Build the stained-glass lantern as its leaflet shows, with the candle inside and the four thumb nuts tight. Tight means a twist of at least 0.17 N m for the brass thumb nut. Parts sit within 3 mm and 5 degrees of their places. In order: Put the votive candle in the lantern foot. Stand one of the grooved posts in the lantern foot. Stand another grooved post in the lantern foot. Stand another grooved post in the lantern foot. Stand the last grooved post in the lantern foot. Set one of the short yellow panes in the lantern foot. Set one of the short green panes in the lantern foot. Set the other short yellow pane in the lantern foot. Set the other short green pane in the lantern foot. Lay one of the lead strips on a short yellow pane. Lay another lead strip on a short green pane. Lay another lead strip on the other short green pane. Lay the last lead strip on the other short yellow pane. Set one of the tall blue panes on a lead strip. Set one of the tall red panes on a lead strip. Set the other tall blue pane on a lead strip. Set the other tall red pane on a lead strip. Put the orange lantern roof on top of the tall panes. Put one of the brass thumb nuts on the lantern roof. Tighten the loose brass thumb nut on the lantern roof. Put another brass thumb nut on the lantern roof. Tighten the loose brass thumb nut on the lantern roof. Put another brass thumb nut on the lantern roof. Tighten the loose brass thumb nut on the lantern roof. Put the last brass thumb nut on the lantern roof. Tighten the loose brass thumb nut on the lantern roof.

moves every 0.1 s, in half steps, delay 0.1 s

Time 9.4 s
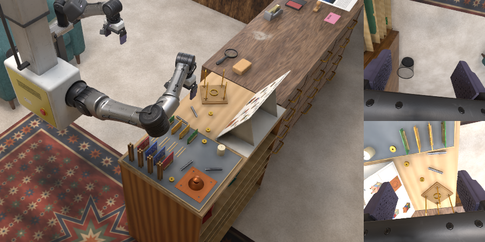C548 R516830590500600500419500559094e487797515 L429825681500600500420500559094e364814716

hold
R500496500 L500496500
R500486500e500486500 L500488500e500486500
R500474500e500474500 L500474500e500474500
R500460500e500462500 L500460500e500462500
R500452500e498454500 L500450500e501454498
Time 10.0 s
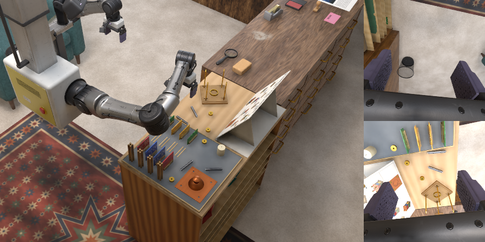C548 R516825590500600500419500559094e486792515 L428820681500600500420500559094e364810716

R500448500e499450502 L500448500e501452498
R500456500e500456502 L502456500e502456500
R500456500e500456500 L500456500e500456500
R500458500e500458500 L500458500e500456500
R502458500e500458500 L500458500e500458500
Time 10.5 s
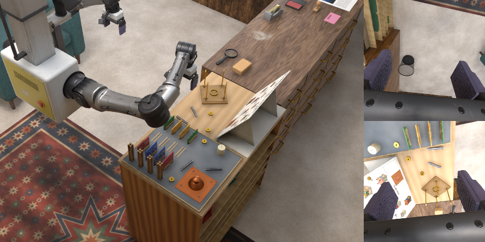C548 R516814590500600500419500559094e486782515 L428809681500600500420500559094e365800716

R500458500e500458500 L500458500e500458500
R500460500e500458500 L500460500e500458500
R500460500e500458500 L500460500e500460500
R500460500e500460500 L500460500e500460500
R500460500e500460500 L500460500e500460500
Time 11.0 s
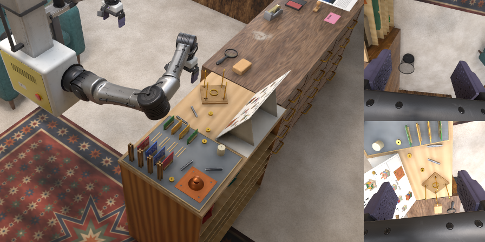C548 R516802590500600500419500559094e486769515 L429797681500600500420500559094e364787716

R500462500e500462500 L500460500e500460500
R500460500e500460500 L500460500e500460500
R500460500e500460500 L500460500e500460500
R500464500e502464500 L500466500e500464500
R500478500e504474499 L500478500e499472502
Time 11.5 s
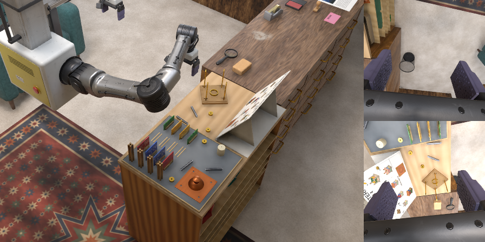C548 R516793590500600500419500559094e486761515 L429788681500600500420500559094e364779716

R500490500
hold
hold
hold
hold
L500498500
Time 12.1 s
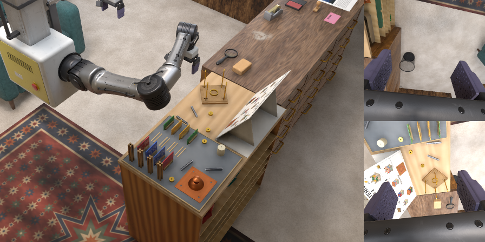C548 R516791590500600500419500559094e487758515 L429786681500600500420500559094e364775716

B500499496
B500498489
B500497481
B500496473
R500500500 B500495466
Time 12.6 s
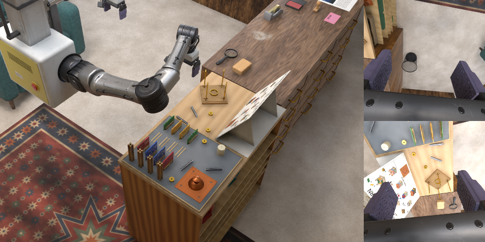C548 R517791584500600500422500562094e485758511 L432786678500600500422500562094e368775716

B500494459
B501493453
B501491446
B501490440
B502489435
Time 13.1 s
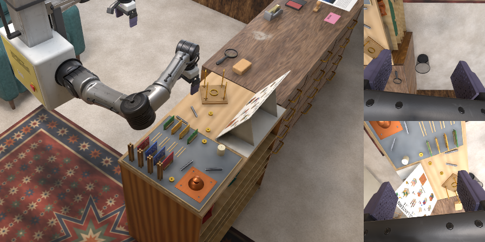C548 R516791556500600500433500574094e474758491 L448786663500600500433500574094e390775711

B503488430
B504486425
B505486420
B506486418
B506485415
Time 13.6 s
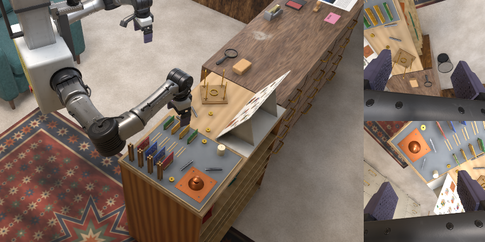C548 R508791513500600500455500589094e451758462 L470786633500600500455500589094e425775696

B508485413
B509486412
B510486411
B511486412
B512487412
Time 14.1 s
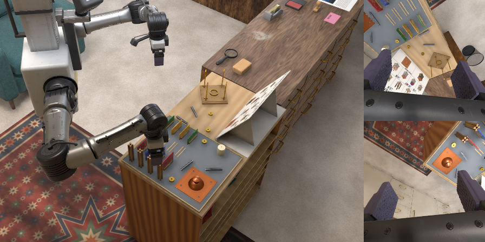C548 R482791464500600500488500599094e408758434 L488786590500600500488500599094e470775661

B512489413
B512490415
B512491419
B512492422
B512493425
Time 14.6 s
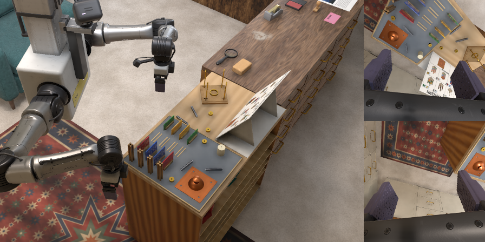C548 R450791433500600500517500598094e370758427 L493786552500600500518500598094e496775625

B511494429
B510496434
B509497440
B508497447
B507498453
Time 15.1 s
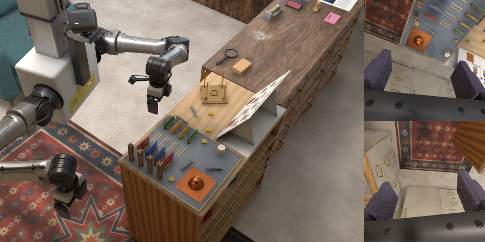C548 R423791419500600500538500593094e345758429 L489786526500600500538500593094e507775600

B506499460
B505499467
B504499474
B503500481
B502500489
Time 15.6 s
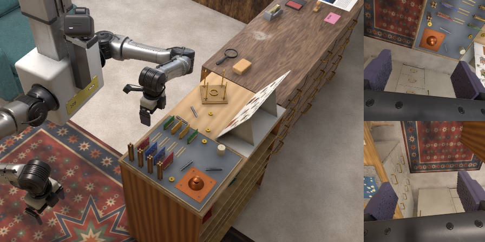C548 R406791414500600500549500587094e329758434 L485786512500600500549500587094e513775581

hold
hold
hold
hold
L514494507500496500466e504482516
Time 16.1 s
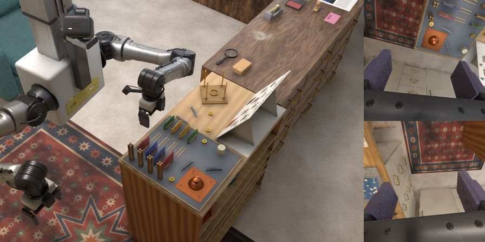C548 R404791414500600500550500587094e326758435 L485786511500600500550500586094e513775579

L531494515500490500500e512470538
L551520528500480500500e518464563
L563554536500474500500e522472579
L568576539500470500500e521482581
L567578537500468500500e518502572
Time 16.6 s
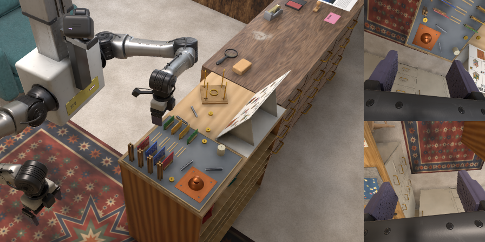C548 R404791414500600500550500587094e326758435 L497794518500600500534500594068e517768594

L567582535500466500500
L567582537500464500500
L565582537500464500500
L567582537500464500500
L567584535500462500500
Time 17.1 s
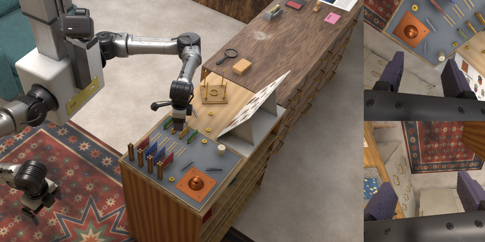C548 R404791414500600500550500587094e326758435 L514816527500600500503500600060e521778608

L567584537500462500500
L565584537500462498500
L565582537500462498500
L565582535500462500500
L567582535500460500500
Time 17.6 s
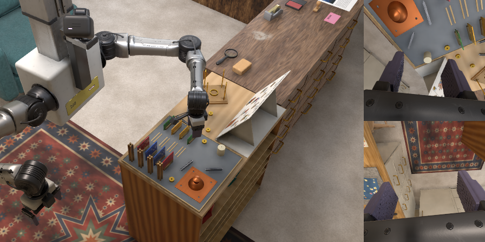C548 R404791414500600500550500587094e326758435 L531837537500600500469500595060e521790618

L567582535500462500500
L565582537500462498500
L565582537500464498500
L567582535500464500500
L567582535500466500500
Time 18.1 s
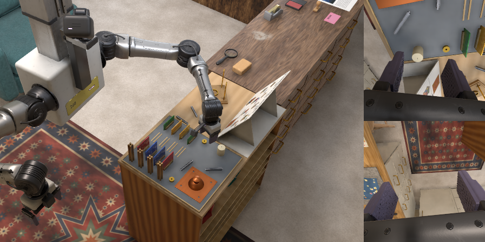C548 R404791414500600500550500587094e326758435 L546857545500600500442500582060e520799622

L565582535500468498500
L560582532500470498500e493532489
L555580529500472500500
L540566521500480500500
L523550511500488498500
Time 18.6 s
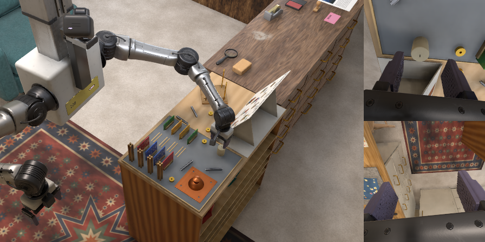C548 R404791414500600500550500587094e326758435 L562878554499600501422499563060e518808620

L509526504500494498500
hold
hold
hold
L500524498
L501546498
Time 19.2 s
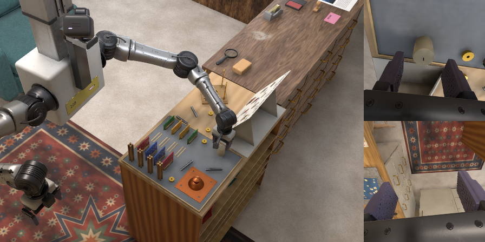C548 R404791414500600500550500587094e326758435 L564882555500600500420500559060e518812618

L500556498
L500546498
L500528500
hold
hold
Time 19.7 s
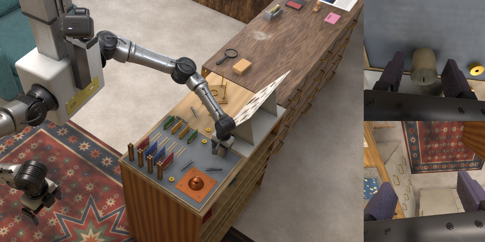C548 R404791414500600500550500587094e326758435 L564893555500600500420500560060e516818613

hold
L500500500500500500473
hold
hold
hold
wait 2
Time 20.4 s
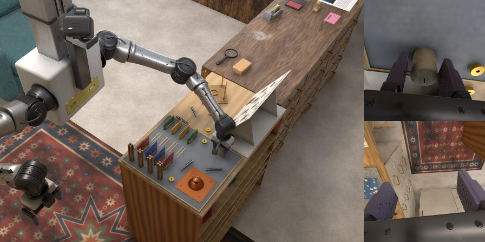C548 R404791414500600500550500587094e326758435 L564893555500600500420500560039e516818613

hold
hold
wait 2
L500476500
L500446502
L503414503498498500500e517450533
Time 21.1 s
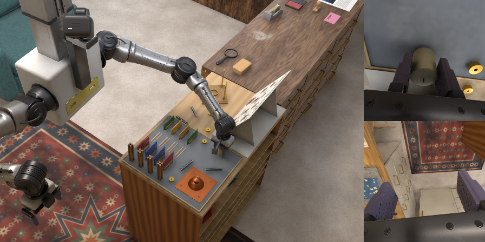C548 R404791414500600500550500587094e326758435 L564888555500600500420500560037e516815616

L500396508498496500500
L498392525500496500500
L495398547500496500500
L494416574500494502500
L493434595500494502500
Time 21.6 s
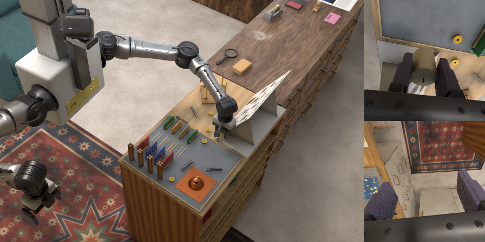C548 R404791414500600500550500587094e326758435 L563863564501600499417501556037e519802631

L492454607502494501500e482468600
L491466612500494500500e476472599
L490480616500494500500e467480599
L491488620500494502500e461486597
L491492618500494502500e459484589
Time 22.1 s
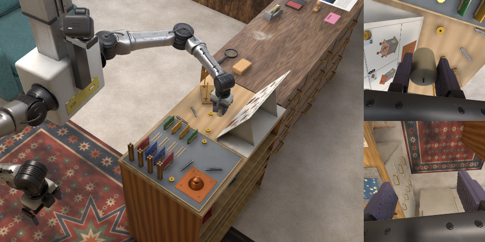C548 R404791414500600500550500587094e326758435 L561855589501600500415501552037e513797652

L491490618500494500500
L490490616500496500500
L491492618500496500500
L490492616500494500500
L491492618502494500500
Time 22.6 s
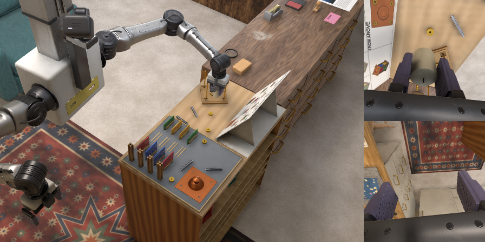C548 R404791414500600500550500587094e326758435 L558853623501600499412501548037e498792677

L492494615502496501500
L492500607500496502500
L494510582500496500500
L495518555
L498514525
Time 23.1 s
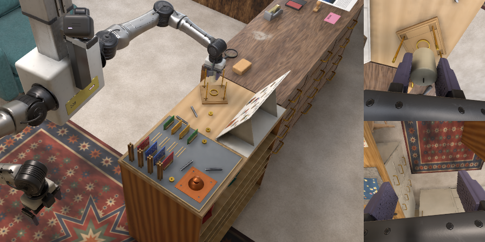C548 R404791414500600500550500587094e326758435 L556854646500600500411500545037e488790688

hold
hold
hold
L512502524
L522508546
L527522557
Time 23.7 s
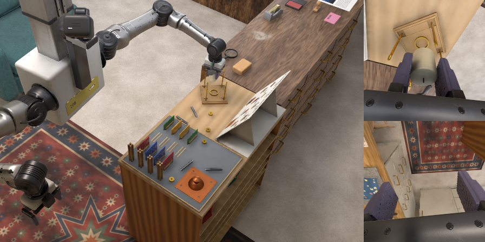C548 R404791414500600500550500587094e326758435 L557855650500600500411500545037e487790688

L525540549
L516566529500500500500
L504584509
L500592500
L500590500
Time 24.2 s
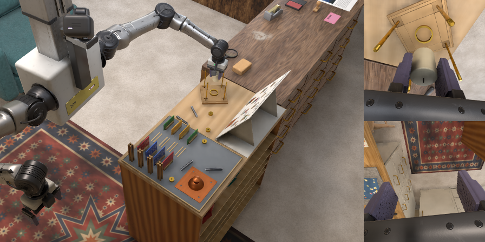C548 R404791414500600500550500587094e326758435 L561870659500600500411500545037e491794685

L500582500e521522476
L500570500
L502548500
L500532500
L499522502
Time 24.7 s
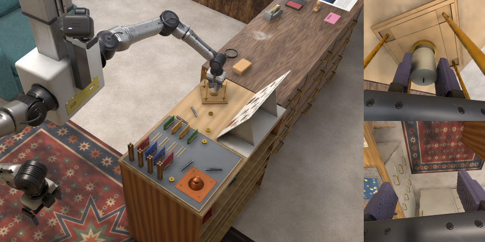C548 R404791414500600500550500587094e326758435 L561887658500600500411500545037e495799680

L500518500
hold
hold
L500502500
hold
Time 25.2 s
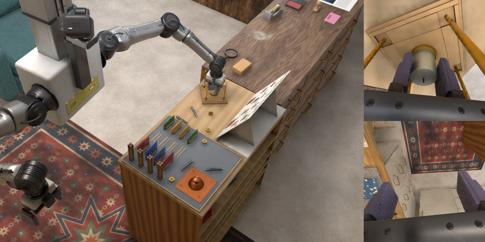C548 R404791414500600500550500587094e326758435 L561891659500600500411500545037e495801679

L498502500500500500515
L498502500500500500512
hold
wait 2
L502500500
L502496500
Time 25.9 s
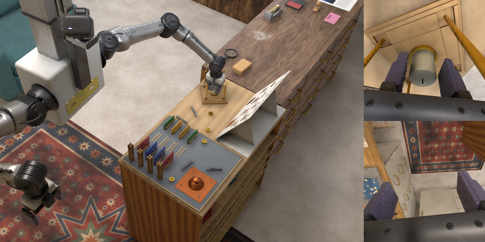C548 R404791414500600500550500587094e326758435 L561891659500600500411500545049e495801679

L500478500
L500452500
L500422502
L500400500
L497390497500502500500
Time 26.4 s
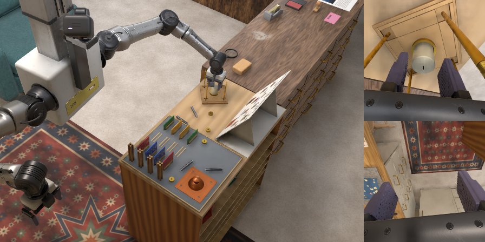C548 R404791414500600500550500587094e326758435 L561879659500600500411500545049e492795684

L493394487500506500500
L472420462500514500500
L450450434500524502500
L433476414500530502500
L431492408500532502500
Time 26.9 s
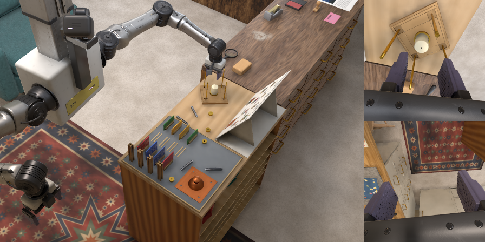C548 R404791414500600500550500587094e326758435 L556859652501600500415500553049e487790689

L429502409498534500500
L429504409498536500500
L429504409499536502500
L431504408500538502500
L431504408500538500500e527508477
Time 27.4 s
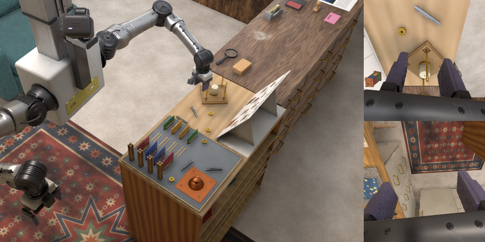C548 R404791414500600500550500587094e326758435 L538859628500600500435500576049e487790688

L429504409500540500500e533506469
L431502408498540500500
L432502410499540502500
L432502410500540502500
L430504411500540500500
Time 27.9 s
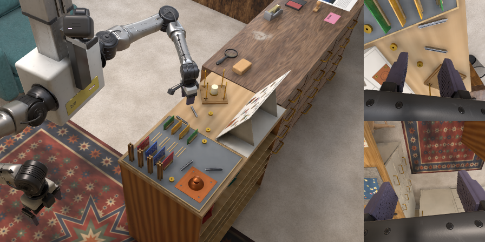C548 R404791414500600500550500587094e326758435 L521859605500600500466500594049e496793680

L429504409500540500500
L432502410500540500500
L432502410500540500500e550520413
L432502410498538500500
L432502410499538502500
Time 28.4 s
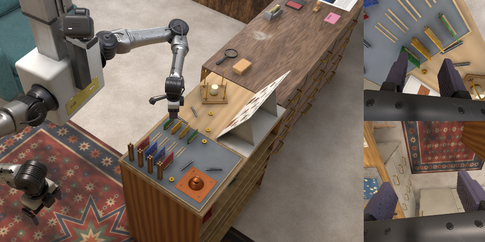C548 R404791414500600500550500587094e326758435 L501860579501600500505500600049e511801656

L432502410500538502500
L429502409500538500500
L431502408500536500500e525520378
L430504411500534500500e517514374
L432504410498532500500
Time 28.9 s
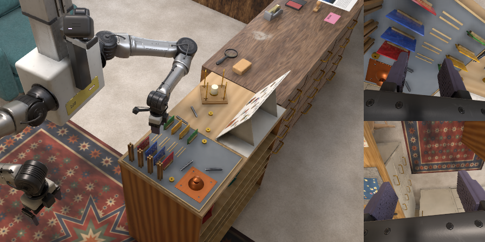C548 R404791414500600500550500587094e326758435 L484861555500600500537500593049e518807626

L432506412498530500500
L438510419500528500500
L452518440500522500500
L470522462500514502500
L487516483
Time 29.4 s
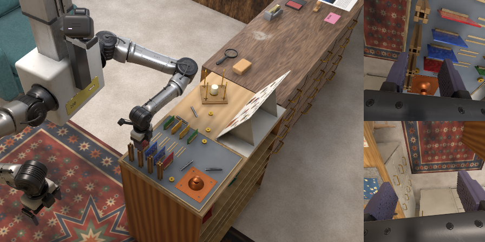C548 R404791414500600500550501587094e326758435 L470863537501600500557500582049e517811603

L497506495498502500500
hold
hold
L500518500
L500536500
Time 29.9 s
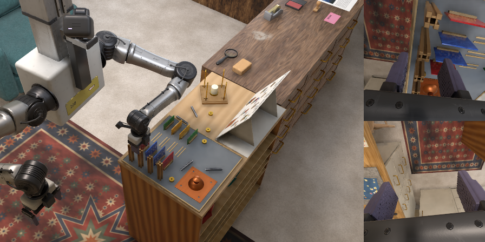C548 R404791414500600500550500587094e326758435 L468865534500600500559500581049e516813601

L498550500
L500548500
L500542500
L500534500e495510497
L500520500e497504497
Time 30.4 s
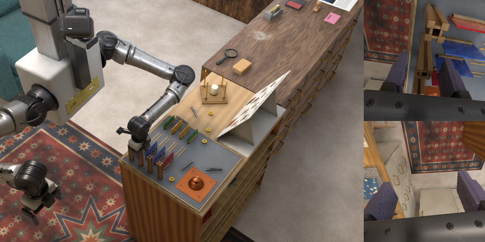C548 R404791414500600500550500587094e326758435 L468876534500600500559500581049e514819601

hold
L500500500
hold
L500500500500500500463
hold
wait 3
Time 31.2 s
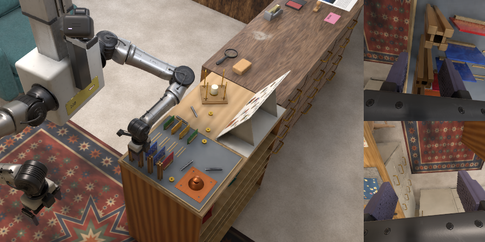C548 R404791414500600500550500587094e326758435 L468878534500600500559500581043e514819601

hold
hold
hold
hold
hold
L498476500
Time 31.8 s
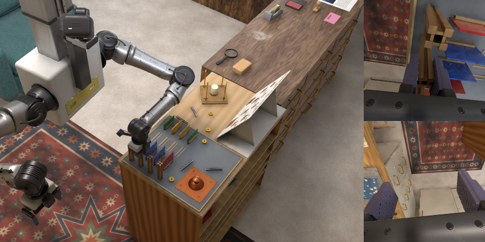C548 R404791414500600500550500587094e326758435 L468878534500600500559500581019e514819601

L500450502500500500490
L506420507502502500500
L514406515500506500500
L533412539500510500500
L551430563500512500500
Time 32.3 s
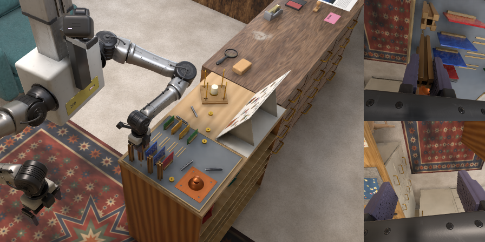C548 R404791414500600500550500587094e326758435 L469864536500600500561500580019e517812602

L563452579502512500500e518446605
L569468584502514500500
L571478585500514500500
L572482587500514500500
L572484589500516500500
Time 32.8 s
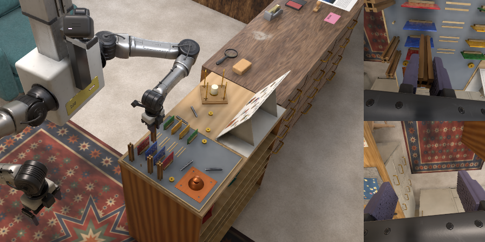C548 R404791414500600500550500587094e326758435 L486851557500600499570501571019e518798635

L572486589502516500500
L572486589502516500500
L574486588502516500500
L574486587500516500500e453470599
L572484587500516500500
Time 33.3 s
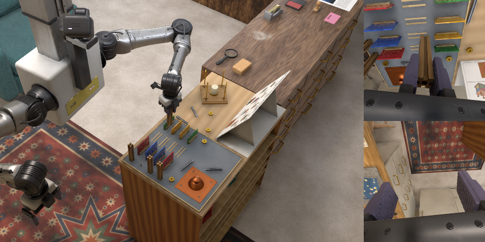C548 R404791414500600500550500587094e326758435 L505848580500600500580500560019e508792664

L572484587500518498500
L572486589502518500500
L572486589502518500500
L574484588500518500500
L572484589500518498500
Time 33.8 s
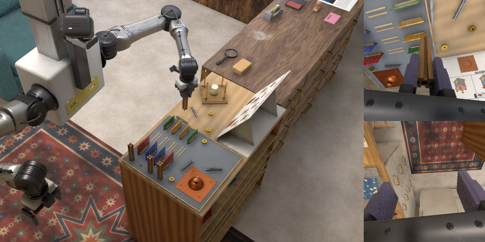C548 R404791414500600500550500587094e326758435 L523844603500600500588500547019e495788681

L572484587500516498500
L572484587502516500500
L572486587502518500500
L572486587500518500500
L572486589500516500500
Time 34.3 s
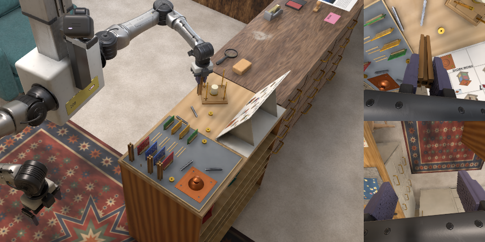C548 R404791414500600500550500587094e326758435 L540840624500600500594500534019e489787687

L572484589502516500500
L574484587501516498500
L574484587500516498500
L572486587500516500500
L572486587502514500500
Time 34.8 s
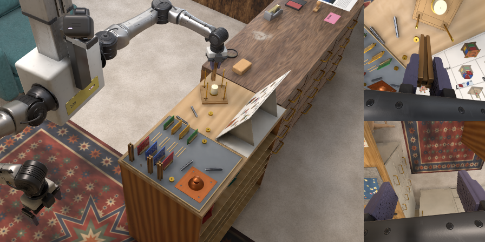C548 R404791414500600500550500587094e326758435 L560836649500600499598501519019e488787687

Re500502500 L574490587501514498500e529494474
L573498583501514498500
L567506576501512498500
L547524554502508500500
L526532529502506500500
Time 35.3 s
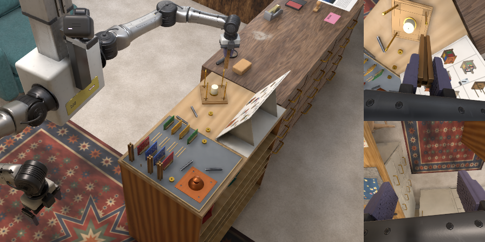C548 R404791414500600500550500587094e326758435 L576835669500600499600500508019e495786681

L511524510
L504510501
hold
hold
hold
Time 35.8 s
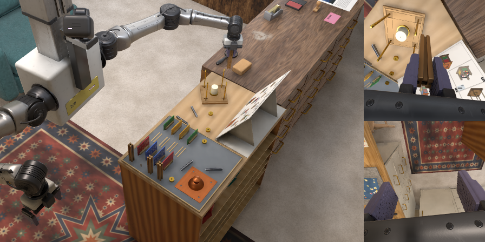C548 R404791414500600500550500587094e326758435 L579840673500600500600500506019e498788678

hold
L484504500
L469508500
L469512500
L481514499
L493514498
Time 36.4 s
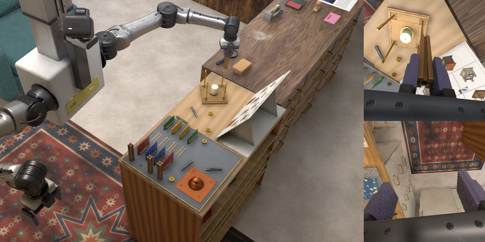C548 R404791414500600500550500587094e326758435 L574841673500600500600500506019e494788682

L498514500
hold
hold
hold
L502524500
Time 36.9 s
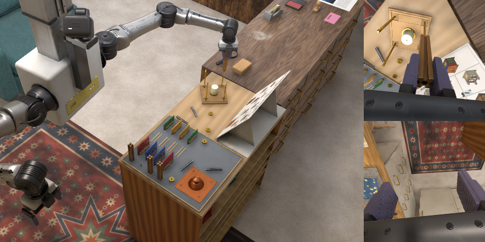C548 R404791414500600500550500587094e326758435 L573844673500600500600500506019e493788683

L500550500
L500568500
L498578500
L500576500
L500572500
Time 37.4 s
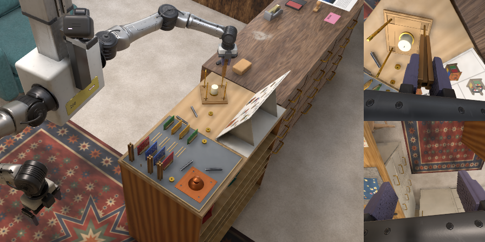C548 R404791414500600500550500587094e326758435 L573856673500600500600500506019e495791681

L500566500
L500556500
L500540500
L500524500
L500516500
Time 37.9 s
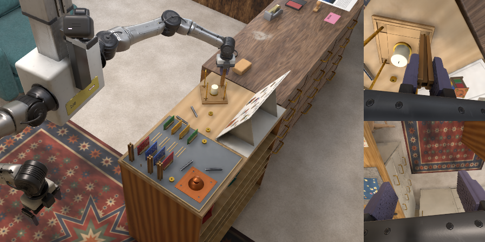C548 R404791414500600500550500587094e326758435 L573873673500600500600500506019e497797677

L500514500
L500516500
L500514500e508498492
L500508500e505496495
hold
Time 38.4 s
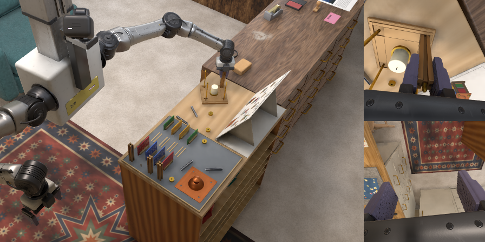C548 R404791414500600500550500587094e326758435 L573877673500600500600500506019e498798676

hold
L500500500
hold
L501496498
L501494498
L501496498500500498500
L501502498
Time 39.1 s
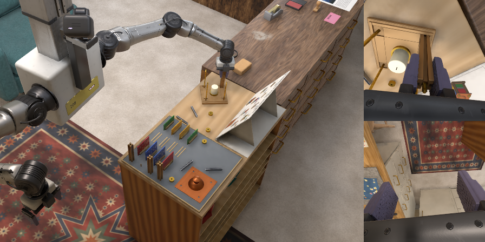C548 R404791414500600500550500587094e326758435 L573876673500600500600500506019e499798676

L500506498
L500508498
hold
L501502498
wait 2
L500500498
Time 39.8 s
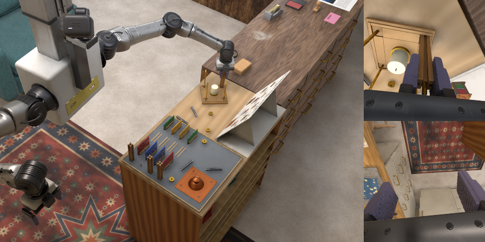C548 R404791414500600500550500587094e326758435 L574877673501600500600499506019e498798676

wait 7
L500500500500500500518
hold
hold
hold
hold
hold
L500500500
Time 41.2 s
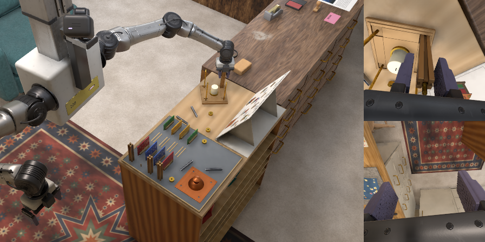C548 R404791414500600500550500587094e326758435 L574877673501600500600499506037e498798676

hold
L500494500
L500474498
L499450496
L496424491500498500500
L484414477500494500500
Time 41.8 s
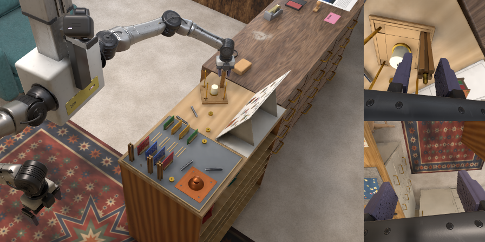C548 R404791414500600500550500587094e326758435 L573870672501600500600499506037e496794679

L466432447500490500500
L447462421500488502500
L437486405500486502500
L435498399499486502500
L436504401498484500500
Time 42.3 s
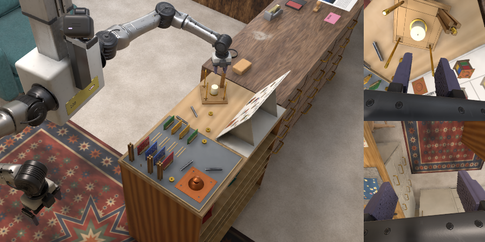C548 R404791414500600500550500587094e326758435 L564858658501600500599499514037e490790686

L436504401498484500500
L433504399499482502500
L433504399500482502500
L435504399500482502500e520502482
L436506401499482502500e525500477
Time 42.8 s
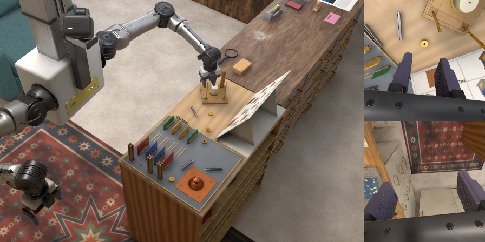C548 R404791414500600500550500587094e326758435 L548858632501600500596499529037e490790686

L436504401498482500500
L436504403500482500500
L436502401500482500500
L436502401499482502500
L436502403499482502500
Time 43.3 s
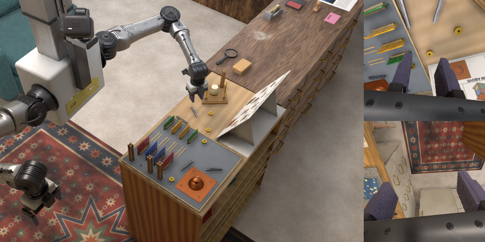C548 R404791414500600500550500587094e326758435 L532859607501600500590499544037e498792678

L436504403500482500500
L436504403500482500500e546514428
L436502401498482500500
L438500402498482500500
L436504403500482502500
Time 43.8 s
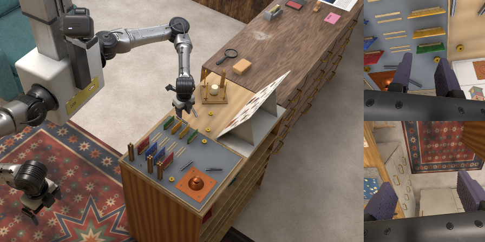C548 R404791414500600500550500587094e326758435 L515860581501600500582499558037e509796661

L436504401500482502500
L436502401498482500500e529524394
L436502403498482500500e523518389
L436502403500484500500
L436502403500484500500
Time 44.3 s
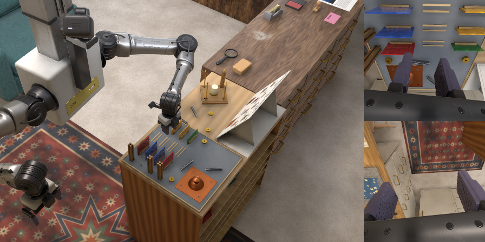C548 R404791414500600500550500587094e326758435 L499860556500600500571500570037e518803634

L436502403500486500500
L437506407500486500500
L443512413498488500500
L457518435498490500500
L473522459e488514452
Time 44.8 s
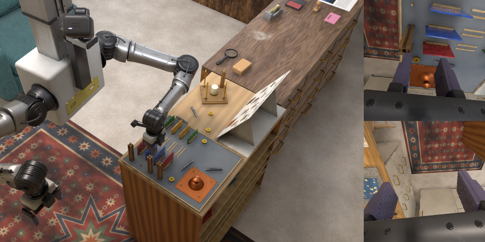C548 R404791414500600500550500587094e326758435 L483862531500600500562500579037e518809605

L487516483500498500500
L499506494
hold
hold
L500518500
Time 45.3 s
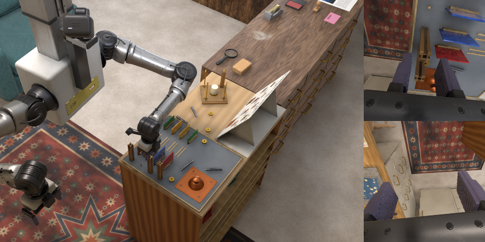C548 R404791414500600500550500587094e326758435 L480865526500600500559500580037e516811598

L498536500500498500500
L499550502
L500550502
L500544500
L500534500
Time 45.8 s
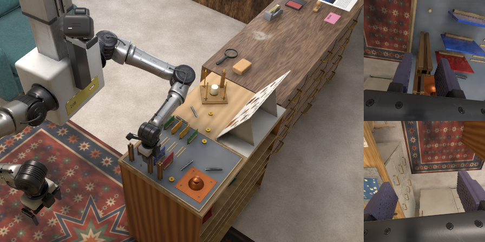C548 R404791414500600500550500587094e326758435 L480876526500600500559500581037e514818599

L500518500
hold
hold
L500500500500500500475
hold
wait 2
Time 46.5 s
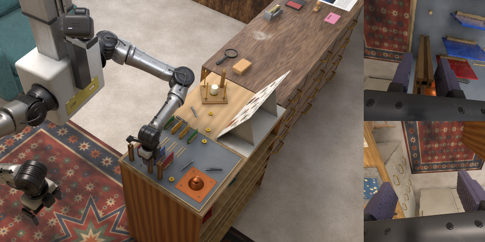C548 R404791414500600500550500587094e326758435 L480878526500600500559500581037e514819599

hold
hold
hold
hold
hold
L500500500500500500490
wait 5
L500476500
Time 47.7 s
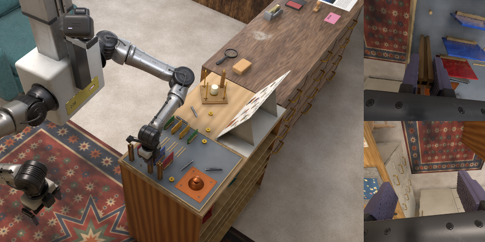C548 R404791414500600500550500587094e326758435 L480878526500600500559500581019e514819599

L500450500
L503420505500498500500e518454506
L511408518500496500500e521444517
L522412546500492500500
L533430572500490500500
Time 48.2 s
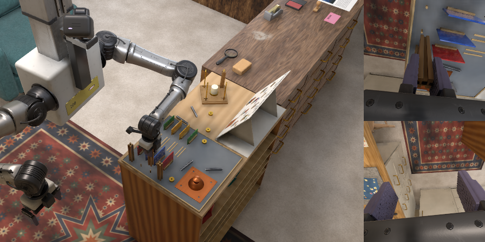C548 R404791414500600500550500587094e326758435 L481862528500600500557500582019e516811600

L542454591500488500500
L546468598500488500500
L547480602502488501500
L547486604502488501500e491472620
L549488603500488500500
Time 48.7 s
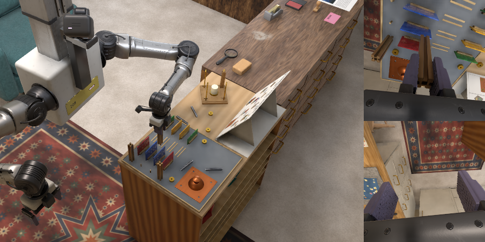C548 R404791414500600500550500587094e326758435 L493851555500600500547500588019e518801632

L548486601500486500500
L547488602500486500500
L547488602502486500500
L549488603502486500500
L548486601500486500500
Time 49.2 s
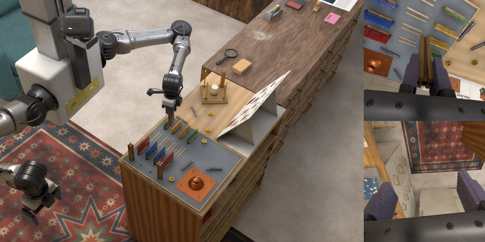C548 R404791414500600500550500587094e326758435 L504849579500600500537500593019e511797657

L547486602500486500500
L548486601500486500500
L549488603502484500500
L549488603502484500500
L547486602500486500500
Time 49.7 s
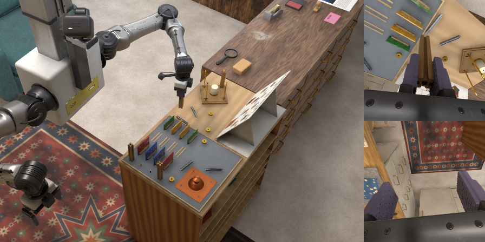C548 R404791414500600500550500587094e326758435 L517845608500600500524500597019e491790685

L547486602500486500500
L549488603500486500500
L548486601502486500500
L548486601502486500500
L547486602500486500500
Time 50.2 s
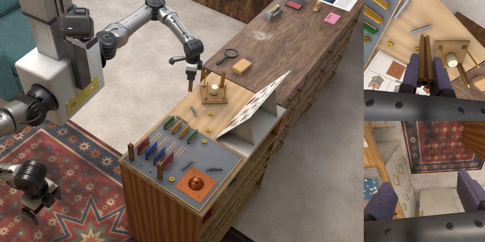C548 R404791414500600500550500587094e326758435 L529842634500600500511500599019e476785696

L547488604500486498500e465494523
L547486604500486498500e471498518
L549486603502488500500e478500512
L548486601502488500500
L547490597502490500500
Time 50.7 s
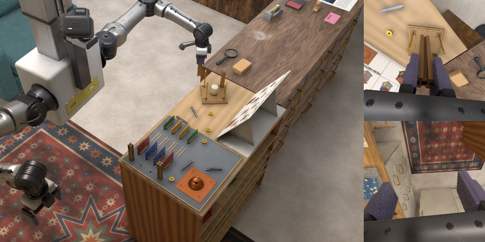C548 R404791414500600500550500587094e326758435 L540839658500600500501500600019e470784700

L542496592500490500500
L533508572500492500500
L522516546
L511514520502498500500
hold
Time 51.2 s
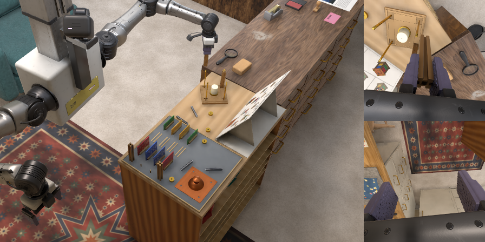C548 R404791414500600500550500587094e326758435 L548840677500600499494501600019e470784700

hold
hold
L502504483
L502508468
L502512468
L501512479
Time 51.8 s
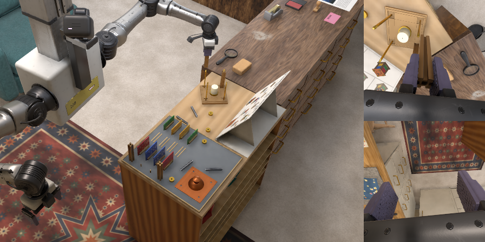C548 R404791414500600500550500587094e326758435 L548841674500600500494500600019e471784699

L500514492
L500514498
hold
hold
hold
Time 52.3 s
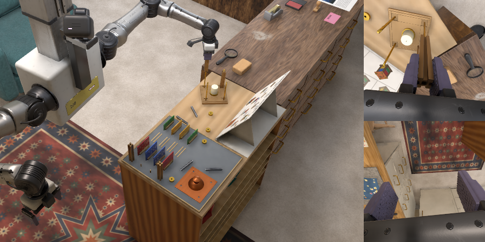C548 R404791414500600500550500587094e326758435 L548844671500600500494500600019e472784698

L500524502
L500550500
L500568500
L501572498
L500574500
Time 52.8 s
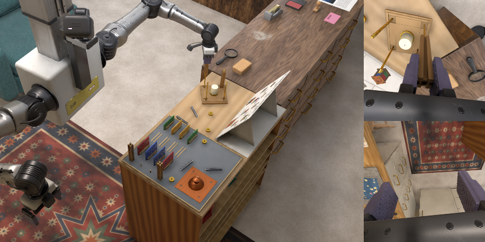C548 R404791414500600500550500587094e326758435 L548854672500600500494500600019e475786697

L500572500
L500566500
L500556500
L500540500
L500524500
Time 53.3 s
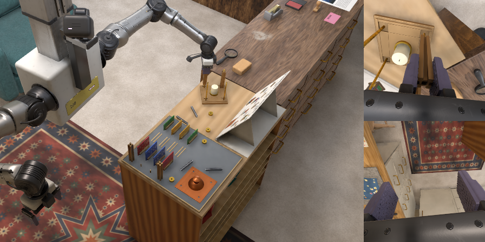C548 R404791414500600500550500587094e326758435 L548870671500600500494500600019e479788694

L500516500
L500514500
L500516500
L500514500
L500508500
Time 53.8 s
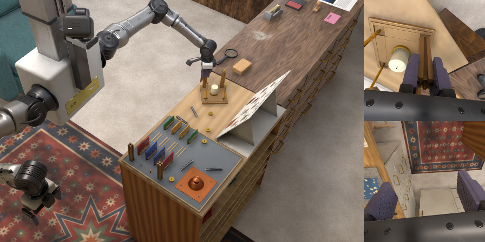C548 R404791414500600500550500587094e326758435 L548876671500600500494500600019e481790693

hold
hold
L500502500500500500518
hold
hold
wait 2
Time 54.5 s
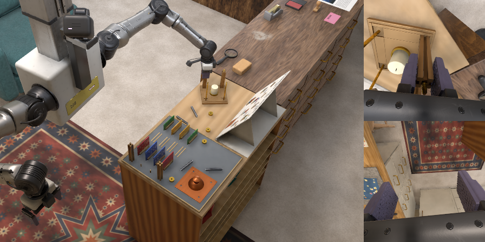C548 R404791414500600500550500587094e326758435 L548877671500600500494500600027e481790693

hold
L500486500
L500464500
L497438497
L491418488500502500500
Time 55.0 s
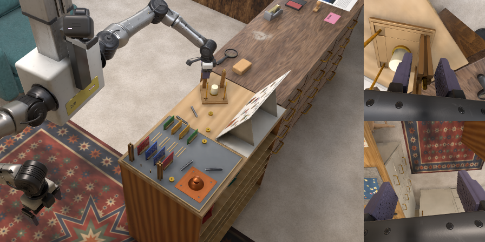C548 R404791414500600500550500587094e326758435 L548872671500600500494500600037e479788694

L475422465500506500500
L455446437500510500500
Re500498500 L439476416500512500500e480498511
L433492408500512500500
L433500406500514500500
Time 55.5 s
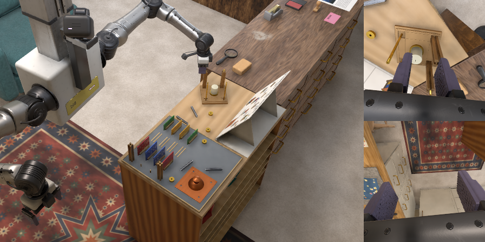C548 R404791414500600500550500587094e326758435 L540858660500600500500500600037e473785698

L431504408500514502500
L431504408499514502500
L431504406499514502500
L433504408498516500500
L433502406500516500500
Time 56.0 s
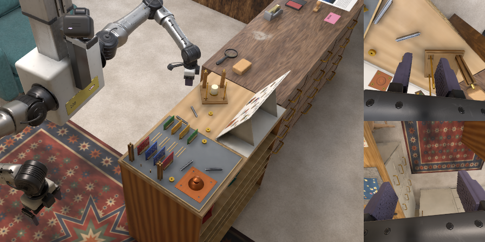C548 R404791414500600500550500587094e326758435 L523859636500600500512500599037e475786697

L433502406500516500500
L433502406498516500500
L433504408499516502500
L432504410500516502500
L433502408500516500500e568526435
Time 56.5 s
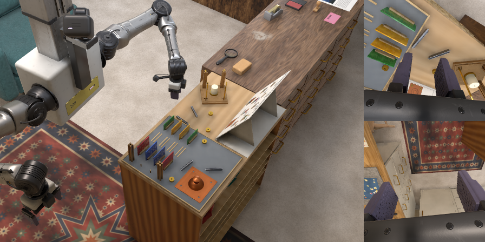C548 R404791414500600500550500587094e326758435 L506859612500600500526500597037e487791688

L433502408498516500500e570528418
L433502408500516500500e573530407
L431504408500516502500
L433502408500516500500
L434502410498516500500
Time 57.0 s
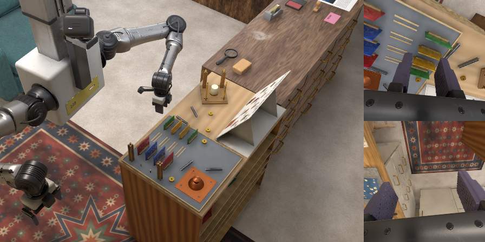C548 R404791414500600500550500587094e326758435 L487860586500600500541500591037e508801661

L433502408498514500500
L431502408500514502500
L433502408500514500500e527532355
L433504408500514500500e517528357
L434506412500514500500e504528361
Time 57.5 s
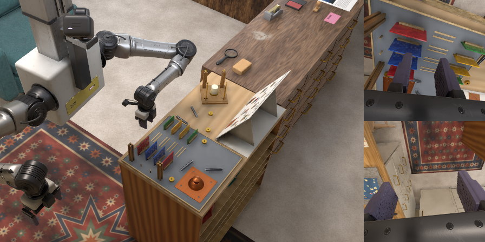C548 R404791414500600500550500587094e326758435 L470861562501600500552500585037e517811625

L435508413498512500500e489530367
L444512426498510500500
L462520448
L480520472500504502500
L493512489
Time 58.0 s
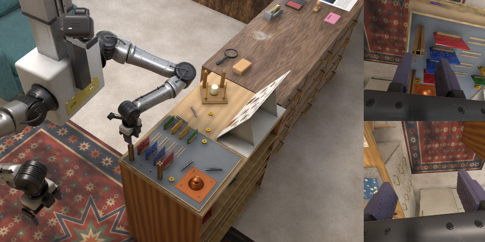C548 R404791414500600500550501587094e326758435 L457863544500600500559500581037e515817602

hold
hold
hold
L498518500
L498538500
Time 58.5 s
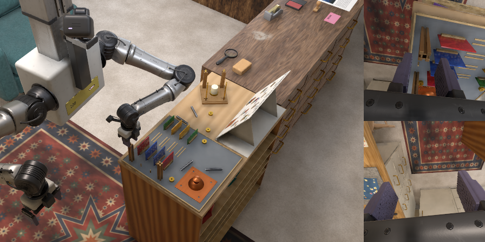C548 R404791414500600500550500587094e326758435 L457865543500600500560500580037e514818601

L498550500
L500548500500498498500
L502542500
L500532500
L500520500
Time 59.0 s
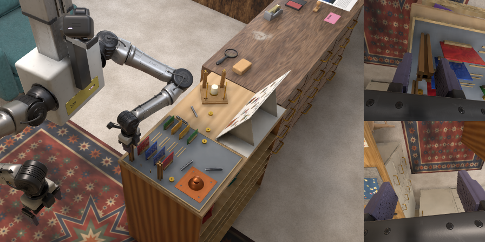C548 R404791414500600500550500587094e326758435 L456877543500600500559500581037e512825603

hold
hold
L500498500
hold
hold
L500500500500500500475
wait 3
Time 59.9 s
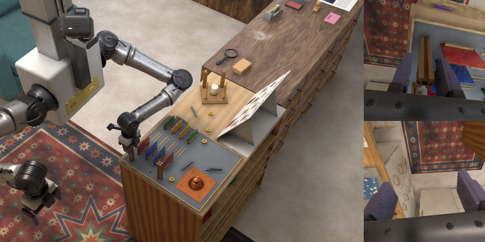C548 R404791414500600500550500587094e326758435 L456878543501600500559500581037e511825603

hold
hold
hold
hold
hold
L500500500500500500490
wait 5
L500476500
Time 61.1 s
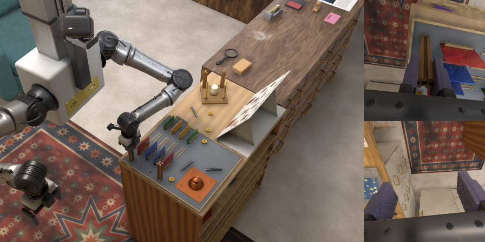C548 R404791414500600500550500587094e326758435 L456878543500600500559500581019e511825603

L500450502e513470495
L507422504500494500500e520454497
L516408513500484500500e523448509
L538414534500474500500
L559430553500466500500
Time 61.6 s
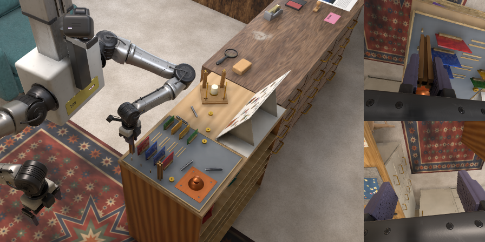C548 R404791414500600500550500587094e326758435 L460860546500600499551500586019e516815606

L575452568500460500500
L580468572500458500500
L581480576502456500500
L581484576502454500500
L583486576500452500500
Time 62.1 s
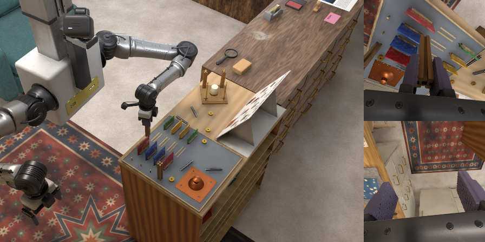C548 R404791414500600500550500587094e326758435 L477852563500600500520500598019e517807631

L585486575500452500500e469460621
L583486576500452500500
L583486576500452500500
L583486576500450500500
L583486576502448500500
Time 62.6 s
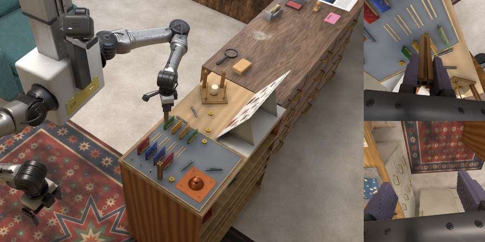C548 R404791414500600500550500587094e326758435 L499848582500600499477501597019e508799661

L585486575502448500500
L585486575500450500500
L583486576500450498500
L583486574501450498500
L583486576502450500500
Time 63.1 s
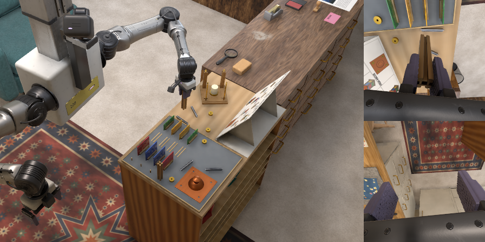C548 R404791414500600500550500587094e326758435 L522844604500600500432500574019e495792681

L583486576500450500500
L583486576500450500500
L583486574500452500500
L585484573501454498500
L583486576501454498500
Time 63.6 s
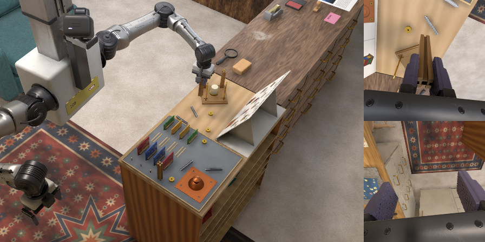C548 R404791414500600500550500587094e326758435 L544841624500600500407500538019e490789685

L583486576500456500500
L583486576500458500500e511494493
L582490572502462500500
L577494567501466498500
L558508551502474500500
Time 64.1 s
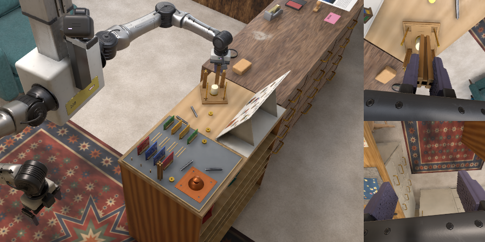C548 R404791414500600500550500587094e326758435 L564838643500600500400500502019e493789683

L538516534502482500500
L518514514
L507504502500498498500
hold
hold
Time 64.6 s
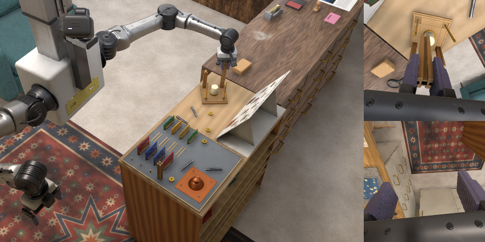C548 R404791414500600500550500587094e326758435 L569840648500600500400500494019e495790681

L516504500
L532510502
L531512500
L518512499
L506514500
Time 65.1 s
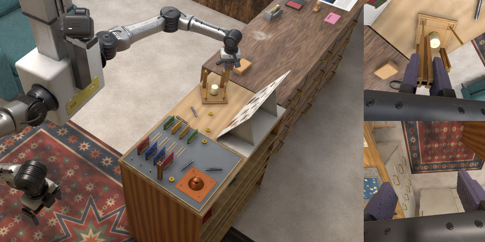C548 R404791414500600500550500587094e326758435 L574842648500600500400500494019e498791678

L502514501
L500508500
L500502500
L500500500
hold
L500504500
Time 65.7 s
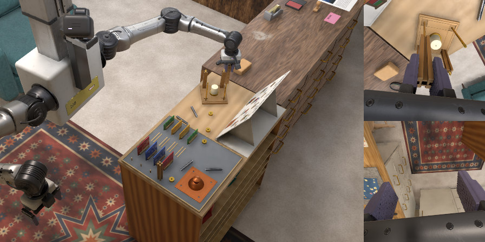C548 R404791414500600500550500587094e326758435 L575844648500600500400500494019e498792677

L500524500
L500548500
L500566500
L500572500
L500574500
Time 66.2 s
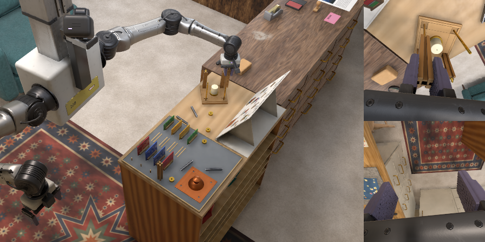C548 R404791414500600500550500587094e326758435 L575853648500600500400500494019e499794676

L500572500e511518485
L500566500
L500554500
L498540500
L498526500
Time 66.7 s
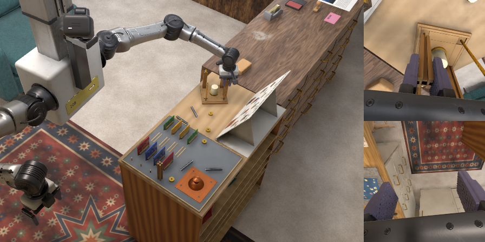C548 R404791414500600500550500587094e326758435 L575870648500600500400500494019e501800673

L500518500
L500516500
L500514500
L500514500
hold
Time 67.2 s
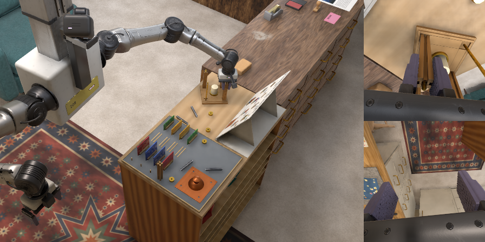C548 R404791414500600500550500587094e326758435 L575876648500600500400500494019e501802671

hold
hold
L500502500500500500518
hold
hold
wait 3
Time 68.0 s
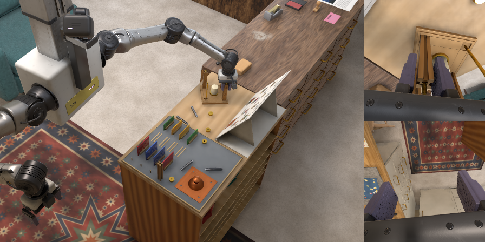C548 R404791414500600500550500587094e326758435 L575877648500600500400500494030e502802671

L500500502
hold
L500488500
L500466500
L497438497500502500500
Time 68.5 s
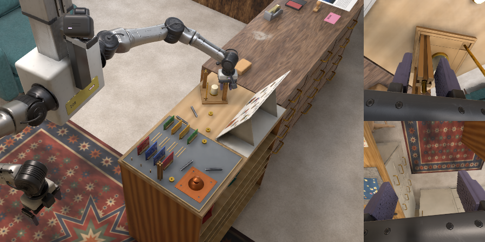C548 R404791414500600500550500587094e326758435 L575874648500600500400500494037e501801672

L493416489500508500500
L479420466500518500500
L459446436500528500500
L445474413500536500500
L438492404500542502500e499492502
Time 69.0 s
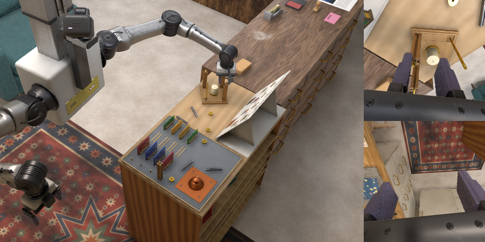C548 R404791414500600500550500587094e326758435 L568858637501600500401501512037e498796677

L439500406500544502500e505496495
L439502406499544502500e508504490
L437504405499546502500e514506482
L437506405500548500500
L438504404500550500500
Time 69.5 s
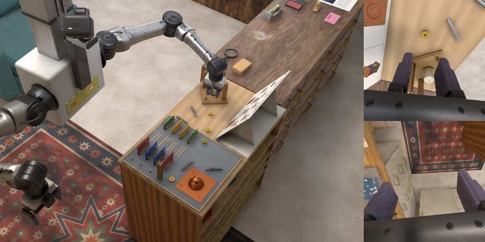C548 R404791414500600500550500587094e326758435 L553859615500600500412500547037e500796675

L439502406498550500500
L438502404499550502500
L438502404500552502500
L441504406500552500500e531512445
L439502406500552500500e531510443
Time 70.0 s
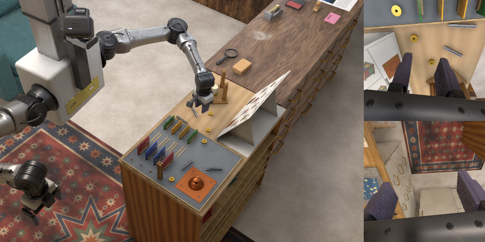C548 R404791414500600500550500587094e326758435 L538859590500600500442500581037e506799666

L439502406500550500500e531514434
L439502406500550500500e529516429
L439504406498552500500e528514423
L439504406498552500500
L439502406500550502500
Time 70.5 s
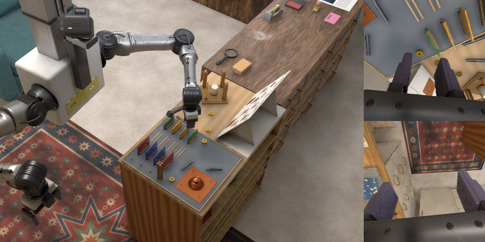C548 R404791414500600500550500587094e326758435 L523860566500600500484500599037e514803649

L437500405500548502500
L438502404500548500500
L439504406500546500500
L439502408500546500500e505506400
L439502406498544500500e501502397
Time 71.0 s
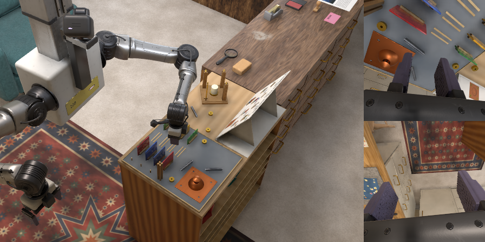C548 R404791414500600500550500587094e326758435 L507861541500600501526499596037e518807624

L439504408498542500500
L442510411500538500500
L450514426500530500500
L465520445500522500500
L480520472498514500500
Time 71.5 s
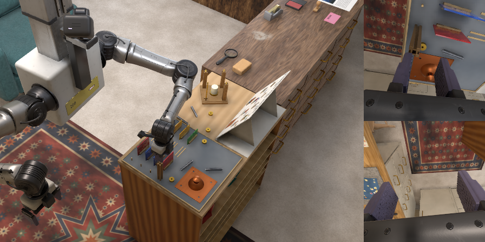C548 R404791414500600500550500587094e326758435 L493863520500600500556500583037e517809599

L493510489
hold
hold
L500500500
L500510502
L500528502
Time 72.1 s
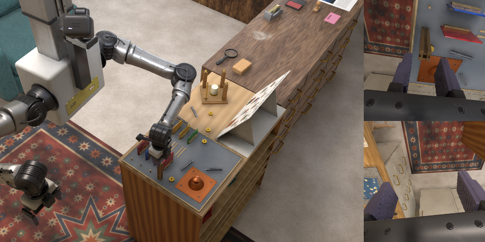C548 R404791414500600500550500587094e326758435 L491865517500600500560500580037e515811595

L500544500502498500500
L498550500
L498546500500498500500e493518498
L500538500
L500526500
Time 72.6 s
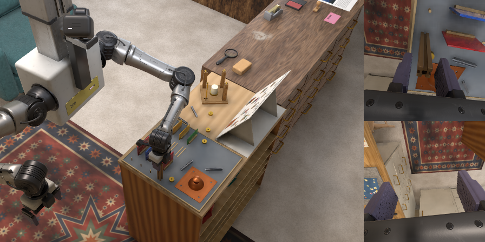C548 R404791414500600500550500587094e326758435 L491875517500600500559500581037e514816595

hold
L500504500
L502500500
hold
L500498500500500500475
hold
L500500500
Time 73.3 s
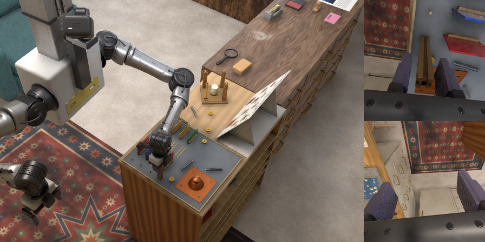C548 R404791414500600500550500587094e326758435 L491878517500600500559500581037e513817594

hold
hold
hold
hold
hold
hold
L500500500500500500490
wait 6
L500476500
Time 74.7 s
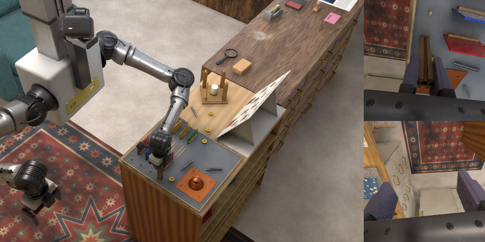C548 R404791414500600500550500587094e326758435 L491878517500600500559500581019e513817594

L500448500
L504418507500498500500
L509404520500494500500
L523410550500492500500e525446551
L534430576500488500500
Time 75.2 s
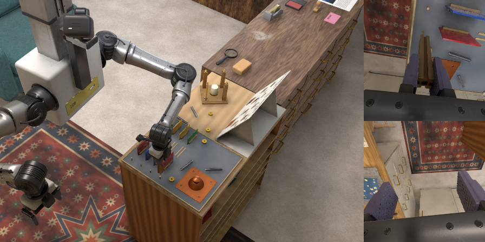C548 R404791414500600500550500587094e326758435 L492864519500600500557500582019e516810597

L543454596500486500500
L545470602500486502500
L547480604502486501500
L548484606502486500500
L548484607500484500500e488474615
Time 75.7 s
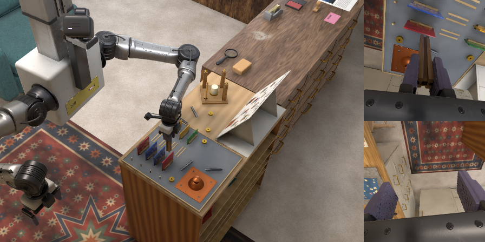C548 R404791414500600500550500587094e326758435 L503851545500600500547500588019e519802628

L548486607500484500500
L548484606500484500500
L546486606502484500500
L546484606502484500500
L548486606500482500500
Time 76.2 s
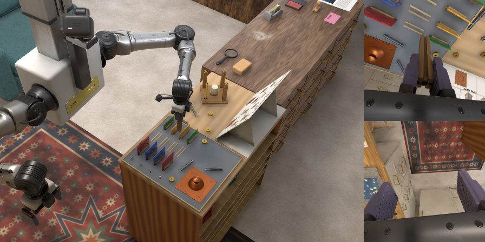C548 R404791414500600500550500587094e326758435 L515847572500600500534500594019e511796656

L548486606500482500500
L548486606500482500500
L548484606502484500500
L548484606500484500500
L548484606500484500500
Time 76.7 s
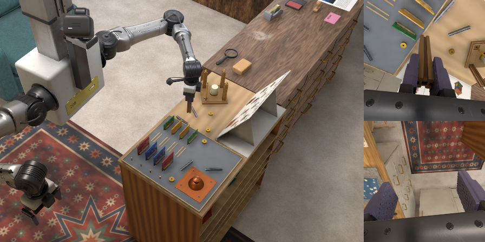C548 R404791414500600500550500587094e326758435 L527844600500600500519500598019e497791678

L547484604500484500500
L547484604502484500500
L548484606502484500500
L548486606500486500500
L548486606500486500500
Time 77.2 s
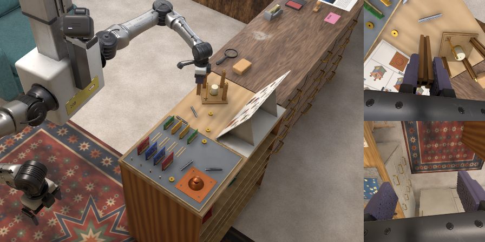C548 R404791414500600500550500587094e326758435 L537840624500600500506500600019e487788688

L545488604500486500500
L543492596502488500500
L533504574502492500500
L523514548502494500500
L510514524
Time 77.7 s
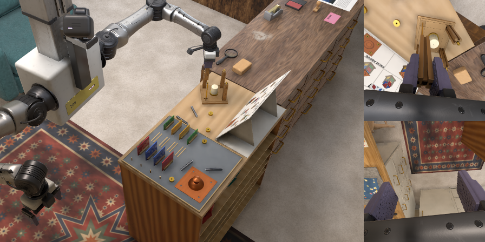C548 R404791414500600500550500587094e326758435 L549839650500600500495500600019e480785694

hold
hold
hold
L502504483
L502508468
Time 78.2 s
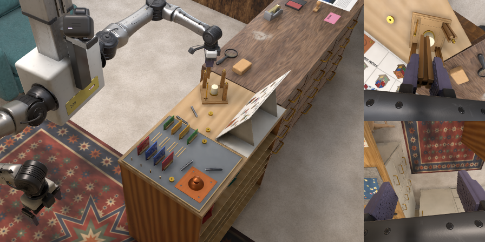C548 R404791414500600500550500587094e326758435 L549840652500600500494500600019e480785694

L502512468
L503514479
L500516492
L500514498
hold
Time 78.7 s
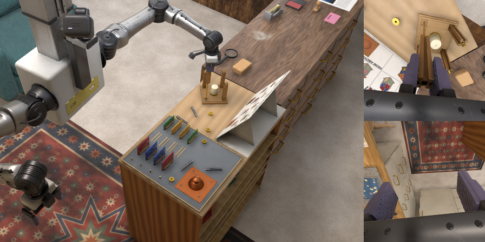C548 R404791414500600500550500587094e326758435 L550843647500600500494500600019e483787692

hold
hold
L500524500
L500550500
L500568500
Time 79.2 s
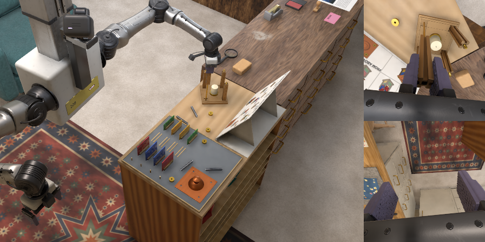C548 R404791414500600500550500587094e326758435 L550847647500600500494500600019e483787692

L500572500
L500574502
L500572500
L500566500e515512488
L500556500e515508488
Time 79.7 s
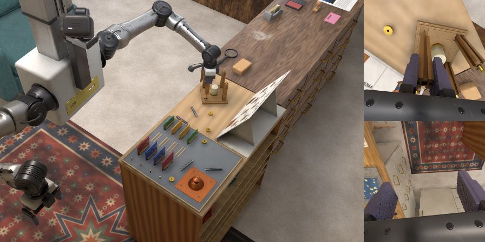C548 R404791414500600500550500587094e326758435 L550866647500600500494500600019e486791689

L502538500
L500526500
L500516502
L500514500
L500514500
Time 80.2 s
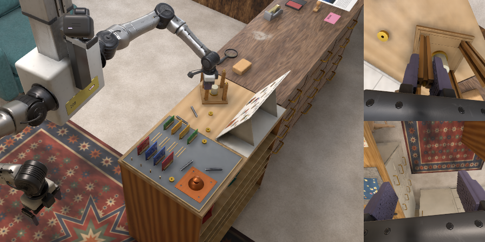C548 R404791414500600500550500587094e326758435 L550875647500600500494500600019e488793687

L500514500
L500510500
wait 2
L500502500500500500514
L500502500500500500512
hold
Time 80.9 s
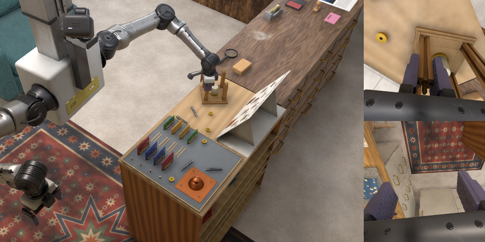C548 R404791414500600500550500587094e326758435 L550877647500600500494500600019e489793686

hold
hold
hold
L500488500
L500466500
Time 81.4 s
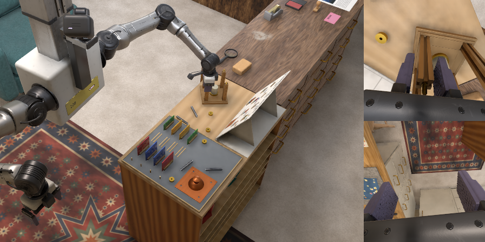C548 R404791414500600500550500587094e326758435 L550877647500600500494500600031e489794686

L497440497500498500500
L491420488500494500500
L475432467500486500500
L456468439500476500500
L440506418500468500500
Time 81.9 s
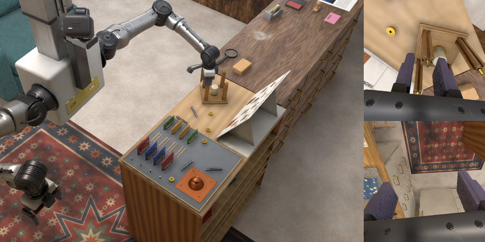C548 R404791414500600500550500587094e326758435 L547862642500600500487500599031e486790689

L434526412498464500500
L435532413498462500500
L438534417500460502500
L437534415500460500500e535516466
L437534415500460500500e536520462
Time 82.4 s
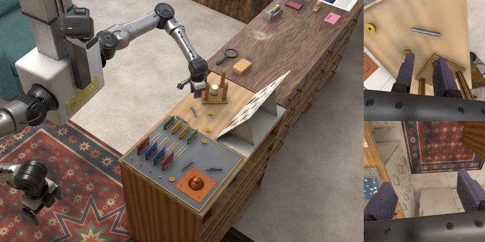C548 R404791414500600500550500587094e326758435 L531869620500600501456499590031e492794684

L437534415498460500500
L435536415498460500500
L438536417500462500500
L441538422500464500500
L451540436500472500500
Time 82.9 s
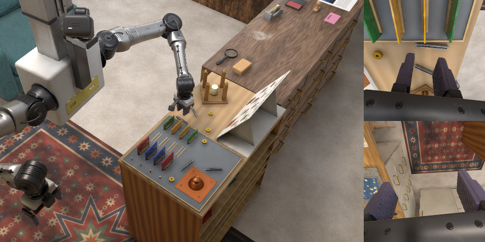C548 R404791414500600500550500587094e326758435 L515878598500600500428500569031e501803671

L466538457498480500500
L482528478e512516474
L494514491500496500500
hold
hold
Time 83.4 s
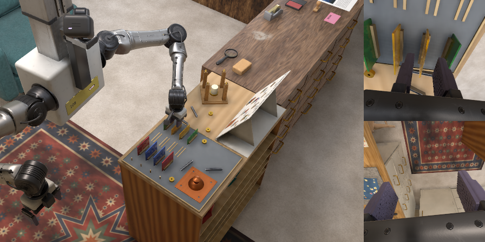C548 R404791414500600500550500587094e326758435 L508885590500600500420500560031e504808665

hold
L500516500
L500532500
L498538499
L498530500
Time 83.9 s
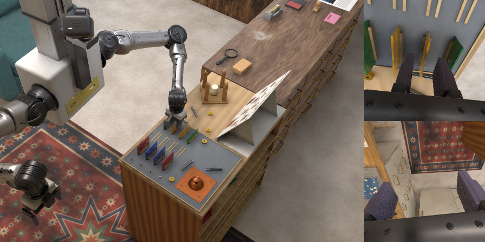C548 R404791414500600500550500587094e326758435 L508889590500600500420500560031e504810664

L500516500
hold
hold
hold
L500500500500500500468
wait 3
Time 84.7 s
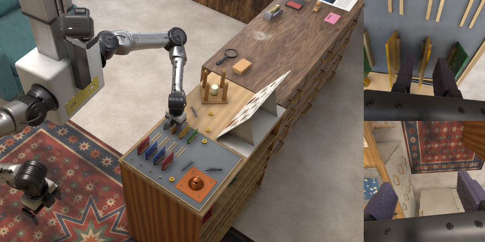C548 R404791414500600500550500587094e326758435 L508892590500600500420500560031e504811664

hold
hold
hold
hold
hold
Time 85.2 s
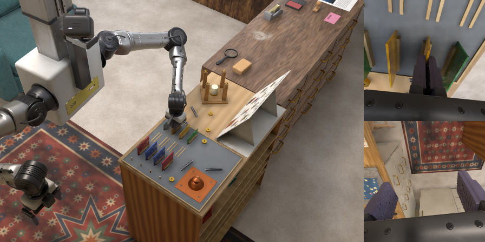C548 R404791414500600500550500587094e326758435 L508892590500600500420500560002e504811664

hold
L500478500
L500452502
L504422507500504500500
L508408516500510500500
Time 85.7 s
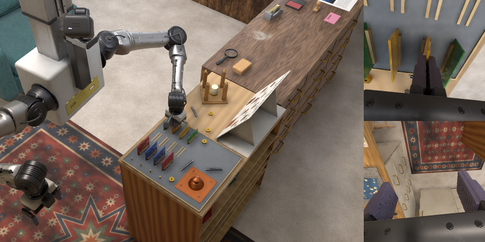C548 R404791414500600500550500587094e326758435 L508887590500600500420500560002e504809665

L520408536500518500500
L529416557500520502500
L538432575500522502500
L543446586500524500500
L546460593500526500500
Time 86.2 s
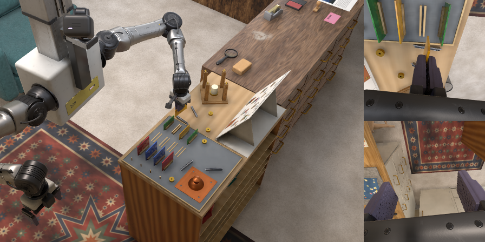C548 R404791414500600500550500587094e326758435 L514866601500600500429500571002e497797678

L547470595502526500500
L549474597502526500500
L549476597500526500500
L550478599500528500500
L550480599500528500500
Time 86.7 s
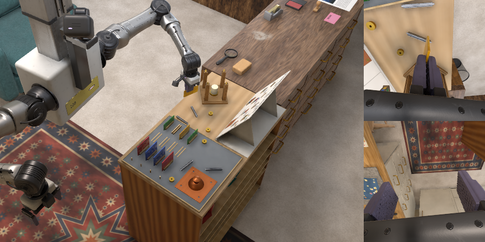C548 R404791414500600500550500587094e326758435 L527857628500600499449500586002e481787693

L549480597502528500500
L549480597502528500500
L547480597502526500500
L548480599500526500500e481496513
L550480599500524498500e486500510
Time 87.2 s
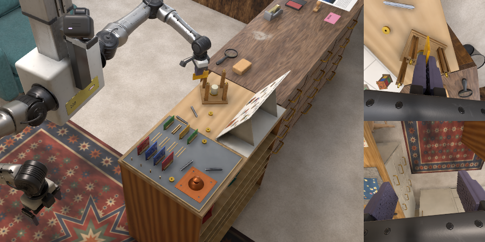C548 R404791414500600500550500587094e326758435 L538852651499600500470500595002e475784697

L549482597500524498500e493500506
L546492593502522500500e502500501
L543504586502520500500e511504493
L532520560502514500500
L519530534502510500500
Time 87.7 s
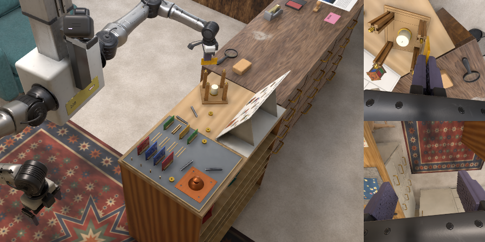C548 R404791414500600500550500587094e326758435 L550849675500600500489500599002e473785698

L507524513
hold
hold
hold
L515502478499500496500
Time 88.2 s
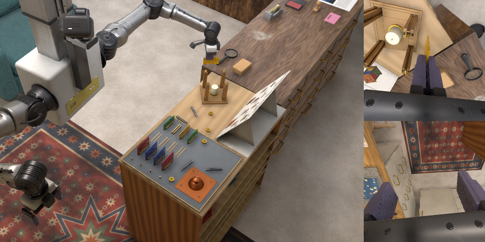C548 R404791414500600500550500587094e326758435 L552853680500600500494500600002e475785697

L526506458498500492500
L530516455500500492500
L521528470500500492500
L511530485
L501524496
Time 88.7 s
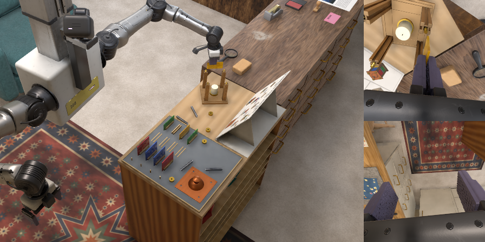C548 R404791414500600500550500587094e326758435 L557856673505600500494500600002e480787694

L498514500
L496510501
L498506500
L500506500500500502500
L502506500500500508500
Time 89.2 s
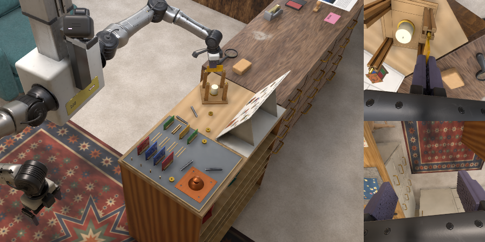C548 R404791414500600500550500587094e326758435 L557861672506600500494501600002e480788693

L504506499499500513500
hold
hold
hold
hold
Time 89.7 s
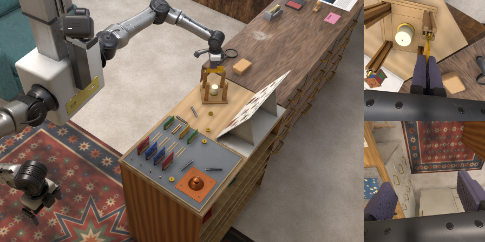C548 R404791414500600500550500587094e326758435 L558862672500600499494501600002e483789692

L500524500
L500550500
L500570500
L500572500
L500572500
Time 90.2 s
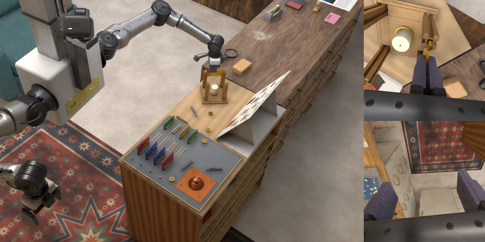C548 R404791414500600500550500587094e326758435 L558870672500600499494501600002e485791690

L500570500
L498558500e522514480
L498544500e518508483
L500528502e512508489
L500522500e508510492
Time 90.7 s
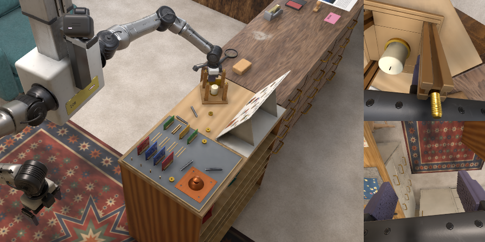C548 R404791414500600500550500587094e326758435 L558887672500600499494501600002e491796684

L500510500e501508498
hold
hold
hold
L498502500500500500516
hold
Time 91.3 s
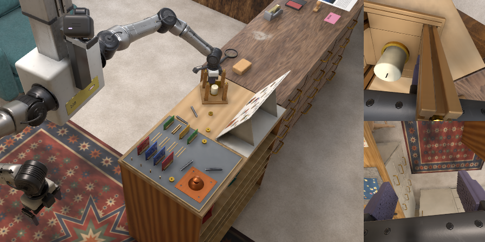C548 R404791414500600500550500587094e326758435 L558889672500600499494501600002e491797684

hold
hold
hold
hold
L500486500
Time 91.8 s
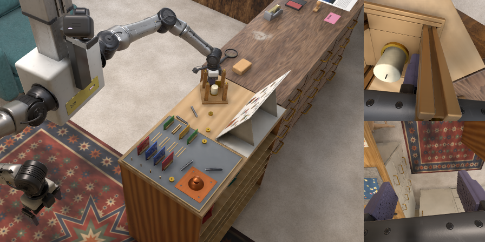C548 R404791414500600500550500587094e326758435 L558889672500600499494501600018e491797684

L500464500
L500434500
L500408502
L500392498
L496388493500496500500
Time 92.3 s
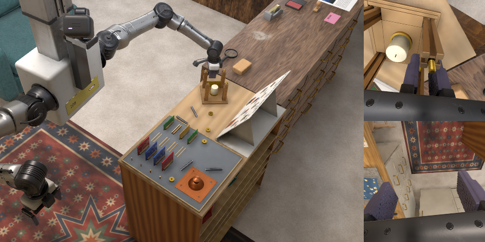C548 R404791414500600500550500587094e326758435 L558871672501600500494501600018e485791690

L479408472500488502500
L455442445500482502500
L437478421500476500500
L428506411500474500500
L428524411499472502500
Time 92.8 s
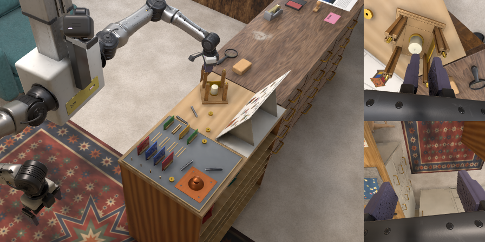C548 R404791414500600500550500587094e326758435 L546858658501600500478500597018e478786695

L428532411499470502500
L428534413498468500500
L428534411500470500500
L430534413500470500500
L430532413498468500500
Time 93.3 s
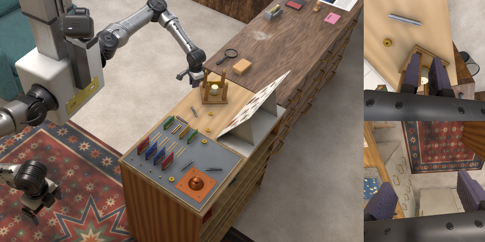C548 R404791414500600500550500587094e326758435 L530866637501600500455500589018e479788694

L428532413499468502500
L431532414500470502500e542522469
L431534414500470500500
L433532414498470500500
L429534417498472500500
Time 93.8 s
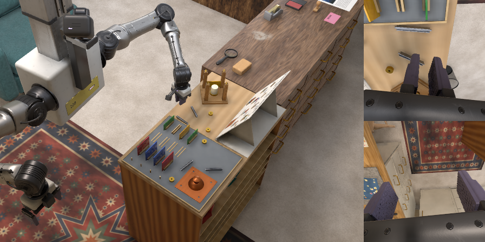C548 R404791414500600500550500587094e326758435 L511875613500600500430500572018e491795684

L434536418500476500500
L445538431500480500500
L463538454500484500500
L480528476500490500500
L492514492
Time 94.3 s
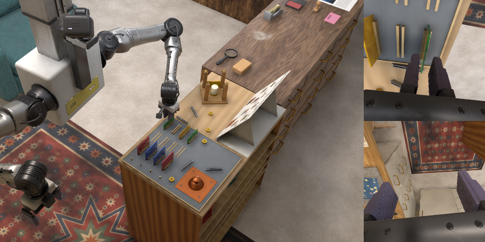C548 R404791414500600500550500587094e326758435 L499884598500600500420500560018e499805673

hold
hold
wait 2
L500516500
L500532500
L498538499
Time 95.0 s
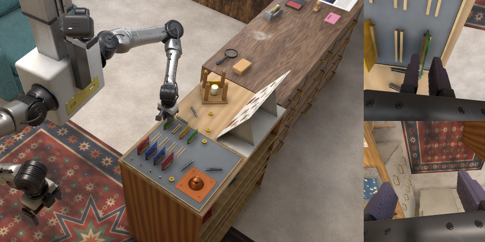C548 R404791414500600500550500587094e326758435 L498888597500600500420500559018e500807672

L498530499
L498516500
L500506502
hold
hold
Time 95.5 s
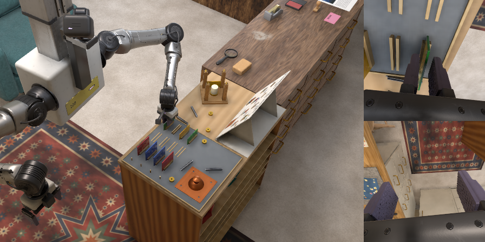C548 R404791414500600500550500587094e326758435 L498892597500600500420500560018e500809670

L500500500500500500482
hold
hold
hold
hold
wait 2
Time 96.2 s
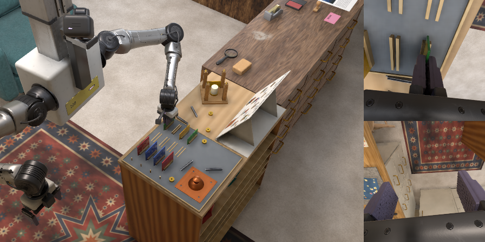C548 R404791414500600500550500587094e326758435 L498892597500600500420500560002e500809671

hold
L500478500
L502454500e501472512
L510428506500496500500
L520414513500490500500
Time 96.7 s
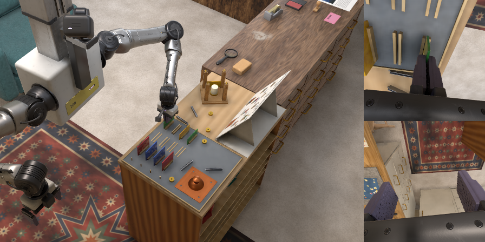C548 R404791414500600500550500587094e326758435 L498886597500600500420500559002e500807672

L538416529500484502500
L555428546500482502500
L570442556500480500500
L577454561500478500500
L582464562500476500500
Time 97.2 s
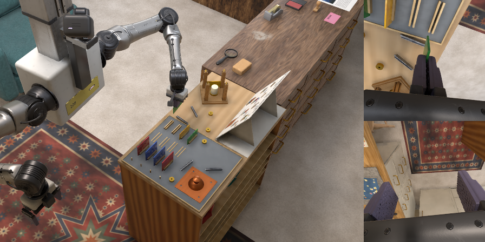C548 R404791414500600500550500587094e326758435 L511867608500600500412500547002e493796682

L582468564500476500500
L582470564502476500500
L582468564502476500500
L582468564500476498500
L582470564500476498500
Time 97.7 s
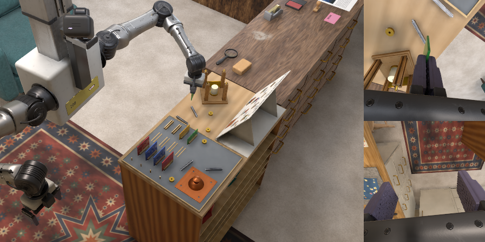C548 R404791414500600500550500587094e326758435 L534858626500600500403500524002e486790689

L582472564502476500500
L582470564502478500500
L582470564500478500500
L580474564500478500500
L580484562502480500500
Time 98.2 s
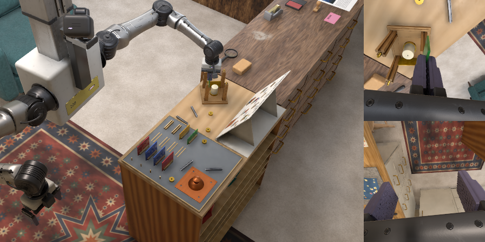C548 R404791414500600500550500587094e326758435 L553851641499600499400499506002e487789688

L574496555501484498500e526500479
L554514540501488498500
L531524523501492498500
L510524508
L502510501500498500500
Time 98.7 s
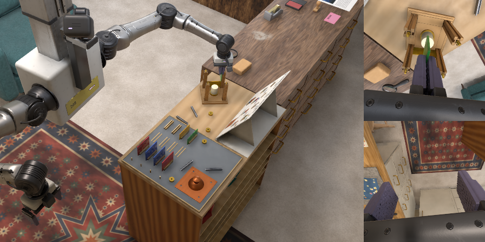C548 R404791414500600500550500587094e326758435 L567853652500600500400500494002e493790683

hold
hold
L520502513504502501500
L539508525506502500500
L542518526508502500500
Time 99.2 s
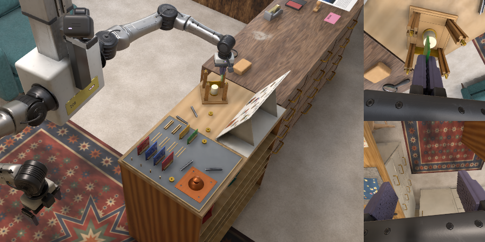C548 R404791414500600500550500587094e326758435 L570854655499600502400499495002e495791680

L530528521508502500500
L513530511
L505524503504500499500
L501516498
L501510496
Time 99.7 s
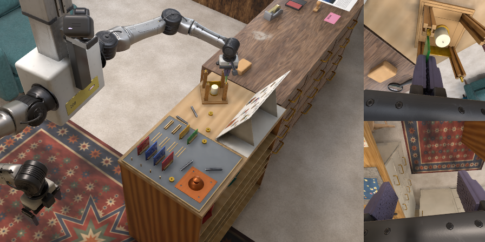C548 R404791414500600500550500587094e326758435 L574860657499600507400500495002e498794677

L499508496498500500500
L500506500496500499500
L501506504492500500500
L499504504489500499500
L499502504
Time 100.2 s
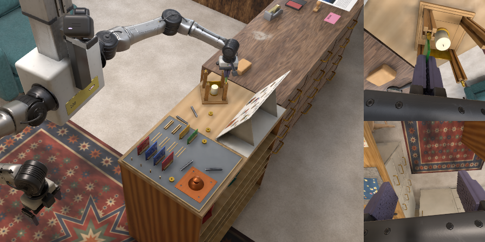C548 R404791414500600500550500587094e326758435 L574862657500600502400500495002e498795677

L500500502496500499500
hold
hold
L498526500
L498552500
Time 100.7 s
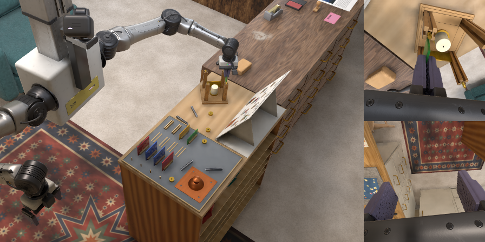C548 R404791414500600500550500587094e326758435 L575862658500600500400500495002e498795677

L498570499
L500570498500498500500
L500572500
L500570502
L500558500
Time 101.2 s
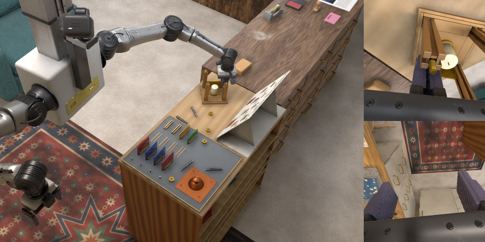C548 R404791414500600500550500587094e326758435 L574880658500600499400500494002e500801673

L500542500e508514483
L500528500
L500522500
L500512500
L500504500
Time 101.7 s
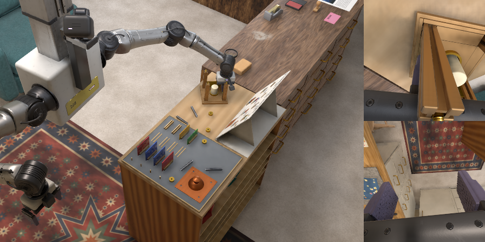C548 R404791414500600500550500587094e326758435 L574889658500600500400500494002e502806669

L500502500500500500500
hold
L498502500500500500516
hold
hold
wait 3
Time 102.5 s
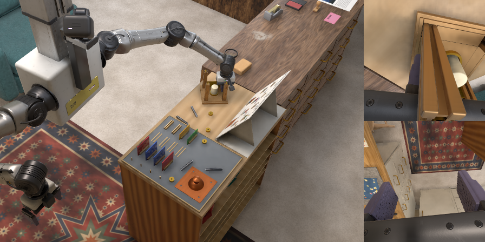C548 R404791414500600500550500587094e326758435 L574889658500600500400500494013e502806669

L502496500
L502478500
L500452500
L500422500
L500404500
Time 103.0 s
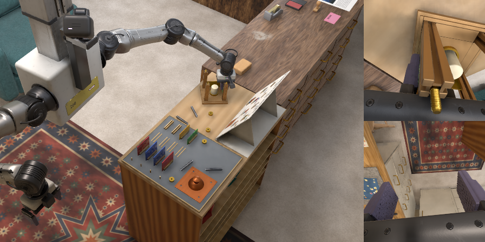C548 R404791414500600500550500587094e326758435 L574883658500600500400500494018e502804671

L497396495500502500500
L488404485500506500500
L466436457500512502500
L447476429499516502500
L434506412499520502500
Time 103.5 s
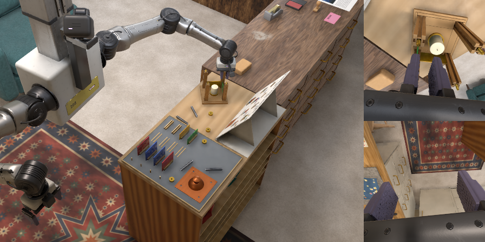C548 R404791414500600500550500587094e326758435 L570861652500600501400500500018e496794679

L432520410500522500500e494494508
L432526412500524500500
L435528413498524500500
L433530414499524502500
L432530412500524500500
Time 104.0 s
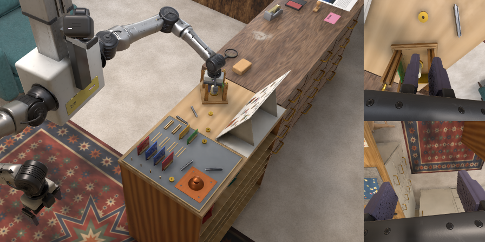C548 R404791414500600500550500587094e326758435 L553866629500600500402500520018e495794681

L435528413500526500500
L435526413498526500500
L435526413498524500500e525516467
L435526413500524502500e529516460
L435526413500524502500
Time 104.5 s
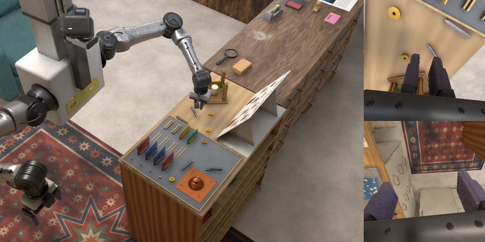C548 R404791414500600500550500587094e326758435 L535874604500600500410500543018e501799673

L435528413500524500500
L436530419498520500500
L441532424498518500500
L459534442500514500500
L472532464500510500500
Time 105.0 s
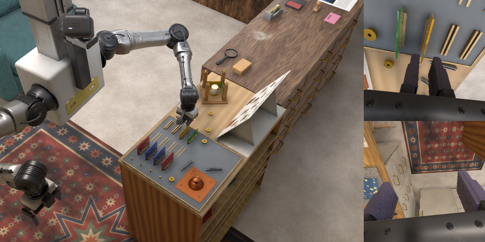C548 R404791414500600500550500587094e326758435 L521881586500600500418500557018e506805663

L488520486
hold
hold
hold
L500516498
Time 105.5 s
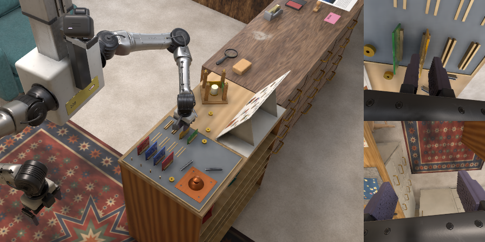C548 R404791414500600500550500587094e326758435 L518885583500600500420500559018e508809658

L500532498e503508489
L498536499
L500528500
L500518502
hold
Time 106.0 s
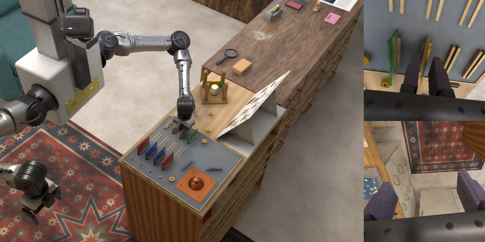C548 R404791414500600500550500587094e326758435 L518891582500600500420500559018e508811656

hold
hold
L500500500500500500482
hold
hold
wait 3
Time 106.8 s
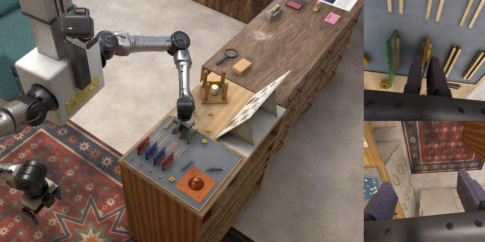C548 R404791414500600500550500587094e326758435 L518892583500600500420500559007e508811656

hold
hold
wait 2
L500478500
L500454502
L508430515500506500500
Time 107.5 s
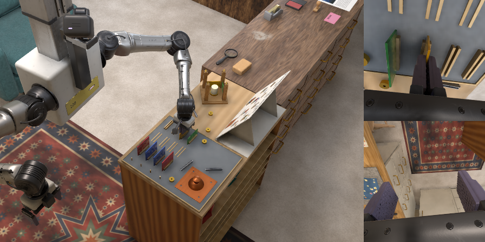C548 R404791414500600500550500587094e326758435 L518889582500600500420500560002e508809657

L518422530500514500500
L528428555500520500500
L538440575500526500500
L543454588500530500500
L546462591502532501500
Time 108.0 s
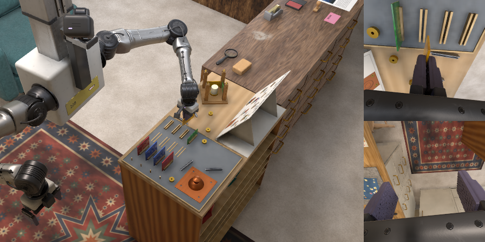C548 R404791414500600500550500587094e326758435 L524873593500600499428501570002e504801668

L546466591502532500500
L547466589500534500500
L546466591500534500500
L546466591500534500500
L546466591500534500500
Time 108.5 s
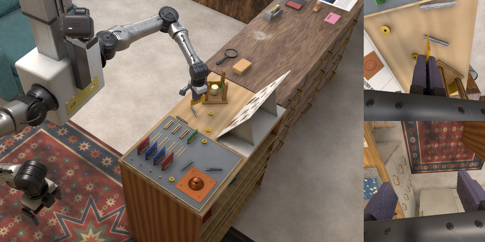C548 R404791414500600500550500587094e326758435 L535864616500600500452500588002e493793682

L546466591500534500500
L548466591502534500500
L546466591502532500500
L546470590500528500500
L542478584500526500500
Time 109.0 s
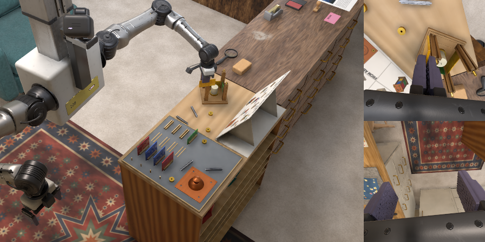C548 R404791414500600500550500587094e326758435 L547855640500600500480500598002e485789690

L533492566502520500500
L521506542502512500500
L509510520
L503504505500502500500
hold
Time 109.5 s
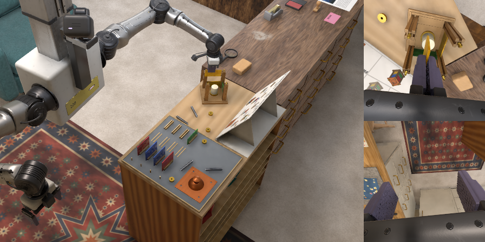C548 R404791414500600500550500587094e326758435 L554853655499600500494500600002e483788691

hold
L515502478501500496500
L527508460500500492500
L530518457500500492500
L521528470500500492500e522506482
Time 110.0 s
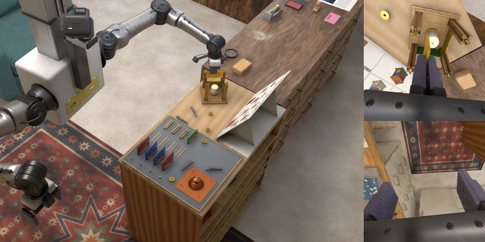C548 R404791414500600500550500587094e326758435 L557854651502600500495500600002e486789689

L511530485e515504488
L503524495e507502494
L498516500e502502500
L496508501
L498506499
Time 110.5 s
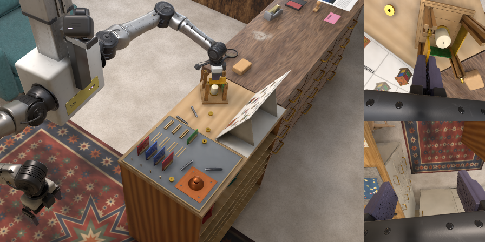C548 R404791414500600500550500587094e326758435 L559860647505600500494500600002e489790686

L500508500500500502500
L502508501500500508500
L504504501499500511500
L504502499500500508500
hold
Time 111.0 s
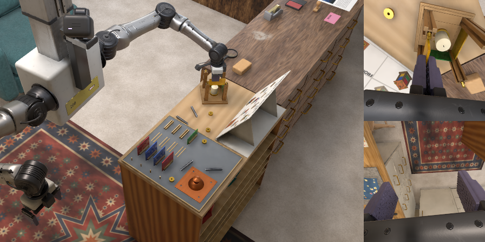C548 R404791414500600500550500587094e326758435 L560862647501600500494500600002e491791685

L500500500
hold
L500504500
L500524500
L500550500
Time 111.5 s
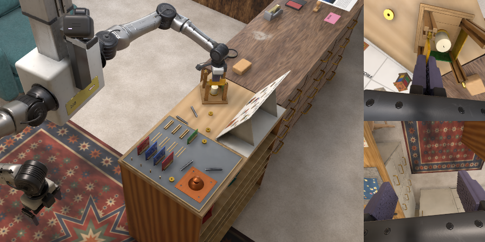C548 R404791414500600500550500587094e326758435 L560862647500600500494500600002e491791684

L500566500
L500572500
L500572500
L500570500
L500558500
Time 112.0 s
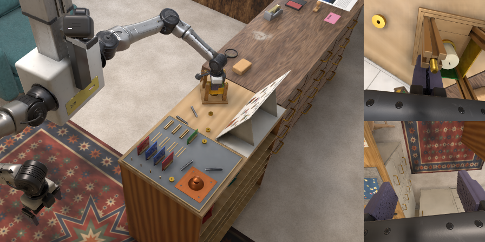C548 R404791414500600500550500587094e326758435 L560880647499600500494500600002e495796680

L500542500
L500530500
L500522500
L500512500
hold
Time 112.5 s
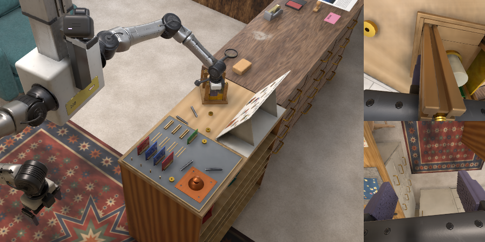C548 R404791414500600500550500587094e326758435 L560889647500600500494500600002e497800677

hold
L498502500500500500516
hold
hold
hold
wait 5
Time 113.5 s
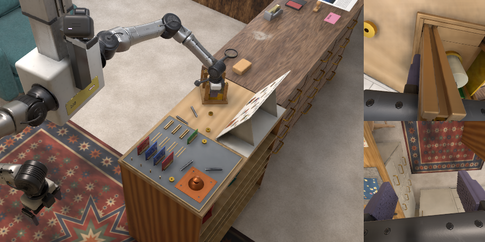C548 R404791414500600500550500587094e326758435 L559889647500600500494500600018e497801677

hold
L500488500
L500468500
L502440500
L502416501
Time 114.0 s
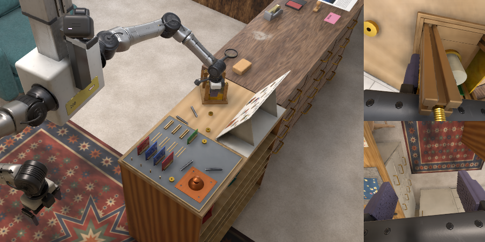C548 R404791414500600500550500587094e326758435 L559887647500600500495500600018e496799678

L500400498
L497396495500496500500
L488416470500490500500
L474454437500480502500e504482499
L460494409499474502500e513498486
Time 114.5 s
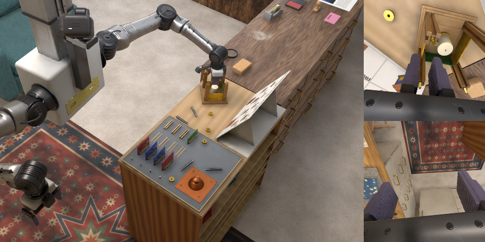C548 R404791414500600500550500587094e326758435 L559863645500600500491500600018e491792684

L456516402498470500500e521508478
L455528404500466500500e524514473
L457530404500464500500e530512465
L457530404500464500500e531520461
L457532404500464500500e532524457
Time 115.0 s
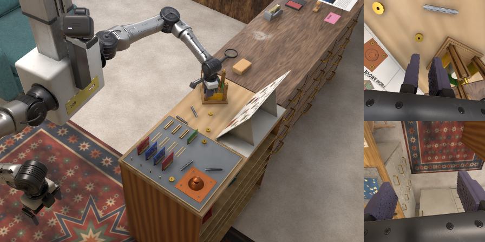C548 R404791414500600500550500587094e326758435 L548866621500600500465500594018e497793679

L457532404500464500500e533524452
L459530405498464500500e534522448
L459530405498464500500
L457532406500466500500
L456534408500468500500
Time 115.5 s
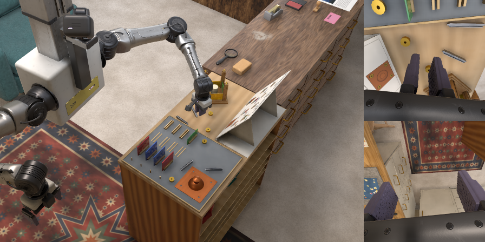C548 R404791414500600500550500587094e326758435 L538874596500600500437500578018e506800666

L461534411500470500500
L469534427500476500500
L479534450500484500500
L487528474500490500500
Le504502491
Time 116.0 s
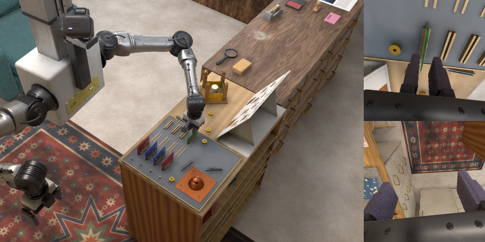C548 R404791414500600500550500587094e326758435 L529884575500600501420500560018e512809650

hold
hold
hold
L500518500
L500534500
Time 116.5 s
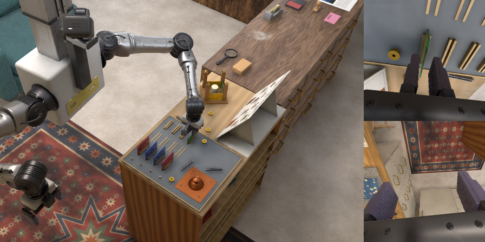C548 R404791414500600500550500587094e326758435 L529884575500600500420500560018e512809649

L498538500
L498530500
L500516500
hold
L502500500
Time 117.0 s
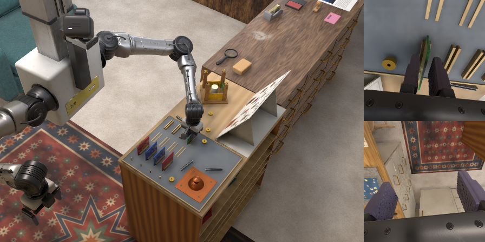C548 R404791414500600500550500587094e326758435 L528892575500600500420500560018e512812648

hold
L500500500498500500482
hold
L500500500500500500500
hold
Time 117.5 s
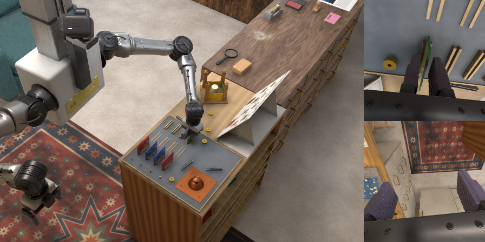C548 R404791414500600500550500587094e326758435 L529892575500600500420500560018e512812648

hold
hold
hold
hold
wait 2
L500476500
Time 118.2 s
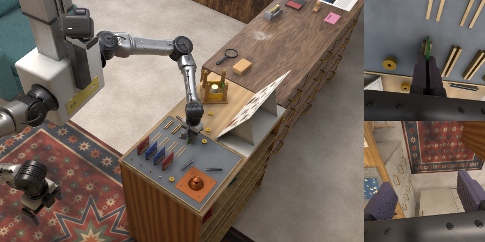C548 R404791414500600500550500587094e326758435 L529892575500600500420500560002e512812648

L501450504
L505424521500494500500
L509418543500486500500e491452552
L514424571500478500500e478452569
L517440593500476500500e467456581
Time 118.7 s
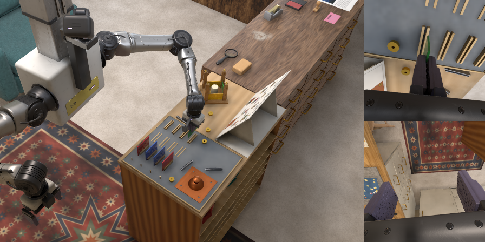C548 R404791414500600500550500587094e326758435 L530876581500600499416501554002e509803658

L518454605500472502500
L519460607500472502500
L519462607500470500500
L519462607502470500500
L519462609502470500500
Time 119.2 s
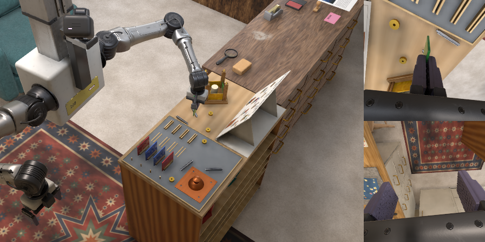C548 R404791414500600500550500587094e326758435 L534865607500600499405500532002e496794679

L521462608500470500500
L521462608500470500500
L521464606500472500500
L520466604500474500500
L519472600500476500500
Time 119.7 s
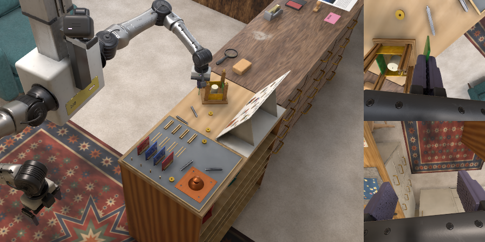C548 R404791414500600500550500587094e326758435 L539856632500600499400500508002e484789690

L514488579502482500500
L509504553502490500500
L504508526500496500500
L502504508500498500500
L500500500
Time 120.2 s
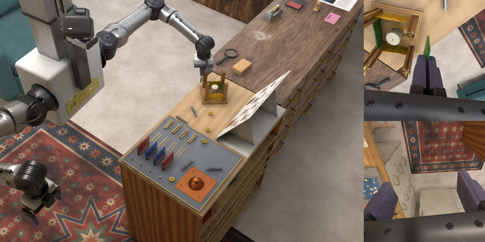C548 R404791414500600500550500587094e326758435 L542853650500600500400500495002e477786696

hold
L502500501
L520502515504500501500
L540506527506498500500
L542516526508498500500
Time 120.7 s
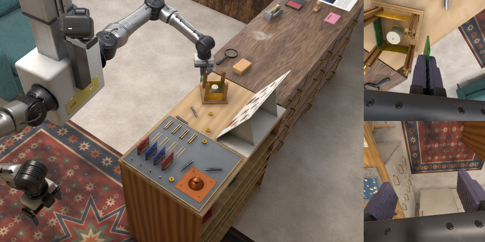C548 R404791414500600500550500587094e326758435 L543854651500600501400500495002e478786695

L530526519508500500500
L513530511506500500500
L505524503
L501516498
L499510496
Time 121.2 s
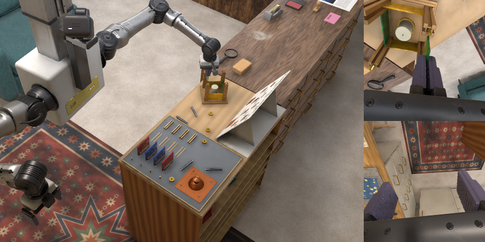C548 R404791414500600500550500587094e326758435 L549859656499600506400500494002e482788692

L499508496
L500506498498500499500
L500506502492500500500
L501504504487500499500
hold
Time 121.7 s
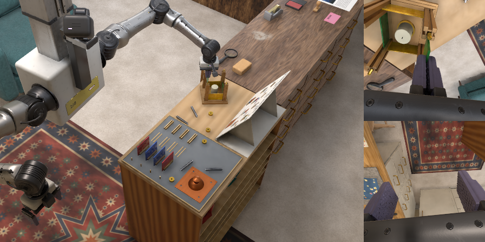C548 R404791414500600500550500587094e326758435 L549862656500600503400500494002e482789692

L500500502
hold
hold
L498526500
L500552500
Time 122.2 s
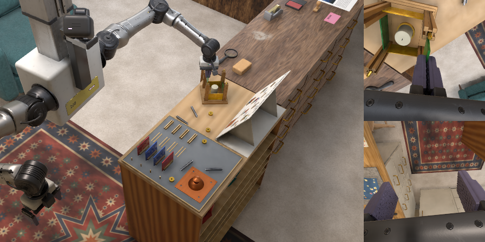C548 R404791414500600500550500587094e326758435 L550862656500600500400500494002e482788692

L500570498
L500570498
L500572500
L500570500e520516482
L498558500e518512483
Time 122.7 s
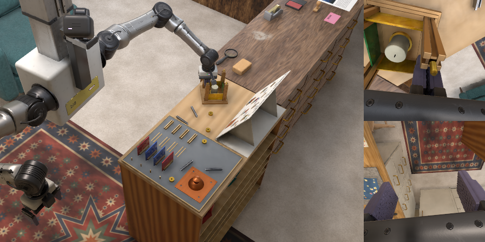C548 R404791414500600500550500587094e326758435 L549882656500600500400500494002e487794688

L500540500
L500530500
L500522500
L500512500
hold
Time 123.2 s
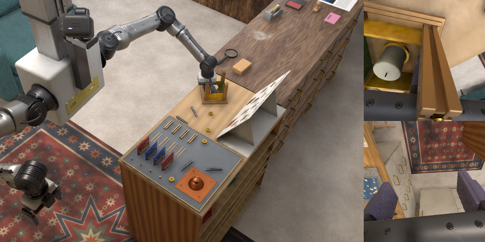C548 R404791414500600500550500587094e326758435 L549889656500600500400500494002e489796686

hold
L498502500500500500520
hold
hold
hold
hold
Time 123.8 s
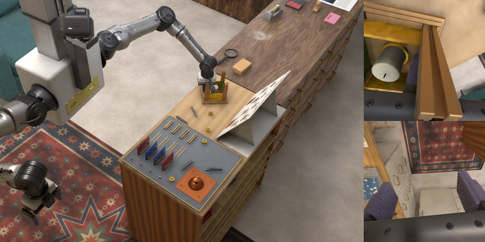C548 R404791414500600500550500587094e326758435 L549889656500600500400500494017e489796686

hold
L502486500
L502466500
L500438500
L500412500
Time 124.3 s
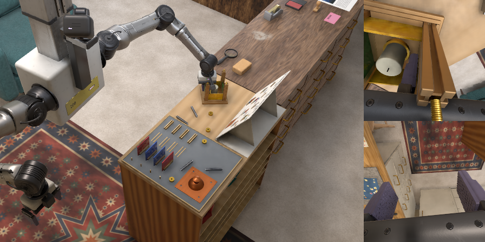C548 R404791414500600500550500587094e326758435 L549883656500600500400500494022e487794688

L500400500500504500500
L500402498500510500500
L493420487500526502500
L482446471500550502500
L475470457498566500500
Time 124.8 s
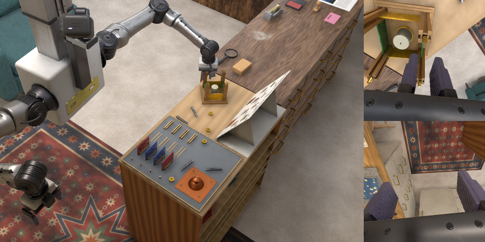C548 R404791414500600500550500587094e326758435 L548862654500600501400500506022e482789692

L471488452498574500500
L472498454500574502500
L472502454500574502500
L472506455500572500500
L473512459500572500500
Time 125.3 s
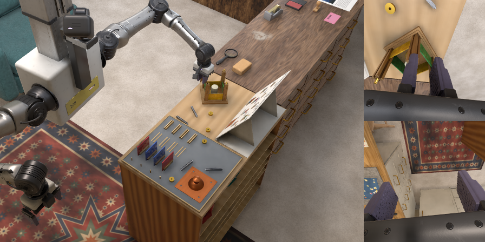C548 R404791414500600500550500587094e326758435 L541860642500600500425500566022e482788692

L476518461500574500500
L478522464500574500500
L479528466498574500500
L482534471498574500500
L486540477500574500500
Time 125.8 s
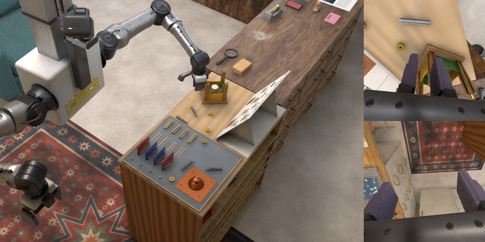C548 R404791414500600500550500587094e326758435 L535865633500600500481500598022e484790691

L489544482500572500500
L490546486500572500500e519510485
L491548490500574500500
L496548491500574500500
L497552495500574500500
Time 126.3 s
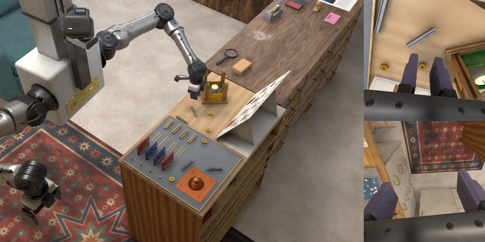C548 R404791414500600500550500587094e326758435 L533877629500600500545500589022e488793687

L499554496500574500500
L498558500500574500500
L498556500500566500500
L500548500500554498500
L502534500500536498500
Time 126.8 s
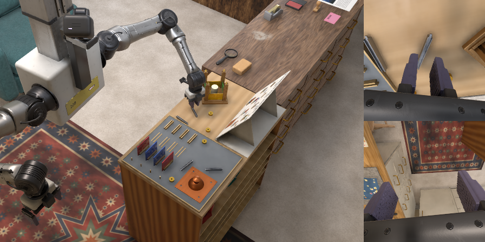C548 R404791414500600500550500587094e326758435 L533892628500600500591500542022e493799682

L500516500
hold
hold
hold
L500516502
L499532502
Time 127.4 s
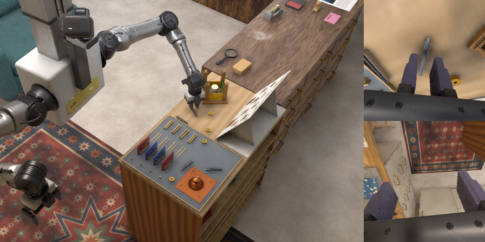C548 R404791414500600500550500587094e326758435 L533894628500600500593500536022e493800681

L498538500e513510484
L500530500
L502516500500502500500
hold
hold
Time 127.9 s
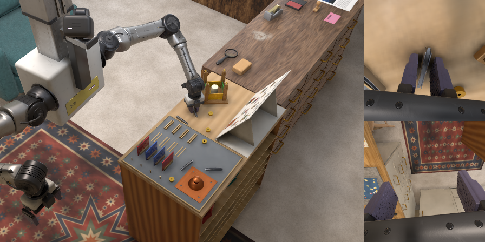C548 R404791414500600500550500587094e326758435 L532902629500600500593500536022e495802679

hold
L500500500500500500478
hold
hold
hold
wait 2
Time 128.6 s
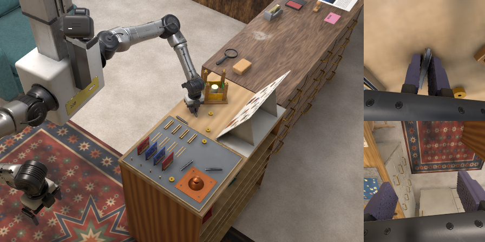C548 R404791414500600500550500587094e326758435 L532902629500600500594500535008e495802679

hold
hold
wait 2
L500478500500498500500
L500452500500494500500
L502422501500482500500
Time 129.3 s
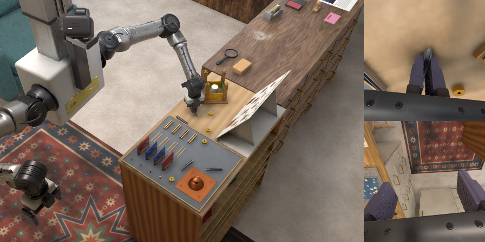C548 R404791414500600500550500587094e326758435 L532899629500600500593500536007e495802679

L502404501500470500500
L507396511500460500500
L510396524500454500500
L520406545500450502500
L528418561500448502500
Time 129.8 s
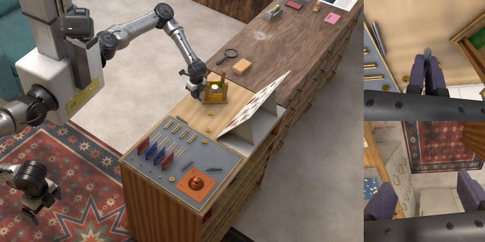C548 R404791414500600500550500587094e326758435 L534874632501600500577500563007e488793688

L534434576500446500500
L538446585500446500500
L540460593500446500500
L543470596500446500500
L546476600500448500500
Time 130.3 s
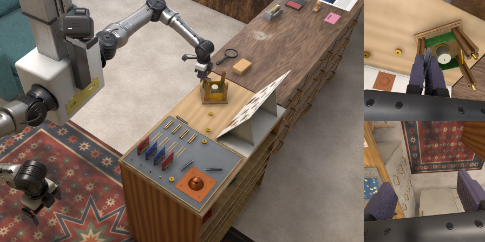C548 R404791414500600500550500587094e326758435 L543859653500600500539500592007e479787695

L544482598500450500500
L543490596502454500500
L539504587502460500500
L528520561502472500500
L515528533501482498500
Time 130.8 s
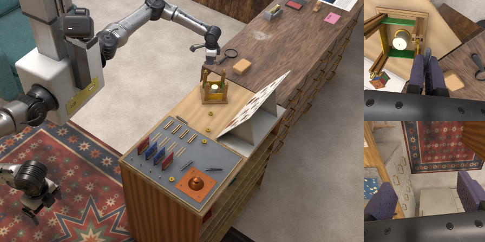C548 R404791414500600500550500587094e326758435 L553857677500600500499500600007e477786695

L505522511
L501510504500498500500
hold
hold
L512502474501500496500
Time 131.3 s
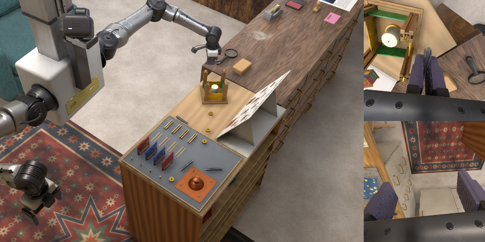C548 R404791414500600500550500587094e326758435 L555861680500600500494500600007e479787694

L521508453500500494500
L522524455500500492500
L512538474500500492500
L504536491
L501526498
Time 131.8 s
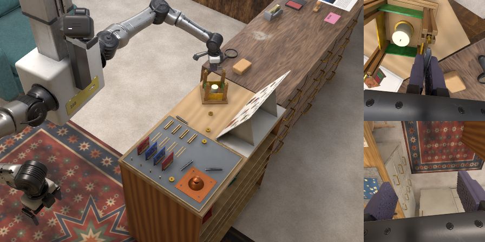C548 R404791414500600500550500587094e326758435 L558867672506600500494500600007e483790692

L500514500
L496510499
L496508501
L498508500500500502500
L500506500500502506500
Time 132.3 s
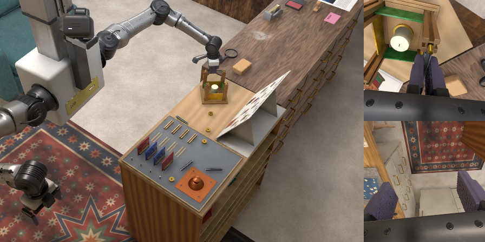C548 R404791414500600500550500587094e326758435 L558870672506600500494500600007e483790691

L502504500499500511500
L502502501500500508500
hold
hold
hold
L500522500
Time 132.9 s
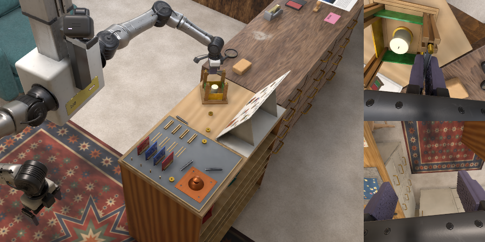C548 R404791414500600500550500587094e326758435 L558871672500600500494500600007e485791690

L500544500e515510488
L498558499e522512482
L500554498500500500500
L500544500
L500532500
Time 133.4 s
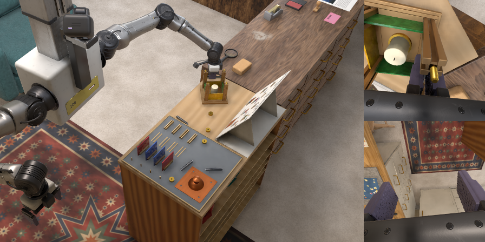C548 R404791414500600500550500587094e326758435 L558882672500600500494500600007e490795686

L500522502
L500518500
L500510500
hold
hold
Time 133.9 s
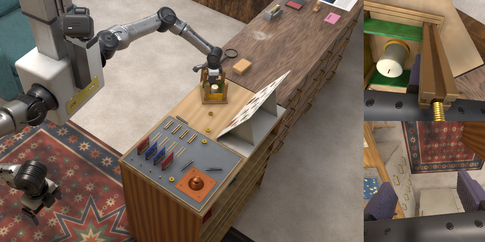C548 R404791414500600500550500587094e326758435 L558887672500600500494500600007e491796684

L500502500500500500514
hold
hold
hold
hold
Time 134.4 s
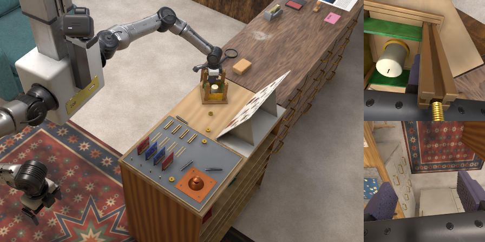C548 R404791414500600500550500587094e326758435 L558887672500600500494500600014e491796684

hold
L500486500
L500464500
L500434502
L500408500
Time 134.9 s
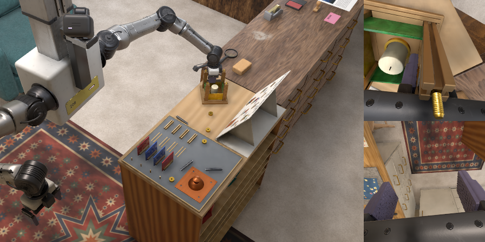C548 R404791414500600500550500587094e326758435 L558884672500600500494500600021e490795686

L500396492500506500500
L501400473500516500500
L500422442500530500500
L500454411500544502500
L499480389500552502500
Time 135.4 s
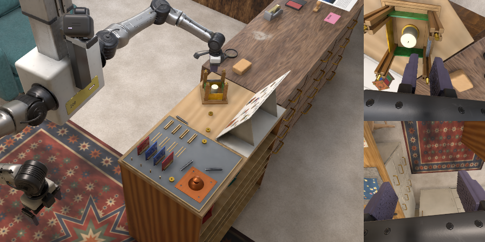C548 R404791414500600500550500587094e326758435 L558861667501600500505500600021e484789691

L498494381499558502500
L499500383498560500500
L499504385500562500500e545508458
L499504385500562500500
L499500385500564500500
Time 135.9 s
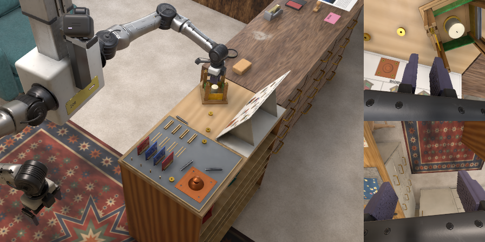C548 R404791414500600500550500587094e326758435 L558858635500600500558500581021e496791680

L498502385500566500500
L497504383500568500500
L497502383500570500500
L499500385498570500500
L499500385498570500500e544508421
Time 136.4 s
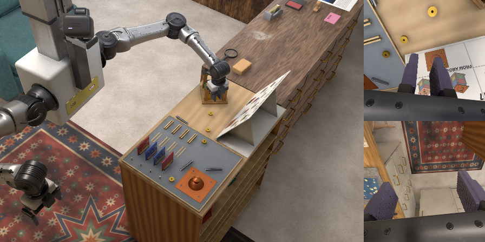C548 R404791414500600500550500587094e326758435 L558859608500600500592500540021e505795667

L499502385500568500500e541504417
L497502383500570500500e539502412
L498502385500570500500
L498502387500570500500
L499502385500568500500
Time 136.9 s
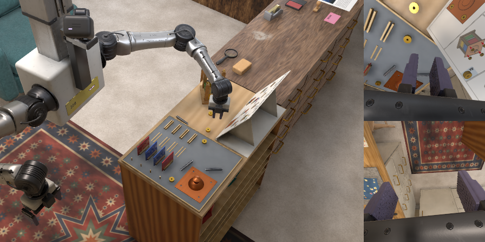C548 R404791414500600500550500587094e327758435 L558859578500600500598500478021e516796646

L499508385500568500500
L499512385500566500500
L499526389500564498500
L498538393498564499500e498520393
L497558406498562500500e490528395
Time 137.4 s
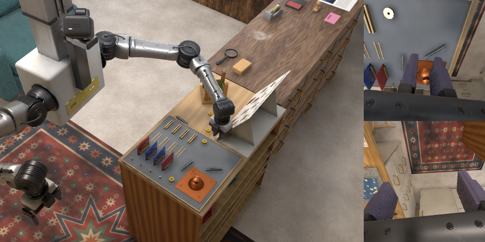C548 R404791414500600500550500587094e327758435 L558862548500600501568501427021e520800619

L499580424500558500500
L499598449500556498500
L498604476500552498500
L501592496500542498500
L502572501500528498500
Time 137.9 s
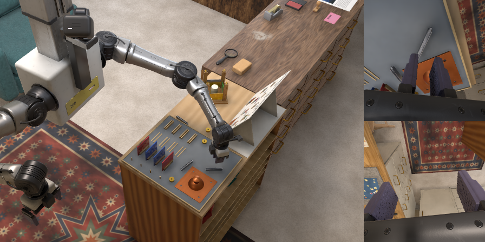C548 R404791414500600500550500587094e326758435 L558882531499600500523500403021e516811596

L502544501500516498500
L500520502500506500500
hold
hold
hold
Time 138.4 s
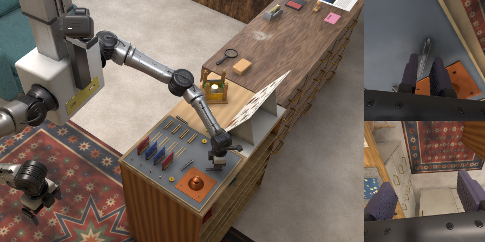C548 R404791414500600500550500587094e326758435 L558892531500600500509500400021e513817593

L500516500500504500500
L500532498500506500500
L500538498500506500500
L500530498
L500516500
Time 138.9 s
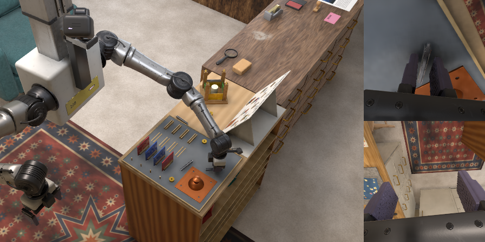C548 R404791414500600500550500587094e326758435 L558898531500600500505500400021e510821589

hold
L500500502
hold
hold
hold
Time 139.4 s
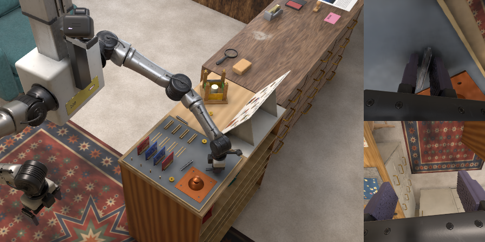C548 R404791414500600500550500587094e326758435 L558900531500600500505500400021e510821589

L500500498500500500478
hold
L500500500
hold
hold
hold
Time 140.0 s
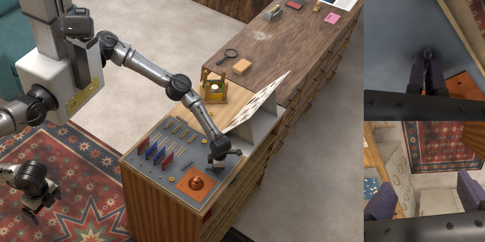C548 R404791414500600500550500587094e326758435 L558900531500600500505500400007e510821589

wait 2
L500476500500498500500
L500446500500496500500e523464527
L504412499500490500500e530444536
L502394500500482500500e530438538
L500382500500474500500e528436538
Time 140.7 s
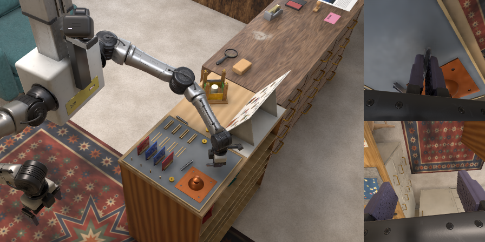C548 R404791414500600500550500587094e326758435 L558884531501600500512500401007e515812596

L500382502500472502500e522436536
L503384512500472502500e518440539
L506386523500472502500e516440546
L511402553500470500500
L516422580500468500500
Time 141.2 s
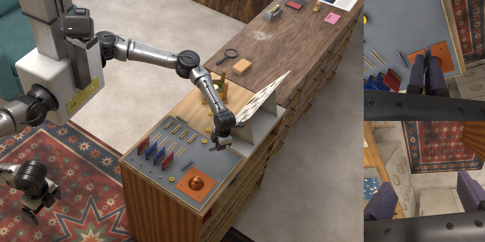C548 R404791414500600500550500587094e326758435 L559858534500600500534500406007e520799604

L518450603500468502500
L520472612500468502500
L521490616500466502500e493488601
L521500616500466500500e489492594
L521506616500466500500e484496591
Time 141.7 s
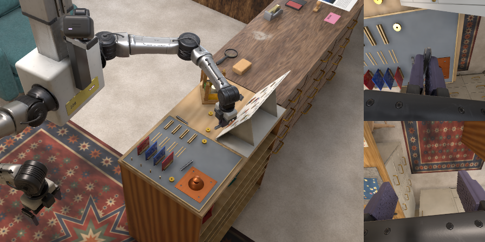C548 R404791414500600500550500587094e326758435 L563848562500600500560500420007e520793628

L521508616500466500500e480498585
L521512616500466500500e479498580
L524508618500466500500
L523510616500466502500
L521508616500466502500
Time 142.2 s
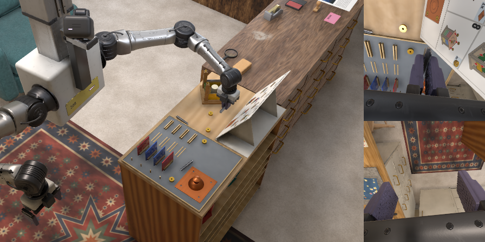C548 R404791414500600500550500587094e326758435 L569851595500600500583500444007e513792653

L521510614500466500500
L521510616500468498500
L521510616502468500500
L521508616502468500500e472494544
L523510616500468500500e474494537
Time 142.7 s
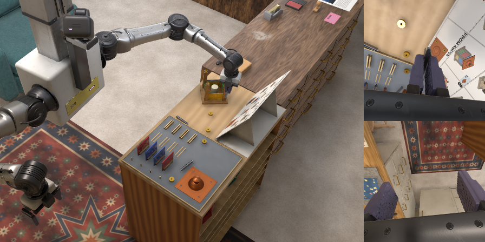C548 R404791414500600500550500587094e326758435 L574853622500600500595500468007e507793665

L524510618500470500500e481496530
L521510616500472500500
L521508614502472500500
L520512612500474500500
L518518605500476500500
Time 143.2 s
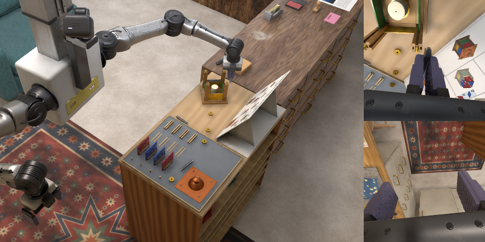C548 R404791414500600500550500587094e326758435 L580856654499600500600501496007e502793672

L514522581502482500500
L511526551502488500500
L506518523
hold
hold
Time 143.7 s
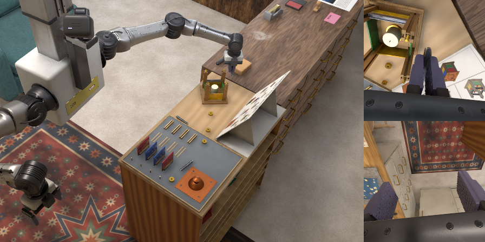C548 R404791414500600500550500587094e326758435 L582861667500600500600500506007e503795671

L476502487496500499500
L457508478493498498500
L456524480492498500500
L474538486490500501500
L490536492
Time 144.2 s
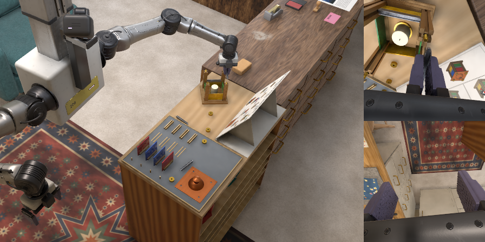C548 R404791414500600500550500587094e326758435 L575864664500600496600500506007e498794678

L498526499
L500516502
L501510504
L499508502
L499506502502500500500
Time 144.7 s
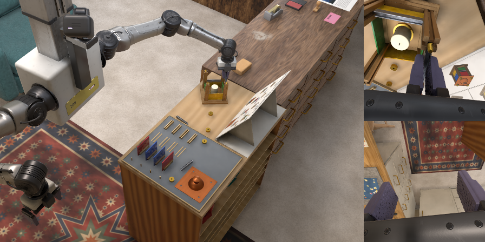C548 R404791414500600500550500587094e326758435 L574870663501600494600500506007e498797677

L500506500508500500500
L501504498513500501500
hold
hold
hold
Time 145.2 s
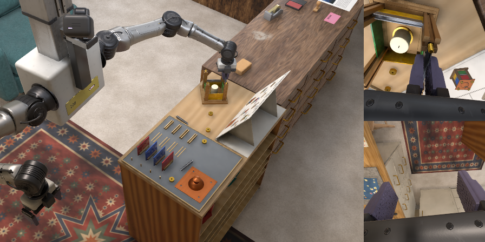C548 R404791414500600500550500587094e326758435 L574871663500600500600500506007e498797676

L500522500e506502492
L500544500
L500558498
L498556500
L500544502
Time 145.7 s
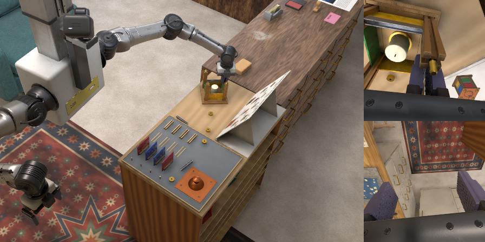C548 R404791414500600500550500587094e326758435 L574881663500600500600500506007e500801673

L500532502
L502522500
L500518500
L500510500
hold
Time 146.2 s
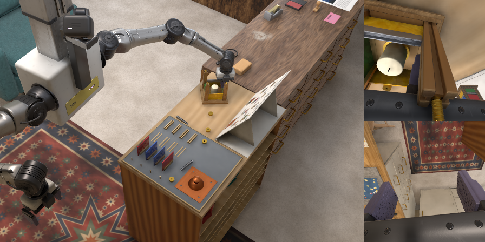C548 R404791414500600500550500587094e326758435 L574887663500600500600500506007e501804671

hold
hold
L500502500500500500514
L500502500500500500507
hold
hold
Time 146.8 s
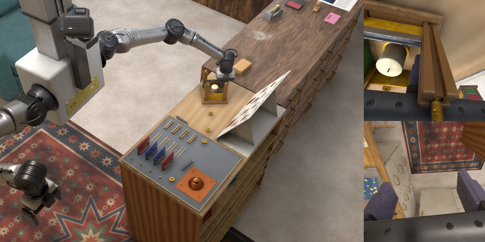C548 R404791414500600500550500587094e326758435 L574887663500600500600500506007e501804671

hold
hold
L500486500
L500464500
L500434500
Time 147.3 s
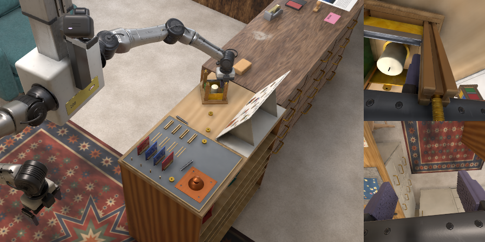C548 R404791414500600500550500587094e326758435 L574885663500600500600500506014e501804671

L500408502
L496400491500502500500
L489406472500506500500
L477434444500510500500
L467472418500514502500e496482507
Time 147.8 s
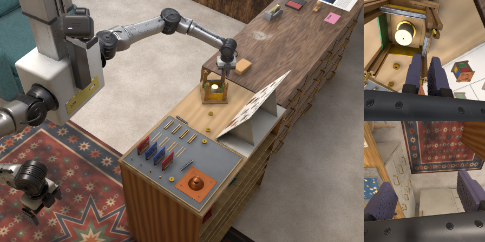C548 R404791414500600500550500587094e326758435 L572862658501600500600499502014e496793680

L460506399499516502500
L458520391498518500500
L456526393500520500500
L457526397500520500500
L459526395499522502500
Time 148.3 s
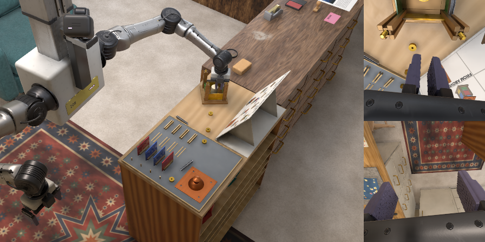C548 R404791414500600500550500587094e326758435 L563865634501600500599499488014e497793678

L459526395499522502500e528508464
L457526395500522500500
L457524397500522500500
L457526395500522500500
L459526395500522500500
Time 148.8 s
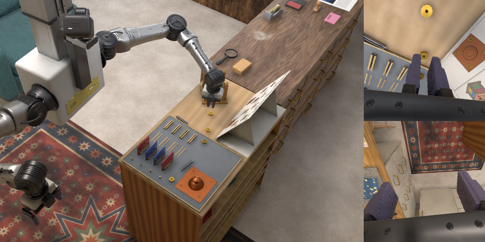C548 R404791414500600500550500587094e326758435 L552872607500600500595500469014e504797669

L459526395500522500500
L457526395498522500500
L457524397498522500500e529520429
L457524397500522500500e528518423
L459524395500522500500e526522415
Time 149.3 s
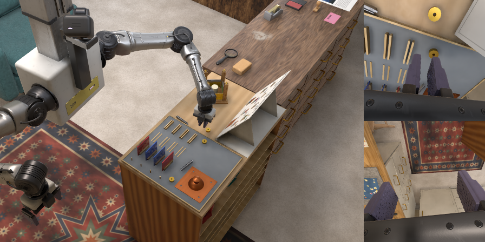C548 R404791414500600500550500587094e326758435 L541878580500600500587500451014e512803653

L457526395500522500500e520526416
L457526397500520500500e516524416
L457526397500520500500
L459528397500518500500
L460530401498518500500
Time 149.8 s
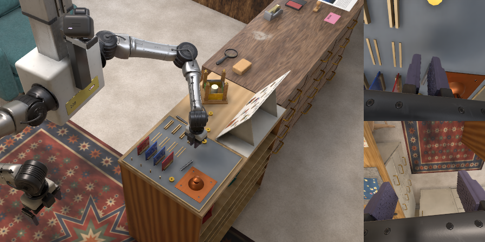C548 R404791414500600500550500587094e326758435 L530886551500600500575500434014e517810626

L467532418498514500500
L477532444500510500500
L488526470
L495514489
hold
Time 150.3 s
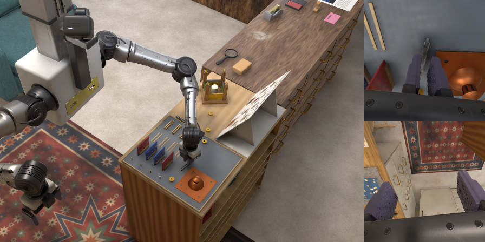C548 R404791414500600500550500587094e326758435 L525892537500600500570500429014e516816613

hold
hold
L500516500
L500532502
L499538502
L500530500e496508493
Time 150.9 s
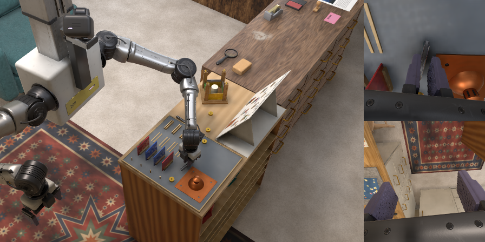C548 R404791414500600500550500587094e326758435 L525896538500600500570500429014e515818612

L500516500
hold
hold
hold
L502500500500500500485
hold
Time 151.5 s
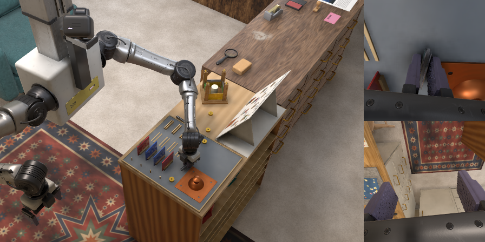C548 R404791414500600500550500587094e326758435 L525900538500600500570500429014e515819611

hold
hold
hold
hold
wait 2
L498478500
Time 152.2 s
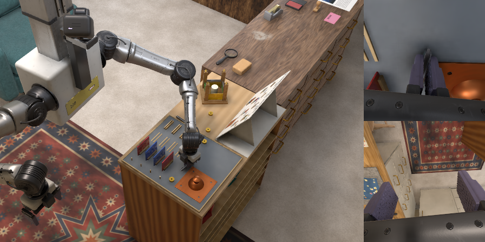C548 R404791414500600500550500587094e326758435 L525900538500600500570500429007e515819611

L501454506
L510436532500494498500
L518436562500488500500
L522446587500484500500
L525458597500482502500
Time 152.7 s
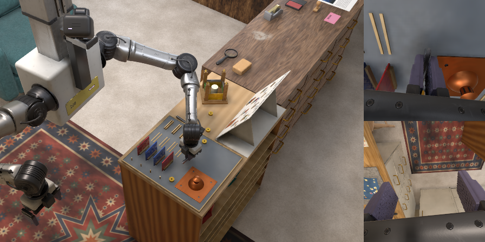C548 R404791414500600500550500587094e326758435 L527887546501600500574499433007e517811624

L528466602500482502500e494468597
L529470604500482500500e489466594
L529472604500480500500
L527472605500480500500
L528472602500480500500
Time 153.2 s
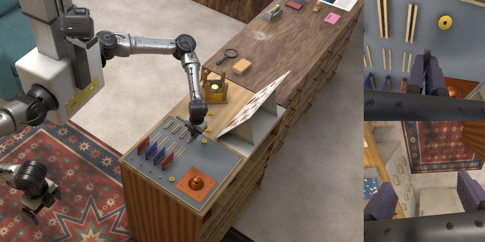C548 R404791414500600500550500587094e326758435 L533879570500600500583499445007e515805644

L529472604500478500500
L529472604500478502500
L527472605500478502500
L526472603500478500500
L527472605502478500500
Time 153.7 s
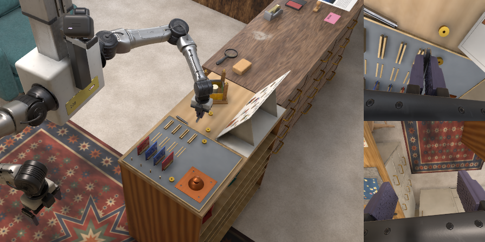C548 R404791414500600500550500587094e326758435 L540872597500600499592500461007e506799666

L529472604502478500500
L529472604500480500500
L528472602500480500500
L529472604500480500500
L528472602500480500500
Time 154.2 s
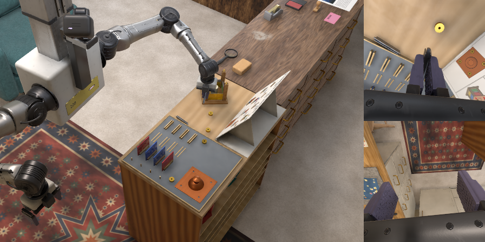C548 R404791414500600500550500587094e326758435 L546865624500600500598500480007e494793681

L529472604500480500500
L527472605500480500500
L527476605500482500500
L528486600502484500500
L526496593502484500500
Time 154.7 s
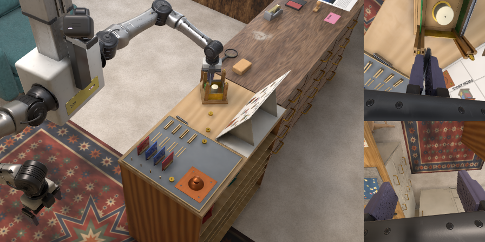C548 R404791414500600500550500587094e326758435 L553858650500600499600500497007e485789690

L517514568500488500500
L510526539500492500500
L503522514
hold
hold
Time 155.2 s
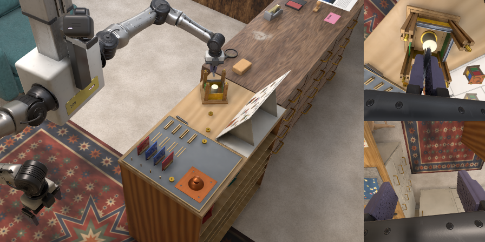C548 R404791414500600500550500587094e326758435 L557861665500600500600500506007e484789691

hold
L477502489496500499500
L456508480494500500500
L454524481492500500500
L472536488492500500500
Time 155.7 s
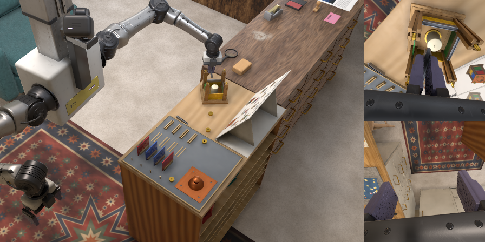C548 R404791414500600500550500587094e326758435 L551862663500600497600500506007e480788694

L490536492494500500500
L498526499
L500516502
L501510504
L500508502
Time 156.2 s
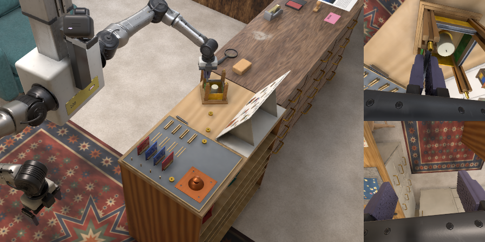C548 R404791414500600500550500587094e326758435 L549869662501600494600500506007e481789693

L500508500502500500500
L500506500508500500500
L501504498513500501500
hold
hold
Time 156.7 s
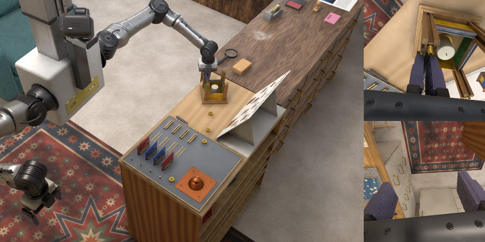C548 R404791414500600500550500587094e326758435 L549871662500600498600500506007e482789692

hold
L500522500
L500544500
L500558500
L500554500
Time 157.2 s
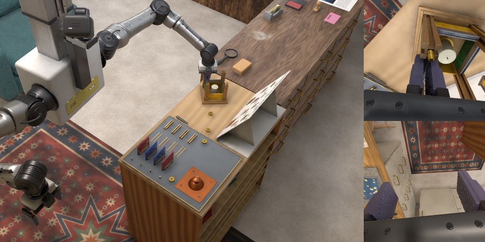C548 R404791414500600500550500587094e326758435 L549875662500600499600500506007e483791691

L500544500
L500532502
L500524502
L500518500
hold
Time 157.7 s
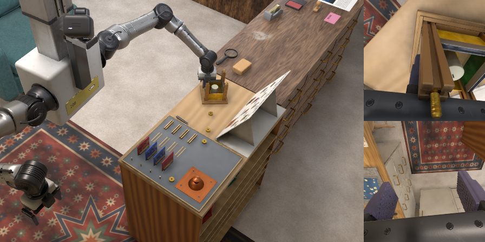C548 R404791414500600500550500587094e326758435 L549886662500600500600500506007e486794688

L500502500
hold
hold
L500500500
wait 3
L500500500500500500514
L500500500500500500512
hold
hold
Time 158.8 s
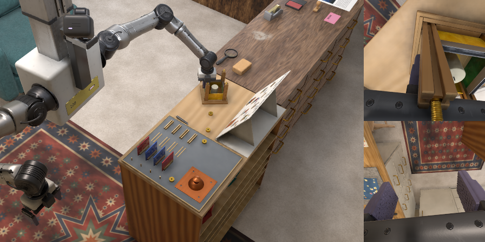C548 R404791414500600500550500587094e326758435 L549887662500600500600500506016e487795688

hold
hold
L500492500
L500470500
L500444500
L500416502
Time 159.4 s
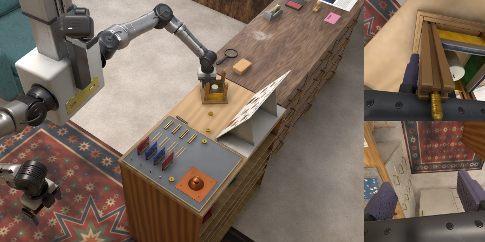C548 R404791414500600500550500587094e326758435 L549883662500600500600500506019e485793690

L500412500
L500446500
hold
hold
hold
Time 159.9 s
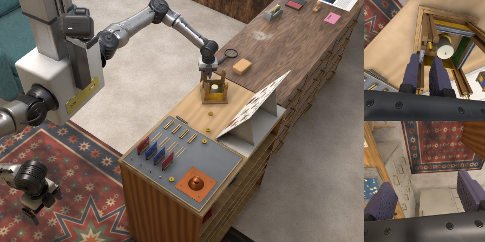C548 R404791414500600500550500587094e326758435 L549869662500600500600500506019e481789693

L493458489500506500540
L483422473500512500540
L466430447500518500540
L451472422500524502540
L440504404500528502540
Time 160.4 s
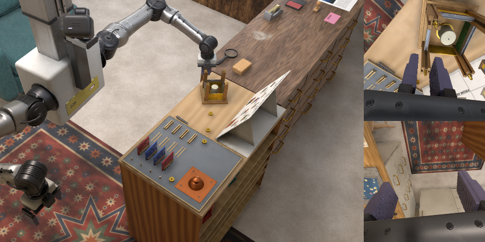C548 R404791414500600500550500587094e326758435 L545858655501600500600499497030e478786695

L439522400500530500540
L440532404500530500540
L444540409500532500540
L444548411498532500532
L447558414498532500500
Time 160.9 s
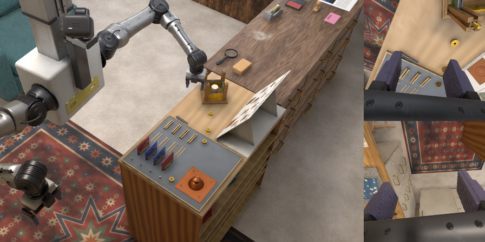C548 R404791414500600500550500587094e326758435 L531864632501600500596500473071e483789692

L452570424500530500500e543534460
L458582434500530500500
L471588452500528500500
L480592470500524502500
L490576486500516500500
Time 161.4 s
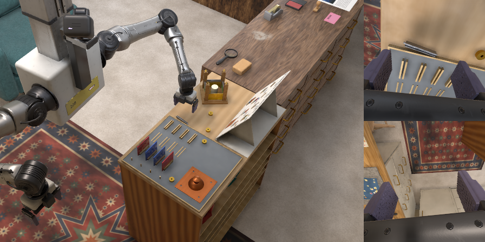C548 R404791414500600500550500587094e326758435 L520883614500600500585500448094e493799681

L497554495500510500500
L500528500
hold
hold
hold
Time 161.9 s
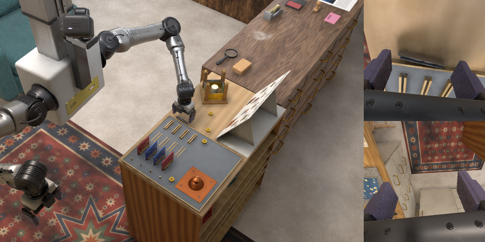C548 R404791414500600500550500587094e326758435 L519895612500600500581500441094e496805677

hold
L500516500
L500532500
L498540500498502500500
L498532500
L500518502500500500500
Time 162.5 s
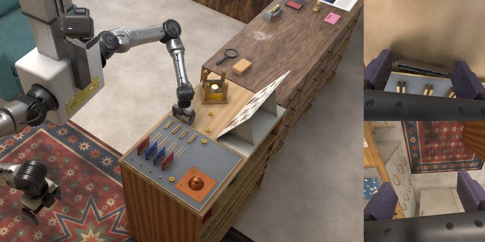C548 R404791414500600500550500587094e326758435 L519901612500600500580500440094e497807675

hold
hold
hold
L500500500500500500488
hold
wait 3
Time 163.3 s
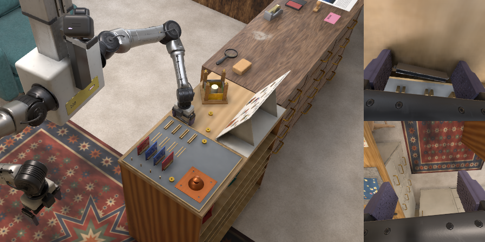C548 R404791414500600500550500587094e326758435 L519902612500600500580500440091e497808675

hold
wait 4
L503496503
L506492509
L512492515
L516496523
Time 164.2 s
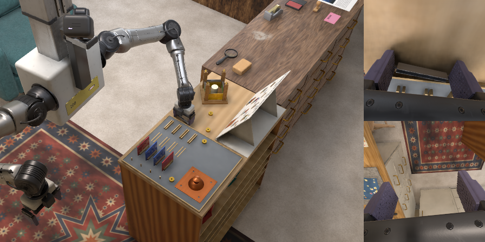C548 R404791414500600500550500587094e326758435 L520901613500600500580500440085e497808675

L518500522
L516502521
L509506512
L506506507
L502504501
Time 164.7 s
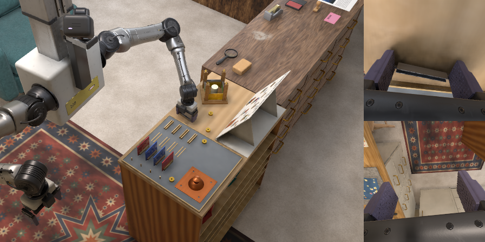C548 R404791414500600500550500587094e326758435 L523902618500600500580500440085e495807677

hold
hold
L500500500500500500514
hold
hold
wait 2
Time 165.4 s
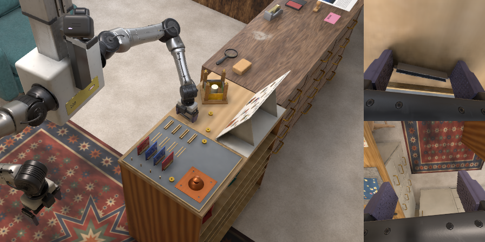C548 R404791414500600500550500587094e326758435 L523902618500600500580500440094e495807677

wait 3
L500494500
L498482500
L500472500
L500468502
L500476500
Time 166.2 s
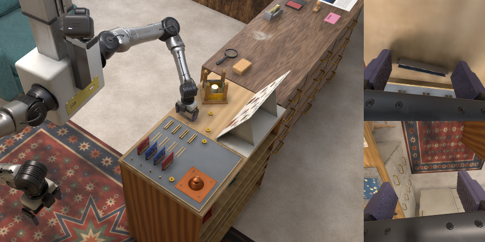C548 R404791414500600500550500587094e326758435 L523899618500600500580500440094e495805678

L500488500
hold
hold
L500488500500478500460
L500478500500454500460
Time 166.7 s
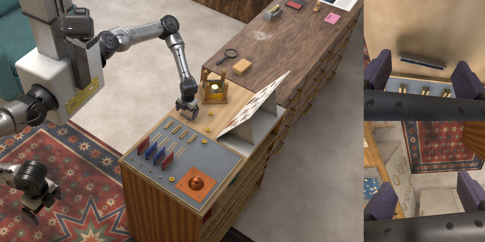C548 R404791414500600500550500587094e326758435 L523896618500600500580500440094e494804679

L498476500500438500460
L498480500500430500500
L496482499500426500460
L494486500500426500460e497492505
L492494500500426500460e500490502
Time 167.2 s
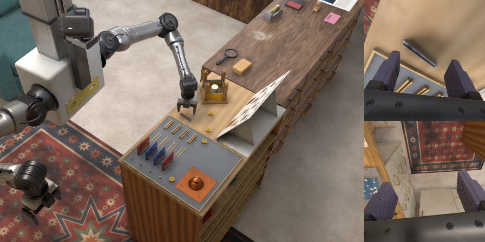C548 R404791414500600500550500587094e326758435 L523891618500600500599500490066e493802681

L489502499500426500465e500498500
L487512499500426500500
L489518499500428500500
L494520500500434500500
L498520500500442500500
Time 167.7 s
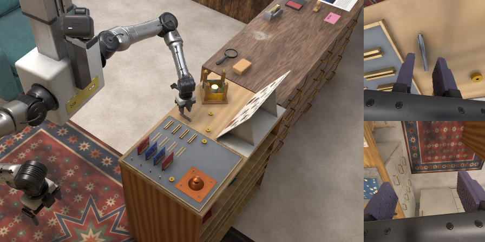C548 R404791414500600500550500587094e326758435 L520892618500600500582500557022e492803681

L500512500500464500500
hold
hold
hold
L500516498
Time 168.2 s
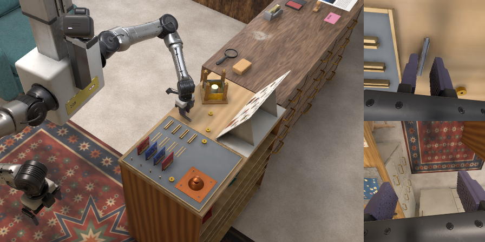C548 R404791414500600500550500587094e326758435 L520894618500600500568500573022e493804681

L498532499
L498538499
L498530500
L500518502
hold
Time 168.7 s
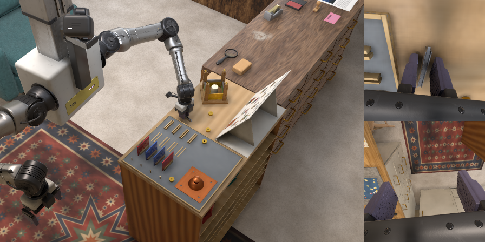C548 R404791414500600500550500587094e326758435 L520901618500600500568500573022e494807679

hold
hold
L500500500498500500478
hold
hold
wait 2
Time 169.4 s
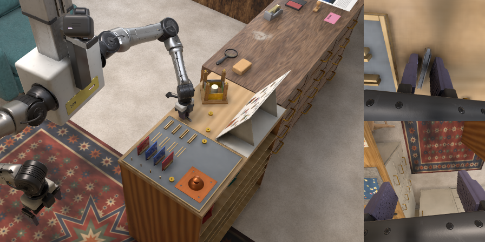C548 R404791414500600500550500587094e326758435 L520902618500600499568500573022e494807679

hold
hold
hold
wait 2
L500478500
L502452501500498500500
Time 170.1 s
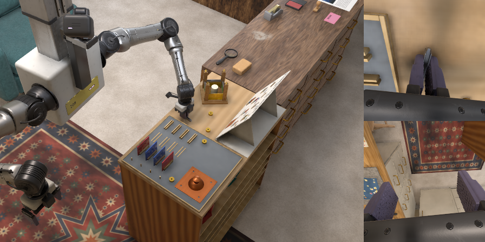C548 R404791414500600500550500587094e326758435 L520902618500600499568500573007e494807679

L510424508500488500500
L519410520500476500500
L533406533500468502500
L544412544500464502500
L555422552500462500500
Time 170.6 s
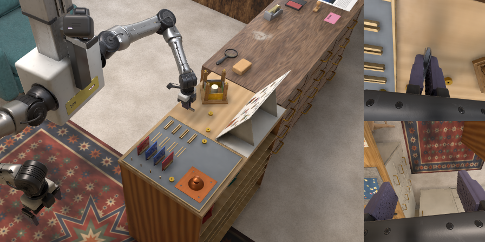C548 R404791414500600500550500587094e326758435 L524881622500600499554501584007e488796687

L560432559500462500500
L566440566500460500500
L569446567502460500500
L572450571502462500500
L569454569500464500500
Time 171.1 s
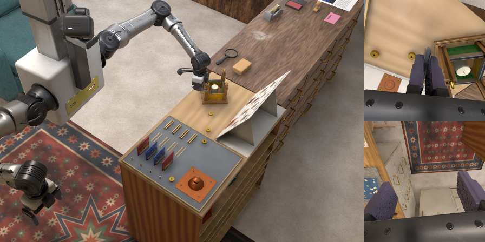C548 R404791414500600500550500587094e326758435 L540864639500600500522500598007e484790691

L570464571500466500500
L566476566502470500500
L549500547502478500500
L527520526500486498500
L511522510500492498500
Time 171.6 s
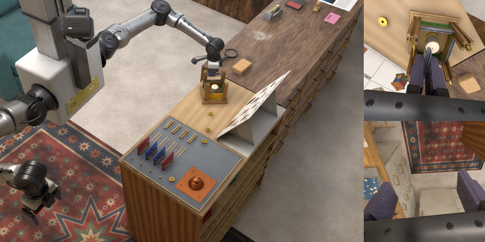C548 R404791414500600500550500587094e326758435 L555858654500600500497500600007e485790690

L503510503
hold
hold
L511502477501500498500
L520506456500500494500
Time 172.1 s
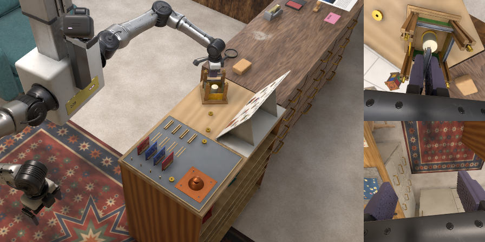C548 R404791414500600500550500587094e326758435 L557861655500600499494501600007e486792689

L521522453500500492500
L513536472500500492500e515510486
L505538488e512506489
L501526498
L498516500
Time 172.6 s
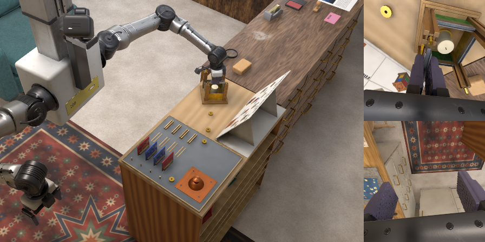C548 R404791414500600500550500587094e326758435 L560867647506600500494500600007e490794685

L496512501
L498512500
L500508498500500502500
L500506500500500506500
L502504501501500510500
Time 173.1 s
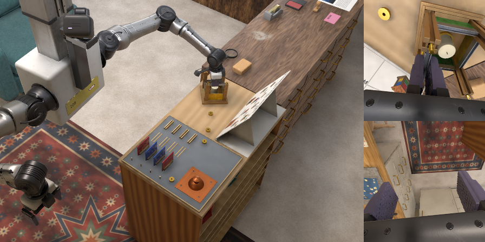C548 R404791414500600500550500587094e326758435 L560870647505600500494500600007e491795684

L502502500500500508500
hold
hold
hold
L500520502
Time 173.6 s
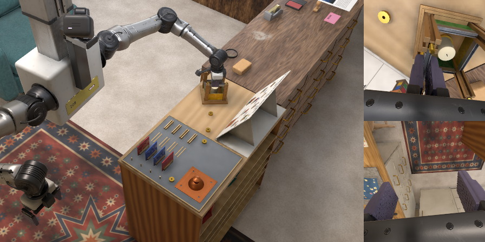C548 R404791414500600500550500587094e326758435 L560871647500600500494500600007e492796683

L500542502
L500558500
L500556500
L500544500500502500500
L500532500
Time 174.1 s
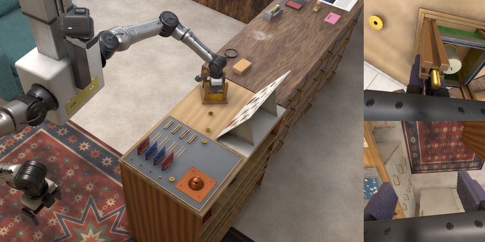C548 R404791414500600500550500587094e326758435 L560882647500600500494500600007e494800680

L500522500
L500518500
L500510500
hold
hold
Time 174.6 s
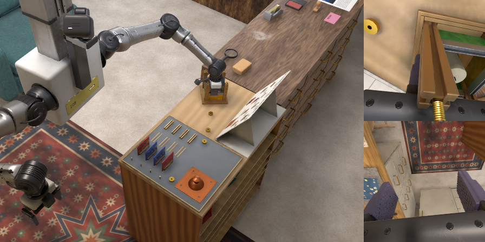C548 R404791414500600500550500587094e326758435 L560887647501600500495500600007e495802679

L500502500500500502515
L500502500500500502512
hold
hold
hold
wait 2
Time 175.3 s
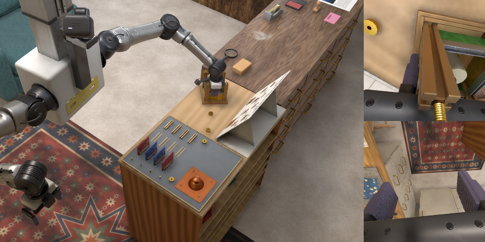C548 R404791414500600500550500587094e326758435 L560887647500600500495500600019e495803679

hold
L500488500
L500466500
L500438502
L500414502
L497402495500504500500
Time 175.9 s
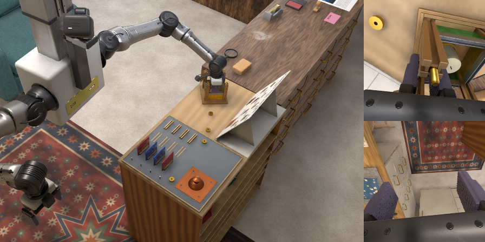C548 R404791414500600500550500587094e326758435 L560878647500600500495500600019e494800681

L487402483500512500500
L468424463500524500500
L447458439500538500500
L433490422500550500500
L427508415499556502500
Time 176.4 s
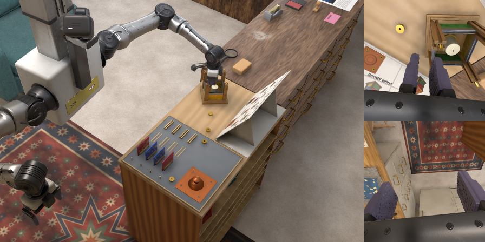C548 R404791414500600500550500587094e326758435 L552860638501600500515500599019e489793686

L427516415499558502500
L427518415500560500500e515506486
L429516417500562500500
L429514417500562500500
L427516417500564502500
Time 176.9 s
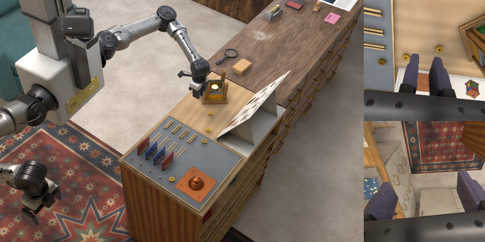C548 R404791414500600500550500587094e326758435 L534863616500600500563500577019e492794684

L427516415499566502500
L427518415499566502500
L429516417500564500500
L429516417500564500500e538528445
L429516417500564500500
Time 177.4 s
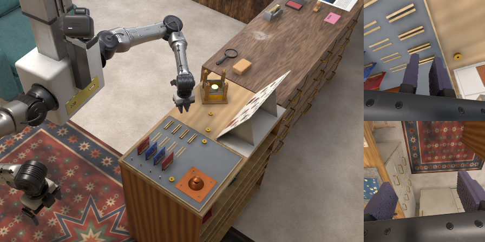C548 R404791414500600500550500587094e326758435 L516868595500600500595500530019e499801674

L429516417500564500500
L427516417500562500500
L427516415498560500500
L427516415498558500500
L430518419500554500500e527534402
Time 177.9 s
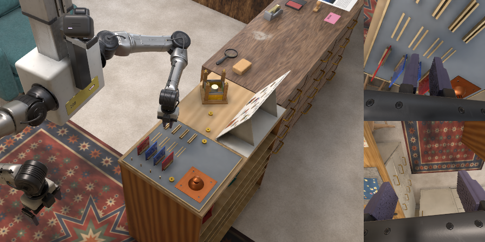C548 R404791414500600500550500587094e326758435 L495872571500600500595500470019e510813650

L433520422500550500500e522530399
L444524436500542500500
L462528456500528500500
L478524477500516502500
hold
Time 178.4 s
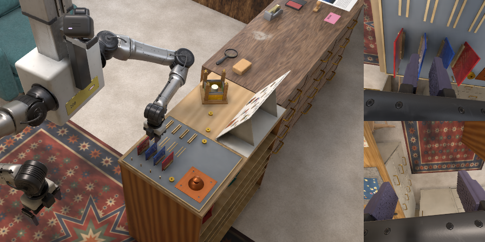C548 R404791414500600500550500587094e326758435 L483878556500600500581500441019e513820631

L500502498
hold
hold
L493520489
L487540483500502498500
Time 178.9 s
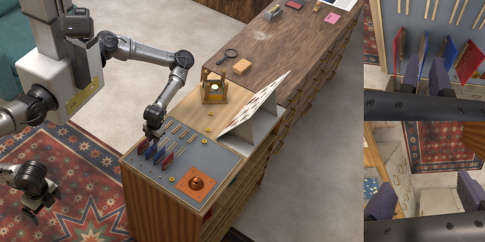C548 R404791414500600500550500587094e326758435 L483879556500600500581500441019e513820631

L488550485
L495544495
L500528502
hold
hold
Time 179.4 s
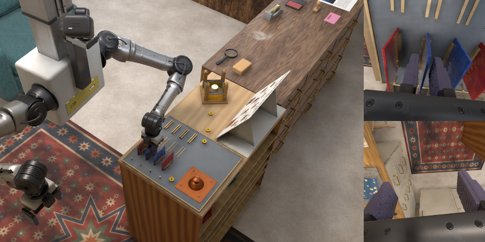C548 R404791414500600500550500587094e326758435 L481889554500600500580500440019e511826628

hold
L500500500500500500480
hold
hold
hold
hold
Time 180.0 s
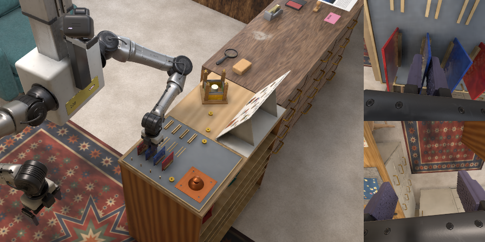C548 R404791414500600500550500587094e326758435 L481889554500600500580500440003e511826628

hold
hold
hold
L500476500
L503450503500498500500
L511428518500488502500
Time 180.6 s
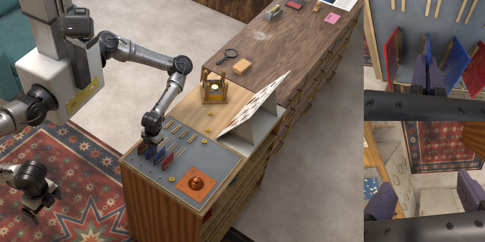C548 R404791414500600500550500587094e326758435 L481884554500600500580499440002e512824628

L522422540500478502500
L537434565500468500500
L548452583500460500500
L553468594502456500500e481450612
L556474597502454500500
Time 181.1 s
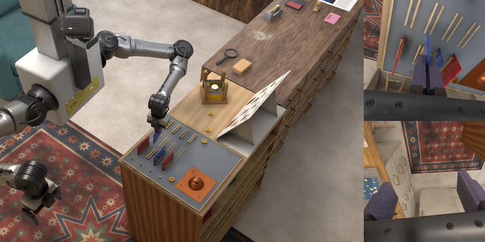C548 R404791414500600500550500587094e326758435 L489870568500600499593500462002e512815643

L556476597500452500500
L556478597500450500500
L556478597500450500500
L556478597500448500500
L555476595500448500500
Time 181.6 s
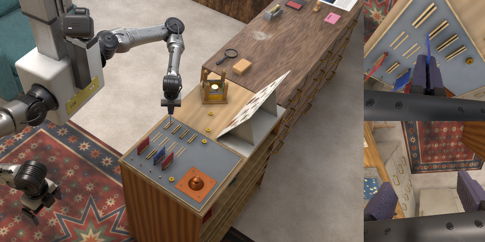C548 R404791414500600500550500587094e326758435 L505863596500600500600500510002e498800676

L555476595502446500500
L555476595502446500500
L555476595500446500500
L556478597500446500500
L556476597500446500500
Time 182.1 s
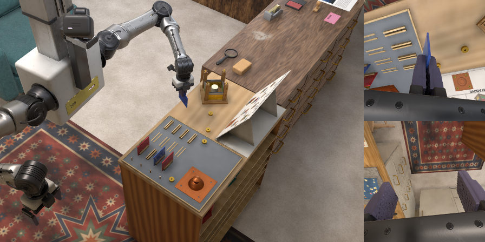C548 R404791414500600500550500587094e326758435 L517858618500600500586500551002e486791689

L555476595500446500500
L555476595500446500500
L556478597502448500500
L556476597502448500500
L556476597500450500500e479494516
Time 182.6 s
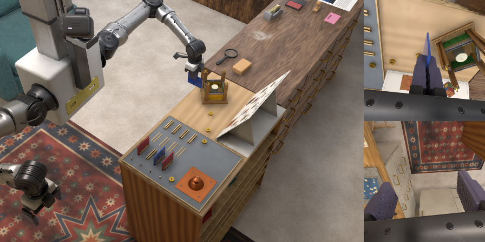C548 R404791414500600500550500587094e326758435 L533851646500600500549500587002e474783698

L555476595500452500500
L555478595500452500500
L555480595502454500500
L553490594502458500500
L549502587502464500500
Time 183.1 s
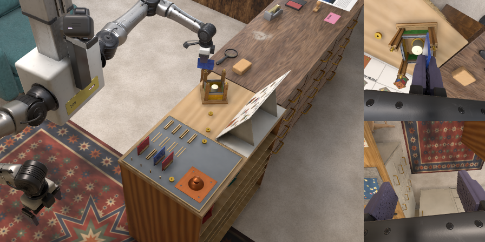C548 R404791414500600500550500587094e326758435 L545846668499600500513501599002e471782699

L536518561502472500500
L521528534501482498500
L509524512500492498500
L503510503500498500500
hold
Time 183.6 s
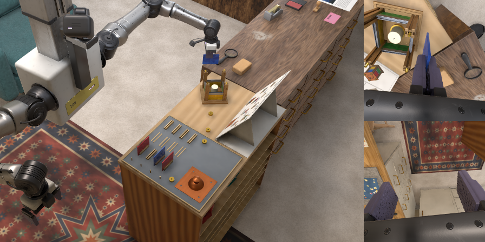C548 R404791414500600500550500587094e326758435 L552850680500600500494500600002e475784697

hold
L515502478501500496500
L529506460500500494500
L532518457500502492500
L524528471500500492500
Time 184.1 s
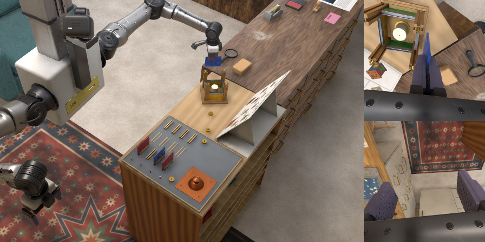C548 R404791414500600500550500587094e326758435 L556852674503600500495500600002e478786695

L511530485500500494500
L503524495
L498514500
L496508501
L498506500
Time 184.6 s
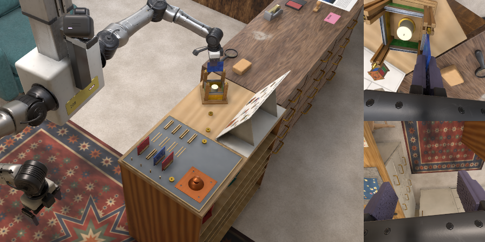C548 R404791414500600500550500587094e326758435 L557857672506600500494500600002e480787694

L500508500500500502500
L504508499500500508500
L506504500499500513500
hold
L502500501
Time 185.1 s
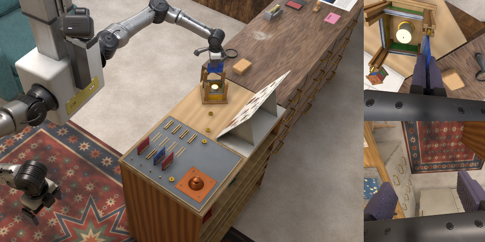C548 R404791414500600500550500587094e326758435 L558859672500600500494500600002e483789692

hold
hold
L500520498
L500542500
L500554500
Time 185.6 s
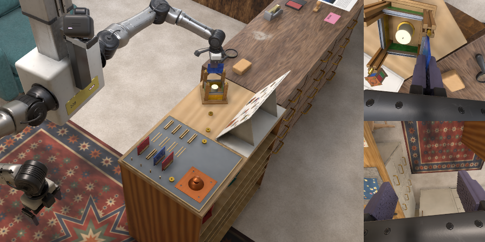C548 R404791414500600500550500587094e326758435 L558861672500600500494500600002e483789692

L500552500
L500542500
L500530500
L500520500
L500516500
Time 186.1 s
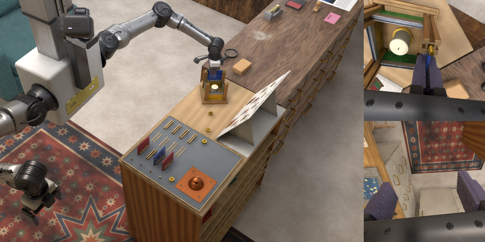C548 R404791414500600500550500587094e326758435 L558873672500600500494500600002e486793689

L500510500
hold
hold
L500502500500500500516
hold
hold
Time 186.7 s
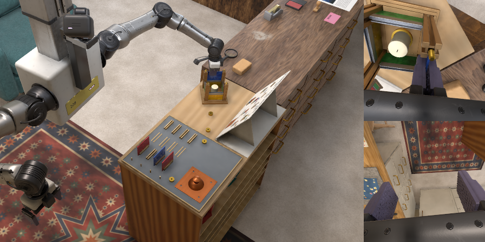C548 R404791414500600500550500587094e326758435 L558874672500600500494500600002e486793689

hold
hold
hold
L500486500
L500464500
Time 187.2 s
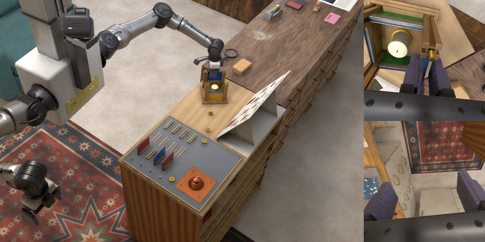C548 R404791414500600500550500587094e326758435 L558874672500600500494500600018e486793689

L491442490500506500500
L479430472500516500500
L460442450500528500500
L443470430500538502500
L431496414500546502500
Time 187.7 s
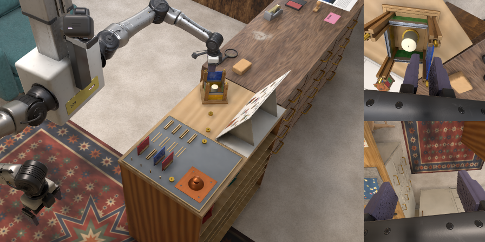C548 R404791414500600500550500587094e326758435 L553860665500600500508500600018e480787694

L427510409498550500500
L428514411498552500500
L428516411500554500500
L427516409500556502500
L427516409499556502500
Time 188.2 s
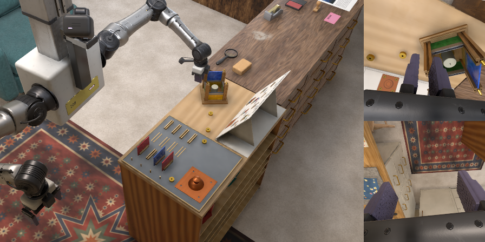C548 R404791414500600500550500587094e326758435 L536862644500600500547499588018e479787694

L430514411498556500500
L430514411500558500500
L428514411500558500500
L427516409500560500500e541526467
L430514411500558502500
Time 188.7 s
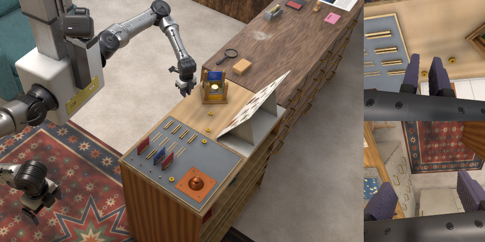C548 R404791414500600500550500587094e326758435 L518866621500600500584499554018e485792690

L432512410500558500500
L428516411499558502500
L428516411499558502500
L428514411500556500500
L430514411500554500500
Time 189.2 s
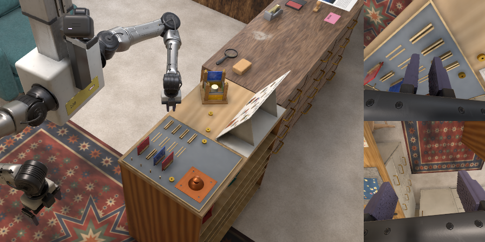C548 R404791414500600500550500587094e326758435 L498870596500600500600500499018e500804672

L428514411500552500500
L430514411500550500500e547546391
L430516413498548500500
L433518416498546500500
L443524432500538500500
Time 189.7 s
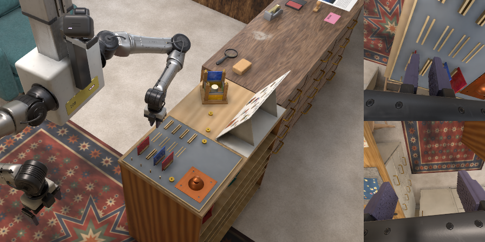C548 R404791414500600500550500587094e326758435 L482873575500600500591500459018e510814650

L459528451500526500500
L479524472500514500500
L491512490
hold
hold
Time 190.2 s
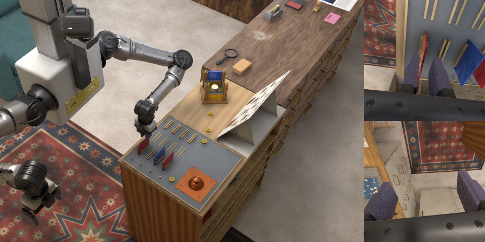C548 R404791414500600500550500587094e326758435 L473879563500600500581500441018e512822635

hold
L494520491500502502500
L487540483
L486550485
L494544493
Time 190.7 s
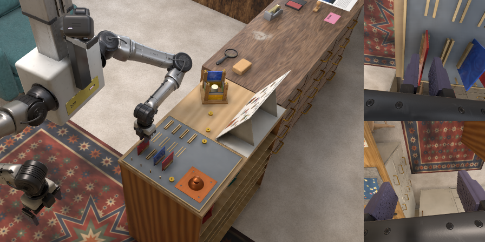C548 R404791414500600500550500587094e326758435 L471885561499600500580501440018e510827632

L500528502
hold
hold
hold
L500500500500500500482
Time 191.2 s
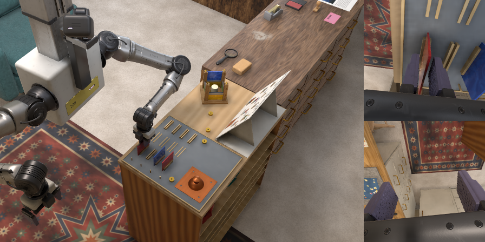C548 R404791414500600500550500587094e326758435 L471889561500600500580500440018e509828632

hold
hold
hold
hold
hold
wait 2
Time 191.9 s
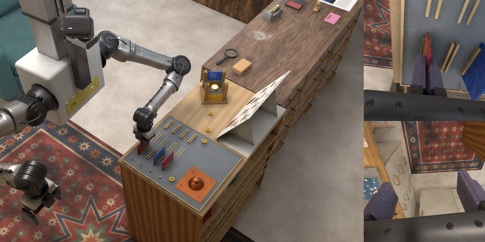C548 R404791414500600500550500587094e326758435 L471889561500600500580500440002e509828632

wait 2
L500476500
L503450503
L517426516500496500500
L533420533500494500500
L555432552500490500500
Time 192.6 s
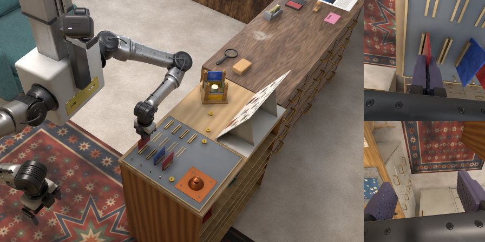C548 R404791414500600500550500587094e326758435 L474876564500600500581500442002e512821637

L571452567500488500500e496432596
L577466575500488500500
L580472579500488500500
L582474578500486500500
L581474576502486500500
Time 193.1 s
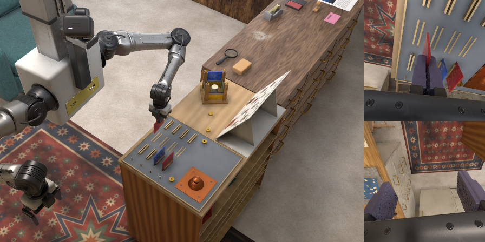C548 R404791414500600500550500587094e326758435 L491867581499600499587500450002e508808658

L581474576502486500500
L581474576500486500500
L580474579500484498500
L582474578500484498500
L582476578500484500500
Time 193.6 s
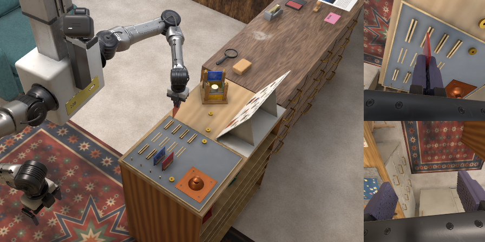C548 R404791414500600500550500587094e326758435 L512860601500600500593500462002e497797678

L581474576500486500500
L580474579502484500500
L580474579502484500500
L582476578500484500500
L581474576500486498500
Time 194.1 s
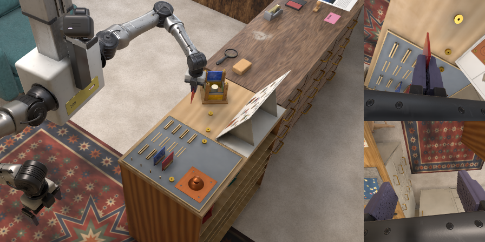C548 R404791414500600500550500587094e326758435 L533854622499600500597501475002e488791687

L581474576501486498500
L579474577502484500500
L579474577500484500500
L582474578500486500500
L582474578501486498500
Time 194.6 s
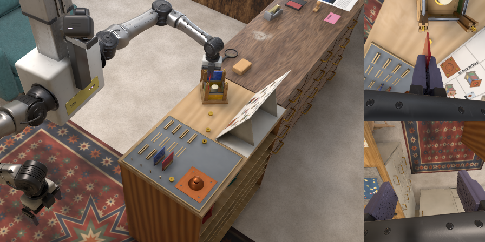C548 R404791414500600500550500587094e326758435 L555846644499600499599501490002e487789688

L581476576501486498500e526498479
L581480576502486500500e532500471
L581488576502488500500e538500463
L576508571502488500500e542512454
L568526563501490498500e545514451
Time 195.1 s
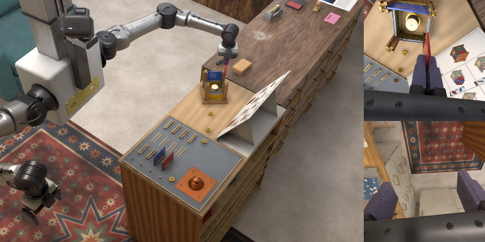C548 R404791414500600500550500587094e326758435 L574842662500600499600500500002e494789682

L543544541502492500500e533518459
L523542519501494498500
L508530506
hold
L500500500
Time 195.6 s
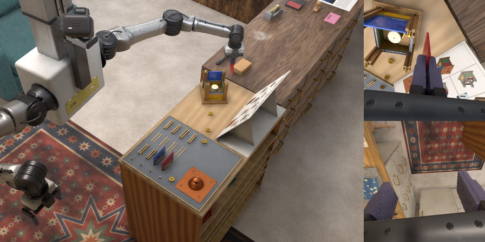C548 R404791414500600500550500587094e326758435 L582851670500600500600500506002e501793674

hold
L497500497
L479502483496500501500
L463506470494500501500
L461518469492500500500
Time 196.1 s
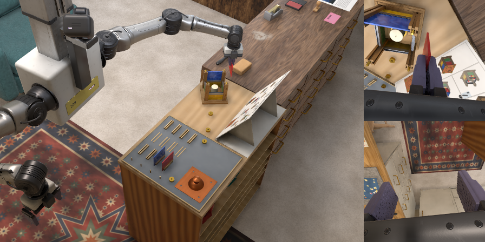C548 R404791414500600500550500587094e326758435 L579851668500600498600500506002e499793676

L471528476490500501500
L484528487
L495522495
L500516500
L501510504
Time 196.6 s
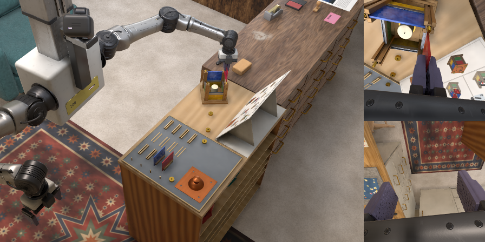C548 R404791414500600500550500587094e326758435 L574857664500600494600500506002e495793680

L500506502
L500506500502500500500
L501506496508500500500
L500504494512500499500
L501502496508500500500
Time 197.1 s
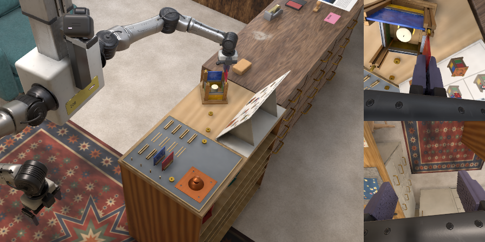C548 R404791414500600500550500587094e326758435 L574859663500600498600500506002e496794679

hold
hold
hold
L500520500
L500542500
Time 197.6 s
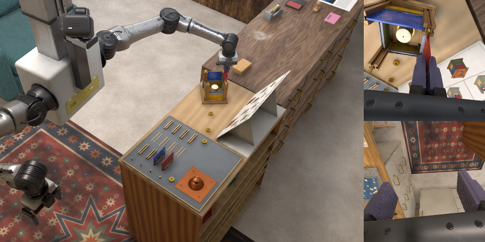C548 R404791414500600500550500587094e326758435 L574860663500600500600500506002e496795679

L500556498
L500552498
L500542500
L500528500
L500520500
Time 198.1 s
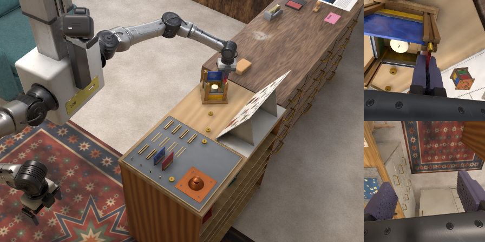C548 R404791414500600500550500587094e326758435 L574871663500600500600500506002e498798676

L500516500
L500510500
L500504500
hold
hold
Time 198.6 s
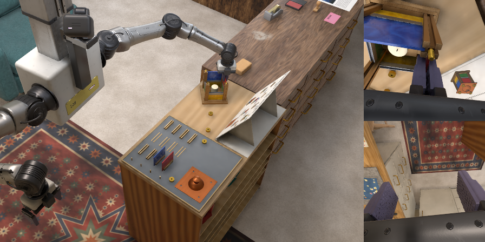C548 R404791414500600500550500587094e326758435 L574874663500600500600500506002e498800676

L500502500500500500516
hold
hold
hold
hold
hold
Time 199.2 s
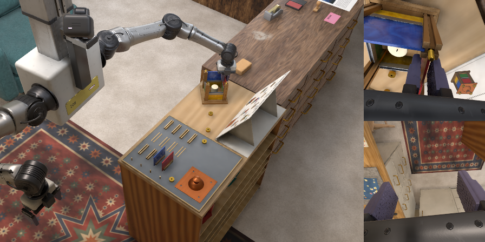C548 R404791414500600500550500587094e326758435 L574874663500600500600500506018e498800675

L500486500
L500462500
L494440491500502500500
L479430472500504500500
L461442446500508500500
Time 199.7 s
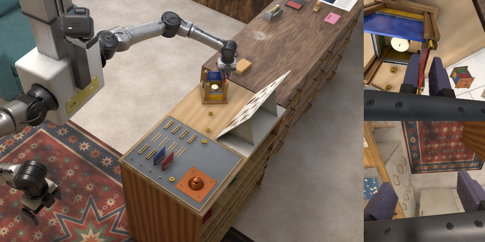C548 R404791414500600500550500587094e326758435 L574867663500600500600500505018e497797678

L445470423500512500500
L434498410500514502500
L430510404500516502500
L430514404498516500500e500494502
L432514404498516500500
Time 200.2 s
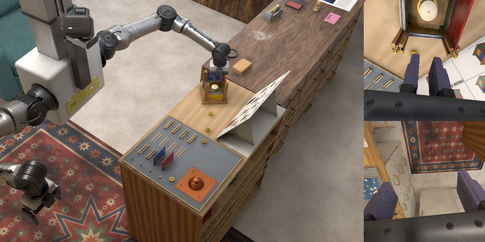C548 R404791414500600500550500587094e326758435 L560861644500600501600500495018e492793683

L433516406498516500500
L430518404500518502500
L430516404500518502500
L432514404498518500500
L433514406498518500500
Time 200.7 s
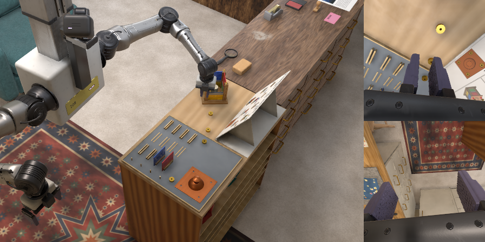C548 R404791414500600500550500587094e326758435 L543864619500600500598500480018e495795681

L433514408500518500500
L433514406500518500500e535518452
L433514406500518500500
L433514406500518502500
L431516406500518502500
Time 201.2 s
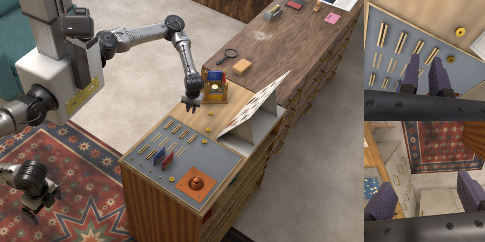C548 R404791414500600500550500587094e326758435 L526868595501600500594499465018e503800670

L433514406498518500500
L431514406498518500500
L433514408500516500500
L433514406500516500500e527532404
L433516408500516500500e522530401
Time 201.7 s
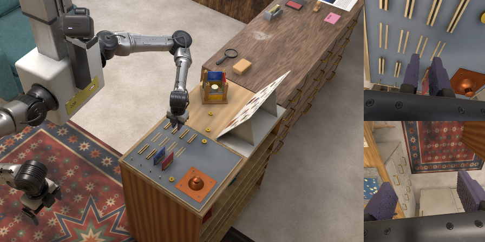C548 R404791414500600500550500587094e326758435 L507872568500600500586500450018e513811645

L436518409500514500500e516532399
L446524425500510500500e507532414
L460528448498508500500
L479524472
L491512490500502500500
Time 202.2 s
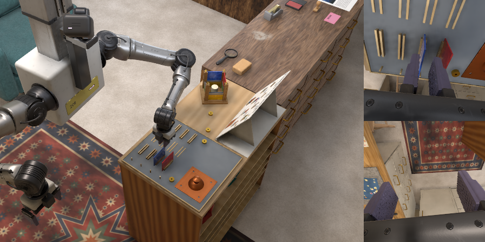C548 R404791414500600500550500587094e326758435 L494877550500600500581500441018e515817628

hold
hold
hold
hold
L494520491
L487540483500502500500
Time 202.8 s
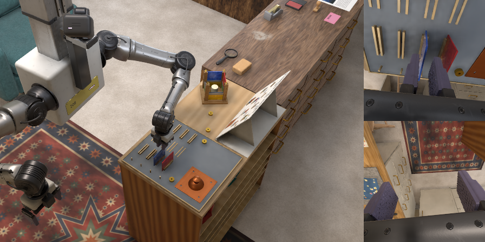C548 R404791414500600500550500587094e326758435 L493879548500600500581500441018e515818626

L488552486
L494546493
L500528500
hold
L500500500
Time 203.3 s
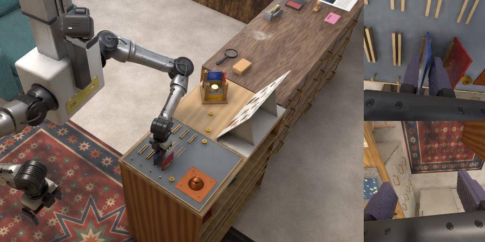C548 R404791414500600500550500587094e326758435 L491889546500600500580500440018e513824622

hold
L500500502500500502482
hold
hold
hold
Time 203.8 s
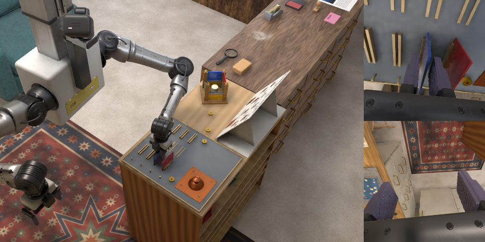C548 R404791414500600500550500587094e326758435 L491889546499600500580501440018e513824623

hold
hold
hold
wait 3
L500476500
L502450501
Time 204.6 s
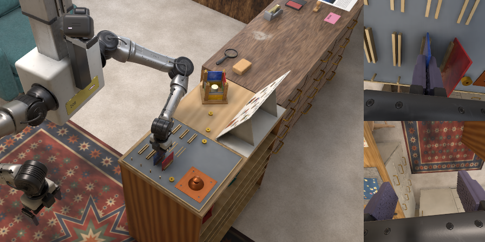C548 R404791414500600500550500587094e326758435 L491888546500600500580501440002e513823623

L514428515500504500500
L529422534500510500500
L550434558500516500500
L564450572500518500500
L571466583500520500500
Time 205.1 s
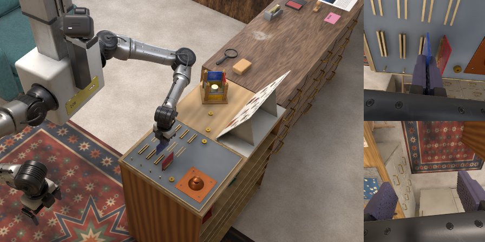C548 R404791414500600500550500587094e326758435 L497873552500600500576500435002e515814631

L573472583500522500500
L575476584500522500500e482454585
L575476584500522500500
L575476584500522500500
L573476585502524500500
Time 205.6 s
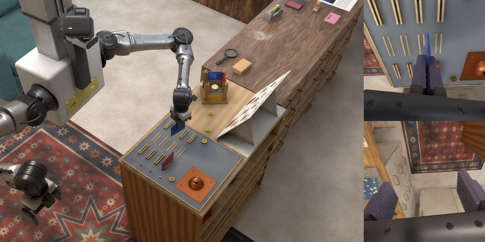C548 R404791414500600500550500587094e326758435 L515865574500600499562500422002e511803654

L575476582502524500500
L575476582500524498500
L575476584500524498500
L573476585500526500500
L573476583500526500500
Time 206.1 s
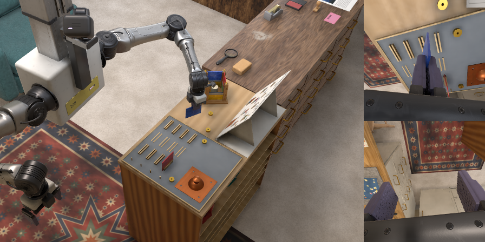C548 R404791414500600500550500587094e326758435 L536858598500600500542500409002e502795672

L573476583500524500500
L573476585502522500500
L575476584502522500500e489482515
L575476584500522498500
L575476584500522498500
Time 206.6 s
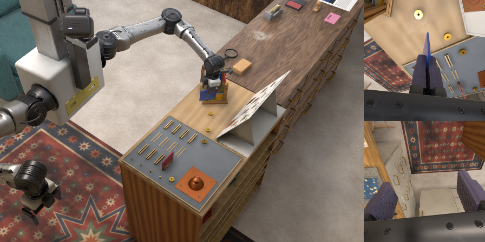C548 R404791414500600500550500587094e326758435 L553853618499600500524500403002e499792677

L571480583502520500500
L567486576502518500500
L552500557500514500500
L535510539500510500500
L517512518
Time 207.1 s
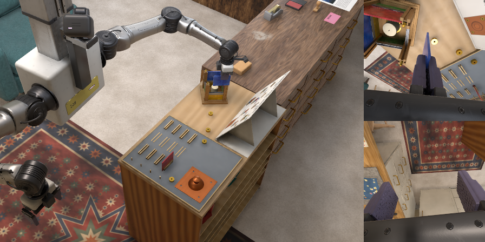C548 R404791414500600500550500587094e326758435 L570849638499600500508500400002e499791676

hold
hold
hold
hold
L485500520500500502500
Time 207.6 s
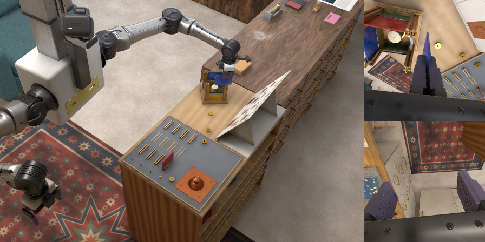C548 R404791414500600500550500587094e326758435 L572850640500600500506500400002e500792676

L471504538500500506500
L467518541498500509500
L476530529500500508500
L489530513500500506500
L497522503
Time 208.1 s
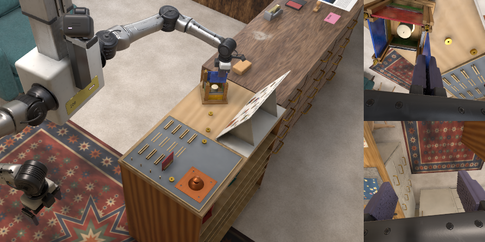C548 R404791414500600500550500587094e326758435 L566854647494600500506500400002e496792680

L502514501
L504510501
L504508499501500498500
L501506498501500496500
L498506500500500492500
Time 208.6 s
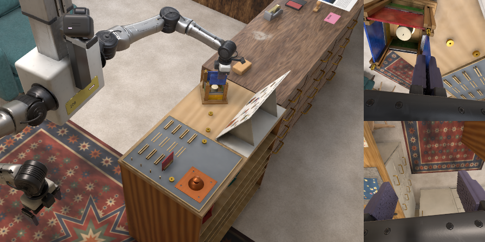C548 R404791414500600500550500587094e326758435 L566858647494600500506500400002e496793679

L496504501501500487500
hold
hold
hold
L500520500
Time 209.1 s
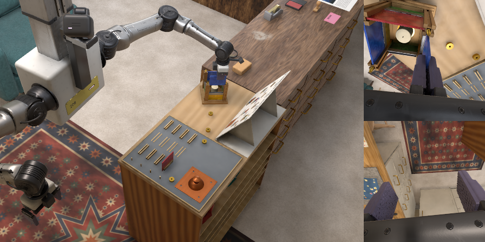C548 R404791414500600500550500587094e326758435 L566859647500600500506500400002e494792681

L500542500
L500554500
L500552500
L500542500
L500530500e508502492
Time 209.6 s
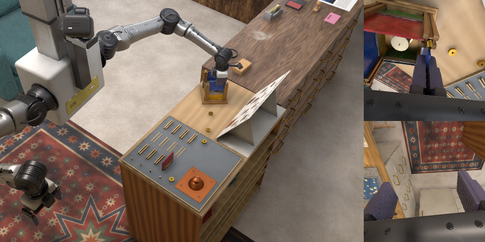C548 R404791414500600500550500587094e326758435 L565870647500600500506500400002e496796679

L500520502500500498500
L500514500
L500510500
hold
hold
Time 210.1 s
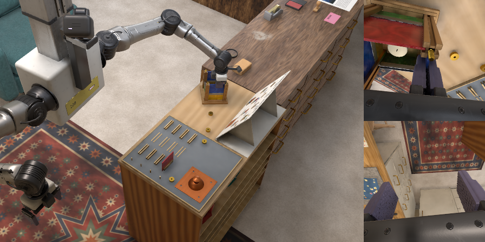C548 R404791414500600500550500587094e326758435 L566874647500600500506500400002e497796678

hold
L500502500500500500516
hold
hold
hold
hold
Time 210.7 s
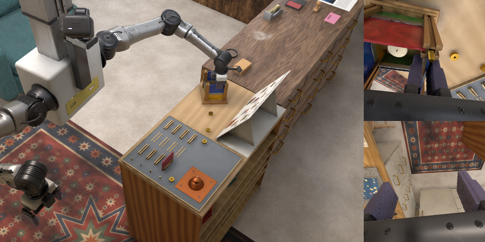C548 R404791414500600500550500587094e326758435 L565874647500600500506500400016e497796678

hold
L500486500
L500464500
L493444489500498500500
L483432473500494500500
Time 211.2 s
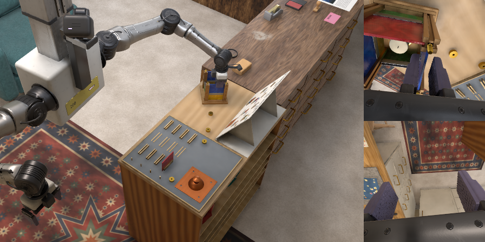C548 R404791414500600500550500587094e326758435 L565869647500600500506500400018e496795679

L468444446500488500500
L456470423500484500500
L445498407500480500500
L442510403500478500500
L440514404499478502500
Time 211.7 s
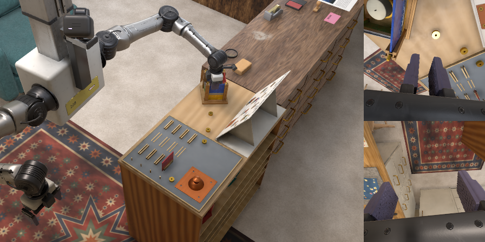C548 R404791414500600500550500587094e326758435 L555861630501600500519500402018e495793681

L443516405499478502500
L443516405500476500500e525510469
L442516403500476500500e529512462
L442516403498476500500e532516455
L443516405499476502500e533518450
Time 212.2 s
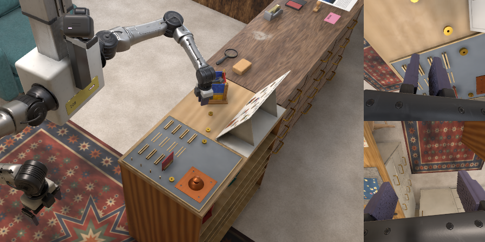C548 R404791414500600500550500587094e326758435 L539865603500600500541500409018e502797672

L443516405500474500500
L443516405500474500500
L442516403500476500500
L442514403500476500500
L443514405500476500500
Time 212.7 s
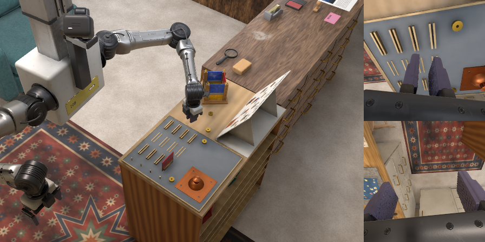C548 R404791414500600500550500587094e326758435 L526869580500600500558500419018e509802660

L443516405498476500500e527526419
L443516405498476500500
L443514405500478500500
L443518407500480502500
L446522409500482502500
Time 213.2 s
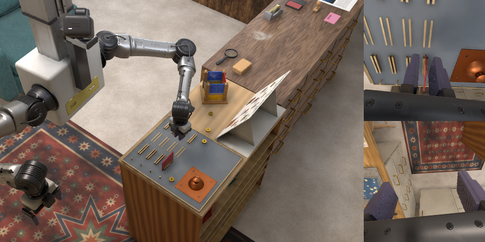C548 R404791414500600500550500587094e326758435 L510873553500600500575500434018e516811633

L454524425500484500500
L468528448500488498500
L483524473
L493512489498498500500
L500502498
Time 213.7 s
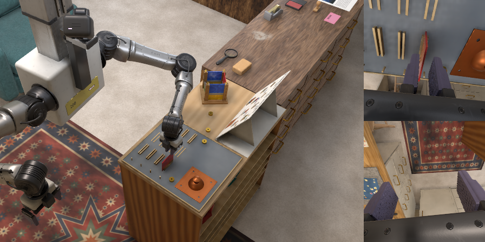C548 R404791414500600500550500587094e326758435 L503879541500600500580500440018e516817621

hold
hold
L494520491
L487540483
L486552485
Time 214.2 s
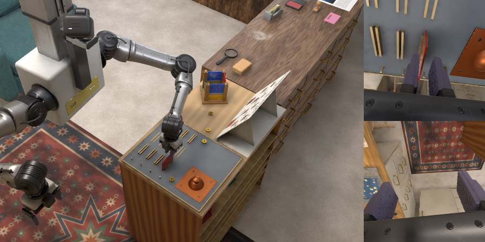C548 R404791414500600500550500587094e326758435 L503881540500600500580500441018e515818620

L495544495500502500500e493516487
L500528502
hold
hold
hold
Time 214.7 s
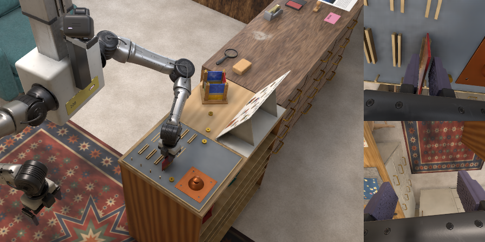C548 R404791414500600500550500587094e326758435 L501889539500600500580500440018e514822617

hold
L500500500500500500482
L500500500
hold
hold
hold
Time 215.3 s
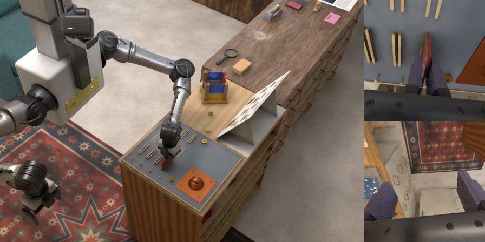C548 R404791414500600500550500587094e326758435 L501889539500600500580500440006e514822617

hold
hold
hold
L500478500
L500452502
L507424511500496500500
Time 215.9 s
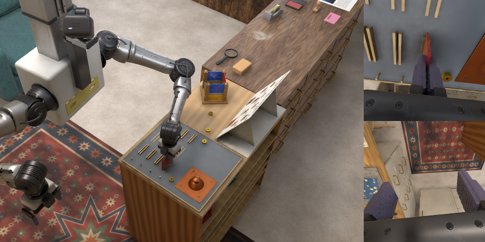C548 R404791414500600500550500587094e326758435 L501884539500600500580500440002e515820618

L513414528500492500500
L524420552500490500500
L534438576502488501500
L540456591502486501500
L544468598500486500500e489462602
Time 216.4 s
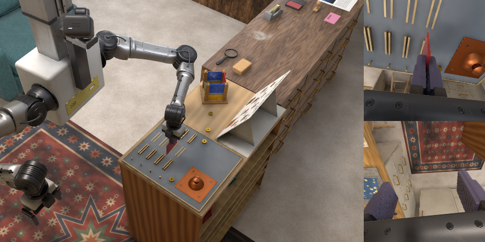C548 R404791414500600500550500587094e326758435 L508866553500600500585500448002e516810634

L544478600500486500500e482464600
L544482600500484500500
L544482600500484500500
L544482600500484500500
L545484602502484500500
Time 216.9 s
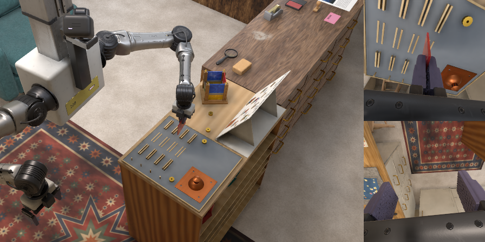C548 R404791414500600500550500587094e326758435 L518862577500600499591500458002e511803655

L544484600502484500500
L544484600500484500500
L544484600500482500500
L545482602500482500500
L544482600500484500500
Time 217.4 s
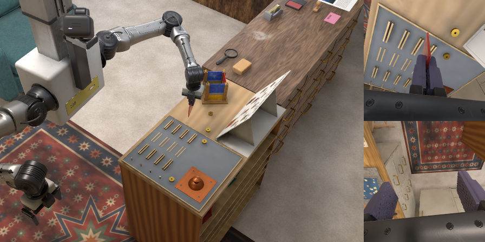C548 R404791414500600500550500587094e326758435 L529857603500600500596500473002e499796675

L546482600500484500500
L546482600500484500500
L545482602500484500500
L544484600502484500500
L544484600502484500500
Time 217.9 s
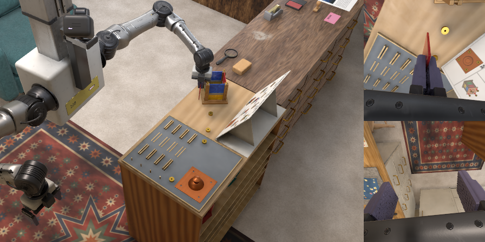C548 R404791414500600500550500587094e326758435 L541852632500600499599500488002e486789689

L544484600500484500500
L544482600500484500500
L544482600500486500500
L544486598502488500500
L540494591502488500500
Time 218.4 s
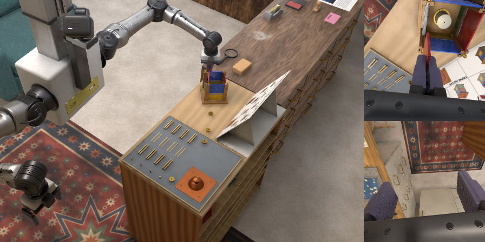C548 R404791414500600500550500587094e326758435 L552848658499600499600501501002e480787693

L532504568500490498500
L522514546500494498500
L509512520
L503506505
hold
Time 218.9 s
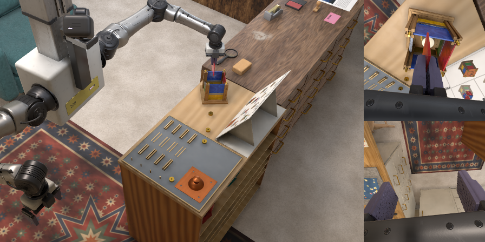C548 R404791414500600500550500587094e326758435 L557850668500600499600500506002e481787693

L500500500
L495500497
L479502483498500500500
L463506470494498500500
L461518469492498500500
L470528479492500500500
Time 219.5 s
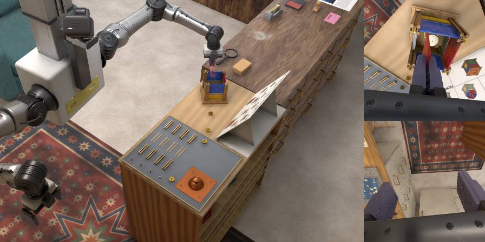C548 R404791414500600500550500587094e326758435 L553851665501600498600500506002e479786695

L484530487494500501500
L495522495
L499516502
L500510506
L499508504
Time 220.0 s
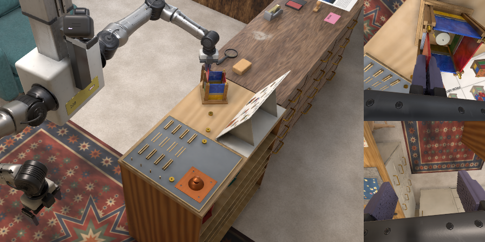C548 R404791414500600500550500587094e326758435 L549857662500600494600500507002e477786695

L500506500502500500500
L501506496508500500500
L502504493512500499500
hold
hold
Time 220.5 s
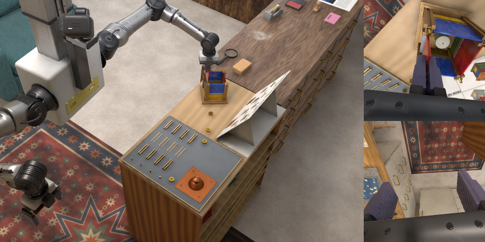C548 R404791414500600500550500587094e326758435 L549859662500600498600500507002e478786695

hold
hold
L500520500
L500542500
L500556500500502500500
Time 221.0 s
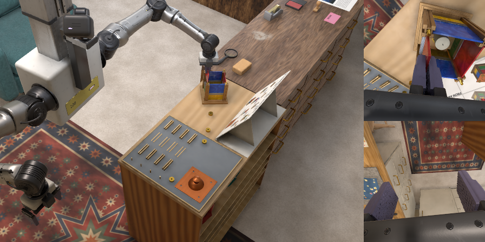C548 R404791414500600500550500587094e326758435 L549861662500600499600500507002e479787694

L498552500
L498540500
L500528500
L502520500
L500518500
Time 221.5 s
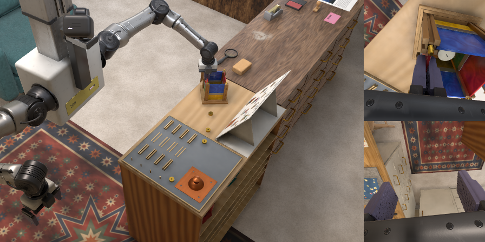C548 R404791414500600500550500587094e326758435 L549872662500600499600500506002e482790692

hold
hold
L500500500
hold
L500502500500500500540
L500502500500500500540
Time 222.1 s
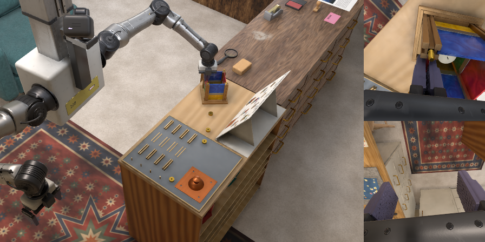C548 R404791414500600500550500587094e326758435 L549874662500600499600500506002e482790692

L500500500500500502540
L498500500500500502540
L500500500500500500540
L500500500500500498540
L500500500500500500532
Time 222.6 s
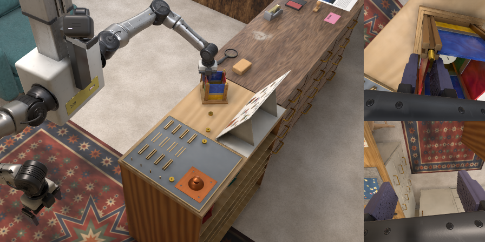C548 R404791414500600500550500587094e326758435 L549874662500600500600500506031e483791692

hold
hold
hold
L500496500
L500476500
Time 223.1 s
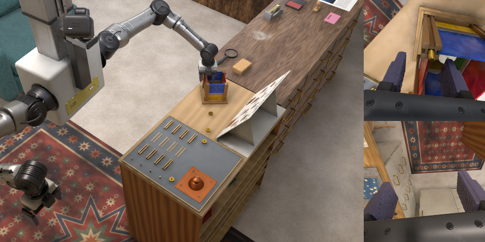C548 R404791414500600500550500587094e326758435 L549874662500600500600500506054e483791692

L501452496
L498434476500502500500
L493434450500506500500
L491456418500510500500
L488486396500512500500
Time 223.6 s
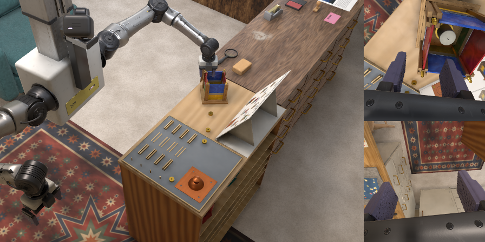C548 R404791414500600500550500587094e326758435 L548860653500600500600500502054e482788693

L487506384500514500500
L487514384500514500500
L487518384500516500500
L487518386500516500500e551528448
L485516386500516500500
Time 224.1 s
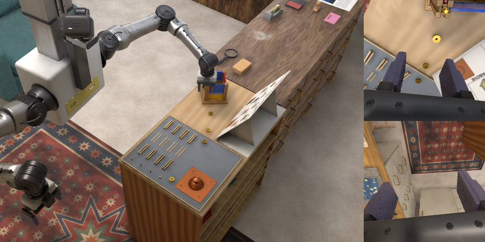C548 R404791414500600500550500587094e326758435 L545863626500600500600500490054e490794685

L487514386500516500500
L487516386498516500500
L487516384498516500500
L487516384500516500500
L485516386500516500500
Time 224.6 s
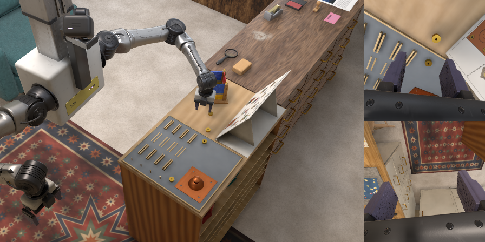C548 R404791414500600500550500587094e326758435 L542867596500600500597500476054e503802669

L487516386500516500500e539524412
L487516386500516500500
L487514386500518500500
L485516386500518500500
L485516384500516500500
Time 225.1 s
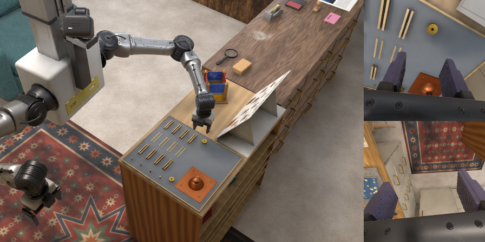C548 R404791414500600500550500587094e326758435 L539871567500600500592500462054e513810645

L485516386500516500500
L487516386500516500500
L487516386500514498500e503510392
L487516384498514499500
L487514386498514500500
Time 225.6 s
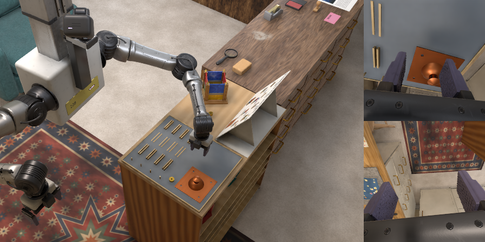C548 R404791414500600500550500587094e326758435 L536875534500600500586500449054e516815612

L486518390500514500500
L486522398500512500500
L490528422500508498500
L494530452500506498500
L499520480
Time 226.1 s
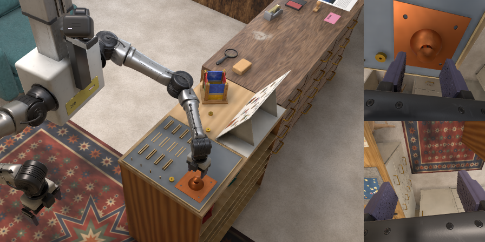C548 R404791414500600500550500587094e326758435 L533881511500600500581500441054e511819588

L500508494
hold
hold
L500524502
L500546502
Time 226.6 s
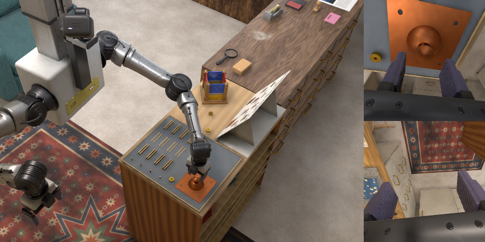C548 R404791414500600500550500587094e326758435 L534884510500600500580500440054e510820586

L499554502
L498542500
L500524500
L500510500
hold
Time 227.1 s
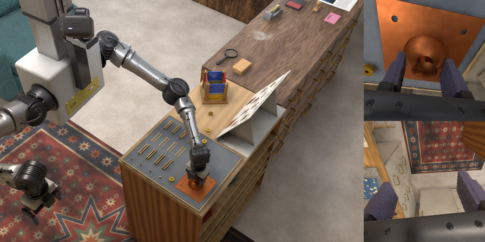C548 R404791414500600500550500587094e326758435 L533893510500600500580500440054e507824585

hold
L500498500500500500473
hold
hold
hold
hold
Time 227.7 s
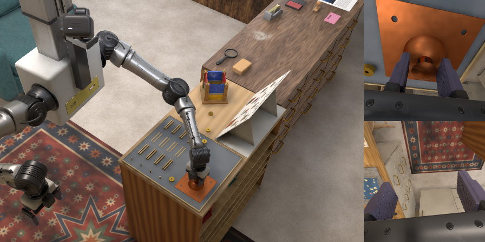C548 R404791414500600500550500587094e326758435 L533893511500600500580500440039e507824585

hold
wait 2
L501478504500498500490e511484510
L501454512
L508436539500494500500
L512436573500490502500
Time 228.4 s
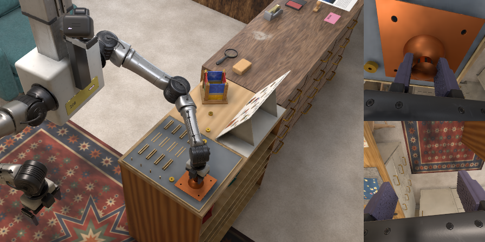C548 R404791414500600500550500587094e326758435 L533887512501600500581500441035e511820590

L515448599500488502500
L515460608500488500500
L514468610500486500500e519478615
L514470612500486500500e512476612
L517472615500486502500e504476613
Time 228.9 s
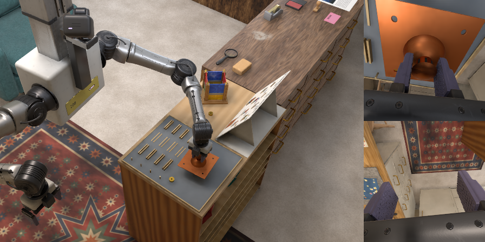C548 R404791414500600500550500587094e326758435 L536876535500600500586500449035e516816613

L515472614500484502500e497478608
L515472614500484500500e490476608
L514472612500484500500e485474603
L515472614500484502500
L514472612500484502500
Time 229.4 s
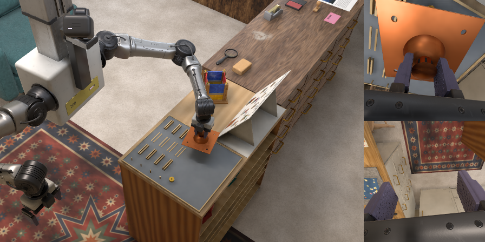C548 R404791414500600500550500587094e326758435 L540869567500600500593500463035e513809646

L516472611502484500500
L515474614502484500500
L515474614500484500500
L514472612500484500500
L516470610500484500500
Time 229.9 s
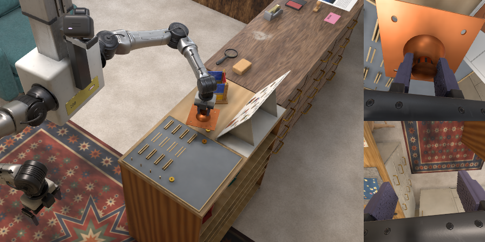C548 R404791414500600500550500587094e326758435 L543862596500600500597500477035e503801669

L516472611500484500500
L516472611500484500500
L515472614502486500500
L514472612500486500500
L514472610500486500500
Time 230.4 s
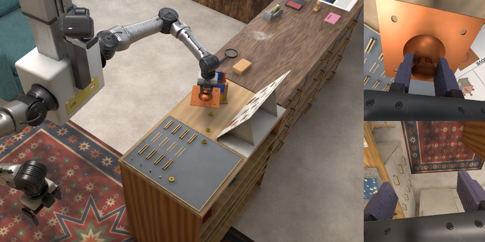C548 R404791414500600500550500587094e326758435 L546856622500600500599500489035e493794682

L514472612500486500500
L514476612502486500500
L516484610502486500500
L513496600500488500500
L508514572500492500500
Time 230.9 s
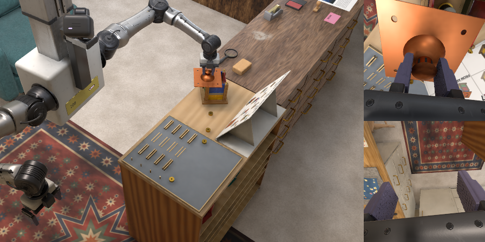C548 R404791414500600500550500587094e326758435 L550850653500600500600500502035e480786694

L505526542500496500500
L502522516
L501508504500498500500
hold
hold
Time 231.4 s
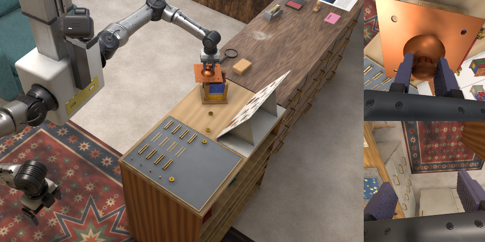C548 R404791414500600500550500587094e326758435 L550854661500600500600500506035e479786694

L522500497
L542502494
L554504492500502500500
L550504493
L534510495
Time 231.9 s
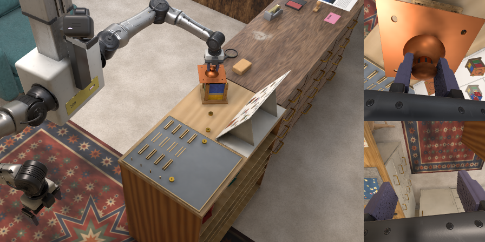C548 R404791414500600500550500587094e326758435 L557855660500600500600500505035e484789691

L516514498
L504516501
L502514500
L500508500
hold
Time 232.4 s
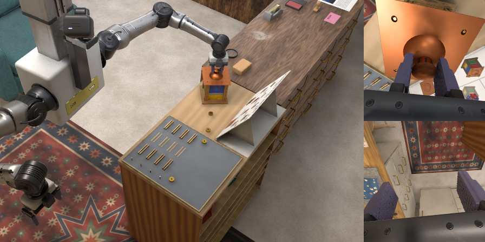C548 R404791414500600500550500587094e326758435 L562859660500600500600500505035e488792687

L500498500
hold
hold
L500506500
L500512500
L500510500
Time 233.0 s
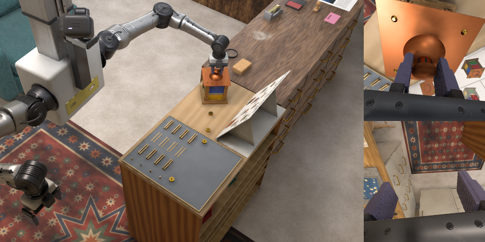C548 R404791414500600500550500587094e326758435 L562860660500600500600500505035e488792688

hold
hold
L500502500500500500514
L500502500500500500512
hold
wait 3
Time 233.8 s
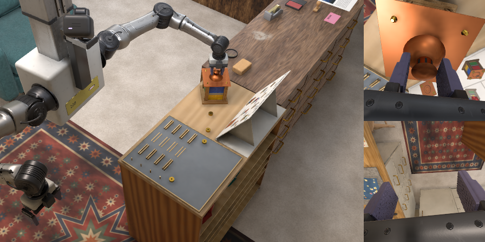C548 R404791414500600500550500587094e326758435 L562860660500600500600500505047e488793687

L500488500
L500464500
L497448480500486500500
L492448444500464500500
L487466408500446500500e517496487
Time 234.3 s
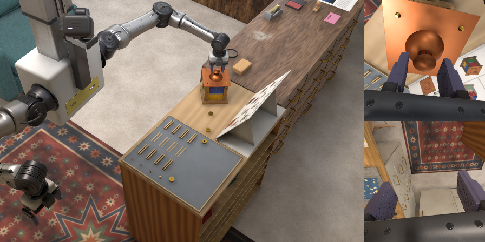C548 R404791414500600500550500587094e326758435 L561854659500600500600500508047e487791688

L483492391500434500500
L483516391500428500500
L482540397500424502500
L484562413500422500500
L487582433500422500500
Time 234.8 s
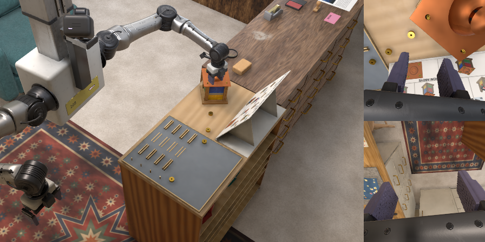C548 R404791414500600500550500587094e326758435 L558854633500600501579500561047e494794682

L491598457498422500500
L496608476498424500500
L498610490500428500500e512536474
L500610498500434500500e512538472
L500594500500446498500e508536475
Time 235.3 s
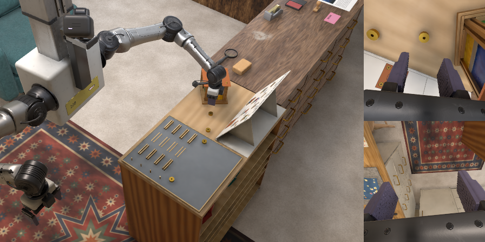C548 R404791414500600500550500587094e326758435 L556879623499600500523500597047e499803673

L500570500500464498500
L500540500500480498500
L500516502
L500504502500498500500
hold
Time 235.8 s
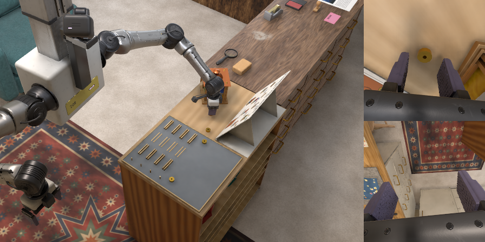C548 R404791414500600500550500587094e326758435 L556894623500600500494500600047e501810669

hold
L498516499
L498532499
L498538500
L500530500
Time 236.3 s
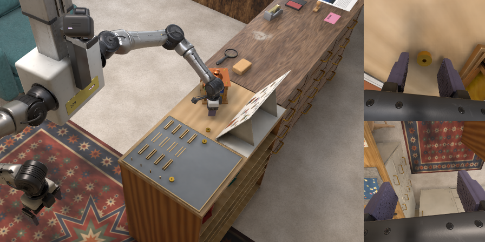C548 R404791414500600500550500587094e326758435 L556898623500600500494500600047e501812668

L500516500
L500506500
hold
hold
L500500500500500500471
hold
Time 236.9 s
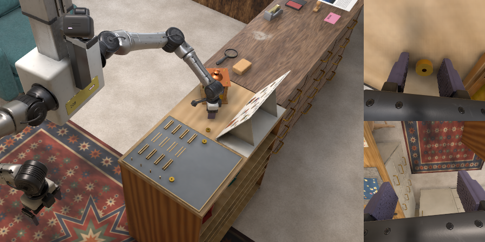C548 R404791414500600500550500587094e326758435 L556902623500600500494500600047e501814667

hold
hold
hold
hold
hold
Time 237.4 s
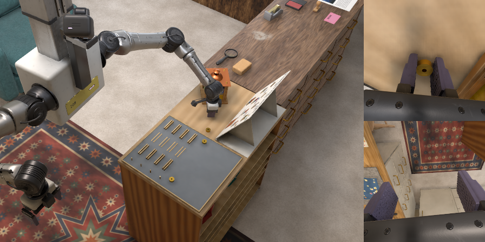C548 R404791414500600500550500587094e326758435 L556902623500600500494500600023e501814667

hold
L500500500500500500493
L500500500500500500504
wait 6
L500474500500494500500
L500448500500486500500
L502416501500468500500
L502400501500450500500
L503388503500436500500
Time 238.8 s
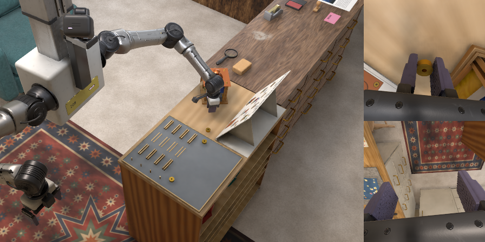C548 R404791414500600500550500587094e326758435 L556890623500600500478500598023e500809670

L502388510500428500500
L506392525500426502500
L513400542500424502500
L519416559500424500500
L523428573500424500500
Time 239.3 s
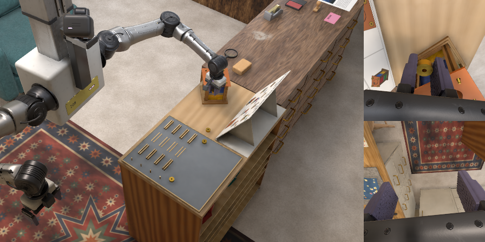C548 R404791414500600500550500587094e326758435 L557862629500600500424500565023e496799678

L526442584500424500500
L530452592500424500500
L530464595500424500500
L531472599500424500500
L532486603500424500500
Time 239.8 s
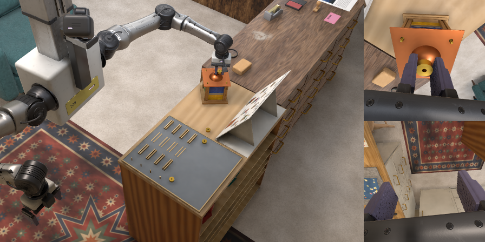C548 R404791414500600500550500587094e326758435 L564849652500600500400500502023e491793685

L533500605502426500500
L528530592502432500500e505500497
L520556571502442500500
L513562542502456500500
L505554519502472500500
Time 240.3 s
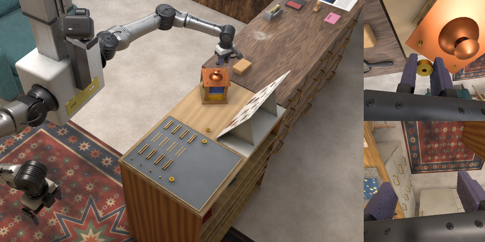C548 R404791414500600500550500587094e326758435 L571855675499600500417499445023e491793684

L501532504500488498500
L500510500500496498500
hold
hold
hold
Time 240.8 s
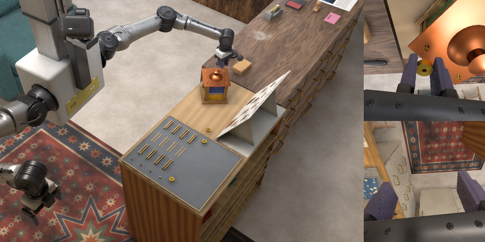C548 R404791414500600500550500587094e326758435 L571861676500600500422500437023e492795683

hold
L508508490
L516516481
L514520482
L506516492
L500516500
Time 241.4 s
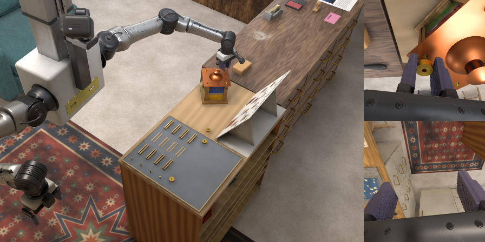C548 R404791414500600500550500587094e326758435 L574864673500600500422500438023e495797680

L500514500
hold
L500502500
L500502500500502500500
hold
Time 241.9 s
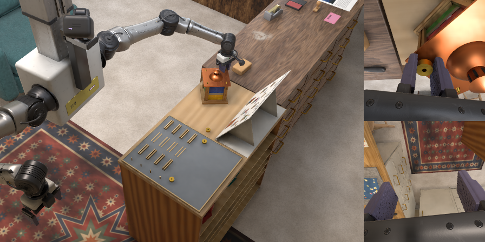C548 R404791414500600500550500587094e326758435 L574866673500600500422500438023e495797680

hold
L500502500500548500500
L500502500500596500500
L500502500500622500500
L500502500500622500500
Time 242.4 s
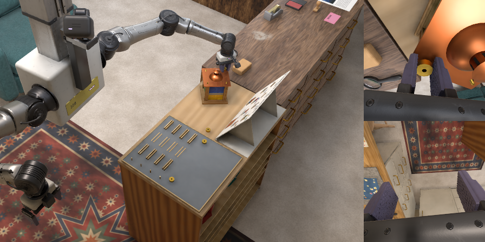C548 R404791414500600500550500587094e326758435 L574866673500600500403500476022e495798680

L500502500500624500504
L500502500500622500500
L500502500500622500500
L502502500500624500500e501496498
L502502500500624500500
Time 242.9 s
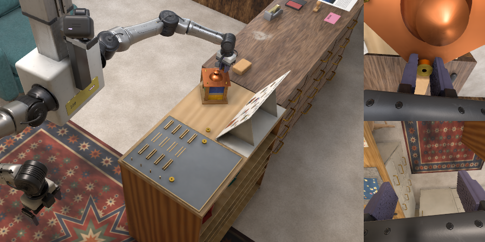C548 R404791414500600500550500587094e326758435 L573866673500600500442500582022e495798680

L502502500500624498500
L502502500500624500500
L502502500500624500500
L502502500500624500500
L502502500500622500500
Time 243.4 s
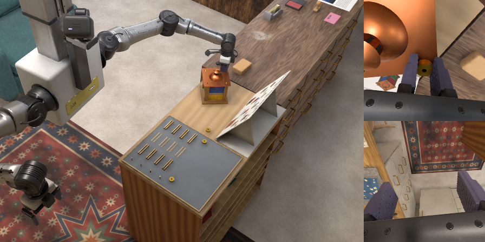C548 R404791414500600500550500587094e326758435 L573866673500600500536500593022e495798680

L501502498500622500500
L501502498500624500500e501498498
L501502498498624500500
L501502498498624500500
L501502498500624500500
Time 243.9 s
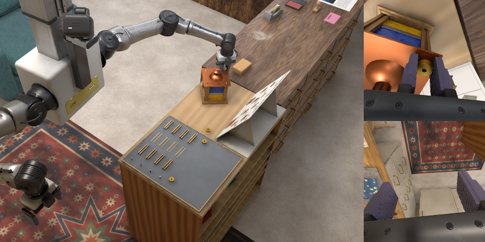C548 R404791414500600500550500587094e326758435 L573866673500600500599500511022e495798680

L501502498500624500500
L500502498500622500500
L500502498500622500500e502494500
L500502498500624500500
L500502498500616500500
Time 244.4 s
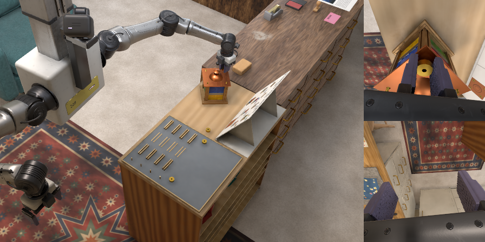C548 R404791414500600500550500587094e326758435 L574866673500600500556500417022e495798680

L500502498500574500500
L500502498500530500500
hold
hold
L500502498500498500515
L500502498500500500508
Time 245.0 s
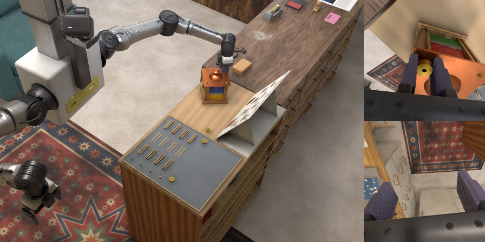C548 R404791414500600500550500587094e326758435 L574866673500600500515500401022e495798680

hold
hold
L500500502500492500500
L500500502500452500500
L500500500500408500500
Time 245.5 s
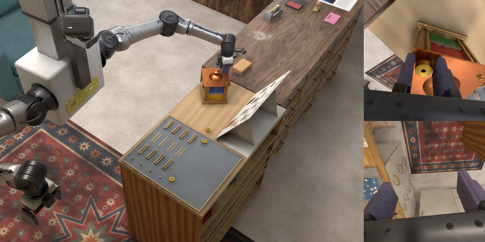C548 R404791414500600500550500587094e326758435 L574866673500600500519500402030e495798680

L500500500500386500500
L500500500500382500500
L500500500500382500500
L500500500500380500500e504494499
L500500500500380500500
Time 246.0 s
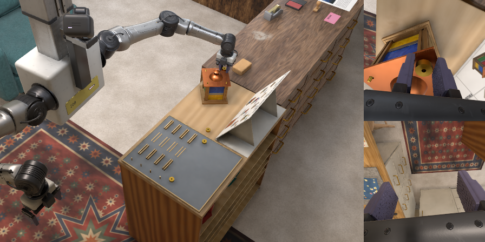C548 R404791414500600500550500587094e326758435 L574866673500600500593500464030e495799680

L500498500500380500500
L498500500500382500500
L498500500500382500500
L500500500500382500500
L500500500500380500500
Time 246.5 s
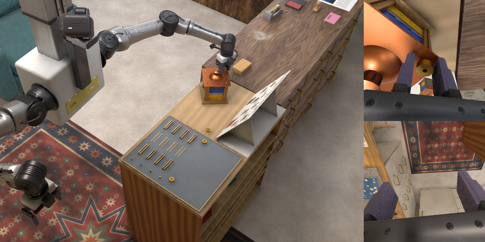C548 R404791414500600500550500587094e326758435 L573866673500600500577500564030e495798680

L500500500500382500500
L500500500500382500500
L500500500500380500500e502494500
L500500500500382500500
L500498500500382500500
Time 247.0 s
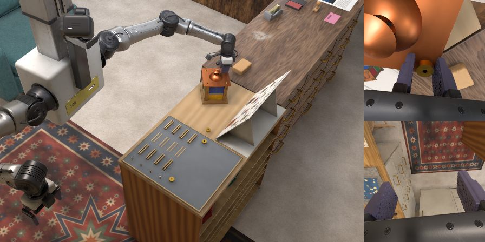C548 R404791414500600500550500587094e326758435 L574866673500600500472500596030e495798680

L500500500500382500500
L500500500500380500500
L500500500500380500500
L500500500500380500500
L500500500500382500500
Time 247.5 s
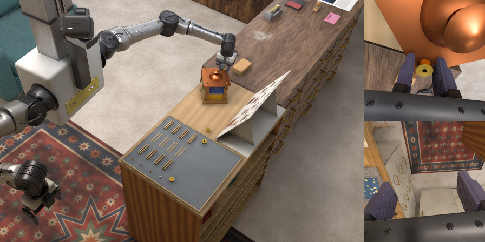C548 R404791414500600500550500587094e326758435 L573866673500600500406500533030e495798680

L500500500500382500500e502494500
L500500500500380500500
L500500500500380500500
L500500500500390500500
L500500500500428500500
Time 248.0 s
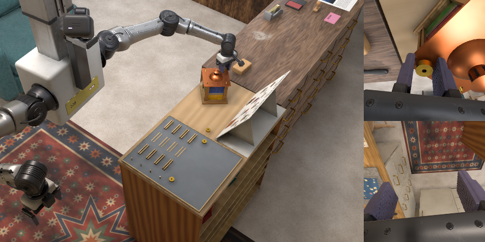C548 R404791414500600500550500587094e326758435 L573866673500600500425499434030e495798680

hold
hold
hold
L500500500500500500488
hold
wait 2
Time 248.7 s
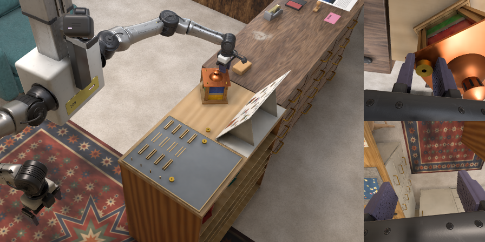C548 R404791414500600500550500587094e326758435 L574866673500600500441500420026e495798680

hold
hold
L500500500500526500495
L500500500500570500500
L500500500500604500500
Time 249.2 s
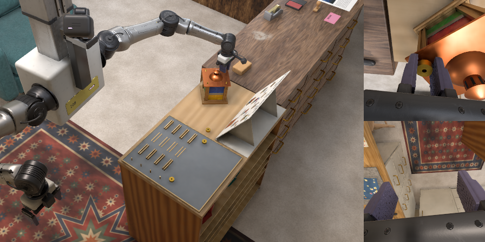C548 R404791414500600500550500587094e326758435 L574866673500600500431500428022e495798680

L500500500500616500500
L500500500500620500500e500494500
L500500500500620500500
L500500500500620500500
L500500500500618500500
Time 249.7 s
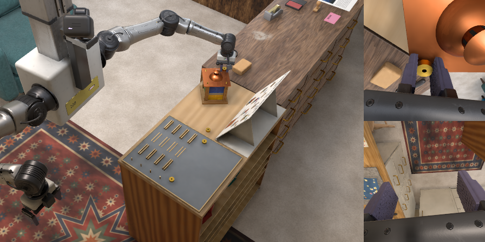C548 R404791414500600500550500587094e326758435 L573866673500600500403500523022e495798680

L500500500500618500500
L502500500500618500500
L502500500498620500500
L502500500498620500500
L502500500500618500500
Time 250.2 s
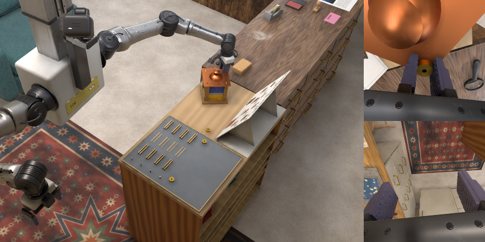C548 R404791414500600500550500587094e326758435 L573866673499600500472500596022e495798680

L502500500500618498500e500492502
L502500500498620499500
L502500500500620500500
L501500498500618500500
L501500498500620500500
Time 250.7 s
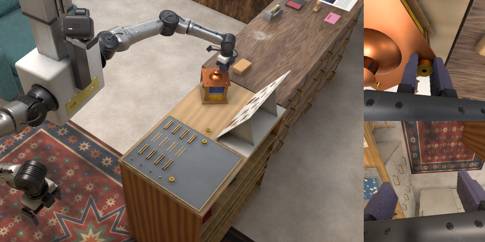C548 R404791414500600500550500587094e326758435 L573866673500600500570500572022e495798680

L501500498500620500500
L501500498498620500500
L501500498498618500500
L501500498500620500500
L500500498500620500500e502494500
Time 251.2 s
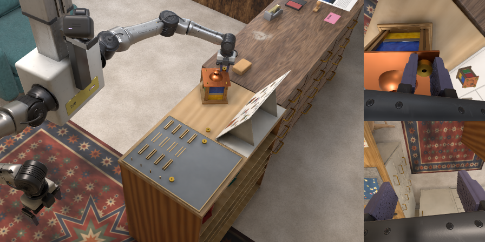C548 R404791414500600500550500587094e326758435 L574866673500600500597500475022e495799680

L500500498500620500500
L500500498500618500500
L500500498500618500500
L500500498500594500500
L500500498500550500500
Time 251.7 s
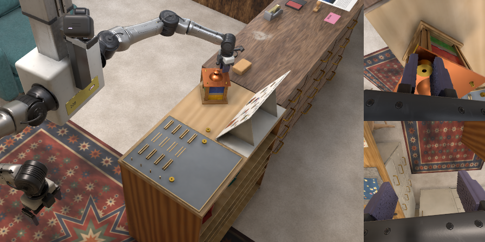C548 R404791414500600500550500587094e326758435 L574866673500600500527500404022e495798680

hold
hold
L500500498500500500514
L500500498500500500508
hold
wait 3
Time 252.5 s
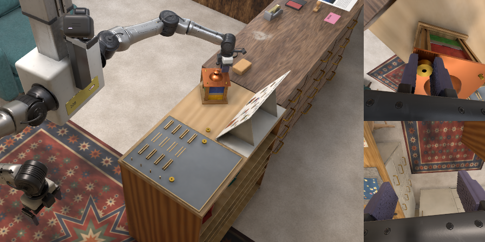C548 R404791414500600500550500587094e326758435 L574866673500600500514500401026e495798680

L500500502500492500500
L500500502500452500500
L500500500500410500500
L500500500500386500500
L500500500500382500500
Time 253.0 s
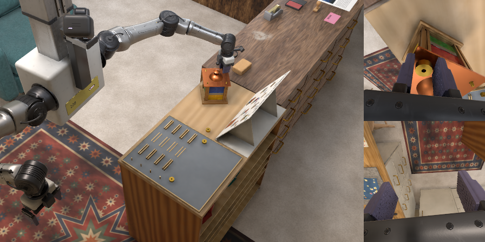C548 R404791414500600500550500587094e326758435 L574866673500600500553500415030e495799680

L500500500500380500500e502494500
L498500500500382500500
L500498500500382500500
L500500500500382500500
L500502500500380500500
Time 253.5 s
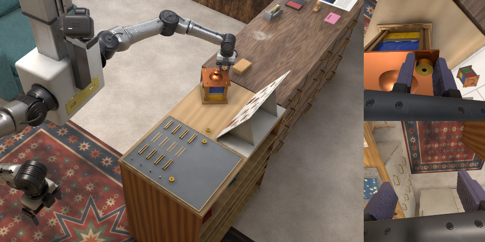C548 R404791414500600500550500587094e326758435 L574866673500600500600500494030e495798680

L500500500500380500500
L500500500500382500500
L500500500500382500500
L500500500500380500500e502494500
L500500500500382500500
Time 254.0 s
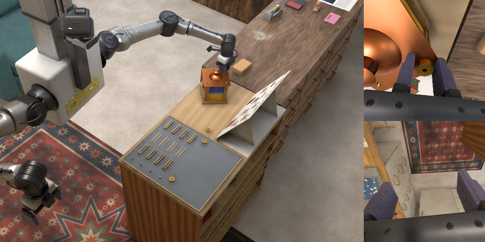C548 R404791414500600500550500587094e326758435 L574866673500600500554500584030e495799680

L500498502500382500500
L500500500500380500500
L500500500500380500500
L500500500500382500500
L500500500500382500500
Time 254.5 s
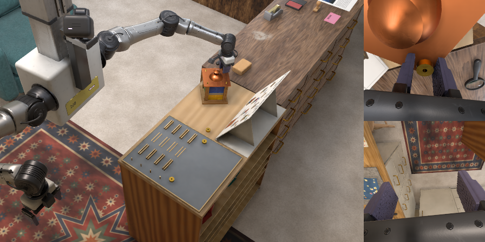C548 R404791414500600500550500587094e326758435 L574866673500600500453500588030e495798680

L500500500500380500500
L500500500500380500500e500494500
L500500500500382500500
L500500500500382500500
L498502500500382500500
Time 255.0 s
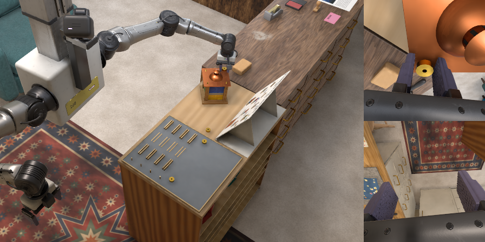C548 R404791414500600500550500587094e326758435 L574866673500600500400500503030e495798679

L500500500500380500500
L500498500500388500500
L500500500500428500500
L500500500500472500500
hold
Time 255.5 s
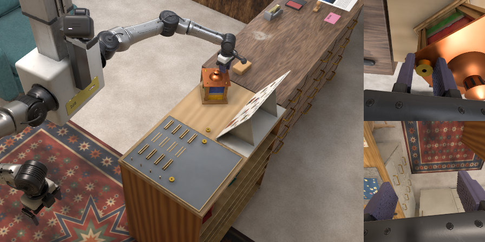C548 R404791414500600500550500587094e326758435 L574866673500600500439500421030e495798680

hold
L500500500500500500488
hold
hold
hold
hold
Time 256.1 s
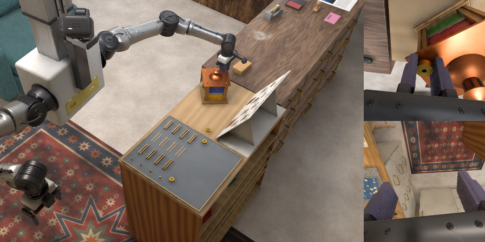C548 R404791414500600500550500587094e326758435 L574866673500600500440499420022e495799680

hold
L500500500500508500495
L500500500500548500500
L500500500500590500500
L500500500500614500500e500494500
L500500500500618500500
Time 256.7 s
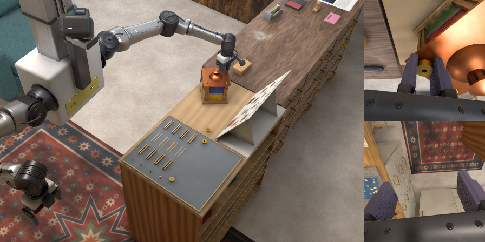C548 R404791414500600500550500587094e326758435 L574866673500600500413500451022e495798680

L500500500500618500500
L500500500500618500500
L500500500500620500500
L500500500500620500500
L500500500500620500500
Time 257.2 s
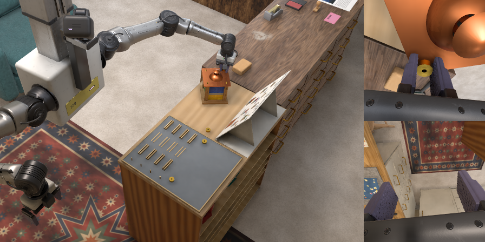C548 R404791414500600500550500587094e326758435 L573866673500600500415500552022e495799680

L502500500500618500500
L502500500498618500500e501494498
L502500500498618500500
L502500500500620500500
L502500500500620498500
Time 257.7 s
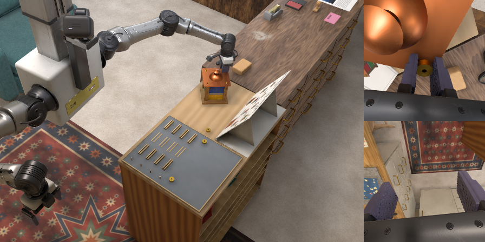C548 R404791414500600500550500587094e326758435 L573866673500600500503500600022e495798680

L502500500500620500500
L502500500500618500500
L501500498498618500500
L501500498498620500500
L501500498498620500500
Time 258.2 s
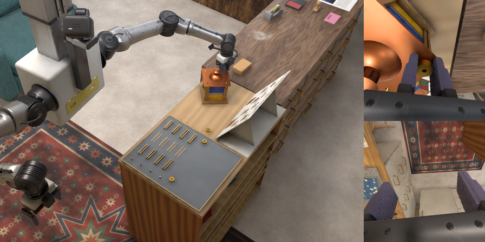C548 R404791414500600500550500587094e326758435 L573866673500600500583500556022e495799680

L501500498500620500500e501494498
L501500498500620500500
L500500498500618500500
L500500498500618500500
L500500498500618500500
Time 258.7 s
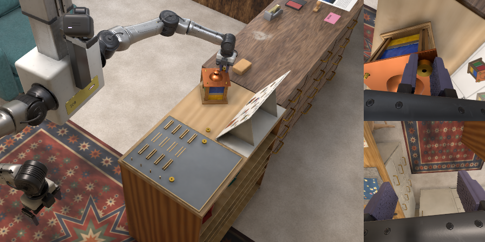C548 R404791414500600500550500587094e326758435 L574866673500600500584500446022e495798680

L500500498500620500500
L500500498500612500500
L500500498500572500500
L500500498500530500500
hold
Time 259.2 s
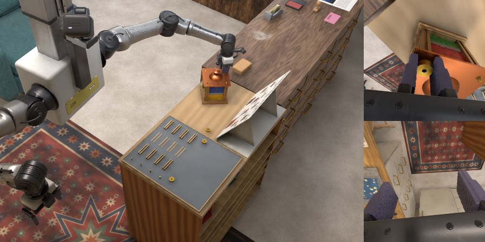C548 R404791414500600500550500587094e326758435 L574866673500600500517500401022e495799680

hold
L500500498500500500515
L500500498500500500508
hold
hold
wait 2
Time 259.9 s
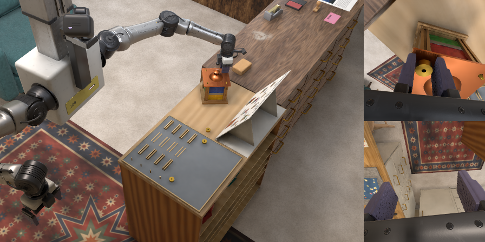C548 R404791414500600500550500587094e326758435 L574866673500600500514500401030e495799680

L500500502500492500500
L500500502500452500500
L500500500500410500500e504494499
L500500500500386500500
L500498500500382500500
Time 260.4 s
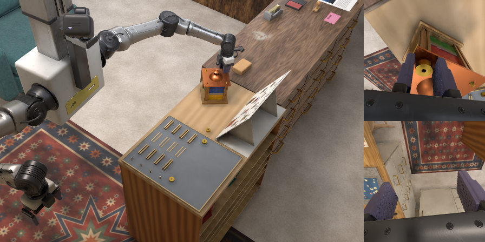C548 R404791414500600500550500587094e326758435 L574867673500600500544500410030e495799680

L498500500500380500500
L498500500500380500500
L500500502500380500500
L500500502500382500500
L500500500500382500500
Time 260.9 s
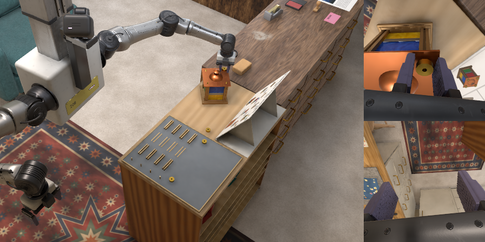C548 R404791414500600500550500587094e326758435 L573866673500600500600500494030e495799680

L500500498500380500500e502496500
L500500500500380500500
L500500500500382500500
L500500500500382500500
L500500500500382500500
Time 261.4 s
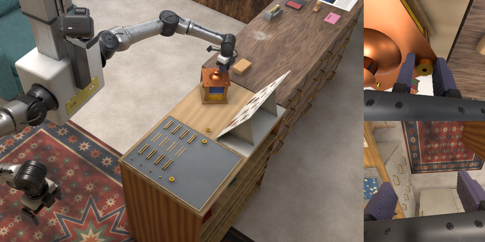C548 R404791414500600500550500587094e326758435 L574866673500600500554500584030e495798680

L500500500500380500500
L500500500500382500500
L500500500500382500500e502494500
L500500500500382500500
L500500500500380500500
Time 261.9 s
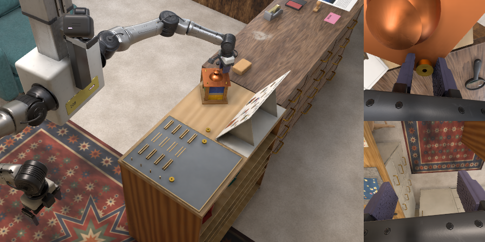C548 R404791414500600500550500587094e326758435 L573866673500600500454500589030e495798680

L500500500500380500500
L500500500500382500500
L500500500500382500500
L500500500500382500500
L500500500500380500500e500494500
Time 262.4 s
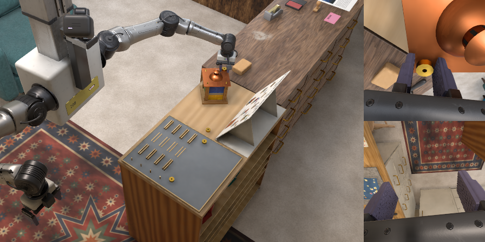C548 R404791414500600500550500587094e326758435 L574866673500600500400500503030e495799679

L500500500500382500500
L500500500500388500500
L500500500500428500500
L500500500500470500500
hold
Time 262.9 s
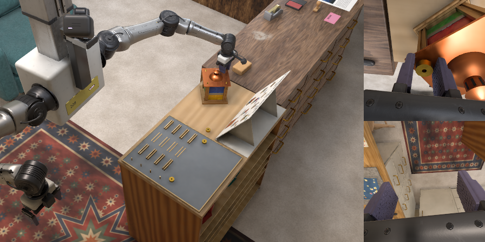C548 R404791414500600500550500587094e326758435 L574866673500600500438499421030e495798679

hold
L500500500500502500488
hold
hold
hold
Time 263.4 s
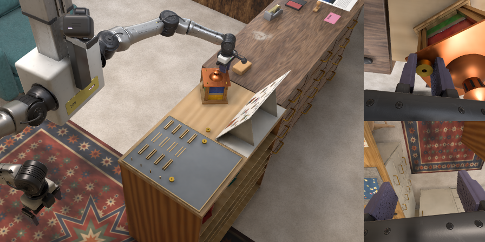C548 R404791414500600500550500587094e326758435 L574866673500600500440499420023e495798679

hold
hold
L500500500500508500495
L500500500500546500500
L500500500500588500500
L500500500500614500500
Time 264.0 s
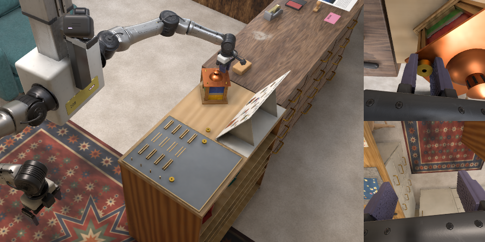C548 R404791414500600500550500587094e326758435 L574866673500600500418499442022e495798679

L500500500500618498500
L500500500500618498500
L500500500500620500500e500494500
L500500500500620500500
L500500500500620500500
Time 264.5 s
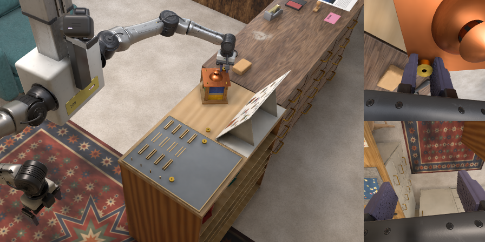C548 R404791414500600500550500587094e326758435 L573866673500600500406500533022e495798680

L500500500500618500500
L502500500500618500500
L502500500500620500500
L502500500500618500500
L502500500500618500500
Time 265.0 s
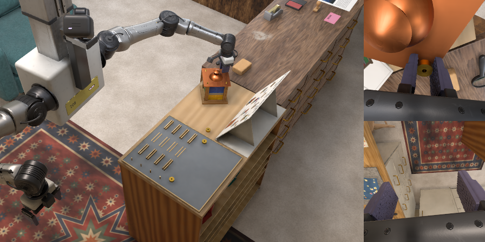C548 R404791414500600500550500587094e326758435 L573866673500600500493500600022e495799680

L502500500500618500500e502496500
L502500500498620500500
L502500500498620500500
L501500498500620500500
L501500498500620500500
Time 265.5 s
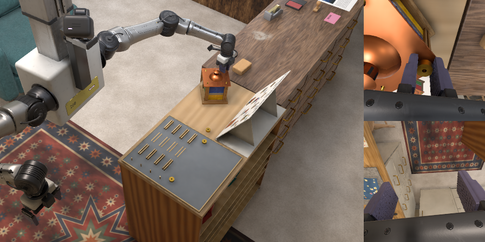C548 R404791414500600500550500587094e326758435 L573867673500600500577500564022e495798680

L501500498500618500500
L501500498500620500500
L501500498500620500500e502496500
L500500498500618500500
L500500498498618500500
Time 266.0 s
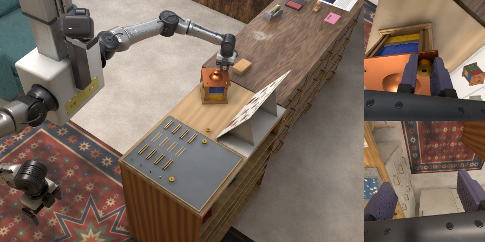C548 R404791414500600500550500587094e326758435 L574867673500600500589500455022e495798680

L500500498498620500500
L500500498500620500500
L500500498500610500500
L500500498500572500500
hold
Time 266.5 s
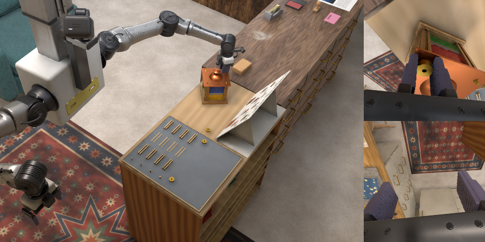C548 R404791414500600500550500587094e326758435 L574867673500600500516500401022e495799680

hold
hold
L500500498500500500514
L500500498500500500508
hold
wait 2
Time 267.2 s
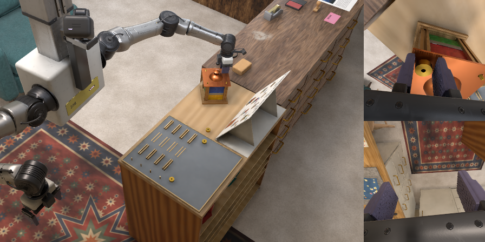C548 R404791414500600500550500587094e326758435 L574867673500600500514500401035e495799680

hold
hold
hold
L500500502500474500500
L500500502500430500500e501494498
L500500500500396500500
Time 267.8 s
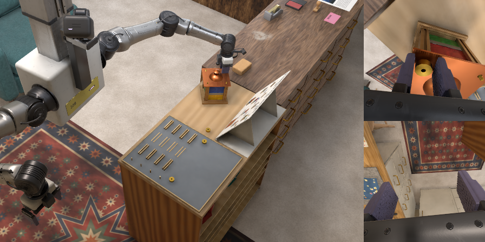C548 R404791414500600500550500587094e326758435 L574867673500600500520500402030e495799680

L500500498500382500500
L500502498500380500500
L500500500500380500500
L500498500500382500500
L500500500500382500500
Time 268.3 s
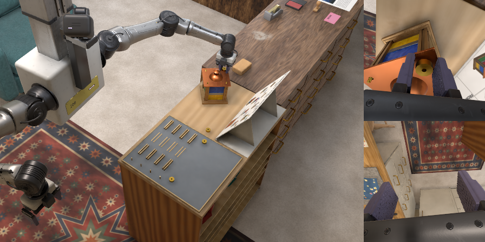C548 R404791414500600500550500587094e326758435 L574867673500600500596500474030e495799680

L500500500500382500500
L500500500500380500500e504494499
L500500500500380500500
L500498500500382500500
L500500500500382500500
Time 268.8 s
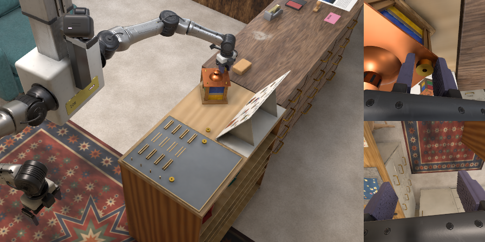C548 R404791414500600500550500587094e326758435 L574866673500600500571500571030e495798680

L500500500500380500500
L500500500500382500500
L500500500500382500500
L500500500500380500500
L500500500500380500500e502494500
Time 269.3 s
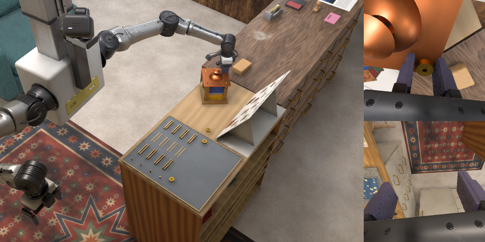C548 R404791414500600500550500587094e326758435 L574866673500600500483500599030e495799680

L500500500500382500500
L500500500500382500500
L500500500500382500500
L500500500500380500500
L500500500500380500500
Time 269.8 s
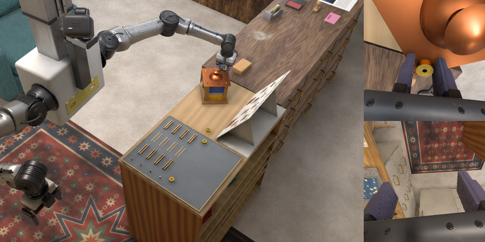C548 R404791414500600500550500587094e326758435 L574867673500600500406500534030e495798679

L500500500500380500500
L500500500500382500500
L500500500500382500500e500494500
L500500500500406500500
L500498500500450500500
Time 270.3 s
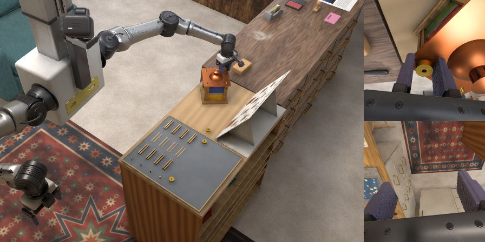C548 R404791414500600500550500587094e326758435 L574867673500600500424500435030e495799679

hold
hold
hold
L500500500500500500488
hold
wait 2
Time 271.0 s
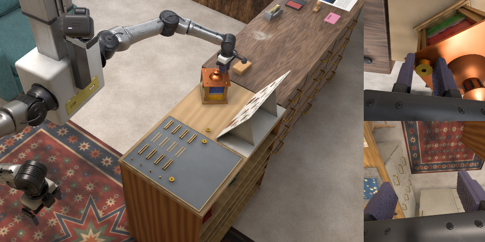C548 R404791414500600500550500587094e326758435 L573866673500600500440500420030e495798679

hold
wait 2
L500500500500500500495
L500500500500526500500
L500500500500574500500
L500500500500610500500
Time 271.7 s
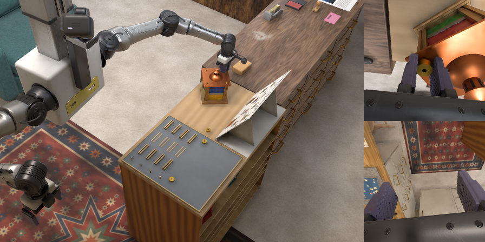C548 R404791414500600500550500587094e326758435 L574866673500600500431500428022e495798679

L500500500500622500500
L500500500500622500500
L500500500500624500500
L500500500500624500500
L500500500500624500500e502494500
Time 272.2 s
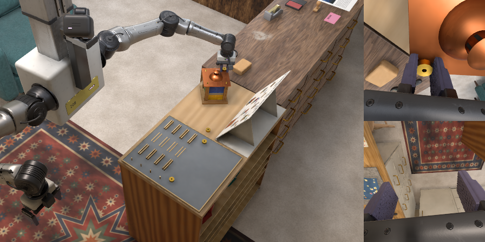C548 R404791414500600500550500587094e326758435 L573866673500600500401500516022e495799680

L500500500500624500500
L502500500500624500500
L502500500500624500500
L502500500498624500500
L502500500498624500500
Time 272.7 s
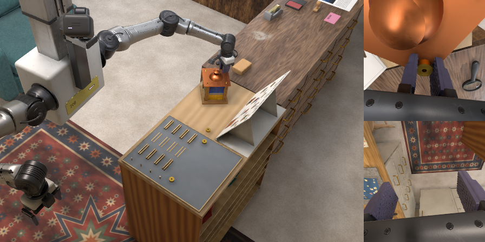C548 R404791414500600500550500587094e326758435 L573867673500600500470500595022e495798680

L502500500500624500500
L502500500500624500500
L502500500500624500500e502496500
L501500498500624500500
L501500498500626500500
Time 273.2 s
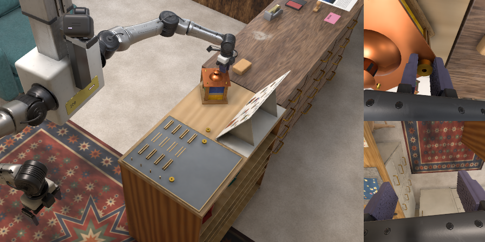C548 R404791414500600500550500587094e326758435 L573867673500600500571500571022e495799679

L500500500500626500500
L499500502500626500500
L500500502500600500493
L500500500500552500500
L500500498500516500500
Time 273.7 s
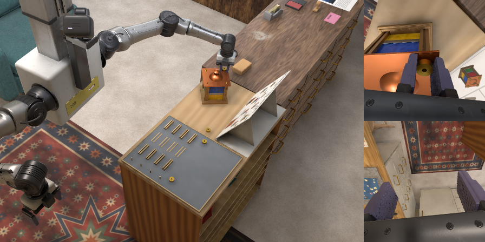C548 R404791414500600500550500587094e326758435 L573867673500600500597500475024e495799680

L500500500
hold
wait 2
L500500500498546500500
L500500500498588500500
L500500500500610500500e502494500
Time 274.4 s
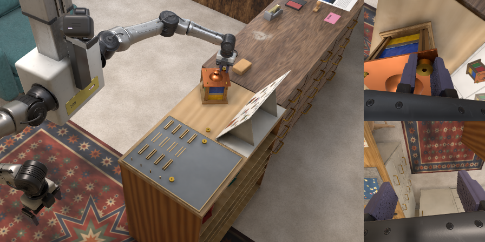C548 R404791414500600500550500587094e326758435 L573867673500600500591500459024e495799680

L502500500500604500500
L502500500500568500500
hold
hold
hold
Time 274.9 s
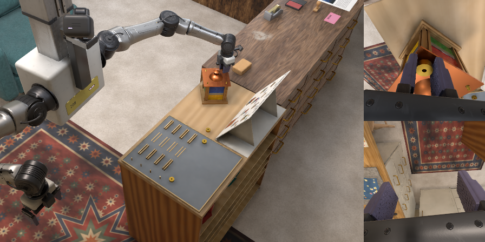C548 R404791414500600500550500587094e326758435 L574867673500600500545500411023e495798679

L500500498500502500515
L500500498500502500512
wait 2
L500500500
L500500502
L500488502
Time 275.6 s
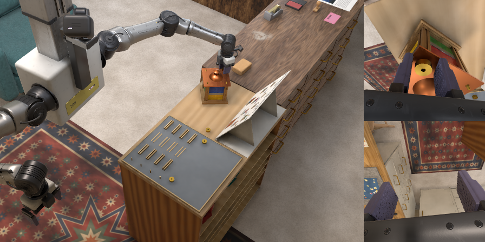C548 R404791414500600500550500587094e326758435 L574867673500600500544500410035e495798679

L500464500500498500500
L499436494500494500500
L496412483500490500500
L487418456500486500500
L478444423500482500500
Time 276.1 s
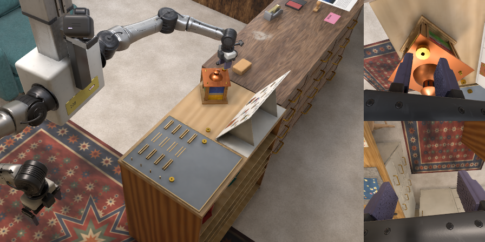C548 R404791414500600500550500587094e326758435 L573852670500600500548500413035e493793683

L470480400500482500500
L468508392500480500500
L467530395500480500500
L469542394499480502500
L469546396498478500500e521516476
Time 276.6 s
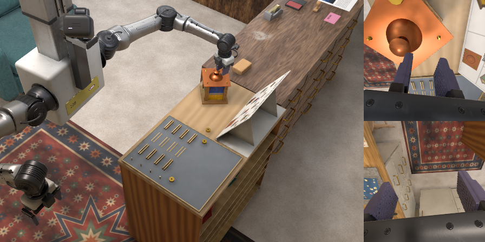C548 R404791414500600500550500587094e326758435 L567850648500600501561500421035e493794682

L470548398500478500500
L470548400500478500500
L470550398498480500500
L470550400498480500500
L471556404500480500500
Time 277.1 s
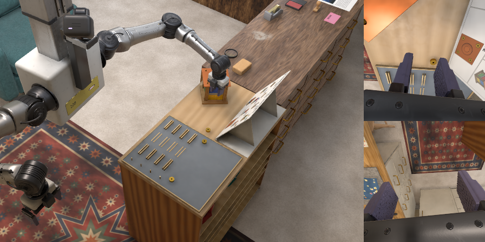C548 R404791414500600500550500587094e326758435 L558864619500600500576500435035e501802672

L472564408500480500500
L472574416500480500500e525538446
L477582427500480500500
L484588444500484500500
L489582464500488500500
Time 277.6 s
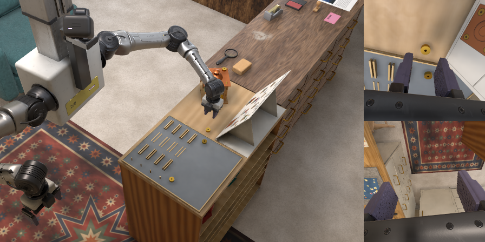C548 R404791414500600500550500587094e326758435 L552882597500600500587500450035e507813659

L493566481500490500500
L499540494
L500518500
hold
hold
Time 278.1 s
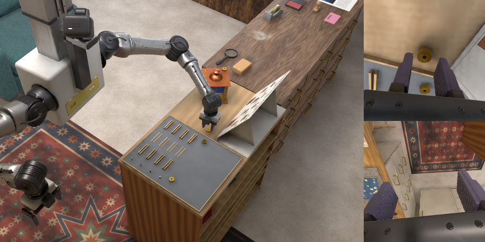C548 R404791414500600500550500587094e326758435 L551894594500600500589500455035e507818655

hold
L500516500
L500532500
L498538500
L500530500
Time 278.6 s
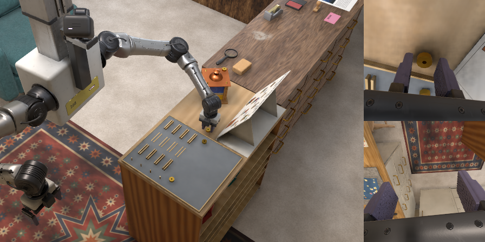C548 R404791414500600500550500587094e326758435 L551899593500600500589500455035e506820653

L500516502
hold
L500500500
hold
L500500500500500500482
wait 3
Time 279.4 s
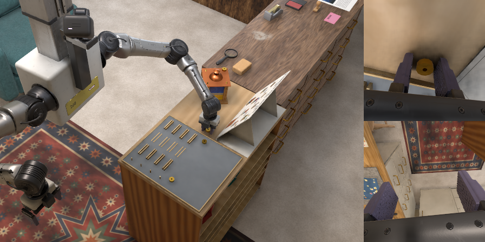C548 R404791414500600500550500587094e326758435 L551902594500600500589500455035e506821653

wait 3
L500500500500500500492
hold
hold
L500478500500490500500
L500456502500476500500
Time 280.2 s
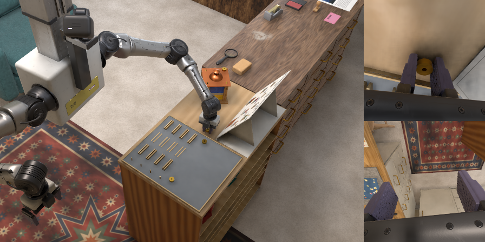C548 R404791414500600500550500587094e326758435 L551901594500600500589500455024e506821653

L502442508500454500500
L502444516500436500500
L499448521500426500500e495470530
L498452525500424500500
L501456529500424500500
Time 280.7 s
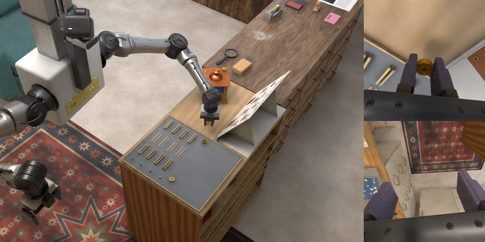C548 R404791414500600500550500587094e326758435 L551889596500600500600500497024e506815659

L500460531500422502500
L498464533500422502500
L499468535500424500500
L501470537500424500500
L499472537500424500500
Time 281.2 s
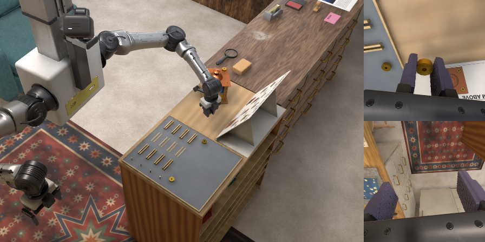C548 R404791414500600500550500587094e326758435 L550878605500600500575500566024e502809668

L499474537500422500500
L500476539500424500500
L500478539500424500500
L500480539500424500500
L500480539500424500500
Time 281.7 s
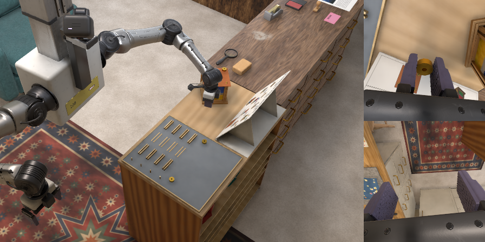C548 R404791414500600500550500587094e326758435 L550872615500600500516500599024e497805675

L498482542500424500500e484472527
L498480542500422500500e484476525
L501480543500424500500e482478525
L499482544500424502500
L499482544500424500500
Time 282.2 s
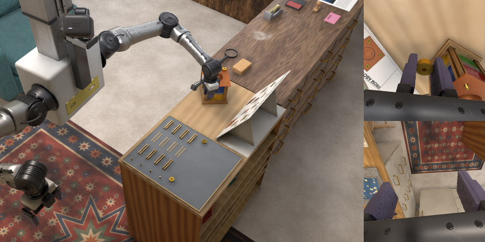C548 R404791414500600500550500587094e326758435 L550867625500600500456500590024e494801681

L499482546500424500500
L499482546500424500500
L499482546500424500500
L500480548500422500500
L501482551500424500500
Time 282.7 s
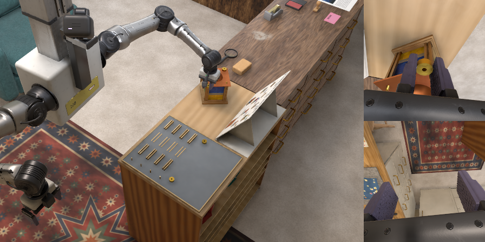C548 R404791414500600500550500587094e326758435 L550863636500600500409500542024e488795686

L499484554500426500500
L500494549500434500500
L500504541500446500500
L500508523500468500500
hold
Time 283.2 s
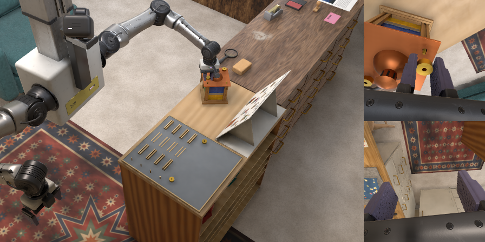C548 R404791414500600500550500587094e326758435 L549860649500600499402500479024e483790691

hold
L500498500
hold
hold
L503508487
L504514476
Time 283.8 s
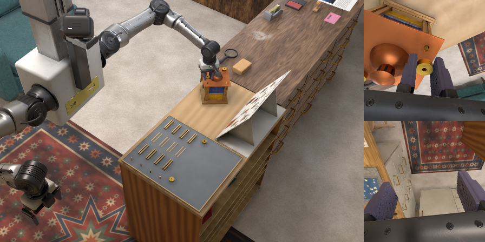C548 R404791414500600500550500587094e326758435 L549861649500600500403500477024e483790691

L505518478
L502516491
L500514500
L500512502
L500508500
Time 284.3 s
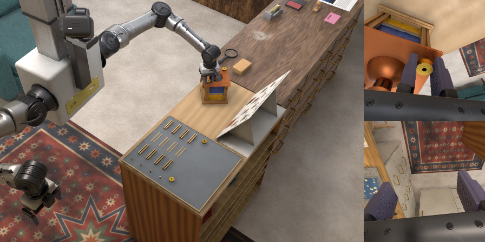C548 R404791414500600500550500587094e326758435 L550865647500600500403500477024e485793690

hold
hold
L500502500500546500500
L500502500500590500500
L500502500500612500500
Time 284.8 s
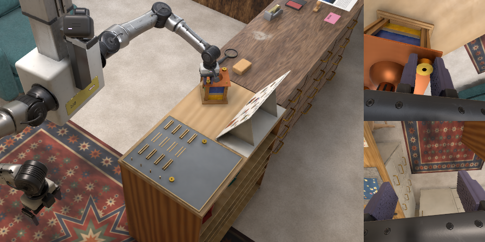C548 R404791414500600500550500587094e326758435 L550865647500600500400500497024e485793689

L500502500500614500500
L500502500500616500500
L500502500500616500500
L500502500500614500500
L500502500500614498500
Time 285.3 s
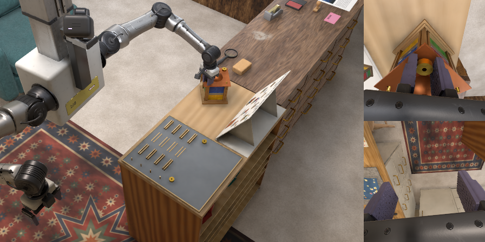C548 R404791414500600500550500587094e326758435 L550865647500600500445500584024e485793689

L500502500500614498500
L500502500500616500500
L500502500500614500500
L500502500500614500500
L500502500500614500500
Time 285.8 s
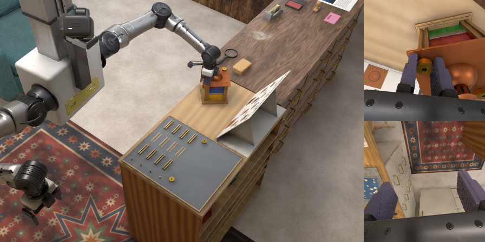C548 R404791414500600500550500587094e326758435 L550865647500600500551500586024e485794689

L500502500500614500500
L500502500500614500500e504496499
L500500500500616500500
L500500500500616500500
L500502500500614500500
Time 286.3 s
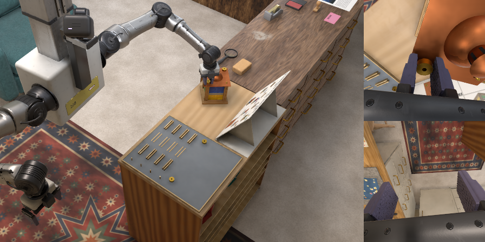C548 R404791414500600500550500587094e326758435 L550865647500600500599500512024e485793689

L500502500500614500500
L500502500500614500500
L500502500500614500500
L500500500500616500500
L500500500500616500500
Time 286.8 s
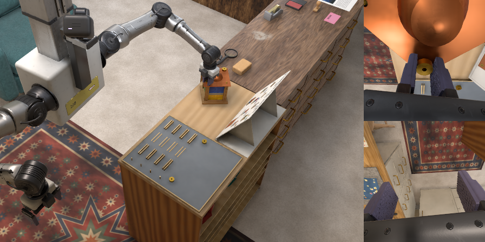C548 R404791414500600500550500587094e326758435 L550865647500600500563500422024e485793689

L500502500498616500500
L500500500498614500500
L500500500500606500500
L500500500500568500500
L500500500500528500500
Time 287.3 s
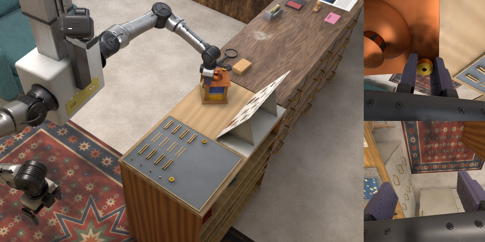C548 R404791414500600500550500587094e326758435 L550865647500600500471500404024e485793689

hold
hold
L500500500500500500514
L500500500500500500507
hold
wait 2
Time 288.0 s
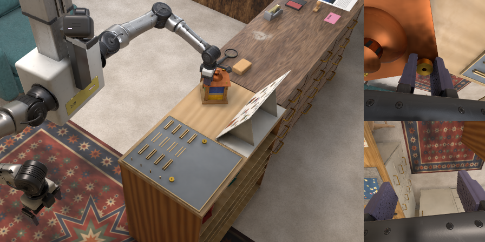C548 R404791414500600500550500587094e326758435 L550865647500600500466500406028e485793689

hold
L500500500500492500500
L500500500500454500500
L500500500500410500500
L500500500500386500500
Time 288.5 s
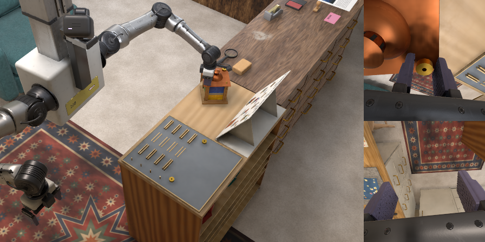C548 R404791414500600500550500587094e326758435 L550865647500600500486500401031e485793689

L500500500500382500500
L500502500500382500500
L500502500500380500500
L500500500500382500500e504496499
L500498500500382500500
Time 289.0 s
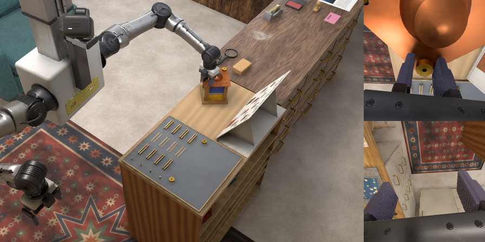C548 R404791414500600500550500587094e326758435 L550866647500600500585500448031e485793689

L500498500500382500500
L500502500500380502500
L500500500500380502500
L500500500500380500500
L500500500500382500500
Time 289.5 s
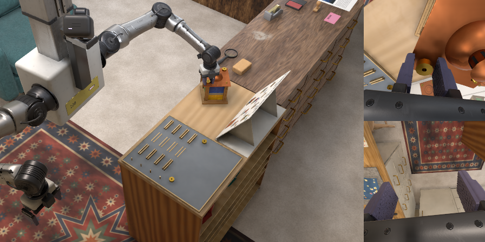C548 R404791414500600500550500587094e326758435 L550866646500600500592500539031e485793689

L500500500500382500500
L500500500500382500500
L500500500500380500500
L500500500500380500500
L500500500500382500500
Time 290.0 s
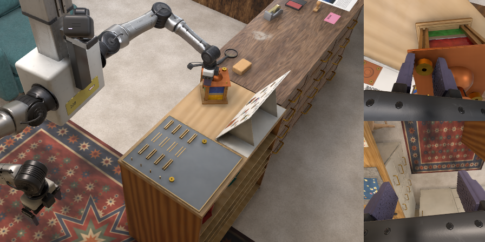C548 R404791414500600500550500587094e326758435 L550866647500600500511500599031e485793689

L500500500500382500500
L500500500498380500500
L500500500498380500500
L500500500500382502500
L500500500500382502500e506494499
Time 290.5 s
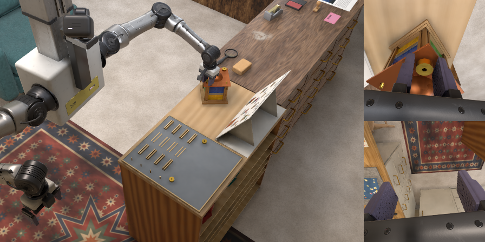C548 R404791414500600500550500587094e326758435 L550866647500600499419501559031e485794689

L500500500500382500500
L500498500500380500500
L498502500500388500500
L500500500500428500500
L500500500500472500500
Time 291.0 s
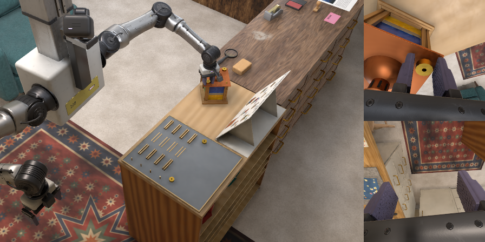C548 R404791414500600500550500587094e326758435 L550866646500600499408500460031e485793689

hold
L500500500
L500500500500500500487
hold
hold
hold
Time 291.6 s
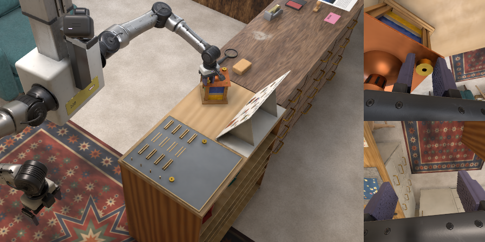C548 R404791414500600500550500587094e326758435 L550866647500600499409500458024e485793689

hold
hold
L500500500500508500493
L500500500500548500504
L500500500500590500500
L500500500500614500500
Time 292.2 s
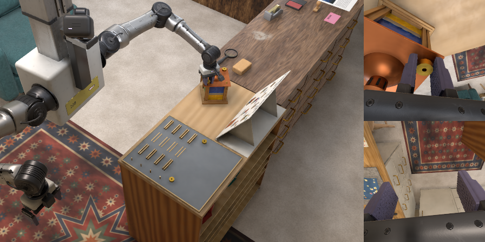C548 R404791414500600500550500587094e326758435 L550866647500600499405500470024e485793689

L500500500500618500500
L500500500500618498500
L500500500500620498500
L500500500500620500500
L500500500500620500500
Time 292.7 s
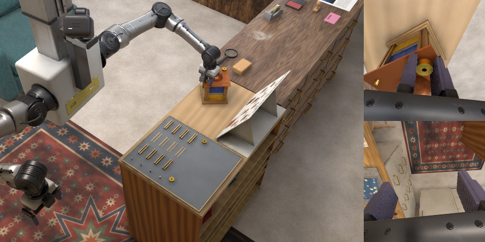C548 R404791414500600500550500587094e326758435 L550866647500600500425500566024e485793689

L500500500500618500500
L500500500500618500500
L500500500500620498500
L500500500500620498500
L500500500500618500500
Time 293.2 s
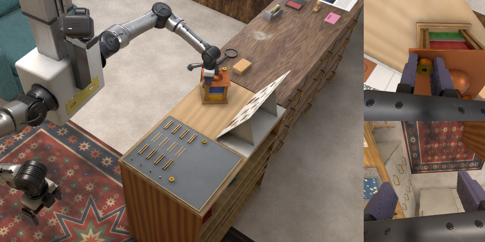C548 R404791414500600500550500587094e326758435 L550866647500600500521500598024e485793689

L500500500500618500500
L500500500500620500500
L500500500500620500500
L500500500500618500500
L500500500500620500500
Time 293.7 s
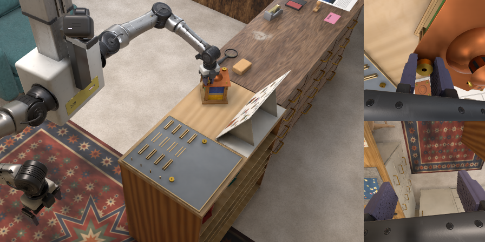C548 R404791414500600500550500587094e326758435 L550866647500600500598500519024e485794689

L500500500500620500500
L500500500500618500500
L500500500500620500500
L500500500500620500500e500492502
L500500500500618500500
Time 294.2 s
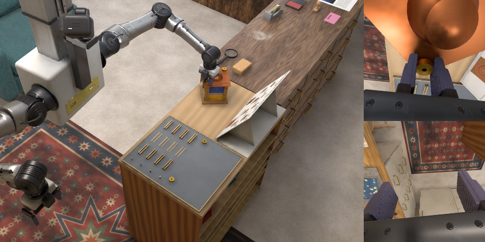C548 R404791414500600500550500587094e326758435 L550866647500600500564500424024e485793689

L500500500500618500500
L500500500500618500500
L500500500500612500500
L500500500498574500500
hold
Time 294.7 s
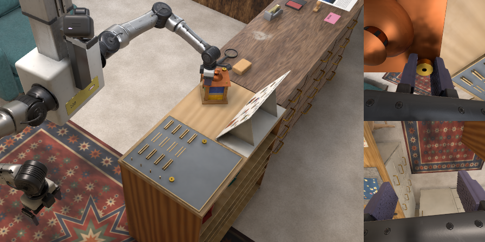C548 R404791414500600500550500587094e326758435 L550866647500600500470500405024e486793689

hold
L500500500500500500500
hold
hold
L500500500500500500515
L500500500500500500507
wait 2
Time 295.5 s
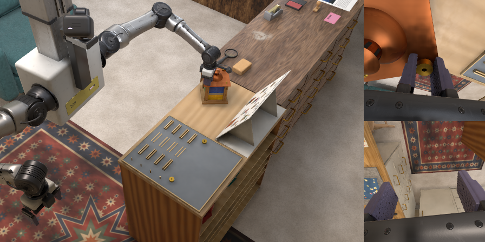C548 R404791414500600500550500587094e326758435 L550866647500600500465500406028e486793689

L500500500500492500500
L500500500500454500500
L500500500500410500500
L500500500500386500500
L500498500500380500500
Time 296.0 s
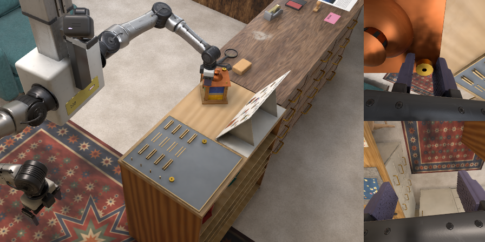C548 R404791414500600500550500587094e326758435 L550866647500600500506500400031e485793689

L500498500500380500500
L500500500500382500500
L500502500500382500500
L500500500500380500500
L500500500500380502500
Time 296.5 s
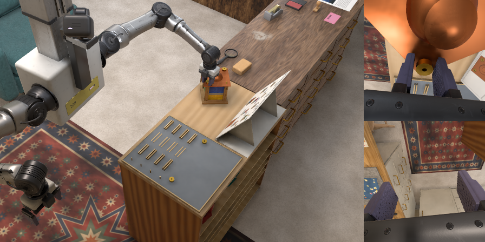C548 R404791414500600500550500587094e326758435 L550866647500600500590500456031e485793689

L500500500500382502500
L500500500500382500500
L500500500500382500500
L500500500500380500500
L500500500500380500500
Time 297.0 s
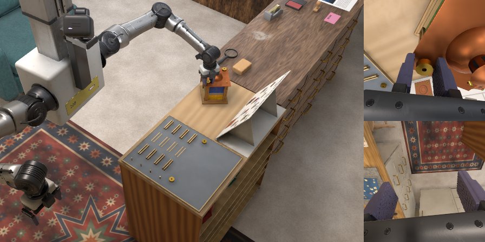C548 R404791414500600500550500587094e326758435 L550866647500600500588500548031e485794689

L500500500500382500500
L500500500500382500500
L500500500500380500500e504496499
L500500498500380500500
L502498500498380500500
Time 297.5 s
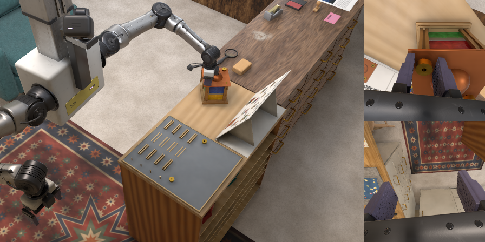C548 R404791414500600500550500587094e326758435 L550866647500600500491500600031e485793689

L500500500499382502500
L500500500500382500500
L500500500500380500500
L500500500500380500500
L500500500500382500500
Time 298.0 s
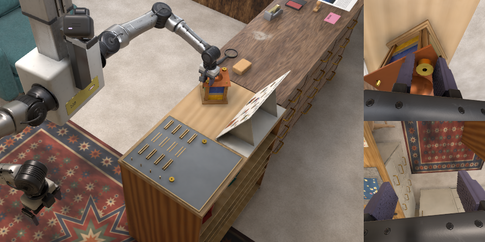C548 R404791414500600500550500587094e326758435 L550866646500600500414500550031e485793689

L500500500500382500500
L500500500500388500500
L500500500500426500500
hold
hold
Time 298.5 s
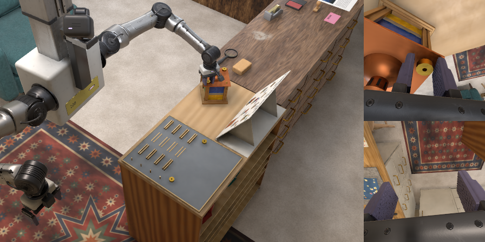C548 R404791414500600500550500587094e326758435 L550866647500600500408500460031e485794689

hold
L500500500500500500487
hold
hold
hold
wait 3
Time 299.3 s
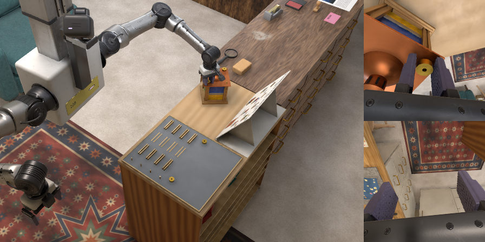C548 R404791414500600500550500587094e326758435 L550866646500600500409500458024e485794689

hold
L500500500500526500500
L500500500500570500493
L500500500500604500504
L500500500500618500500
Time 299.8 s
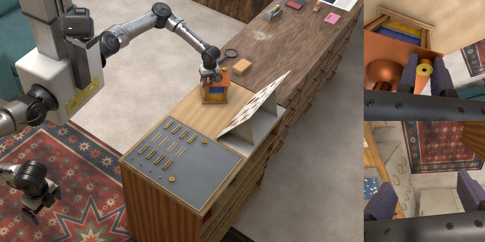C548 R404791414500600500550500587094e326758435 L550866646500600500400500499024e485794689

L500500500500620500500
L500500500500618500500
L500500500500618500500
L500500500500620500500e504496499
L500500500500620500500
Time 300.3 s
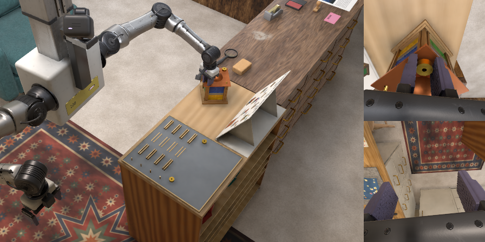C548 R404791414500600500550500587094e326758435 L550866646500600500441500581024e485794689

L500500500500620500500
L500500500500620500500
L500500500500620500500
L500500500500618500500
L502500500500620500500
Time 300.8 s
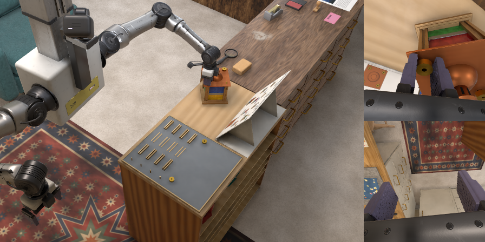C548 R404791414500600500550500587094e326758435 L550866647500600500542500591024e485793689

L500500500500620500500
L500500500498618500500
L500500500498618500500
L500500500500620500500
L500500500500620500500
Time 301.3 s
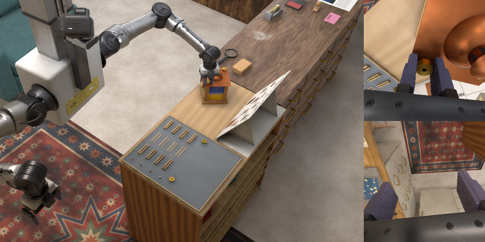C548 R404791414500600500550500587094e326758435 L550866647500600500600500498024e485794689

L500500500500620500500
L500500500500618500500
L500500500500618500500
L500500500500620500500
L500500500498620500500
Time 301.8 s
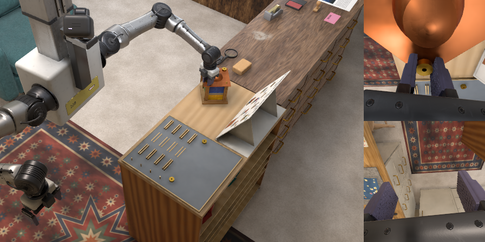C548 R404791414500600500550500587094e326758435 L550866647500600500556500417024e485794689

L500500500498620500500e500492502
L500500500500618498500
L500500500500594498500
L500500500500550500500
hold
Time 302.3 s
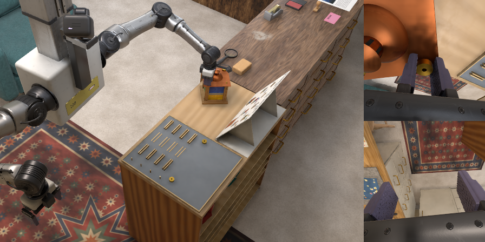C548 R404791414500600500550500587094e326758435 L550866647500600500466500406024e486793689

hold
hold
L500500500500500500515
L500500500500500500507
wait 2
L500500500500474500500
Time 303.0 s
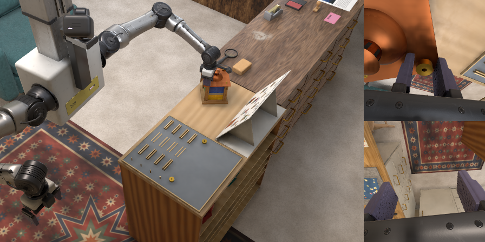C548 R404791414500600500550500587094e326758435 L550866647500600500465500407039e486793689

L500500500500430500500
L500500500500396500500
L498500500500382500500
L500500500500380500500
L500500500500382500500
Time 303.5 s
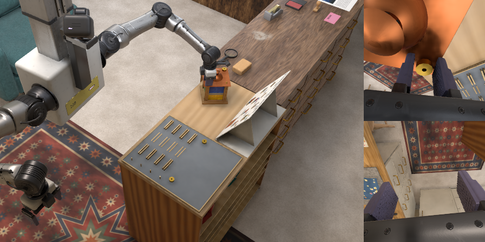C548 R404791414500600500550500587094e326758435 L550866647500600500527500404031e485793689

L500500500500380500500
L500500500500382500500
L500500500500382500500
L500500500498382500500
L500500500498380500500
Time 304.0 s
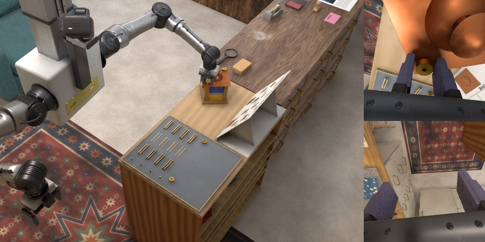C548 R404791414500600500550500587094e326758435 L550866647500600500599500486031e485793689

L500500500500380502500
L500500500500380502500
L500500500500382500500
L500500500500380500500
L500500500500382500500
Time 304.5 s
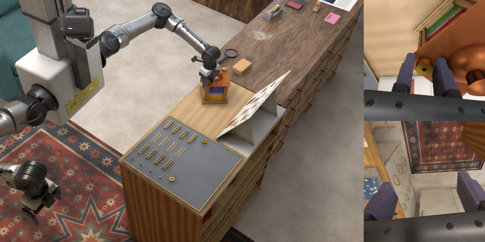C548 R404791414500600500550500587094e326758435 L550866647500600500561500579031e485794689

L500500500500382500500
L500500500500382500500
L500500500500380500500e504496499
L500500500500380500500
L500498500500380500500
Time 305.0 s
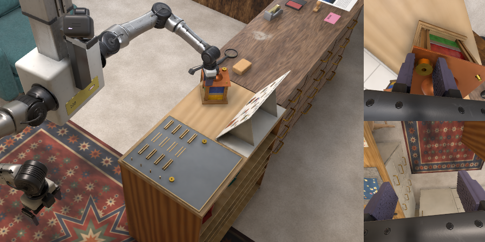C548 R404791414500600500550500587094e326758435 L550866647500600500471500596031e485794689

L498500500500382502500
L500500500500382500500
L502500500500380500500
L500500500500382500500
L500500500500382500500
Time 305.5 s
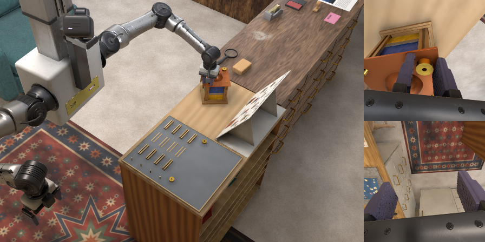C548 R404791414500600500550500587094e326758435 L550866647500600500402500521031e485793689

L500500500500406500500
L500500500500450500500
hold
hold
hold
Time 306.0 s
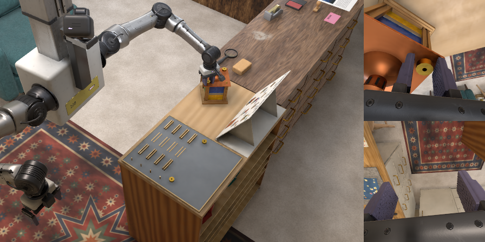C548 R404791414500600500550500587094e326758435 L550866647500600500409500458031e485794689

L500500500500500500487
hold
hold
hold
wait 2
L500500500500526500500
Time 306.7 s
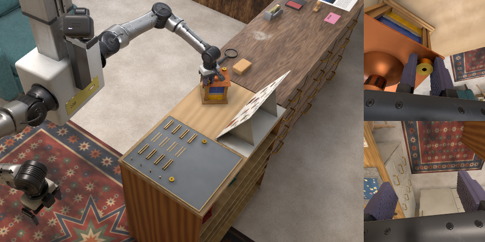C548 R404791414500600500550500587094e326758435 L550866647500600500409500459024e485794689

L500500500500570498493
L500500500500604498504
L500500500500618500500
L500500500500620500500
L500500500500618500500
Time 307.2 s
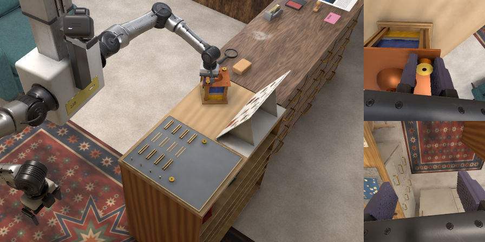C548 R404791414500600500550500587094e326758435 L550866647500600500402500520024e485794689

L500500500500618500500
L500500500500620500500
L500500500500620500500e500492502
L500500500500618500500
L500500500500618500500
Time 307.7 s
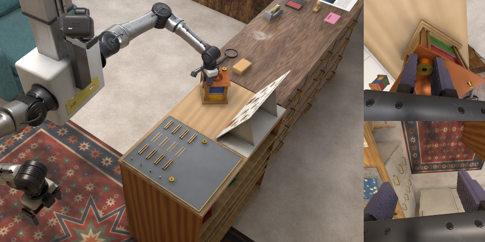C548 R404791414500600500550500587094e326758435 L550866647500600500480500598024e486793689

L500500500500620500500
L500500500500620500500
L500500500500618500500
L500500500500618500500
L500500500498620500500
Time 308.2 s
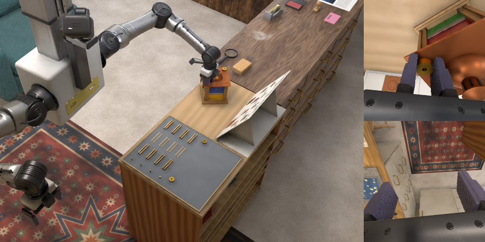C548 R404791414500600500550500587094e326758435 L550866646500600500568500573024e486793689

L500500500498620500500
L500500500500618500500
L500500500500618500500
L500500500500620500500
L500500500500620498500
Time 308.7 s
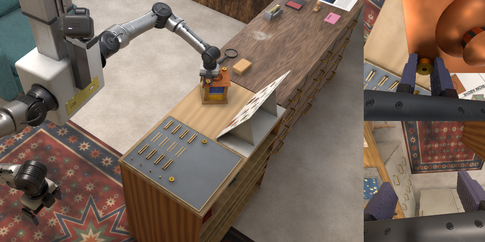C548 R404791414500600500550500587094e326758435 L550866646500600500597500477024e486793689

L500500500500620498500
L500500500500620500500
L500500500500618500500
L500500500500618500500
L500500500500618500500
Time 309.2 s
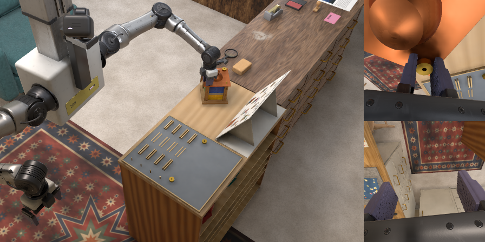C548 R404791414500600500550500587094e326758435 L550866647500600500527500404024e485794689

L500500500500594500500
L500500500500550500500
hold
hold
hold
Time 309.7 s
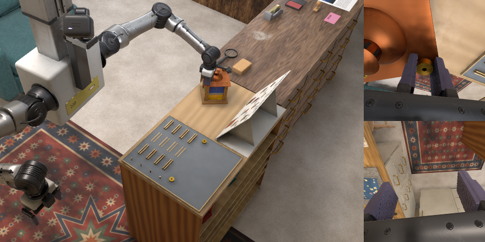C548 R404791414500600500550500587094e326758435 L550866647500600500465500406024e485794689

L500500500500500500515
L500500500500500500507
hold
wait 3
L500500500500474500500
L500500500500430500500
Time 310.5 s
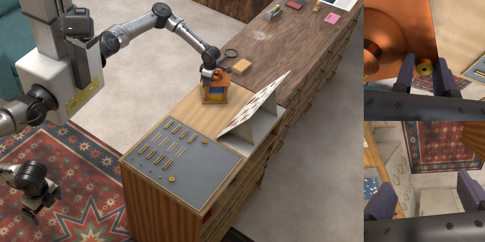C548 R404791414500600500550500587094e326758435 L550866647500600500465500406031e485794689

L500500500500396500500
L500500500500382500500
L500500500500380500500e504496499
L500500500500382500500
L502498500500382500500
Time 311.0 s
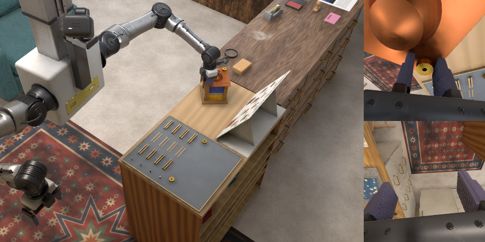C548 R404791414500600500550500587094e326758435 L550866647500600500546500411031e485794689

L500500500500382500500
L500500500500380500500
L500500500500380500500
L500500500500380500500
L500500500500382500500
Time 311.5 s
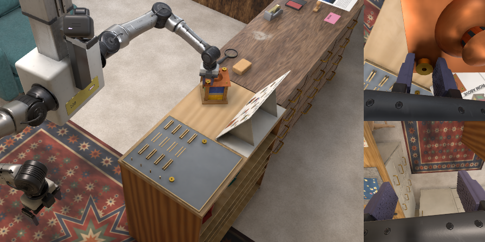C548 R404791414500600500550500587094e326758435 L550866647500600500600500497031e485793689

L500500500500382502500
L500500500500380502500
L500500500500380500500
L500500500500382500500
L500500500500382500500
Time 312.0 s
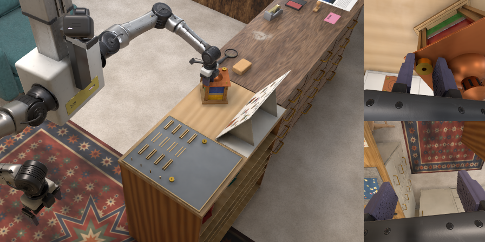C548 R404791414500600500550500587094e326758435 L550866647500600500552500585031e485794689

L500500500500382500500
L500500500500380500500
L500500500500380500500
L500500500500382500500e500492502
L500500500500382500500
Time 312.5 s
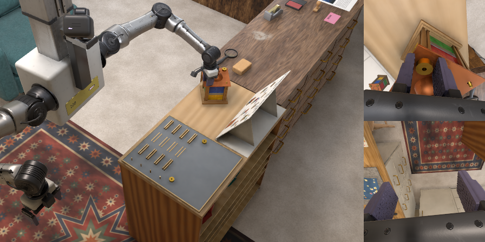C548 R404791414500600500550500587094e326758435 L550866647500600500442500581031e486794689

L500498500500382500500
L498502500500382500500
L500502500500380500500
L500500500500380500500
L500500500500406500500
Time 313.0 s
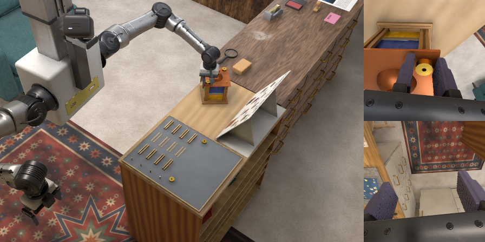C548 R404791414500600500550500587094e326758435 L550866647500600500400500500031e485793689

L500500500500452500500
L500500500500486500500
hold
hold
L500500500500502500487
hold
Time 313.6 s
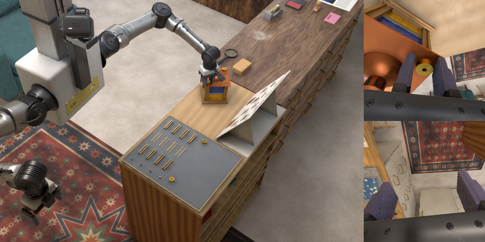C548 R404791414500600500550500587094e326758435 L550866647500600500409500458031e485793689

hold
hold
hold
hold
L500500500500526500493
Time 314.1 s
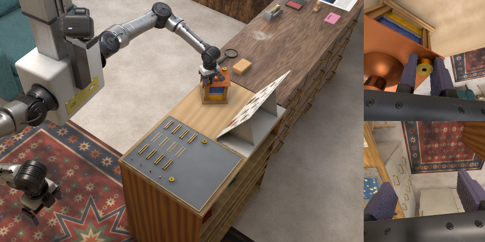C548 R404791414500600500550500587094e326758435 L550866647500600500409500459024e485793689

L500500500500572500504
L500500500500606500500
L500500500500620500500
L500500500500622500500
L500500500500622500500
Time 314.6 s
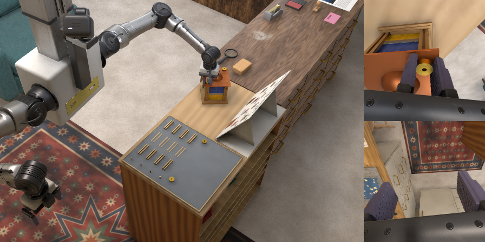C548 R404791414500600500550500587094e326758435 L550866647500600500410500543024e485794689

L500500500500622500500
L500500500500622500500
L500500500500622500500
L500500500500622500500
L500500500500622500500
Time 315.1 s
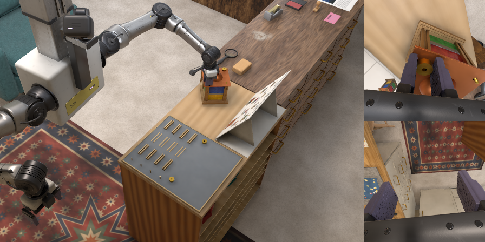C548 R404791414500600500550500587094e326758435 L550866647500600500484500599024e485794689

L500500500498622500500
L500500500498622500500
L500500500500622500500
L500500500500622498500
L500500500500622498500e502492501
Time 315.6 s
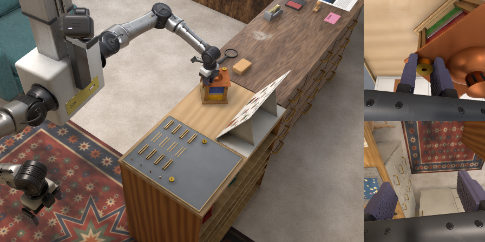C548 R404791414500600500550500587094e326758435 L550866647500600500586500551024e485794689

L500500500500622500500
L500500500500622500500
L500500500500622500500
L500500500500624500500
L500500500500598500504
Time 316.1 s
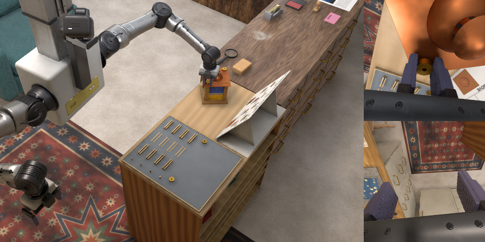C548 R404791414500600500550500587094e326758435 L550866646500600500591500458022e486793689

L500500500500552500500
hold
hold
hold
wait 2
L500500500500546500500
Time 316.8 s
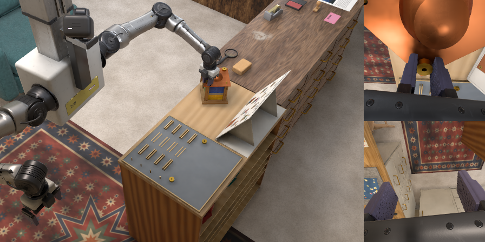C548 R404791414500600500550500587094e326758435 L550866647500600500573500431023e486793689

L500500500500590498500
L500500500500610498504
L500500500500604500500
L500500500500568500500
L500500500500528500504
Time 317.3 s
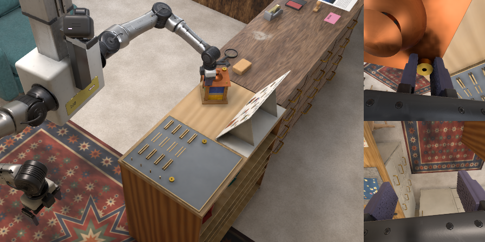C548 R404791414500600500550500587094e326758435 L550866647500600500507500400023e486793689

hold
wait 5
L500500500500502500515
L500500500500502500512
hold
hold
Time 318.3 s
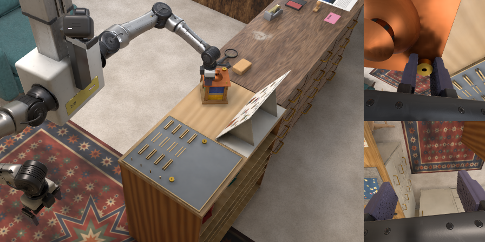C548 R404791414500600500550500587094e326758435 L550866647500600500502500400030e486793689

hold
hold
L500488500500498500500
L500466498
L500460475500492500500
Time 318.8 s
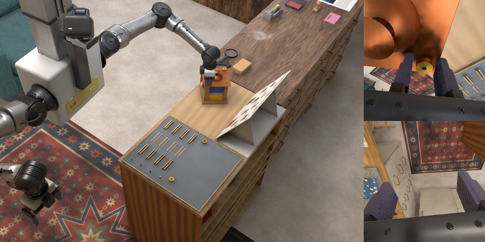C548 R404791414500600500550500587094e326758435 L550865646500600500502500400034e485793689

L497476439500482500500
L493504409500474500500
L492526397500468500500e541532459
L492538397500464500500e543536452
L493542399500464500500e542544446
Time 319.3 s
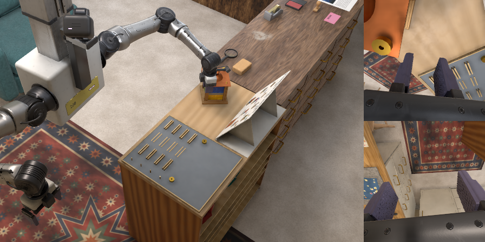C548 R404791414500600500550500587094e326758435 L549865625500600500525500403034e493799682

L491546401500462500500
L491546399500462500500
L493546399500462500500
L493546401500462500500
L491546401500462500500
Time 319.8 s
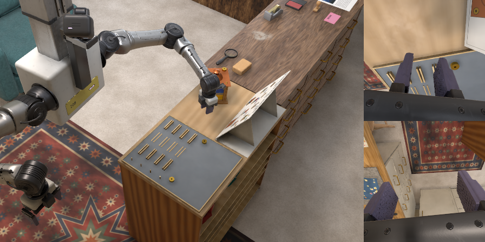C548 R404791414500600500550500587094e326758435 L547876600500600500556500417034e503812665

L491544401500462500500
L492544403500466500500
L493548407500468500500
L493546425500474500500
L495542450500482498500
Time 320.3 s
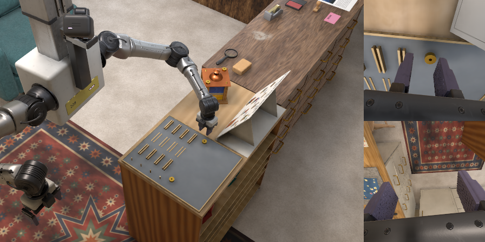C548 R404791414500600500550500587094e326758435 L546887577499600500577501436034e507822649

L497530474500490498500
hold
hold
hold
hold
L500518500
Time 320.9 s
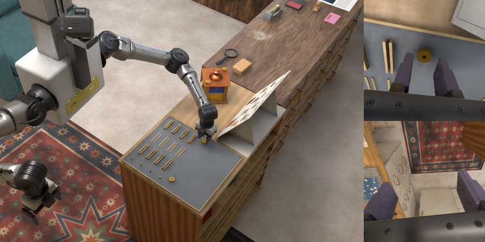C548 R404791414500600500550500587094e326758435 L545892572500600500581500441034e507827642

L500534500
L498538500e498510492
L500530500
L502516501
hold
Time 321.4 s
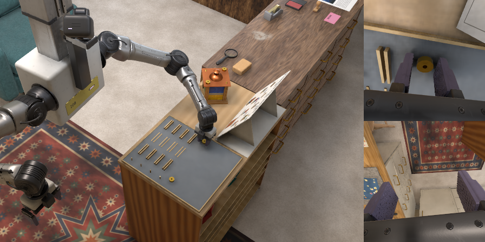C548 R404791414500600500550500587094e326758435 L545899572500600500581500441034e507829640

hold
hold
L500500500498500500483
hold
hold
hold
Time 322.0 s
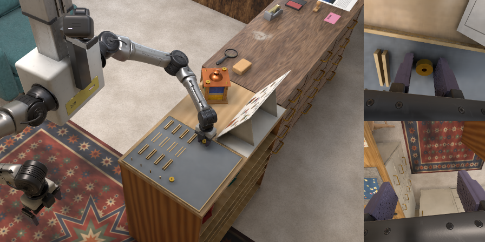C548 R404791414500600500550500587094e326758435 L545900573500600499580500441034e507829641

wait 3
L500500500500500500492
hold
hold
L500476500500492500500
L500450500500480500500
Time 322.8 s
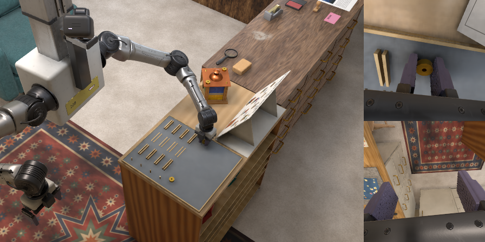C548 R404791414500600500550500587094e326758435 L545898573500600499582500442024e507829641

L502426508500458500500
L503420518500438502500
L502424531500428502500
L503432543502424501500
L501442553502424500500
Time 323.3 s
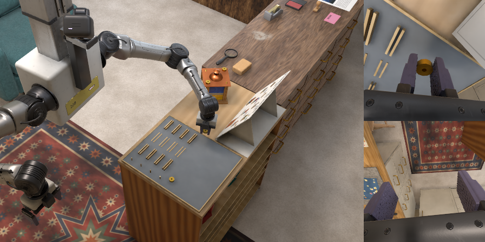C548 R404791414500600500550500587094e326758435 L545881577500600499599500484024e507824647

L500450558500424500500
L501460562500424500500e485470555
L502468564500424502500
L504472565500424502500
L502478565500424500500
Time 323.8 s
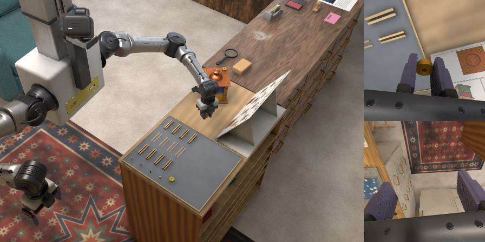C548 R404791414500600500550500587094e326758435 L546870592500600500587500550024e504817661

L503480567500424500500
L501484568500424500500
L502486565500424500500
L502488565500424500500
L502488565500424502500
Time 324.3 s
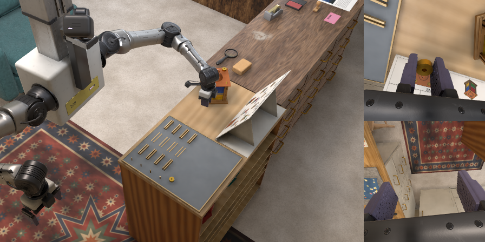C548 R404791414500600500550500587094e326758435 L546865609500600500536500593024e497811673

L502486565500424502500
L502488565500424500500
L502488565500424500500
L502488565500426500500
L503486567500426500500
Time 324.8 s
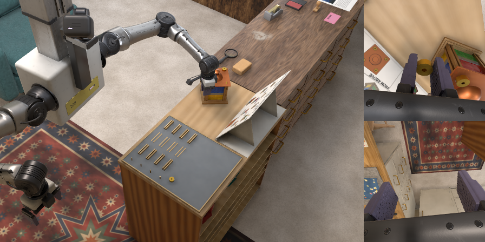C548 R404791414500600500550500587094e326758435 L546862628500600500463500593024e489801685

L503486567500424500500
L503488567500424500500
L503488567500424500500
L501488570500424500500
L502486572500424500500
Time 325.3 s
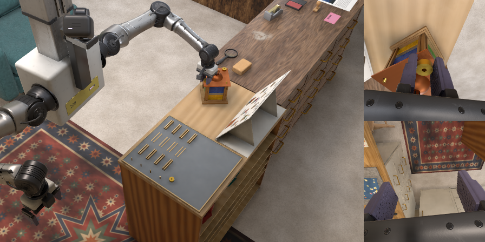C548 R404791414500600500550500587094e326758435 L547859644500600499416500555024e484793690

L502486574500426502500
L503486578500424502500
L501490578500424500500
L502498582502424500500
L504506580502430500500
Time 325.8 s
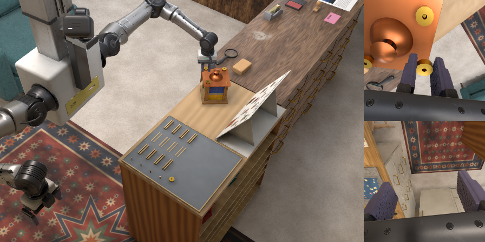C548 R404791414500600500550500587094e326758435 L547856665500600499401500484024e477781696

L501520562500442500500
L501528537500458500500
L500524516500478500500
hold
hold
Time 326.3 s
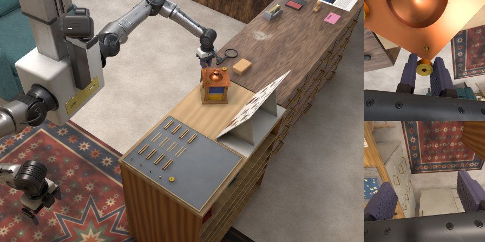C548 R404791414500600500550500587094e326758435 L547861674500600499412500453024e476780696

hold
L505506488
L509514479
L510518481
L504516491500502500500
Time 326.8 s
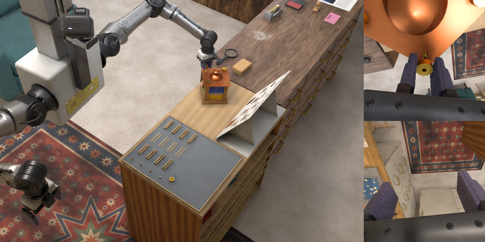C548 R404791414500600500550500587094e326758435 L548863672500600499411500454024e477782695

L502514500
L500514500
hold
hold
hold
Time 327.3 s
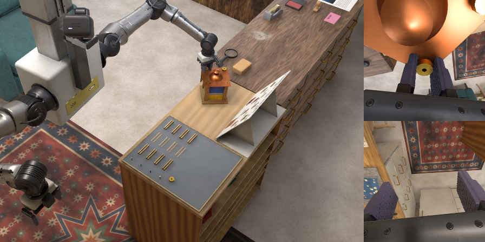C548 R404791414500600500550500587094e326758435 L549865671500600499411499454024e478784695

L500502500500548500500
L500502500500598498500
L500502500500624498500
L502502501500624500500
L502502501500624500500
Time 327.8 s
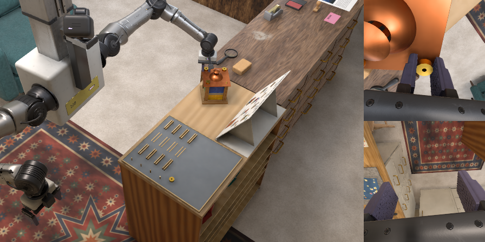C548 R404791414500600500550500587094e326758435 L548865671500600499402500517024e478784695

L502502501500624498500
L502502501500626498500
L502502501500626498500
L502502500500626498500
L502502500500626498500
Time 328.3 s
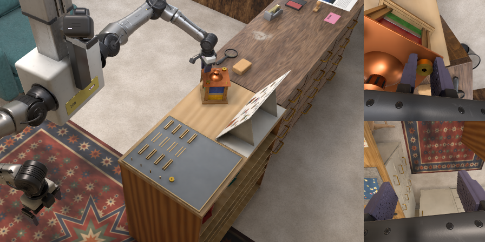C548 R404791414500600500550500587094e326758435 L548865671499600500470500595024e479784695

L502502500500626498500
L502502500500626498500
L502502500500624498500
L502502500500624500500
L502502500500624500500
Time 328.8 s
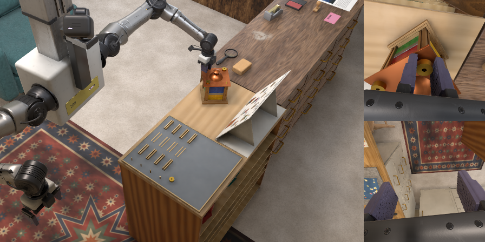C548 R404791414500600500550500587094e326758435 L548865672500600500579500562024e479784695

L501502498500626500500
L501502498500624500500
L501502498498624500500
L501502498498626500500
L501502498500626500500
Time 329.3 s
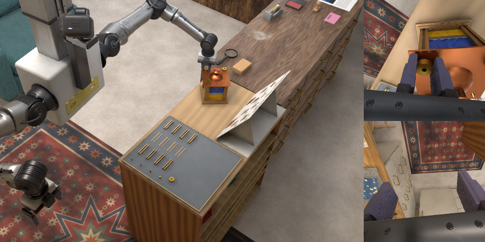C548 R404791414500600500550500587094e326758435 L549866672500600500591500458024e479784695

L501502498500626498500
L501502498500624500500
L500502498500624500500
L500502498498616499500
L500502500500576500500
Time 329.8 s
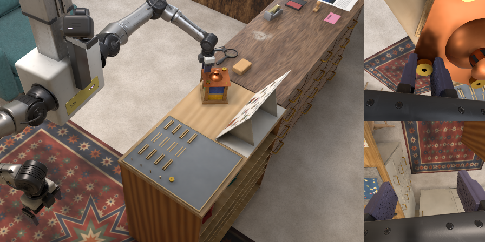C548 R404791414500600500550500587094e326758435 L549866672500600500515500401024e479784695

L500502500500532500500
hold
hold
L500502500500498500514
L500502500500498500507
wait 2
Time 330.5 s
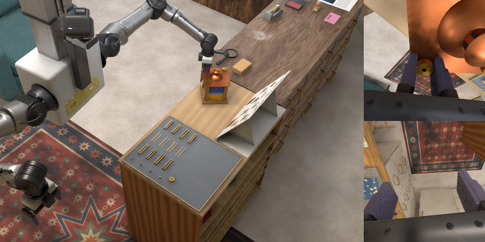C548 R404791414500600500550500587094e326758435 L549866671500600500491500400024e479784695

hold
hold
L500500500500492500500
L500500500500452500500
L500500500500410500500
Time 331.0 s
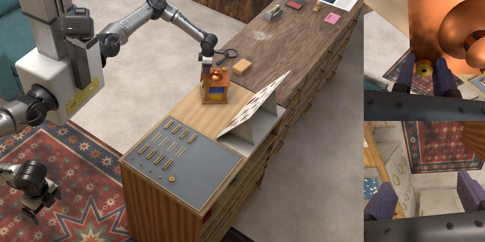C548 R404791414500600500550500587094e326758435 L549866671500600500496500400031e479784695

L500500500500386500500
L500500500500382500500
L500500500500382500500
L500500500500382500500
L502498500500380500500
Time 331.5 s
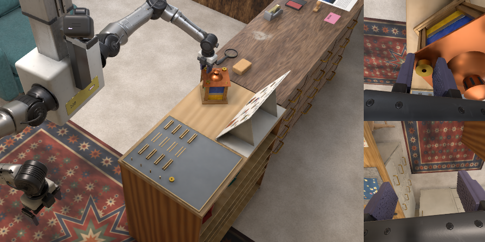C548 R404791414500600500550500587094e326758435 L549866672500600500588500452031e479784694

L502500500500380500500
L500500500500380500500
L498500500500382500500
L500500500500382500500
L500500500500382500500
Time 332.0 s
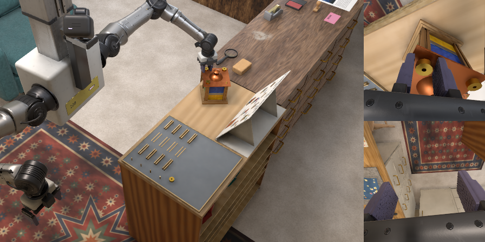C548 R404791414500600500550500587094e326758435 L549866671500600500590500544031e479784694

L500500500500380500500
L500500500498380500500
L500500500498382500500
L500500500500382500500
L500500500500380502500
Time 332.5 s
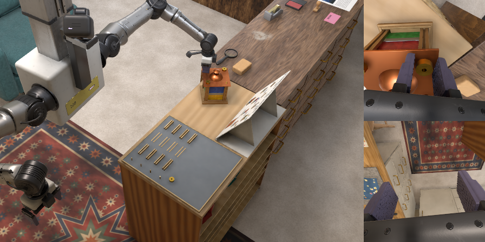C548 R404791414500600500550500587094e326758435 L549866672500600500495500600031e479784694

L500500500500380500500
L500500500500380500500
L500500500500382500500
L500500500500382500500
L500500500500382500500
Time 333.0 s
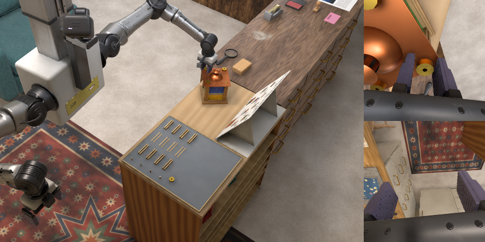C548 R404791414500600500550500587094e326758435 L549866671500600500411500545031e479784694

L500500500500382500500
L500500500500382500500
L500500500500380500500
L500500500500388500500
L500500500500428500500
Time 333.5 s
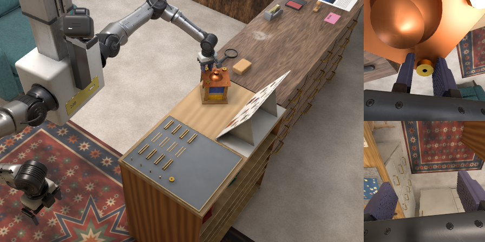C548 R404791414500600500550500587094e326758435 L549866672500600500412500453031e479784694

L500500500500472500500
hold
hold
L500500500500500500487
hold
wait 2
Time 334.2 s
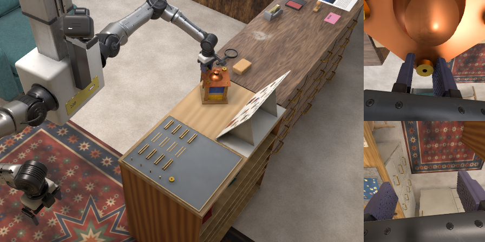C548 R404791414500600500550500587094e326758435 L549866671500600500424500435024e479784694

hold
hold
L502500500500508500493
L502500500500548500504
L502500500500590498500
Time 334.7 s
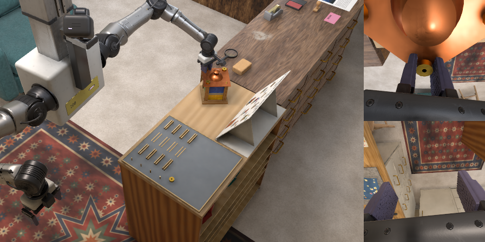C548 R404791414500600500550500587094e326758435 L549866671500600500421500439024e479784694

L502500500500614498500
L502500500500620500500
L502500500500620500500
L502500500500620500500
L502500500500620500500
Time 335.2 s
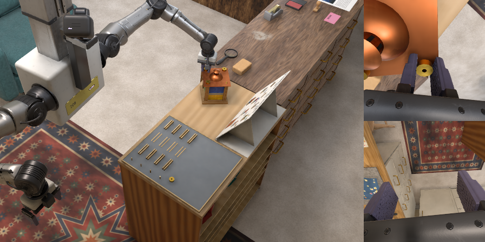C548 R404791414500600500550500587094e326758435 L548866671500600500406500535024e479784694

L502500500500620500500
L502500500500618500500
L502500500498618500500
L502500500498618500500
L502500500500620498500
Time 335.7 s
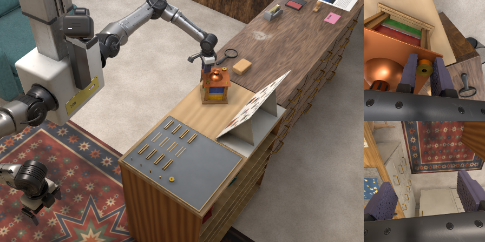C548 R404791414500600500550500587094e326758435 L548866671499600500484500599024e479784694

L502500500500620498500
L502500500500620500500
L502500500500620500500
L502500500500620500500
L502500500500618500500
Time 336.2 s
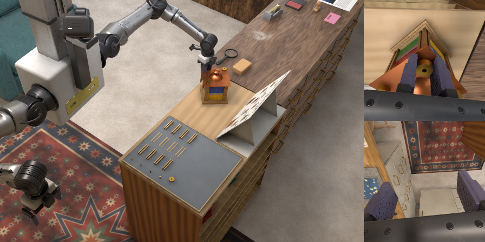C548 R404791414500600500550500587094e326758435 L548866672500600500585500553024e479784694

L502500500500620500500
L502500500500620500500
L502500500498620500500
L502500500498618500500
L502500500500618500500
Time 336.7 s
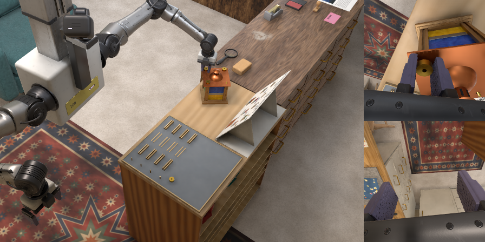C548 R404791414500600500550500587094e326758435 L549866672500600500592500462024e479784694

L502500500500620498500
L502500500500620498500
L502500500500620498500
L502500500500612500500
L502500500500572500500
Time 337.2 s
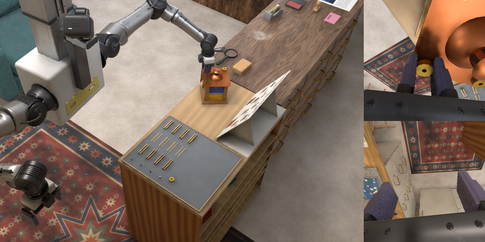C548 R404791414500600500550500587094e326758435 L549866671500600500503500400024e479784694

hold
L500500500500506498500
hold
L502500500500500500500
hold
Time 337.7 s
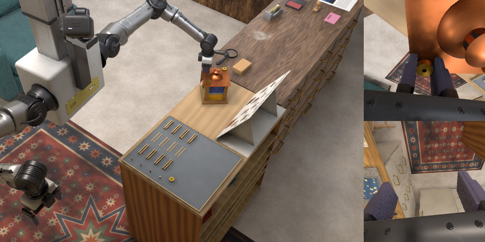C548 R404791414500600500550500587094e326758435 L549866671500600500489500401024e479784694

hold
L500500500500498500515
L500500500500500500507
hold
hold
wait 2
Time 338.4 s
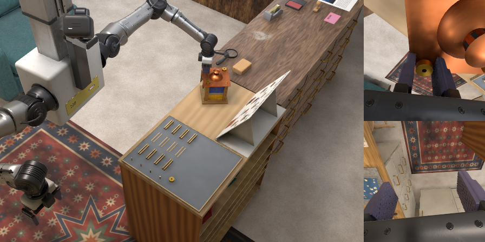C548 R404791414500600500550500587094e326758435 L549866671500600500490500401031e479784694

L500500500500492500500
L500500500500452500500
L500500500500410500500
L500500500500386500500
L500500500500382500500
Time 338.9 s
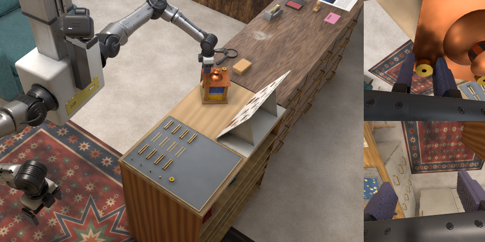C548 R404791414500600500550500587094e326758435 L549866671500600500521500402031e479784694

L500500500500380500500
L500500500500380500500
L500498500500380500500
L500500500500382500500
L500500500500382500500
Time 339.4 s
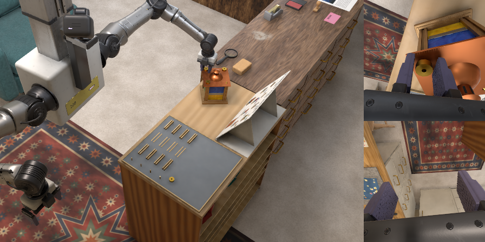C548 R404791414500600500550500587094e326758435 L549866671500600500596500471031e479784694

L500500500500382500500
L500500500500380500500
L500500500500380500500
L500500500498382500500
L500500500498382500500
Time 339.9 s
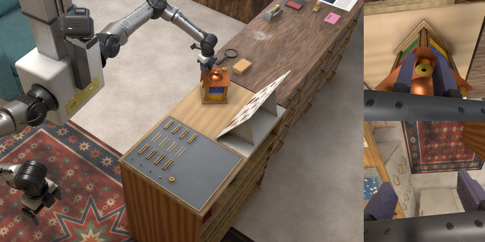C548 R404791414500600500550500587094e326758435 L549866671500600500565500576031e479783694

L500500500500382502500
L500500498500380502500
L500500498500380500500
L500500500500380500500
L500500502500382500500
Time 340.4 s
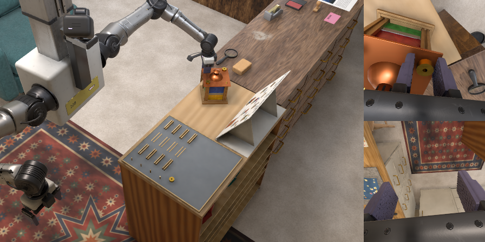C548 R404791414500600500550500587094e326758435 L549866671500600500466500594031e479783694

L500500500500382500500
L500500500500382500500
L500500500500380500500
L500500500500380500500
L500500500500382500500
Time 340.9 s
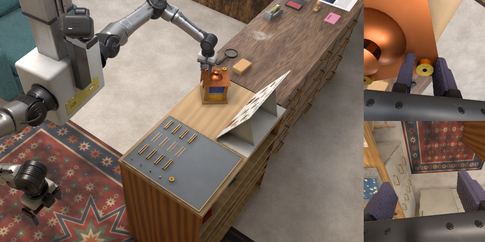C548 R404791414500600500550500587094e326758435 L549866672500600500404500527031e479783694

L500500500500382500500
L500500500500388500500
L500500500500428500500
L500500500500470500500
hold
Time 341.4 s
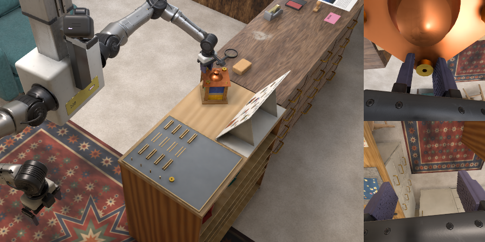C548 R404791414500600500550500587094e326758435 L549866671500600500421500438031e479783694

hold
L500500500500502500487
hold
hold
hold
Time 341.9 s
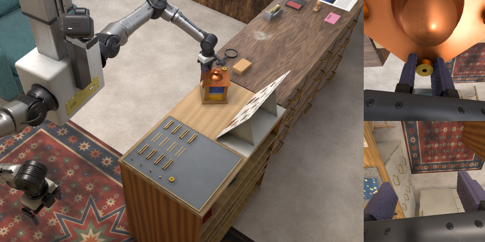C548 R404791414500600500550500587094e326758435 L549866671500600500423500437024e479783694

L502500500500508500500
L502500500500546500500
L500500500500590500493
L500500500500614500504
L502500500500618500500
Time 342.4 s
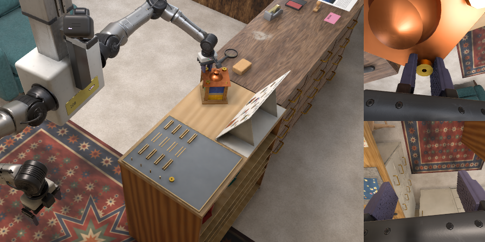C548 R404791414500600500550500587094e326758435 L549866671500600500401500484024e479783694

L502500500500618500500
L502500500500620500500
L502500500500620500500
L502500500500620500500
L502500500500618500500
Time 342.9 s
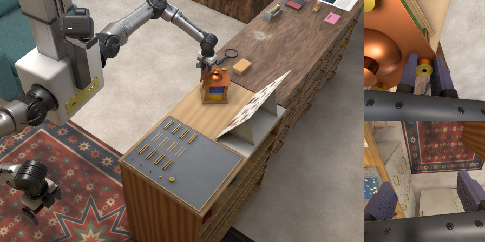C548 R404791414500600500550500587094e326758435 L548866671500600500438500578024e479783694

L502500500500618500500
L502500500500618500500
L502500500498620500500
L502500500498620500500
L502500500500620498500
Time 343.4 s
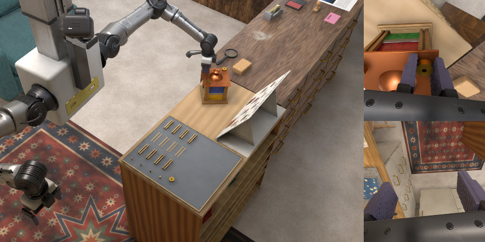C548 R404791414500600500550500587094e326758435 L548866672500600500527500596024e479783694

L502500500500620498500
L502500500500620500500
L502500500500618500500
L502500500500618500500
L502500500500618500500
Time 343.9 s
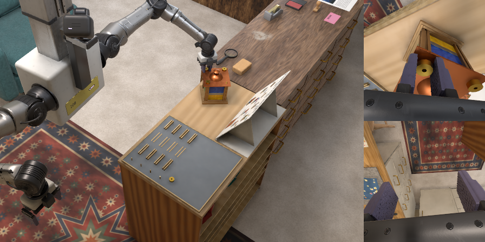C548 R404791414500600500550500587094e326758435 L549866672500600500599500513024e479783694

L501500498500620500500
L501500498500620500500
L501500498500620500500
L502500500500618500500
L502500500498620500500
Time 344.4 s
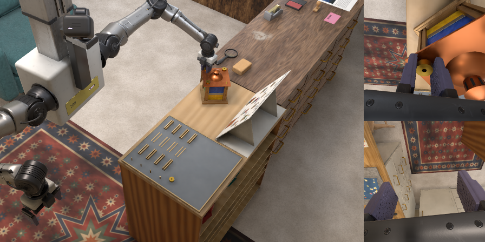C548 R404791414500600500550500587094e326758435 L549866672500600500568500427024e479784694

L502500500498620500500
L502500500500612500500
L502500500500572498500
hold
hold
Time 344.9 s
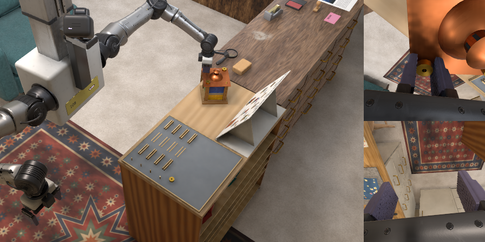C548 R404791414500600500550500587094e326758435 L549866671500600500490500400024e479784694

hold
L500500500500500500514
L500500500500500500507
hold
hold
L500500500500474500500
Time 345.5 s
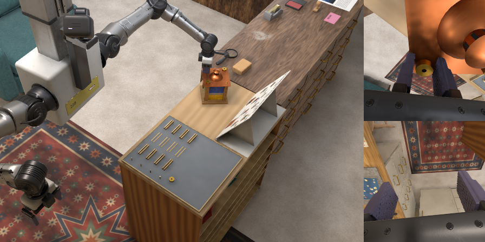C548 R404791414500600500550500587094e326758435 L549866671500600500490500401031e479784694

L500500500500430500500
L500500500500396500500
L500500500500384500500
L500500500500382500500
L500500500500380500500
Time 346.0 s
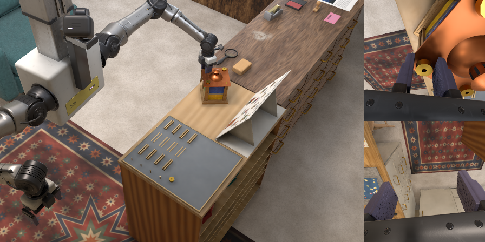C548 R404791414500600500550500587094e326758435 L549866671500600500567500426031e479783694

L500500500500380500500
L500500500500382500500
L500500500500382500500
L500500500500380500500
L500500500500380502500
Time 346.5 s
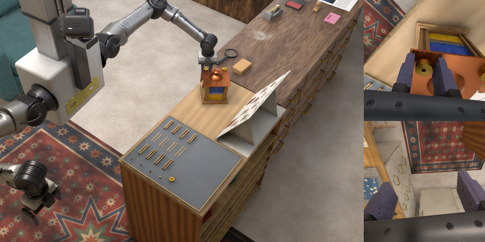C548 R404791414500600500550500587094e326758435 L549866672500600500597500523031e479783694

L500500500500382502500
L500500500500382500500
L500500500500382500500
L500500500500380500500
L500500498500380500500
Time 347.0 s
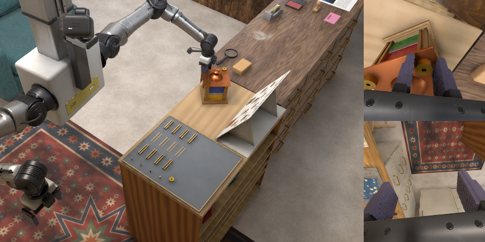C548 R404791414500600500550500587094e326758435 L549866672500600500538500592031e479783694

L500500498500382500500
L500500500500382500500
L500500502500380500500
L500500500500380500500
L500500500500382500500
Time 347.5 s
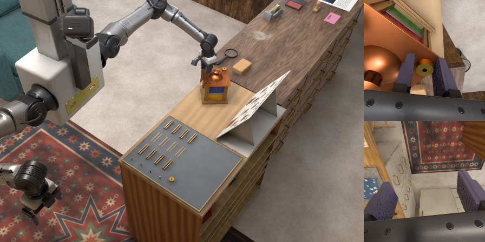C548 R404791414500600500550500587094e326758435 L549866671500600500430500571031e479783694

L500500500500382500500
L500500500500380500500
L500500500500380500500
L500500500500382500500
L500500500500382500500
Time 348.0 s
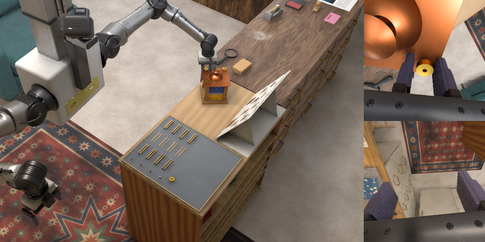C548 R404791414500600500550500587094e326758435 L549866671500600500401500485031e479783694

L500500500500406500500
L500500500500452500500
L500500500500486500500
hold
hold
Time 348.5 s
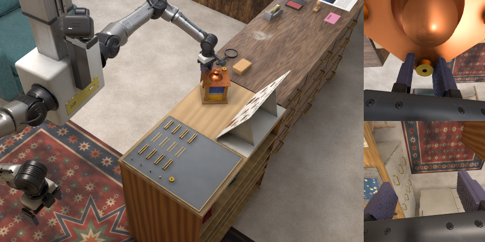C548 R404791414500600500550500587094e326758435 L549866671500600500423500436031e479783694

L500500500500502500487
hold
L500500500500500500500
hold
hold
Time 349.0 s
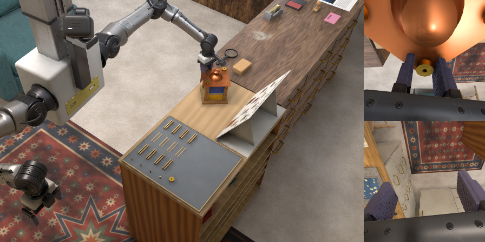C548 R404791414500600500550500587094e326758435 L549866671500600500423500437028e479783694

hold
hold
L500500500500500500493
L500500500500526500504
L500500500500570500500
L502500500500604500500
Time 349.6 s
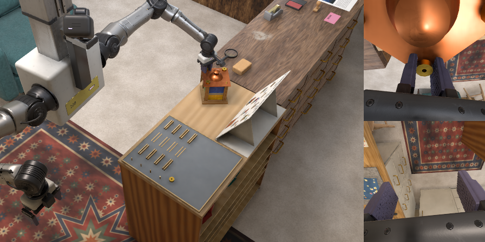C548 R404791414500600500550500587094e326758435 L549866671500600500411500455024e479783694

L502500500500616498500
L502500500500618498500
L502500500500618500500
L502500500500620500500
L502500500500620498500
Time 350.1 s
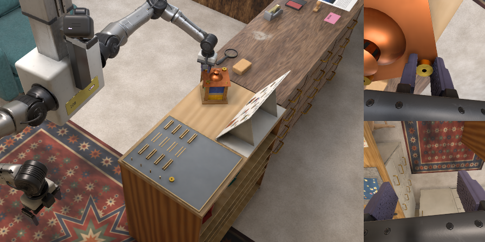C548 R404791414500600500550500587094e326758435 L548866671500600500411500545024e479783694

L502500500500620498500
L502500500500620500500
L502500500500618500500
L502500500500618500500
L502500500500618498500
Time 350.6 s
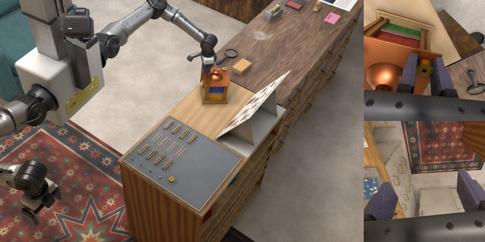C548 R404791414500600500550500587094e326758435 L548866671500600500506500600024e479783694

L502500500500620498500
L502500500500620500500
L502500500500618500500
L502500500500618500500
L502500500500620500500
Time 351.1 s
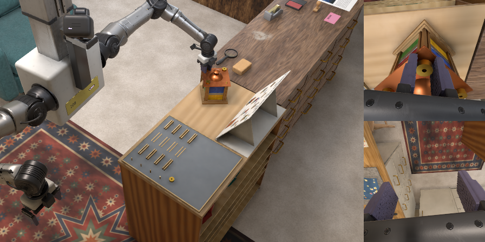C548 R404791414500600500550500587094e326758435 L548866672500600500585500553024e479783694

L501500498500620500500
L501500498500618500500
L501500498500618500500
L501500498500620500500
L501500498500620500500
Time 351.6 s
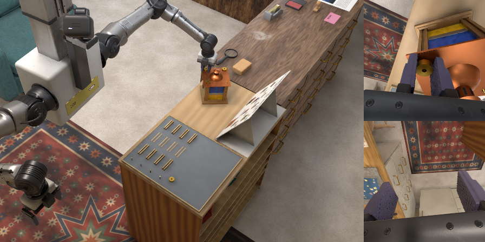C548 R404791414500600500550500587094e326758435 L549866672500600500582500443024e479783694

L501500498500620500500
L502500500500618500500
L500500500500620500500
L500500500500594500500
L500500500500548500500
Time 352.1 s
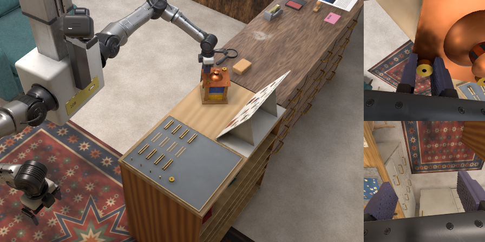C548 R404791414500600500550500587094e326758435 L549867671500600500502500400024e479783694

hold
hold
L502500500500500500515
L500500500500500500507
hold
hold
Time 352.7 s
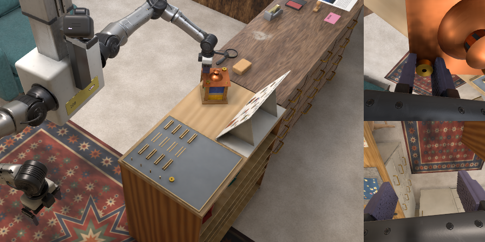C548 R404791414500600500550500587094e326758435 L549866671500600500491500400031e479783694

L500500500500492500500
L500500500500454500500
L500500500500410500500
L500500500500386500500
L500500500500382500500
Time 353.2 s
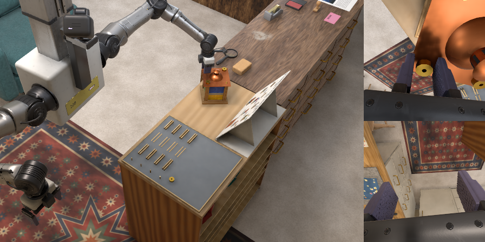C548 R404791414500600500550500587094e326758435 L549867672500600500542500409031e479783694

L500500500500382500500
L500500500500380500500
L500500500498380500500
L500500500498382500500
L500500500500382500500
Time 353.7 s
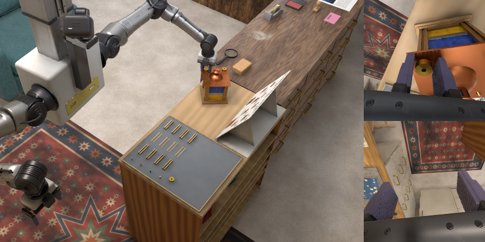C548 R404791414500600500550500587094e326758435 L549866671500600499598500481031e479783694

L500500500500382502500
L500500500500380502500
L500500500500380500500
L500500500500380500500
L500500500500382500500
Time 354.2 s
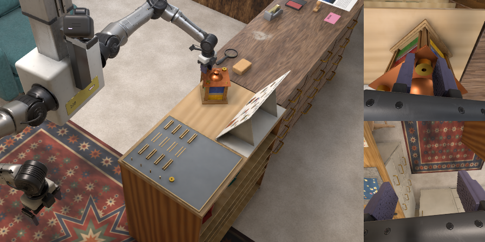C548 R404791414500600500550500587094e326758435 L549866672500600500556500583031e479783694

L500500500500382500500
L500500498500382500500
L500500500500380500500
L500500500500380500500
L500500500500380500500
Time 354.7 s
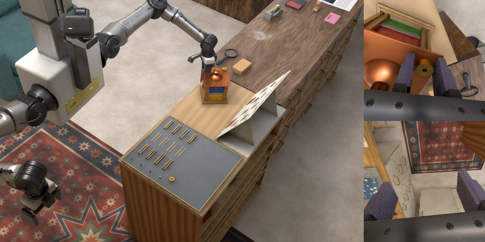C548 R404791414500600500550500587094e326758435 L549867671500600500465500594031e479783694

L500500500498382500500
L500500500498382500500
L500498500500382500500
L500498500500380500500
L500500500500380500500
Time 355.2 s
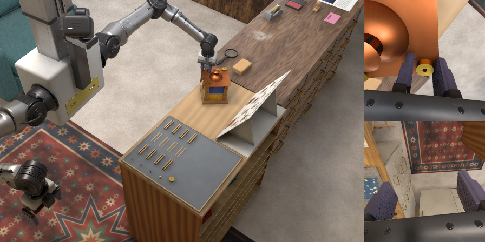C548 R404791414500600500550500587094e326758435 L549866671500600500401500516031e479783694

L500500500500382500500
L500500500500390500500
L500500500500428500500
hold
hold
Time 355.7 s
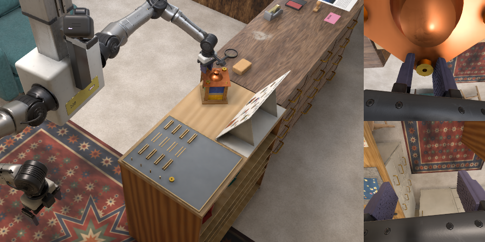C548 R404791414500600500550500587094e326758435 L549866671500600500423500437031e479783694

L500500500500500500500
hold
hold
L500500500500500500487
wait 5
L500500500500508500500
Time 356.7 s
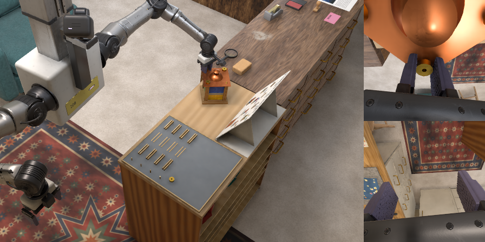C548 R404791414500600500550500587094e326758435 L549866671500600500423500436024e479783694

L500500500500548500493
L500500500500592500504
L500500500500618500500
L502500500500622500500
L502500500500622500500
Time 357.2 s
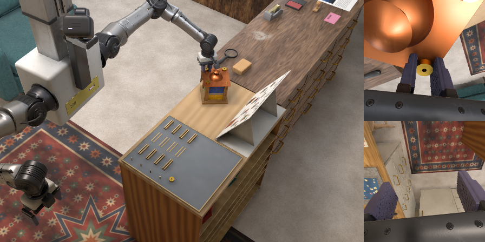C548 R404791414500600500550500587094e326758435 L549866671500600500400500496024e479783694

L502500501500622500500
L502500501500622500500
L502500501500624500500
L502500500500624500500
L502500500500622500500
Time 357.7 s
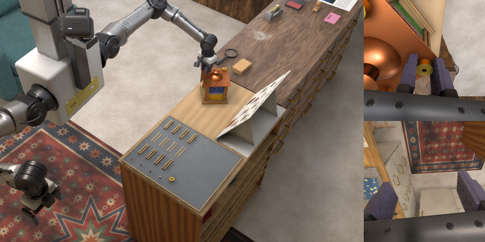C548 R404791414500600500550500587094e326758435 L548866671500600500450500587024e479783694

L502500500500622498500
L502500500500622498500
L502500500500622500500
L502500500500624500500
L502500500500622500500
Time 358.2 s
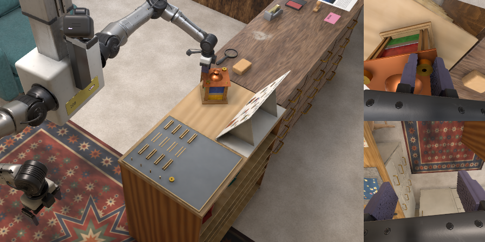C548 R404791414500600500550500587094e326758435 L548866672500600500544500590024e479783694

L502500500500622498500
L502500500500624498500
L501500498500622500500
L501500498500624500500
L502500500500616500500
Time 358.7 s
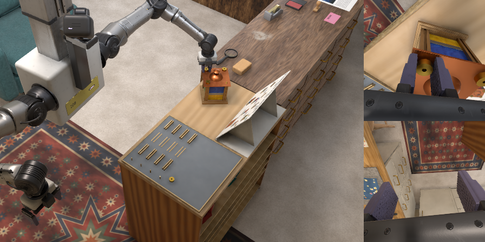C548 R404791414500600500550500587094e326758435 L549866671500600500600500503024e479783694

L502500501500574500504
L502500501500530498500
hold
hold
L502500500500502500500
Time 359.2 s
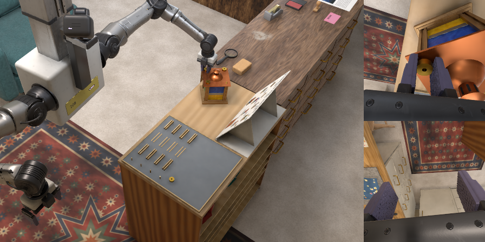C548 R404791414500600500550500587094e326758435 L548867671500600500587500451022e479783694

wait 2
L502500500500544500500
L502500500500588500500
L502500500500610500500
L502500500500606498500
L502500500500570498500
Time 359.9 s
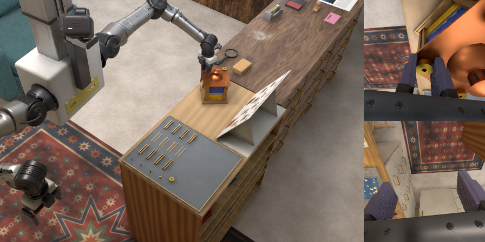C548 R404791414500600500550500587094e326758435 L549867672500600500554500416024e479784694

hold
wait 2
L500500498500502500514
L500500498500502500513
hold
hold
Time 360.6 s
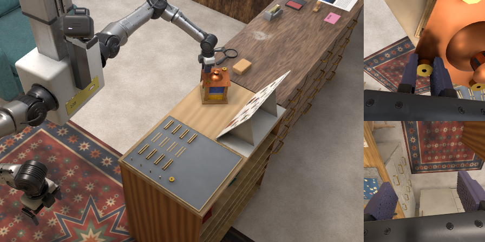C548 R404791414500600500550500587094e326758435 L549867672500600500527500404022e479783694

hold
hold
L500488500
L500466498
L494454475500494500500
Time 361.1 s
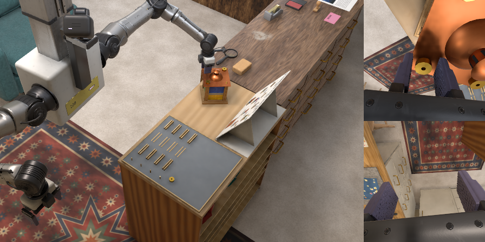C548 R404791414500600500550500587094e326758435 L549865671500600500526500404035e479783694

L483460440500488500500
L472480408500484500500
L468500392498480500500
L468514391498478500500
L468520392500478502500
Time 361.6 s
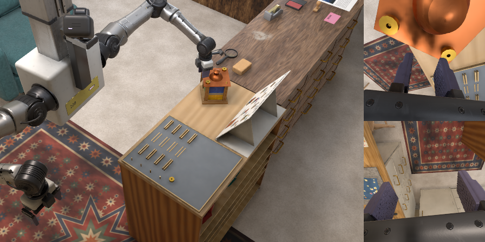C548 R404791414500600500550500587094e326758435 L543859652501600500539499408035e479781694

L468522392500478502500
L470520390500478500500e524582473
L470520390500476500500e530576463
L470520392500476500500e530578457
L468522392498476500500e528584449
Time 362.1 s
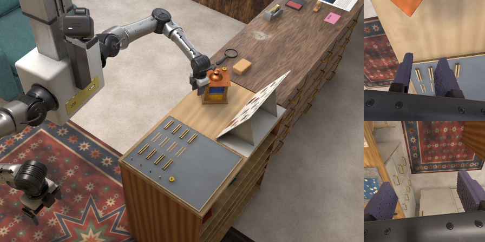C548 R404791414500600500550500587094e326758435 L536864624500600500557500418035e485801688

L466522391498474500500
L468520391500474500500
L470520390500474500500
L468520392500474500500
L467522393500474500500
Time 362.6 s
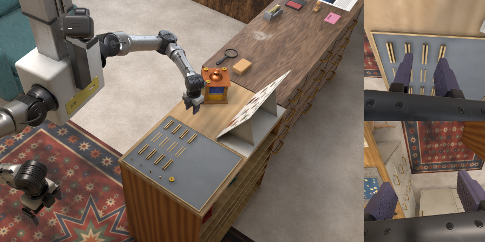C548 R404791414500600500550500587094e326758435 L528869596500600500574500433035e493822672

L468522392500474500500
L470520390500474500500
L468520391500476500500
L468520392500476500500
L469520394500476500500
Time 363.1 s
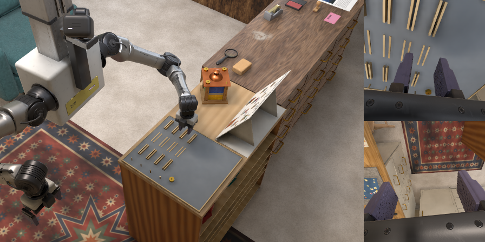C548 R404791414500600500550500587094e326758435 L519875565500600500588500453035e498841643

L468520392500476500500
L468520391498476500500
L468520391498476500500
L467520393500478500500
L469522394500480500500
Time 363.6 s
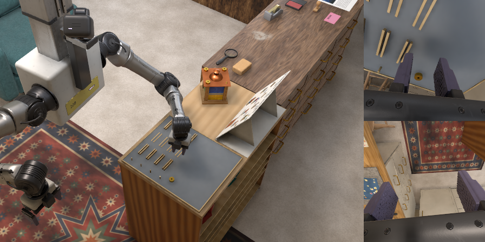C548 R404791414500600500550500587094e326758435 L511881537500600500596501473035e496849616

L469528396500480498500
L471538404500482498500
L476542423500484500500
L486544454498488500500
L495534481
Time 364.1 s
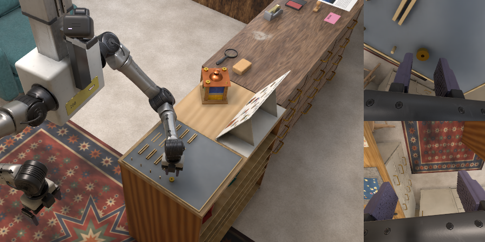C548 R404791414500600500550500587094e326758435 L505889516499600501599501487035e491852597

L499518496
hold
hold
hold
L500518502
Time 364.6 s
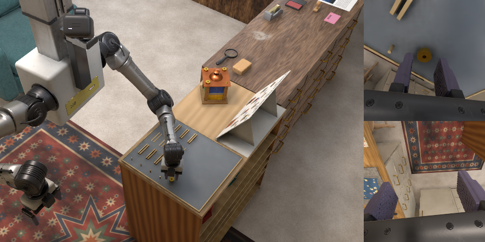C548 R404791414500600500550500587094e326758435 L505892515500600500599500488035e489853595

L500534500
L498538500
L500530500
L500518500
L500506500
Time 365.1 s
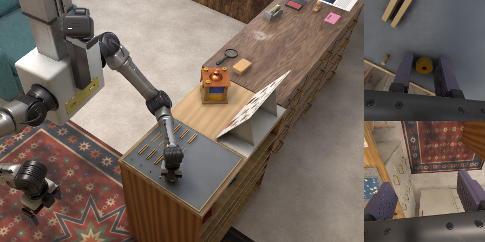C548 R404791414500600500550500587094e326758435 L505900515500600500599500488035e487855595

hold
hold
L500500500502498500482
hold
L500500500500500500500
hold
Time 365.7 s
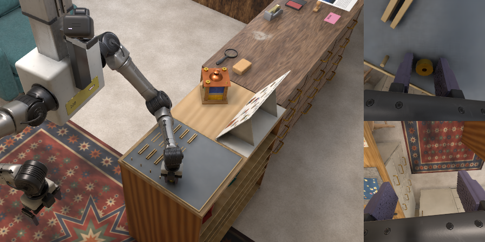C548 R404791414500600500550500587094e326758435 L505900515500600500599500489030e487855595

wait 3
L500500500500500500492
hold
hold
L503476503500494500500
L507452513500484500500
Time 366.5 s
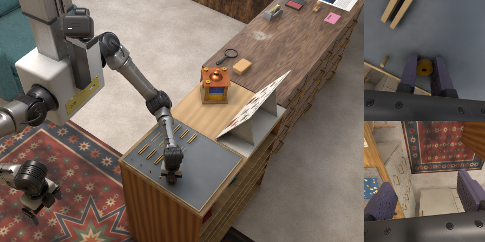C548 R404791414500600500550500587094e326758435 L505899515500600500599500489023e487855595

L522438540500462500500
L537444571500442500500
L546456593500430500500
L550468601502426500500e508504579
L550474599502422501500e524486585
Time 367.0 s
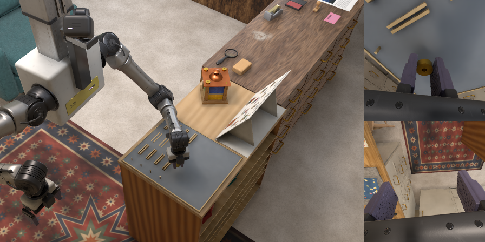C548 R404791414500600500550500587094e326758435 L514885533500600500592500538023e490855609

L551476594500422500500e536468592
L550476592500422500500e533464589
L546478591500422500500e524464585
L543480588500422502500e509476576
L543480586500422500500e506476571
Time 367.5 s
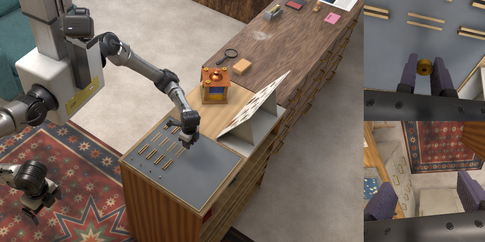C548 R404791414500600500550500587094e326758435 L526879557500600500546500589023e496848631

L545480586500422500500e505474569
L544480584500422500500e499478562
L542480584500422500500e493484555
L542480582500422500500e498472558
L542480582502422500500e498468558
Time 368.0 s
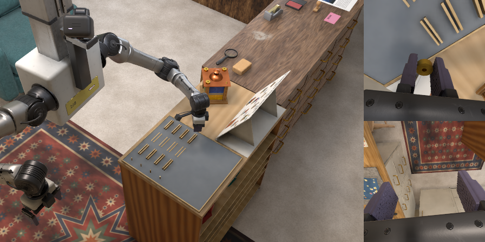C548 R404791414500600500550500587094e326758435 L535875576500600500485500599023e495843645

L544478584502422500500
L542480584500422500500
L542480582500422500500
L545480586500422500500
L545480586500424500500e494472543
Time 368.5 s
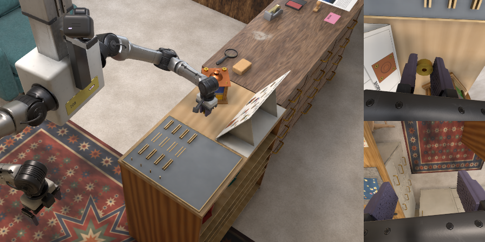C548 R404791414500600500550500587094e326758435 L547869600500600500420500560023e493837659

L545480588502422500500e499460546
L545476588502422500500e498464540
L546476590500424500500
L546478591500424500500
L549478595502422500500
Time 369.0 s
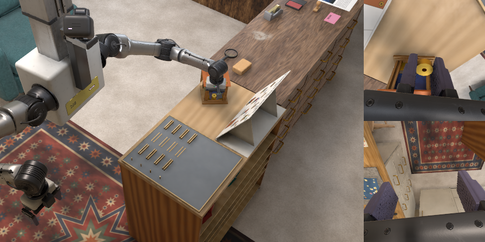C548 R404791414500600500550500587094e326758435 L559863623499600500400499495023e492829668

L550476599502422500500
L550478599501426498500
L548484593501434498500
L538498575500448500500
L525508549500466500500
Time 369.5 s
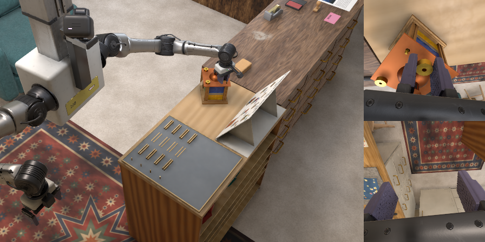C548 R404791414500600500550500587094e326758435 L571859647500600500421500438023e493825670

L512512524502484500500
hold
hold
L502498500500500500500
L500500500
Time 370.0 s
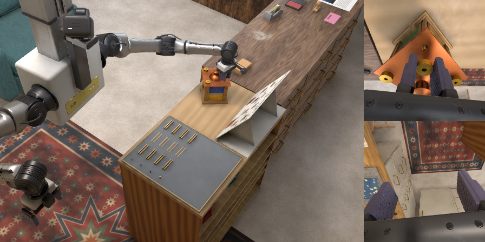C548 R404791414500600500550500587094e326758435 L572860650500600501426500433023e494825669

L501502498
L510508491
L517512485500498500500
L515516488
L509516494500498498500
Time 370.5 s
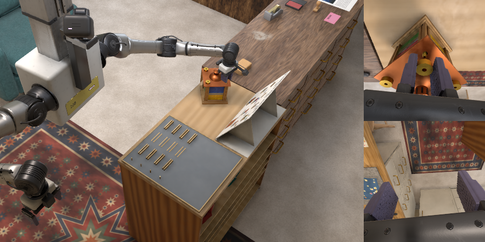C548 R404791414500600500550500587094e326758435 L574862648499600501427500432023e495826667

L502516500
L498514500
hold
L500504500
hold
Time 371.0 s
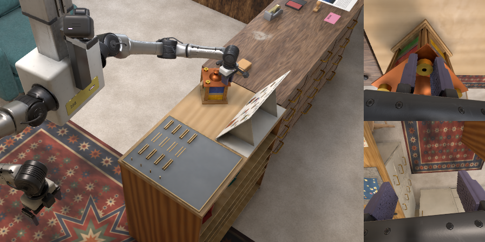C548 R404791414500600500550500587094e326758435 L575865648500600500427500432023e495827665

hold
L500500500500546502500
L500500500500592502500
L500500502500616500500e502476516
L500500502498616500500
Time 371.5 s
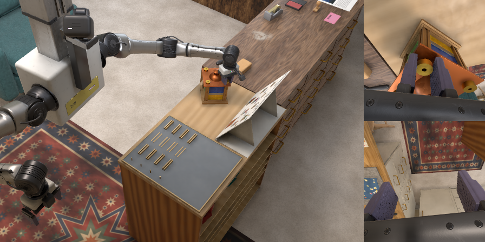C548 R404791414500600500550500587094e326758435 L575865648500600501406500466023e496826666

L500500502500618500500
L500500500500618500500
L500500500500616500500
L500500502500616500500
L500500502500618500500
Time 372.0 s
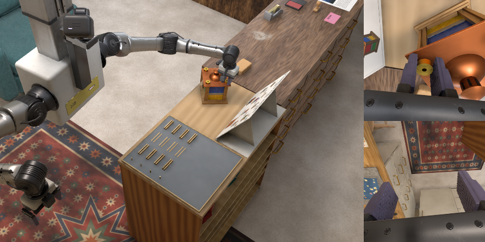C548 R404791414500600500550500587094e326758435 L575865648500600500423500564023e496821669

L500500500500618500500
L500500500500618502500
L500500500500618502500
L500500500500618500500
L500500500500618500500
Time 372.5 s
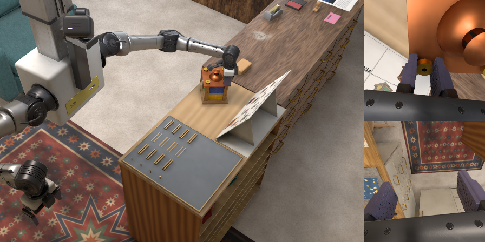C548 R404791414500600500550500587094e326758435 L575865648500600500528500596023e496818671

L500500500500616500500
L500500500500616500500
L500500500500618500500
L500500500500618500500
L500500500500618500500
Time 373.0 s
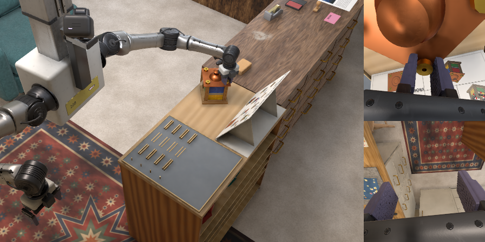C548 R404791414500600500550500587094e326758435 L575865648500600500597500525023e497816672

L500500500500618502500
L500500500500618502500
L500500500500618500500e505488503
L500500500499618502500
L500500500499616502500
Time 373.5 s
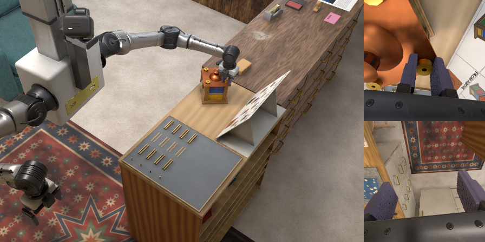C548 R404791414500600500550500587094e326758435 L575865648500600500577500436023e497814672

L500500500500618500500
L500500500500610500500
L500500500500572500500
hold
hold
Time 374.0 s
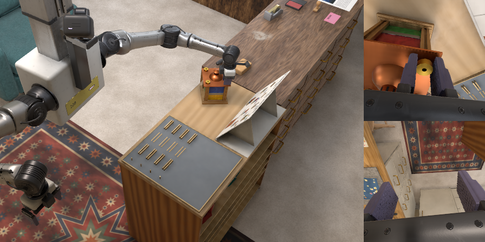C548 R404791414500600500550500587094e326758435 L575866648500600500504500400023e497812672

L500500500500500500500
hold
L500500500500500500515
L500500500500500500507
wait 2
L500500500500492500500
L500500500500454500500
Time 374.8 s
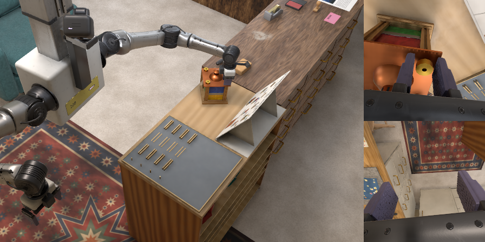C548 R404791414500600500550500587094e326758435 L575865648500600500506500400030e497812672

L500500500500410500500
L498500500500386500500
L500500500500382500500
L500500500502380500500e500500500
L500500500502380500500
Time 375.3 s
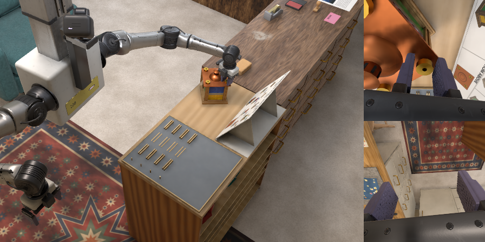C548 R404791414500600500550500587094e326758435 L575866648500600500577500436030e497814672

L500500502500382500500
L500500500500382500500
L500500500500380500500
L500500500500380500500
L500500500500382500500
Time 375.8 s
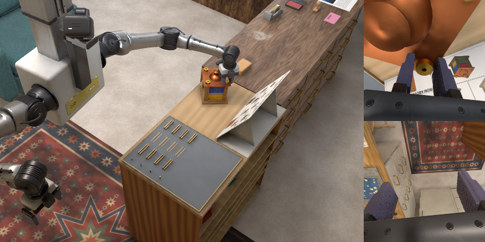C548 R404791414500600500550500587094e326758435 L575865648500600500593500536030e497815672

L500500500502382500500
L500500498500382500500
L500500500500380500500
L500500500500380500500
L500502500500382500500
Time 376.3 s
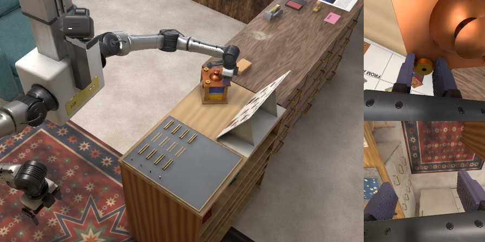C548 R404791414500600500550500587094e326758435 L575865648500600500504500600030e496818670

L500500500500382500500
L500500500500382500500e499506496
L500500500502380500500
L500500500502380500500
L500502498500382500500
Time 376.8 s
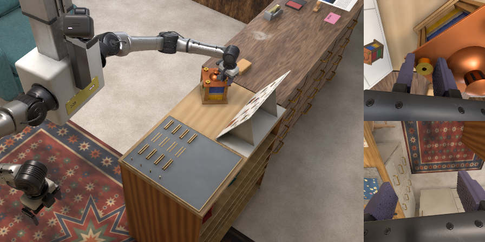C548 R404791414500600500550500587094e326758435 L575866648500600501415500553030e496821669

L500500500500382500500
L500500502500382500500
L500500500500380500500
L500500500500380500500e498514492
L500500500502388500500
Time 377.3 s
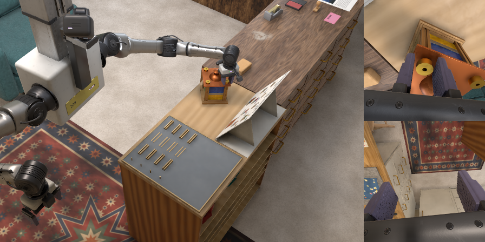C548 R404791414500600500550500587094e326758435 L575866648499600500408499462030e496825667

L500500500502428500500
L500500500500472500500
L500500500
L500500500500500500500
hold
hold
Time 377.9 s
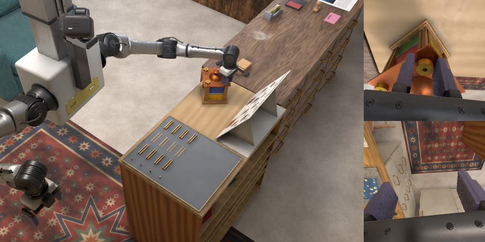C548 R404791414500600500550500587094e326758435 L575865648500600500432500427030e496827665

L500500500500500500487
hold
hold
hold
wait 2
L500500500500508500493
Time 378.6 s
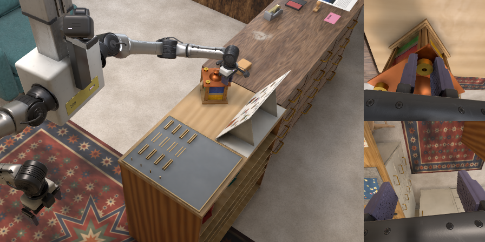C548 R404791414500600500550500587094e326758435 L575866648500600500432500427024e496827665

L500500500500548500504
L500500500500590500500
L500500500500614500500
L500500500500618500500
L500500500498620500500
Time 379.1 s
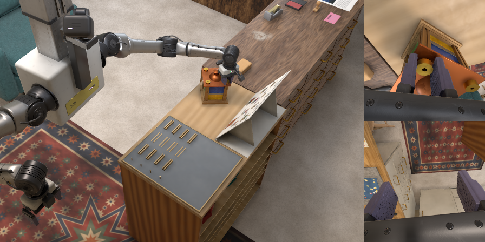C548 R404791414500600500550500587094e326758435 L575866648500600500404500471024e496825667

L500500500498620500500
L500500500500620500500
L500500500500618500500
L500500500500618500500e502480510
L500500500500620500500
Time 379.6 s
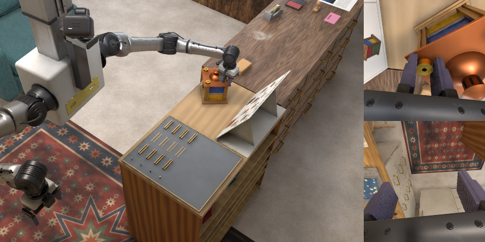C548 R404791414500600500550500587094e326758435 L575866648500600500435500576024e496820670

L500500500500620500500
L500500500500620500500
L500500500500618500500
L500500500500618500500
L500500500500618500500
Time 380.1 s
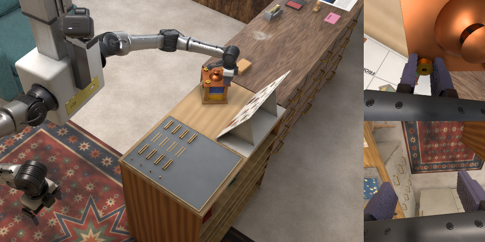C548 R404791414500600500550500587094e326758435 L575866648500600500535500594024e497817671

L500500500500620500500
L500500500500620502500
L500500500500620502500
L500500502500618500500
L500500502498618500500
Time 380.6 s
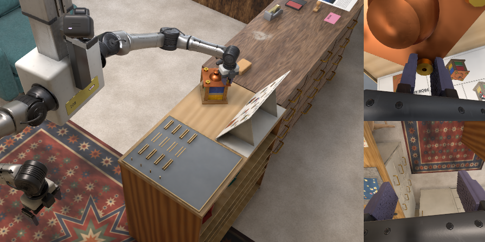C548 R404791414500600500550500587094e326758435 L575866648500600501597500526024e497815671

L500500502500620500500
L500500502500620500500
L500500502500618500500
L500500502500618500500
L500500502500618500500
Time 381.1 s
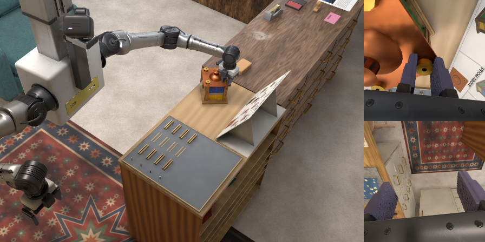C548 R404791414500600500550500587094e326758435 L575866648500600500570500428024e497814672

L500500500500612500500
L500500500500572500500
L500500500500530500500
hold
hold
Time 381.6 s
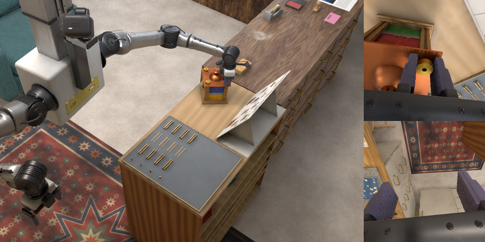C548 R404791414500600500550500587094e326758435 L575866648500600500503500400024e497813672

L500500500500500500515
L500500500500500500507
hold
hold
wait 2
L500500500500492500500
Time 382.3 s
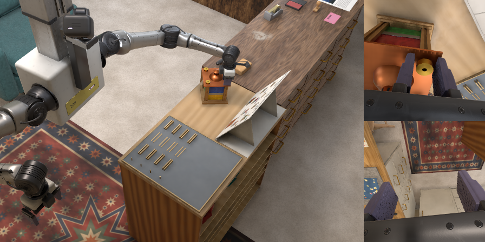C548 R404791414500600500550500587094e326758435 L575866648500600500503500400031e497813672

L500500500500452500500
L500500500500410500500e502498500
L500500500500388500500
L500498502500382500500
L500500500500380500500
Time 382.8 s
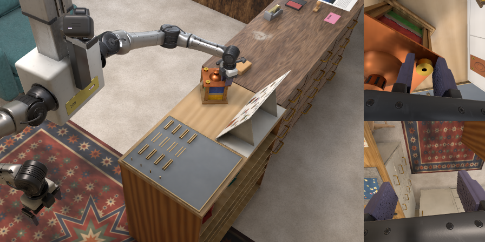C548 R404791414500600500550500587094e326758435 L575866648500600500552500415031e497812672

L500500500500380500500
L500500500500380500500
L500500500502382500500
L500500500502382500500
L500500500500382500500
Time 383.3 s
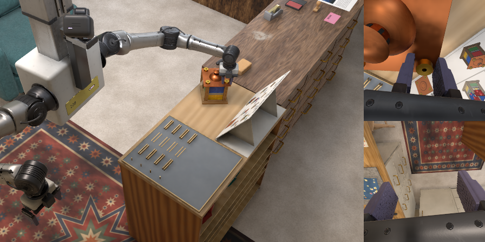C548 R404791414500600500550500587094e326758435 L575866648500600500600500504031e497815672

L500502500500380500500
L500500500500382500500
L500500500500382500500e500504498
L500500500500380500500
L500500500500380500500
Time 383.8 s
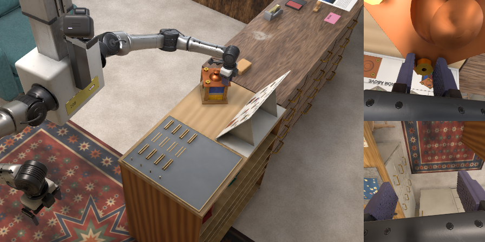C548 R404791414500600500550500587094e326758435 L575866648500600500546500589031e497817671

L500500500500382500500
L500500500500382500500
L500500500500380500500
L500500500500380500500
L500500500502382500500
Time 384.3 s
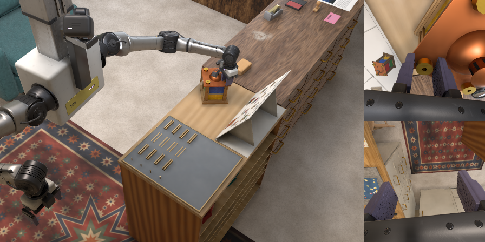C548 R404791414500600500550500587094e326758435 L575866648500600500445500583031e496820669

L500500500502382500500e499510496
L500500500500382500500
L500500500500380500500
L500500500500380500500
L500502498500382500500
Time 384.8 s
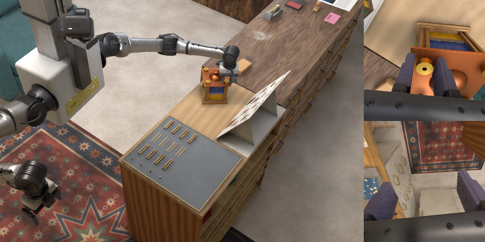C548 R404791414500600500550500587094e326758435 L575866648500600500402500482031e496824667

L500500500502390500500
L500500500502428500500
L500500500500472500500
hold
L500500500500500500500
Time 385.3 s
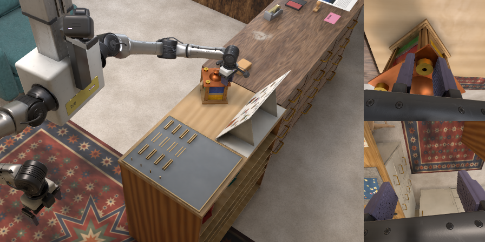C548 R404791414500600500550500587094e326758435 L575866648500600500432500427031e496827665

hold
hold
L500500500500500500487
hold
hold
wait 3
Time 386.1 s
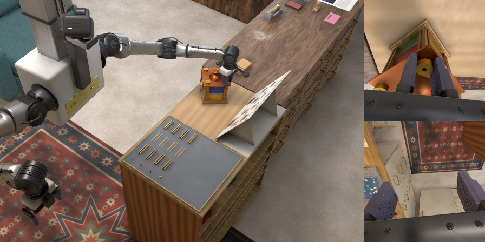C548 R404791414500600500550500587094e326758435 L575866648500600500432500427024e496827665

L500500500500508500500
L500500500500548500493e501486510
L500500500500590500504
L500500500500614500500
L500500500500618500500
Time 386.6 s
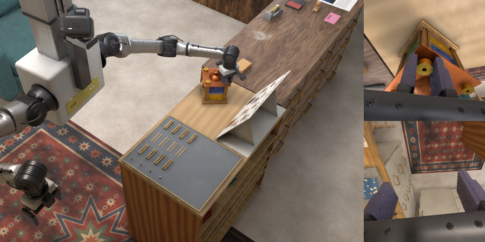C548 R404791414500600500550500587094e326758435 L575866648500600500408500461023e496825667

L500500500500620500500
L500500500500620500500
L500500500498620500500
L500500500498618500500
L500500500500618500500
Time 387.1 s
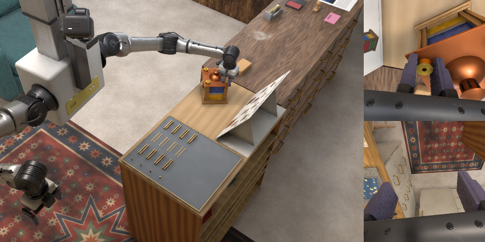C548 R404791414500600500550500587094e326758435 L575866648500600500428500569024e496821669

L500500500500620500500
L500500500500620500500
L500500500500618500500
L500500500500618500500
L500500500500618500500
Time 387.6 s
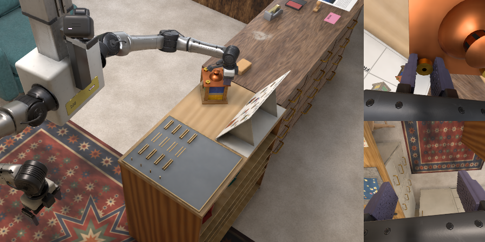C548 R404791414500600500550500587094e326758435 L575866648500600500515500599024e496818670

L500500500500618500500
L500500500500620500500e501484506
L500500500500620500500
L500500500500620500500
L500500500500620500500
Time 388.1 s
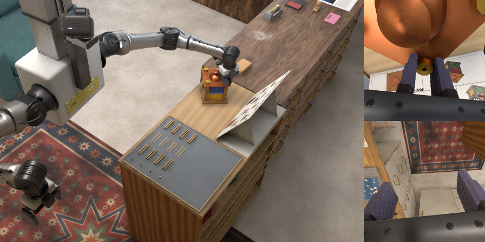C548 R404791414500600500550500587094e326758435 L575866648500600500593500536024e497815672

L500500500500618502500
L500500500500618502500
L500500500500618500500
L500500500498618500500
L500500500498620500500
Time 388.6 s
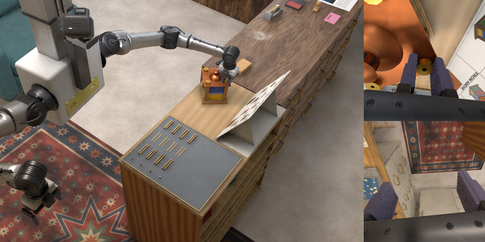C548 R404791414500600500550500587094e326758435 L575866648500600500570500429024e497813672

L500500500500620500500
L500500500500612500500
L500500500500572500500
L500500500500528500500
hold
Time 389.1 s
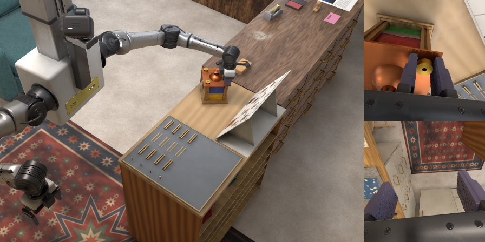C548 R404791414500600500550500587094e326758435 L575866648500600500503500400024e497812672

L500500500500500500500
L500500500500500500514
L500500500500500500507
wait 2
L500500500500492500500
L500500500500454500500
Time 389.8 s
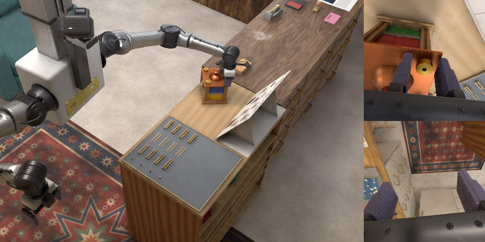C548 R404791414500600500550500587094e326758435 L575866648500600500503500400033e497812672

L500500500500410500500
L500500500500386500500
L500500500500382500500e500500500
L500500500500380500500
L500500502502380500500
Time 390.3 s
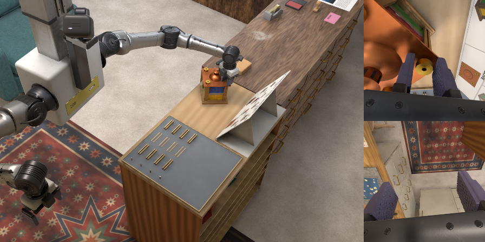C548 R404791414500600500550500587094e326758435 L575866648500600500569500428031e497813672

L500500500500382500500
L500500500500382500500
L500500500500380500500
L500500500500380500500
L500500500500382500500
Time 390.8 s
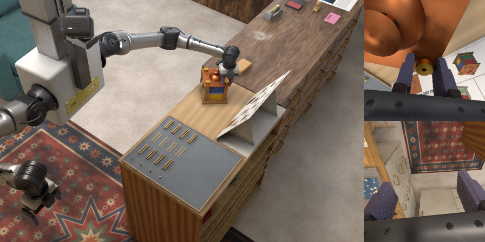C548 R404791414500600500550500587094e326758435 L575866648500600500594500535031e497816671

L500500500500382500500
L500500500500380500500
L500500500500380500500e500506498
L500500500500382502500
L500500500500382502500
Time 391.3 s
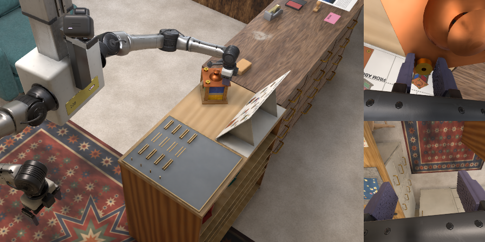C548 R404791414500600500550500587094e326758435 L575866648500600500526500597031e496818671

L500500500500380500500
L500502500502380500500
L500500500502382500500
L500500500500382500500
L500500498500380500500e497508497
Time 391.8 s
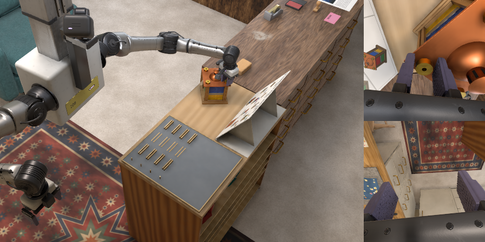C548 R404791414500600500550500587094e326758435 L575866648500600500429499570031e496821669

L498500500500380500500
L500500500502382500500
L500500500502382500500
L500502498500382500500
L500500500500388500500
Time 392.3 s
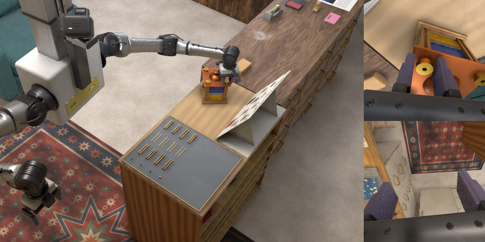C548 R404791414500600500550500587094e326758435 L575866648500600500407500462031e496825667

L500500502500428500500
L500500500500470500500
hold
hold
L500500500502502500487
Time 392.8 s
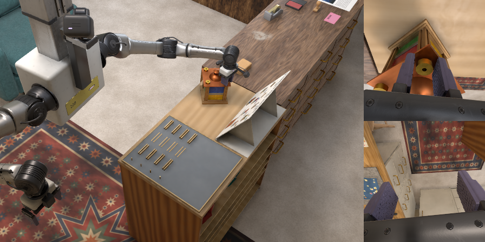C548 R404791414500600500550500587094e326758435 L575866648499600500432499427031e496827666

hold
hold
hold
hold
hold
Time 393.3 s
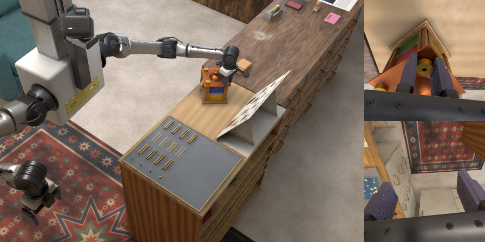C548 R404791414500600500550500587094e326758435 L575866648500600501431500427024e496827666

L500500500500508500493
L500500500498546500504
L500500500498590500500
L500500500498614500500
L500500500500618500500
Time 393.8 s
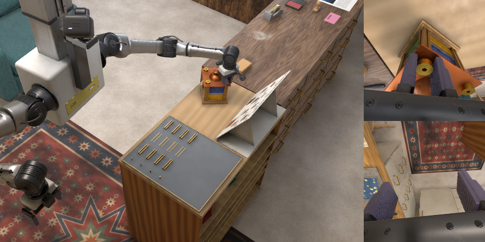C548 R404791414500600500550500587094e326758435 L575866648500600500408500462024e496825667

L500500500500618500500e505480511
L500500500500618500500
L500500500500620500500
L500500500500620502500
L500500500500618502500
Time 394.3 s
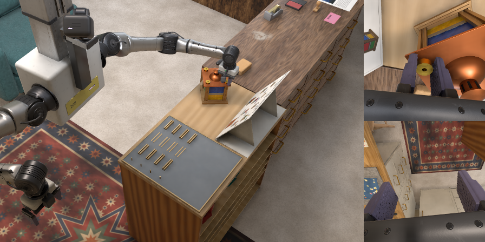C548 R404791414500600500550500587094e326758435 L575866648500600500421500562024e496821669

L500500500500620500500
L500500500500620500500
L500500500500618500500
L500500500500618502500
L500500500500620502500
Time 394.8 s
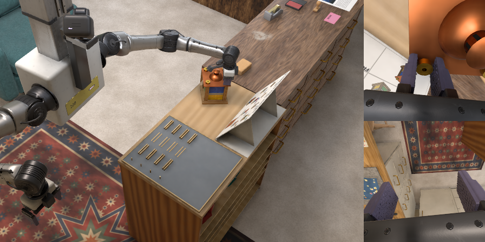C548 R404791414500600500550500587094e326758435 L575866648500600500515500599024e496818670

L498500500500620500500
L500500500498618500500
L500500500500618500500
L500500500500620500500
L500500502500620500500
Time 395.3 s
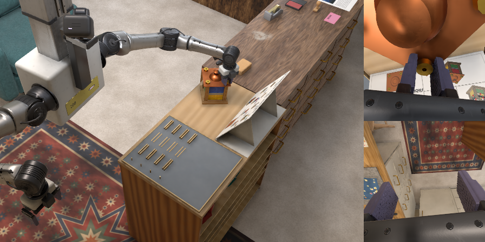C548 R404791414500600500550500587094e326758435 L575866648500600500597500526024e497816671

L500500502500620500500
L500498502500620500500e505488503
L500498502500620500500
L500498502500618500500
L500498502500618500500
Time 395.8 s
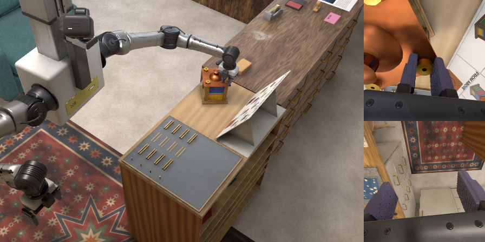C548 R404791414500600500550500587094e326758435 L575866648500600500577500436024e497814672

L500498502500620500500
L500498500500612500500
L500498500500572500500
hold
hold
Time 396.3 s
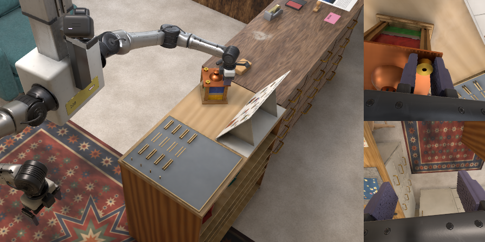C548 R404791414500600500550500587094e326758435 L575866648500600500503500400024e497812673

L500498500500500500500
L500498500500500500514
L500498500500500500507
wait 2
L500500500500492500500
L500502500500454500500
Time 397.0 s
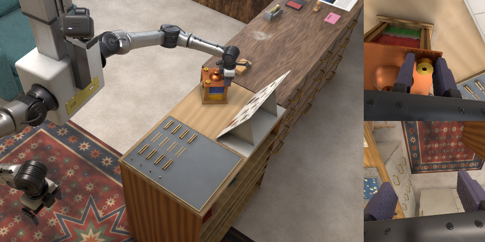C548 R404791414500600500550500587094e326758435 L575866648500600500503500400031e497812673

L500502500500410500500
L500500500500386500500
L500500500500382500500e502498500
L500500500500382500500
L500500502500380500500
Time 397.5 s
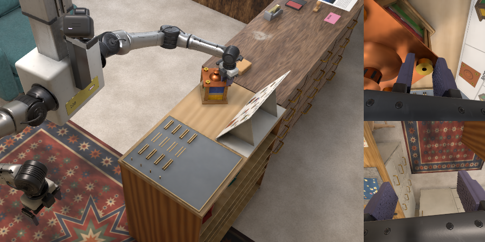C548 R404791414500600500550500587094e326758435 L575866648500600500569500428031e497813672

L500500500500382500500
L500500498500382502500
L500500500500380502500
L500500500500380500500
L500500500502382500500
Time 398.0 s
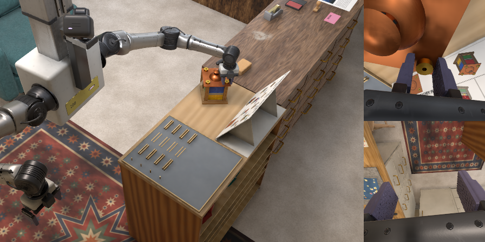C548 R404791414500600500550500587094e326758435 L575866648499600500594500535031e497815671

L500500500502382500500
L500500500500380500500
L500500500500380500500
L500500500500382500500
L500502500500382500500
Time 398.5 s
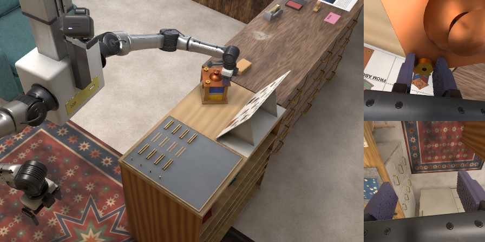C548 R404791414500600500550500587094e326758435 L575866648500600500516500599031e497818670

L498502500500382500500e498508499
L500500500502382500500
L500498500502380500500
L500500500500380500500
L500500500500382500500
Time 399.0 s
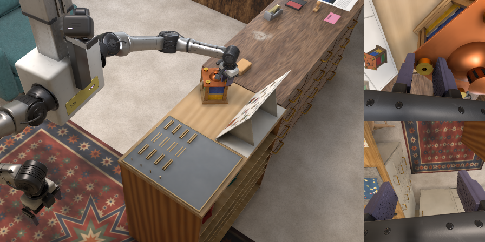C548 R404791414500600500550500587094e326758435 L575866648500600501429499570031e496820669

L500500500500382500500
L500500500500382500500e499510496
L500502500502382500500
L500500500502382500500
L500500498500388500500
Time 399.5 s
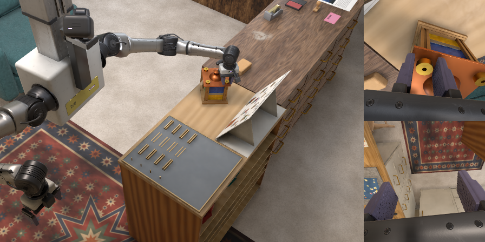C548 R404791414500600500550500587094e326758435 L575866648500600500404500473031e496824668

L500500500500428500500
L500500500500472500500
hold
L500500500500500500500
hold
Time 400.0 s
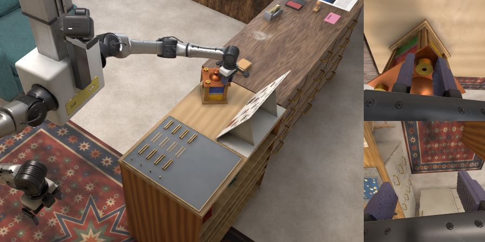C548 R404791414500600500550500587094e326758435 L575866648499600500431500427031e496826666

L500500500502500500487
hold
L500500500500500500500
hold
hold
L500500500
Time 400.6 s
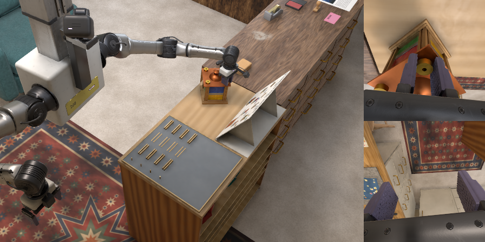C548 R404791414500600500550500587094e326758435 L575866648500600500431500427024e496826666

L500500500500508500500
L500500500500546500493
L500500500500590500504
L500500500498614500500
L500500500498618500500
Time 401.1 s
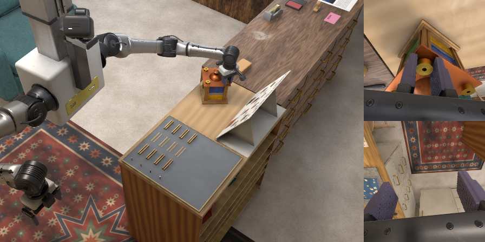C548 R404791414500600500550500587094e326758435 L575866648500600500404500472023e496824667

L500500500500618500500
L500500500500616500500
L500500500500618500500e502480510
L500500500500618500500
L500500500500618500500
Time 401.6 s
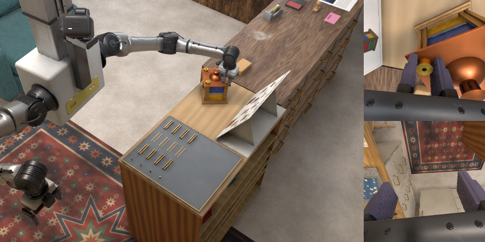C548 R404791414500600500550500587094e326758435 L575866648500600500421500561023e496821669

L500500500500618500500
L500500500500618502500
L500500500500618502500
L500500500500618500500
L500500500500618500500
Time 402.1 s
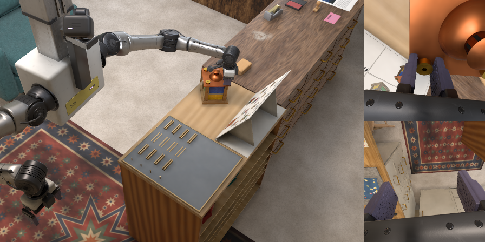C548 R404791414500600500550500587094e326758435 L575866648500600500513500599023e497818670

L500500500500618500500
L500500500500618500500
L500500500500618500500
L500500500500620500500
L499500502500620500500
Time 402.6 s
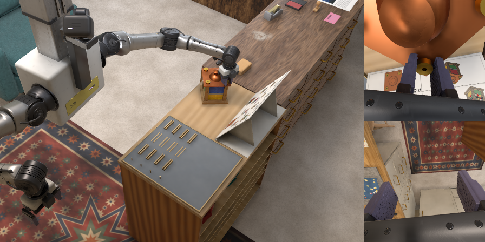C548 R404791414500600500550500587094e326758435 L575866648500600500592500539024e497816671

L500500502500612500500
L500500500500574502500
hold
hold
hold
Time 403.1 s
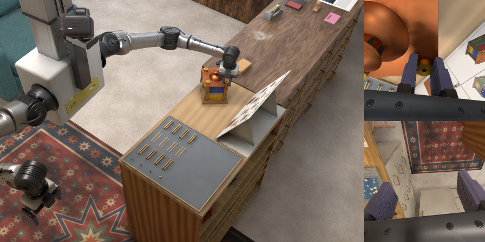C548 R404791414500600500550500587094e326758435 L575866648500600501597501477023e497815672

L500500498498546500500
L500500498498590500500
L500500500500610500500
L500500502500604500500
L500500500500568500500
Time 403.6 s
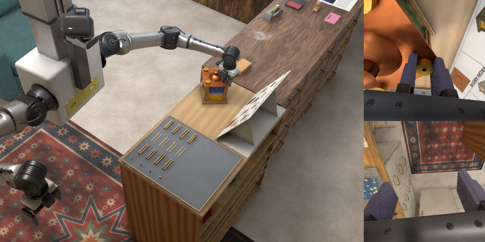C548 R404791414500600500550500587094e326758435 L575866648500600500568500427023e497814672

hold
L500500500500506500500
hold
hold
L500500500500502500515
L500500500500502500512
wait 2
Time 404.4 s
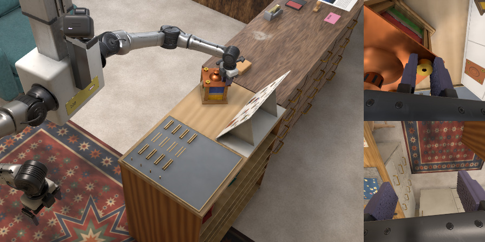C548 R404791414500600500550500587094e326758435 L575866648500600500552500415023e497813672

hold
hold
L500496500
L498478500e500484508
L497456503
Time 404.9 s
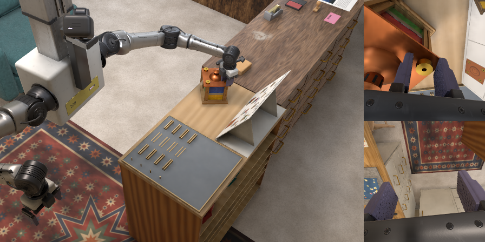C548 R404791414500600500550500587094e326758435 L575866648500600500552500414035e497813672

L488430511
L476418520
L457422534
L440434548
L427450560
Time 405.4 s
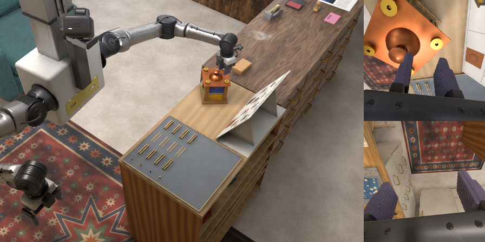C548 R404791414500600500550500587094e326758435 L568848653500600500552500414035e493804680

L421464563
L417478564
L417486564
L416490567e431380528
L416490569e429398520
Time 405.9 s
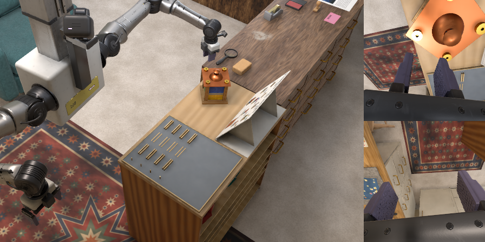C548 R404791414500600500550500587094e326758435 L548841669500600501552501414035e476776696

L418494566
L425500560
L443510545
L464516530
L483512513
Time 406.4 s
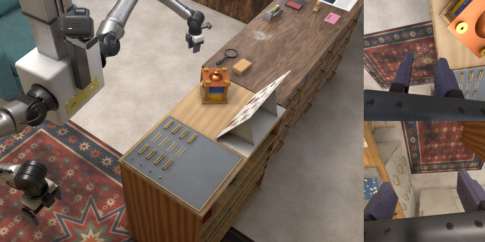C548 R404791414500600500550500587094e326758435 L530841683500600500552500415035e460757699

hold
hold
L500500500
hold
hold
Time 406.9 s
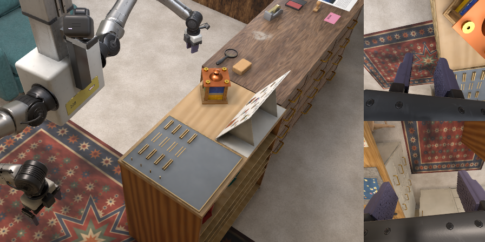C548 R404791414500600500550500587094e326758435 L528842684500600500552500415035e459756699

hold
hold
hold
hold
hold
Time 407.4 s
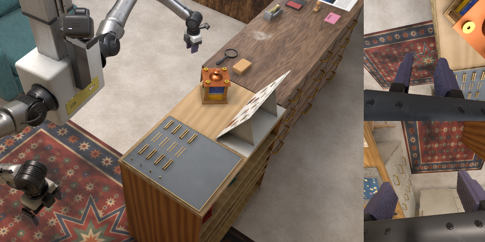C548 R404791414500600500550500587094e326758435 L528842684500600500552500415035e459756699

done
